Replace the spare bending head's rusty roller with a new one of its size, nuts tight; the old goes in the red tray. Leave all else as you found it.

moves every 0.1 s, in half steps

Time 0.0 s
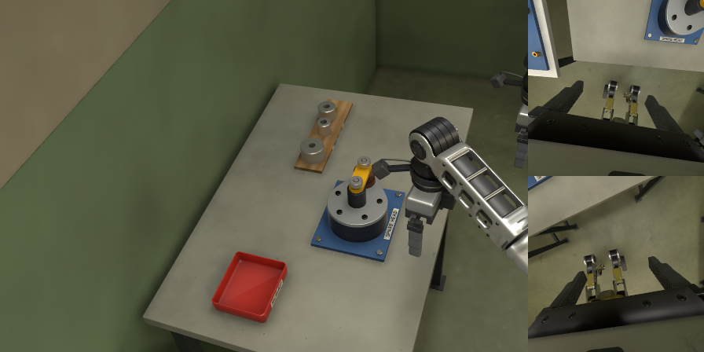C544 R608731489500600500551500586110e675693509 L543717430500600500551500586110e580687373

hold
B502500497
B509500488
B518500476
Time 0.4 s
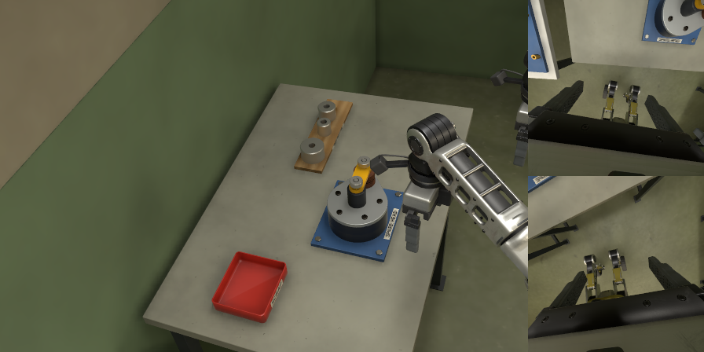C544 R608730492500600500553500585110e675693510 L542716433500600500553500585110e578687375

L498502504 B527499464
B534498453
R501500503 B540498444
L501500503 B546498436
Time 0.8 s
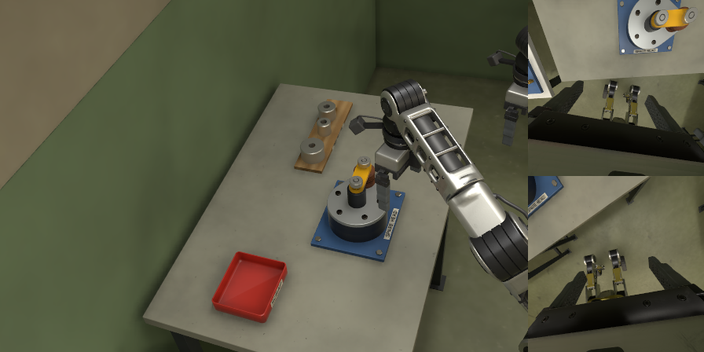C544 R609730505500600500564500577110e678693515 L535717456500600500563500577110e563687395

B551497431
B553496427
R502502501 L501500503 B554496424
B555496424
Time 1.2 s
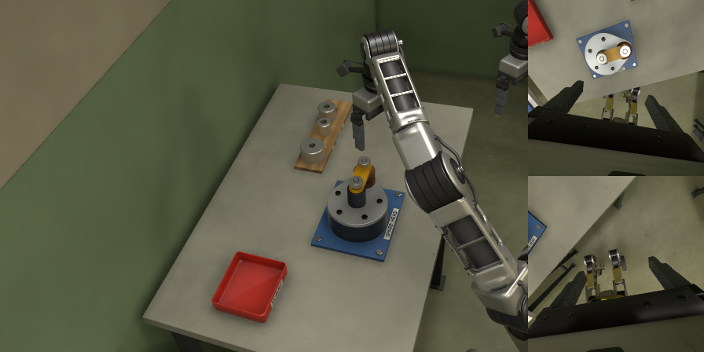C544 R615731532500600500581500559110e684693523 L532717503500600500581500559110e545687431

B554496426
B551497430
B546497436
B540497443
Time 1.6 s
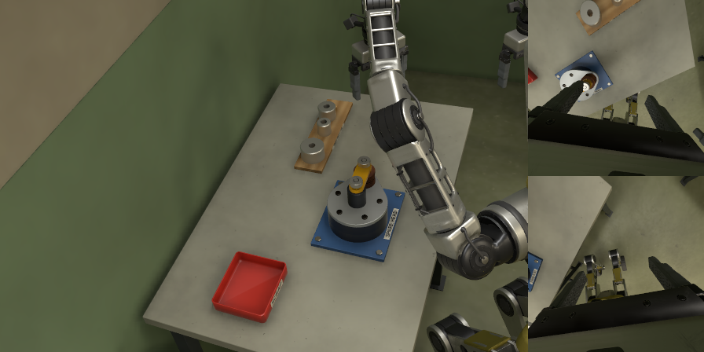C544 R624731550500600500591500543110e691693529 L537717537500600500590500543110e536687470

B534498452
B527499462
R498498499 L497500496 B519500474
B511500486
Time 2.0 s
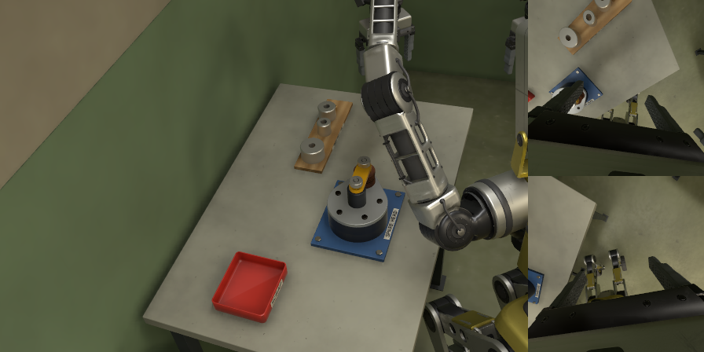C544 R632731561500600500595500531110e696693532 L544717559500600500595500532110e534687491

B503500497
R498500499 B500500508
B499500518
B500500528
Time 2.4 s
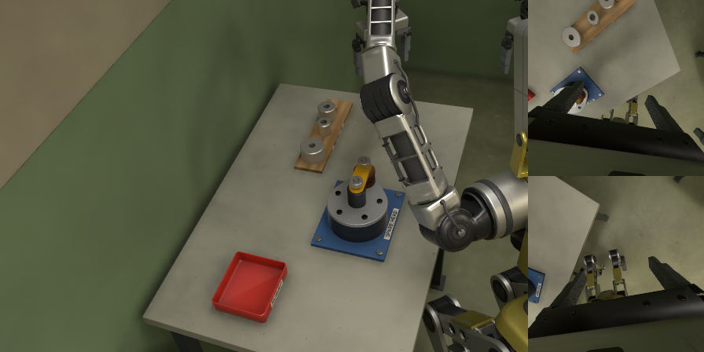C544 R629731562500600500594500534110e694693534 L540717557500600500594500534110e533687490

R498500499 L498500499 B501500537
R498500499 L496500498 B501500546
B501500554
B501500561
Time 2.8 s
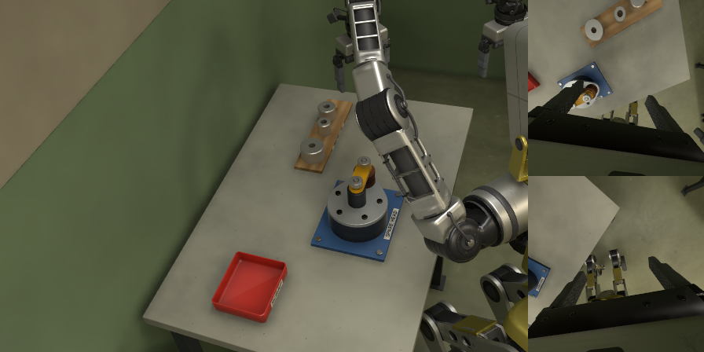C544 R613731563500600500588500548110e683693544 L527717544500600500588500548110e530687479

B501500567
B501500572
R498500499 B501500575
B501500577
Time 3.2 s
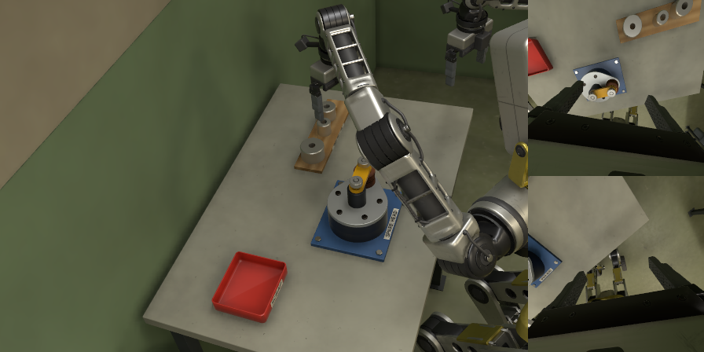C544 R590731560500600500575500566110e663693557 L510717523500600500575500566110e528687460

B501500579
B501500579
B501500577
B501500574
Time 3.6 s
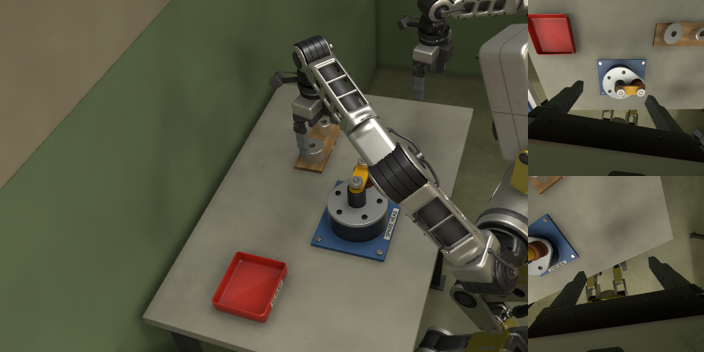C544 R567731551500600500557500582110e639693566 L499717496500600500557500582110e531687439

B501501571
B501501566
B501500559
B500499552
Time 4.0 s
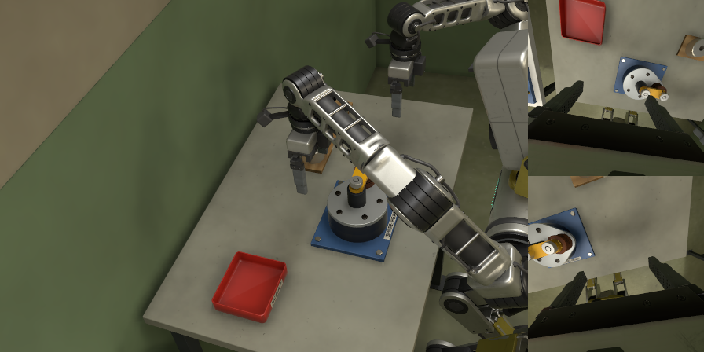C544 R551731540500600500540500592110e617693568 L494717472500600500540500592110e537687422

B500500544
R502500501 B500500535
B501500525
L501500503 B500500516
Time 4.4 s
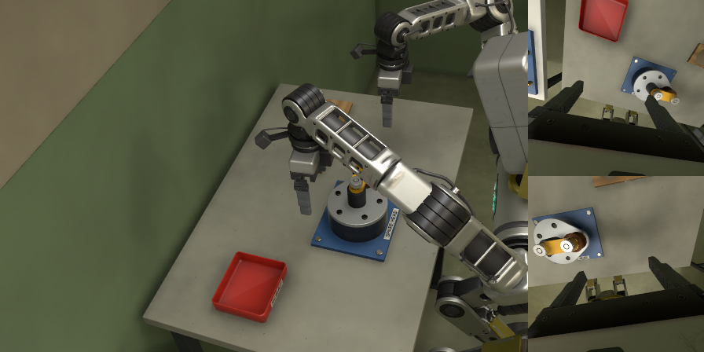C544 R543731533500600500531500595110e605693568 L493717461500600500531500595110e542687414

R501500503
hold
L501500503
R500500500
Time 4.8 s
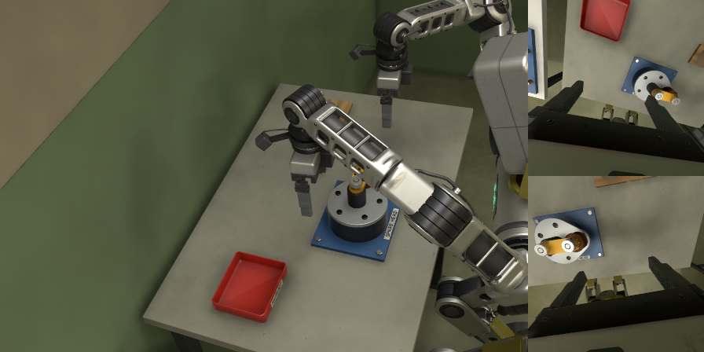C544 R543731533500600500530500595110e604693568 L494717460500600500530500595110e543687413

hold
hold
R497500496500548500460
R493500492500598500460e500488487
R490502488500614500460e492494489
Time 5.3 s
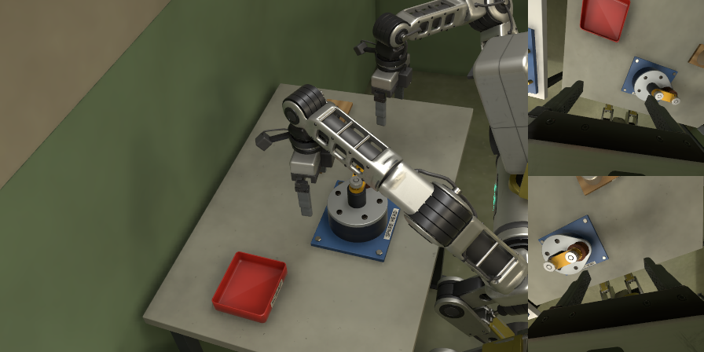C544 R543731532500600500562500578080e604692567 L494717460500600500530500595110e542687413

R487502486500616500466e492490485
R483502480500616500500e487490482
R481502477500616500500e480492483
R476506472500616500500e481488477
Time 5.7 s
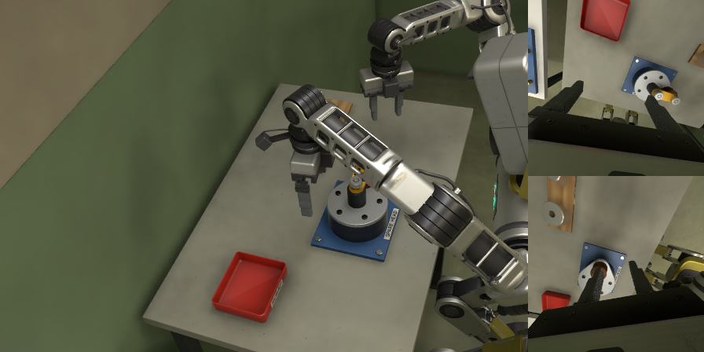C544 R540731529500600500599500513046e601690563 L494717460500600500530500595110e543687413

R473508468500616500500e478488473
R473508466500614500500e478488468
R471510465499614502500e475490469
R471512465502616501500e472496472
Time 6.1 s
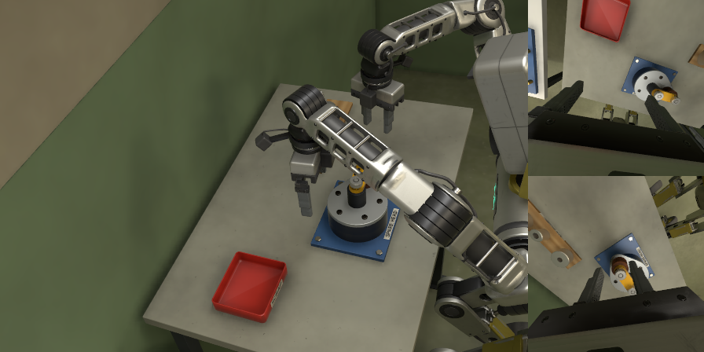C544 R533733521500600500566500425046e595687556 L494717460500600500530500595110e543687413

R471514465500616500500e474494467
R473518468500616500500e477494470
R476520472499616502500e478498477
R481522477500616500500e479502485
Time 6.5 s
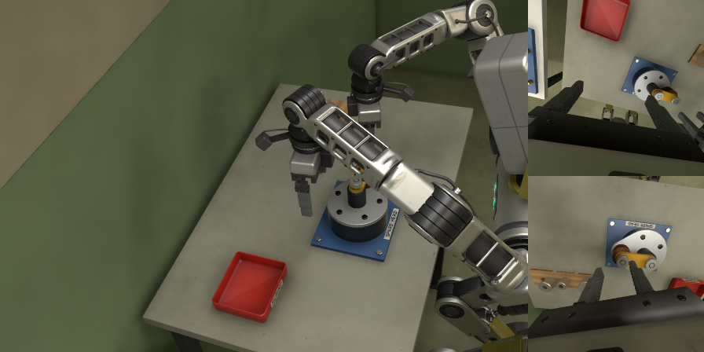C544 R527737514500600500483500401046e590686550 L494717460500600500530500595110e543687413

R485522481500616500500e481506488
R488520487500616500500e488504492
R495518493500612500500e491506500
R497516496500596500500e490510511
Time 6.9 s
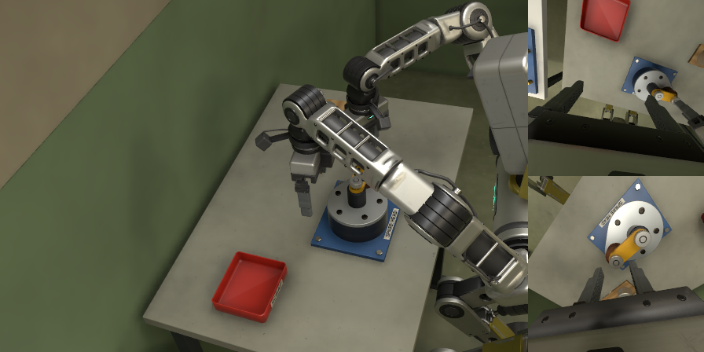C544 R525741511500600500419500441046e586687548 L494717460500600500530500595110e543687413

R498512499500574500500e495506506
R500508500500542500500
hold
R500502500
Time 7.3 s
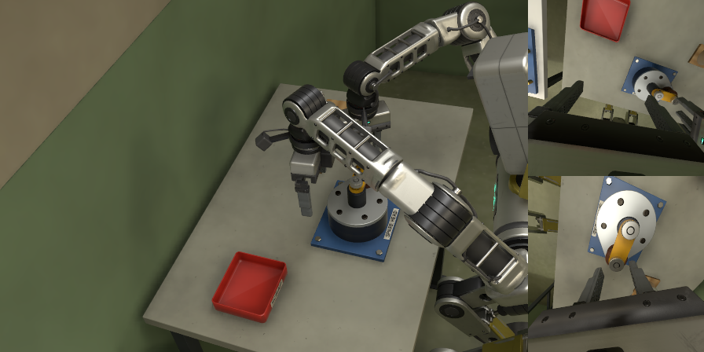C544 R525743511500600500402500483046e586688549 L494717460500600500530500595110e543687413

hold
R500500500
hold
R500500500500504500500
R500508500500532500500e497504505
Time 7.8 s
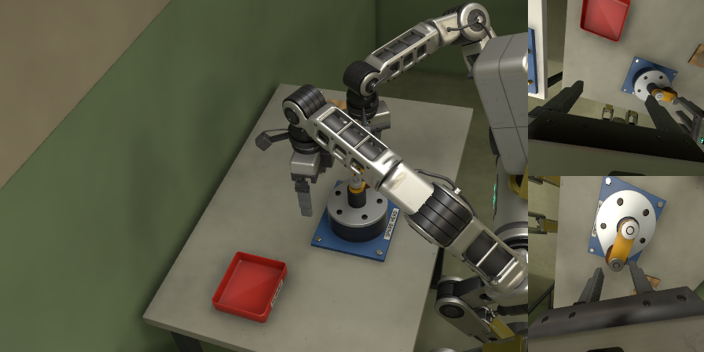C544 R524744511500600500401500487046e586688549 L494717460500600500530500595110e543687413

R499516502500560500500e498502504
R498524504500570500500e503496495
R499530502500572500500
R501528503500574500500
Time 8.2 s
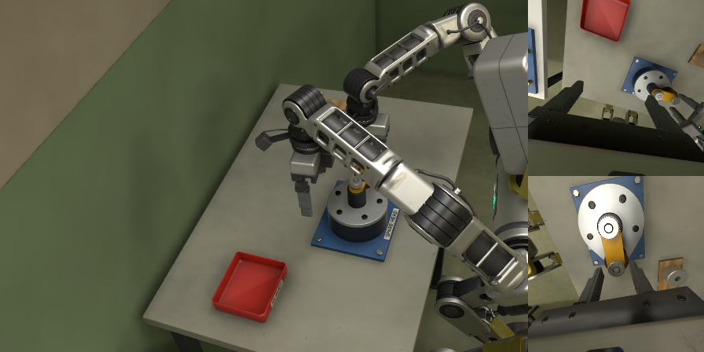C544 R524749511500600500408500539046e586687548 L494717460500600500530500595110e543687413

R501520503500568500500
R499512502500542500500
R500506500500514500460
R500502500500502500460
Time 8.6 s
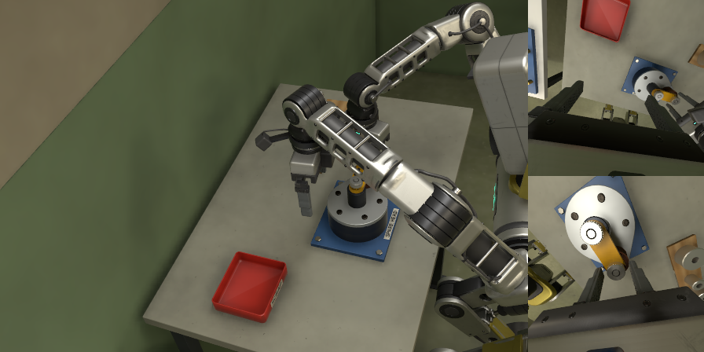C544 R524752512500600500421500562046e587686545 L494717460500600500530500595110e543687413

R500500500500500500460
hold
hold
hold
R500500500500500500490
R500500500500500500490
R500500500500500500490
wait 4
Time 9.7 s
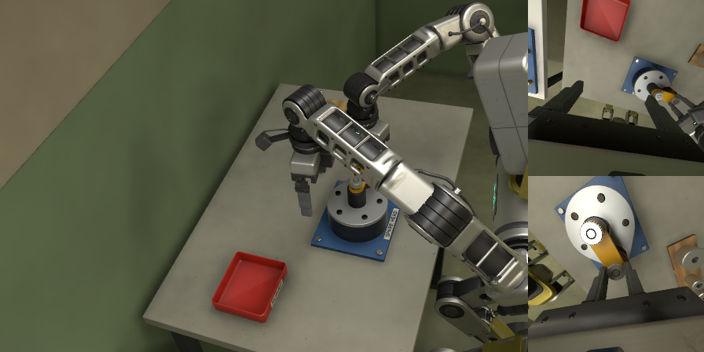C544 R524752512500600500421500562029e587686545 L494717460500600500530500595110e543687413

R500500500500450500500
R500500500500402500500
R500500500500386500500
R500500500500386500500
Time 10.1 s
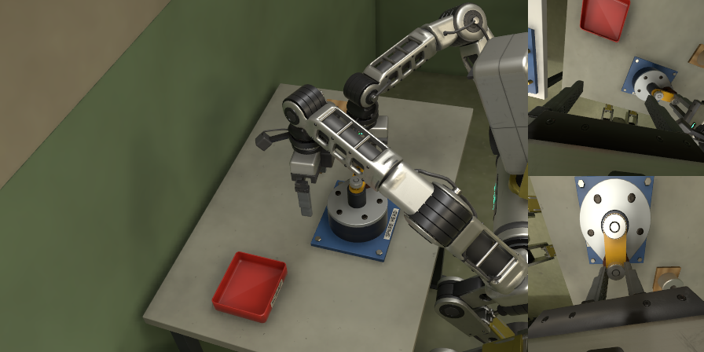C544 R524752512500600500400500508029e584690551 L494717460500600500530500595110e543687413

R500500500500386500500e485524526
R500500500500386500500
R500500500500386500500
R500500500500386500500
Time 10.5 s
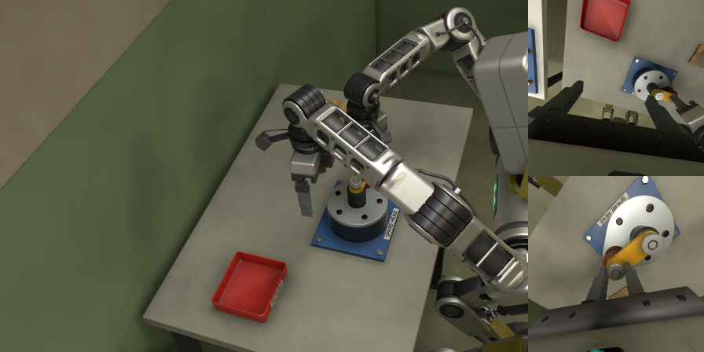C544 R524751512500600500429500429029e581696557 L494717460500600500530500595110e543687413

R500500500500386500500
R500500500500384500500e486524513
R500500500500384500500
R500500500500386500500
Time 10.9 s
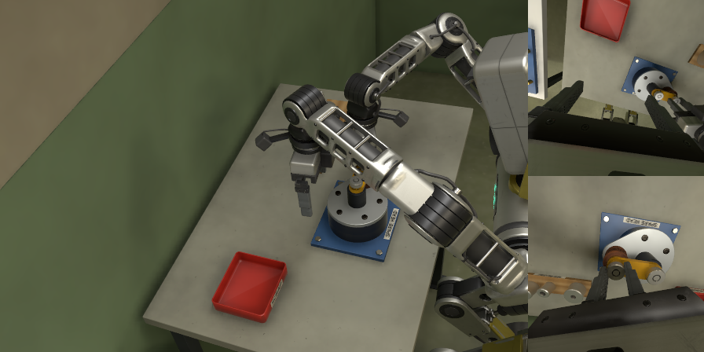C544 R524751512500600500498500400029e577702560 L494717460500600500530500595110e543687413

R500500500500386500500
R500500500500386500500e487522509
R500500500500386500500
R500500500500384500500
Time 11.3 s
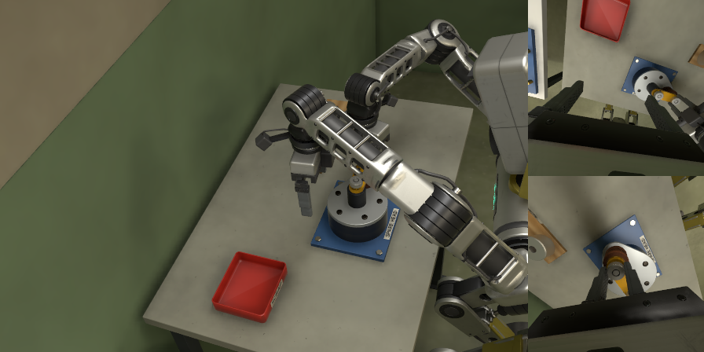C544 R524751512500600500582500443029e574708563 L494717460500600500530500595110e543687413

R500500500500384500500
R500500500500386500500e489520503
R500500500500386500500
R500500500500384500500
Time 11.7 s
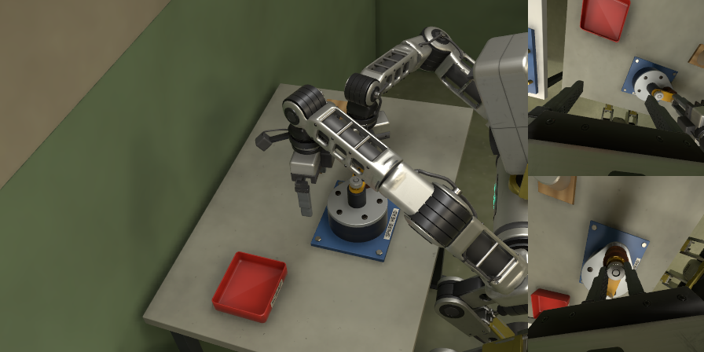C544 R524751512500600500599500515029e571713564 L494717460500600500530500595110e543687413

R500500500500384500500e490516502
R500500500500386500500e500498500
R500500500500386500500
R500500500500384500500e501498498
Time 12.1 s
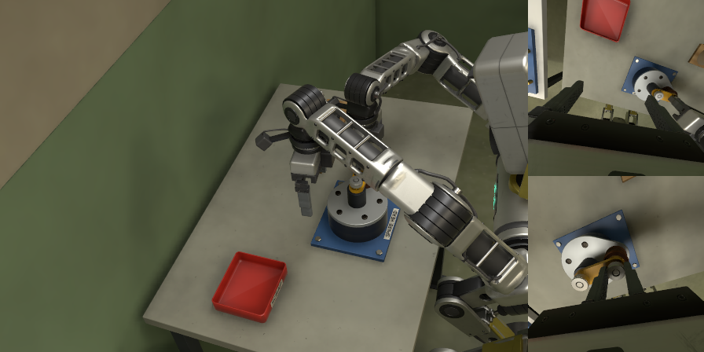C544 R524751512500600500542500591029e570715564 L494717460500600500530500595110e542687413

R500500500500384500500
R500500500500394500510e496508500
R500500500500434500508
R501500498500476500500
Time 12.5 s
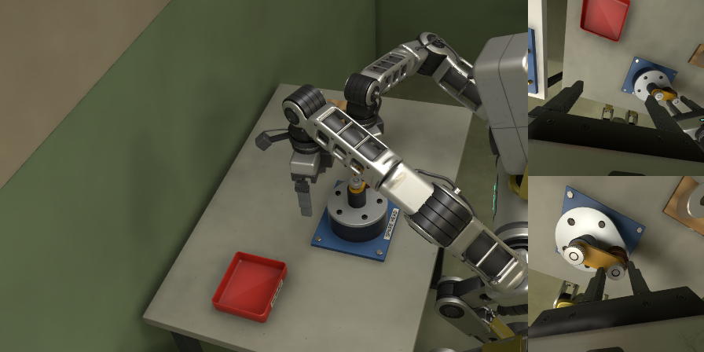C544 R524751512500600500472500596039e570716564 L494717460500600500530500595110e543687414

hold
R500500500500510500500
R500500500500552500500
R500500500500594500500
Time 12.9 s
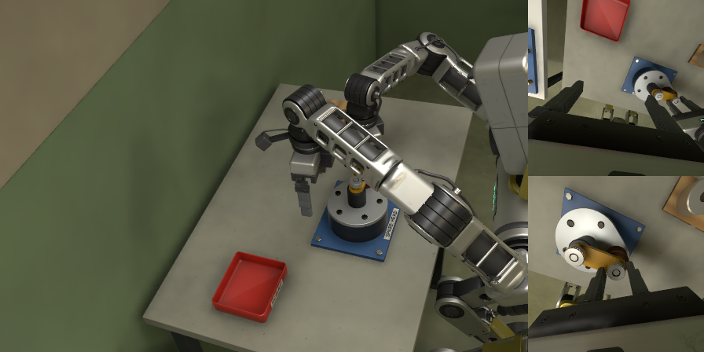C544 R524751512500600500486500599037e570715564 L494717460500600500530500595110e543687414

R500500500500614500500e513476497
R500500500500618500500
R500500500500618500500
R500500500500618500500e514474494
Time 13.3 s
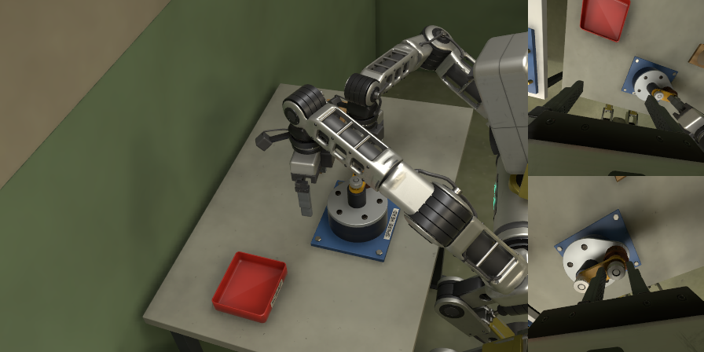C544 R524751512500600500559500581037e572711563 L494717460500600500530500595110e542687413

R500500500500618500500
R500498500500618500500
R500500500500618500500e515474492
R500500500500616500500
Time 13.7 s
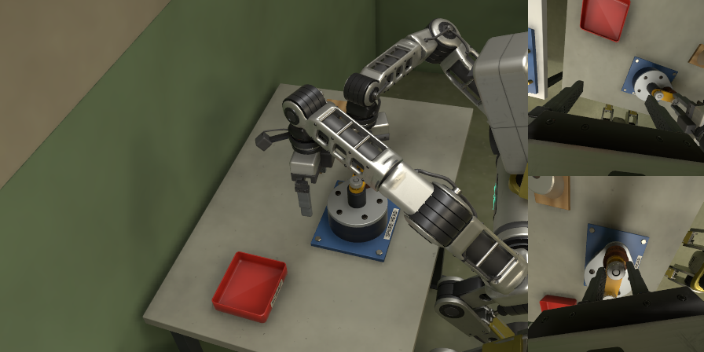C544 R524751512500600500600500504037e575705561 L494717460500600500530500595110e542687413

R502500501500616500500
R500500500500618500500e519472485
R500500500500618500500
R500498500502618501500
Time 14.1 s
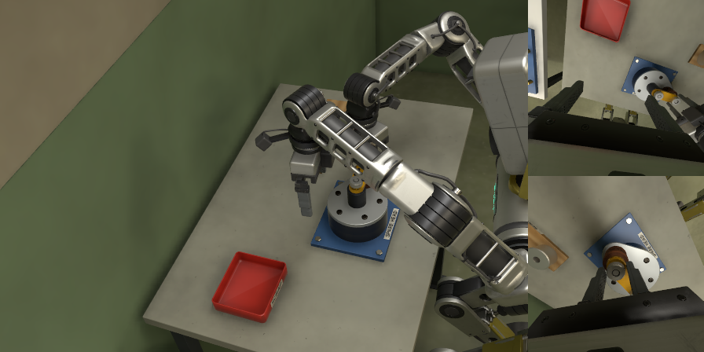C544 R524751512500600500557499418037e579699558 L494717460500600500530500595110e542687413

R500500500502618501500e517468480
R500500500500618500500
R500500500500618500500
R500500500500618500500e519470472
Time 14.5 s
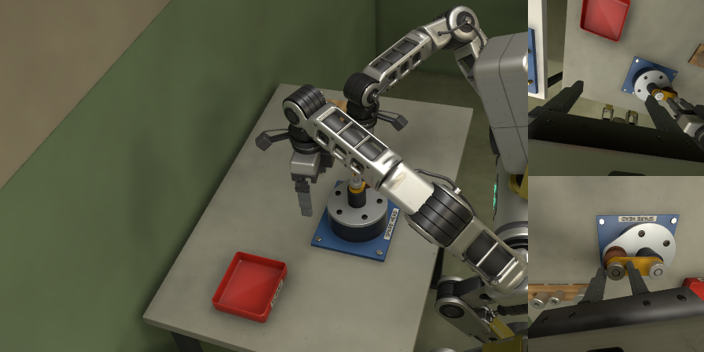C544 R524751512500600500471500404037e582693554 L494717460500600500530500595110e542687413

R500500500500616500500
R500498500500616500500e513482480
R500500500500618500500e504494493
R500500500500618500500e499502502
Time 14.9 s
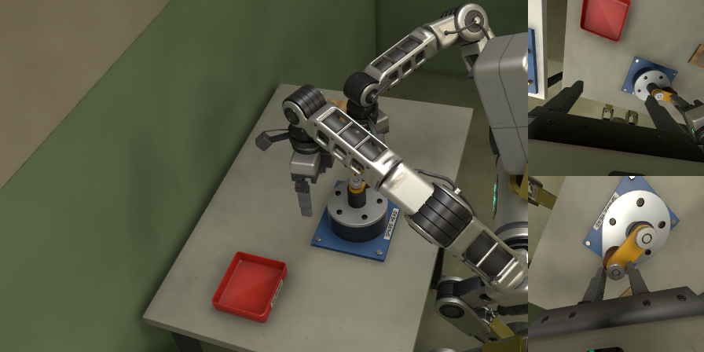C544 R524751512500600500412500452037e585689549 L494717460500600500530500595110e543687413

R500500500500618500500e503496495
R500500500500618500500
R500500500500618500500
R500500500500610500463
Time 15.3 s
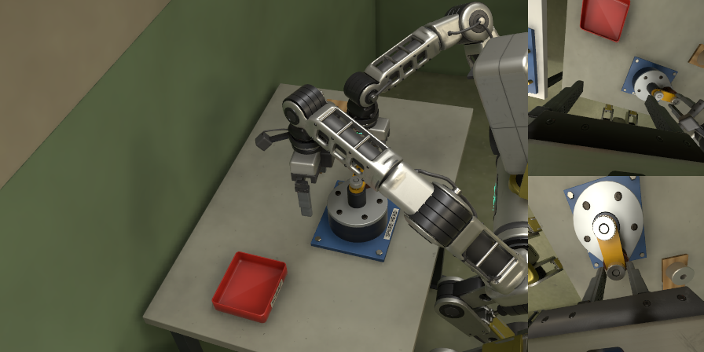C544 R524751512500600500413500549037e587686545 L494717460500600500530500595110e543687413

R500500500500568500500
hold
hold
hold
hold
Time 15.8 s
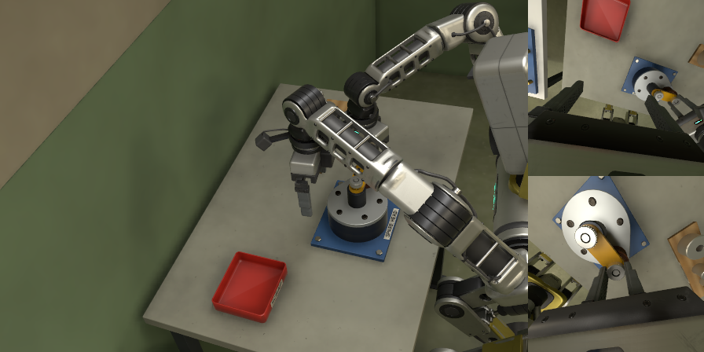C544 R524751512500600500431500573029e589684542 L494717460500600500530500595110e543687413

R500500500501450498500
R500500500501402498500e477534549
R500500500500386500500
R500500500498384499500
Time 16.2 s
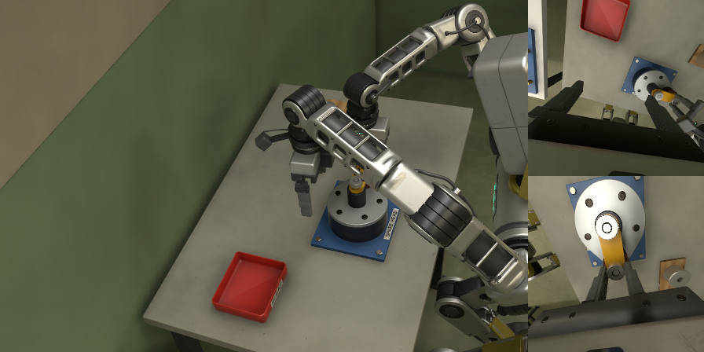C544 R524751512500600501403500523029e585689550 L494717460500600500530500595110e543687413

R500500500498382499500
R500500500498384499500
R500500500500384500500
R500500500500384500500
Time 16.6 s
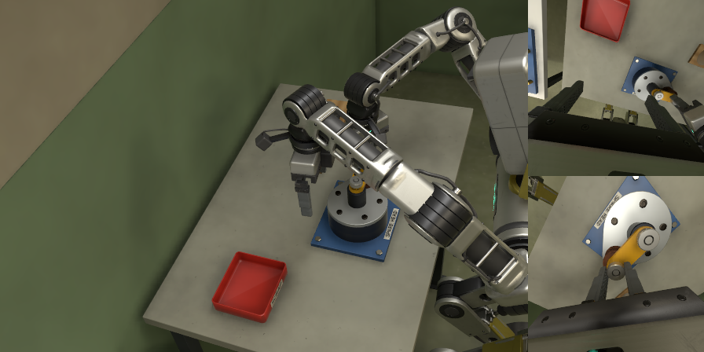C544 R524751512500600500421500439029e581696557 L494717460500600500530500595110e543687413

R500500500500384500500e485524517
R500500500500382500500e490516511
R500500500500382500500
R500500500500384500500
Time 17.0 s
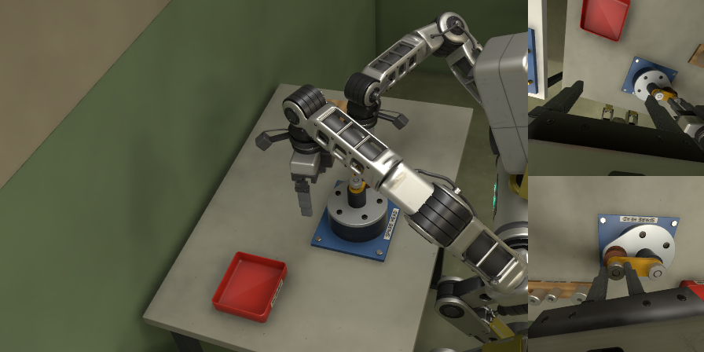C544 R524751512500600500487500401029e578701560 L494717460500600500530500595110e543687413

R500500500500384500500e487522509
R500500500500382500500
R500500500500382500500
R500500500500384500500
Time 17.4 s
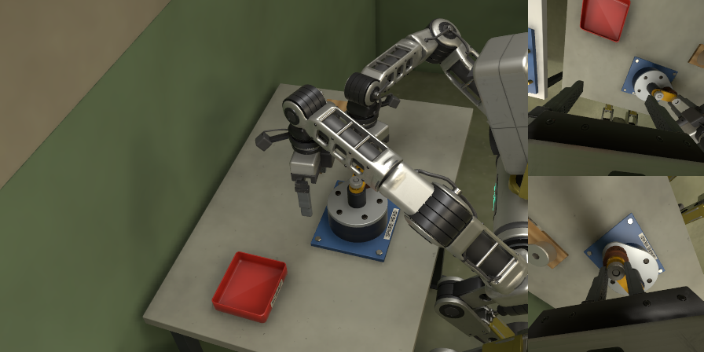C544 R524751512500600500577500436029e575707562 L494717460500600500530500595110e543687413

R500500500500384500500e487520504
R500500500500382500500
R500500500500382500500
R500500500500384500500
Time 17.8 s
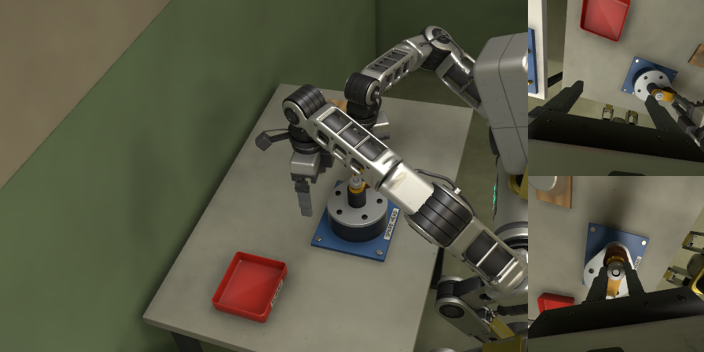C544 R524751512500600500600500508029e572712564 L494717460500600500530500595110e543687413

R500500500500384500500e488518501
R500498500500384500500e496508500
R501500498500382500500e503496499
R500500500500382500500e501496498
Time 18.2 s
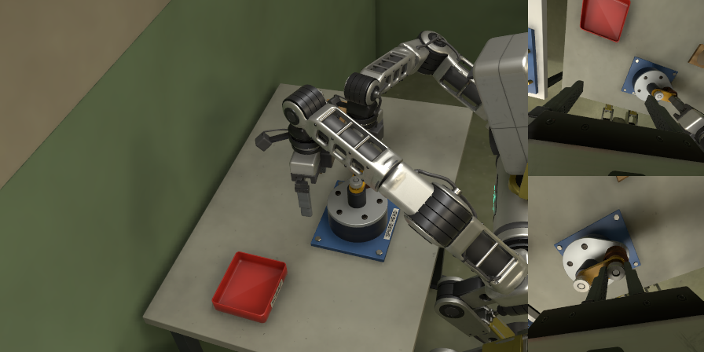C544 R524751512500600500547500588029e570714564 L494717460500600500530500595110e543687413

R500498500500382500500e500500500
R500498500500392500510e500498500
R500500500500432500508
hold
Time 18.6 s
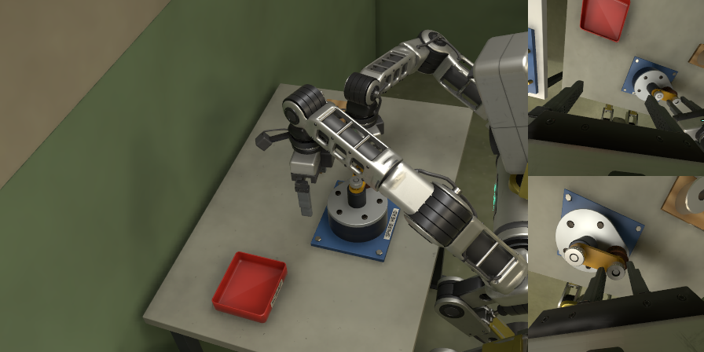C544 R524751512500600500476500597037e570714564 L494717460500600500530500595110e543687413

R500500500
R500500500500508500500
R500500500500550500500
R500500500500594500500e513478497
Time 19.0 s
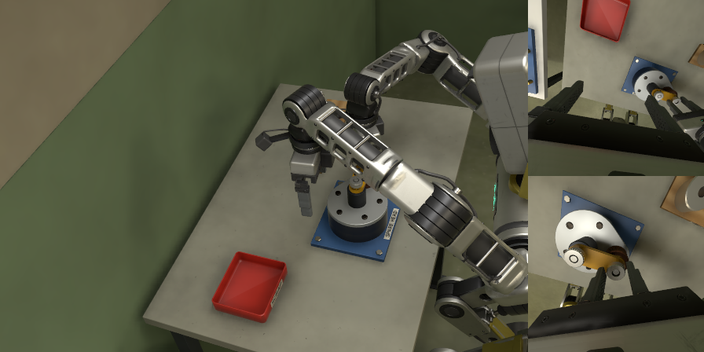C544 R524751512500600500482500598037e571714564 L494717460500600500530500595110e543687413

R500500500500614500500
R500500500500618500500
R500500500500618500500e515474492
R501498498500618500500
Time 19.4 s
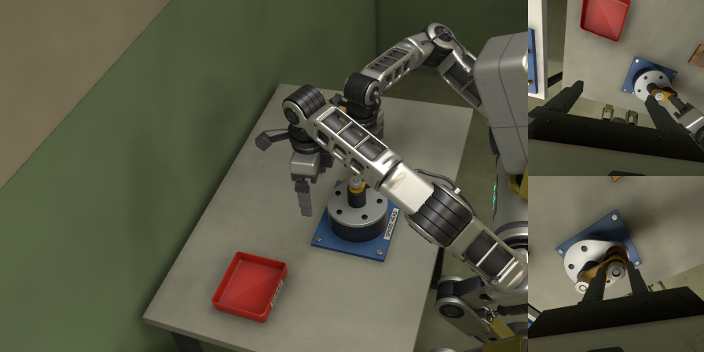C544 R524751512500600500562500578037e574708563 L494717460500600500530500595110e542687413

R501498498500618500500
R500500500500618500500e516472490
R499500502500618500500
R500500500500618500500
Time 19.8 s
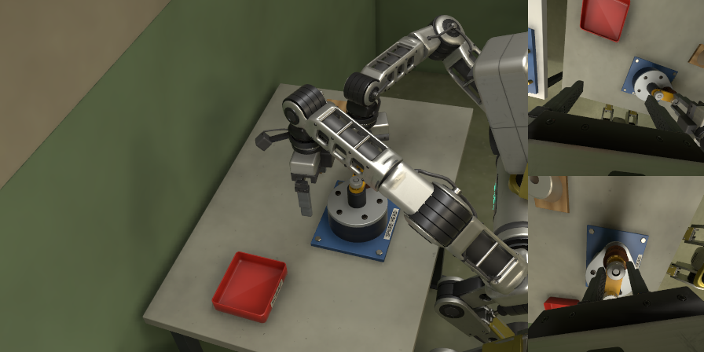C544 R524751512500600500599500489037e577702560 L494717460500600500530500595110e543687413

R500500500500618500500e516472486
R500500500500618500500
R500500500502618501500
R500500500500616500500e518470478
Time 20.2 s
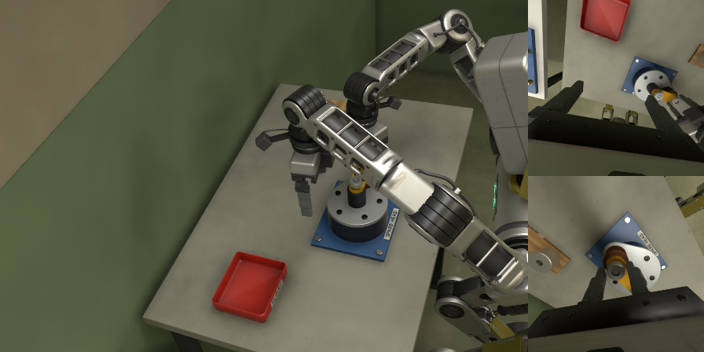C544 R524751512500600500553500415037e580697557 L494717460500600500530500595110e542687413

R500500500500616500500
R500500500500618500500
R500500500500618500500
R500500500500618500500
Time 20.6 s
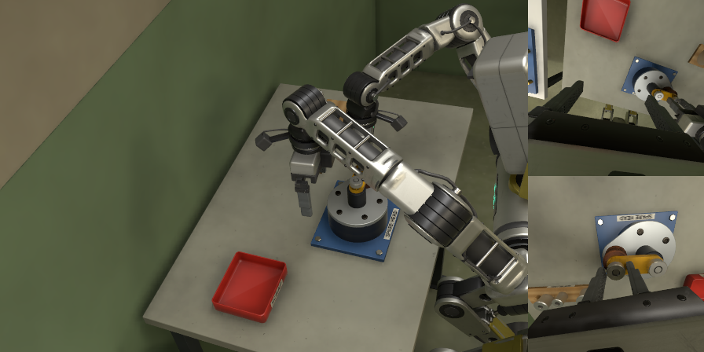C544 R524751512500600500478500403037e584691552 L494717460500600500530500595110e543687413

R500500500502618501500e513482480
R500500500502618501500e505494491
R500500500500618500500e499500502
R500500500498616499500e498502504
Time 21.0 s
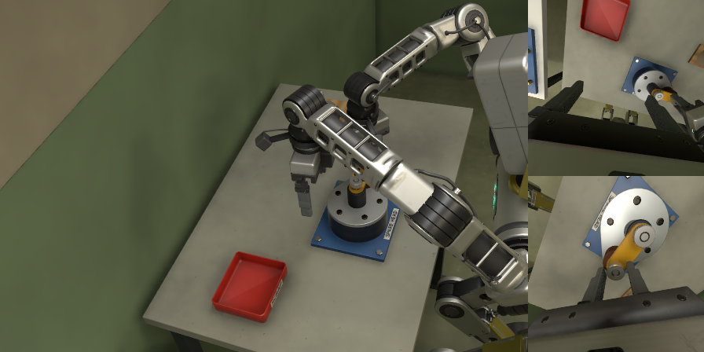C544 R524751512500600500406500467037e585688549 L494717460500600500530500595110e542687413

R502500501500616500500e500500500
R500500500500618500500e504494493
R500500500500618500500
R500500500500610500463
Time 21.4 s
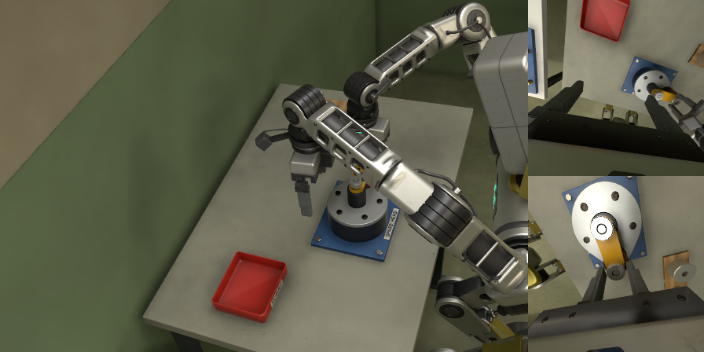C544 R524751512500600500410500543037e586687547 L494717460500600500530500595110e542687413

R500500500500568500500
R500500500500524500500
hold
hold
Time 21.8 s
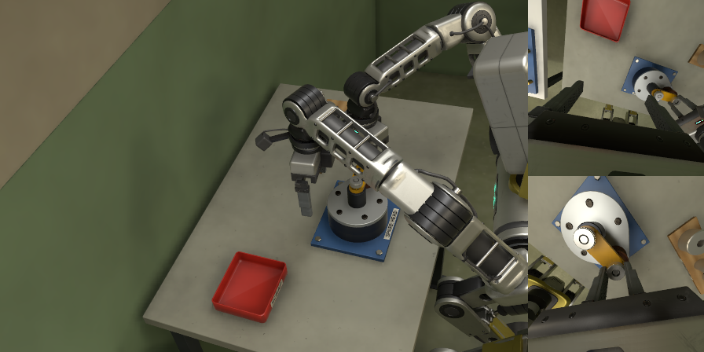C544 R524751512500600500435500576029e588685544 L494717460500600500530500595110e543687413

hold
R500500500500450500500
R500498500500400500500
R500498500500382500500
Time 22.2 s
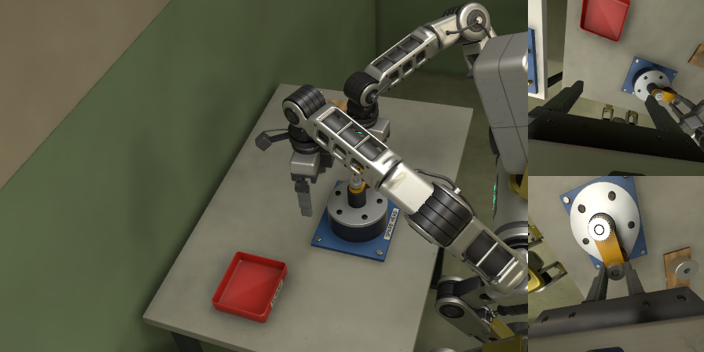C544 R524751512500600500407500537029e586687548 L494717460500600500530500595110e543687413

R500498500500382500500
R500498500500382500500
R500498500500382500500
R500498500500384500500e486526520
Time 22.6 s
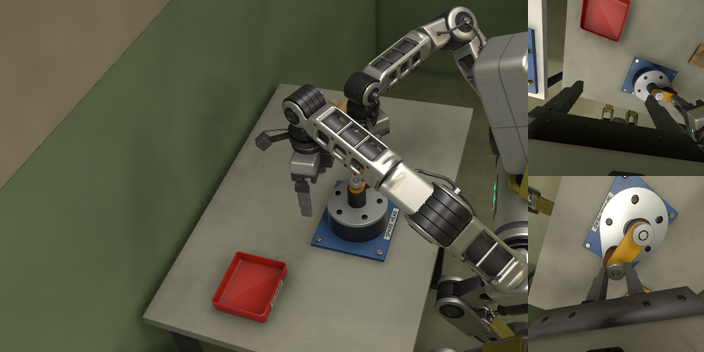C544 R524751512500600500413500451029e582694555 L494717460500600500530500595110e543687413

R500498500500384500500
R500498500500382500500
R500498500500382500500
R500498500500382500500e485524512
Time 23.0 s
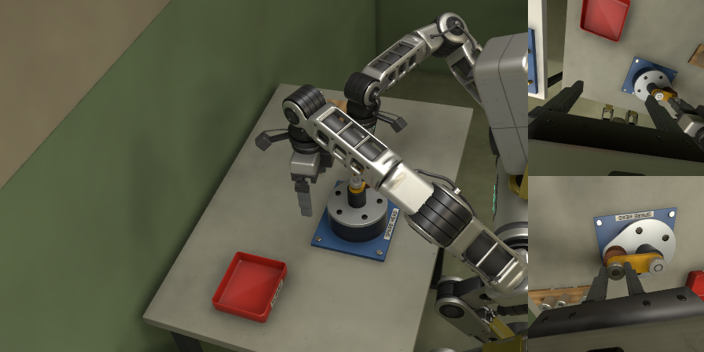C544 R524751512500600500473500404029e578701560 L494717460500600500530500595110e543687413

R500498500500382500500
R500498500500382500500
R500498500500382500500
R500498500500382500500e487520507
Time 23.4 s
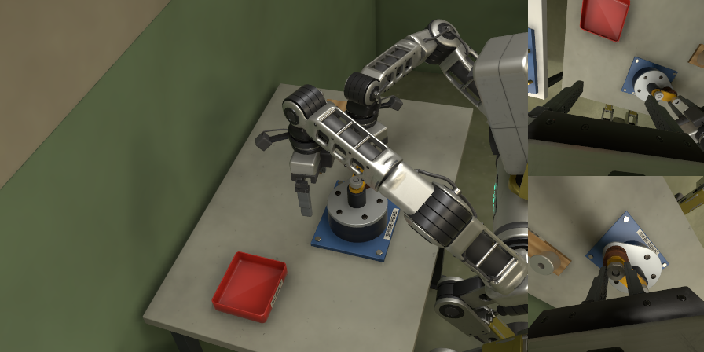C544 R524751512500600500567500426029e575707562 L494717460500600500530500595110e543687413

R500498500500382500500
R500498500500382500500
R500498500500382500500
R500498500500382500500e489520503
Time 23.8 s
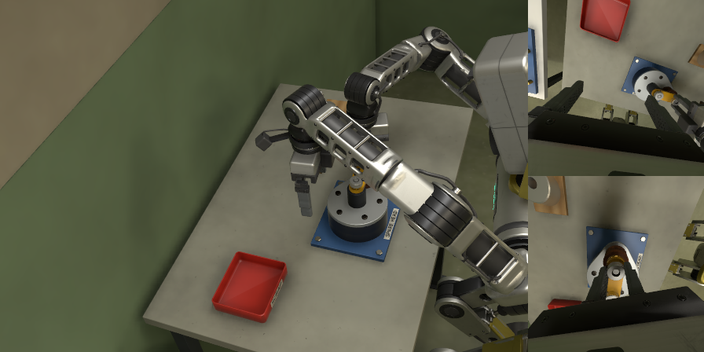C544 R524751512500600500600500495029e572712564 L494717460500600500530500595110e543687413

R500498500500382500500
R500498500500382500500e496506500
R500498500500382500500e500500500
R500498500500382500500e500500500
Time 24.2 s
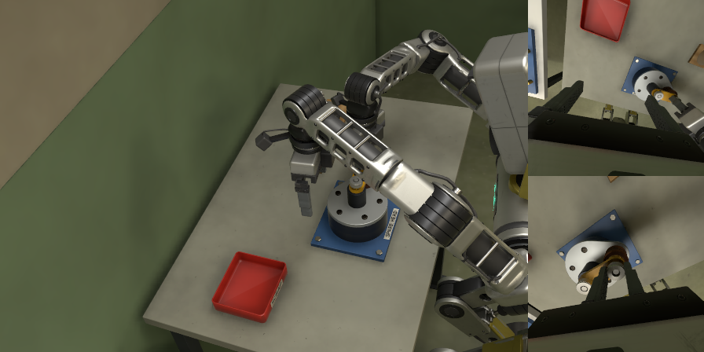C544 R524751512500600500557500582029e570714564 L494717460500600500530500595110e543687413

R500498500500382500500e500500500
R500498500500382500500e502498501
R500498500500390500510e503496499
R500498500500432500508
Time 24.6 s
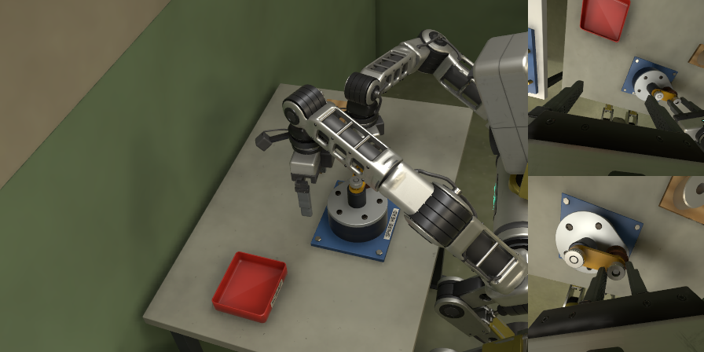C544 R524751512500600500485500599034e571714564 L494717460500600500530500595110e543687413

R500498500500476500500
hold
R500502500500508500500
R500502500500550500500
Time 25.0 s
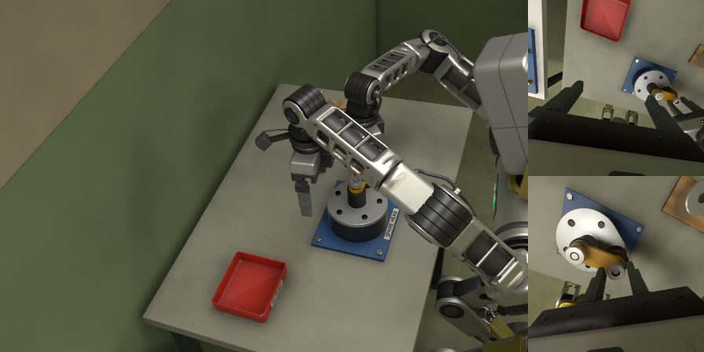C544 R524750512500600500482500598037e571714564 L494717460500600500530500595110e543687413

R500500500500594500500e513478497
R501500498500614500500
R501500498500618500500
R500500500500618500500e514474494
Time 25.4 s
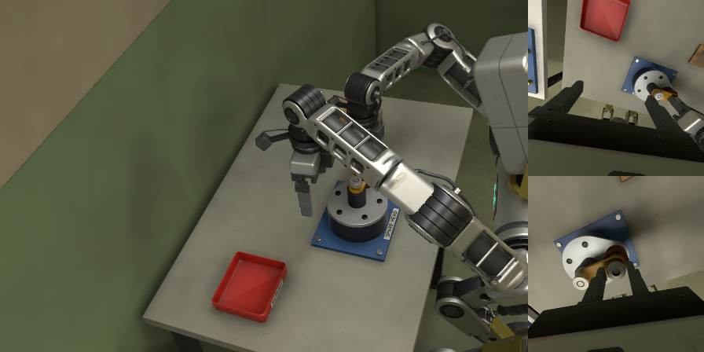C544 R524751511500600500562500578037e573709563 L494717460500600500530500595110e542687413

R499500502500616500500
R500498500500616500500
R500500500500618500500e517472489
R500500500499618502500
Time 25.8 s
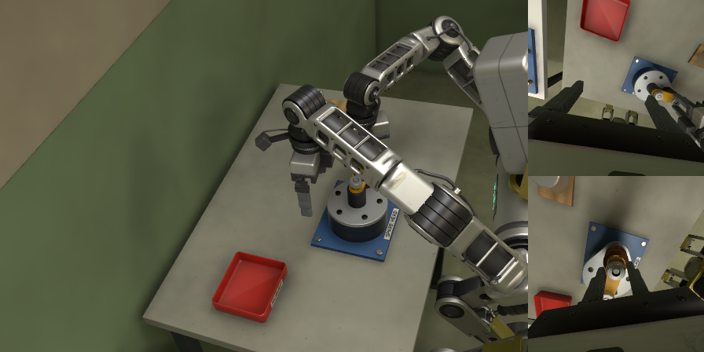C544 R524751512500600500600500501037e576704561 L494717460500600500530500595110e543687413

R500498500499618502500
R500500500500616500500e517472484
R500500500500616500500
R500500500500618500500
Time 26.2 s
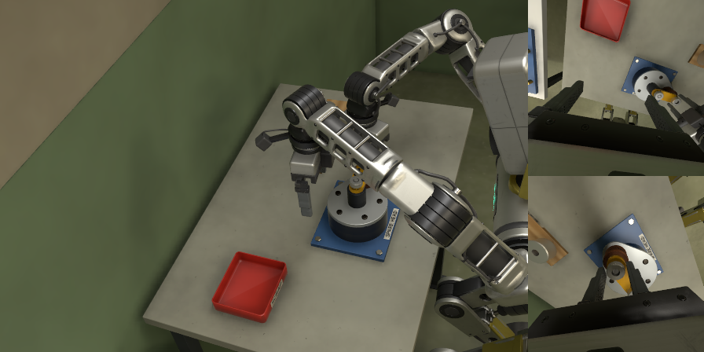C544 R524750512500600500563500423037e580698558 L494717460500600500530500595110e543687413

R500500500500618500500e517470480
R500500500500616500500
R500500500500616500500
R500500500500616500500e520470470
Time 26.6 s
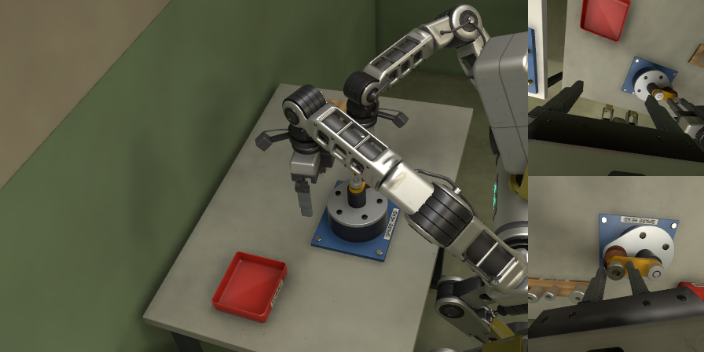C544 R524751512500600500491500400037e583692553 L494717460500600500530500595110e542687413

R500498500500618500500e515478476
R500498500500618500500e505496494
R500502500500616500500e501498498
R500502500500616500500e501498498
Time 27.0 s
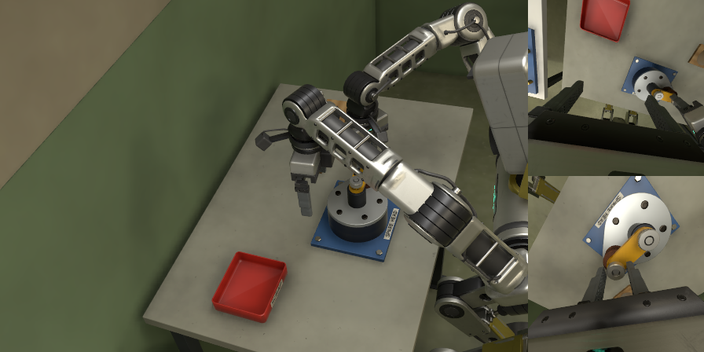C544 R524750512500600500411500454037e585689550 L494717460500600500530500595110e543687413

R501500498500618500500e500500500
R500500500500618500500e499502502
R499500502500616500500
R500500500500616500500
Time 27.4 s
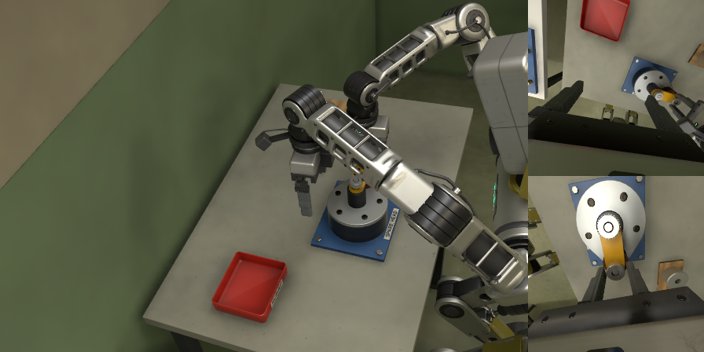C544 R524751512500600500409500541037e586688549 L494717460500600500530500595110e543687413

R501498498500610500463
R500500500500568500500
hold
R502500501500502500500
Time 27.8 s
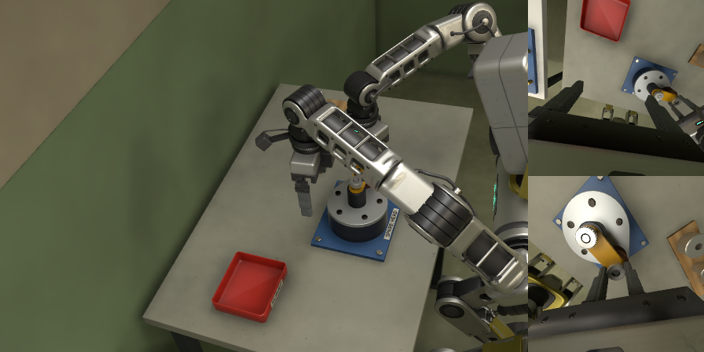C544 R524750512500600500433500574029e588685544 L494717460500600500530500595110e543687413

hold
hold
R502500501500450500500
R502500501500400500500
R500500500501382498500
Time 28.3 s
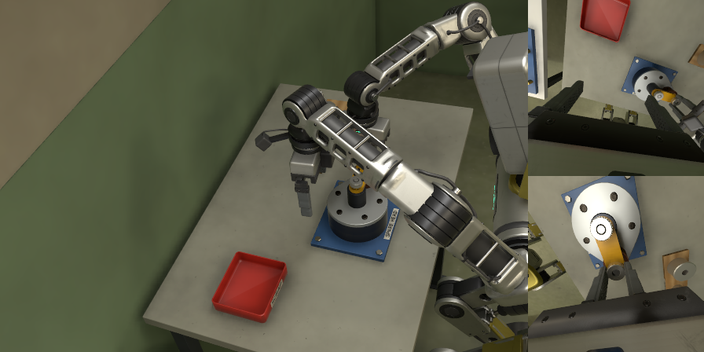C544 R524750512500600500406500535029e586687548 L494717460500600500530500595110e543687413

R500500500501382498500
R500500500500382500500
R500500500498382499500
R500500500498382499500e484528523
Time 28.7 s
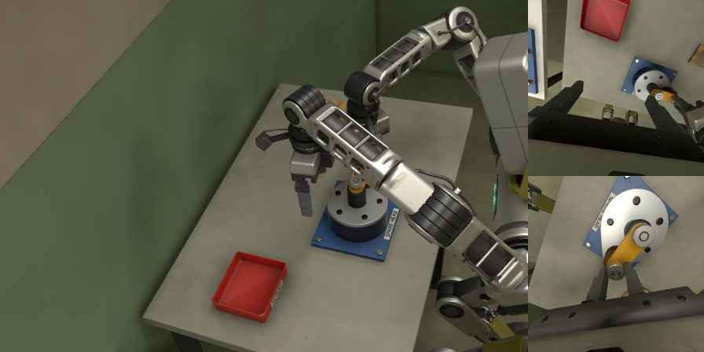C544 R524750512500600500415500448029e582694555 L494717460500600500530500595110e543687413

R500500500500382500500
R500500500500382500500
R500500500500384500500
R500500500500384500500e484524514
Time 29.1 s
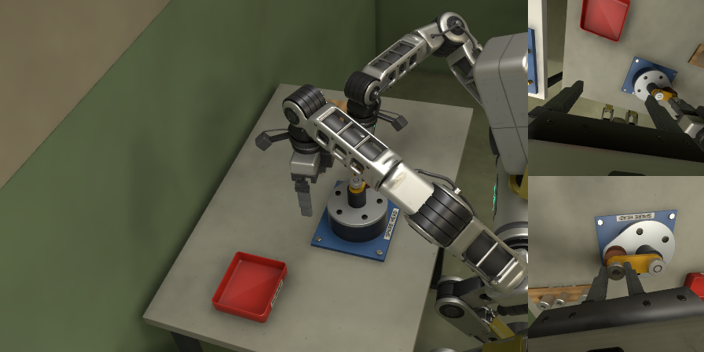C544 R524750512500600500487500401029e578700559 L494717460500600500530500595110e543687413

R500500500500382500500
R500500500500382500500
R500500500500382500500
R498500499500382500500e487522507
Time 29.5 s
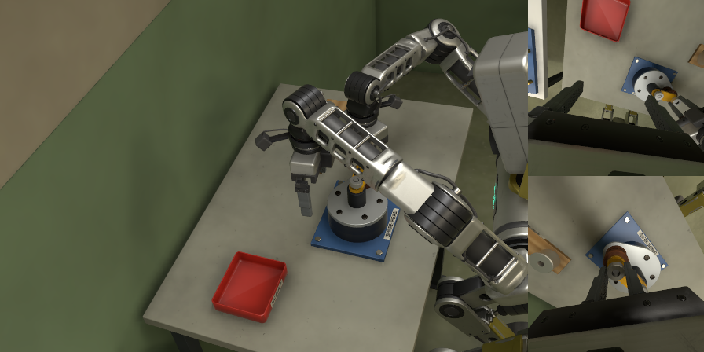C544 R524750512500600500569500428029e575706562 L494717460500600500530500595110e543687413

R498500499500382500500
R500500500500382500500
R501500498500382500500
R501500498500382500500e489520503
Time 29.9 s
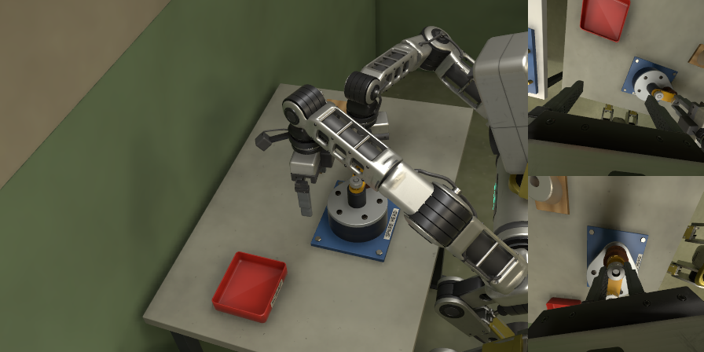C544 R524750512500600500600500509029e572712564 L494717460500600500530500595110e543687413

R501500498500382500500
R501500498500382500500e496506500
R501500498500382500500e500500500
R501500498500382500500e503496499
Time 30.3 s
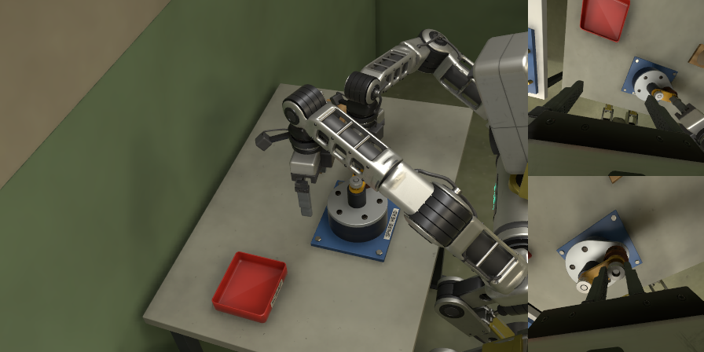C544 R524750512500600500555500583029e571714564 L494717460500600500530500595110e542687413

R501500498500382500500e500500500
R501500498500382500500e498502499
R501500498500390500510e500500500
R501500498500432500508
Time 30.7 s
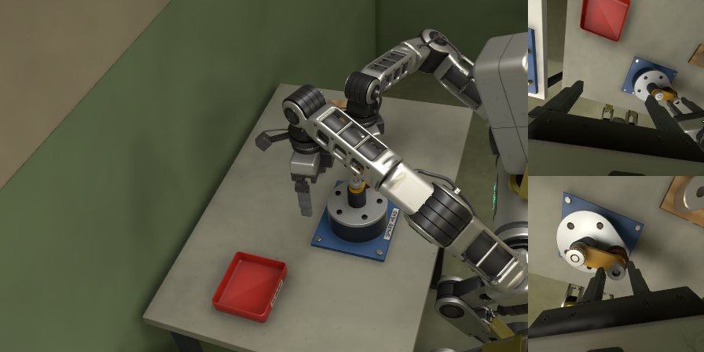C544 R524750512500600500483500598039e571714564 L494717460500600500530500595110e543687413

R500500500500484500500
R499500502500546500500
R500500500500594500500e513478497
R502500501500614500500
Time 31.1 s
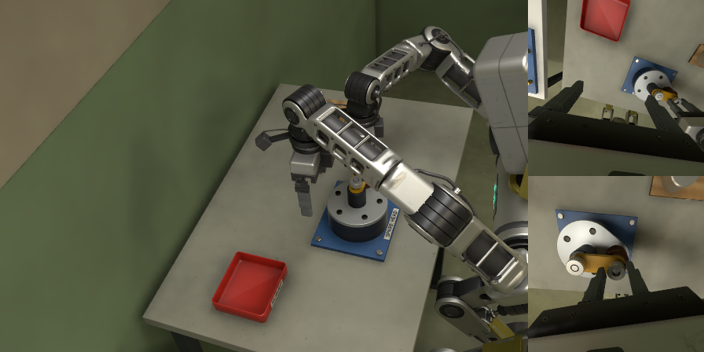C544 R524750512500600500519500598037e572712563 L494717460500600500530500595110e542687413

R500500500500618500500
R500500500500618500500e515474492
R500500500500618500500
R500498500500618500500
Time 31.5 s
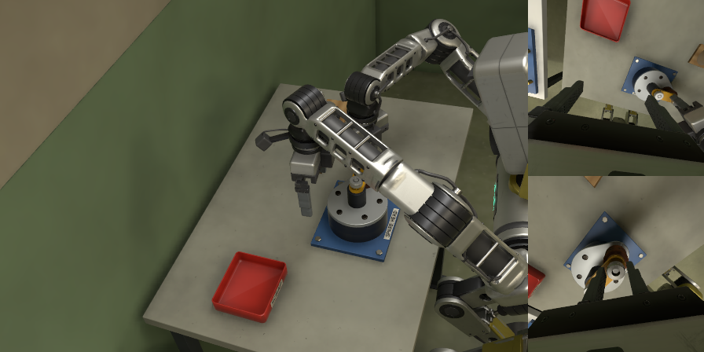C544 R524750512500600500589500546037e575706562 L494717460500600500530500595110e543687413

R500500500500618500500e516474490
R500500500499618502500
R500498500499618502500e518472487
R500500500500618500500
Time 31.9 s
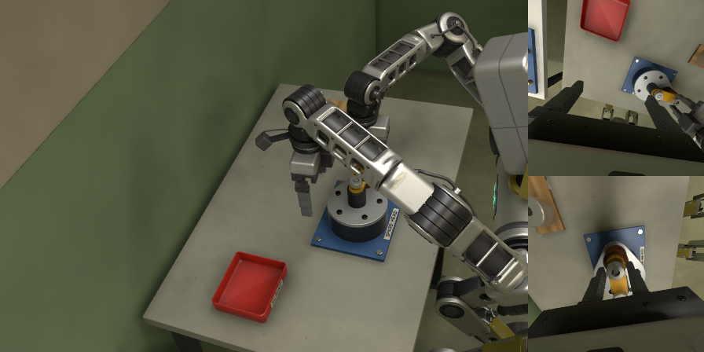C544 R524750512500600500591500459037e578700559 L494717460500600500530500595110e543687413

R500500500500618500500e516470481
R500500500500618500500
R500500500500616500500
R500500500500616500500e519470476
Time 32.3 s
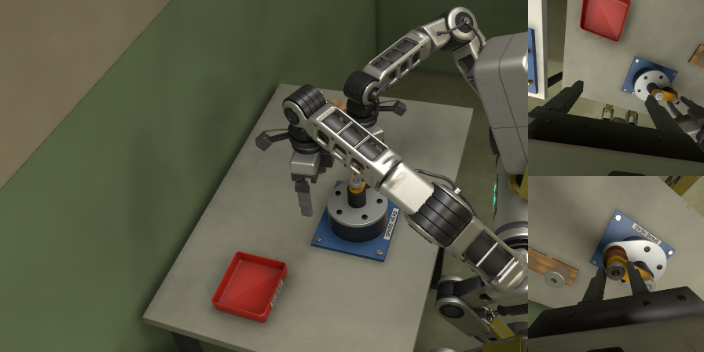C544 R524750511500600500525500403037e582694555 L494717460500600500530500595110e542687413

R500500500500618500500
R500500500500618500500
R499500502500618500500e513482480
R500498500500618500500e506494492
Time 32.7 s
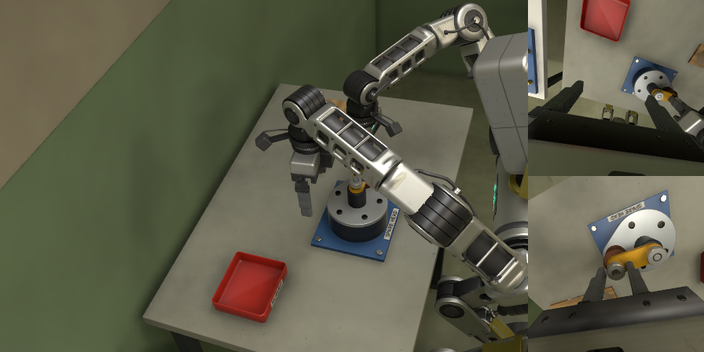C544 R524750512500600500440500420037e585689550 L494717460500600500530500595110e542687413

R500498500500610500463
R500500500500568500500
hold
R501500498500502500500
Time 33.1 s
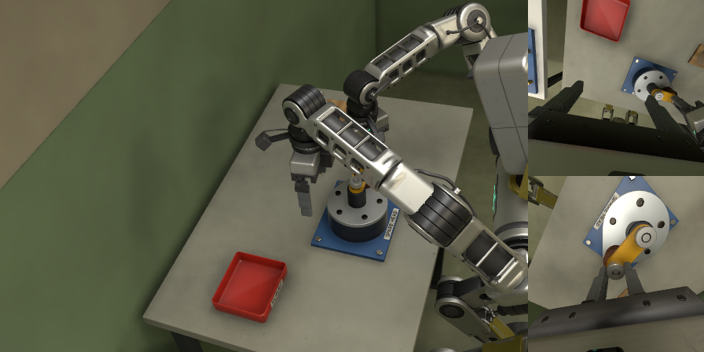C544 R524750512500600500413500452029e586687548 L494717460500600500530500595110e542687413

hold
hold
R501500498500450500500e480528535
R501500498500400500500
R501500498500382500500
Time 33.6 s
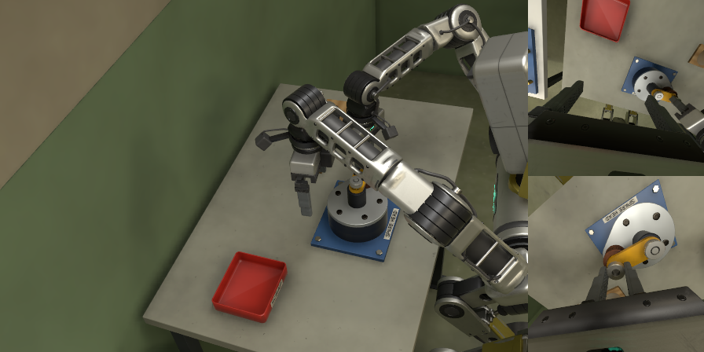C544 R524750512500600500445500417029e583692553 L494717460500600500530500595110e543687413

R501500498500380500500
R501500498498380499500
R501500498500382500500e485526517
R500500500500382500500e491516509
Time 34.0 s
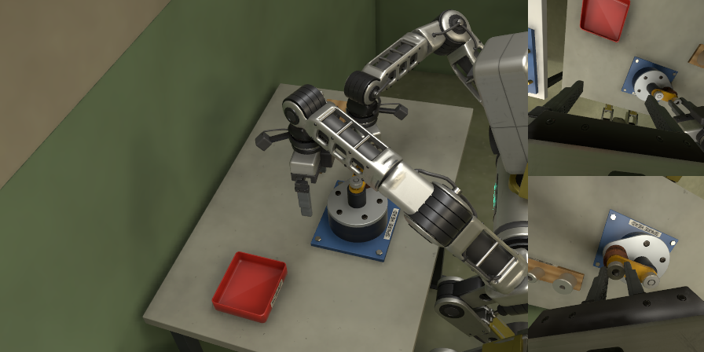C544 R524750512499600500531500405029e579699558 L494717460500600500530500595110e543687413

R500500500501382498500
R500500500500382500500
R500500500500382500500e485526512
R500500500500382500500
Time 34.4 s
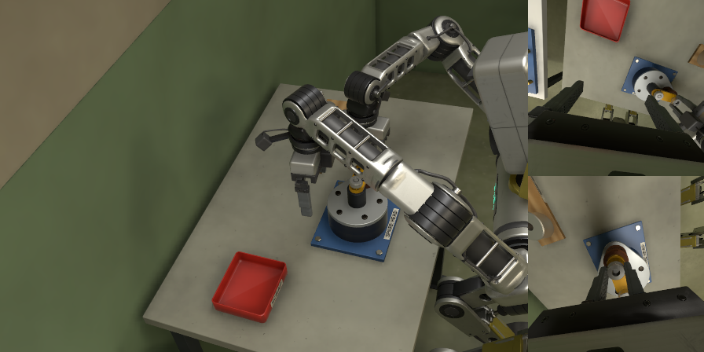C544 R524750512500600500594500465029e576704561 L494717460500600500530500595110e543687413

R500500500500382500500
R500500500500382500500e487522507
R500500500500382500500
R500500500500382500500
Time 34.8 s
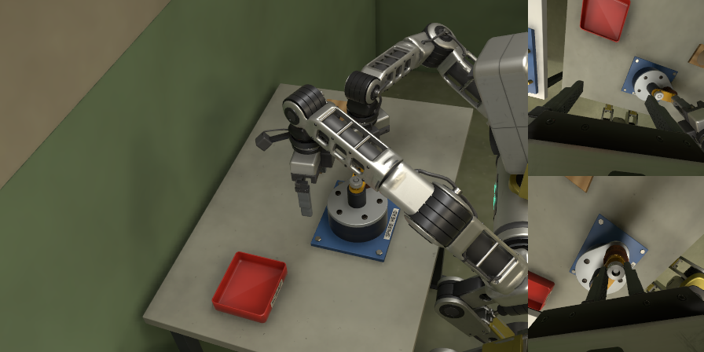C544 R524750512500600500586500552029e573709563 L494717460500600500530500595110e543687413

R500500500500382500500
R500500500500382500500e487518500
R500500500500382500500e494508499
R500498500500384500500e498500499
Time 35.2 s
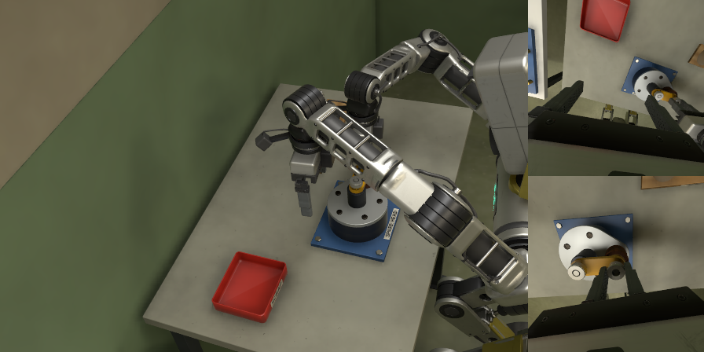C544 R524750512500600500513500599029e571714564 L494717460500600500530500595110e543687413

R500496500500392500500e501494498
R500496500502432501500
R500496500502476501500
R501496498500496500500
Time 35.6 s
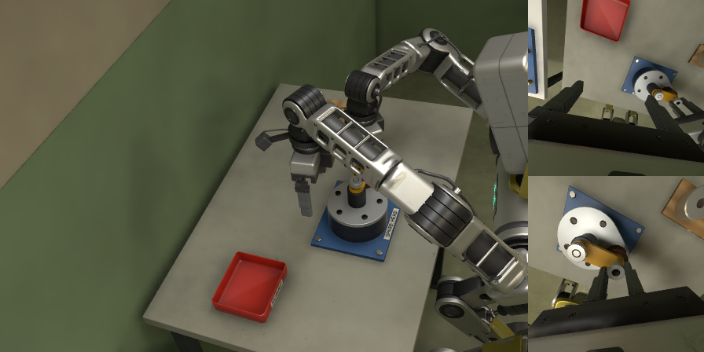C544 R524749512500600500472500596029e571713564 L494717460500600500530500595110e542687413

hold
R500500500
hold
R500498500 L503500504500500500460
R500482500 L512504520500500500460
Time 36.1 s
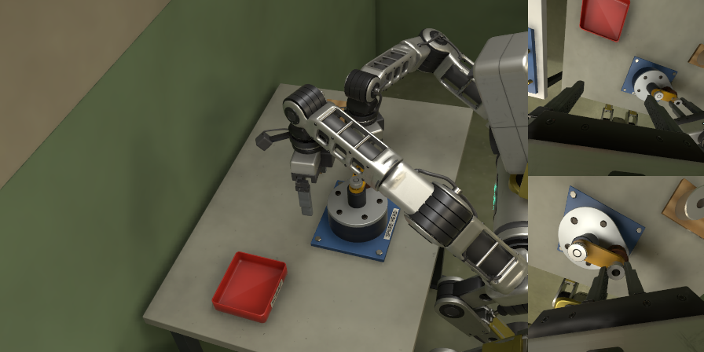C544 R524748512500600500472500596029e571713564 L494717461500600500530500595092e543687413

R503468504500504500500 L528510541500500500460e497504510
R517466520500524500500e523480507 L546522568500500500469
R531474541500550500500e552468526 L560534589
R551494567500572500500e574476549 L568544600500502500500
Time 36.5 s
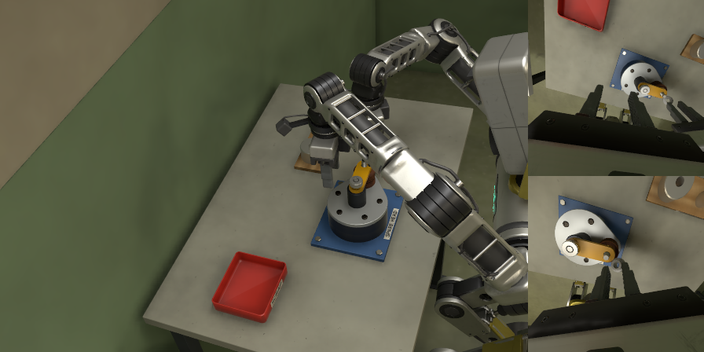C544 R529742518499600500498500600006e576708565 L505723477500600500530500595046e544686418

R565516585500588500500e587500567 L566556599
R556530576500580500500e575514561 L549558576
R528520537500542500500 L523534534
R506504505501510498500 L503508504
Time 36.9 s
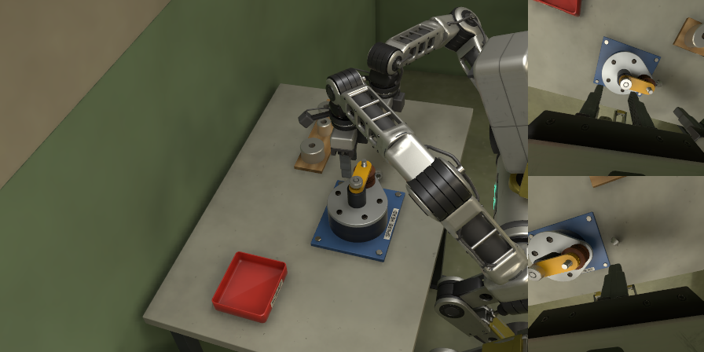C544 R539746530499600500542500591000e591709577 L514732490500600499531501595046e545686426

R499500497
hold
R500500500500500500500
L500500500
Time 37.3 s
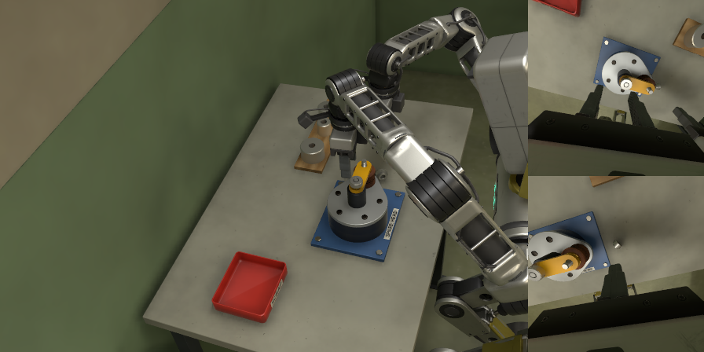C544 R539746530500600500542500591000e591709576 L513732490500600500531500595046e545686426

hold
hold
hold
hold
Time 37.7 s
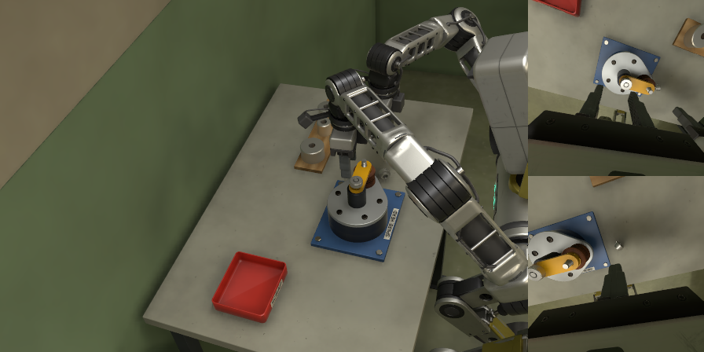C544 R539746530500600500542500591000e591709576 L513732490500600500531500595046e545686426

hold
hold
hold
R502502501499502497540
R503514504494516490540
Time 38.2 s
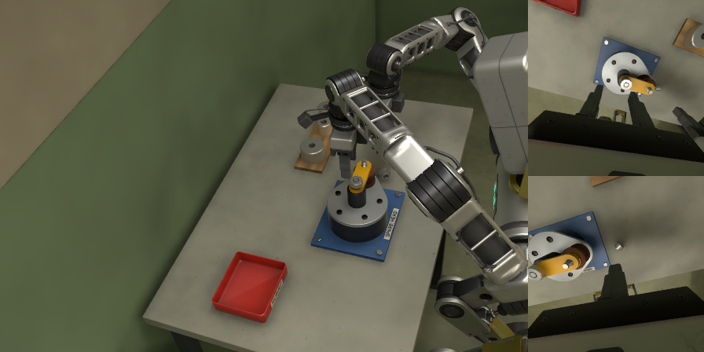C544 R539746530500600500542500591000e591709576 L513732490500600500531500595046e545686426

R503530508489532478540
R502550510478546468512
R504564509471554465500
R505570507465558467500e511550531
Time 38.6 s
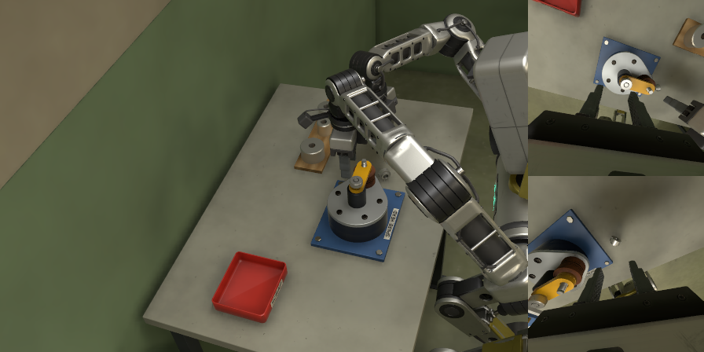C544 R539757532519596482569501572046e589716580 L513732490500600500531500595046e545686426

R503572504462560469500e523554534
R501572503459560475500e535562538
R499568502456558480500e545566539
R500552500463550485500e547554531
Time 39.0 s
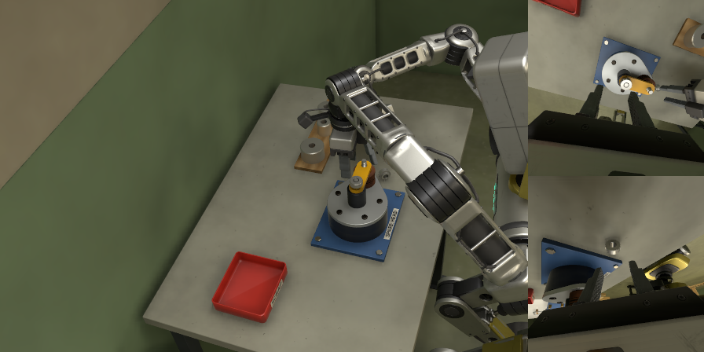C544 R540772532520580444594501534046e596730588 L513732490500600500531500595046e545686426

R498536499471538492500e543538522
R498520499484520496500
R500508500
hold
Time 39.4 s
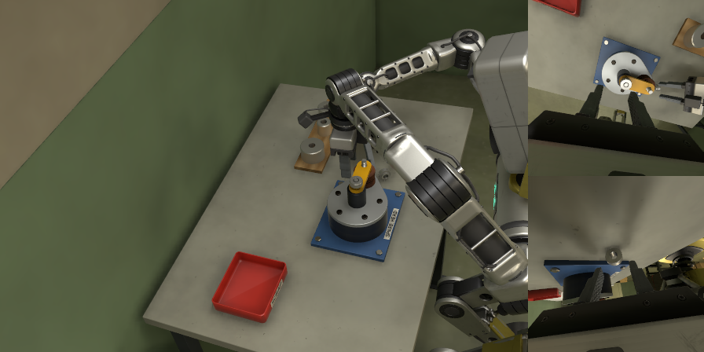C544 R539777532512571430599500517046e602735591 L513732490500600500531500595046e545686426

R500500500
hold
hold
R500512500500502500500
R500526500
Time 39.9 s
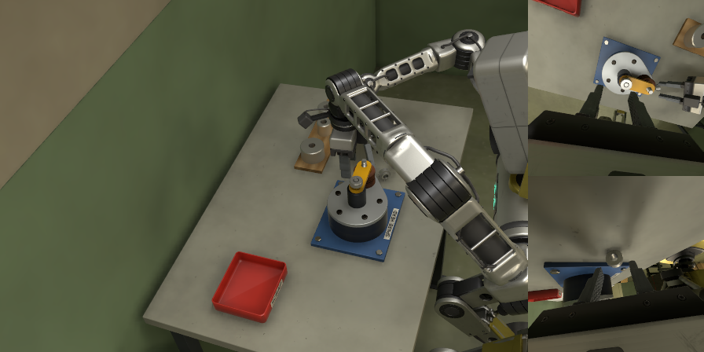C544 R539778532512571430599500516046e602735591 L513732490500600500531500595046e545686426

R502532501
R500528500
R500518500
R500508500500500500460
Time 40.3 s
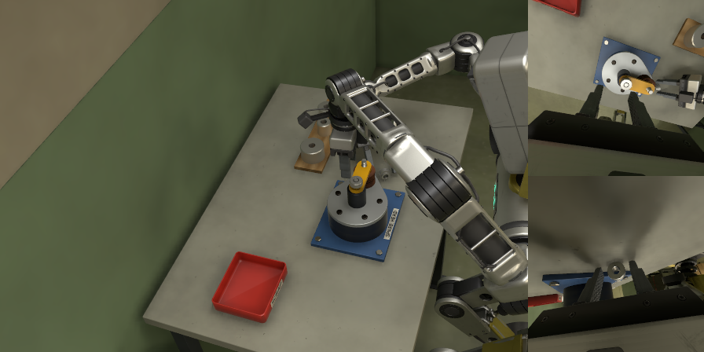C544 R540784532511571430599500516041e602737591 L513732490500600500531500595046e545686426

R500502500500502500460
R500502500500502500471
hold
R500500500
R500490500
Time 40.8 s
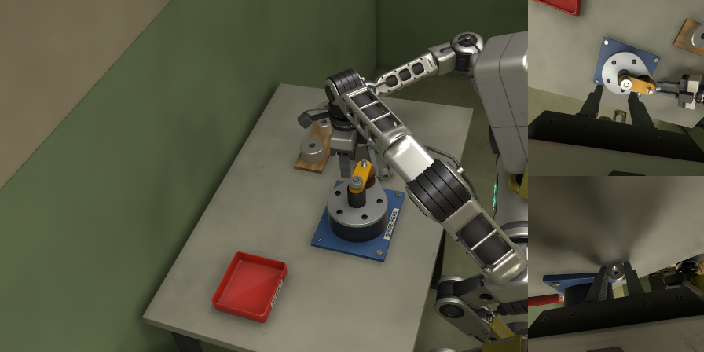C544 R539784532511571430599500515029e602737591 L513732490500600500531500595046e545686426

R501480503504498502500
R498480508520494506500
R496488516539490507500
R494492526559488512500e480448483
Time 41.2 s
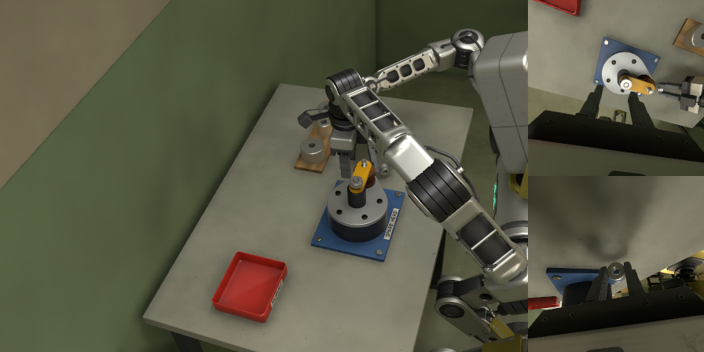C544 R539781534511581442598500519029e601733590 L513732490500600500531500595046e545686426

R492494534570484518500
R491496540575482520500
R489500544576484523500
R489500544575484525500
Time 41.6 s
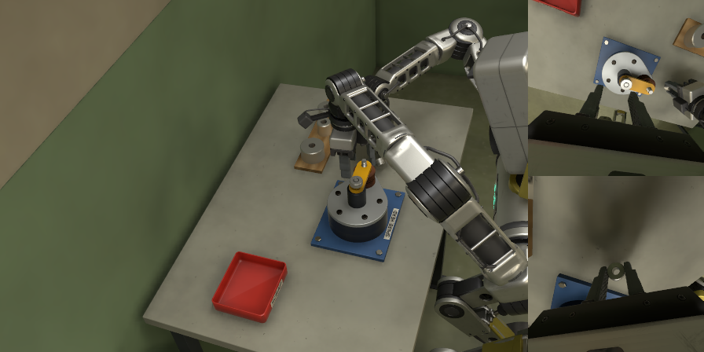C544 R537780542501600495595501532029e596722585 L513732490500600500531500595046e545686426

R487500543574482527500e479454471
R486502540574482531500e477458470
R489502535570484534500e471468469
R493506528559486530500e465480471
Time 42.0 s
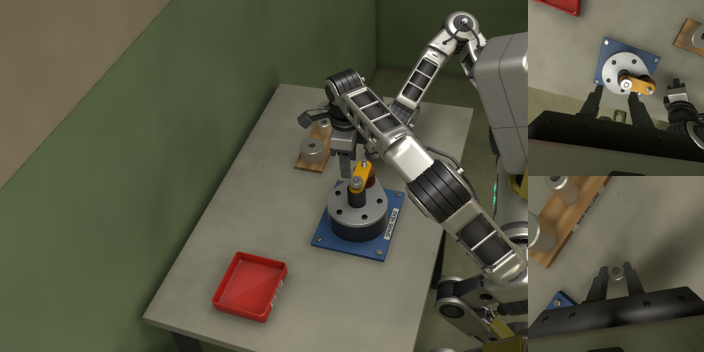C544 R535781551477585547590500544029e591713579 L513732490500600500531500595046e545686426

R494508520545488523500e465490476
R495514509523494512500e472500484
R499520502507498504500
R500514500
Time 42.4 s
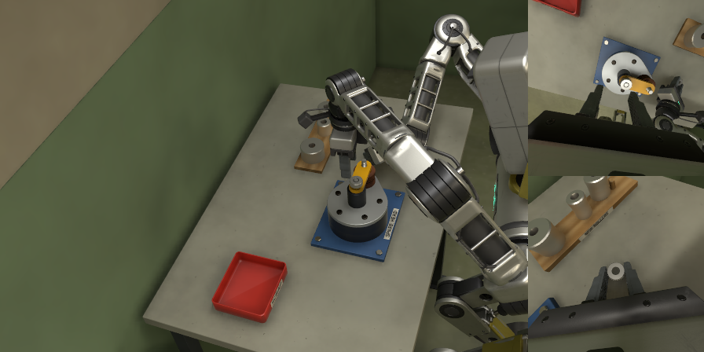C544 R534784554465570562587500549029e585713575 L513732490500600500531500595046e545686426

R500506500
hold
hold
R500502500500500500515 L511520517500498500500
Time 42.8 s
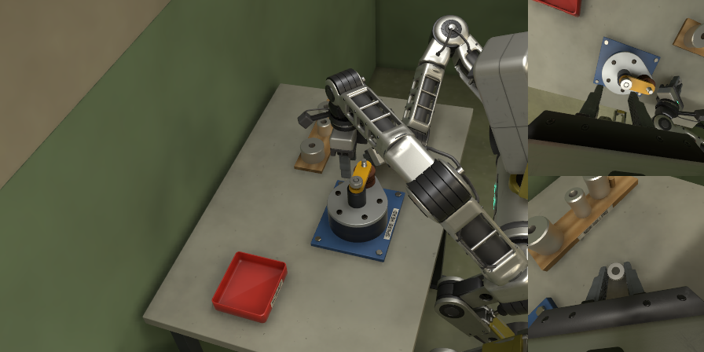C544 R534785554465571562587500549029e585713575 L513732490500600500531500595046e545686426

L523542534500496500500
L521558533500496500500
L512558520500496500500
L505538507e499502506
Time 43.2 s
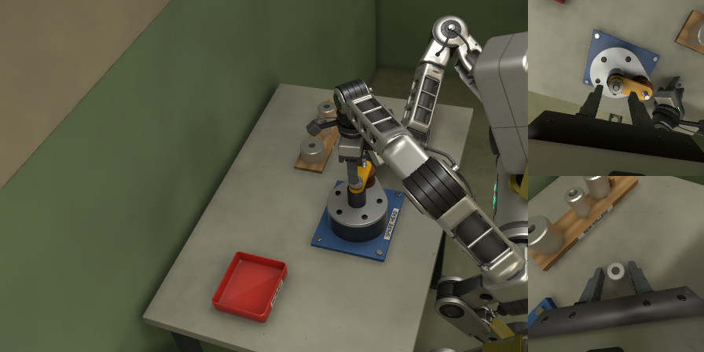C544 R534785554465570562587500549044e585713575 L517744496500600500528501596046e544688429

R500496500 L501516503500498500500
R500474500
R500454500497502501510 L500500500
R501456498487508503500
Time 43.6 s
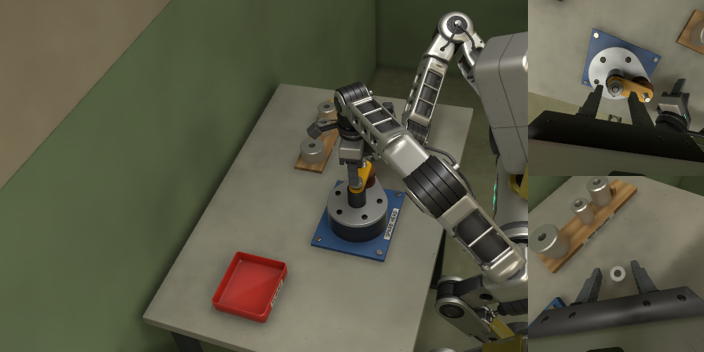C544 R534778554466572561588502548054e587711576 L518745496500600500527500596046e544688429

R501470498479514502500
R502476496471522503500
R503474495464528504500
R504472493461532502500
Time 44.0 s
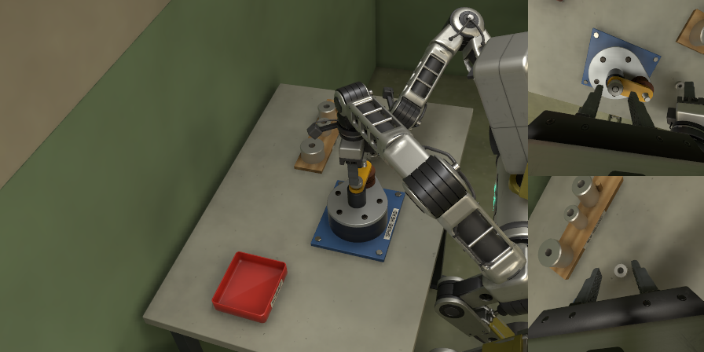C544 R534772553473584548595513529054e594711580 L518745496500600500527500596046e544687429

R505472494462534501500
R504472493462534499500e522500509
R503472495463534497500
R504474493466536496500
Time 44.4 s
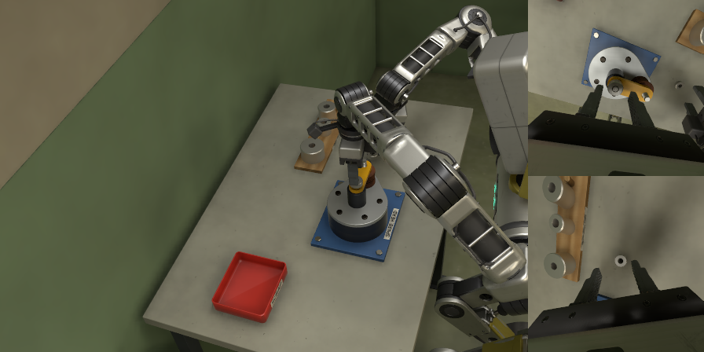C544 R535766551484595527599516499054e599712582 L518745496500600500527500596046e544687429

R504476493468538493500
R504478493467538490500
R504480493469536491500
R505486496476530490500
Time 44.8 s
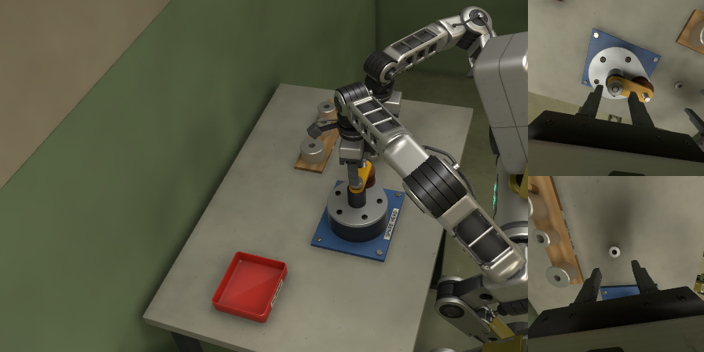C544 R536761550496600506595506469054e600714583 L518745496500600500527500596046e544687429

R505490496482524491500
R501496498489514495500
R500502500
hold
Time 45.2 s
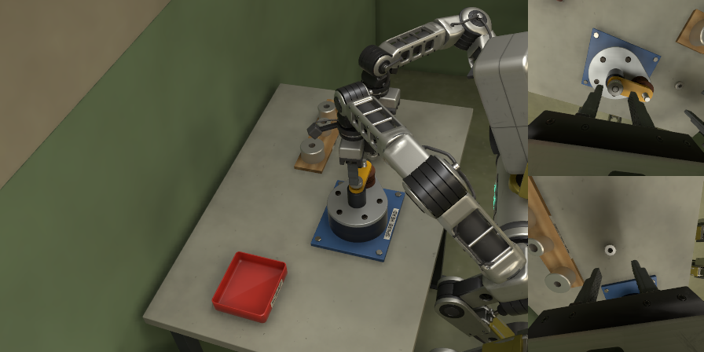C544 R537761549500600500592500460054e600714583 L518745496500600500527500596046e544687429

hold
hold
L500512500500540500500
L501524498500580500500e472518488
L499530497500592500500e468522488
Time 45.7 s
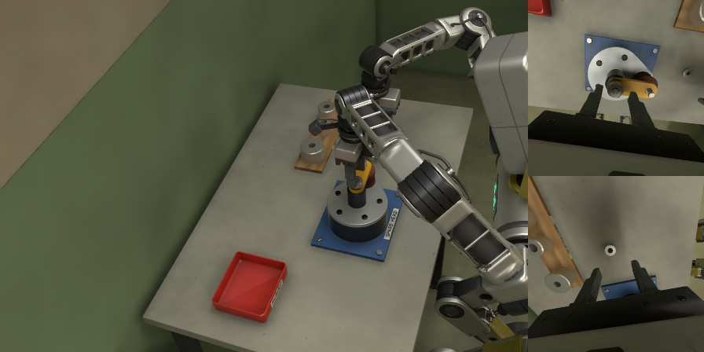C544 R537761549500600500592500460054e600714583 L518747496500600500554500584046e541689428

L500528500500586500500e458532485
L500520500500554500500e465528489
L500508500500518500460
L502502501500502500460
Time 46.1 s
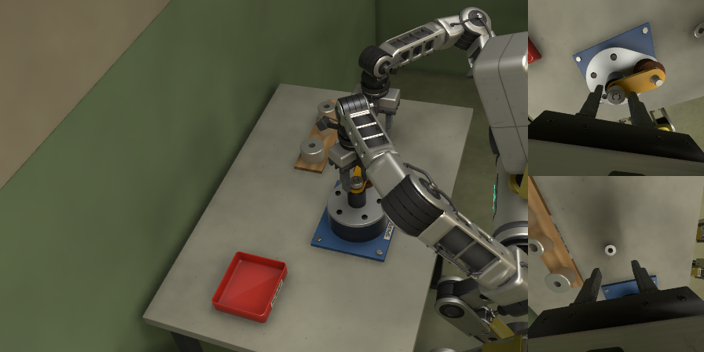C544 R536761549500600500592500461054e600714583 L517752496500600500584500555046e535694426

L500500500500500500460
L500500500500500500490
L500500500500500500490
L500500500500498500490
hold
L500500500500500500500
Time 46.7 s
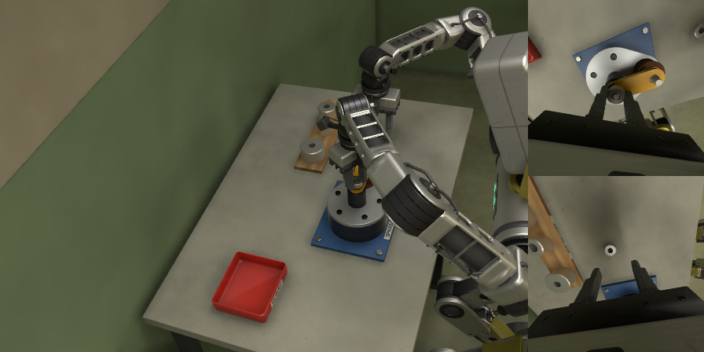C544 R537761549500600500592500461054e600714583 L518752496500600500583501555029e535694426

hold
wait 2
L500500500500452500500
L500500500500404500500e525480508
L500500500500386500500
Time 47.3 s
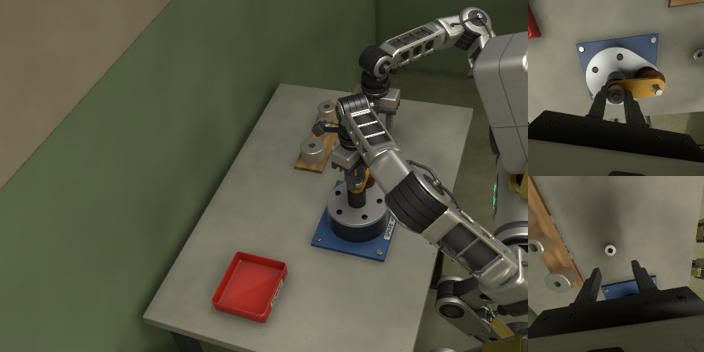C544 R537761549500600500592500461054e600714583 L518752496500600500567501574029e538692427

L500500500500386500500e532476512
L500500500500386500500
L500500500500386500500e519488507
L500500500500386500500e506496501
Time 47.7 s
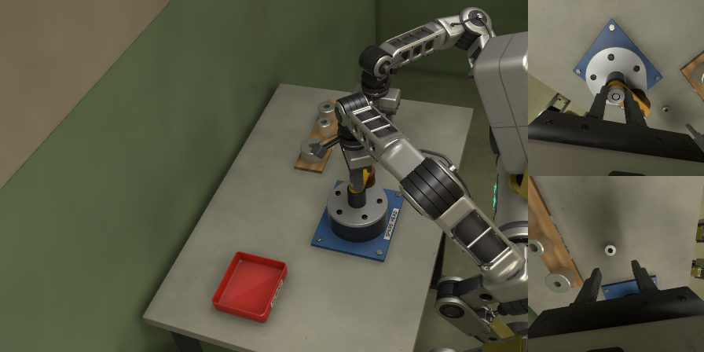C544 R537761549500600500592500461054e600714583 L518752496500600500476500597029e543688429

L500500500500384500500e499500497
L500500500500384500500e496502498
L500500500500386500500e496502498
L500500500500386500500e504498500
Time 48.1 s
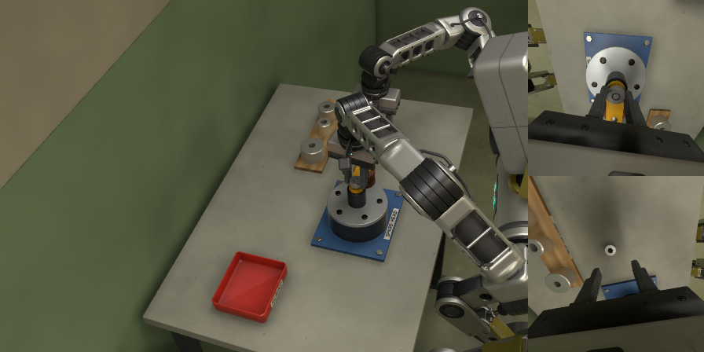C544 R537761549500600500592500461054e600714583 L518752496500600500410500544029e543688429

L500500500500386500500e505496503
L500500500500386500500e500500500
L500500500500384500500e496502498
L500500500500384500500e496502498
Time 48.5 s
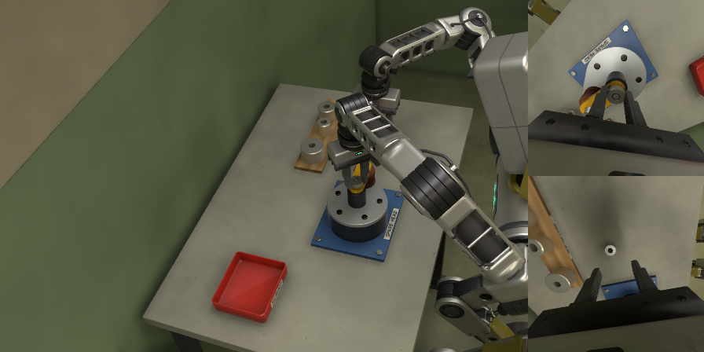C544 R537761549500600500592500461054e600714583 L518751496500600500409500460029e543688429

L500500500500386500500e502498501
L500500500500386500500e505498503
L500500500500384500500e502500501
L500500500498384499500e497502501
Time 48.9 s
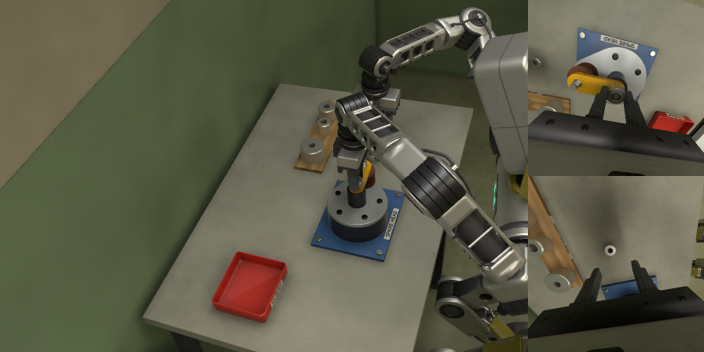C544 R537761549500600500592500460054e600714583 L518751496500600500472500404029e544688429

L500500500498386499500e496502500
L500500500500386500500e496502498
L500500500500386500500e504498502
L500500500500384500500e505498503
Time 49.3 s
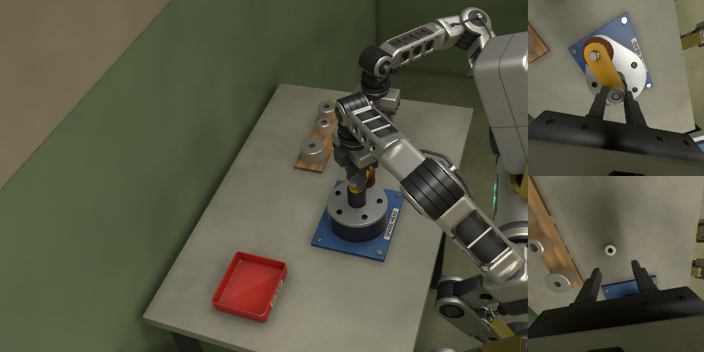C544 R537761549500600500592500461054e600714583 L518751496500600500555500417029e544688429

L500500500500384500500e502498501
L500500500500386500500
L500500500500394500510
L500500500500434500508
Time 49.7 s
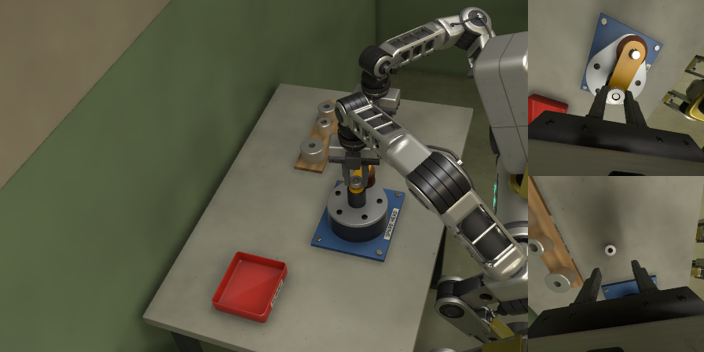C544 R537761549500600500592500461054e600714583 L518751496500600500599500487029e547686431

L500500500500476500500
hold
hold
hold
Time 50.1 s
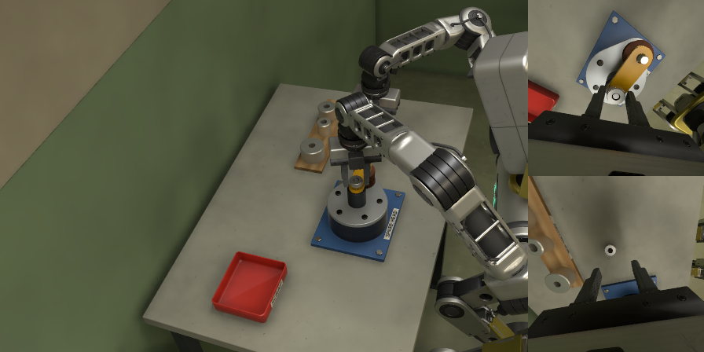C544 R537761549500600500592500461054e600714583 L518751496500600500600500498036e548686431

L500500500500510500500
L500500500500550500500
L500500500500594500500
L500500500500614500500
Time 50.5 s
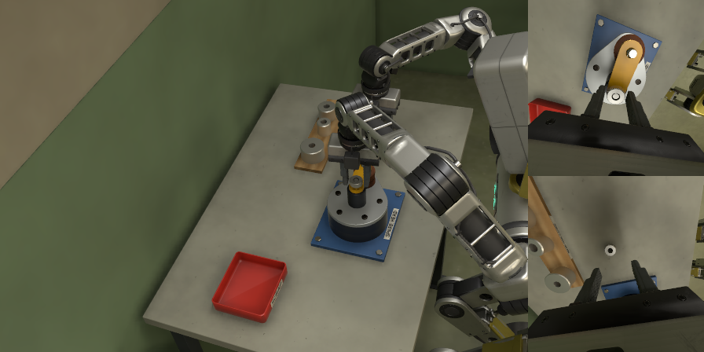C544 R537761549500600500592500461054e600714583 L518751496500600500592500461037e544688429

L500500500500618500500
L500500500500618500500
L500500500500618500500
L500500500500616500500e475522492
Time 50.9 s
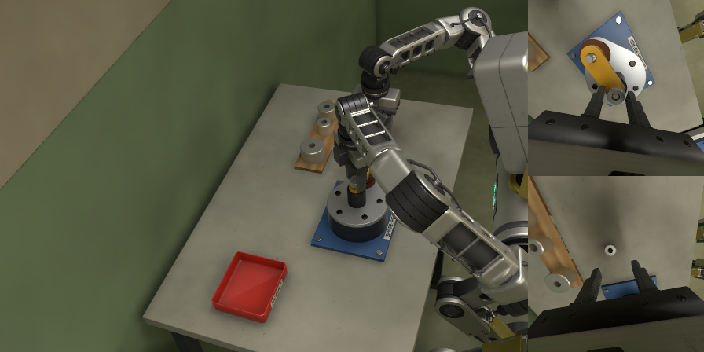C544 R537761549500600500592500461054e600714583 L518751496500600500527500404037e536693426

L500502500500616500500
L500500500500618500500
L500500500500618500500
L500500500500618500500
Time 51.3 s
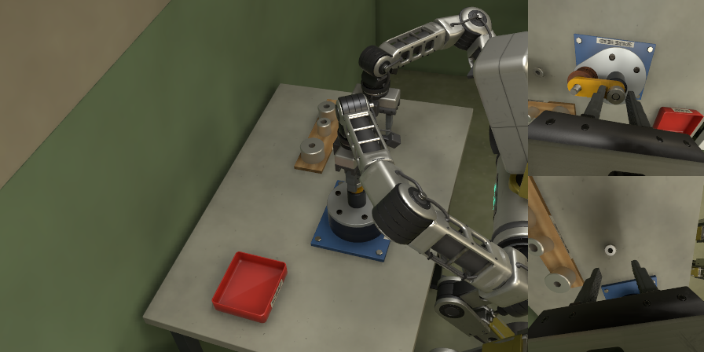C544 R537761549500600500592500461054e600714583 L518751496500600500442500419037e530699425

L500500500500618500500e483522498
L500500500500618500500
L500500500500618500500
L500502500500618500500
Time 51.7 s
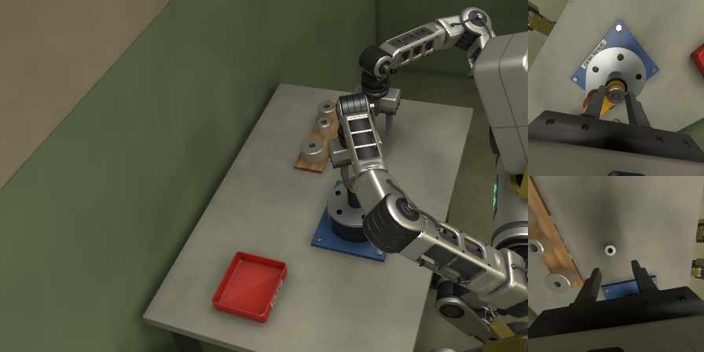C544 R537761549500600500592500461054e600714583 L518751496500600500400500495037e526705425

L500502500500616500500
L500500500500616500500e488520501
L500500500500618500500
L500500500500618500500
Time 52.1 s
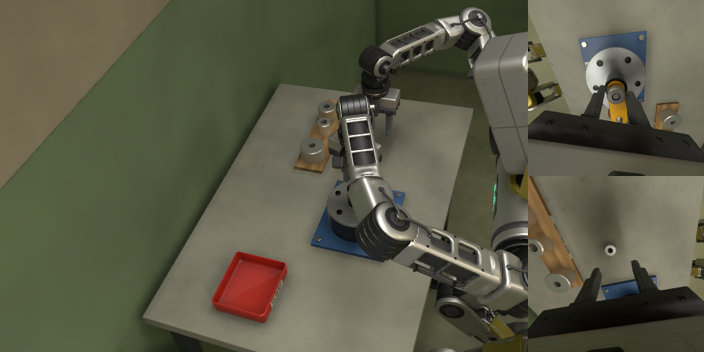C544 R537761549500600500592500461054e600714583 L518751496500600500434500575037e523710425

L500500500500618500500
L500500500500618500500e491516504
L500500500498618499500
L500500500500618500500e499500502
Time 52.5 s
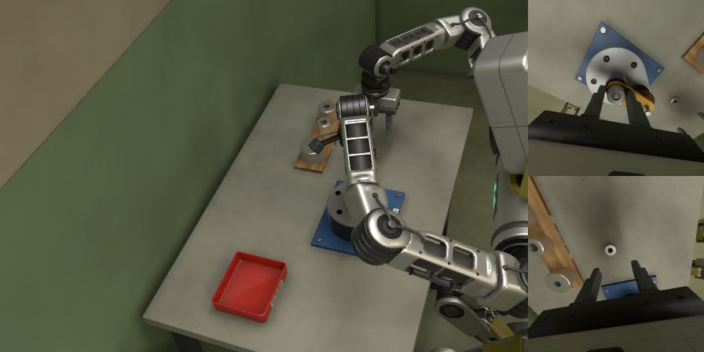C544 R537761549500600500592500461054e600714583 L518751496500600500517500599037e521714426

L500502500500618500500
L501500498500618500500
L500502500500610500463e495514502
L500500500499568502500
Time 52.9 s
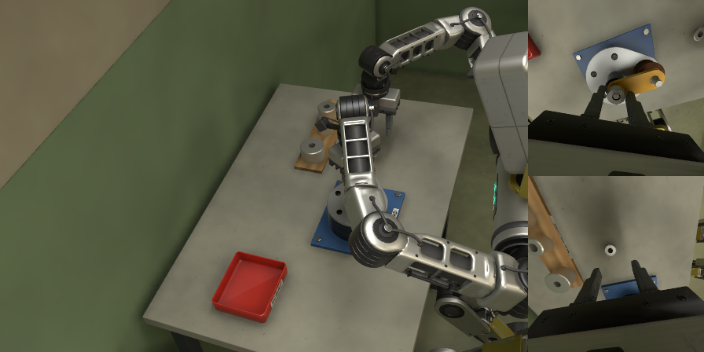C544 R537761549500600500592500461054e600714583 L518752496500600500587500550031e520716426

hold
L500498500500504500500
hold
hold
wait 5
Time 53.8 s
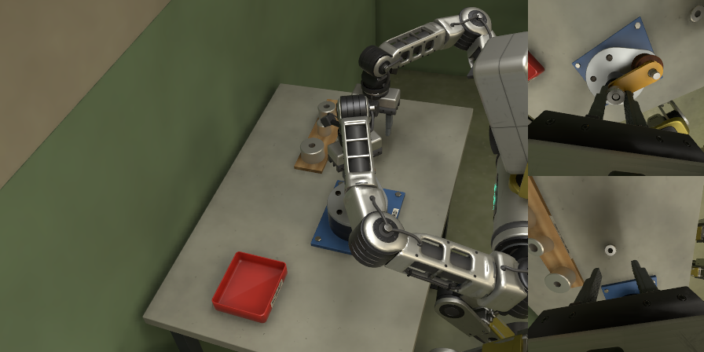C544 R537761549500600500592500461054e600714583 L518752496500600500591500541029e520716427

L500496500500452500500
L500496500500404500500
L500496500500388500500
L500496500500386500500
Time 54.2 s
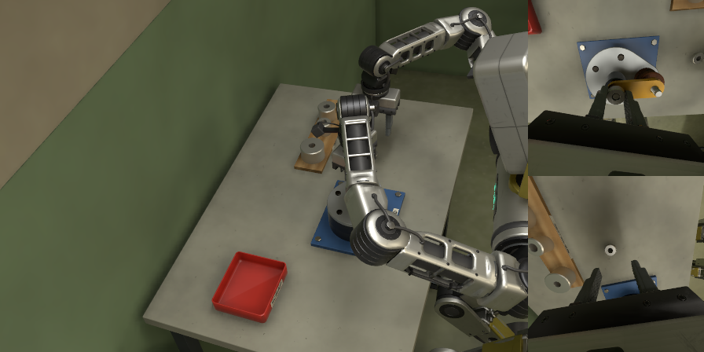C544 R537761549500600500592500461054e600714583 L518752496500600500555500583029e521714426

L500496500500386500500e512476495
L500496500500386500500
L500496500500386500500
L500496500500388500500
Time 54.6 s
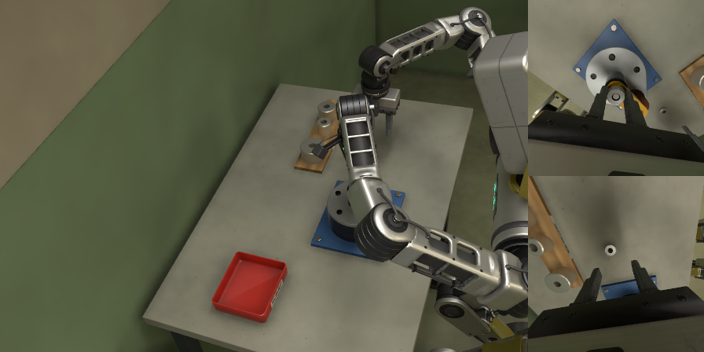C544 R537761549500600500592500461054e600714583 L518751496500600500482500598029e523710425

L500496500500388500500e517472497
L500496500500386500500
L500496500500386500500
L500496500500388500500
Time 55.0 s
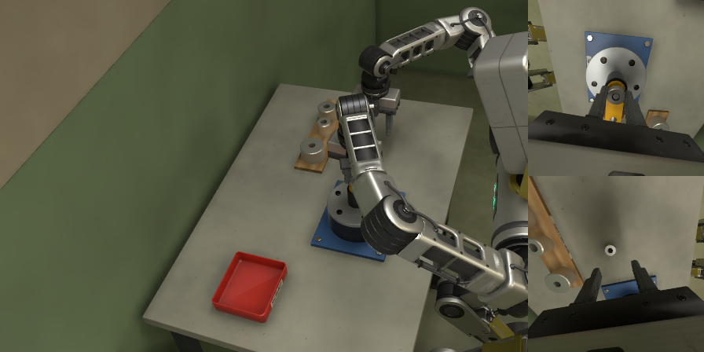C544 R537761549500600500592500461054e600714583 L518751496500600500409500541029e526704425

L500496500500388500500e521472499
L500496500500386500500
L500496500500386500500
L500496500500388500500
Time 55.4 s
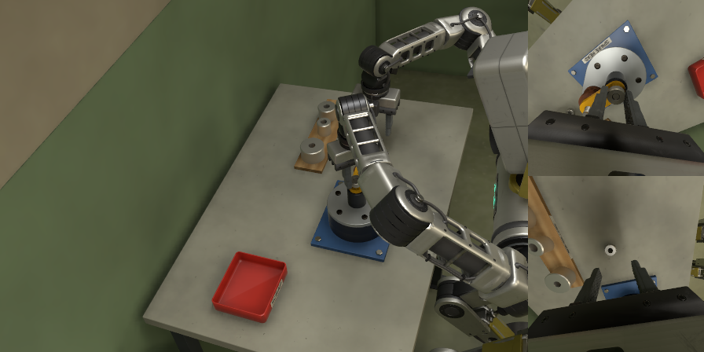C544 R537761549500600500592500461054e600714583 L518751496500600500409500458029e530699425

L500496500500388500500e527472505
L500496500500386500500
L500496500500386500500
L500496500500386500500
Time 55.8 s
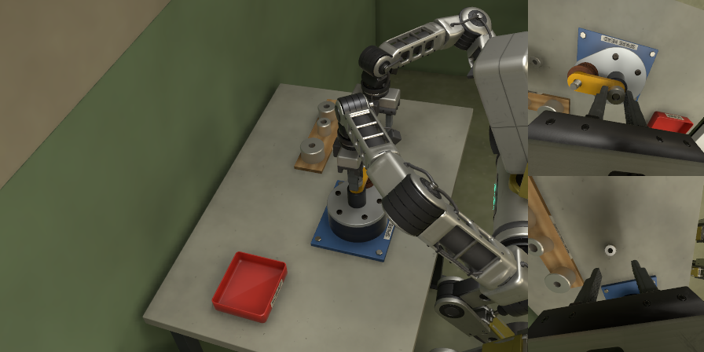C544 R537761549500600500592500461054e600714583 L518751496500600500473500404029e536693426

L500496500500388500500e534474513
L500496500500388500500
L500496500500386500500
L500496500500386500500e518488509
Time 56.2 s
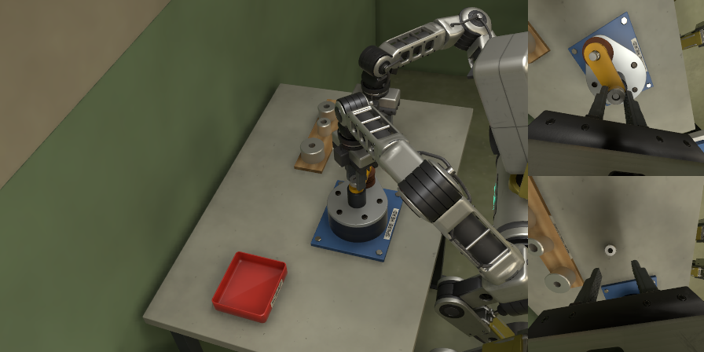C544 R537761549500600500592500461054e600714583 L518751496500600500555500417029e543688429

L500496500500388500500e504498502
L500496500500396500510
L500496500500434500508
L503500499498486499500
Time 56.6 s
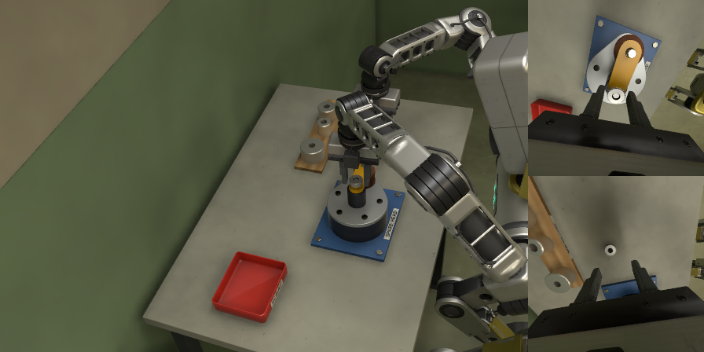C544 R537761549500600500592500461054e600714583 L518750496499600500596501473038e546687430

L501504498498546499500
L500502500500594500500
L500500500500616500500
L500500500500618500500
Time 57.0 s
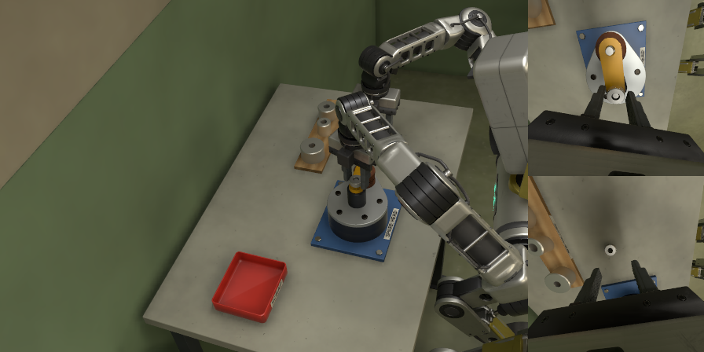C544 R537761549500600500592500461054e600714583 L518751496500600500565500424037e540690428

L500500500500618500500
L498500499500618500500
L500500500500618500500
L500500500500616500500e478522495
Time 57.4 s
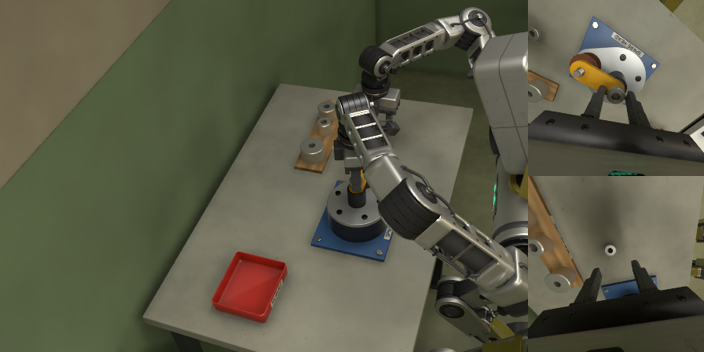C544 R537761549500600500592500461054e600714583 L518751496500600500482500402037e533697425

L500500500500618500500
L500500500500618500500
L500502500500618500500
L500500500500618500500e482522500
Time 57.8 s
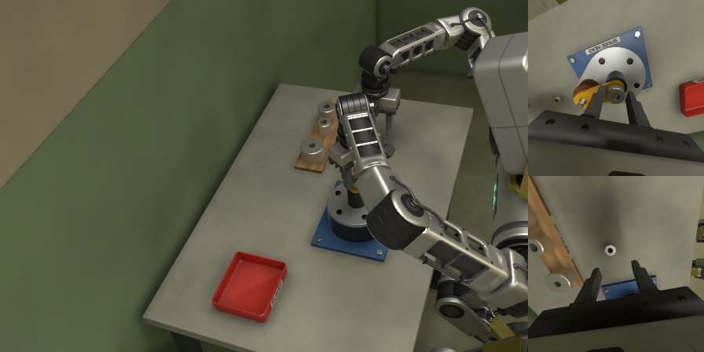C544 R537761549500600500592500461054e600714583 L518751496500600500412500453037e528702425

L500500500500618500500
L500500500500616500500
L500502500500616500500
L500500500500618500500
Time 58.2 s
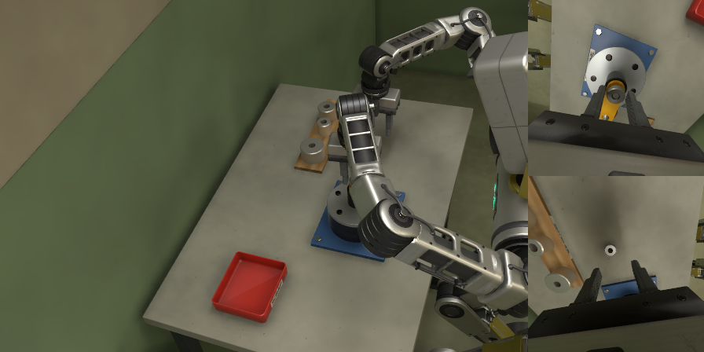C544 R537761549500600500592500461054e600714583 L517751496500600500408500539037e524708425

L501500498500618500500e489518503
L500500500500618500500
L500500500500618500500
L500500500500618500500
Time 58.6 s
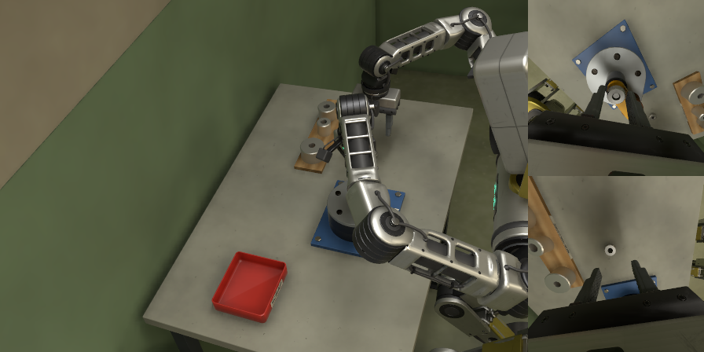C544 R537761549500600500592500461054e600714583 L518751496500600500474500596037e521713426

L500500500500618500500e499502502
L502500501499618502500
L502500501499618502500e498506504
L500502500498618499500
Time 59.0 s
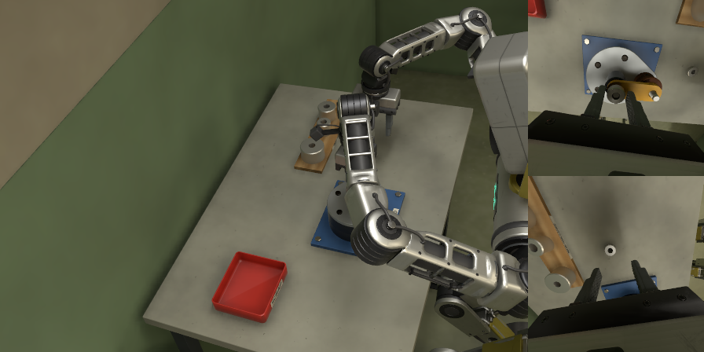C544 R537761549500600500592500460054e600714583 L518751496499600500559500581037e521714426

L500500500498618499500
L500500500500610500463
L500500500500568500500
hold
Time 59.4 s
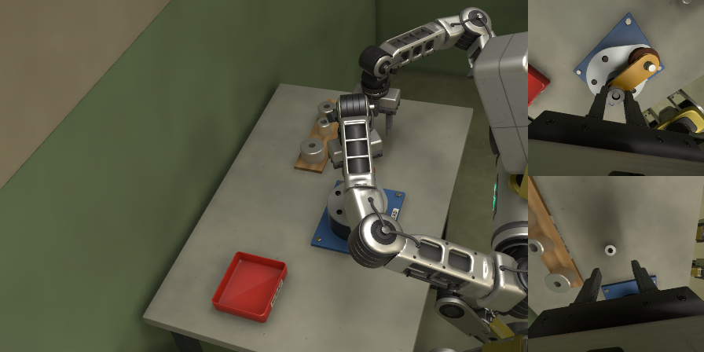C544 R537761549500600500592500461054e600714583 L518751496500600500598500520029e519718427

L500500500500504500500
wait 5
L500502500
hold
hold
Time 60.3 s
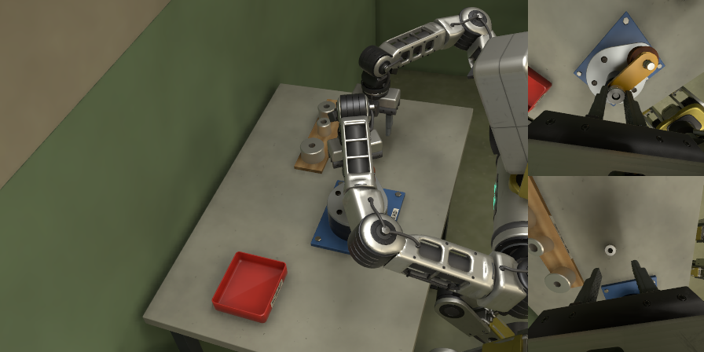C544 R537761549500600500592500461054e600714583 L518751496500600500598500518029e519718427

L500502500500450500500
L500502500500400500500e511474492
L500502500500382500500e520456488
L500502500500380500500
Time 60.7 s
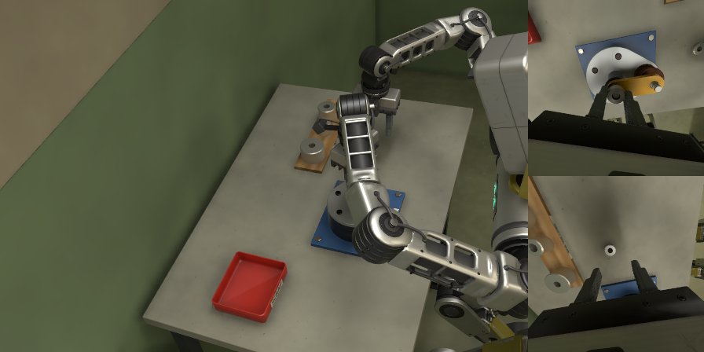C544 R537761549500600500592500460054e600714583 L518751496500600500571500570029e522713426

L500502500500382500500
L500502500500382500500e513474496
L500502500500382500500
L500502500500382500500
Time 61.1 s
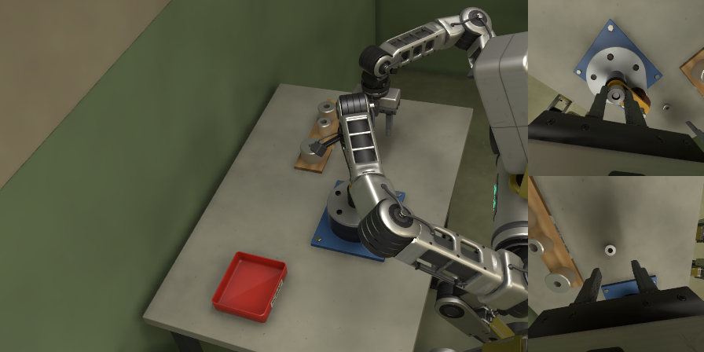C544 R537761549500600500592500461054e600714583 L518751496500600500478500598029e524707425

L500502500500382500500
L500502500500382500500e519474498
L500502500500384500500
L501502498500384500500
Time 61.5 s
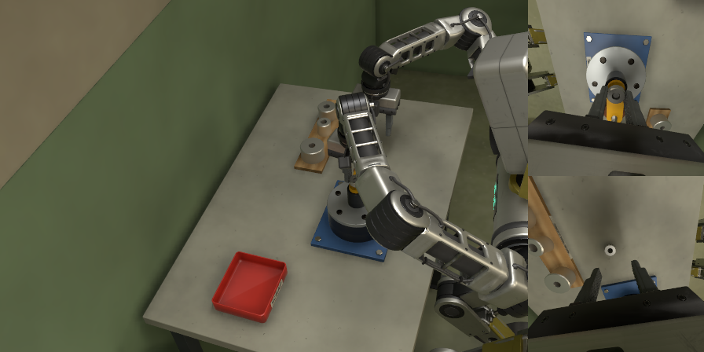C544 R537761549500600500592500460054e600714583 L518751496500600500410500545029e528702425

L501502498500382500500
L501502498500382500500
L501502498498382499500
L501502498498382499500
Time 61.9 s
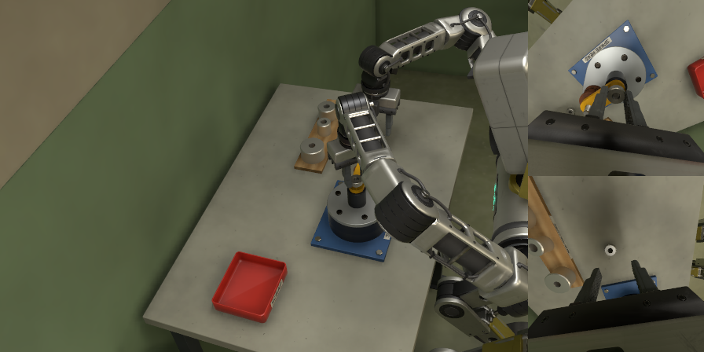C544 R537761549500600500592500461054e600714583 L518751496500600500405500468029e532698425

L501502498500382500500
L501502498498382499500e529472508
L501502498498382499500
L501502498500384500500
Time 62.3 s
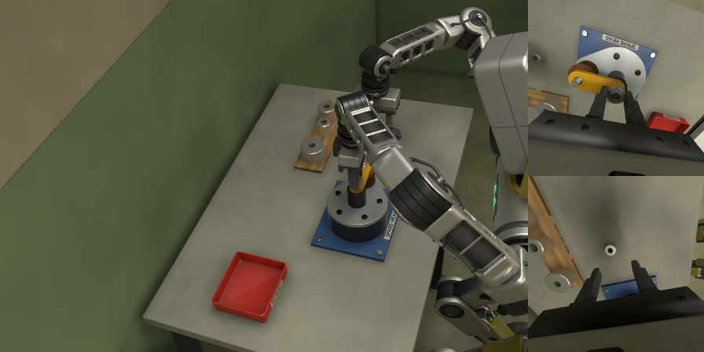C544 R537761549500600500592500461054e600714583 L517750496500600500477500403029e538692427

L503502499500384500500
L503502499498382499500e538476517
L503502499498382499500e530482515
L503502499500382500500e512492506
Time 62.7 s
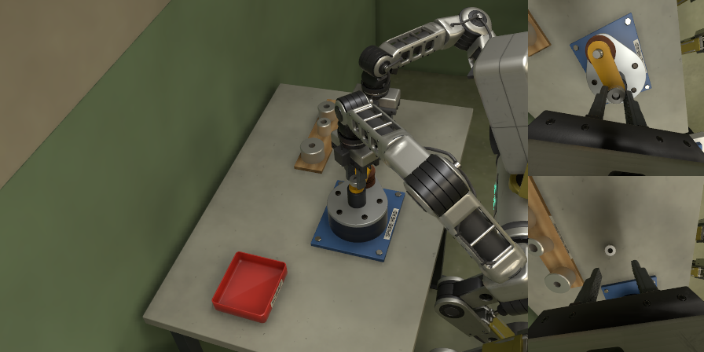C544 R537761549500600500592500461054e600714583 L517750496500600500552500415029e545687429

L502502501500382500500e502498501
L502502501500392500510
L502502501500434500508
L500500500500484500500
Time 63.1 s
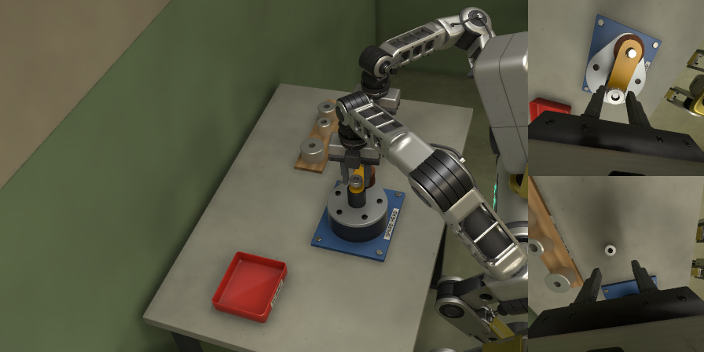C544 R537761549500600500592500461054e600714583 L518751496499600500596501471037e547686431

L500500500501546498500e468518484
L500500500500596500500
L498500499500614500500
L500498500500618500500
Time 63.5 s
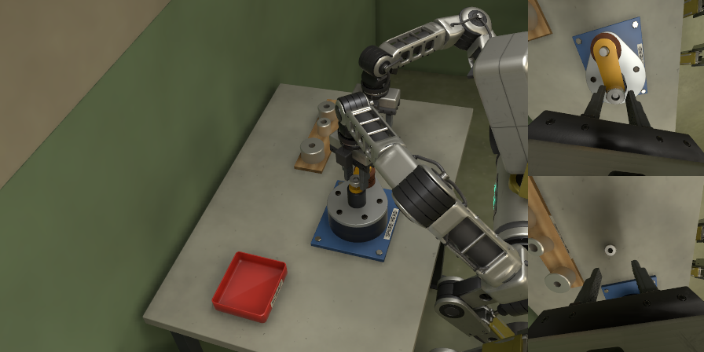C544 R537761549500600500592500461054e600714583 L518751496500600500565500424037e540690427

L500500500500618500500
L500500500500618500500
L500500500500618500500
L500500500500616500500
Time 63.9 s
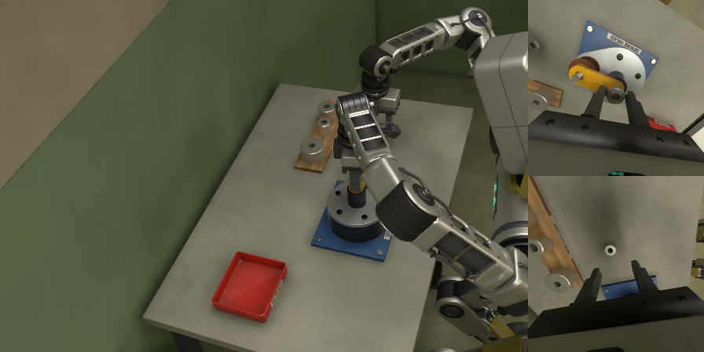C544 R537761549500600500592500461054e600714583 L518751496500600500470500405037e533697425

L500500500500616500500e483518498
L500500500500618500500
L500500500500618500500e485520499
L500502500500618500500
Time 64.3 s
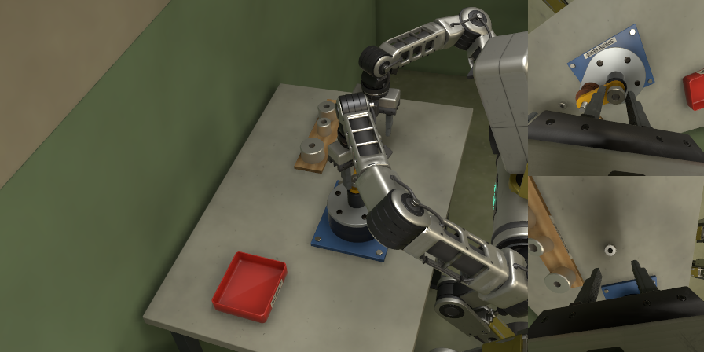C544 R537761549500600500592500460054e600714583 L518751496500600500407500464037e529701425

L500500500500618500500
L500500500500618500500
L500500500500618500500e486520502
L500500500500618500500
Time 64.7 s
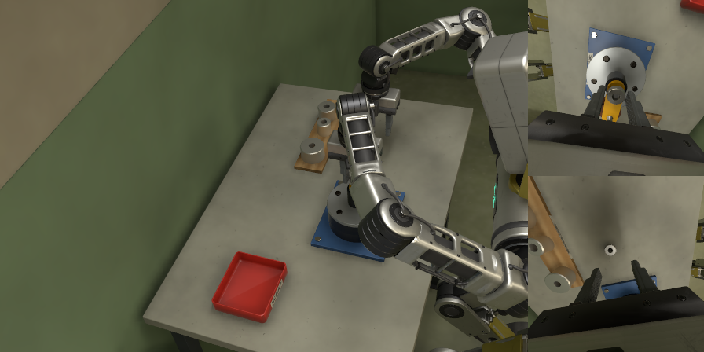C544 R537761549500600500592500461054e600714583 L518750496500600500414500550037e525707425

L500500500500618500500
L500502500500618500500
L500502500500618500500e491518504
L500500500500616500500
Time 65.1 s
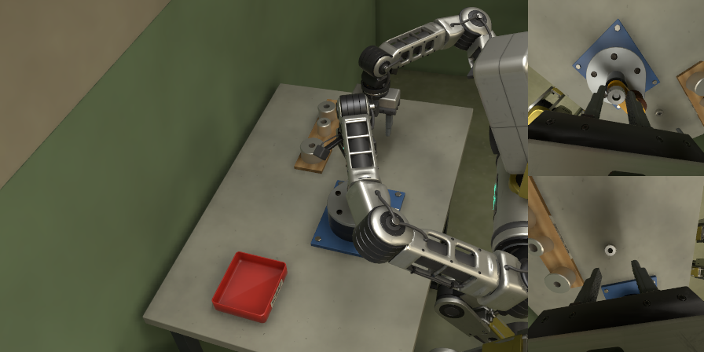C544 R537761549500600500592500460054e600714583 L518751496500600500486500599037e522712425

L500500500500616500500e494514504
L500500500498618499500
L500500500499618502500e502496501
L500500500500618500500
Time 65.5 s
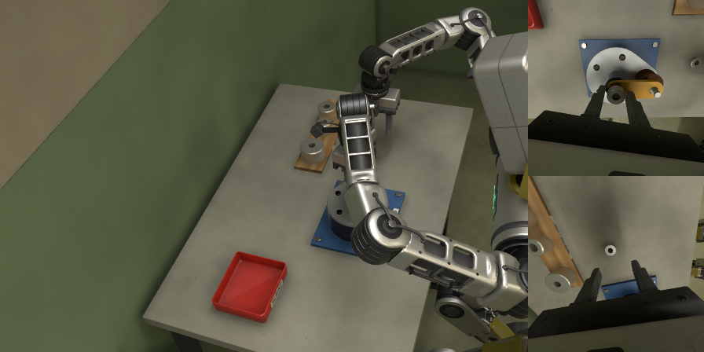C544 R536761549500600500592500461054e600714583 L518751496500600500559500580037e521714426

L500500500500618500500e496508503
L499502502500610500463
L500500500500568500500
L500500500500524500500
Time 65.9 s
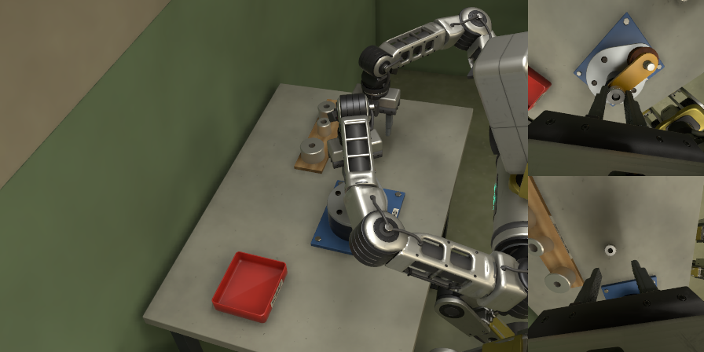C544 R537761549500600500592500461054e600714583 L518751496500600500598500518029e520716427

hold
hold
hold
L500500500500450500500
L500500500500400500500
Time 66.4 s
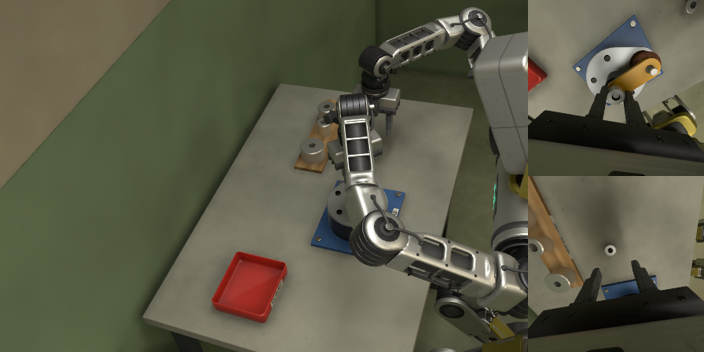C544 R537761549500600500592500461054e600714583 L518751496500600500591500542029e520716427

L500498500500382500500e510476494
L500498500500382500500
L500500500500382500500
L500500500500382500500e513476496
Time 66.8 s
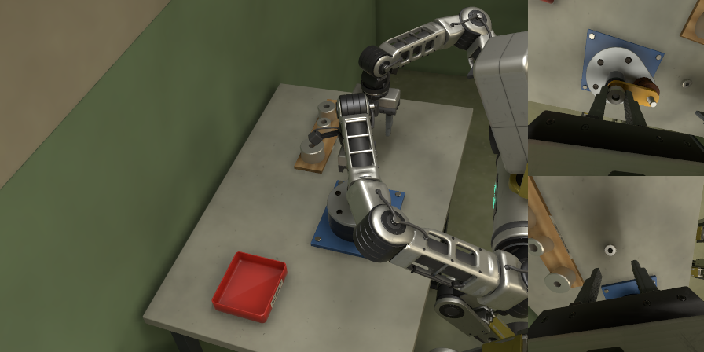C544 R537761549500600500592500461054e600714583 L518751496500600500523500597029e522711426

L500498500500382500500
L500498500500382500500
L500500500500382500500
L500500500500382500500e519472498
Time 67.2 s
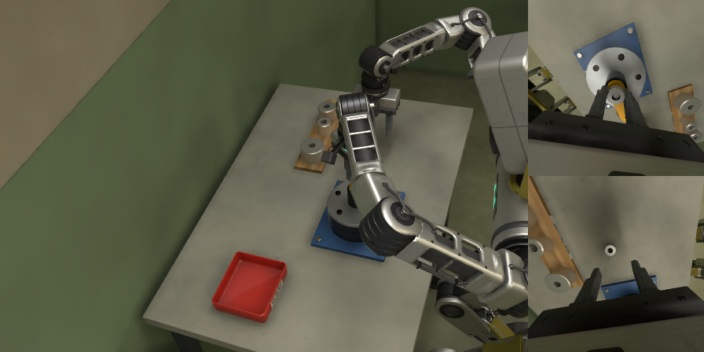C544 R537761549500600500592500461054e600714583 L518751496500600500448500585029e525706425

L500500500500382500500
L500500500500382500500
L500500500500382500500
L500500500500382500500e524472501
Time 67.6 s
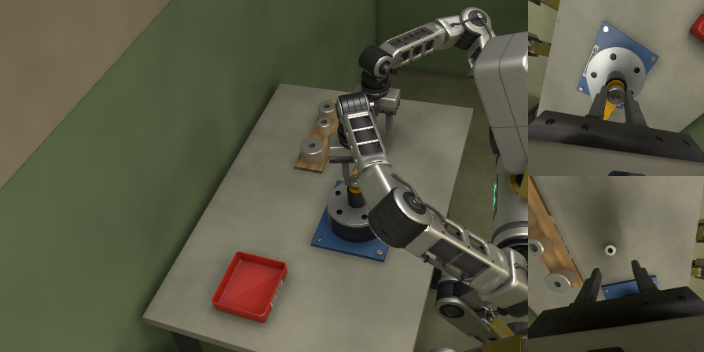C544 R537761549500600500592500461054e600714583 L518750496500600500400500501029e529701425

L500500500500382500500
L500500500500382500500
L500500500500384500500
L500500500500384500500e530472507
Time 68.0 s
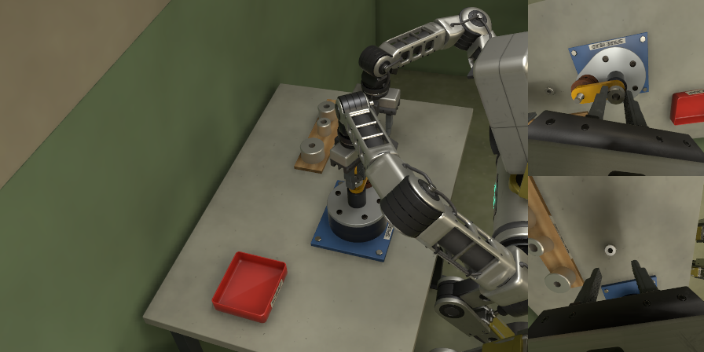C544 R537761549500600500592500461054e600714583 L518750496500600500436500423029e535695426

L500500500500382500500
L500500500500382500500
L500500500500382500500
L500500500500382500500e539474516
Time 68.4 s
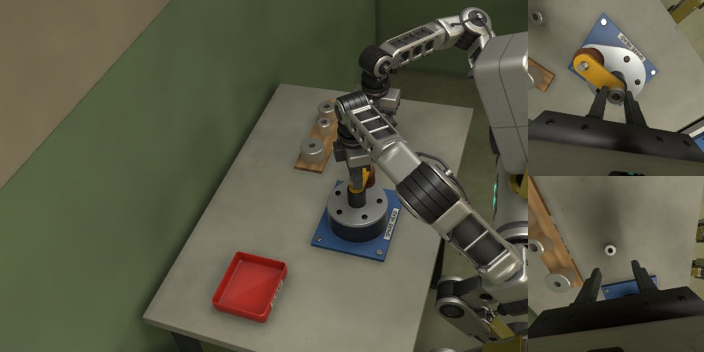C544 R537761549500600500592500461054e600714583 L518750496500600500521500402029e541689428

L500500500500382500500e529482513
L500500500500382500500e511494505
L500500500500382500500e502498501
L500500500500390500510e504498502
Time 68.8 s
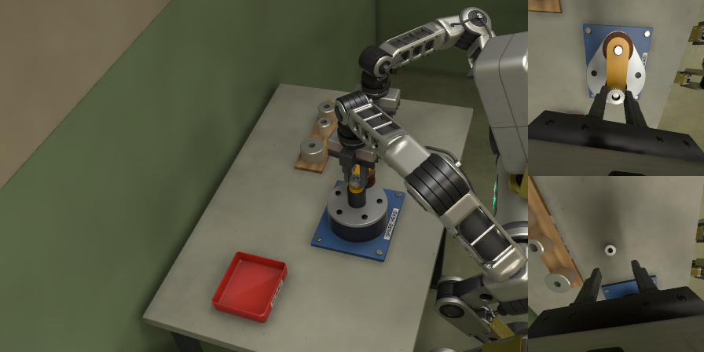C544 R537761549500600500592500461054e600714583 L518750496500600500589500455032e545687430

L500500500500432500508
L500498500500484500500
L500498500500546500500
L501500498500596500500
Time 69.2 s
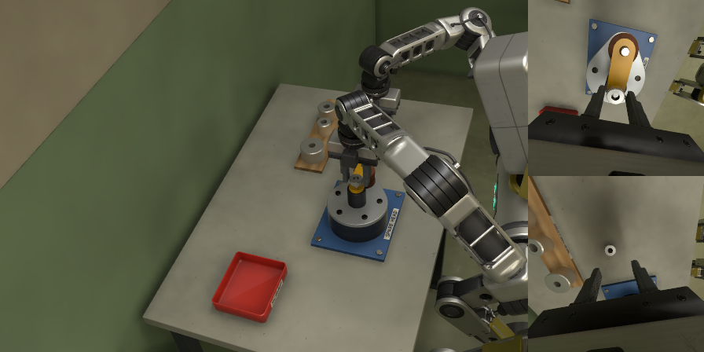C544 R537761549500600500592500461054e600714583 L518750496500600500586500450037e545687429

L500502500500616500500
L500500500500618500500
L500500500500618500500
L500500500500618500500
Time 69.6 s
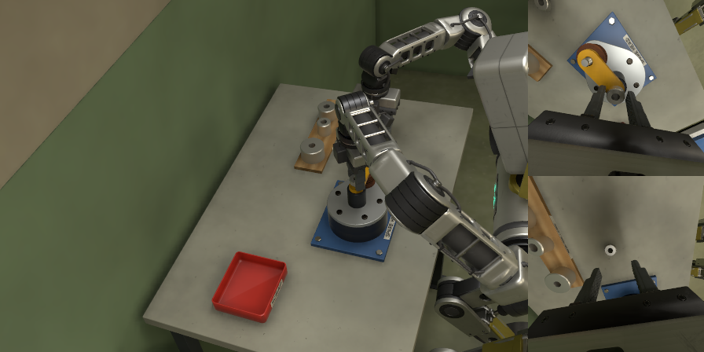C544 R537761549500600500592500461054e600714583 L518750496500600500525500403037e537693426

L500500500500616500500e476522494
L498500499500616500500
L500500500500618500500
L500502500500618500500
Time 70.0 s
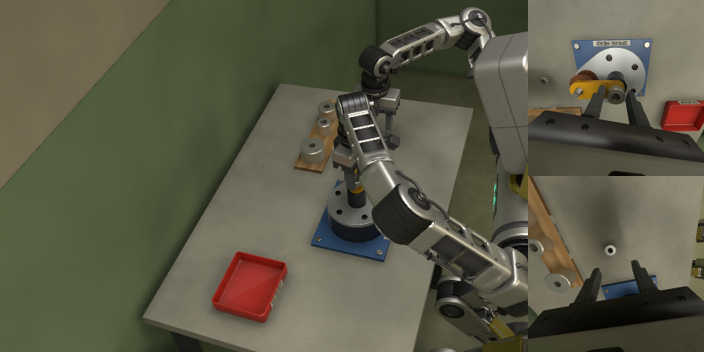C544 R537761549500600500592500461054e600714583 L518750496500600500440500420037e531699425

L500500500500618500500
L500500500500618500500e483520498
L500500500500618500500
L500500500500618500500
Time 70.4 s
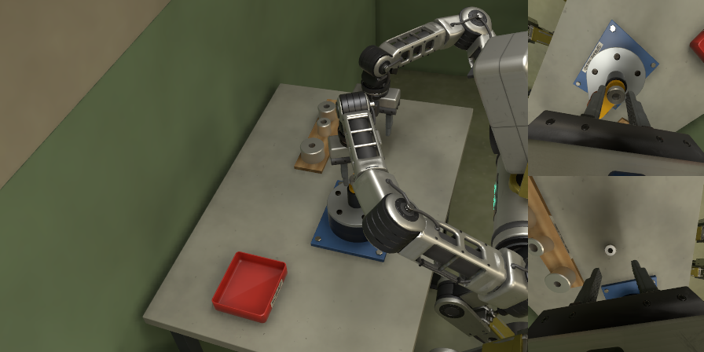C544 R537761549500600500592500461054e600714583 L518750496500600500400500508037e527704425

L500502500500616500500
L500502500500616500500
L500500500500618500500e489520503
L500500500500618500500
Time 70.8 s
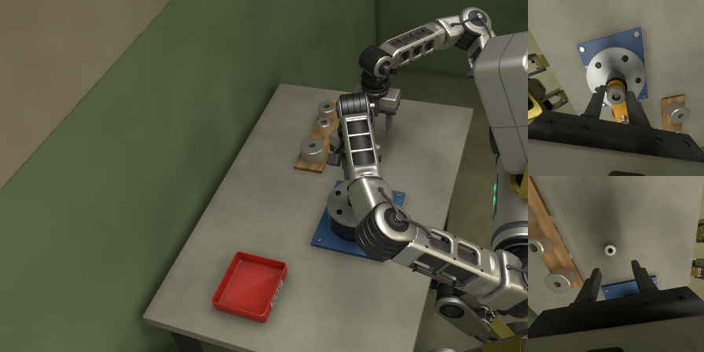C544 R537761549500600500592500460054e600714583 L518750496500600500444500583037e523710425

L500500500500618500500
L500500500498618499500
L500500500500618500500e499502502
L500500500500610500463
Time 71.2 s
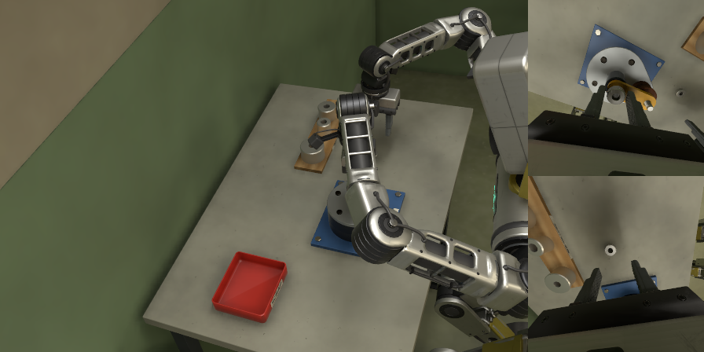C544 R537761549500600500592500461054e600714583 L518750496500600500529500596037e521713426

L500498500500568500500e500498500
L500502500500524500500
hold
hold
hold
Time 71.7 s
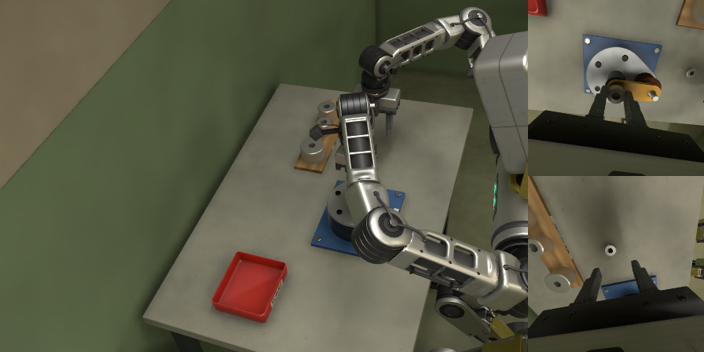C544 R537761549500600500592500461054e600714583 L518750496500600500548500588029e521713426

L500502500498450499500
L500502500498400499500
L500502500500382500500
L500502500500382500500e515474497
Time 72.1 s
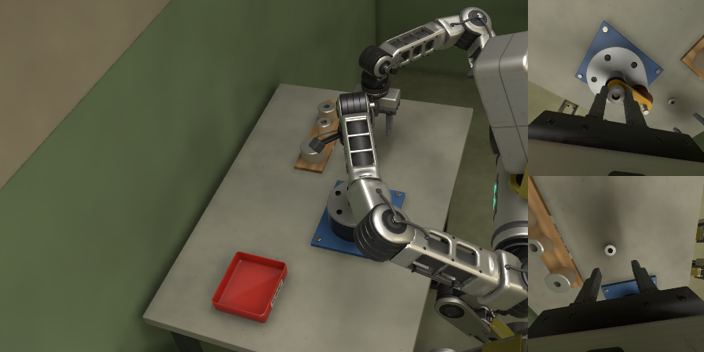C544 R537761549500600500592500461054e600714583 L518750496500600500490500600029e523710426

L500502500500382500500
L500502500500382500500
L500502500500382500500
L501502498500382500500e517474497
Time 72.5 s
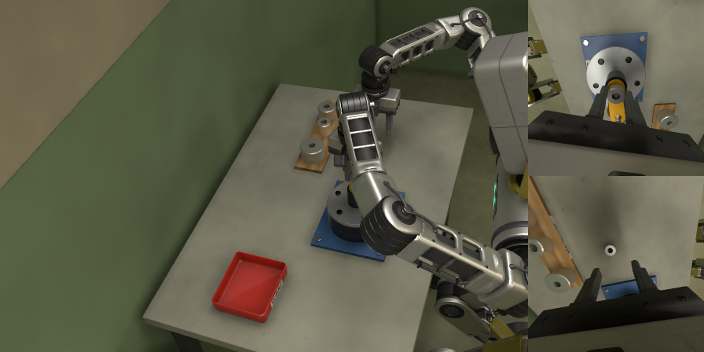C544 R537761549500600500592500461054e600714583 L518750496500600500416500554029e526705425

L501502498500382500500
L501502498500382500500
L501502498500382500500e523472503
L501502498500382500500
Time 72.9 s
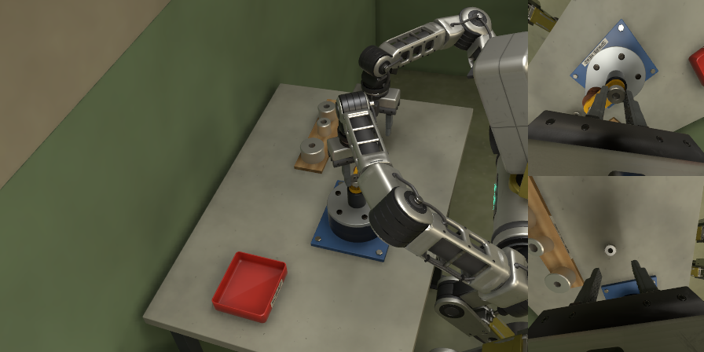C544 R537761549500600500592500461054e600714583 L518750496500600500405500468029e531699425

L501502498498382499500
L501502498498382499500
L501502498500382500500e529472508
L503502499500384500500
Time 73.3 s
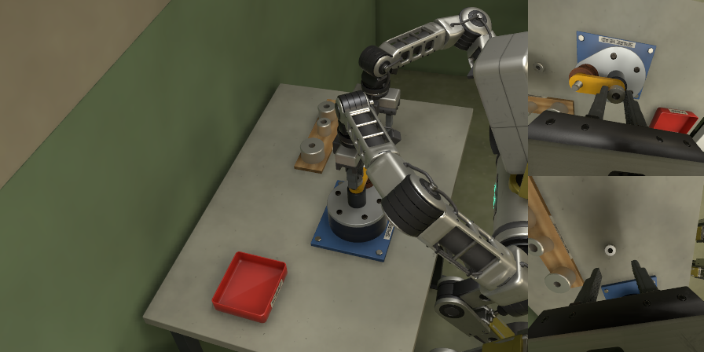C544 R537761549500600500592500461054e600714583 L517750496500600500466500406029e536693426

L503502499500382500500
L502502501500382500500
L502502501500382500500e537476516
L500502500500382500500e528482515
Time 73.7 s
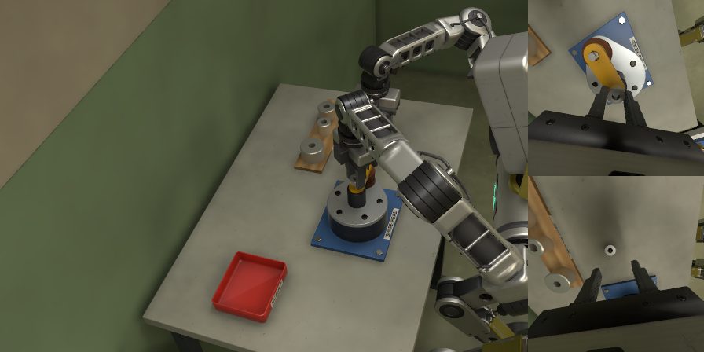C544 R537761549500600500592500461054e600714583 L518750496499600500552500415029e543688429

L500500500501384498500e512492506
L500498500501392498500e507496504
L500496500500432500500
L502494501500476500500
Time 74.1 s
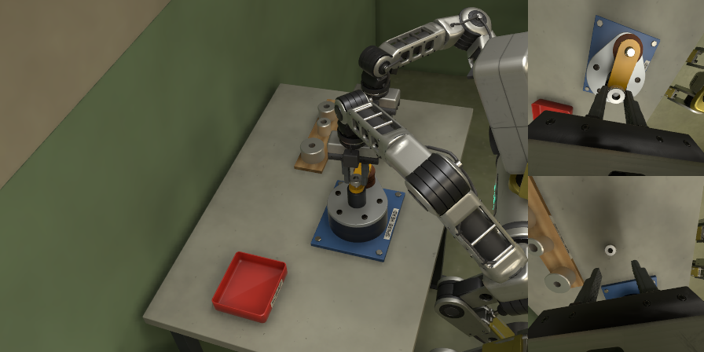C544 R537761549500600500592500461054e600714583 L518749496500600500596500472029e546687430

hold
hold
hold
L500482500
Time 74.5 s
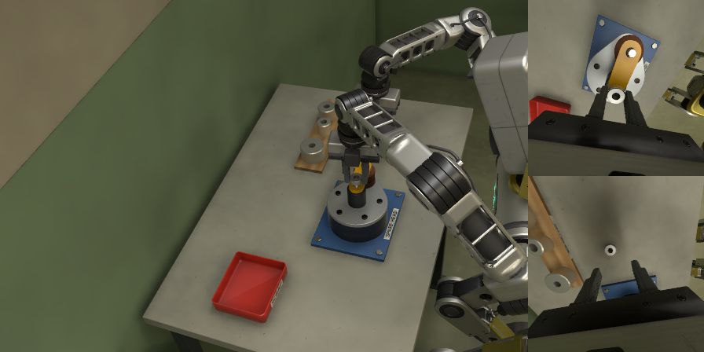C544 R537761549500600500592500461054e600714583 L518749496500600500596500473029e546687430

R500496500 L500466496
R498478495 L497464476
R493458483e493474483 L492474449500504500500e491494448
R484444452 L487494415500506500500e481500414
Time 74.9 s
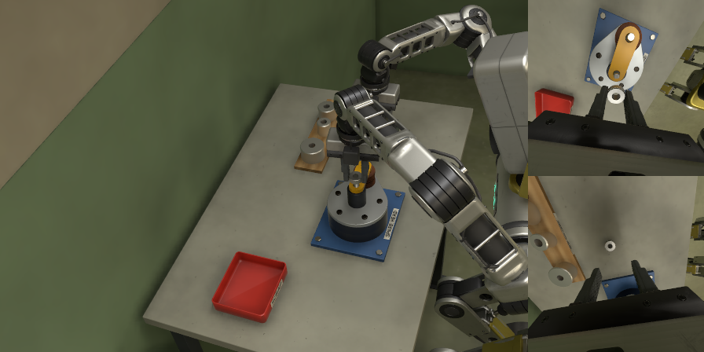C544 R535754546500600500592500460054e599712581 L517742488500600500596500471029e546685424

R473438421 L487516394500506500500e476510393
R466448400 L486536392500506500500e475520391
R462466386 L487556399498506499500e471534398
R460482381 L486576412498506499500e471544411
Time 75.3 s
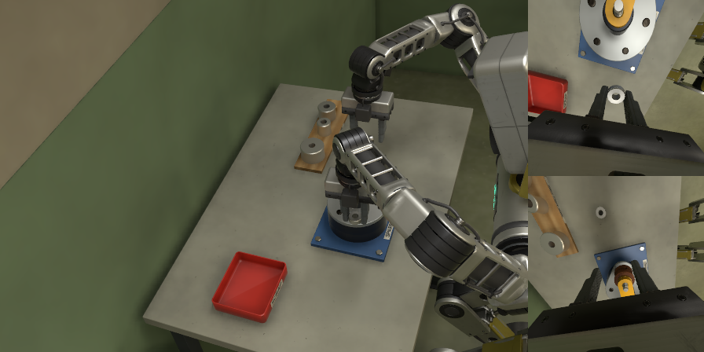C544 R528745523500600500592500460054e587701568 L513752465500600500594500467029e541690400

R460494385 L489592425498506499500e477544430
R467506402 L494604445500506500500
R476516427 L496608464500506500500e472544468
R488530462499498502500 L498598479500506500500e464548482
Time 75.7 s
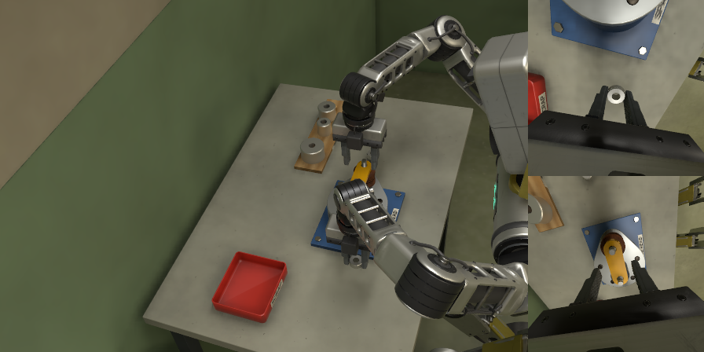C544 R521747504500600500592500461054e575699553 L512775454500600500593500462029e535699389

R495540488 L498580490e470538493
R500538500 L499552497499502502500
R501530503 L501528498
R499520502 L500514500
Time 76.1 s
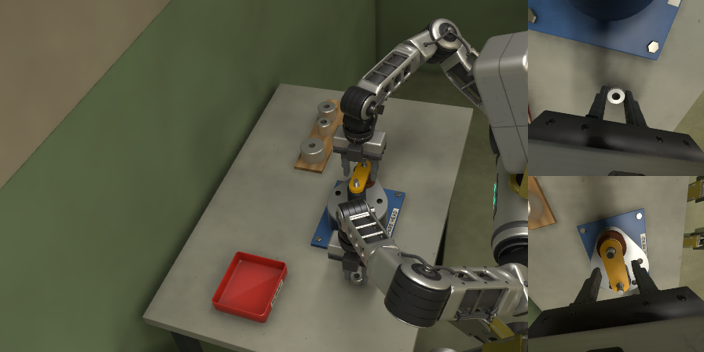C544 R521754504499600500592501461054e573701554 L512785453500600500592500461029e530705388

R500510500500500500460 L500506500
R500504500500500500460
R500500500500500500464
hold
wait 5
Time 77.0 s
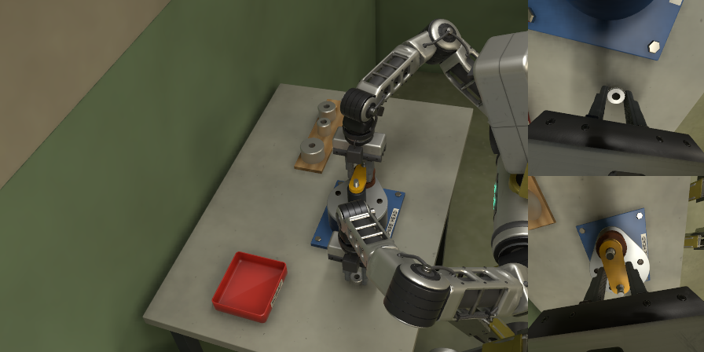C544 R521755504499600500592501461034e573701554 L512786453500600500592500461029e530705388

R500486500 L500500500500500500515
R500468500
R500454500
R504450505
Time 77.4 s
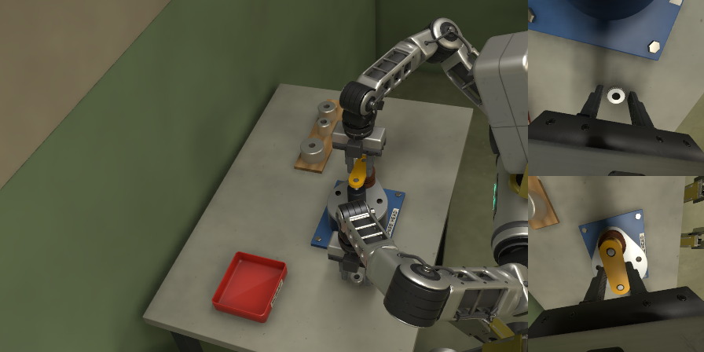C544 R521751504500600500592500461034e573700553 L512786453500600500592500461044e530705388

R519458525
R534472551
R554492579e563502566
R569510598e579516583
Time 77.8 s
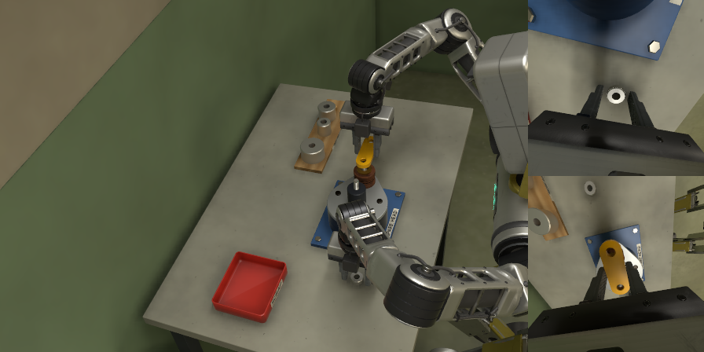C544 R528743514499600500592501461034e582699562 L512786453500600500592500461044e530705388

R575530604e582534589
R572548602e582546585
R564568591e577556573
R556586580e569566562 L500502500
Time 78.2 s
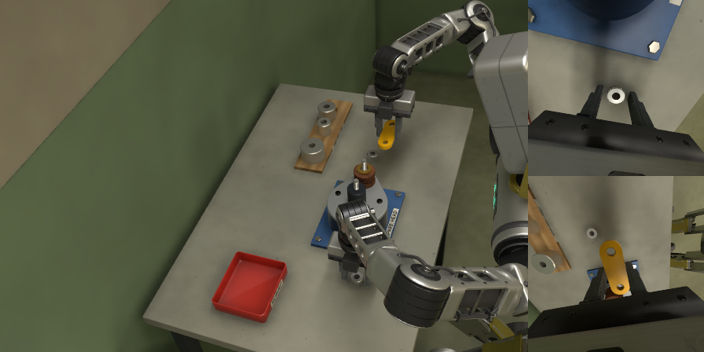C544 R544754536499600500592501461034e601708580 L512786453500600500592500461044e530705388

R544604563e555568551
R533614546e541564539
R519606528e523552525
R509590513e508538515
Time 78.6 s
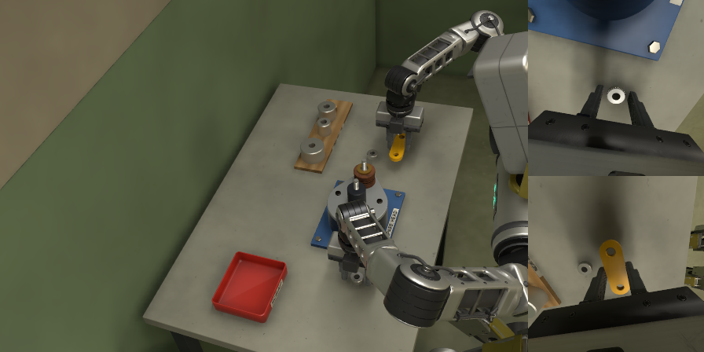C544 R551775546499600500592501461034e610722589 L512786453500600500592500461044e530705388

R504558505e501522507
R502530501e497508501
R500512500
R500504500
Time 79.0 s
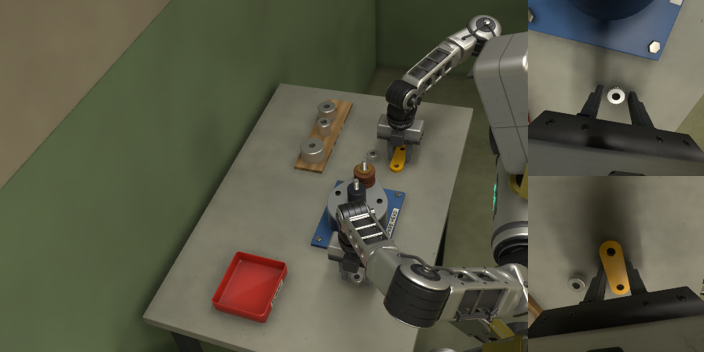C544 R552787547499600500592501461034e610725590 L512786453500600500592500461044e530705388

hold
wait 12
L500496500
L500476500
L500454500500504500508
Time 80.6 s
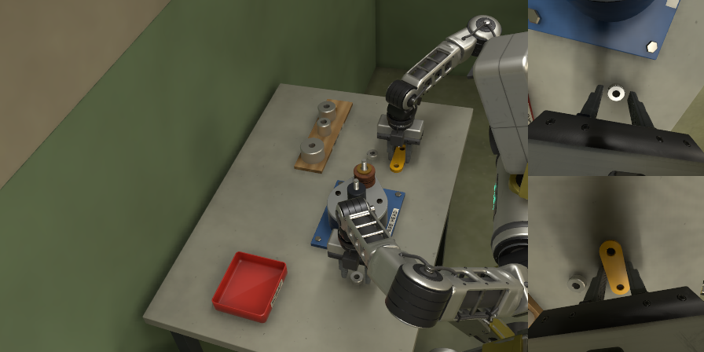C544 R552787548500600500592501461034e610725590 L512784453500600500592500461044e531705388

L501440503500530500500
L502430510500558500500
L504420522500586500500
L507414535498604499500
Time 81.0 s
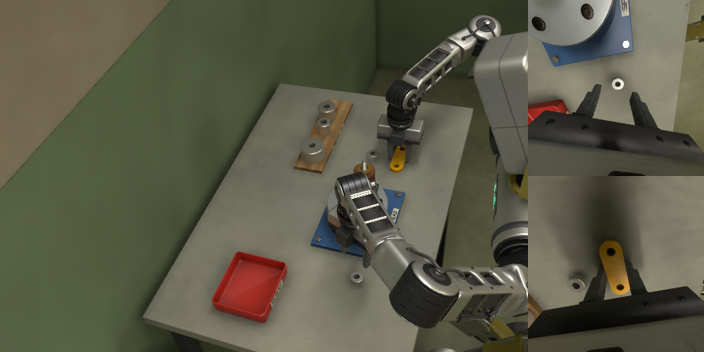C544 R552787548499600500592501461034e610725590 L512766457499600500561500421052e532703387

L510418550498612499500e492486541
L515428564500614500500e489486557
L517438576500616500500e483492568
L518448583500616500500e481498580
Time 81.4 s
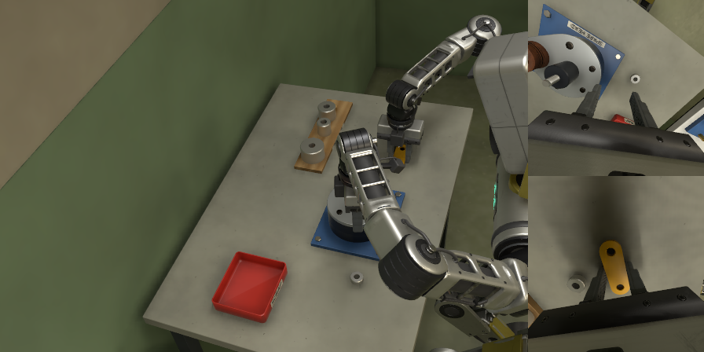C544 R552787547500600500592501461034e610725590 L516750472500600500479500402052e530701399

L517460590500614500500e484502588
L518470592500614500500e487508592
L521478596500614500500e491512597
L520484598500614500500e498516600
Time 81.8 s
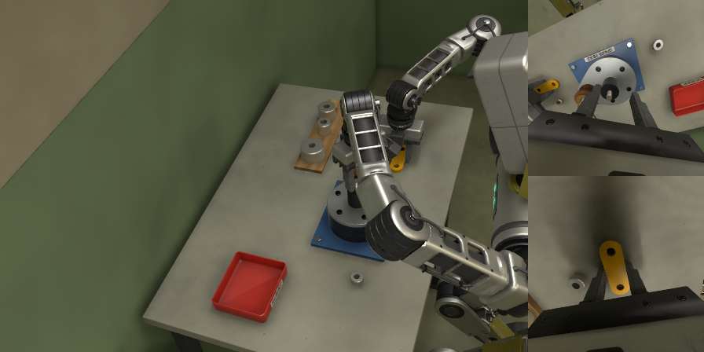C544 R552787547500600500592501461034e610725590 L519744489500600499417499444052e527702419

L521494596500614500500e504522598
L519504591502612501500e510524590
L515512571502596501500
L509522549500572500500
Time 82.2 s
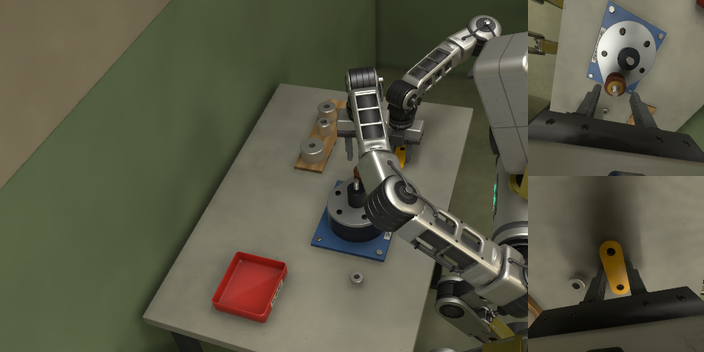C544 R552787548499600500592501461034e610725590 L524745510500600499404500528052e529707439

L503536524500540500500
L501546507
L500544500502502501500
L500536500
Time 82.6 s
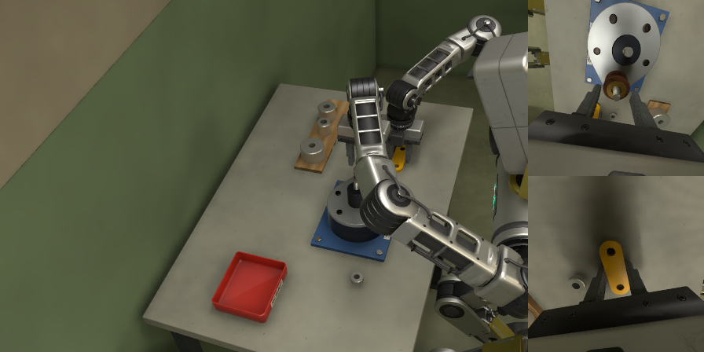C544 R552787548499600500592501461034e610725590 L524754512499600500408500539052e527712441

L500522500
L498512499500500500460
L500506500500500500460
L500502500500500500460
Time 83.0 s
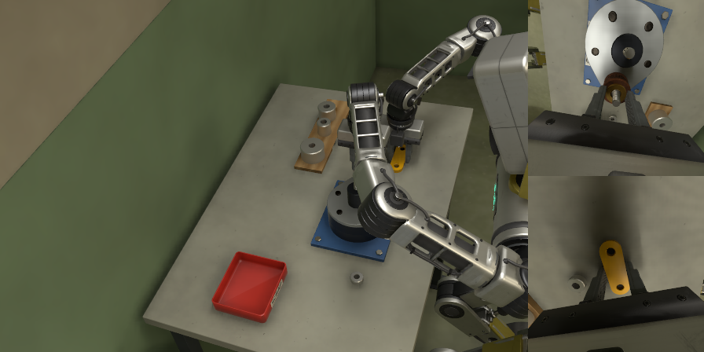C544 R552787548499600500592501461034e610725590 L524756512499600500408500539035e526713440

L500500500500500500490
L500500500500500500490
L500500500500500500490
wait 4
R500502500500500500514 L500482500
L500462500
L502450501
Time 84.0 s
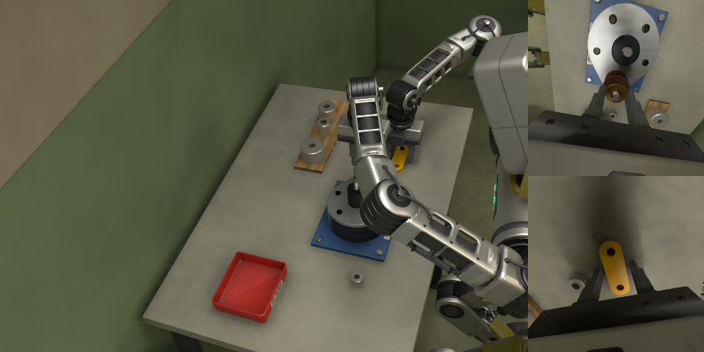C544 R552787548500600500592501461048e610725590 L524751512499600500408500539035e527711441

L497448496
L487458478
R500498500 L472472454
R500480500 L455488425
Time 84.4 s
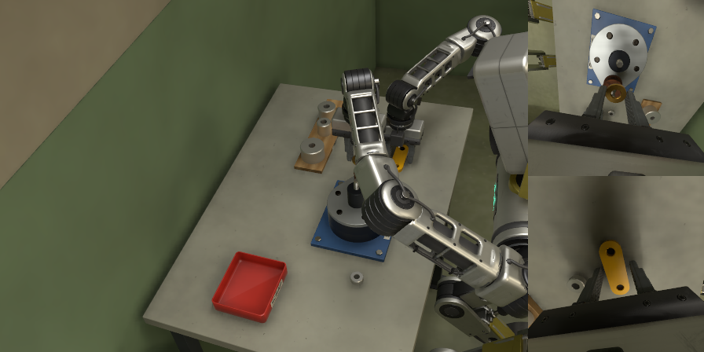C544 R552786548500600500592500461048e610725590 L520743505499600500408499539035e528708437

R496460503500500500524 L443500406
R483442516 L438516397
R465434538500498500500 L439528399e477518405
R443442563 L441542405e482526408
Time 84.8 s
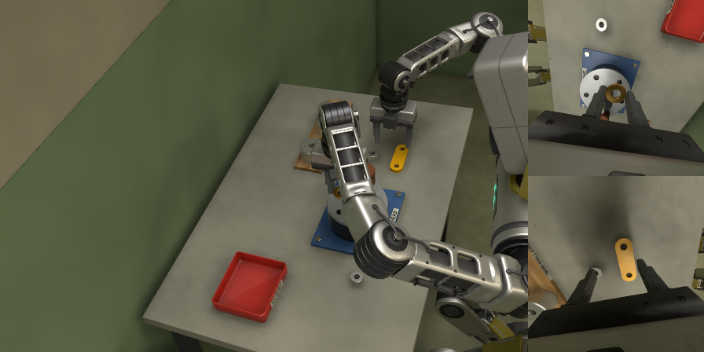C544 R546773554499600500592501462072e610723589 L506747483499600500408499539035e521711417

R429456583500496500500 L444554408e486534414
R420470591501496498500 L449570415
R416478594500496500500 L457582426
R415488596502496501500 L464596443
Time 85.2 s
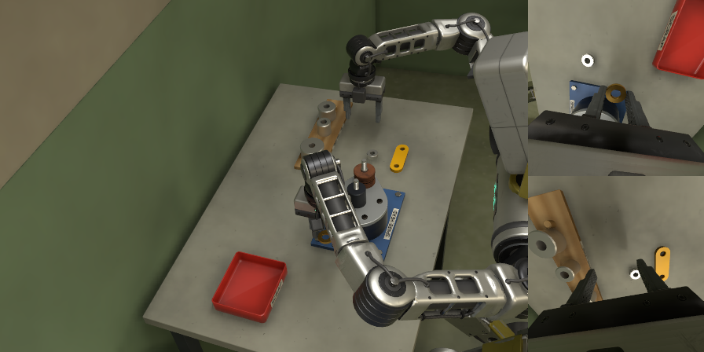C544 R531767571500600499593500464072e601720586 L497761467499600500408500539035e518720399

R415494596502496501500e430494471 L474604458
R421500588 L486592475
R430504579502498501500 L493574487
R441510567502496501500 L497554496
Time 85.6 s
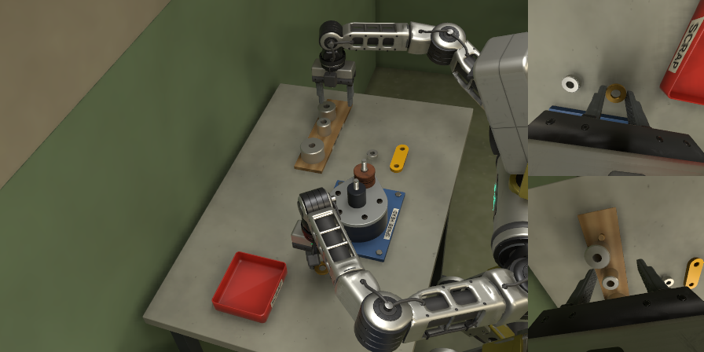C544 R514766590500600499594499466072e585721579 L493781460499600500408500539035e517730392

R455514549 L498534499
R474512529 L500516500
R489510512 L500508500
hold
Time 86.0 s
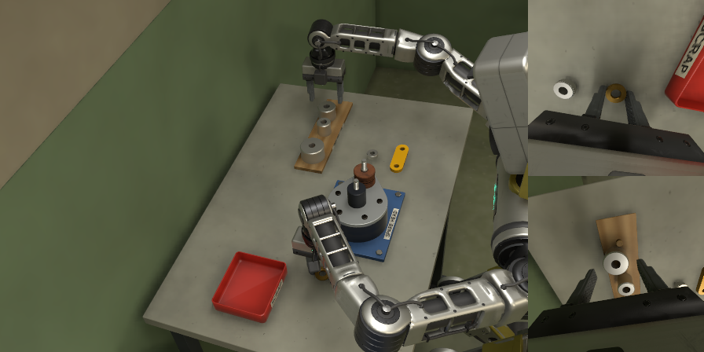C544 R508769597500600499595500468072e575724574 L493787460499600500408500539035e517733392

L500500500
hold
hold
R500518500 L500500500500500500515
R500536500
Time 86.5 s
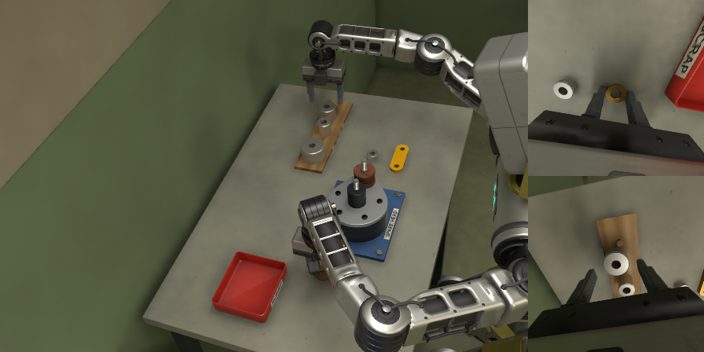C544 R508770597500600500595500468072e576725575 L493787460499600500408500539049e517733392

R499544502
R498540499
R498526499
R500510500500500500460 L500498500
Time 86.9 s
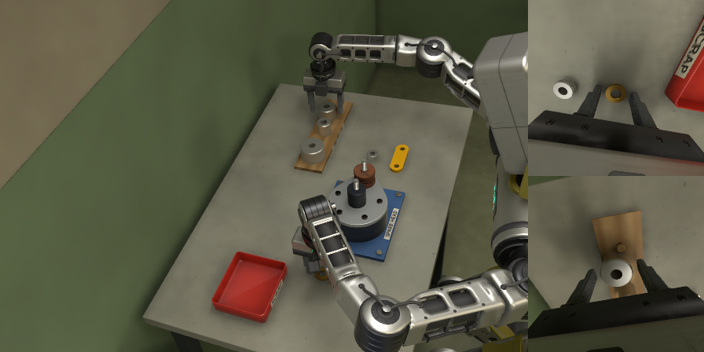C544 R507778597500600500595500467072e577728577 L493787460499600500408500539050e517733392

R500504500500500500460 L502484501
R500502500500500500460 L502464501500500500522e504478502
R500502500500500500490 L503438504e505466507
R500502500500500500490 L504416509e506460514
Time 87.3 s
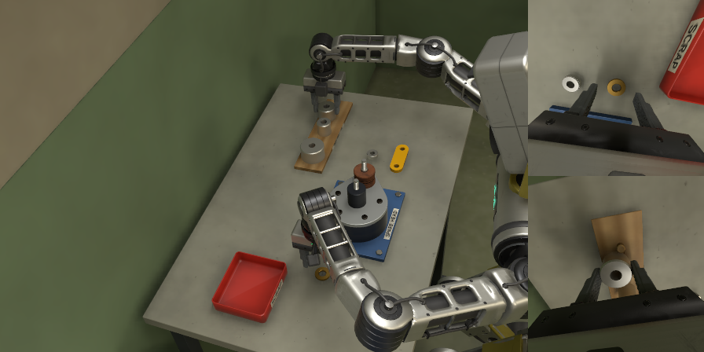C544 R508779597500600500595500467051e577728577 L493781460499600500408500539065e517729392

R500502500500500500490 L512400524
L521392538
L533400555
L541412568
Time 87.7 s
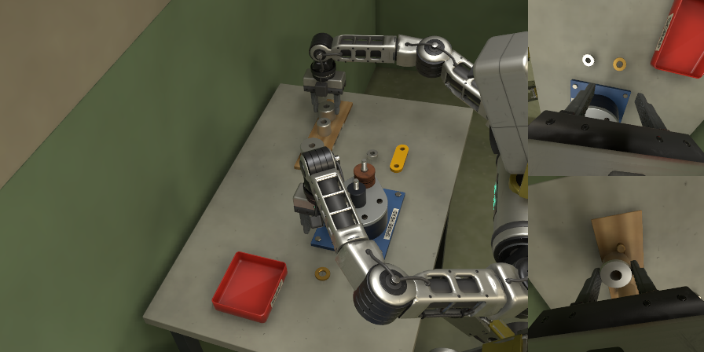C544 R508779597500600500595500467051e577728577 L498756468500600500408500539072e519718401

L548426581e518444579
L555440591e530440583
L558456597e529454589
L559472600e527472592
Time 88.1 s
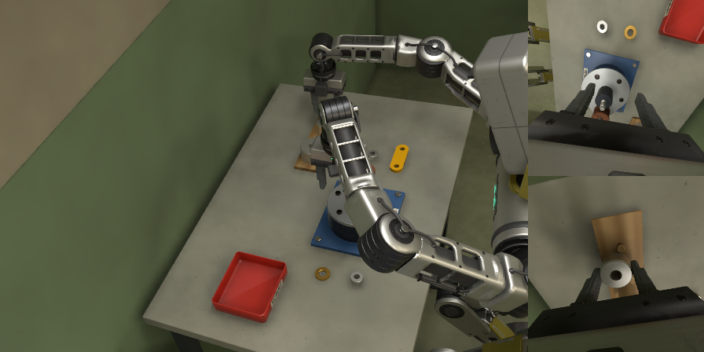C544 R508779597500600500595500467051e577728577 L510743488499600499408500539072e524707420

L560488602
L559504600
L549522579
L533538555
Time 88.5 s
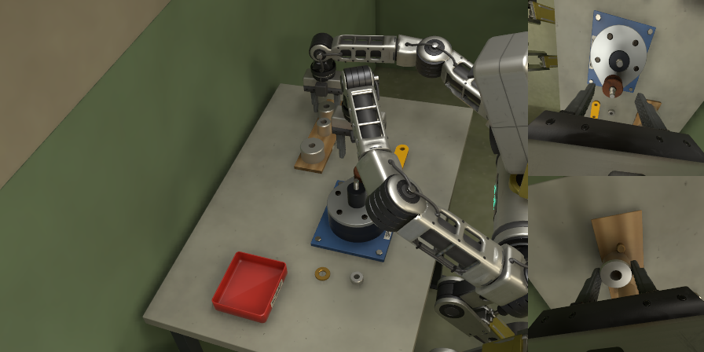C544 R508779597500600500595500467051e577728577 L521742507499600499408500539072e530706439

L515556528
L504570509
L498570499
L498560499
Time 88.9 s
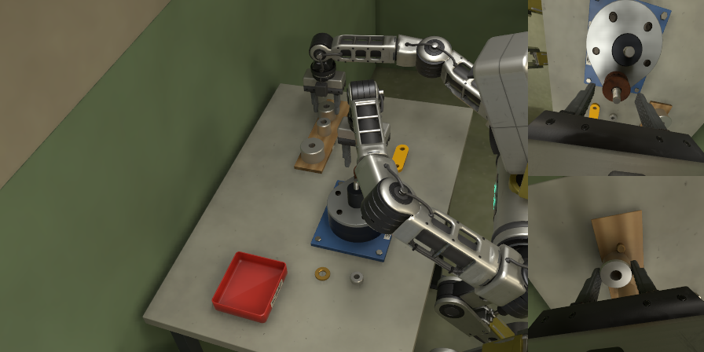C544 R508779597500600500595500467051e577728577 L524757512499600499408500539072e527711440

L500536500
L500516500500500500460
L500504500500498500460
L500502500501500498460
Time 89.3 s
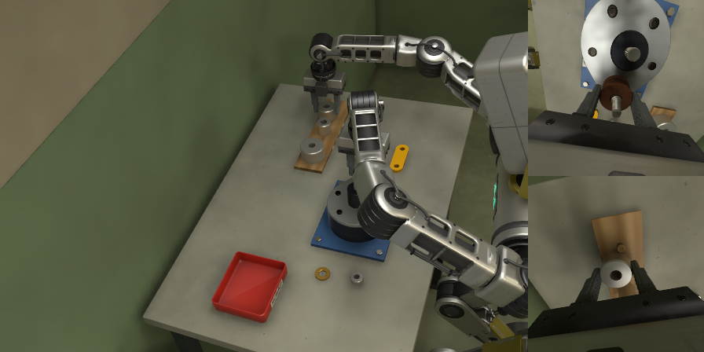C544 R508779597500600500595500467051e577728577 L524762512499600500408500539052e526713440

L500500500501500498490
L500500500500500500490
L500502500500500500490
hold
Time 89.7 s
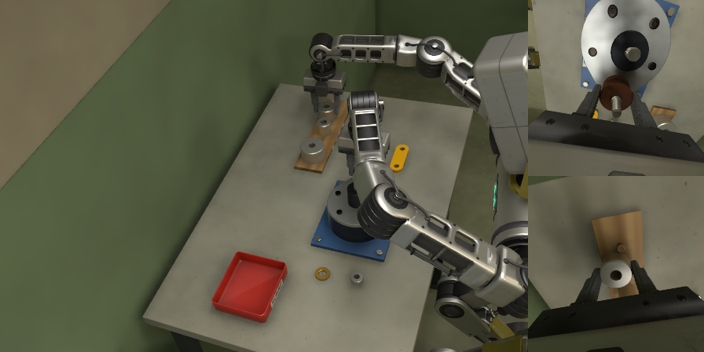C544 R508779597500600500595500467051e577728577 L524762512499600500408500539052e526713440

hold
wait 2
R500466500 L500482500
R501430498 L500460500
R502398483 L501432498
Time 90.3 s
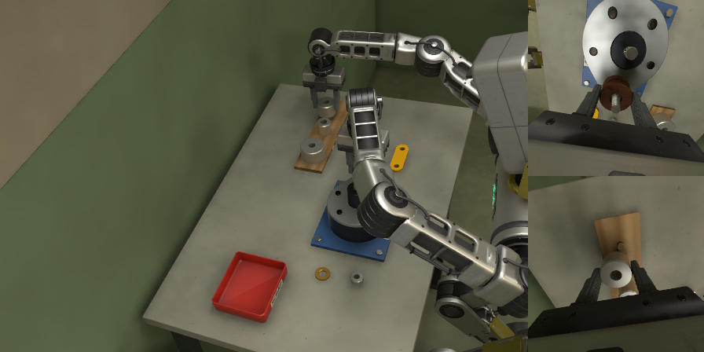C544 R508772597500600500595500467051e576725575 L524759512500600500408500539052e526712440

R507388463 L501416498
R512398437502502501500 L501418498
R518414412e528448494 L497426496
R521432396500502500500e530452493 L474446480
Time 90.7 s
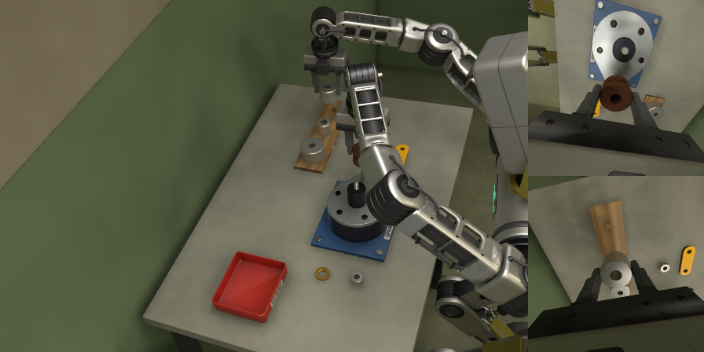C544 R509753587500600501594501467051e579715573 L524744512500600500408500539052e531706442

R523446388e526460493 L448466457
R524458382498502499500e520468492 L418482436
R524464378498504499500e514470487 L402492423
R525472376e506472480 L397500416
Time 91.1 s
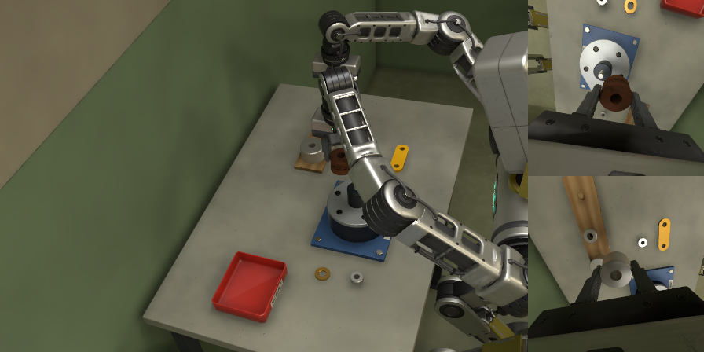C544 R515742559500600500594500465051e584707571 L507738499500600500408500539052e527706433

R525478376500502500500e501472476 L397504416
R525484376e497474471 L396510418
R525488376497504501500e490474466 L396518418
R524494378e486474461 L398526419
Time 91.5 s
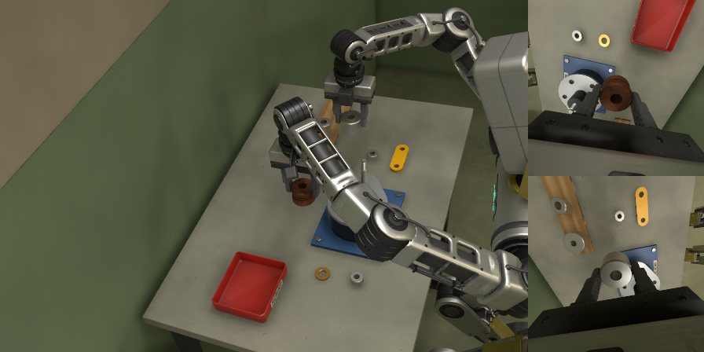C544 R521739532500600501593501463051e583701564 L484741481500600500408500539052e522711425

R522498387498502499500e484476461 L399532421
R518504412500502500500 L404544424
R511508443 L409558429
R506506471 L421574439
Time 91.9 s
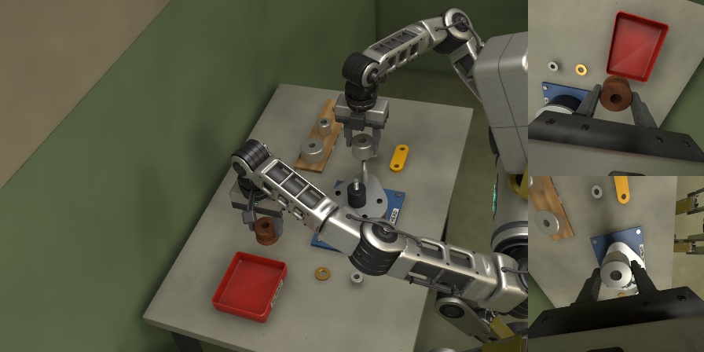C544 R524740514500600501592501462051e580697557 L465749465501600500408501539052e518718424

R503502490 L438586455
L463576472
L485556490
R502496501 L497528501
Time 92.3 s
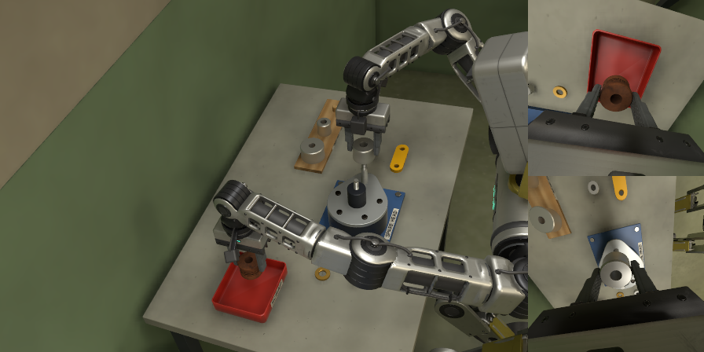C544 R524741512500600501592501462051e579697557 L453768456500600500408500539052e515727422

L502510501
hold
hold
hold
hold
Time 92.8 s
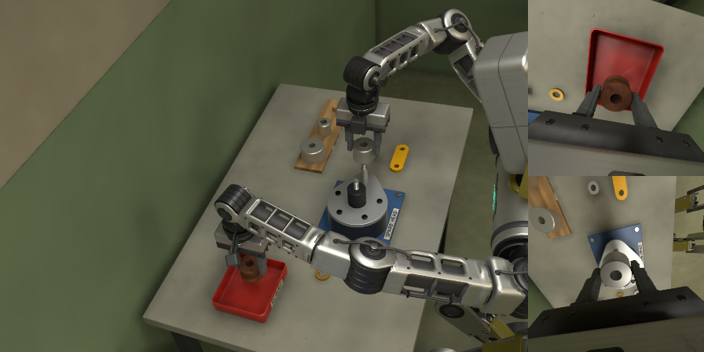C544 R524741512500600500592501462051e579697557 L453770457500600500408500539052e515728421

hold
L502494501
hold
L502494501
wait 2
R501514498 L504516497
R501532498 L505536496
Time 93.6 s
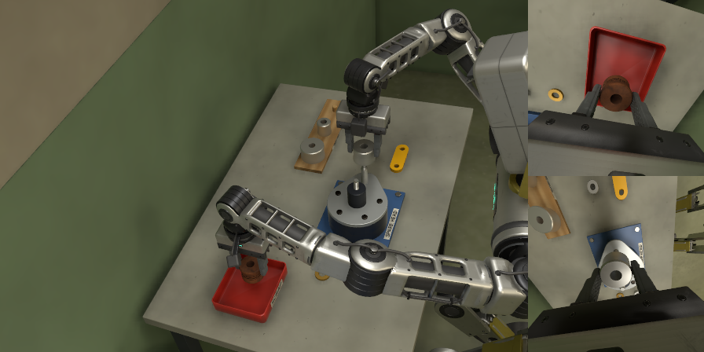C544 R524744512499600500592501462051e579698558 L454773456500600500408500539052e515728420

R500542500 L503546495
R502546501 L504540497
R502548501 L504522497
R502546501e496512507 L501508498
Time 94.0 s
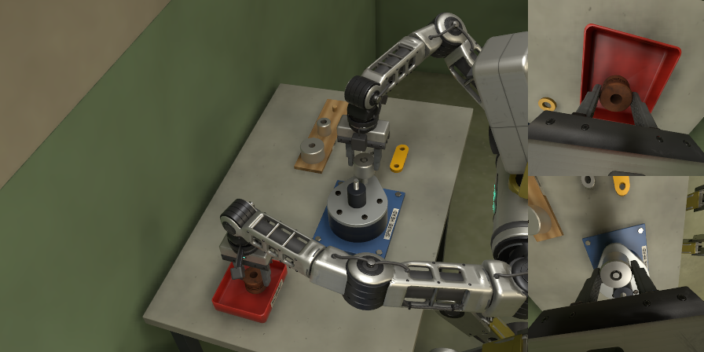C544 R524753512500600500592501462051e578701560 L454780456500600500408500539052e514732415

R502542501e497510505 L500498500
R500536500e495510506
R502522501e495506504
R502508501e499502502
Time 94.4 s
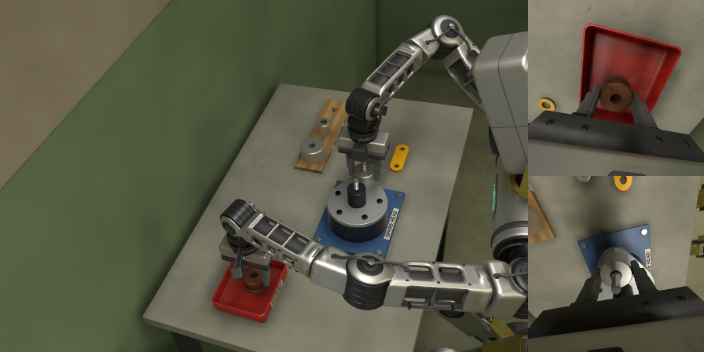C544 R524762512499600500592501462051e577703562 L454781456500600500408500539052e514732415

hold
hold
R500504500500500500515 L500500500500500500514
hold
hold
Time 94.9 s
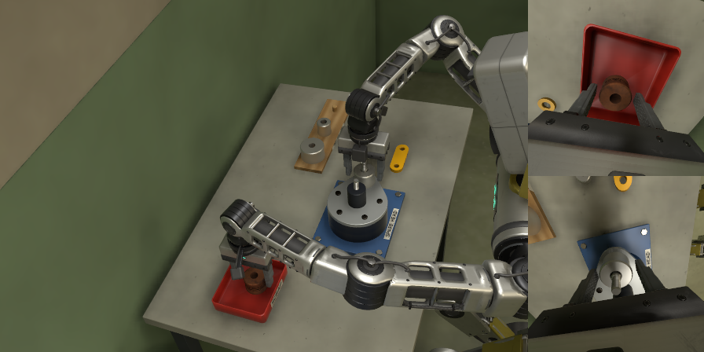C544 R524762512500600500592500462066e576704562 L454780456500600500408500539066e514732415

hold
R502490501 L503494499
R502474501 L502482501
R500458500 L500468500
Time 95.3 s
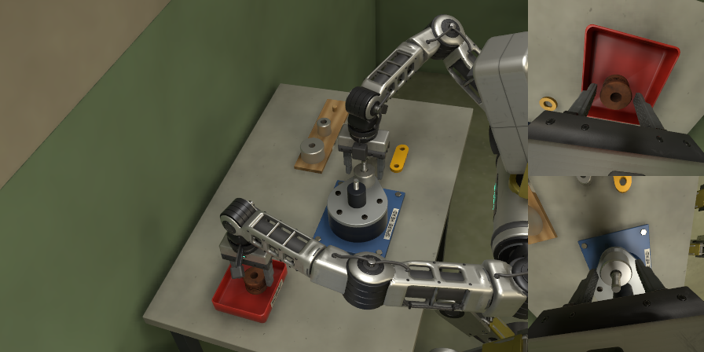C544 R524761512500600500592500462066e577703562 L454779456500600500408500539066e514732416

R500450500 L500460500
R501446498 L515464501500500500486
R500446500 L546476506e507472452
R507454508500500500488 L574490509
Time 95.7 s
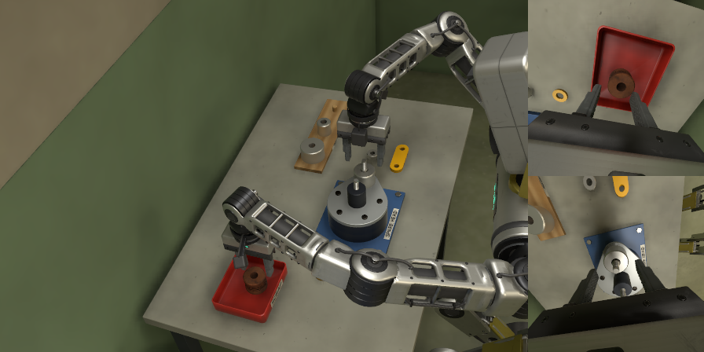C544 R524748512500600500592500462066e579700560 L459772456500600500408500539052e515727412

R520468526e527488514 L597502509
R534480544e542494533 L606512512
R552496569e559510557 L613520513
R567514588e574526574 L608530513
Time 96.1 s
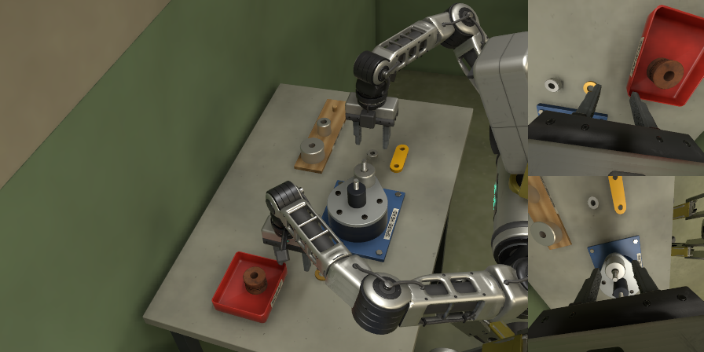C544 R532744522499600500592501462054e588699567 L481774459499600500408499539052e518724397

R570536592e580540577 L580536510
R565556587e576552570 L546534506
R556576576e567560561 L521524504
R547592562e557564551 L506510501
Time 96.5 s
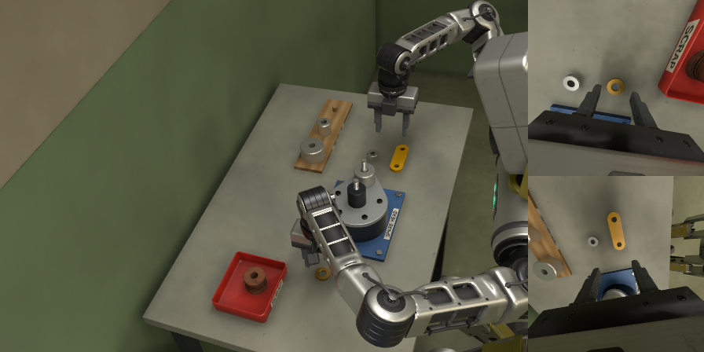C544 R546755540499600500592501462054e605711582 L493780460499600500408500539052e518726392

R534602544e541560539
R521602529e525552526
R511582514e511538517
R504554505e503520508
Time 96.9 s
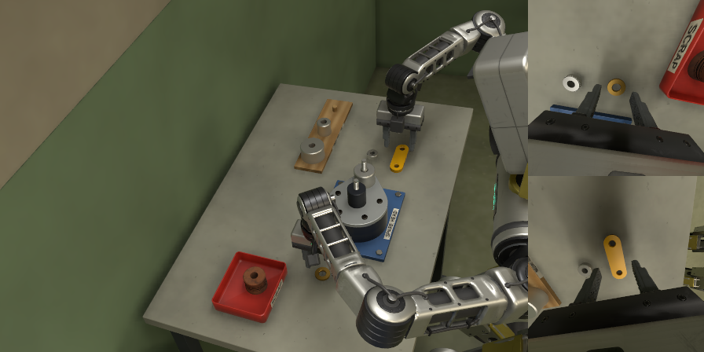C544 R552776547500600500592500462054e611722589 L493781460500600500408500539052e518726392

R502528501
hold
R500502500
hold
hold
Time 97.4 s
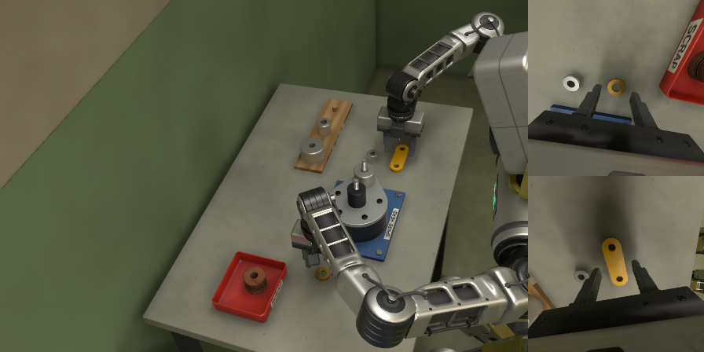C544 R552780548500600500592500462054e611723589 L493781460500600500408500539052e518726392

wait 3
L498502499
hold
hold
L500504500
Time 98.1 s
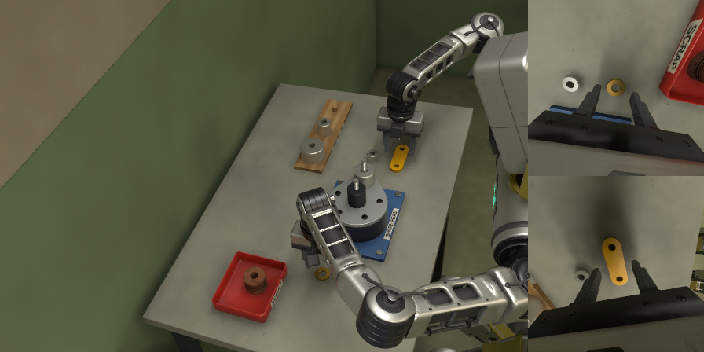C544 R552780548500600500592500462054e611723589 L493781460500600500408500539052e518726392

L500520500
L498536499
L498528499
L498512499
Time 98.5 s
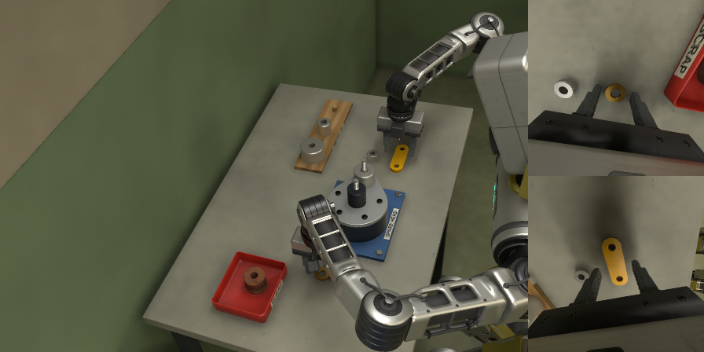C544 R552780548500600500592500462054e611723589 L492786460500600500408500539052e518729392

hold
L500500500
L500500500500500500460
L500500500500500500460
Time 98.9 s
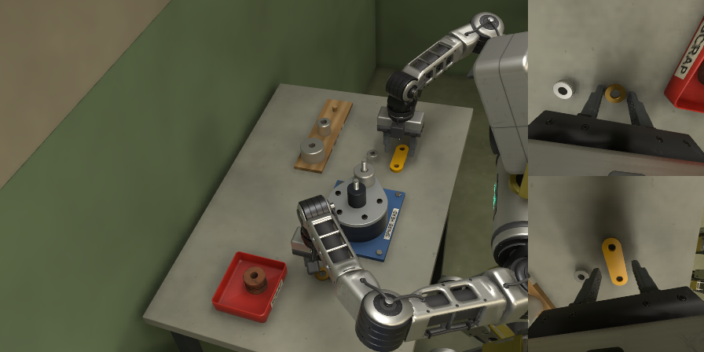C544 R552780548500600500592500462054e611723589 L492787460500600500408500539043e518729392

L500500500500500500460
L500500500500500500490
L500500500500500500490
L500500500500500500490
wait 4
L500490500
L502476501
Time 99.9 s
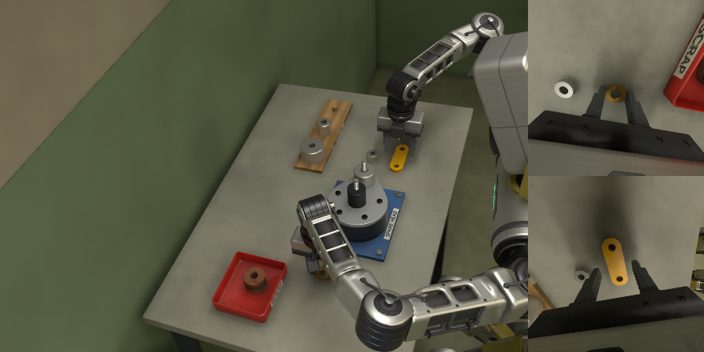C544 R552780548500600500592500462054e611723589 L492785460500600500408500539035e518728392

L503446504
L506416510
L516396526
L526392542e509444543
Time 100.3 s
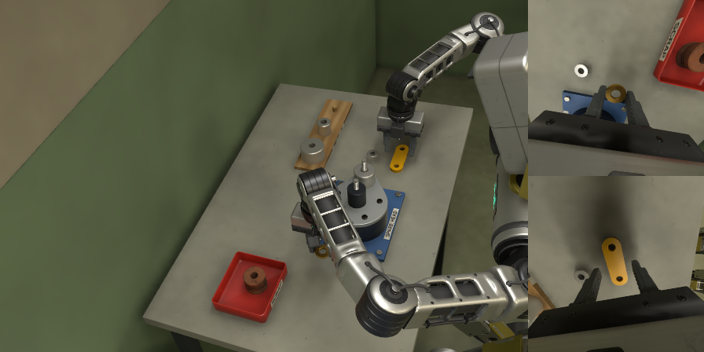C544 R552780548500600500592500462054e611723589 L495766464500600500408500539035e519722395

L535400558e511442557
L543412574
L551430585
L557444594
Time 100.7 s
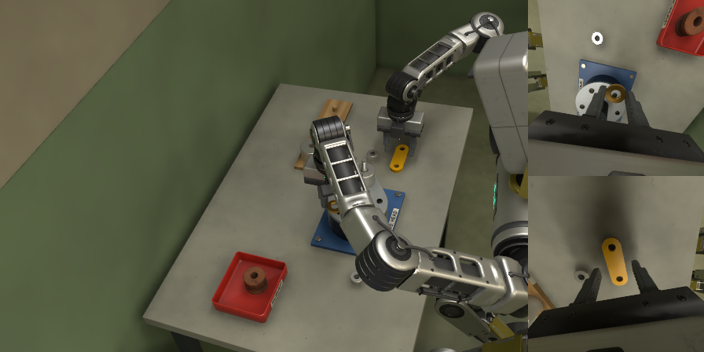C544 R552780548500600500592500462054e611723589 L505748481500600500408500539035e522711410

L561458601
L562472603
L563486602
L557498594
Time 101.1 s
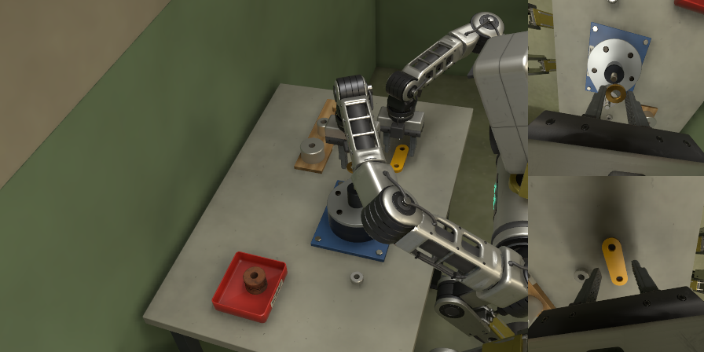C544 R552780548500600500592500462054e611723589 L519743503500600499408500539035e527706431

L544510572e528496564
L526516545
L512512520
L502508505
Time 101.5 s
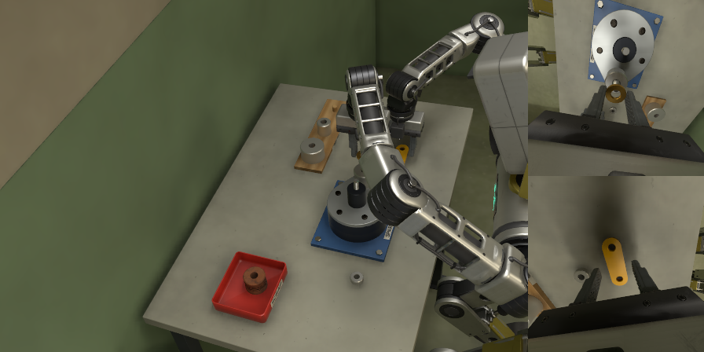C544 R552780548500600500592500462054e611723589 L524745512500600500408500539035e531706441

hold
hold
hold
L500512500
L500524500
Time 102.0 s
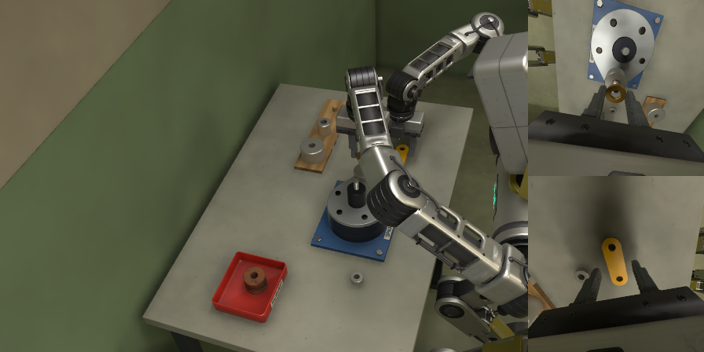C544 R552780548500600500592501462054e611723589 L524747512500600500408500539035e530706441

L500532500
L500532500
L500532500
L501528498
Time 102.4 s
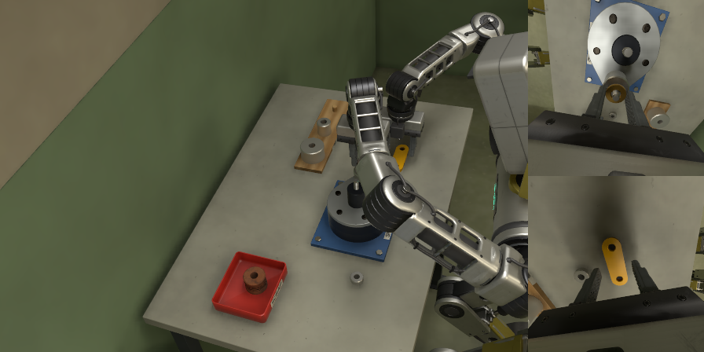C544 R552780548500600500592500462054e611723589 L524754512500600500408500539035e528709440

L500518500
L500510500
hold
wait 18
R500502500
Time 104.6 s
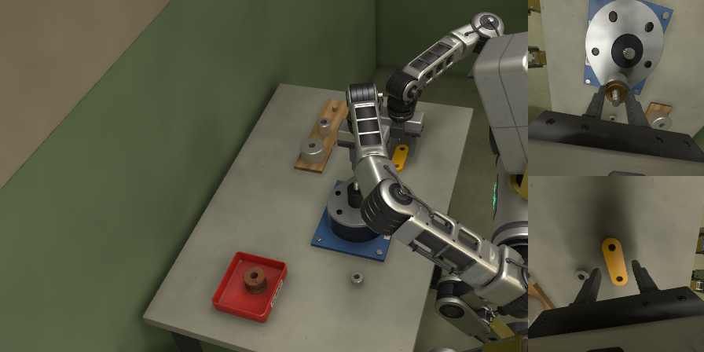C544 R552780548500600500592500462054e611723589 L524756512500600500408500539035e527710440

R500512500
R500522500
R500528500
R500526500
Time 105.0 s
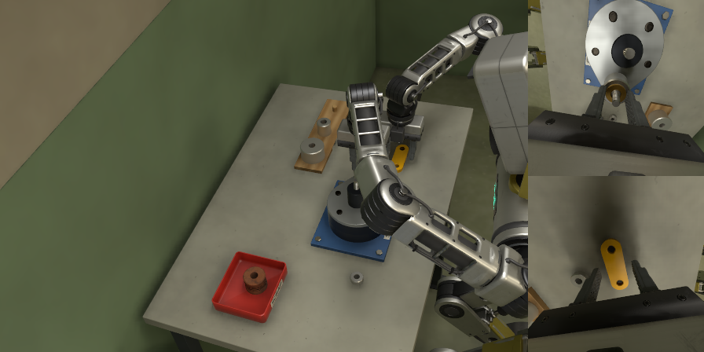C544 R552784548500600500592500462054e610725590 L524756512500600500408500539035e527710440

R499518502
R499508502
hold
hold
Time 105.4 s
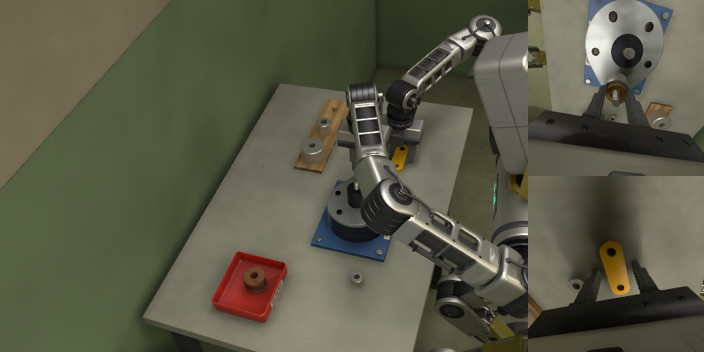C544 R552787548500600500592500462054e610725590 L524756512500600500408500539035e527710440

R500500500500500500460
R500500500500500500460
R500500500500500500460
R500500500500500500490
R500500500500500500490
R500500500500500500490
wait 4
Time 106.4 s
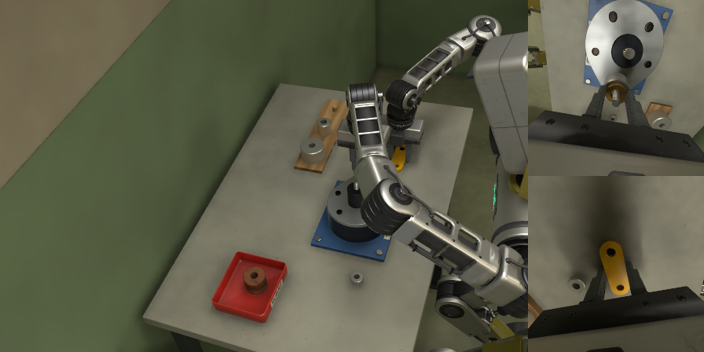C544 R552787548500600500592500462034e610725590 L524756512500600500408500539035e527710440

L500502500500500500515
hold
hold
hold
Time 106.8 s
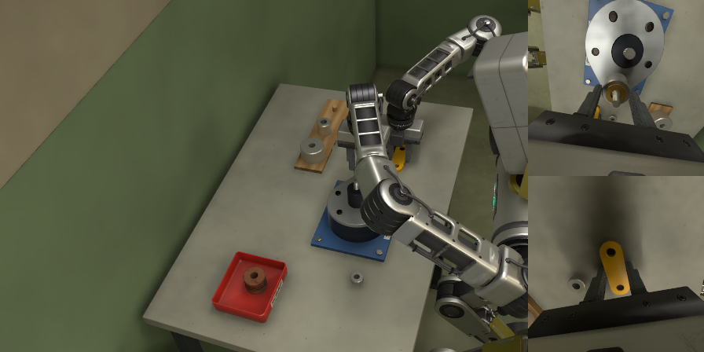C544 R552787548500600500592500462034e610725590 L524757512500600500408500539050e527710440

L500490500
L500472500
L500456500
L500448500
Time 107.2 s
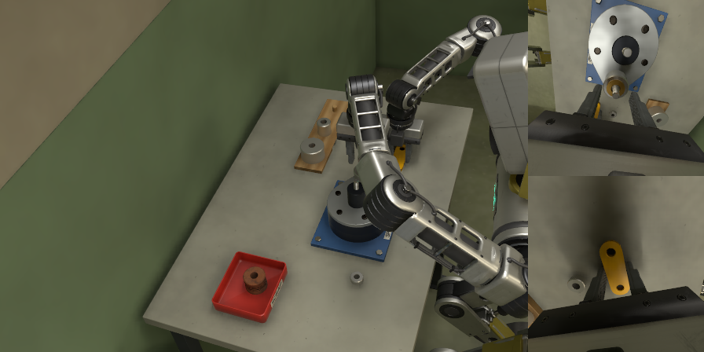C544 R552787548500600500592500462034e610725590 L524750511500600500408500539050e529708440

L498452486500488500496
L492466462500464500500
L485480432500438500500
L479492404500418500500
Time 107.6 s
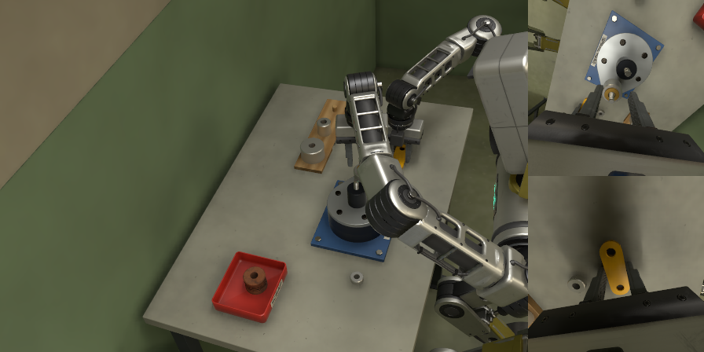C544 R552787548500600500592500462034e610725590 L522743501500600500400500505046e529704433

L477506387500408500500e493478386
L475518382498404499500e501484384
L475530386498404499500e505494388
L477542392500404500500e510504393
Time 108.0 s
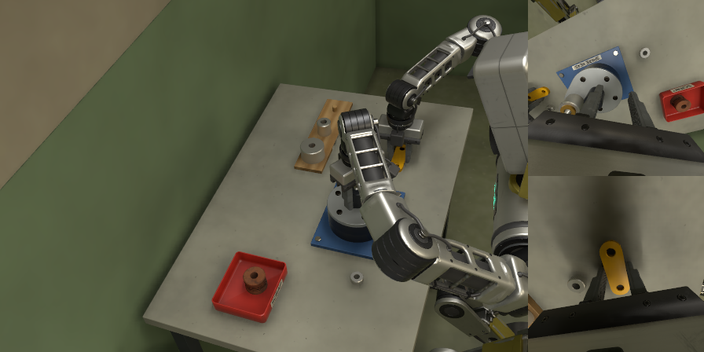C544 R552787548500600500592500462034e610725590 L516748475499600500422500438046e528701407

L480556398500404500500e513510401
L480570407500404500500e513518412
L483584424498404499500e510522433
L488596444498406499500e505520455
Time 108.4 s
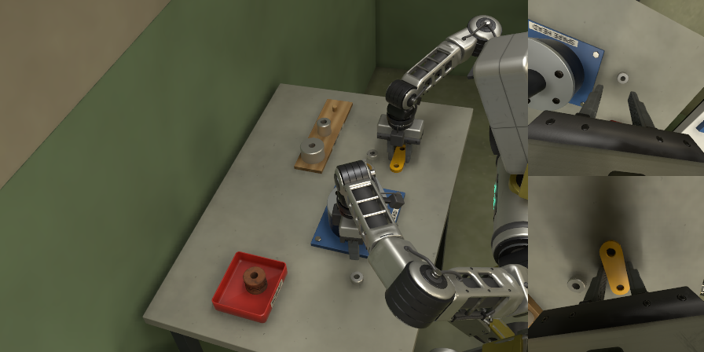C544 R552787548500600500592500462034e610726590 L512765456500600500484500401046e531704388

L492588467500414500500
L497566485500428500500
L500540496500452500500
L501518498500480500500
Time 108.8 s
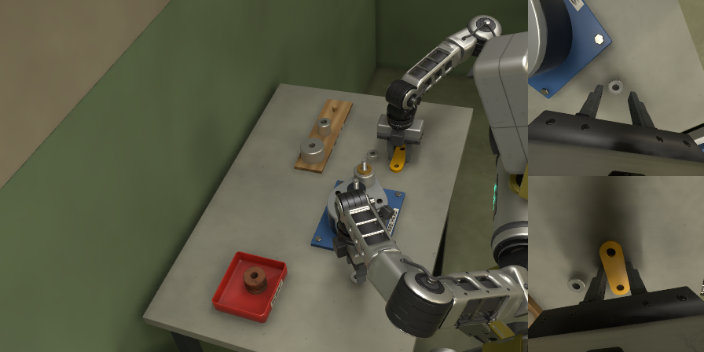C544 R552787548500600500592500462034e610725590 L512778453500600500529500404046e530707385

L500506500
hold
R500494500
R500486500
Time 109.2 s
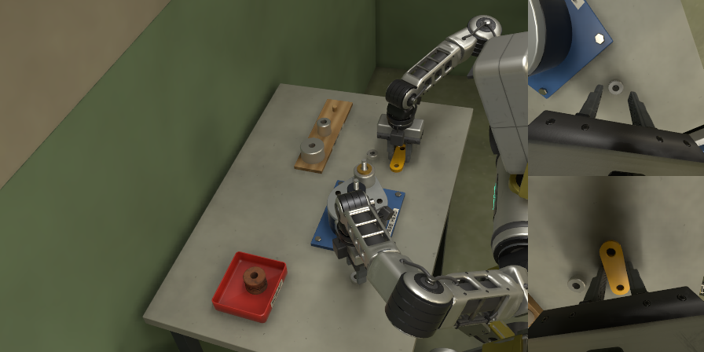C544 R552786548500600500592500462034e610725590 L512778453500600500529500404046e530707385

R497458496
R495422493
R487394482e488450480
R477382466e472434468
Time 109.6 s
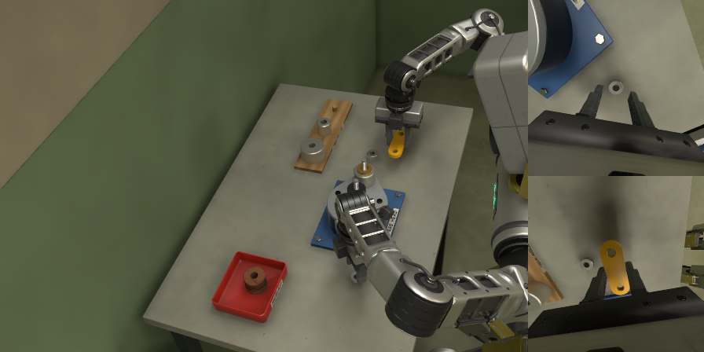C544 R550768545499600500592501462034e609719588 L512778453500600500529500404046e530707385

R463384445e452428453
R450398427e436430440
R439418413e424434430
R431436402e418444420
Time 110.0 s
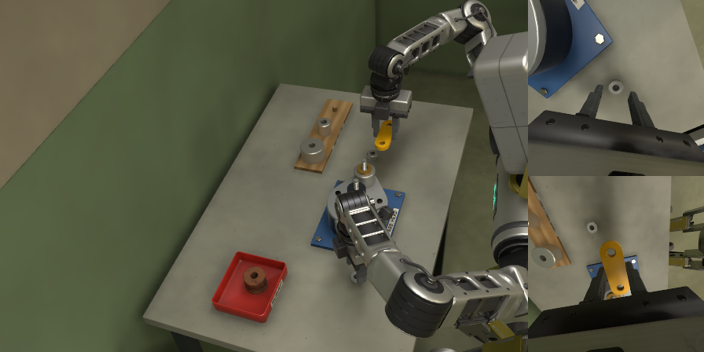C544 R538747528500600500592500462034e596704575 L512778453500600500529500404046e530707385

R427458397e417458413
R426478395e419472407
R436496409
R454514436
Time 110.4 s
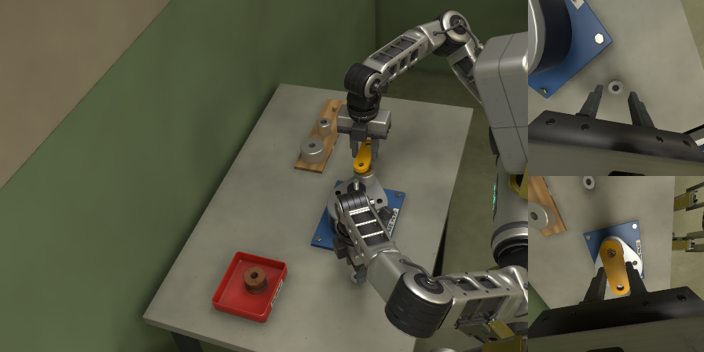C544 R523743507500600500592500462034e578697556 L512778453500600500529500404046e530707385

R473518466
R488512487
hold
hold
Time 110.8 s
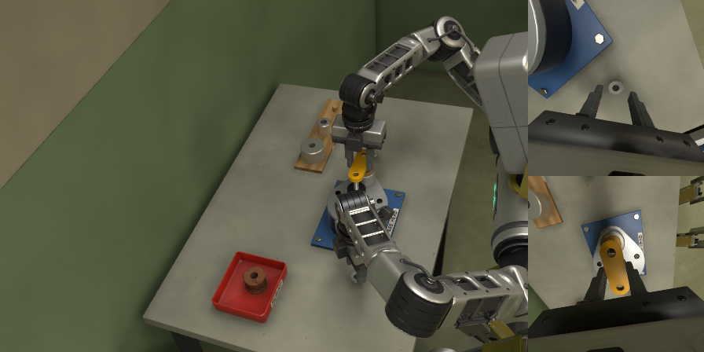C544 R521746504500600500592500462034e574698552 L512778453500600500529500404046e530707385

hold
hold
R502516501 L500514500
R500532500 L500528500
R499540502 L500534500
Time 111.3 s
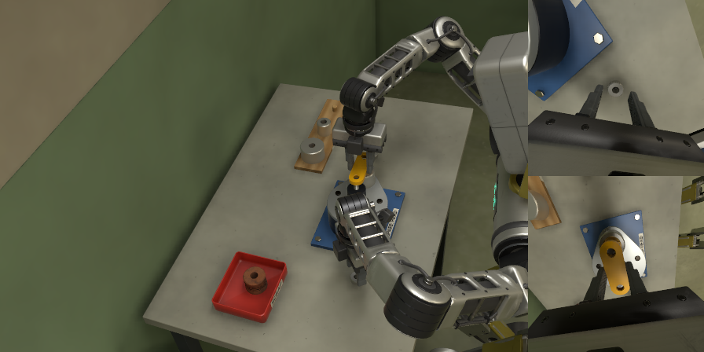C544 R521749504500600500592501462034e574699553 L512781453500600500529500404046e529708385

R500536500 L500532500
R500524500 L500522500
R500510500 L500510500
R500502500
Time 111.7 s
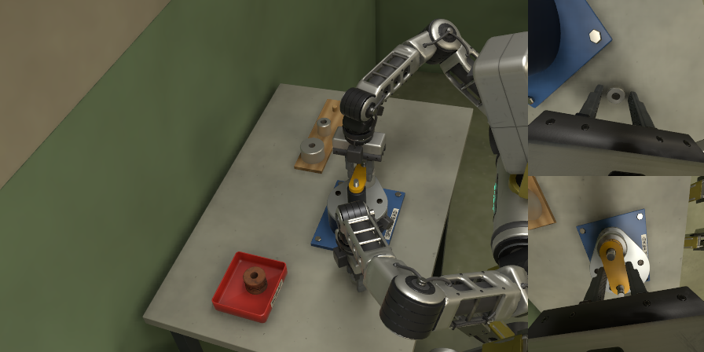C544 R521755504500600500592500462034e573701554 L512786453500600500529500404046e528710386

hold
L500500500500498500460
L500500500500498500460
L500500500500500500469
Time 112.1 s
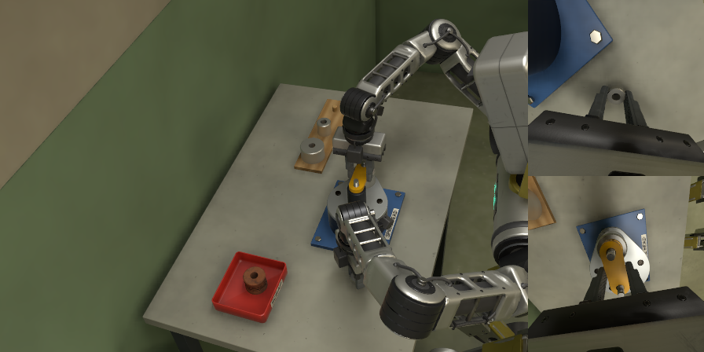C544 R521755504500600500592500462034e573701554 L512786453500600500530500405029e528710386

hold
hold
hold
R500502500500500500514
hold
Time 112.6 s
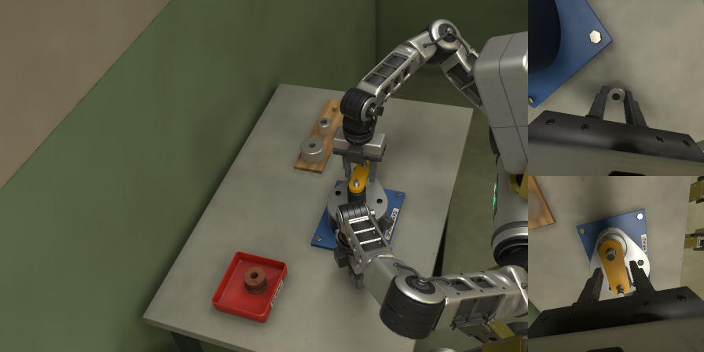C544 R521755504500600500592500462048e573701554 L512786453500600500530500404029e528710386

hold
hold
R500492500 L500494500500494500500
R500476500 L500484500500482500500
R501462498e510484489 L499462502500468500500
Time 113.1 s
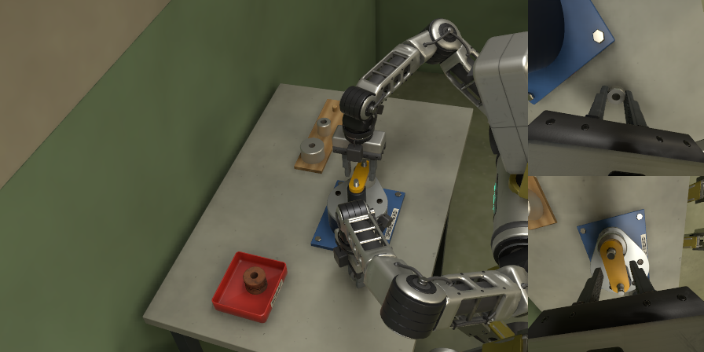C544 R521753504500600500592500462048e573701554 L512785453500600500536500407029e529709386

R502454501e511480488 L500432504500458500500e524464506
R505458516500490500500 L503408515500454500500
R512466542500472500500 L505394530498452499500
R518482574500454500500 L507394548498452499500
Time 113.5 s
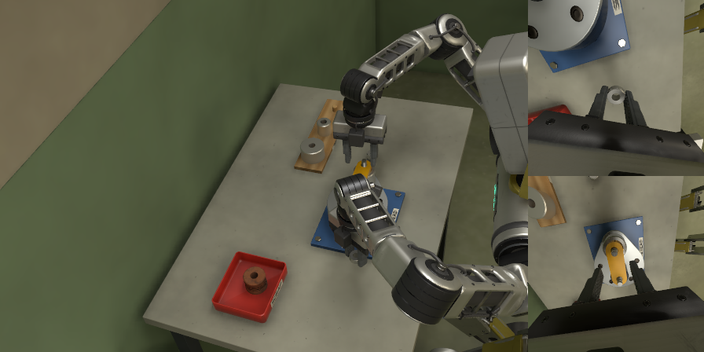C544 R522744508499600500596501471048e576699555 L512766457500600500565500424029e534700389

R529498602500438500500 L508400567500452500500
R532518617500428500500e551542585 L511416584500452500500
R534536618501426498500e555550582 L513434597500452500500
R531556610501426498500e551558576 L514454604500452500500
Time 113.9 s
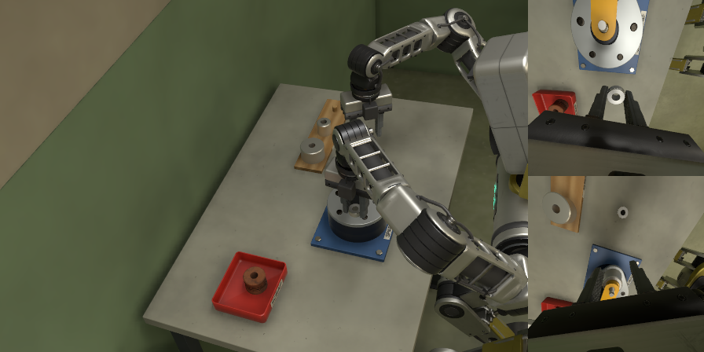C544 R529747532500600500598500522048e587707573 L515747474500600499588500453029e538691406

R526574599500426500500e550564566 L514472608500452500500
R522592581502426501500e542566553 L513490594500456500500
R515604559503426499500e531562541 L508506567502464501500
R510596534503432499500e520548526 L502510535502476501500
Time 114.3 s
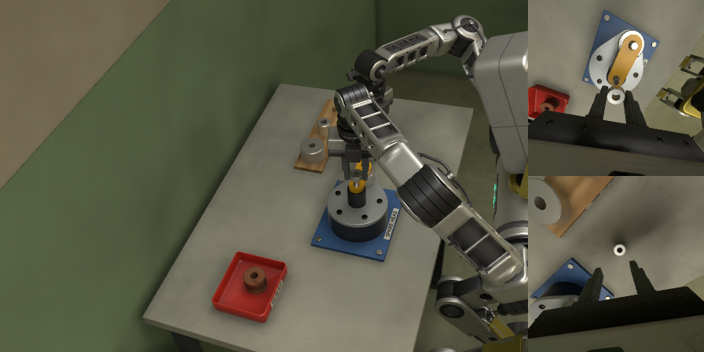C544 R534767550500600500571500571048e596722585 L518744494500600499599500484029e542689427

R505574516500444500500 L500508513
R502544505500464500500 L499504502
R500520500500484500500
hold
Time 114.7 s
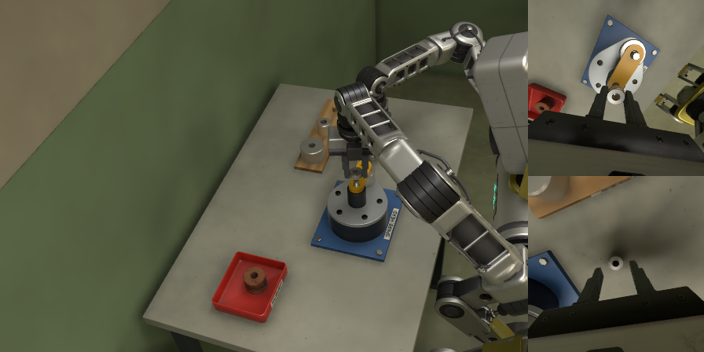C544 R535778553500600500548500588048e598727588 L518745496500600500599500488029e542689428

hold
hold
L501510498
L501518498
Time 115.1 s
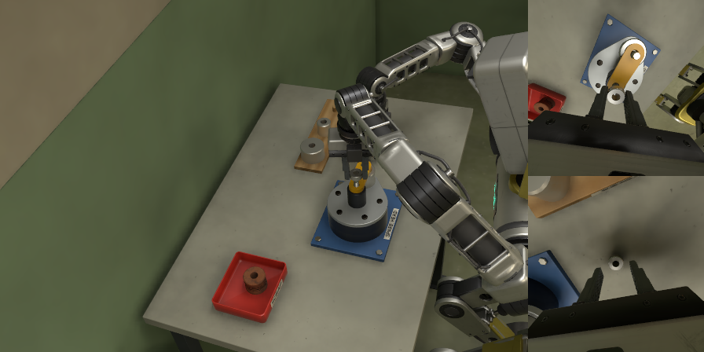C544 R535778552500600500548500588048e598727588 L518747496500600499599500488029e542689428

L500522500
L500520500
L500514500
L500508500
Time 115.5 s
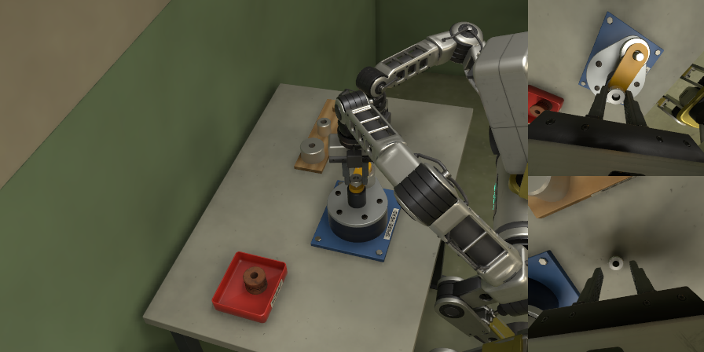C544 R535778552500600500548500588048e598727588 L518750496500600500599500488029e541690428

hold
hold
L500504500500548500500
L500504500500596500500
L500504500500614500500e473522491
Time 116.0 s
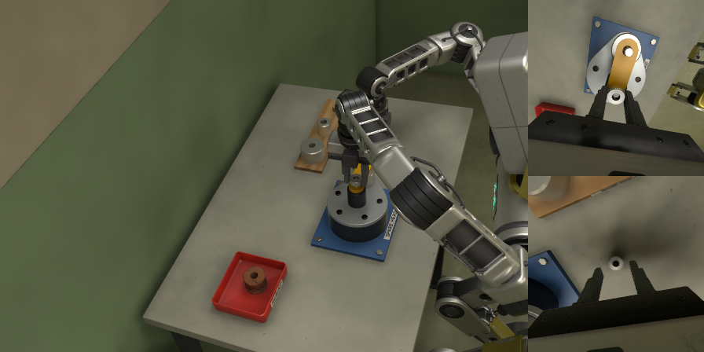C544 R535778552500600500548500588048e598727588 L518750496500600500589500455029e538692427

L500504500500616500500
L500504500500616500500
L500504500500616500500
L500504500500616500500
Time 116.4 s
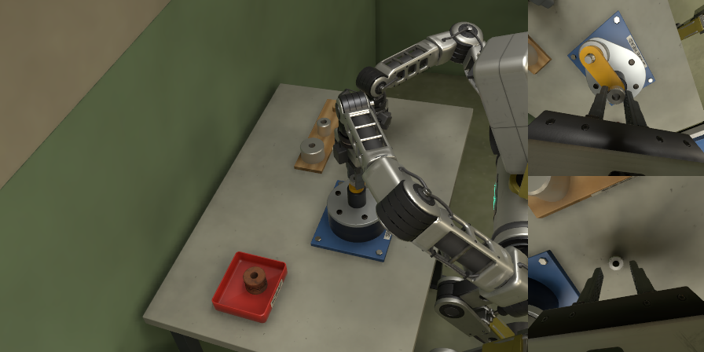C544 R535778552500600500548500588048e598727588 L518750496500600500523500403029e532698425

L500504500500616500500
L500504500500616500500e481522497
L500504500500616500500
L501504498500616500500
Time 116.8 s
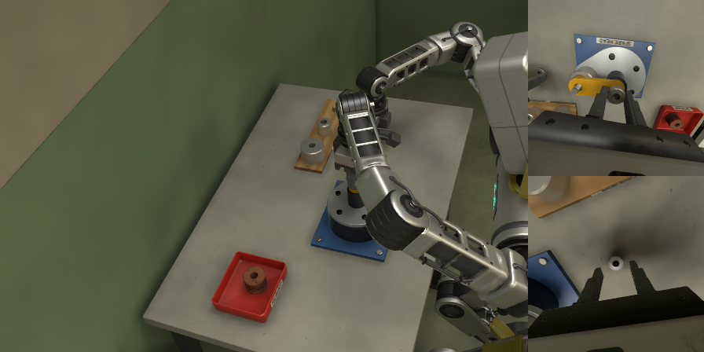C544 R535778552500600500548500588048e598727588 L518750496500600500441500420029e528703425

L501504498500616500500
L501504498498616499500
L500504500498616499500
L500504500500616500500e487520503
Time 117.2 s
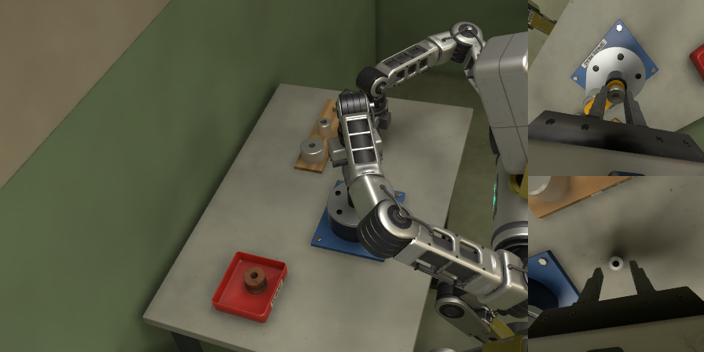C544 R535778552500600500548500588048e598727588 L518750496500600500400500494029e524709425

L501504498500616500500
L501504498500616500500
L501504498500616500500
L500504500500616500500e493516501
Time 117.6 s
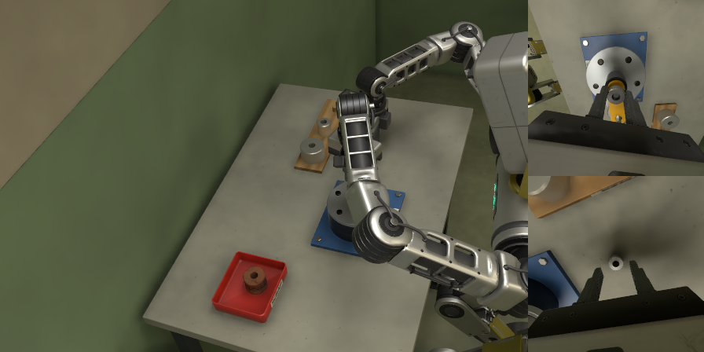C544 R535778553500600500548500588048e598727588 L518750496500600500431500572029e521713426

L500504500500616500500e500500500
R500500500 L500504500500616500500
L500504500500616500500e501498498
L500504500500616500500
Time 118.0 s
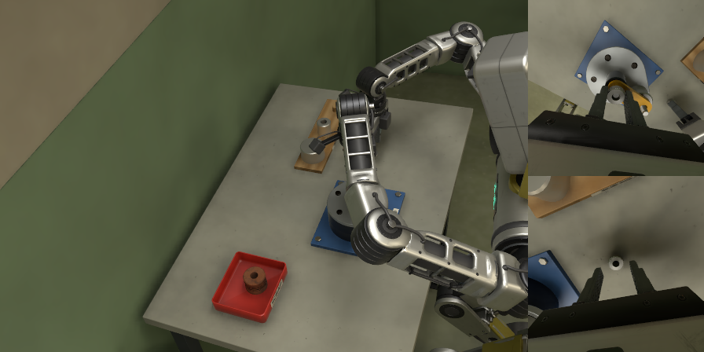C544 R535778552500600500548500588048e598727588 L518750496500600500500500600029e521713426

L500504500500616500500e497504501
L500504500500616500500e501498498
L500504500500608500510
L500504500500568500508
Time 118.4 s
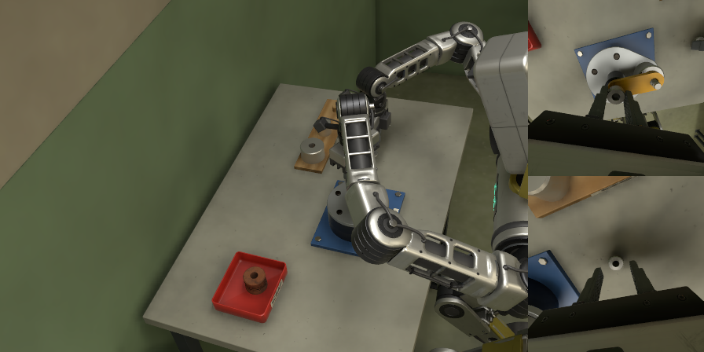C544 R535778552500600500548500588048e598727588 L518751496500600500581500558031e521714426

hold
hold
L500498500500492500500
L500500500500450500500
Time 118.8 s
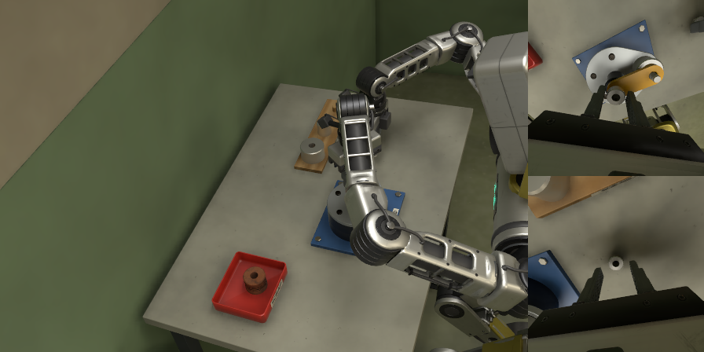C544 R535778552500600500548500588048e598727588 L518751496500600500586500551037e521715426

L500500500500406500500e510478494
L500500500500386500500
L500498500500382500500
L500500500500382500500
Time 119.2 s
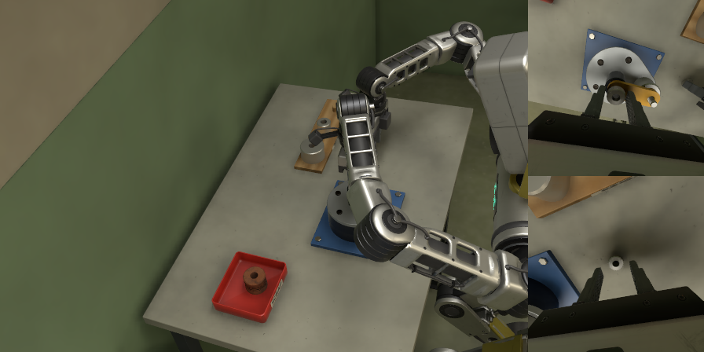C544 R535778552500600500548500588048e598727588 L518751496500600500524500597037e523710425

L500500500500382500500e515474497
L501500498500382500500
L500498500500382500500
L500500500500384500500
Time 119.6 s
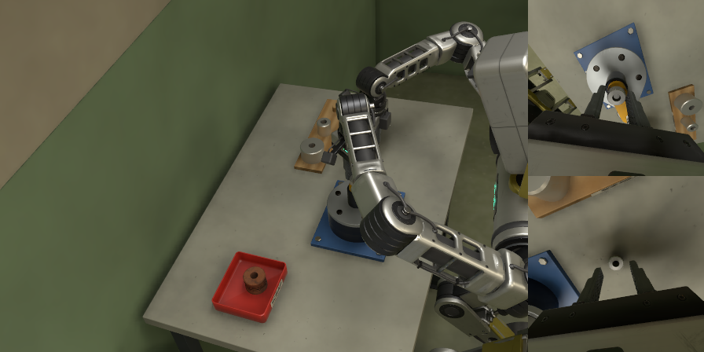C544 R535778552500600500548500588048e598727588 L518751496500600500439500579037e526705425

L500500500500384500500e521472499
L500500500500382500500
L500498500500382500500
L500500500500382500500
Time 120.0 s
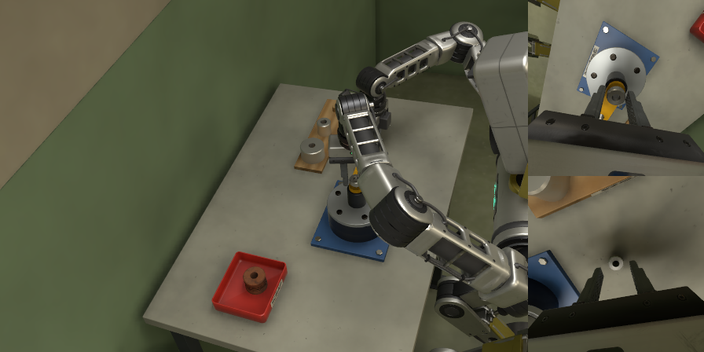C544 R535778552500600500548500588048e598727588 L518751496500600500400500502037e530699425

L500500500499382502500e527470505
L500500500499382502500
L500498500500382500500
L500500500500382500500e532474507
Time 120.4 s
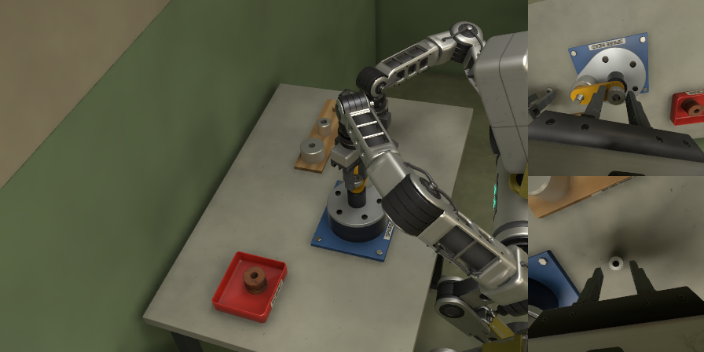C544 R535778552500600500548500588048e598727588 L518751496500600499436500423037e536694426

L500500500500382500500
L502498501500384500500
L500498500500384500500
L500500500499382502500
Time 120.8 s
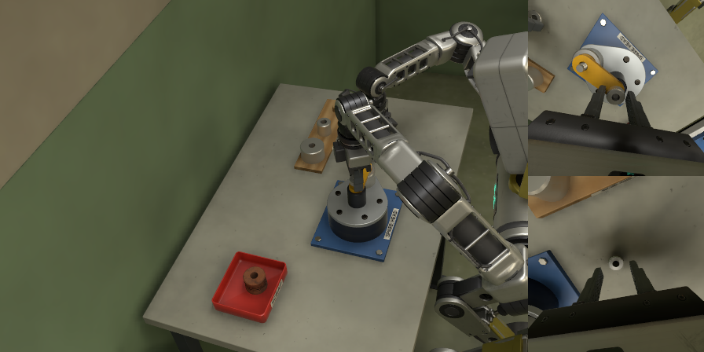C544 R535778552500600500548500588048e598727588 L518751496500600500520500402037e543688429

L500500500499382502500e520488508
L500500500500382500500e505498503
L498500499500382500500e500500500
L500500500500382500500
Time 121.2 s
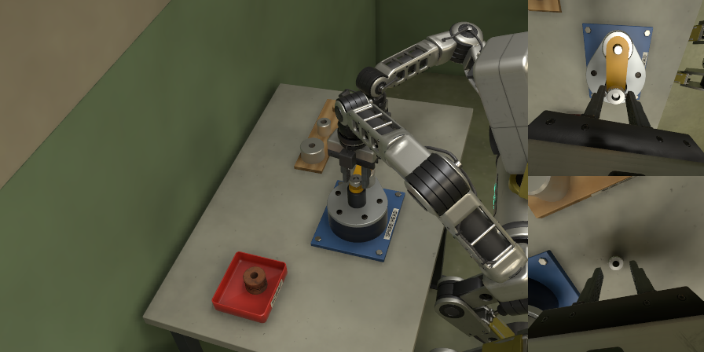C544 R535778552500600500548500588048e598727588 L518751496500600500589500455037e546687430

L502500501500392500463
L500500500500432500500
hold
hold
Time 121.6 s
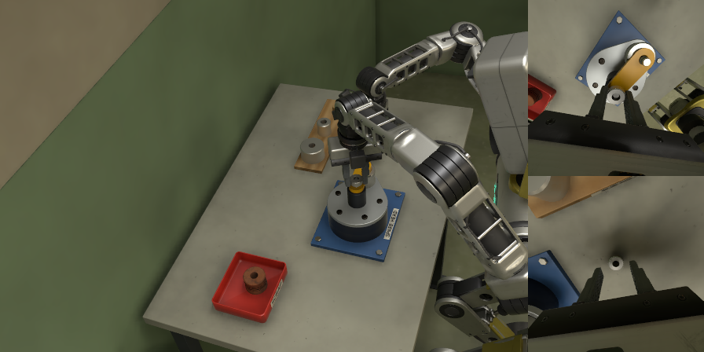C544 R535778552500600500548500588048e598727588 L518751496500600500600500506029e549685432

hold
L500500500500500500500
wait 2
L500500500500548500500
L500500500500598500500
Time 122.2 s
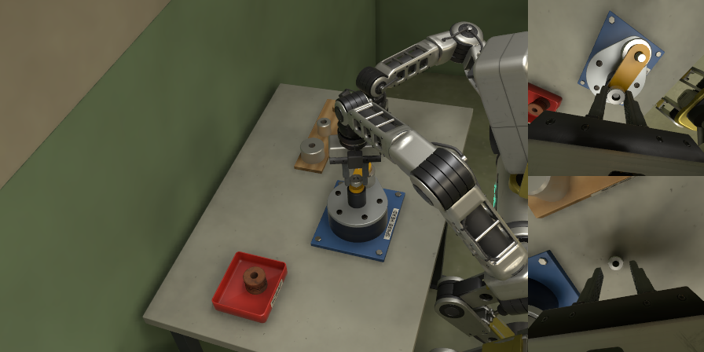C544 R535778552500600500548500588048e598727588 L518751496500600500598500481029e548686431

L500500500500614500500
L502500501500614500500
L502500501500614500500
L502500501500614500500e471522487
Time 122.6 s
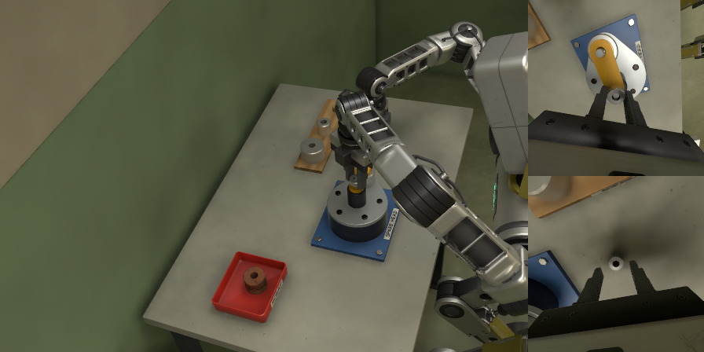C544 R535778552500600500548500588048e598727588 L517751496499600500558500418029e540691427

L503500499500616500500
L503500499500616500500
L503500499500614500500
L503500499498614499500e478522495
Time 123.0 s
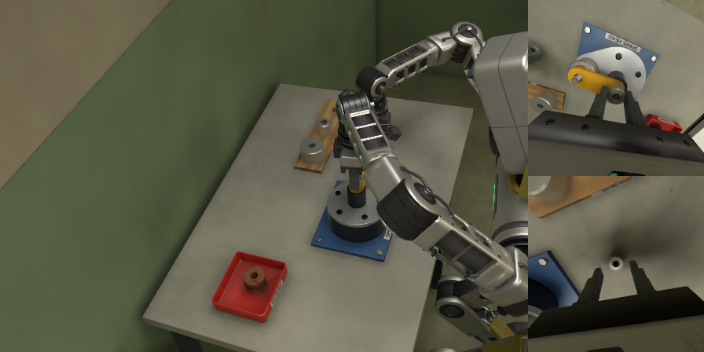C544 R535778553500600500548500588048e598727588 L517751496499600500464500407029e533696425

L501500498498616499500
L501500498498616499500
L501500498498614499500
L501500498498614499500e484522501
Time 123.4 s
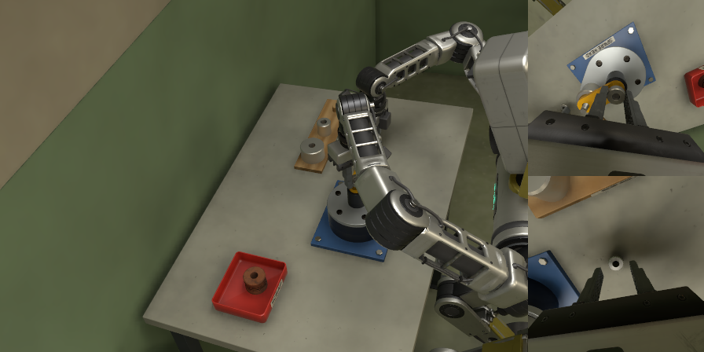C544 R535778553500600500548500588048e598727588 L518751496500600500409500458029e528702425

L501500498500614500500
L501500498500614500500
L501500498498616499500
L501500498500616500500
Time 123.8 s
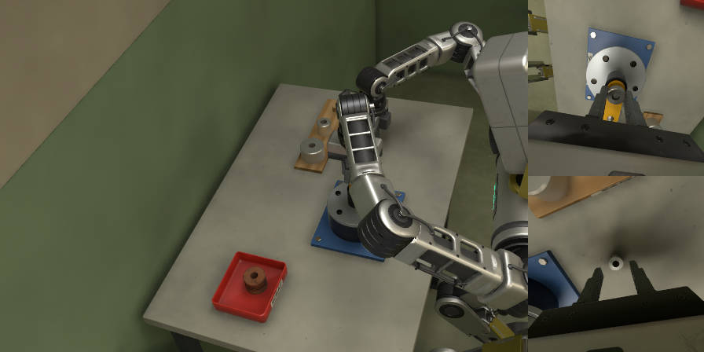C544 R535778553500600500548500588048e598727588 L518751496500600500415500552029e524707425

L501500498500614500500e490518502
L501500498500614500500
L501500498500614500500
L501500498499614502500
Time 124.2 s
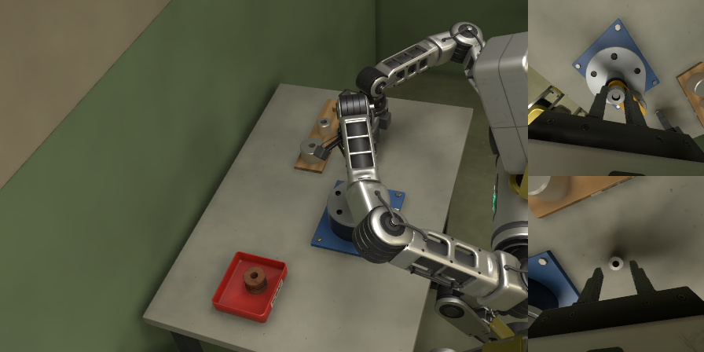C544 R535778553500600500548500588048e598727588 L518751496500600500484500599029e522712425

L500500500499616502500e494512504
L500500500498616499500e502498501
L500500500500614500500
L500500500500606500510
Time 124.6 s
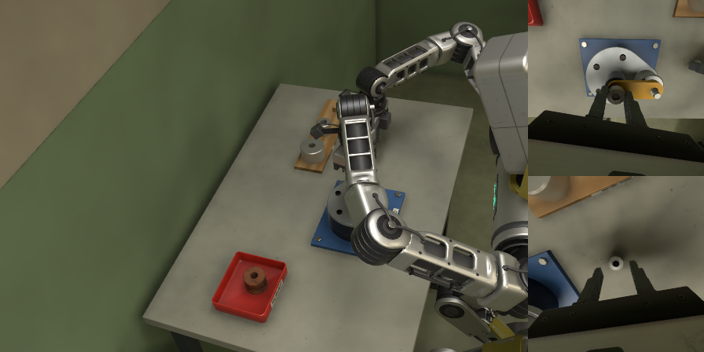C544 R535778552500600500548500588048e598727588 L518751496500600500557500582029e521714426

L500500500500568500508
L500500500
hold
L500500500500492500500
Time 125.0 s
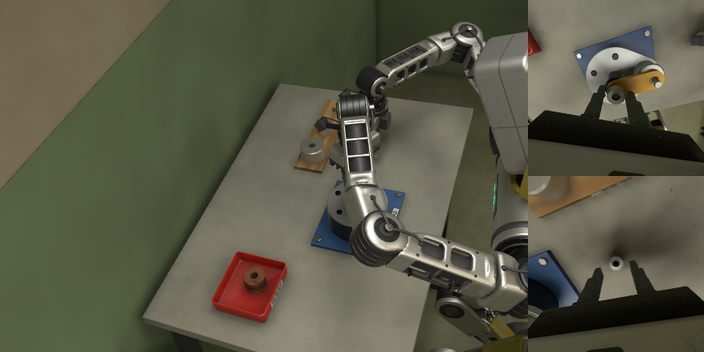C544 R535778552500600500548500588048e598727588 L518751496500600500578500562037e520716426

L500500500500450500500e506484496
L500500500500406500500
L500500500500386500500
L500500500500382500500
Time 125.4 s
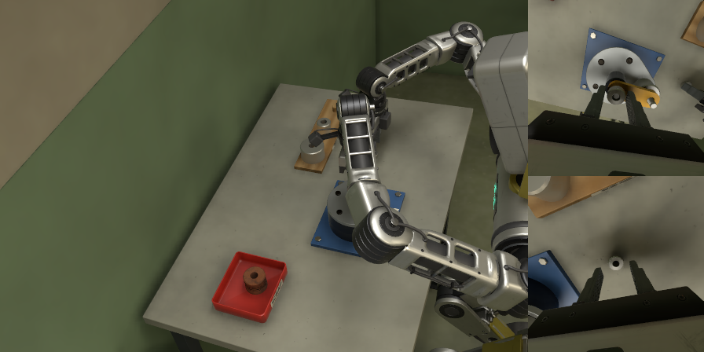C544 R535778552500600500548500588048e598727588 L518751496500600500520500598037e522712426

L500500500500382500500e513474496
L500500500500382500500
L500500500500382500500
L500500500500382500500
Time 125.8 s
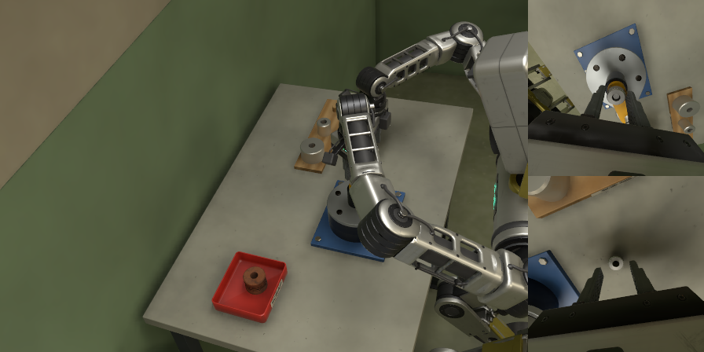C544 R535778552500600500548500588048e598727588 L518751496500600499436500577037e524707425

L500498500500382500500e519474498
L500500500500382500500
L502500501500382500500
L502500501502382501500e521472499
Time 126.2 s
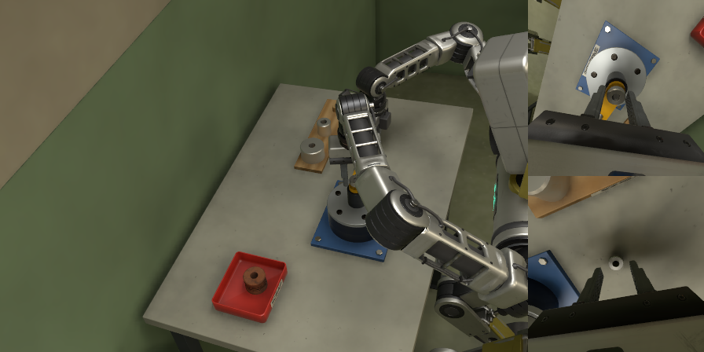C544 R535778552500600500548500588048e598727588 L518751496500600499400500498037e528702425

L500500500502382501500
L500500500500382500500
L500500500500382500500e526472506
L500498500500384500500
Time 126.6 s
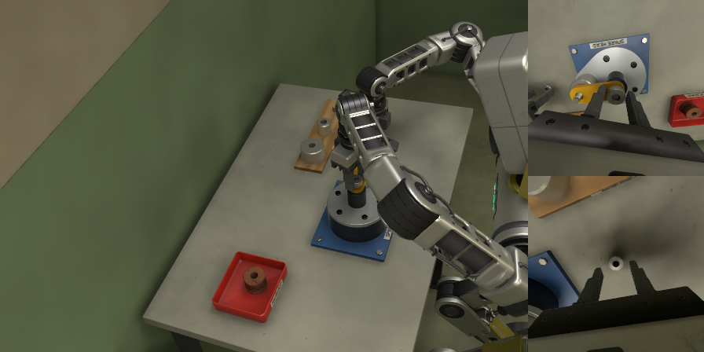C544 R535778552500600500548500588048e598727588 L518751496500600500440500420037e533696425

L500498500500384500500
L500500500500382500500
L500500500500382500500e537472512
L500500500500382500500
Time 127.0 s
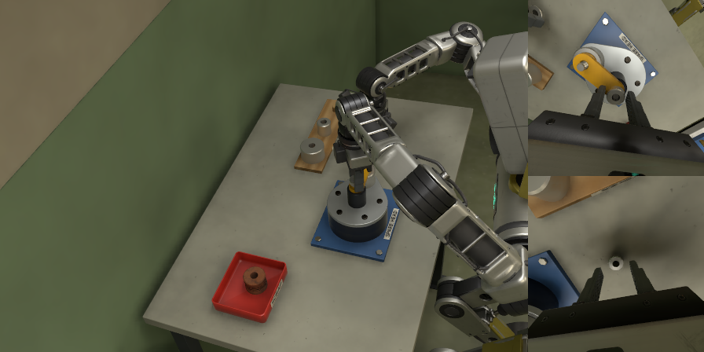C544 R535778552500600500548500588048e598727588 L518751496500600500513500401037e540690427

L500500500500382500500
L500500500500382500500e521486511
L500500500500384500500e509496505
L500500500500384500500
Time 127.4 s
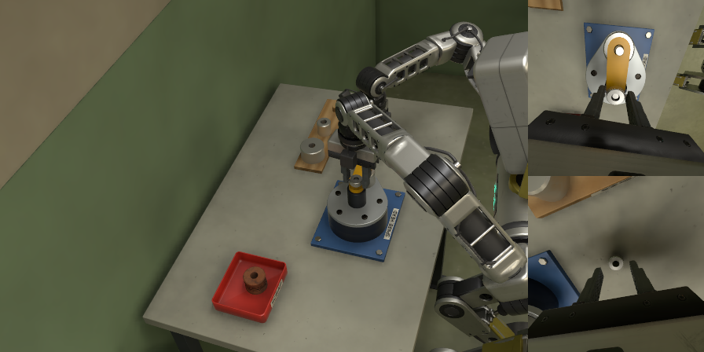C544 R535778552500600500548500588048e598727588 L518751496500600500591500458037e545687430

L500500500500382500500
L500498500500390500463
L500500500500432500500
L500500500500476500500
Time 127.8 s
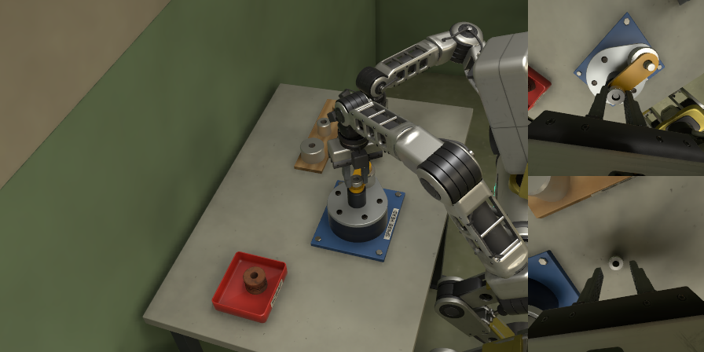C544 R535778552500600500548500588048e598727588 L518751496499600500598501521029e551684433

hold
hold
hold
L500500500500550500500
L501500498498600499500
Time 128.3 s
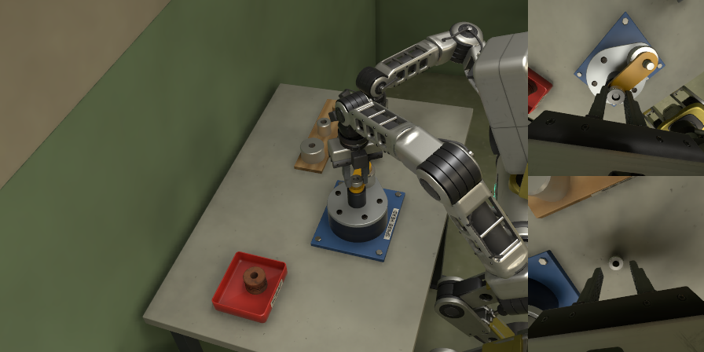C544 R535778552500600500548500588048e598727588 L518751496499600500600501507029e550685432

L501500498498618499500
L501500498500618500500
L500500500500616500500
L500500500498616499500
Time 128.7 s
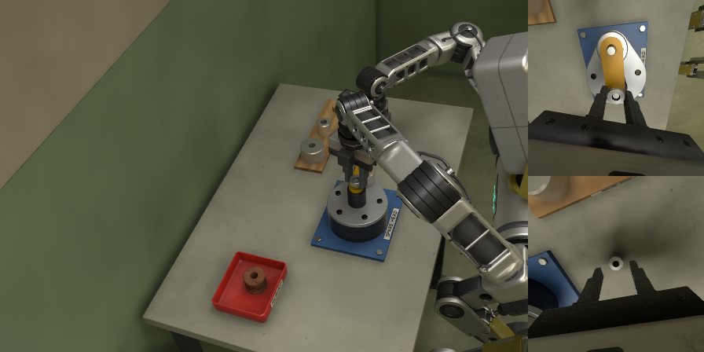C544 R535778552500600500548500588048e598727588 L518751496499600500568500427029e541690428

L500500500501618498500
L501500498501618498500
L501500498500616500500
L501500498500616500500e476522494
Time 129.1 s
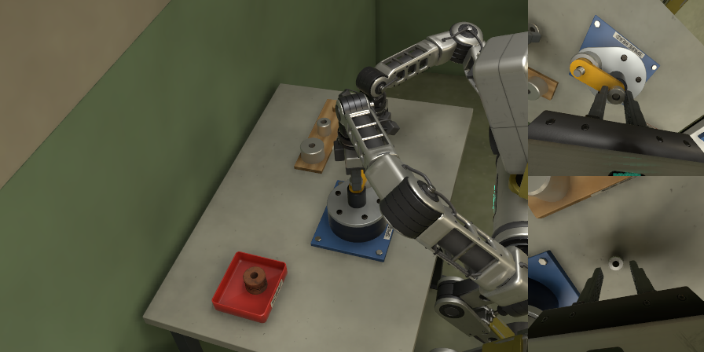C544 R535778553500600500548500588048e598727588 L518751496500600500485500401029e534696425

L501500498498618499500
L501500498500618500500
L501500498500616500500
L501500498498616499500e482522500
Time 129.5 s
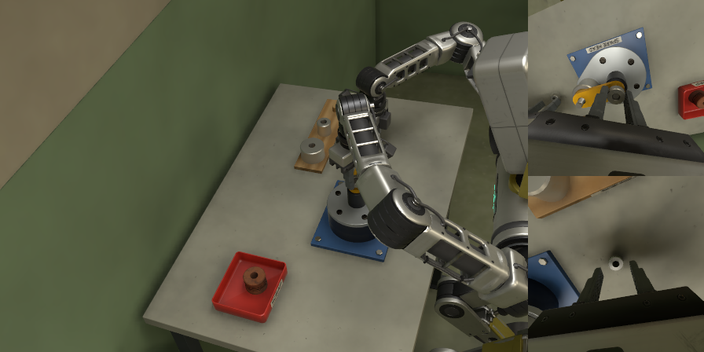C544 R535778553500600500548500588048e598727588 L518751496500600500420500440029e528702424

L501500498500618500500
L501500498500618500500
L501500498500618500500
L501500498500616500500
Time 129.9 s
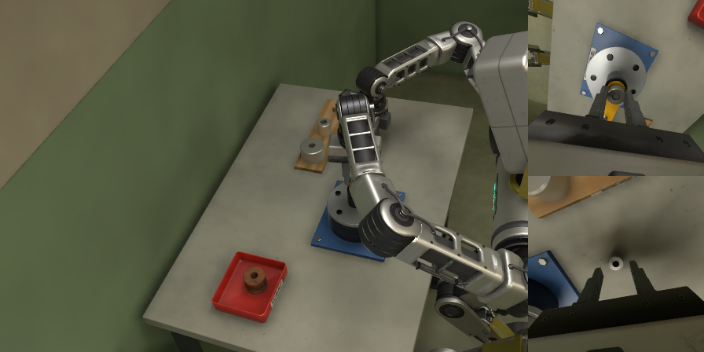C544 R535778553500600500548500588048e598727588 L518751496500600500407500536029e524707425

L501500498499616502500e491518504
L501500498499618502500
L501500498500618500500
L501500498500618500500
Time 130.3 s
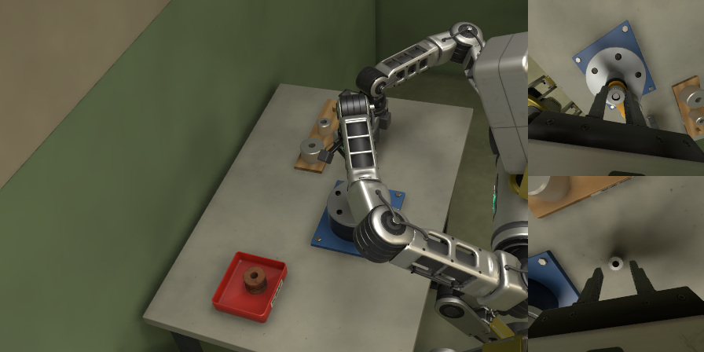C544 R535778553500600500548500588048e598727588 L518751496500600500469500595029e522712425

L501500498500618500500e491516504
L500500500500618500500e500498500
L501500498500616500500
L501500498500608500510e496508503
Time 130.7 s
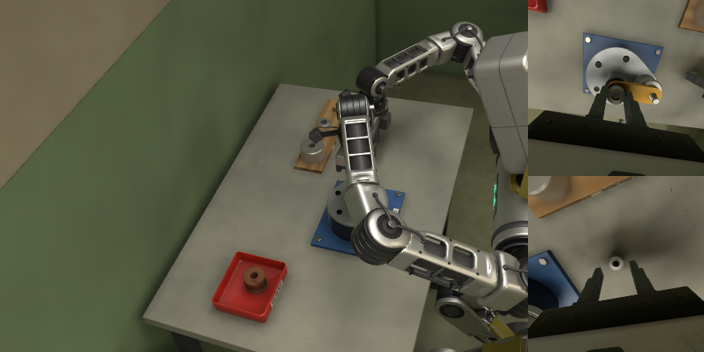C544 R535778552500600500548500588048e598727588 L518751496500600500554500584029e521714426

L501500498500568500508
L501500498500524500500
hold
hold
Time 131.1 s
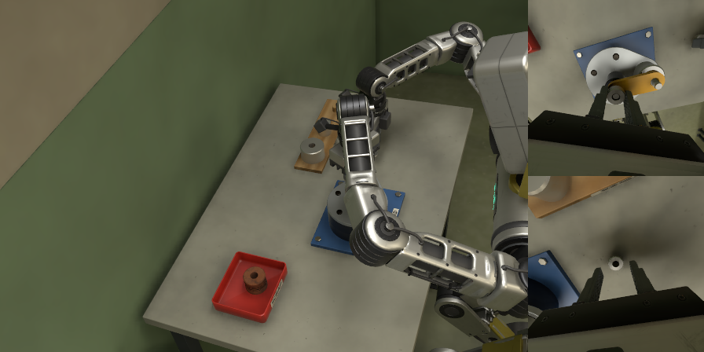C544 R535778553500600500548500588048e598727588 L518751496500600500577500563036e520715426

L500500500
L499500502500492500500
L499500502500450500500
L502500501500406500500
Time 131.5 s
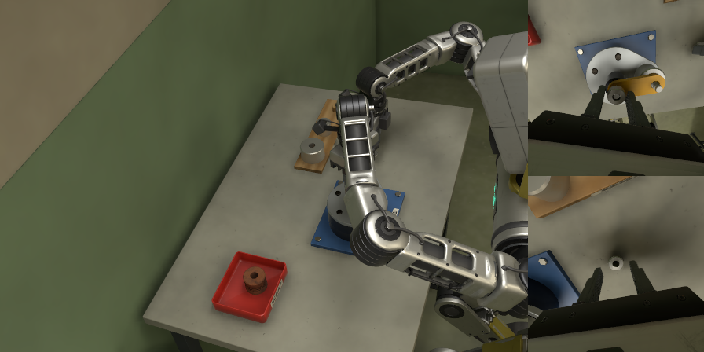C544 R535778552500600500548500588048e598727588 L517751496500600500572500569037e521715426

L502500501500386500500
L500500500500382500500e513474496
L500500500500382500500
L500500500500382500500
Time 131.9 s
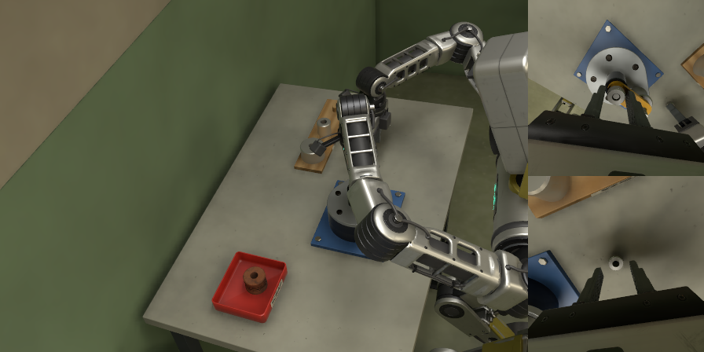C544 R535778552500600500548500588048e598727588 L518751496500600500484500599037e523710425

L500500500500382500500
L500500500500382500500e515474497
L500500500500382500500
L500500500500382500500
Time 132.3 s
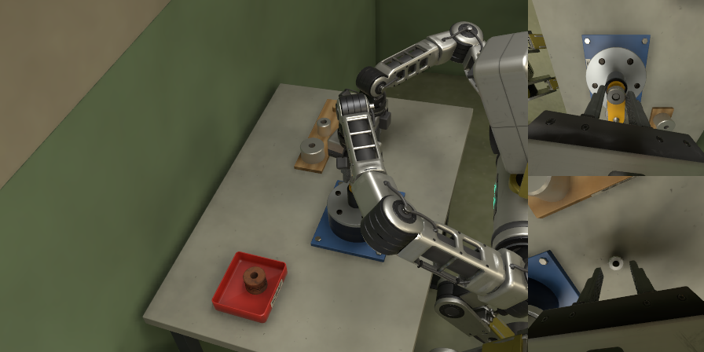C544 R535778552500600500548500588048e598727588 L518751496500600499413500549037e526705425

L500500500500382500500
L500500500502382501500e523470498
L500500500502382501500
L500498500500382500500
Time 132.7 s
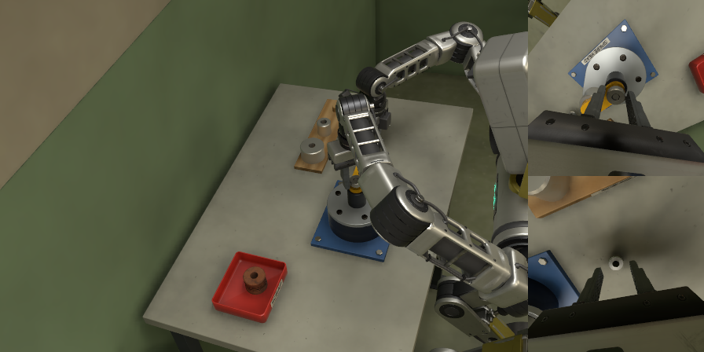C544 R535778552500600500548500588048e598727588 L518751496500600500407500462037e531699425

L500500500500382500500
L500500500500384500500e528472507
L500500500500384500500
L500500500500382500500
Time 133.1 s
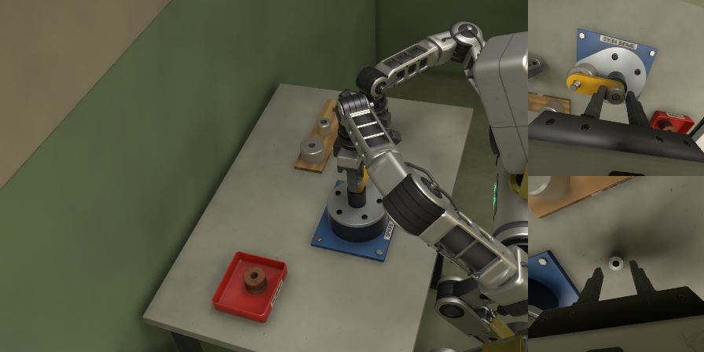C544 R535778552500600500548500588048e598727588 L518751496500600500472500404037e536693426

L501500498500382500500
L500500500500382500500e537474515
L500500500500382500500
L500498500500382500500e523486512
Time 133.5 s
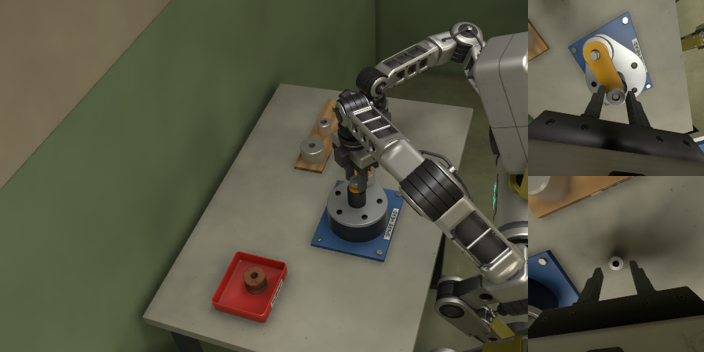C544 R535778552500600500548500588048e598727588 L518751496500600500558500418037e544688429

L500500500500384500500
L500500500500384500500e512492508
L502500501500382500500
L500500500500390500463
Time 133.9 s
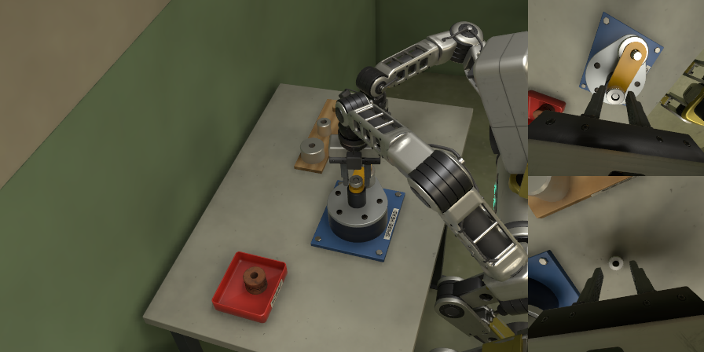C544 R535778552500600500548500588048e598727588 L518751496500600500598500482037e548686431

L500500500500432500500
hold
hold
L500500500500500500500
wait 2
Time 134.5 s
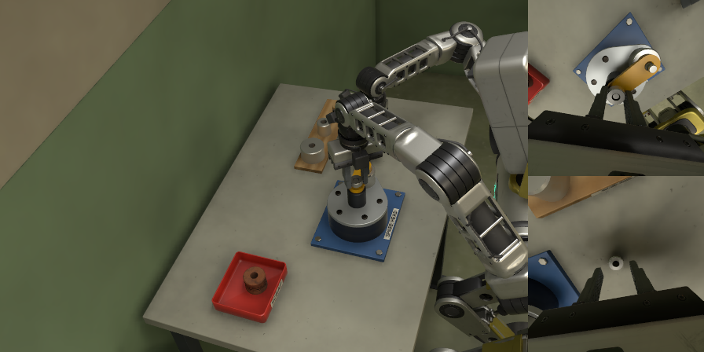C544 R535778552500600500548500588048e598727588 L518751496499600500597501524029e551684433

L500500500500550500500
L500500500500600500500
L500500500500616500500
L500500500500618500500
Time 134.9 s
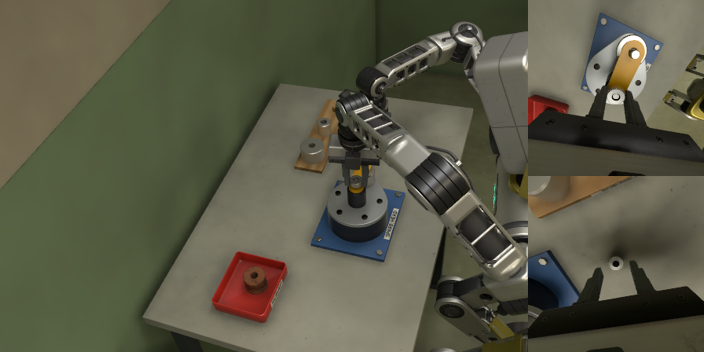C544 R535778552500600500548500588048e598727588 L518751496499600500594500466029e545687429

L500500500500618500500
L502500501500618500500
L502500501498618499500
L503500499498618499500e474524494
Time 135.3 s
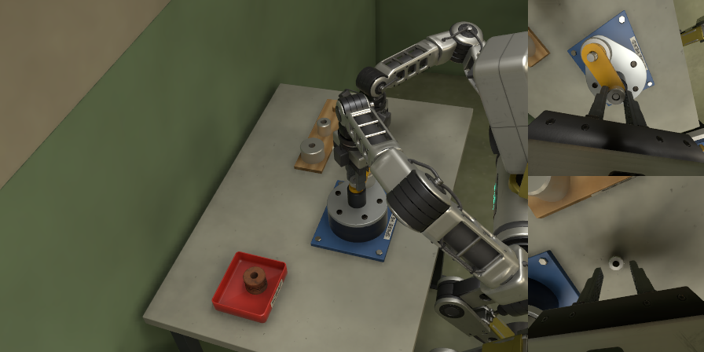C544 R535778552500600500548500588048e598727588 L517751496499600500531500405029e536693426

L501500498500618500500
L501500498498618499500
L501500498498618499500
L501500498498616499500e479524498
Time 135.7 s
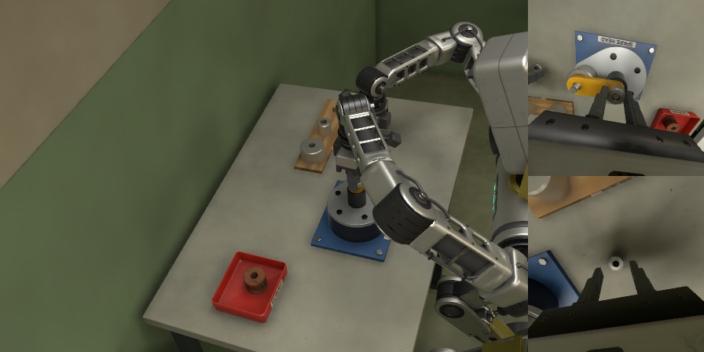C544 R535778553500600500548500588048e598727588 L517752496499600500445500416029e531699425

L501500498498616499500
L501500498498618499500
L501500498498618499500
L501500498500618500500e486520502
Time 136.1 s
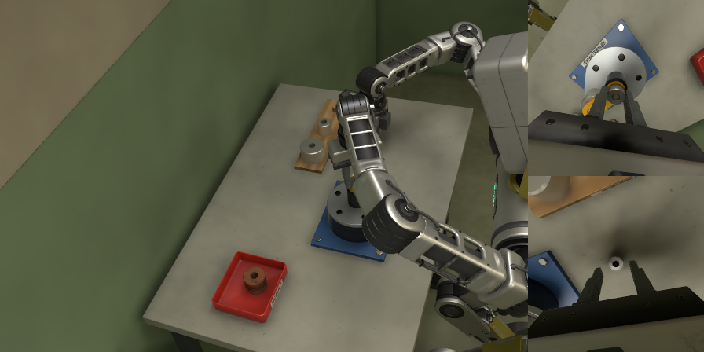C544 R535778553500600500548500588048e598727588 L518752496500600500401500490029e526705425

L501500498500618500500
L501500498500618500500
L501500498500618500500
L501500498500618500500
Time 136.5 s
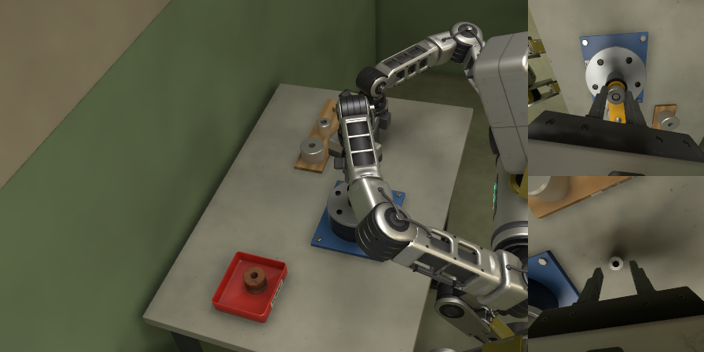C544 R535778553500600500548500588048e598727588 L518752496500600500430500572029e523710425

L501500498500618500500e491518504
L501500498500618500500
L500500500500618500500
L500500500499618502500e499502502
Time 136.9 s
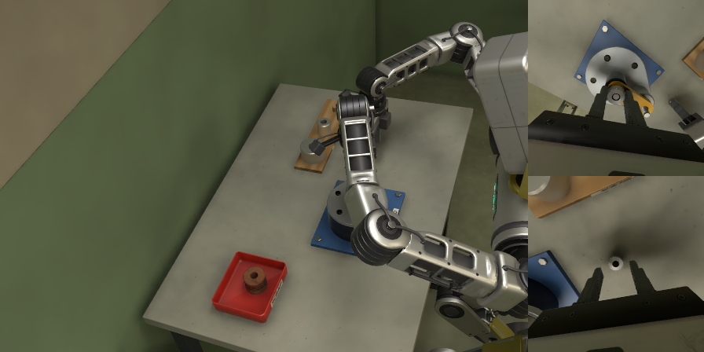C544 R535778552500600500548500588048e598727588 L518752496500600500512500599029e521715426

L500500500500618500500e501496498
L500500500500610500510
L500500500500568500508
L500500500500524500500
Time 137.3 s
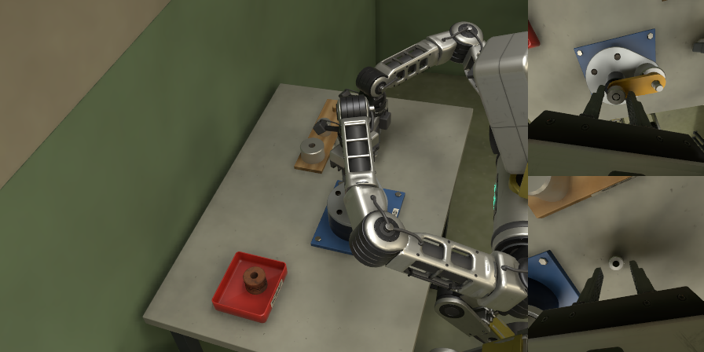C544 R535778552500600500548500588048e598727588 L518752496500600500576500565037e520716426

hold
L500500500500492500500
L500500500500450500500
L500500500500404500500
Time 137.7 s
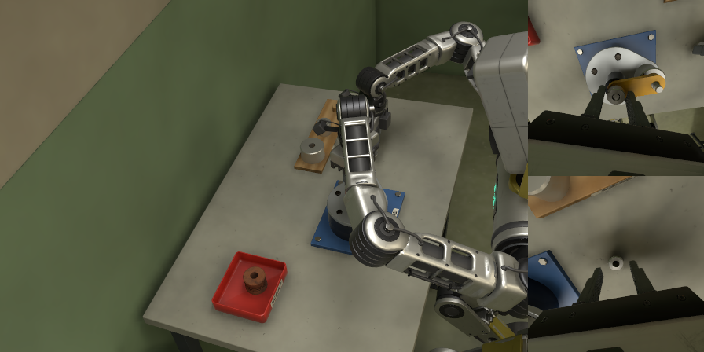C544 R535778552500600500548500588048e598727588 L518752496500600500566500575037e520715426

L500500500500386500500e512476495
L500500500500382500500
L500498500500382500500
L500500500500382500500
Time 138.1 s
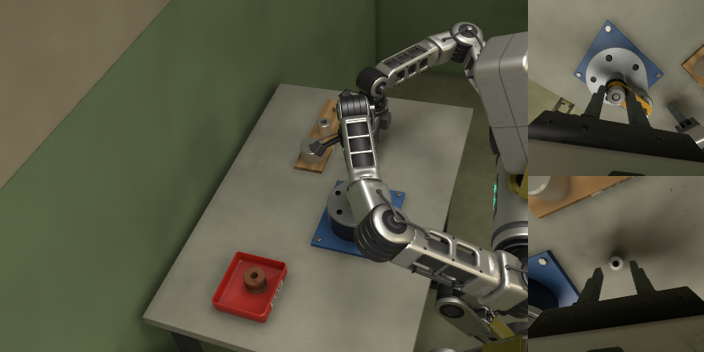C544 R535778552500600500548500588048e598727588 L518752496500600500484500599037e523710425

L500500500500382500500e515474497
L500500500500382500500
L500500500500382500500
L500500500502382501500
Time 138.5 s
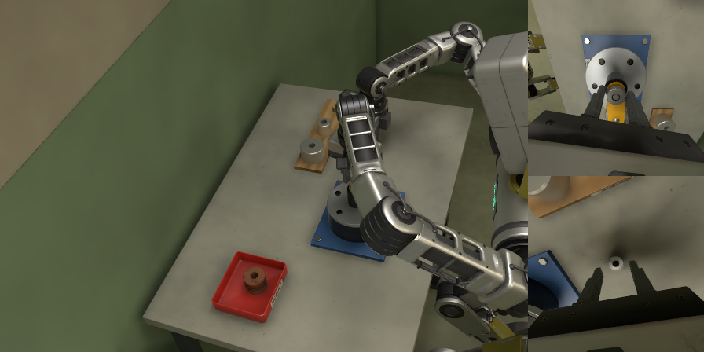C544 R535778552500600500548500588048e598727588 L518752496500600499413500549037e526705425

L500500500502382501500e520472497
L501500498500382500500
L502500501500384500500
L500500500500384500500e525472504
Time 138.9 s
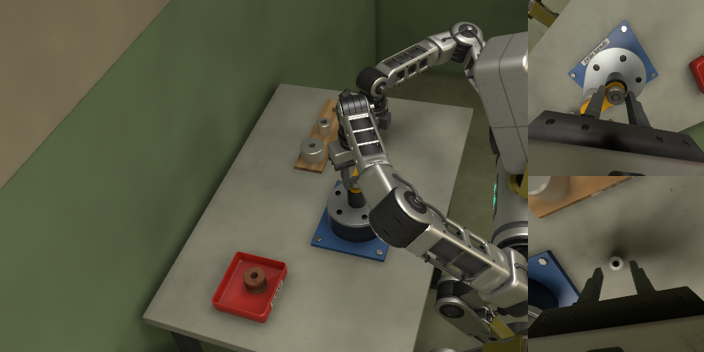C544 R535778552500600500548500588048e598727588 L518752496500600500404500473037e530700425

L500500500500382500500
L500498500500382500500
L500500500500382500500
L500500500500382500500e531472509
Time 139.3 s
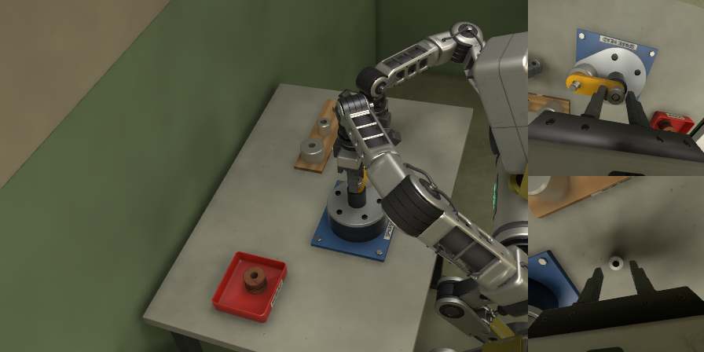C544 R535778552500600500548500588048e598727588 L518752496500600500472500404037e536694426

L502500501500382500500
L502500501500382500500
L500500500500382500500
L498498499500384500500
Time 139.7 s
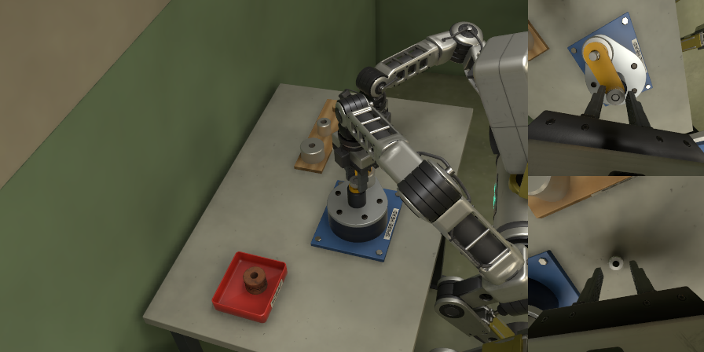C544 R535778552500600500548500588048e598727588 L518752496500600500558500418037e543688429

L500498500500384500500e523486512
L500500500500390500463
L500502500500432500500
L500500500500476500500
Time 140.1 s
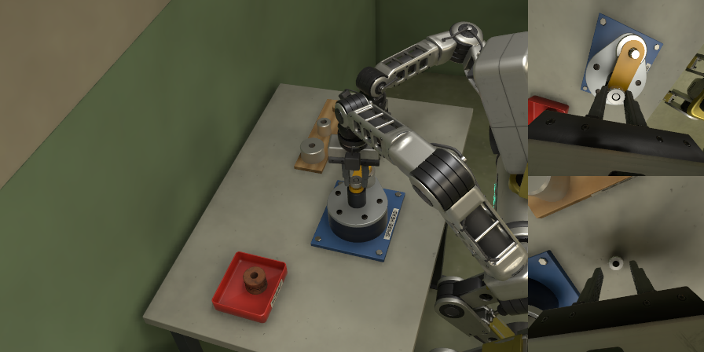C544 R535778552500600500548500588048e598727588 L518752496500600500597500476029e548685431

hold
hold
hold
R500514500 L502500501498552499500e467518485
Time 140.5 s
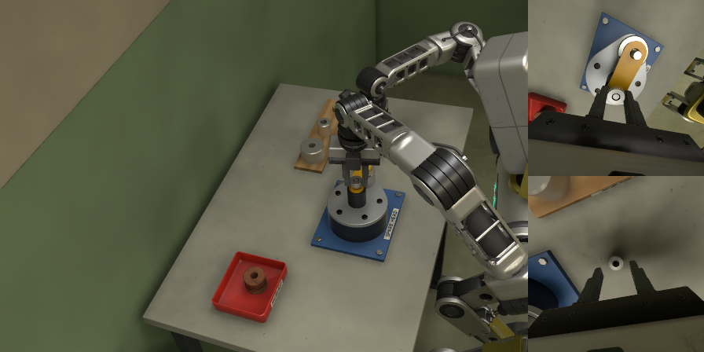C544 R535778552499600500548500588048e598727588 L518752496500600500597500475029e548685431

R500528500 L502500501500602500500
R499534502 L502500501500618500500
R499532502 L502500501500618500500
R500522500 L502500501501618498500
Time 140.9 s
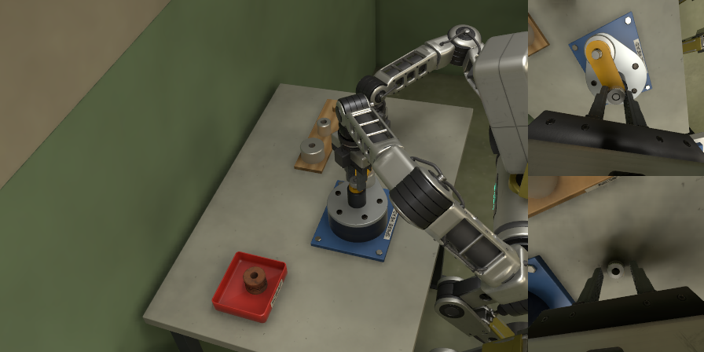C544 R534785553500600500548500588048e597729588 L517752496499600500542500409029e539691427

R500510500500500500460 L503500499501618498500
R500502500500500500460 L503500499500618500500
R500500500500500500470 L503500499498618499500
L503500499498618499500e479524498
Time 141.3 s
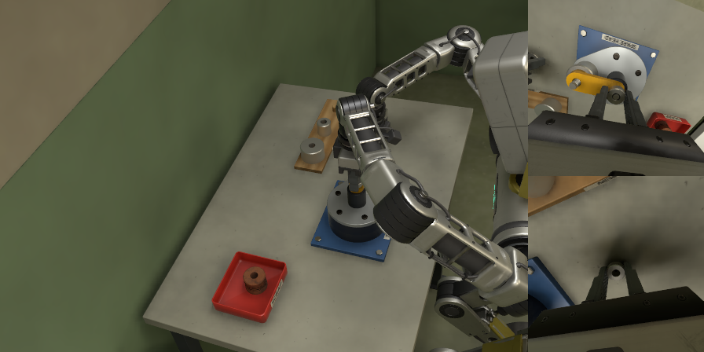C544 R534786553500600500548500588029e597730588 L517752496499600500455500410029e532698425

L501500498498618499500
L501500498498618499500
L501500498498618499500
L501500498500618500500e482524500
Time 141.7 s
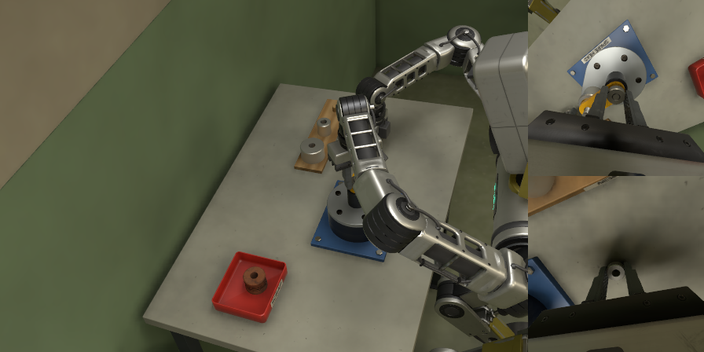C544 R534786553500600500548500588029e597730588 L518752496500600500402500479029e527704425

L501500498500618500500
L501500498500618500500
L501500498500618500500
L501500498500618500500e489520503
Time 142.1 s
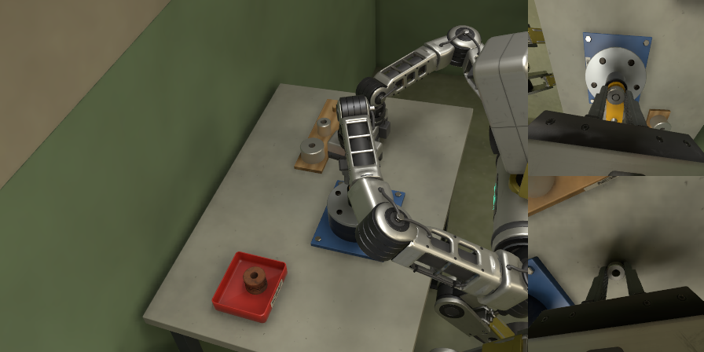C544 R534786553500600500548500588029e597730588 L517752496500600500415500553029e523709425

L502500501498620499500
L502500501500620500500
L501500498500620500500
L501500498500620500500e491516504
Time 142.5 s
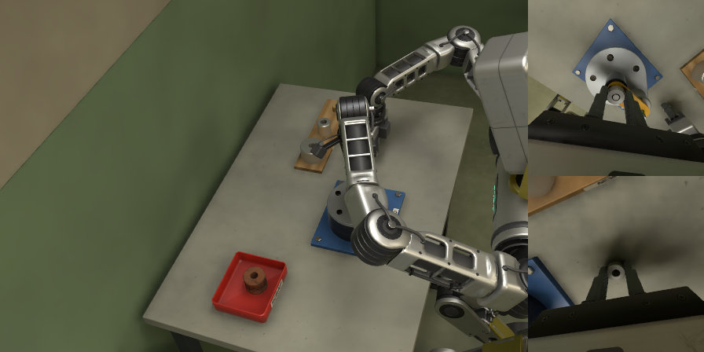C544 R534786553500600500548500588029e597730588 L517752496500600500500500600030e521714426

L501500498500622500500e500498500
L501500498500622500500
L500500500500612500500e496510503
L500500500500570500500
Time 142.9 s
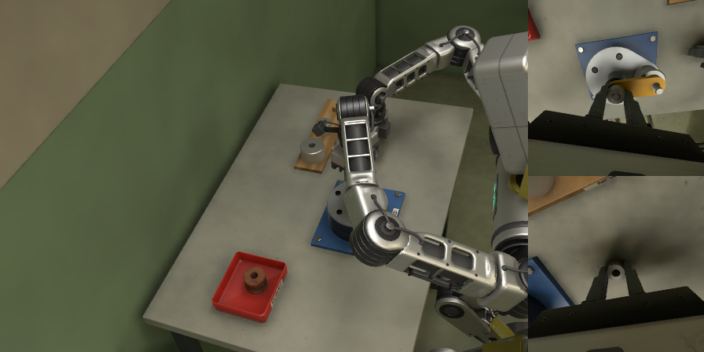C544 R534786553500600500548500588029e597730588 L518752496500600500573500568030e520715426

L500500500500526500500
hold
hold
L500500500500502500515
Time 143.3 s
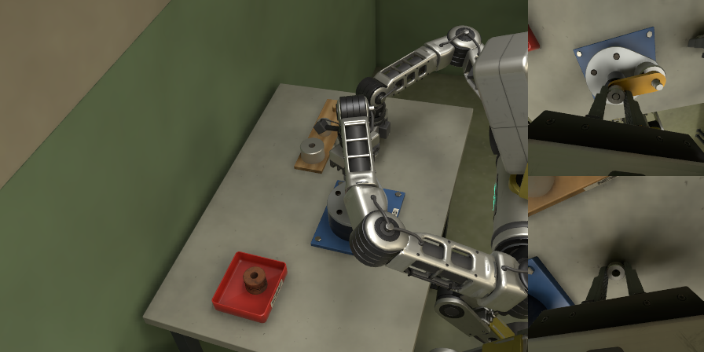C544 R534786553500600500548500588029e597730588 L518752496500600500576500565029e520716426

hold
hold
hold
R500498500500498500500
R500490500500488500500
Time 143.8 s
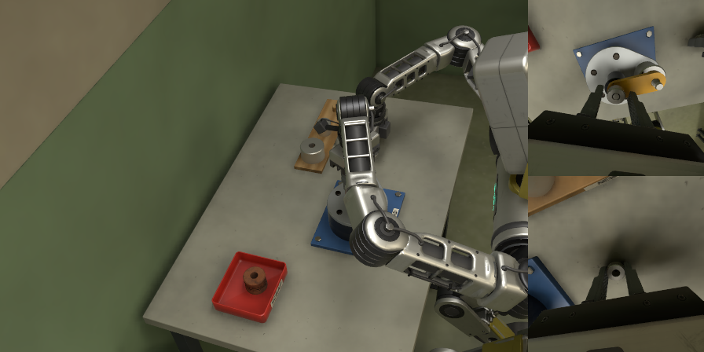C544 R534786553500600500547500588029e597730588 L518752496500600500577500564044e520716426

R500476500500478500500
R499448497500468500500
R498422490500460500500 L500496500
R495400479502456501500e487458482 L500476500e511478501
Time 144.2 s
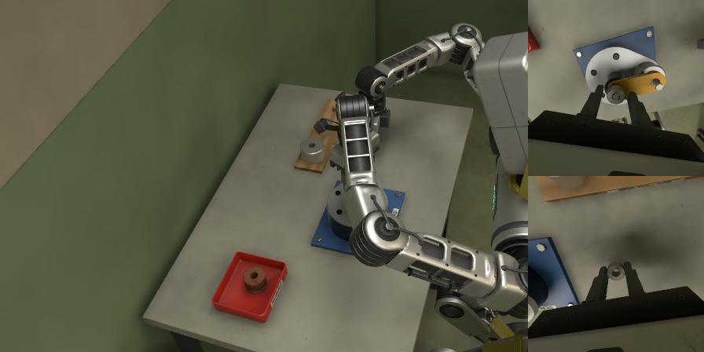C544 R534775552500600500525501597029e597727587 L518752496500600500577500564044e520716426

R491392464502456501500e475448474 L498454495500496500500e520460497
R487396446500456500500e462448465 L495442470500474500500e524448474
R482408430501456498500e453452456 L487444442500450500500e525448447
R479424413501456498500e444454447 L478454406500426500500e519464415
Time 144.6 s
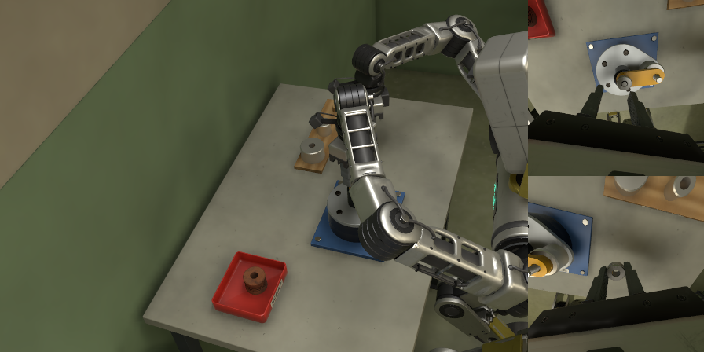C544 R531753541500600500491500600029e589716580 L516740490500600500563500578044e525705421

R477440401500456500500e442460439 L475470382500408500500e514480393
R473462394500456500500e441470436 L472486374500402500500e516492385
R475480400500458500500e442480437 L474498379500404500500e522500392
R481498423500464500500e457492453 L480508407500416500500
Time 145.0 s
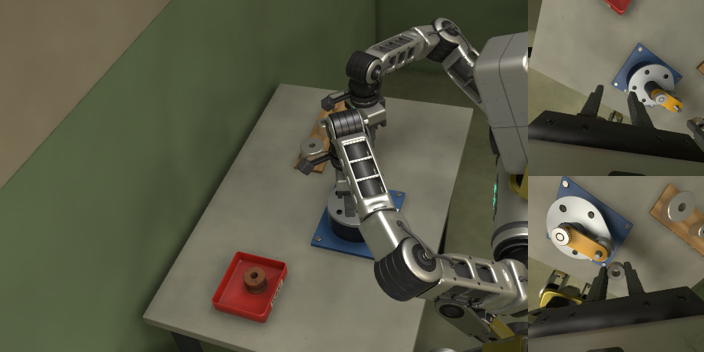C544 R526743518500600501459499591029e576709566 L510737463500600500496500600044e529703396

R487510451499472502500e473500473 L488514440498436499500
R493510478497484501500 L494510472498466499500
R498506495 L497502492500488500500
L500500500
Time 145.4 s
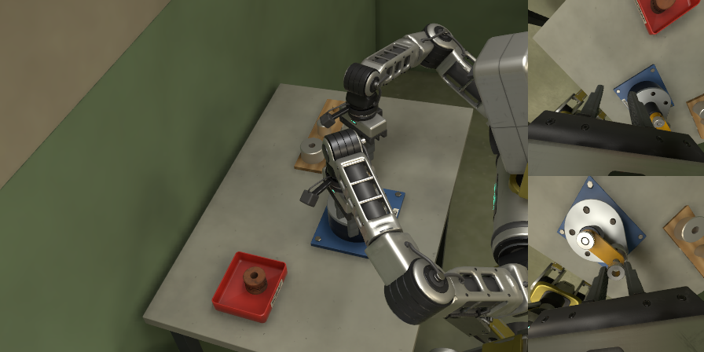C544 R524745512500600500447500585029e572709562 L509738455500600500466500594044e531704389

hold
R500500500
hold
R500502500
R500508500
R500518500
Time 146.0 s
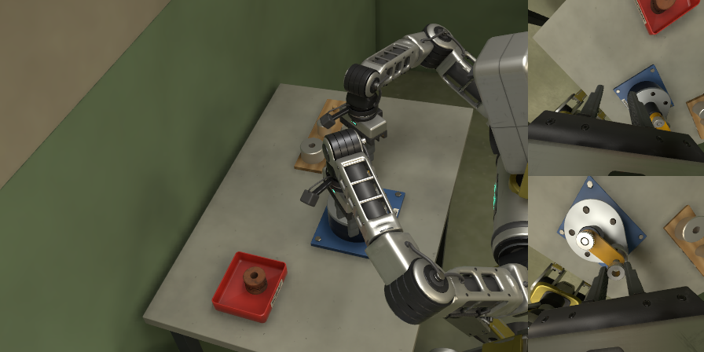C544 R524745512500600500447500585029e572709562 L509738455500600500466500594044e531704389

R500522500
R500520500
R500514500
R500508500
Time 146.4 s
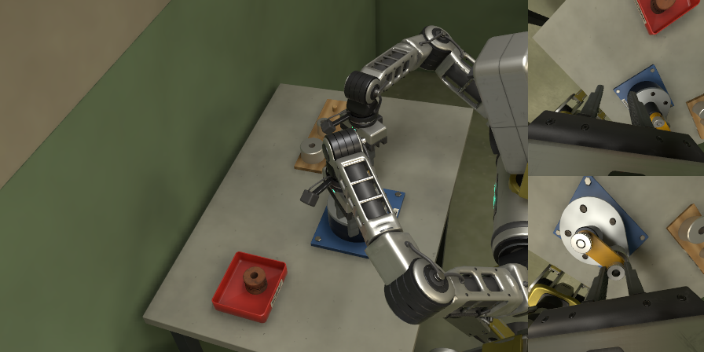C544 R524750512500600500447500585029e572711564 L509738455500600500466500594044e531704389

hold
R500504500
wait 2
R500504500500550500500
R500504500500598500500e512480495
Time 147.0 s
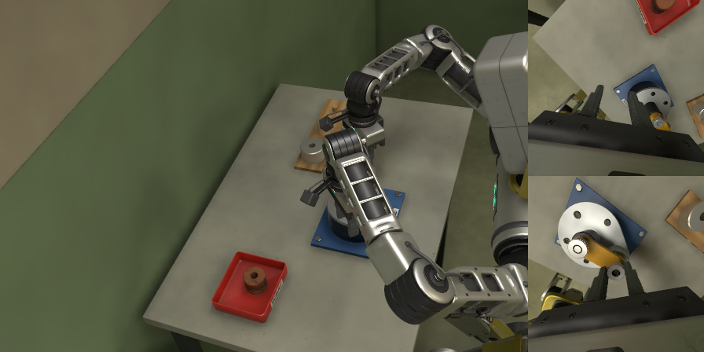C544 R524750512500600500470500595029e572711563 L509738455500600500466500594044e531704389

R500504500500614500500
R500504500500616500500
R500504500500618500500e515472492
R500504500500618500500
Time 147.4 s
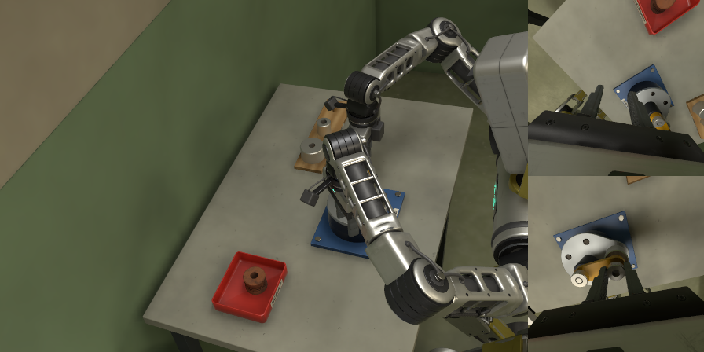C544 R524750512500600500554500584029e575705562 L509738455500600500466500594044e531704389

R500504500500616500500
R500504500500616500500e516474486
R500504500500618500500
R500504500500618500500e517472484
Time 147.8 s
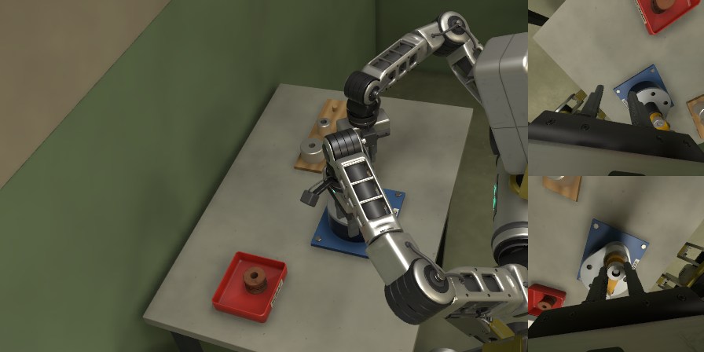C544 R524750512500600500599500511029e579700559 L509738455500600500466500594044e531704389

R500504500500616500500
R500504500500616500500e517470480
R500504500500616500500
R500504500500616500500
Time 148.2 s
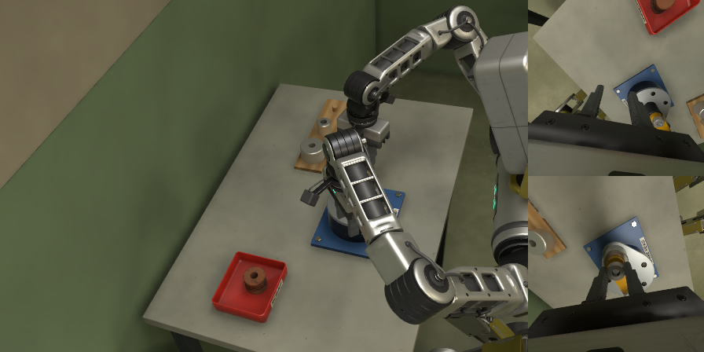C544 R524750512500600500572500431029e582693555 L509738455500600500466500594044e531704389

R500504500500616500500e519470472
R500504500500618500500e513480480
R500504500500618500500e505492491
R500504500500616500500e502498496
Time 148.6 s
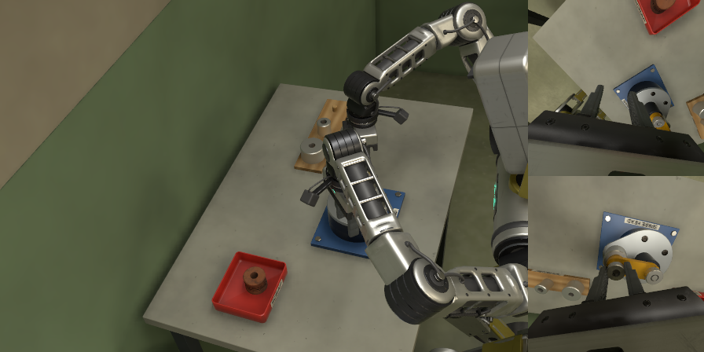C544 R524750512500600500492500400029e585689551 L509738455500600500466500594044e531704389

R500504500500616500500e501498498
R500504500500616500500e500500500
R500504500500616500500e499502502
R500504500500616500500e498504504
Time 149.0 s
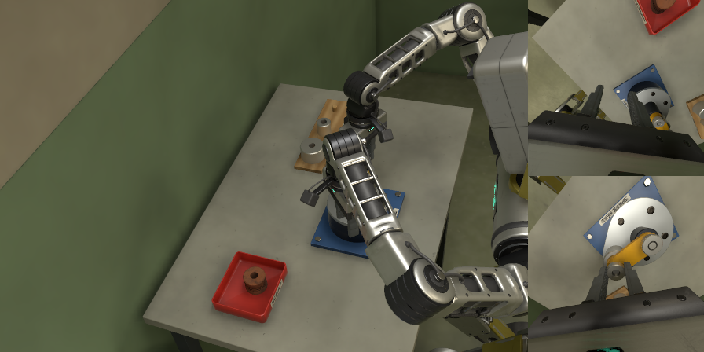C544 R524750512500600500418500442029e585689551 L509738455500600500466500594044e531704389

R500504500500616500500e500498500
R500504500500616500500e501496498
R500504500500616500500e501500498
R500504500500608500510
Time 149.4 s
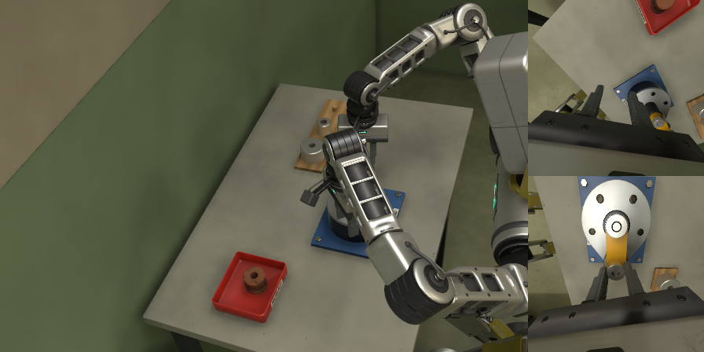C544 R524750512500600500403500525030e585689550 L509739455500600500466500594044e531704389

R500504500500568500508
Re502498501
hold
R500500500500492500500
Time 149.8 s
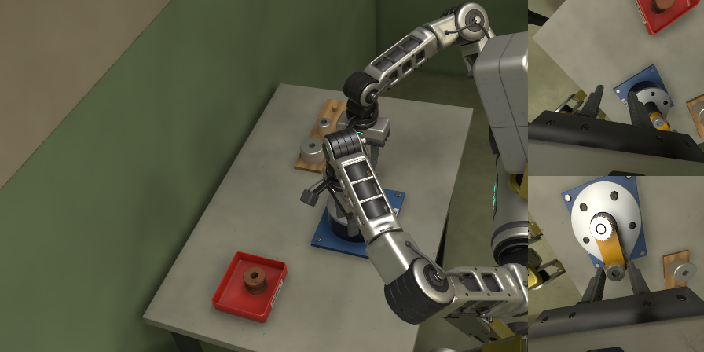C544 R524751512500600500410500543039e585688549 L509738455500600500466500594044e531704389

R500500500500450500500
R500500500500406500500
R499500502500386500500
R500500500500382500500
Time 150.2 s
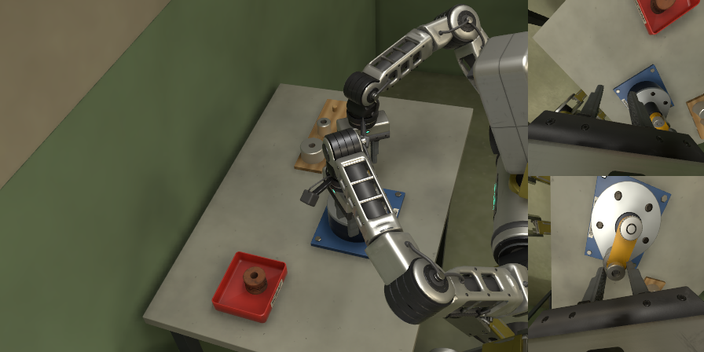C544 R524751512500600500403500475037e583693554 L509738455500600500466500594044e531704389

R500500500500382500500
R500500500500382500500e486526520
R500500500500382500500
R500500500500384500500
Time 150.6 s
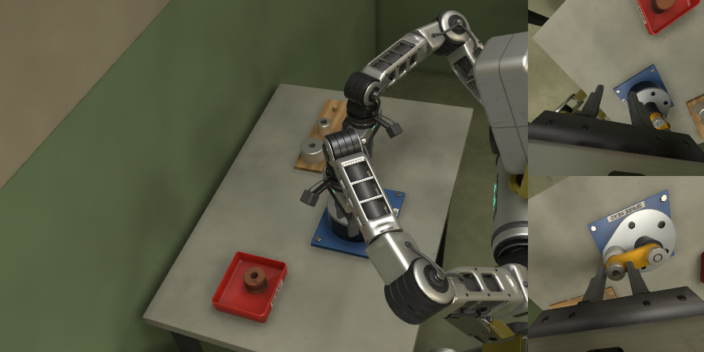C544 R524751512500600500459500409037e579699559 L509738455500600500466500594044e531704389

R500500500500384500500
R500500500500382500500e487522512
R500500500500382500500
R500500500500382500500
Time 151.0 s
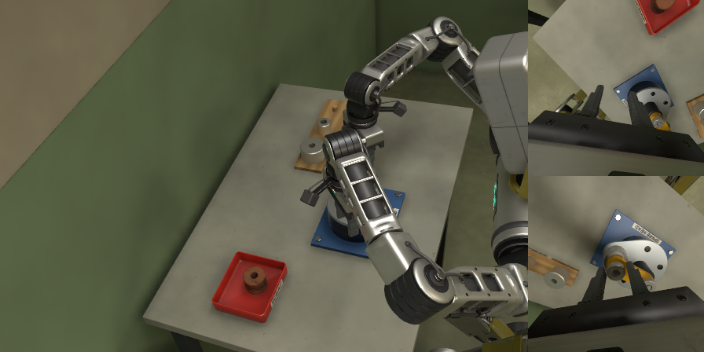C544 R524751512500600500535500406037e576705562 L509738455500600500466500594044e531704389

R500500500500382500500
R500500500500382500500e487522507
R500500500500382500500
R500500500500382500500
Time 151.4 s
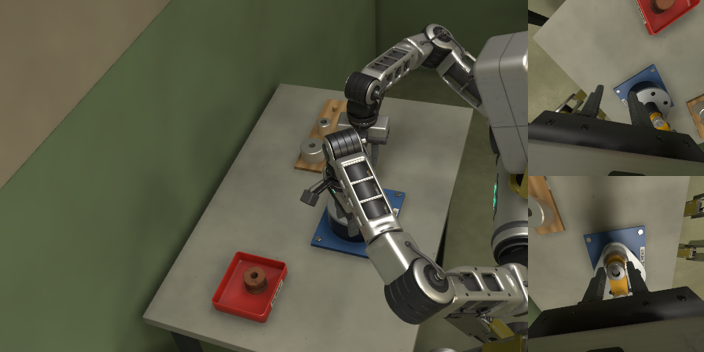C544 R524750512500600500598500480037e572710563 L509738455500600500466500594044e531704389

R500502500500382500500
R500500500500382500500e490518502
R500500500500382500500e498502499
R500500500500382500500e500500500
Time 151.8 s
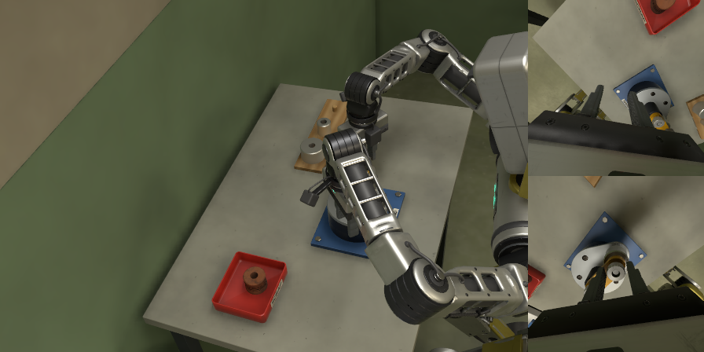C544 R524751512500600500583500555037e571714564 L509738455500600500466500594044e531704389

R500500500502382501500e501496498
R500500500502384501500e502500501
R501498498500384500500e498502499
R500500500501382498500e500500500
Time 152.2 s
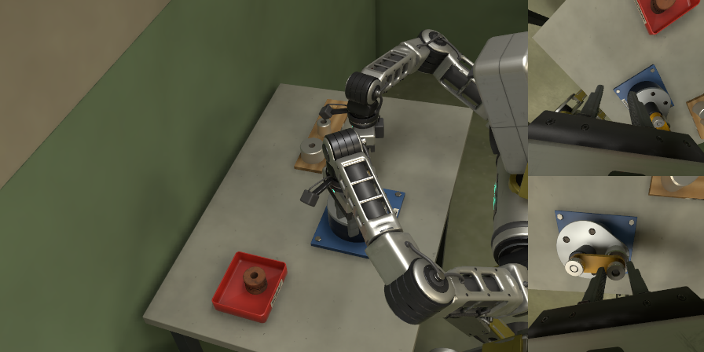C544 R524750512500600500498500600037e571714564 L509738455500600500466500594044e531704389

R500500500500382500500
R500500500500390500463
R500500500500432500500e494508499
R500500500500476500500
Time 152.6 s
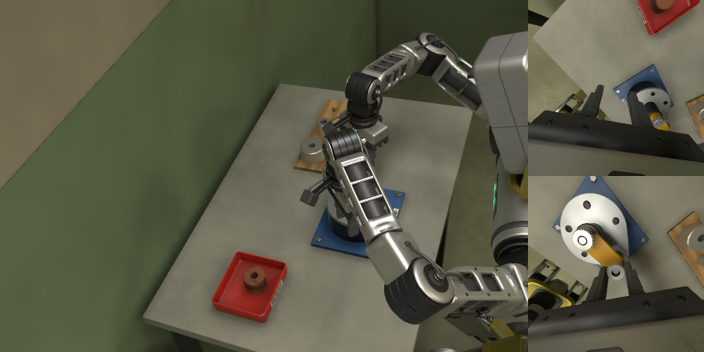C544 R524750512500600500439500579029e569716564 L509738455500600500466500594044e531704389

hold
hold
hold
R500500500500550500500
R500500500500600500500
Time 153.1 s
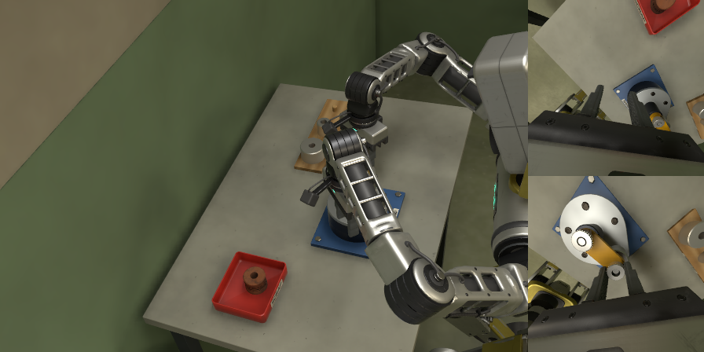C544 R524750512500600500451500587029e570716564 L509738455500600500466500594044e531704389

R500500500500616500500e512476495
R500500500500616500500
R500500500500616500500
R499500502500618500500e514474494
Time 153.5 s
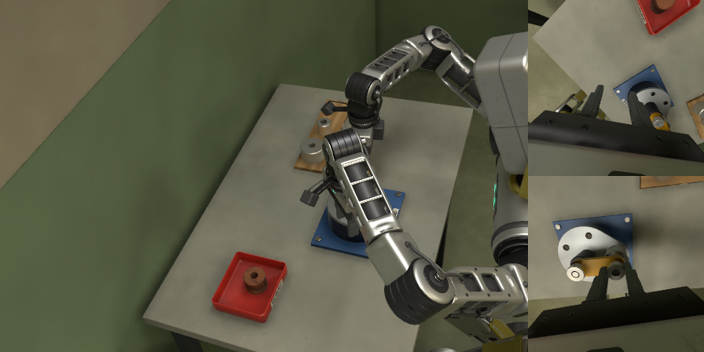C544 R524750512500600500536500593029e572711564 L509738455500600500466500594044e531704389

R499500502500618500500
R499500502500618500500
R499500502500616500500e515474492
R499500502500616500500
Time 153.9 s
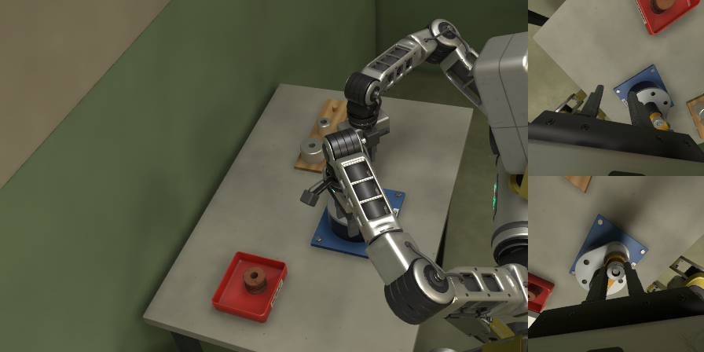C544 R524751512500600500595500531029e575705562 L509738455500600500466500594044e531704389

R499500502500618500500
R499500502499618502500e518472487
R501500503499618502500
R501500503500618500500
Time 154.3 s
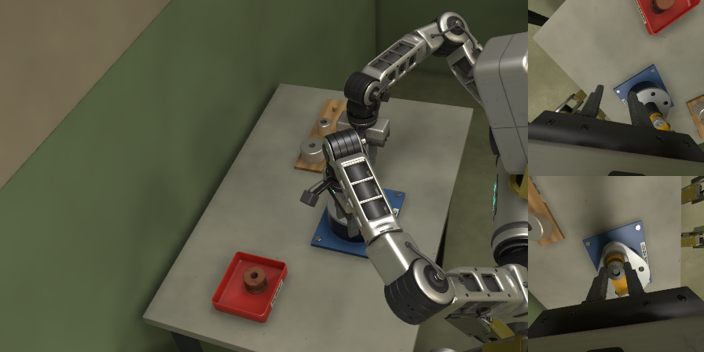C544 R524751512500600500589500455029e579700559 L509739455500600500466500594044e531704389

R502500501500616500500e517468480
R502500501500616500500
R502500501500618500500
R502500501500618500500e518470473
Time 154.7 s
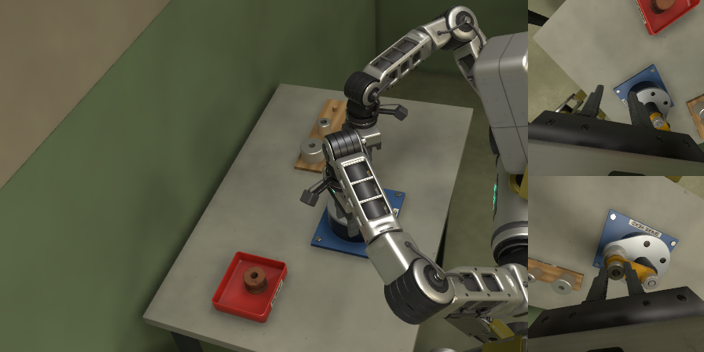C544 R524751512499600500509500400029e582693555 L509738455500600500466500594044e531704389

R502500501500616500500
R502500501500616500500
R502500501500618500500e505492489
R502500501500618500500e501498498
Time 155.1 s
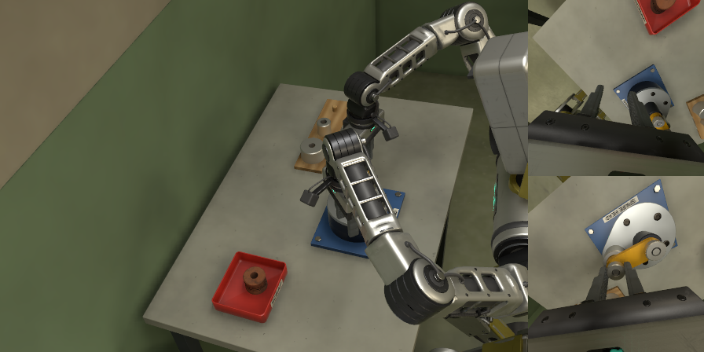C544 R524751512499600500428500430029e585689550 L509739455500600500466500594044e531704389

R500500500498616499500e500498500
R500500500500616500500e499500502
R500500500500618500500e500500500
R500500500499610502510e505496496
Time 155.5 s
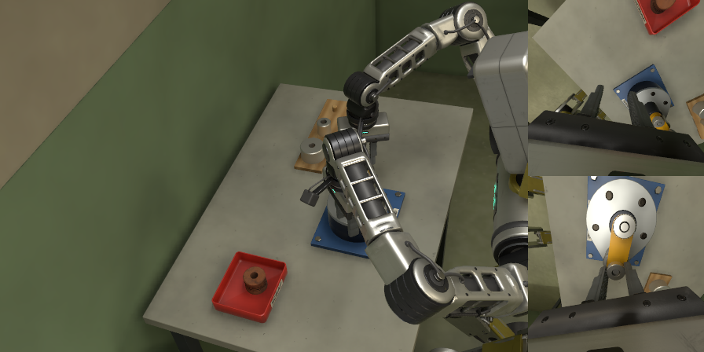C544 R524751512500600500401500512029e585688550 L509738455500600500466500594044e531704389

R500500500499568502508
hold
hold
R501500498500492500500
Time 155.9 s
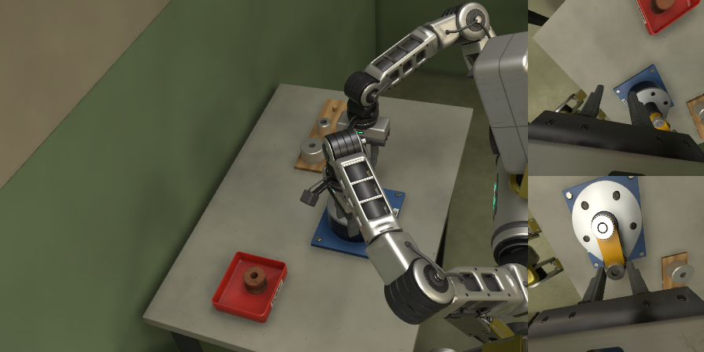C544 R524751512499600500409499541037e586688549 L509738455500600500466500594044e531704389

R501500498500450500500
R500500500500406500500
R499502502501386498500
R500500500501382498500
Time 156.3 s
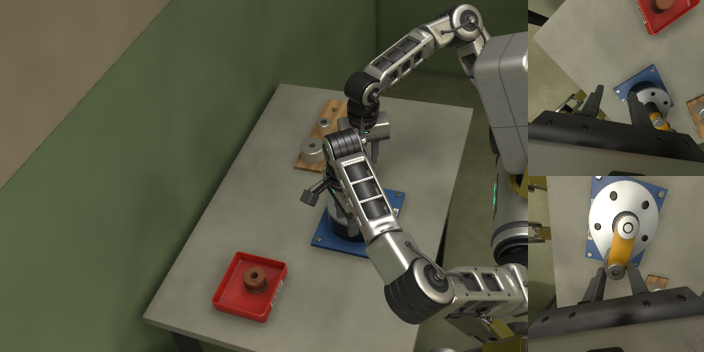C544 R524751512500600500402500483037e583692554 L509738455500600500466500594044e531704389

R500500500500382500500
R499500502500382500500e486526520
R500502500500382500500
R501500498500382500500
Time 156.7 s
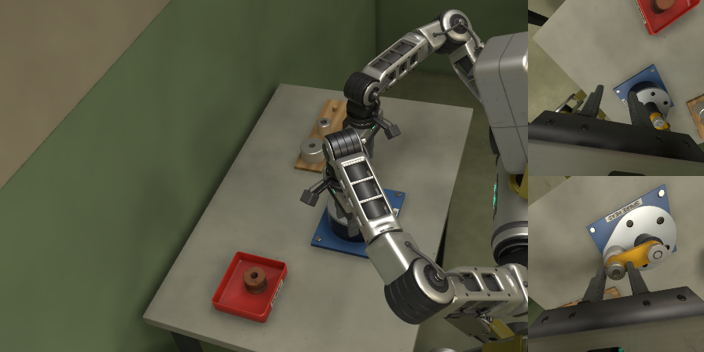C544 R524751512500600500452500412037e579699559 L509738455500600500466500594044e531704389

R500500500500382500500
R500500500500384500500e486524513
R500500500500384500500
R500500500500382500500
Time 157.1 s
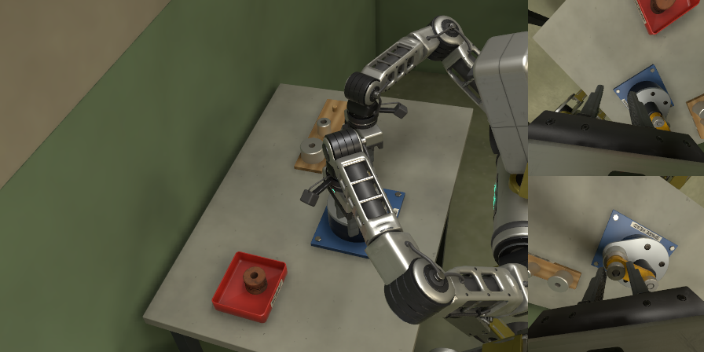C544 R524751512500600500539500408037e576705562 L509738455500600500466500594044e531704389

R500502500500382500500
R500500500500382500500e488522505
R500500500500382500500
R498500499500382500500
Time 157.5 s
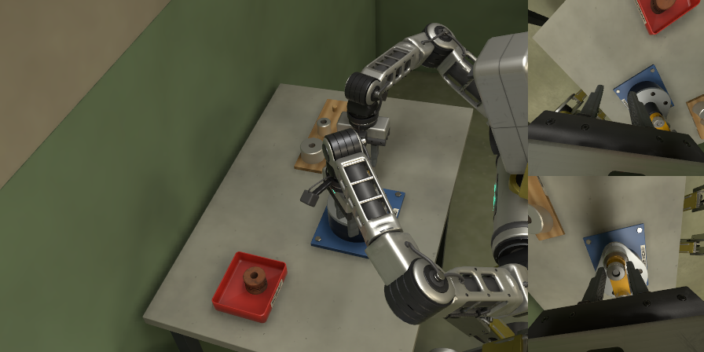C544 R524751512500600500596500473037e573710563 L509738455500600500466500594044e531704389

R500500500500382500500e487522504
R500500500500382500500
R500500500500382500500e495510502
R500502500502382501500e499498497
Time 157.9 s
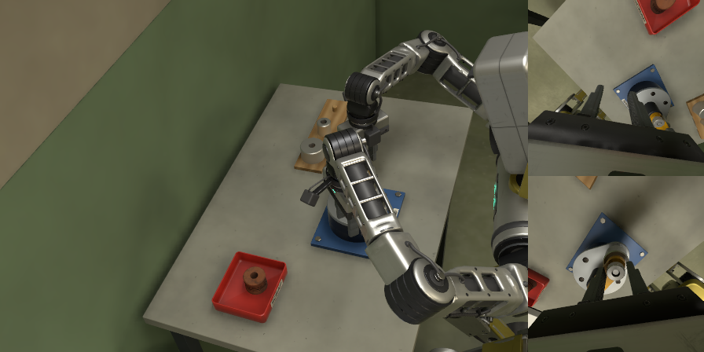C544 R524751512500600500581500558037e570715564 L509738455500600500466500594044e531704389

R500500500502382501500e501496498
R500500500500382500500e501496498
R500500500501384498500
R500500500500384500500
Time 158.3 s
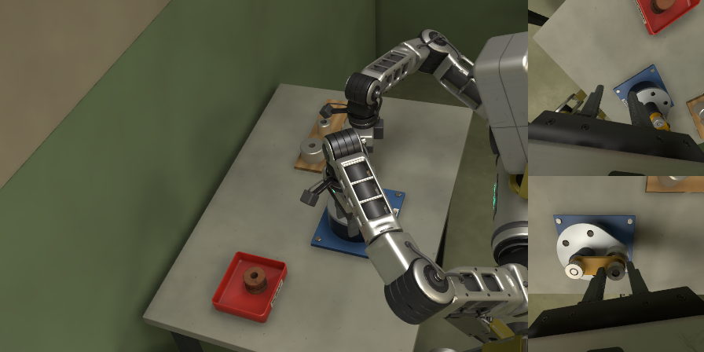C544 R524751512500600500516500599037e570715564 L509738455500600500466500594044e531704389

R500500500500382500500e488520501
R500500500500390500463
R501500498500432500500
R500500500500476500500
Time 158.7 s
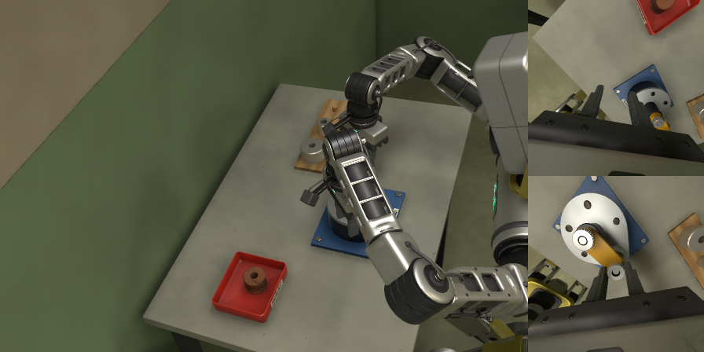C544 R524751512500600500437500578029e568719565 L509738455500600500466500594044e531704389

hold
hold
hold
R500500500500550500500
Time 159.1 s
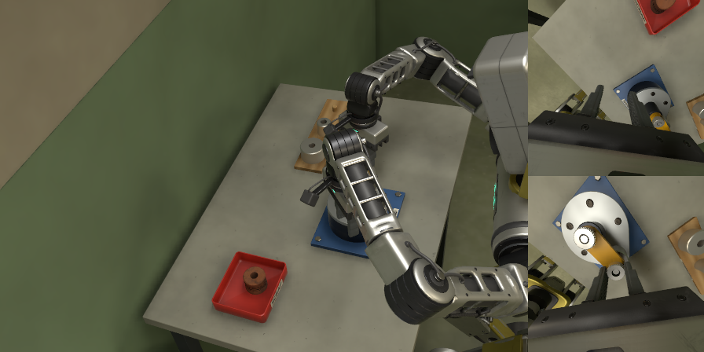C544 R524751512500600500439500579029e568719565 L509738455500600500466500594044e531704389

R500500500500600500500e510478498
R500502500500616500500e522456496
R500502500500616500500
R500502500500618500500e517470493
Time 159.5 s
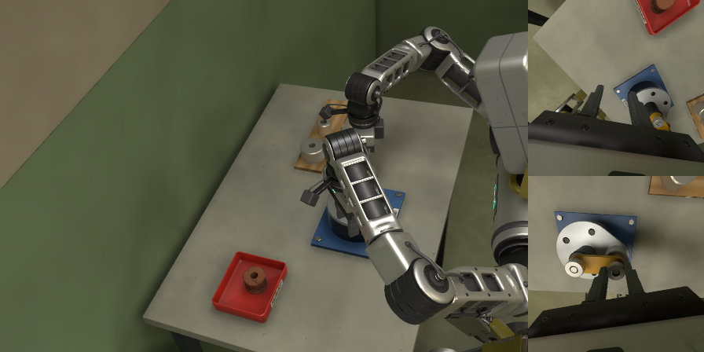C544 R524751512500600500522500598029e572712564 L509738455500600500466500594044e531704389

R500502500500618500500
R500502500500618500500
R500502500500618500500e515472492
R500502500500618500500
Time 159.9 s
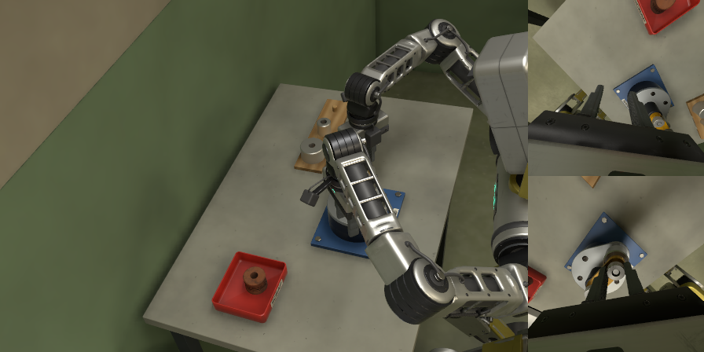C544 R524751512500600500590500543029e575706562 L509738455500600500466500594044e531704389

R500502500500616500500
R500502500500616500500e516474490
R500502500500618500500
R500502500499618502500
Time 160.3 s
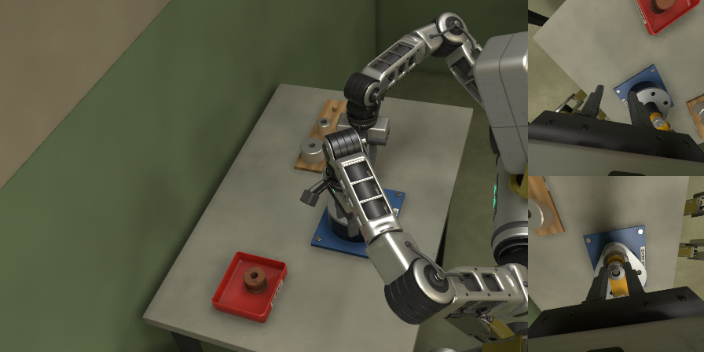C544 R524751512500600500595500467029e578701560 L509738455500600500466500594044e531704389

R500502500499618502500
R500502500500618500500
R500502500500616500500
R500502500500616500500
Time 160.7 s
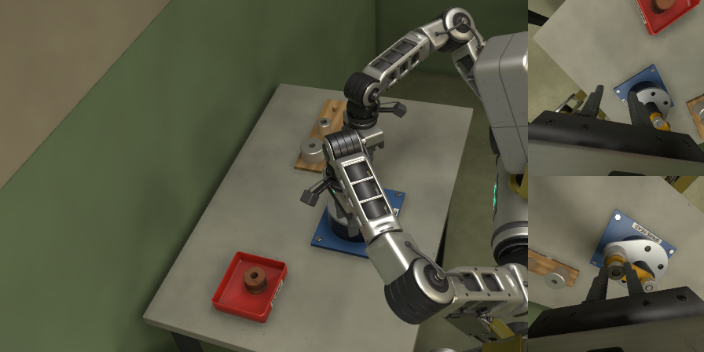C544 R524751512500600500523500403029e581696557 L509738455500600500466500594044e531704389

R500502500500618500500e520470474
R500502500500618500500
R500502500500618500500
R500502500500618500500
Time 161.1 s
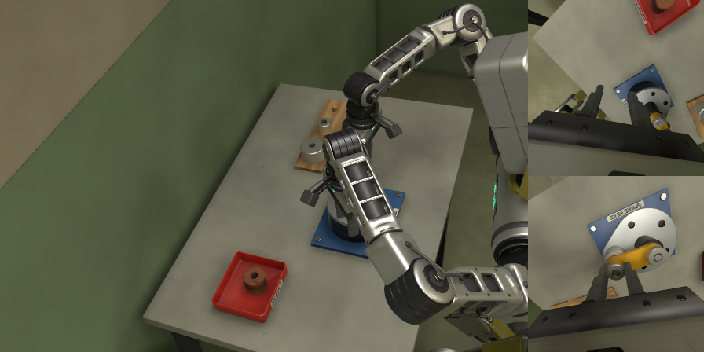C544 R524751512500600500438500421029e584690551 L509738455500600500466500594044e531704389

R500502500500618500500e507490490
R500502500500616500500e500502504
R500502500500616500500e499504506
R500502500500618500500e501500503
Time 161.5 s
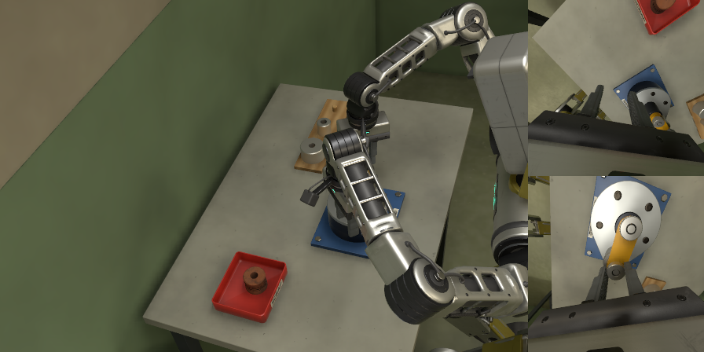C544 R524751512500600500400500498029e585689550 L509738455500600500466500594044e531704389

R500502500500610500510e504496497
R500502500500568500508
hold
hold
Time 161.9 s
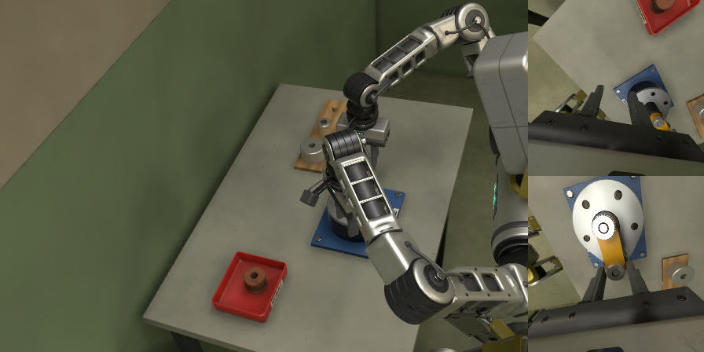C544 R524751512500600500408500539037e585688549 L509738455500600500466500594044e531704389

R500498500499492502500
R500498500500450500500
R500500500500406500500
R499502502500386500500
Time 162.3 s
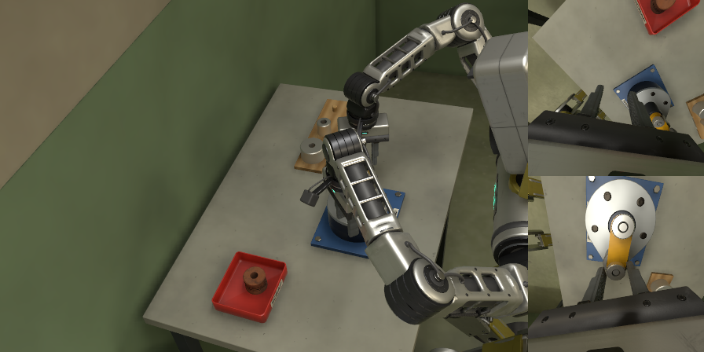C544 R524751512500600500400500492037e584691552 L509738455500600500466500594044e531704389

R500500500500382500500
R500500500500382500500
R500500500500382500500
R500500500500382500500e486524515
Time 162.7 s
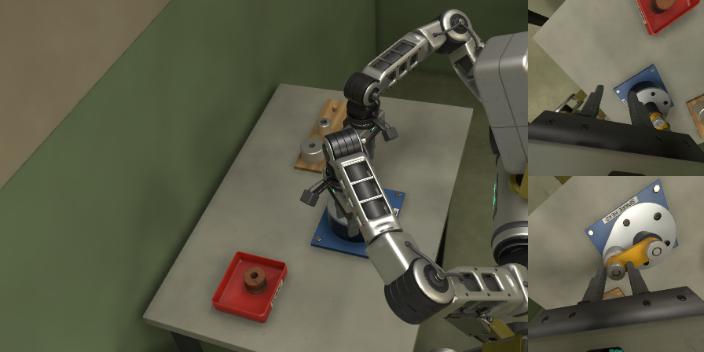C544 R524751512500600500435500424037e580698558 L509738455500600500466500594044e531704389

R500500500500384500500
R500500500502384501500
R500502500500382500500
R500502500500382500500e487524512
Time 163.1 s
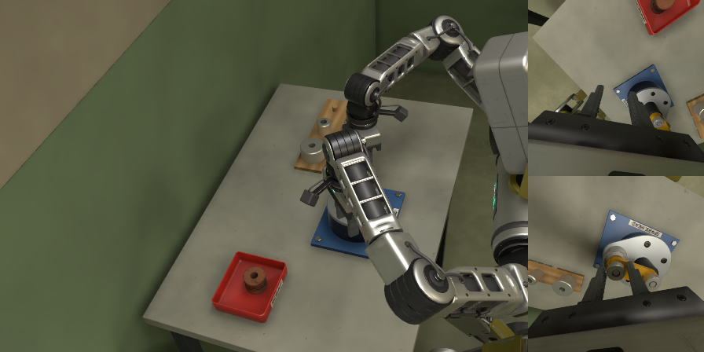C544 R524751512500600500530500405037e576704561 L509738455500600500466500594044e531704389

R500500500500382500500
R501500498500382500500
R500500500500382500500
R500500500500382500500e488520505
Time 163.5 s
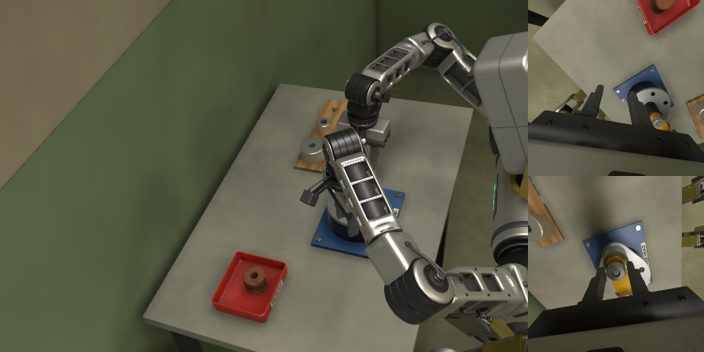C544 R524751512500600500593500464037e573709563 L509738455500600500466500594044e531704389

R500500500500382500500
R500500500500382500500
R500500500500382500500
R500500500502384501500e493510501
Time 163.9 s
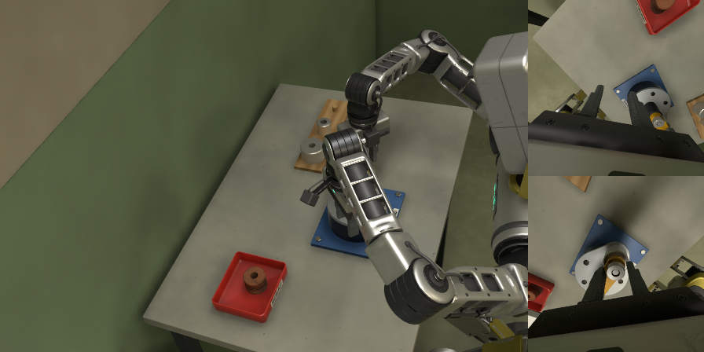C544 R524751512499600500586501551037e571715564 L509738455500600500466500594044e531704389

R500500500502384501500e501496498
R500500500501382498500
R500500500501382498500e499500497
R498502499500382500500
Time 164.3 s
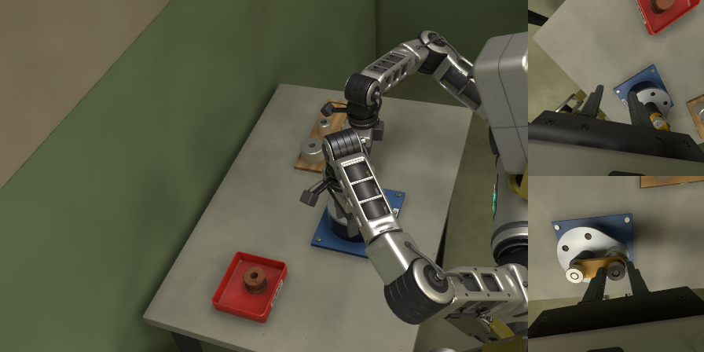C544 R524751512500600500515500599037e570715564 L509739455500600500466500594044e531704389

R500500500500382500500e495510502
R500502500500382500500
R500500500500390500463
R500500500500432500500
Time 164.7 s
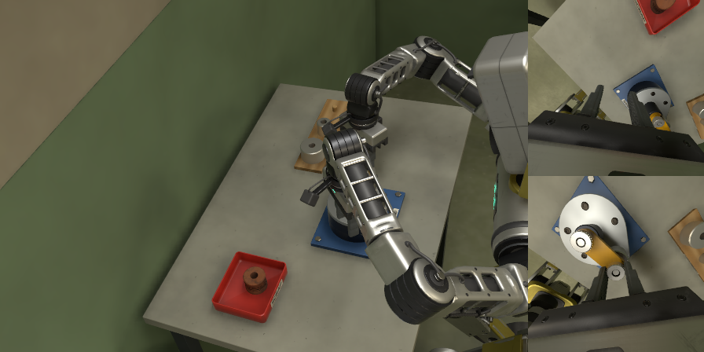C544 R524751512500600500437500578029e568719565 L509738455500600500466500594044e531704389

R500500500502476501500
hold
hold
hold
R500500500500550500500
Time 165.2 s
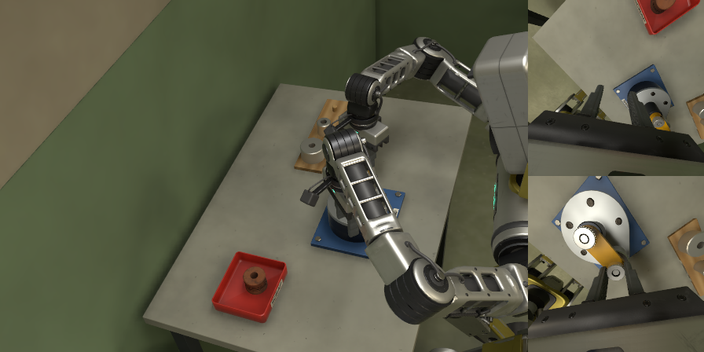C544 R524751512500600500434500575029e568719565 L509738455500600500466500594044e531704389

R500500500500600500500e512478499
R500500500500616500500
R500500500500618500500
R500500500500618500500e513476497
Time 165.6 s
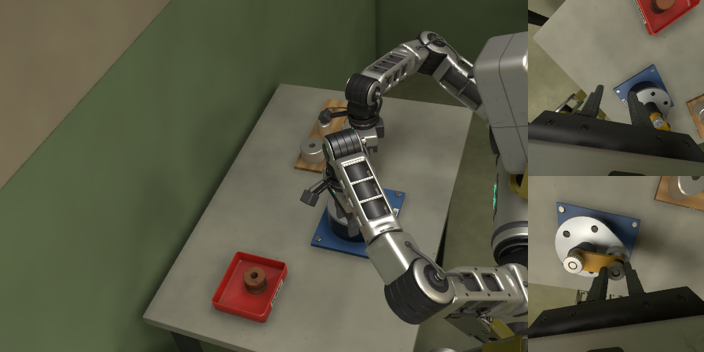C544 R524751512500600500510500600029e570715564 L509738455500600500466500594044e531704389

R500500500500618500500
R500500500500618500500
R500500500500618500500e514476494
R500500500500618500500
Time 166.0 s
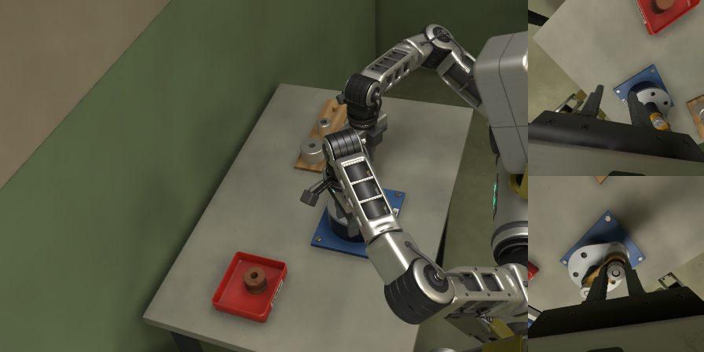C544 R524751512500600500584500555029e573709563 L509739455500600500466500594044e531704389

R500500500500618500500
R500500500499618502500e515472492
R500500500499618502500
R500500500500618500500
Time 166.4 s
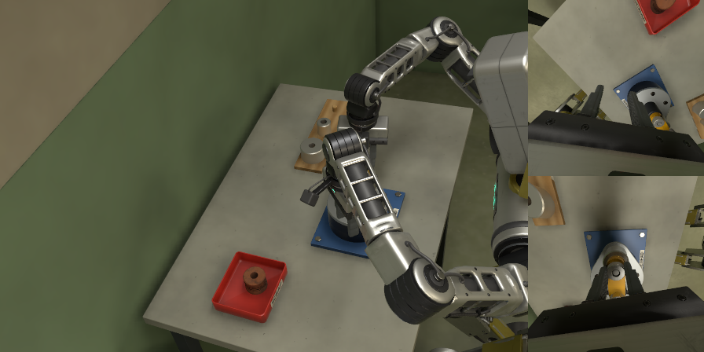C544 R524751512500600500595500468029e576704561 L509738455500600500466500594044e531704389

R500500500500618500500e518472487
R500500500500618500500
R500500500500618500500
R500500500500618500500e519470480
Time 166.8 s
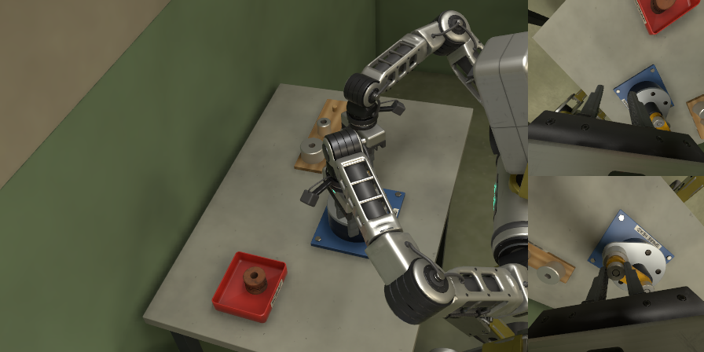C544 R524752512500600500534500406029e579698558 L509738455500600500466500594044e531704389

R500500500500616500500
R500500500500616500500
R500500500500618500500e518470473
R500500500500618500500
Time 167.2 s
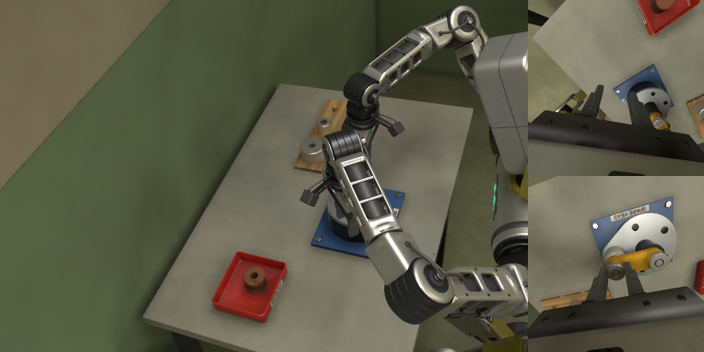C544 R524752512500600500448500414029e583692553 L509738455500600500466500594044e531704389

R500500500500618500500e514478478
R500500500500618500500e509486487
R500500500500618500500e504494493
R500500500500618500500e500500500
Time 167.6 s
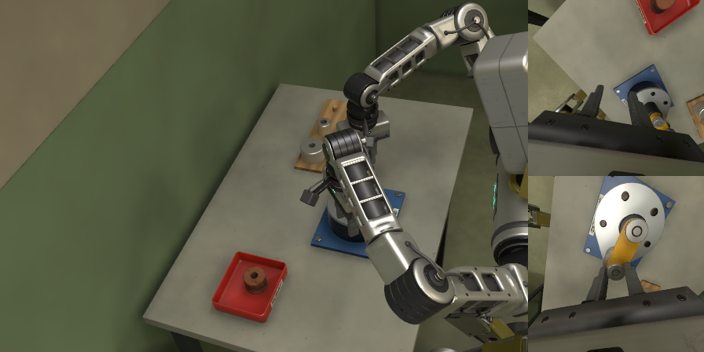C544 R524752512500600500401500487029e585688549 L509738455500600500466500594044e531704389

R500500500500610500510
R500500500500568500508
hold
R500500500500502500500
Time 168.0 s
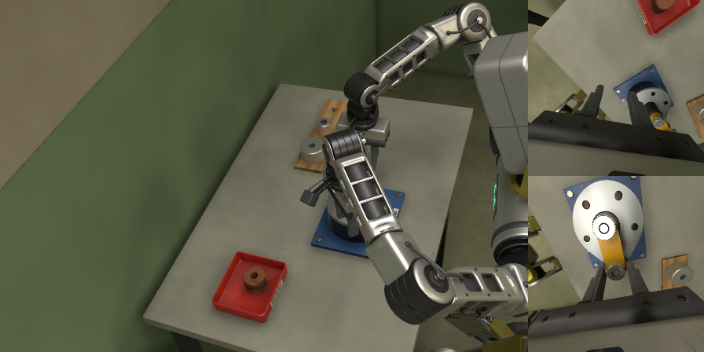C544 R524752512500600500408500539037e586687548 L509738455500600500466500594044e531704389

R500500500500492500500
R500500500500450500500
R500500500500406500500
R499500502500386500500
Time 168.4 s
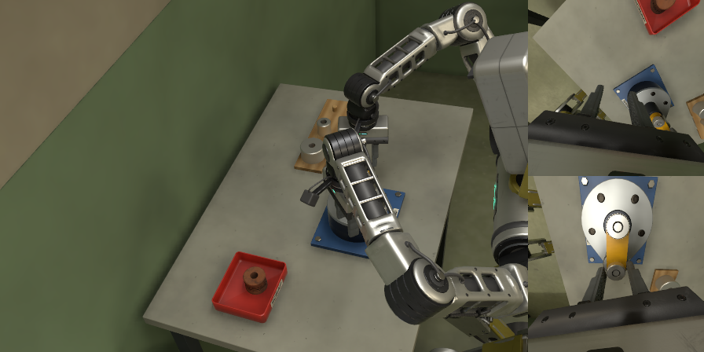C544 R524752512500600500401500513037e584690551 L509738455500600500466500594044e531704389

R500500500500382500500
R500500500500382500500
R500500500500382500500
R500500500502382501500e486524518
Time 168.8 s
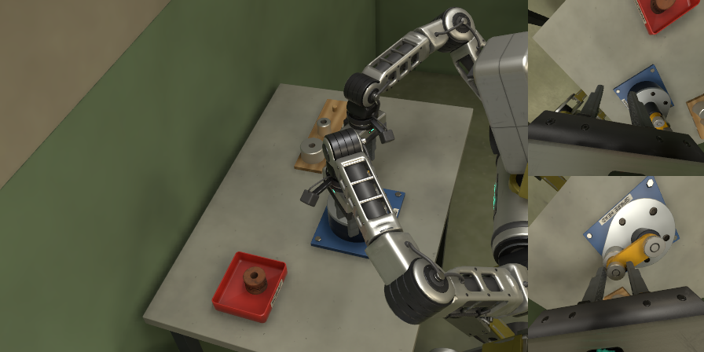C544 R524752512500600500436500423037e580697557 L509738455500600500466500594044e531704389

R500502500502384501500
R500502500500384500500
R500500500500382500500
R500498500500382500500e487524512
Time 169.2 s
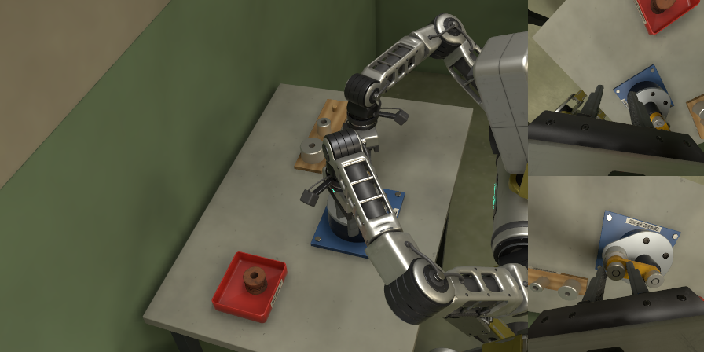C544 R524752512499600500519500402037e577703561 L509738455500600500466500594044e531704389

R500500500501382498500
R500500500501382498500
R500502500500382500500e487524509
R500500500500382500500
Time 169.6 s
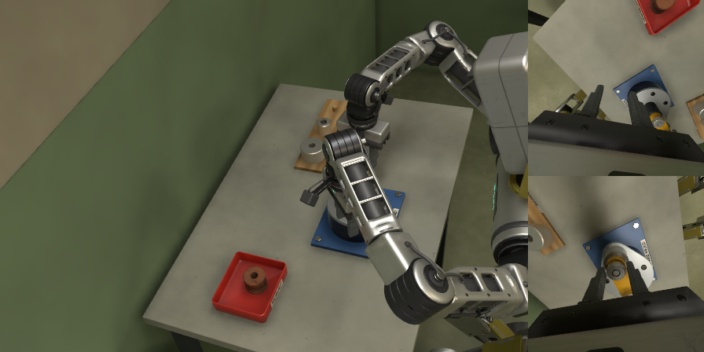C544 R524752512500600500583500444037e574708563 L509738455500600500466500594044e531704389

R500500500500382500500
R500500500500382500500e488522505
R500500500500382500500
R500500500500384500500
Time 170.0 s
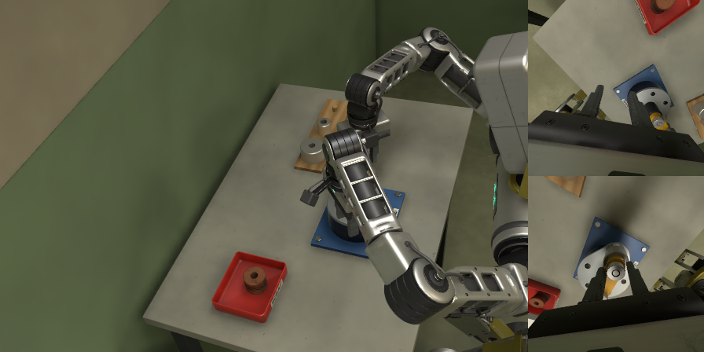C544 R524751512499600500591501541037e571714564 L509738455500600500466500594044e531704389

R500502500500384500500e496508500
R500500500501382498500e501498498
R501498498500390500463
R500500500500432500500
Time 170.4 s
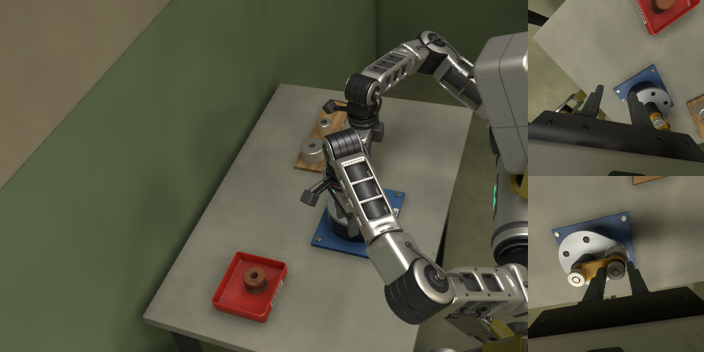C544 R524751512500600500528500596031e570716565 L509738455500600500466500594044e531704389

R500502500502476501500
hold
hold
hold
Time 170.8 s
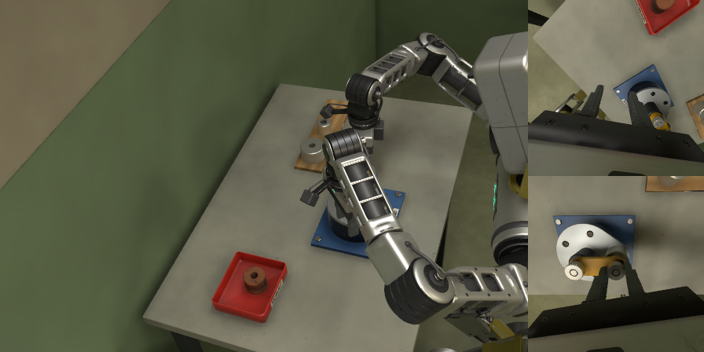C544 R524751512499600500517500598029e569716565 L509738455500600500466500594044e531704389

R500502500500550500500
R500502500500600500500e511478497
R500502500500618500500
R500502500498618499500
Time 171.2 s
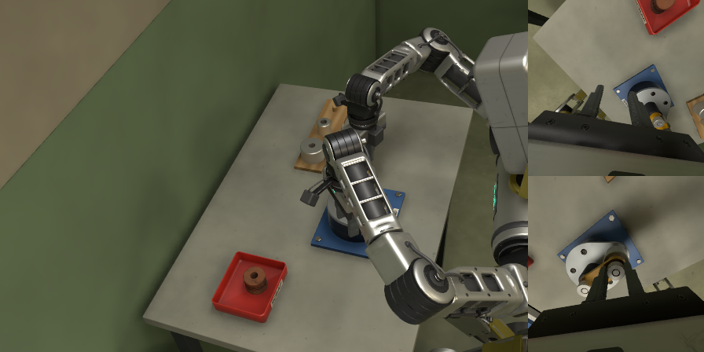C544 R524751512499600500577500564029e571713564 L509738455500600500466500594044e531704389

R500502500498618499500e513476496
R500502500500618500500
R500502500500618500500
R500502500500618500500e515474492
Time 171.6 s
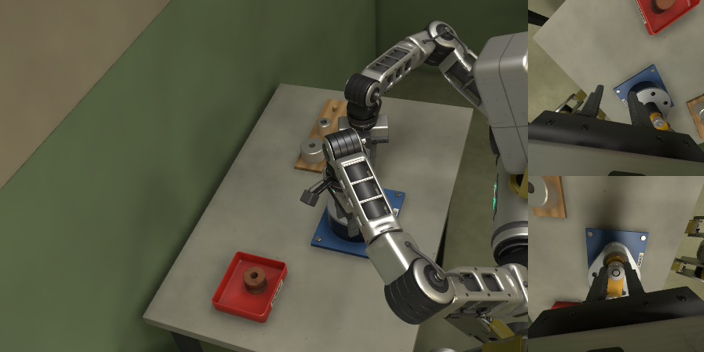C544 R524752512500600500598500480029e574708563 L509738455500600500466500594044e531704389

R500502500500618500500
R500502500500618500500
R500502500500618500500e517472489
R500502500500618500500
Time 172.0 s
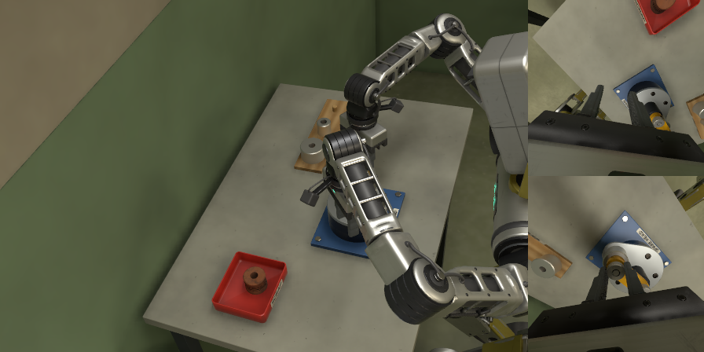C544 R524752512500600500545500411029e577702560 L509738455500600500466500594044e531704389

R500502500500618500500
R500502500500618500500e518472482
R500502500500618500500
R500502500500618500500
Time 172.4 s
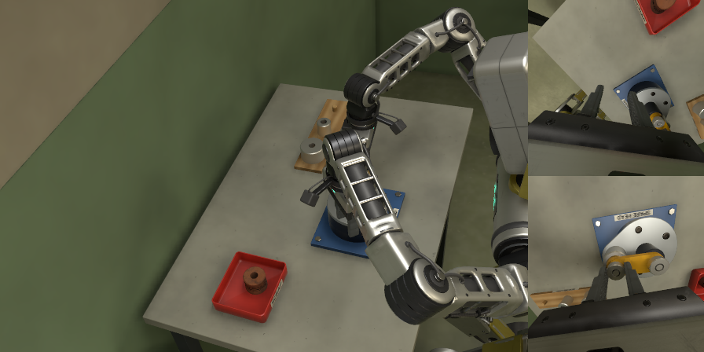C544 R524752512500600500469500405029e581696557 L509738455500600500466500594044e531704389

R500502500500618500500
R500502500500620500500e519466472
R500500500500620500500
R500500500500620500500e513480480
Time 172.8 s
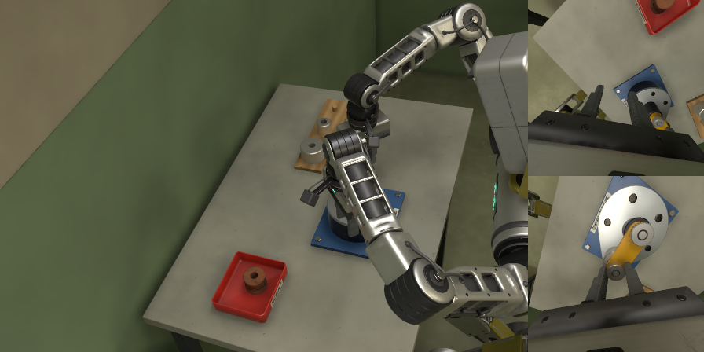C544 R524752512500600500407500464030e585689551 L509738455500600500466500594044e531704389

R500500500500620500500e505492489
R500500500500612500500e505494491
R500500500500572500500
hold
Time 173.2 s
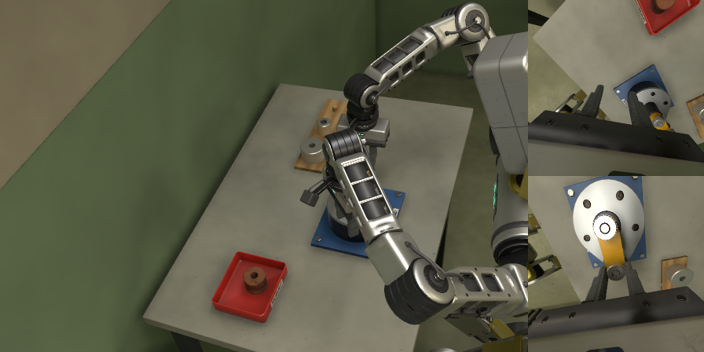C544 R524752512500600500407500536029e586688549 L509738455500600500466500594044e531704389

hold
hold
R500500500500502500515
hold
hold
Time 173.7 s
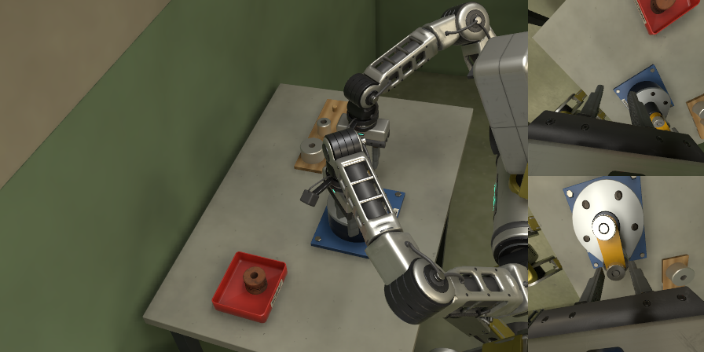C544 R524752512500600500408500538044e586688549 L509738455500600500466500594044e531704389

hold
R500486500
R500464500
R507448508500486500500
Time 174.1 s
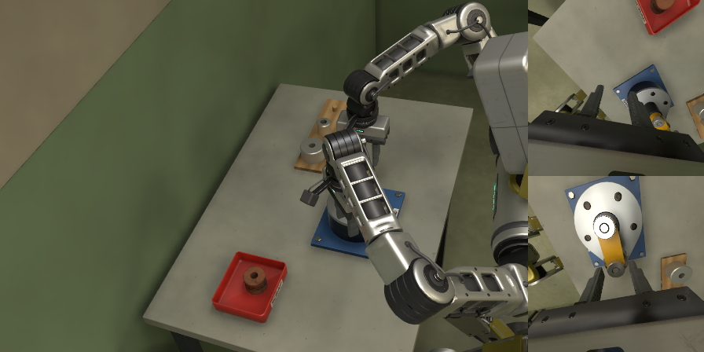C544 R524748512500600500408500539044e586687548 L509738455500600500466500594044e531704389

R516442522500462500500
R530448542500436500500
R550462566500416500500
R559478577500404500500
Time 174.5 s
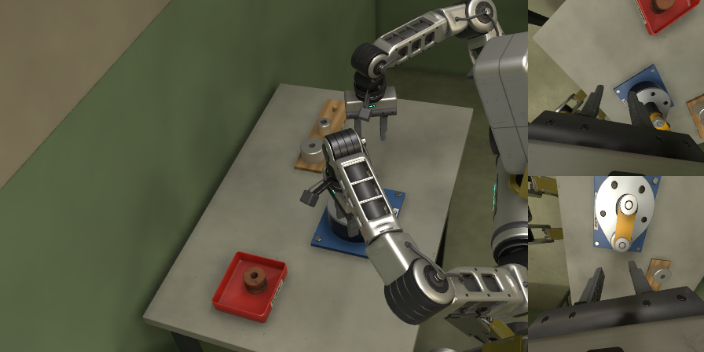C544 R529738518500600500400500504044e593689558 L509738455500600500466500594044e531704389

R559492577500400500500
R549506563503408499500
R532514543503424499500e526532542
R518514523501450498500e515518523
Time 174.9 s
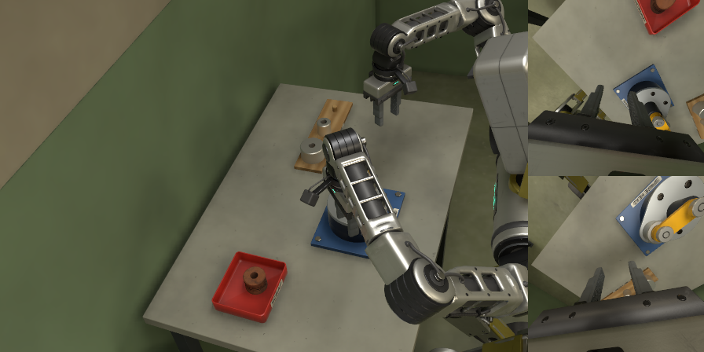C544 R542738534499600500426499433044e602697572 L509738455500600500466500594044e531704389

R507508508501478498500
R501502503
hold
hold
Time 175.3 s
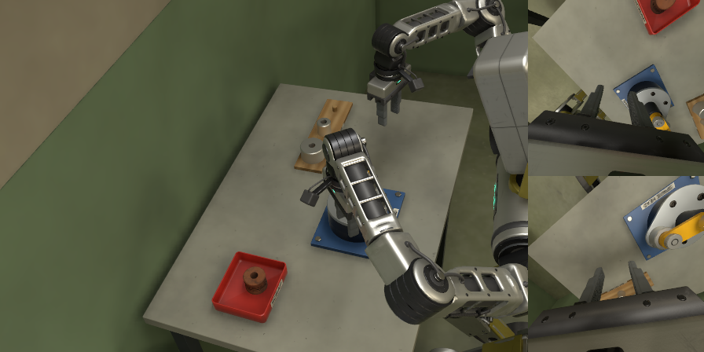C544 R543739536500600500433500426044e602698573 L509738455500600500466500594044e531704389

hold
hold
hold
hold
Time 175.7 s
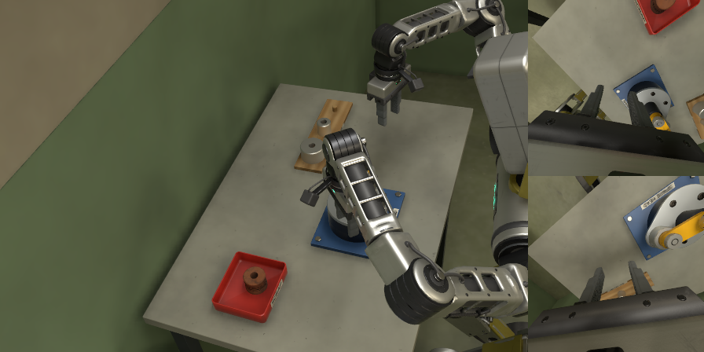C544 R543739536500600500432500426044e602698573 L509738455500600500466500594044e531704389

hold
hold
hold
hold
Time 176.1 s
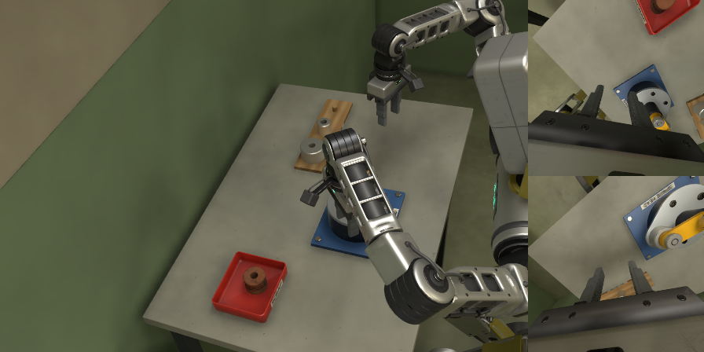C544 R543739536500600500432500426044e602698573 L509738455500600500466500594044e531704389

done
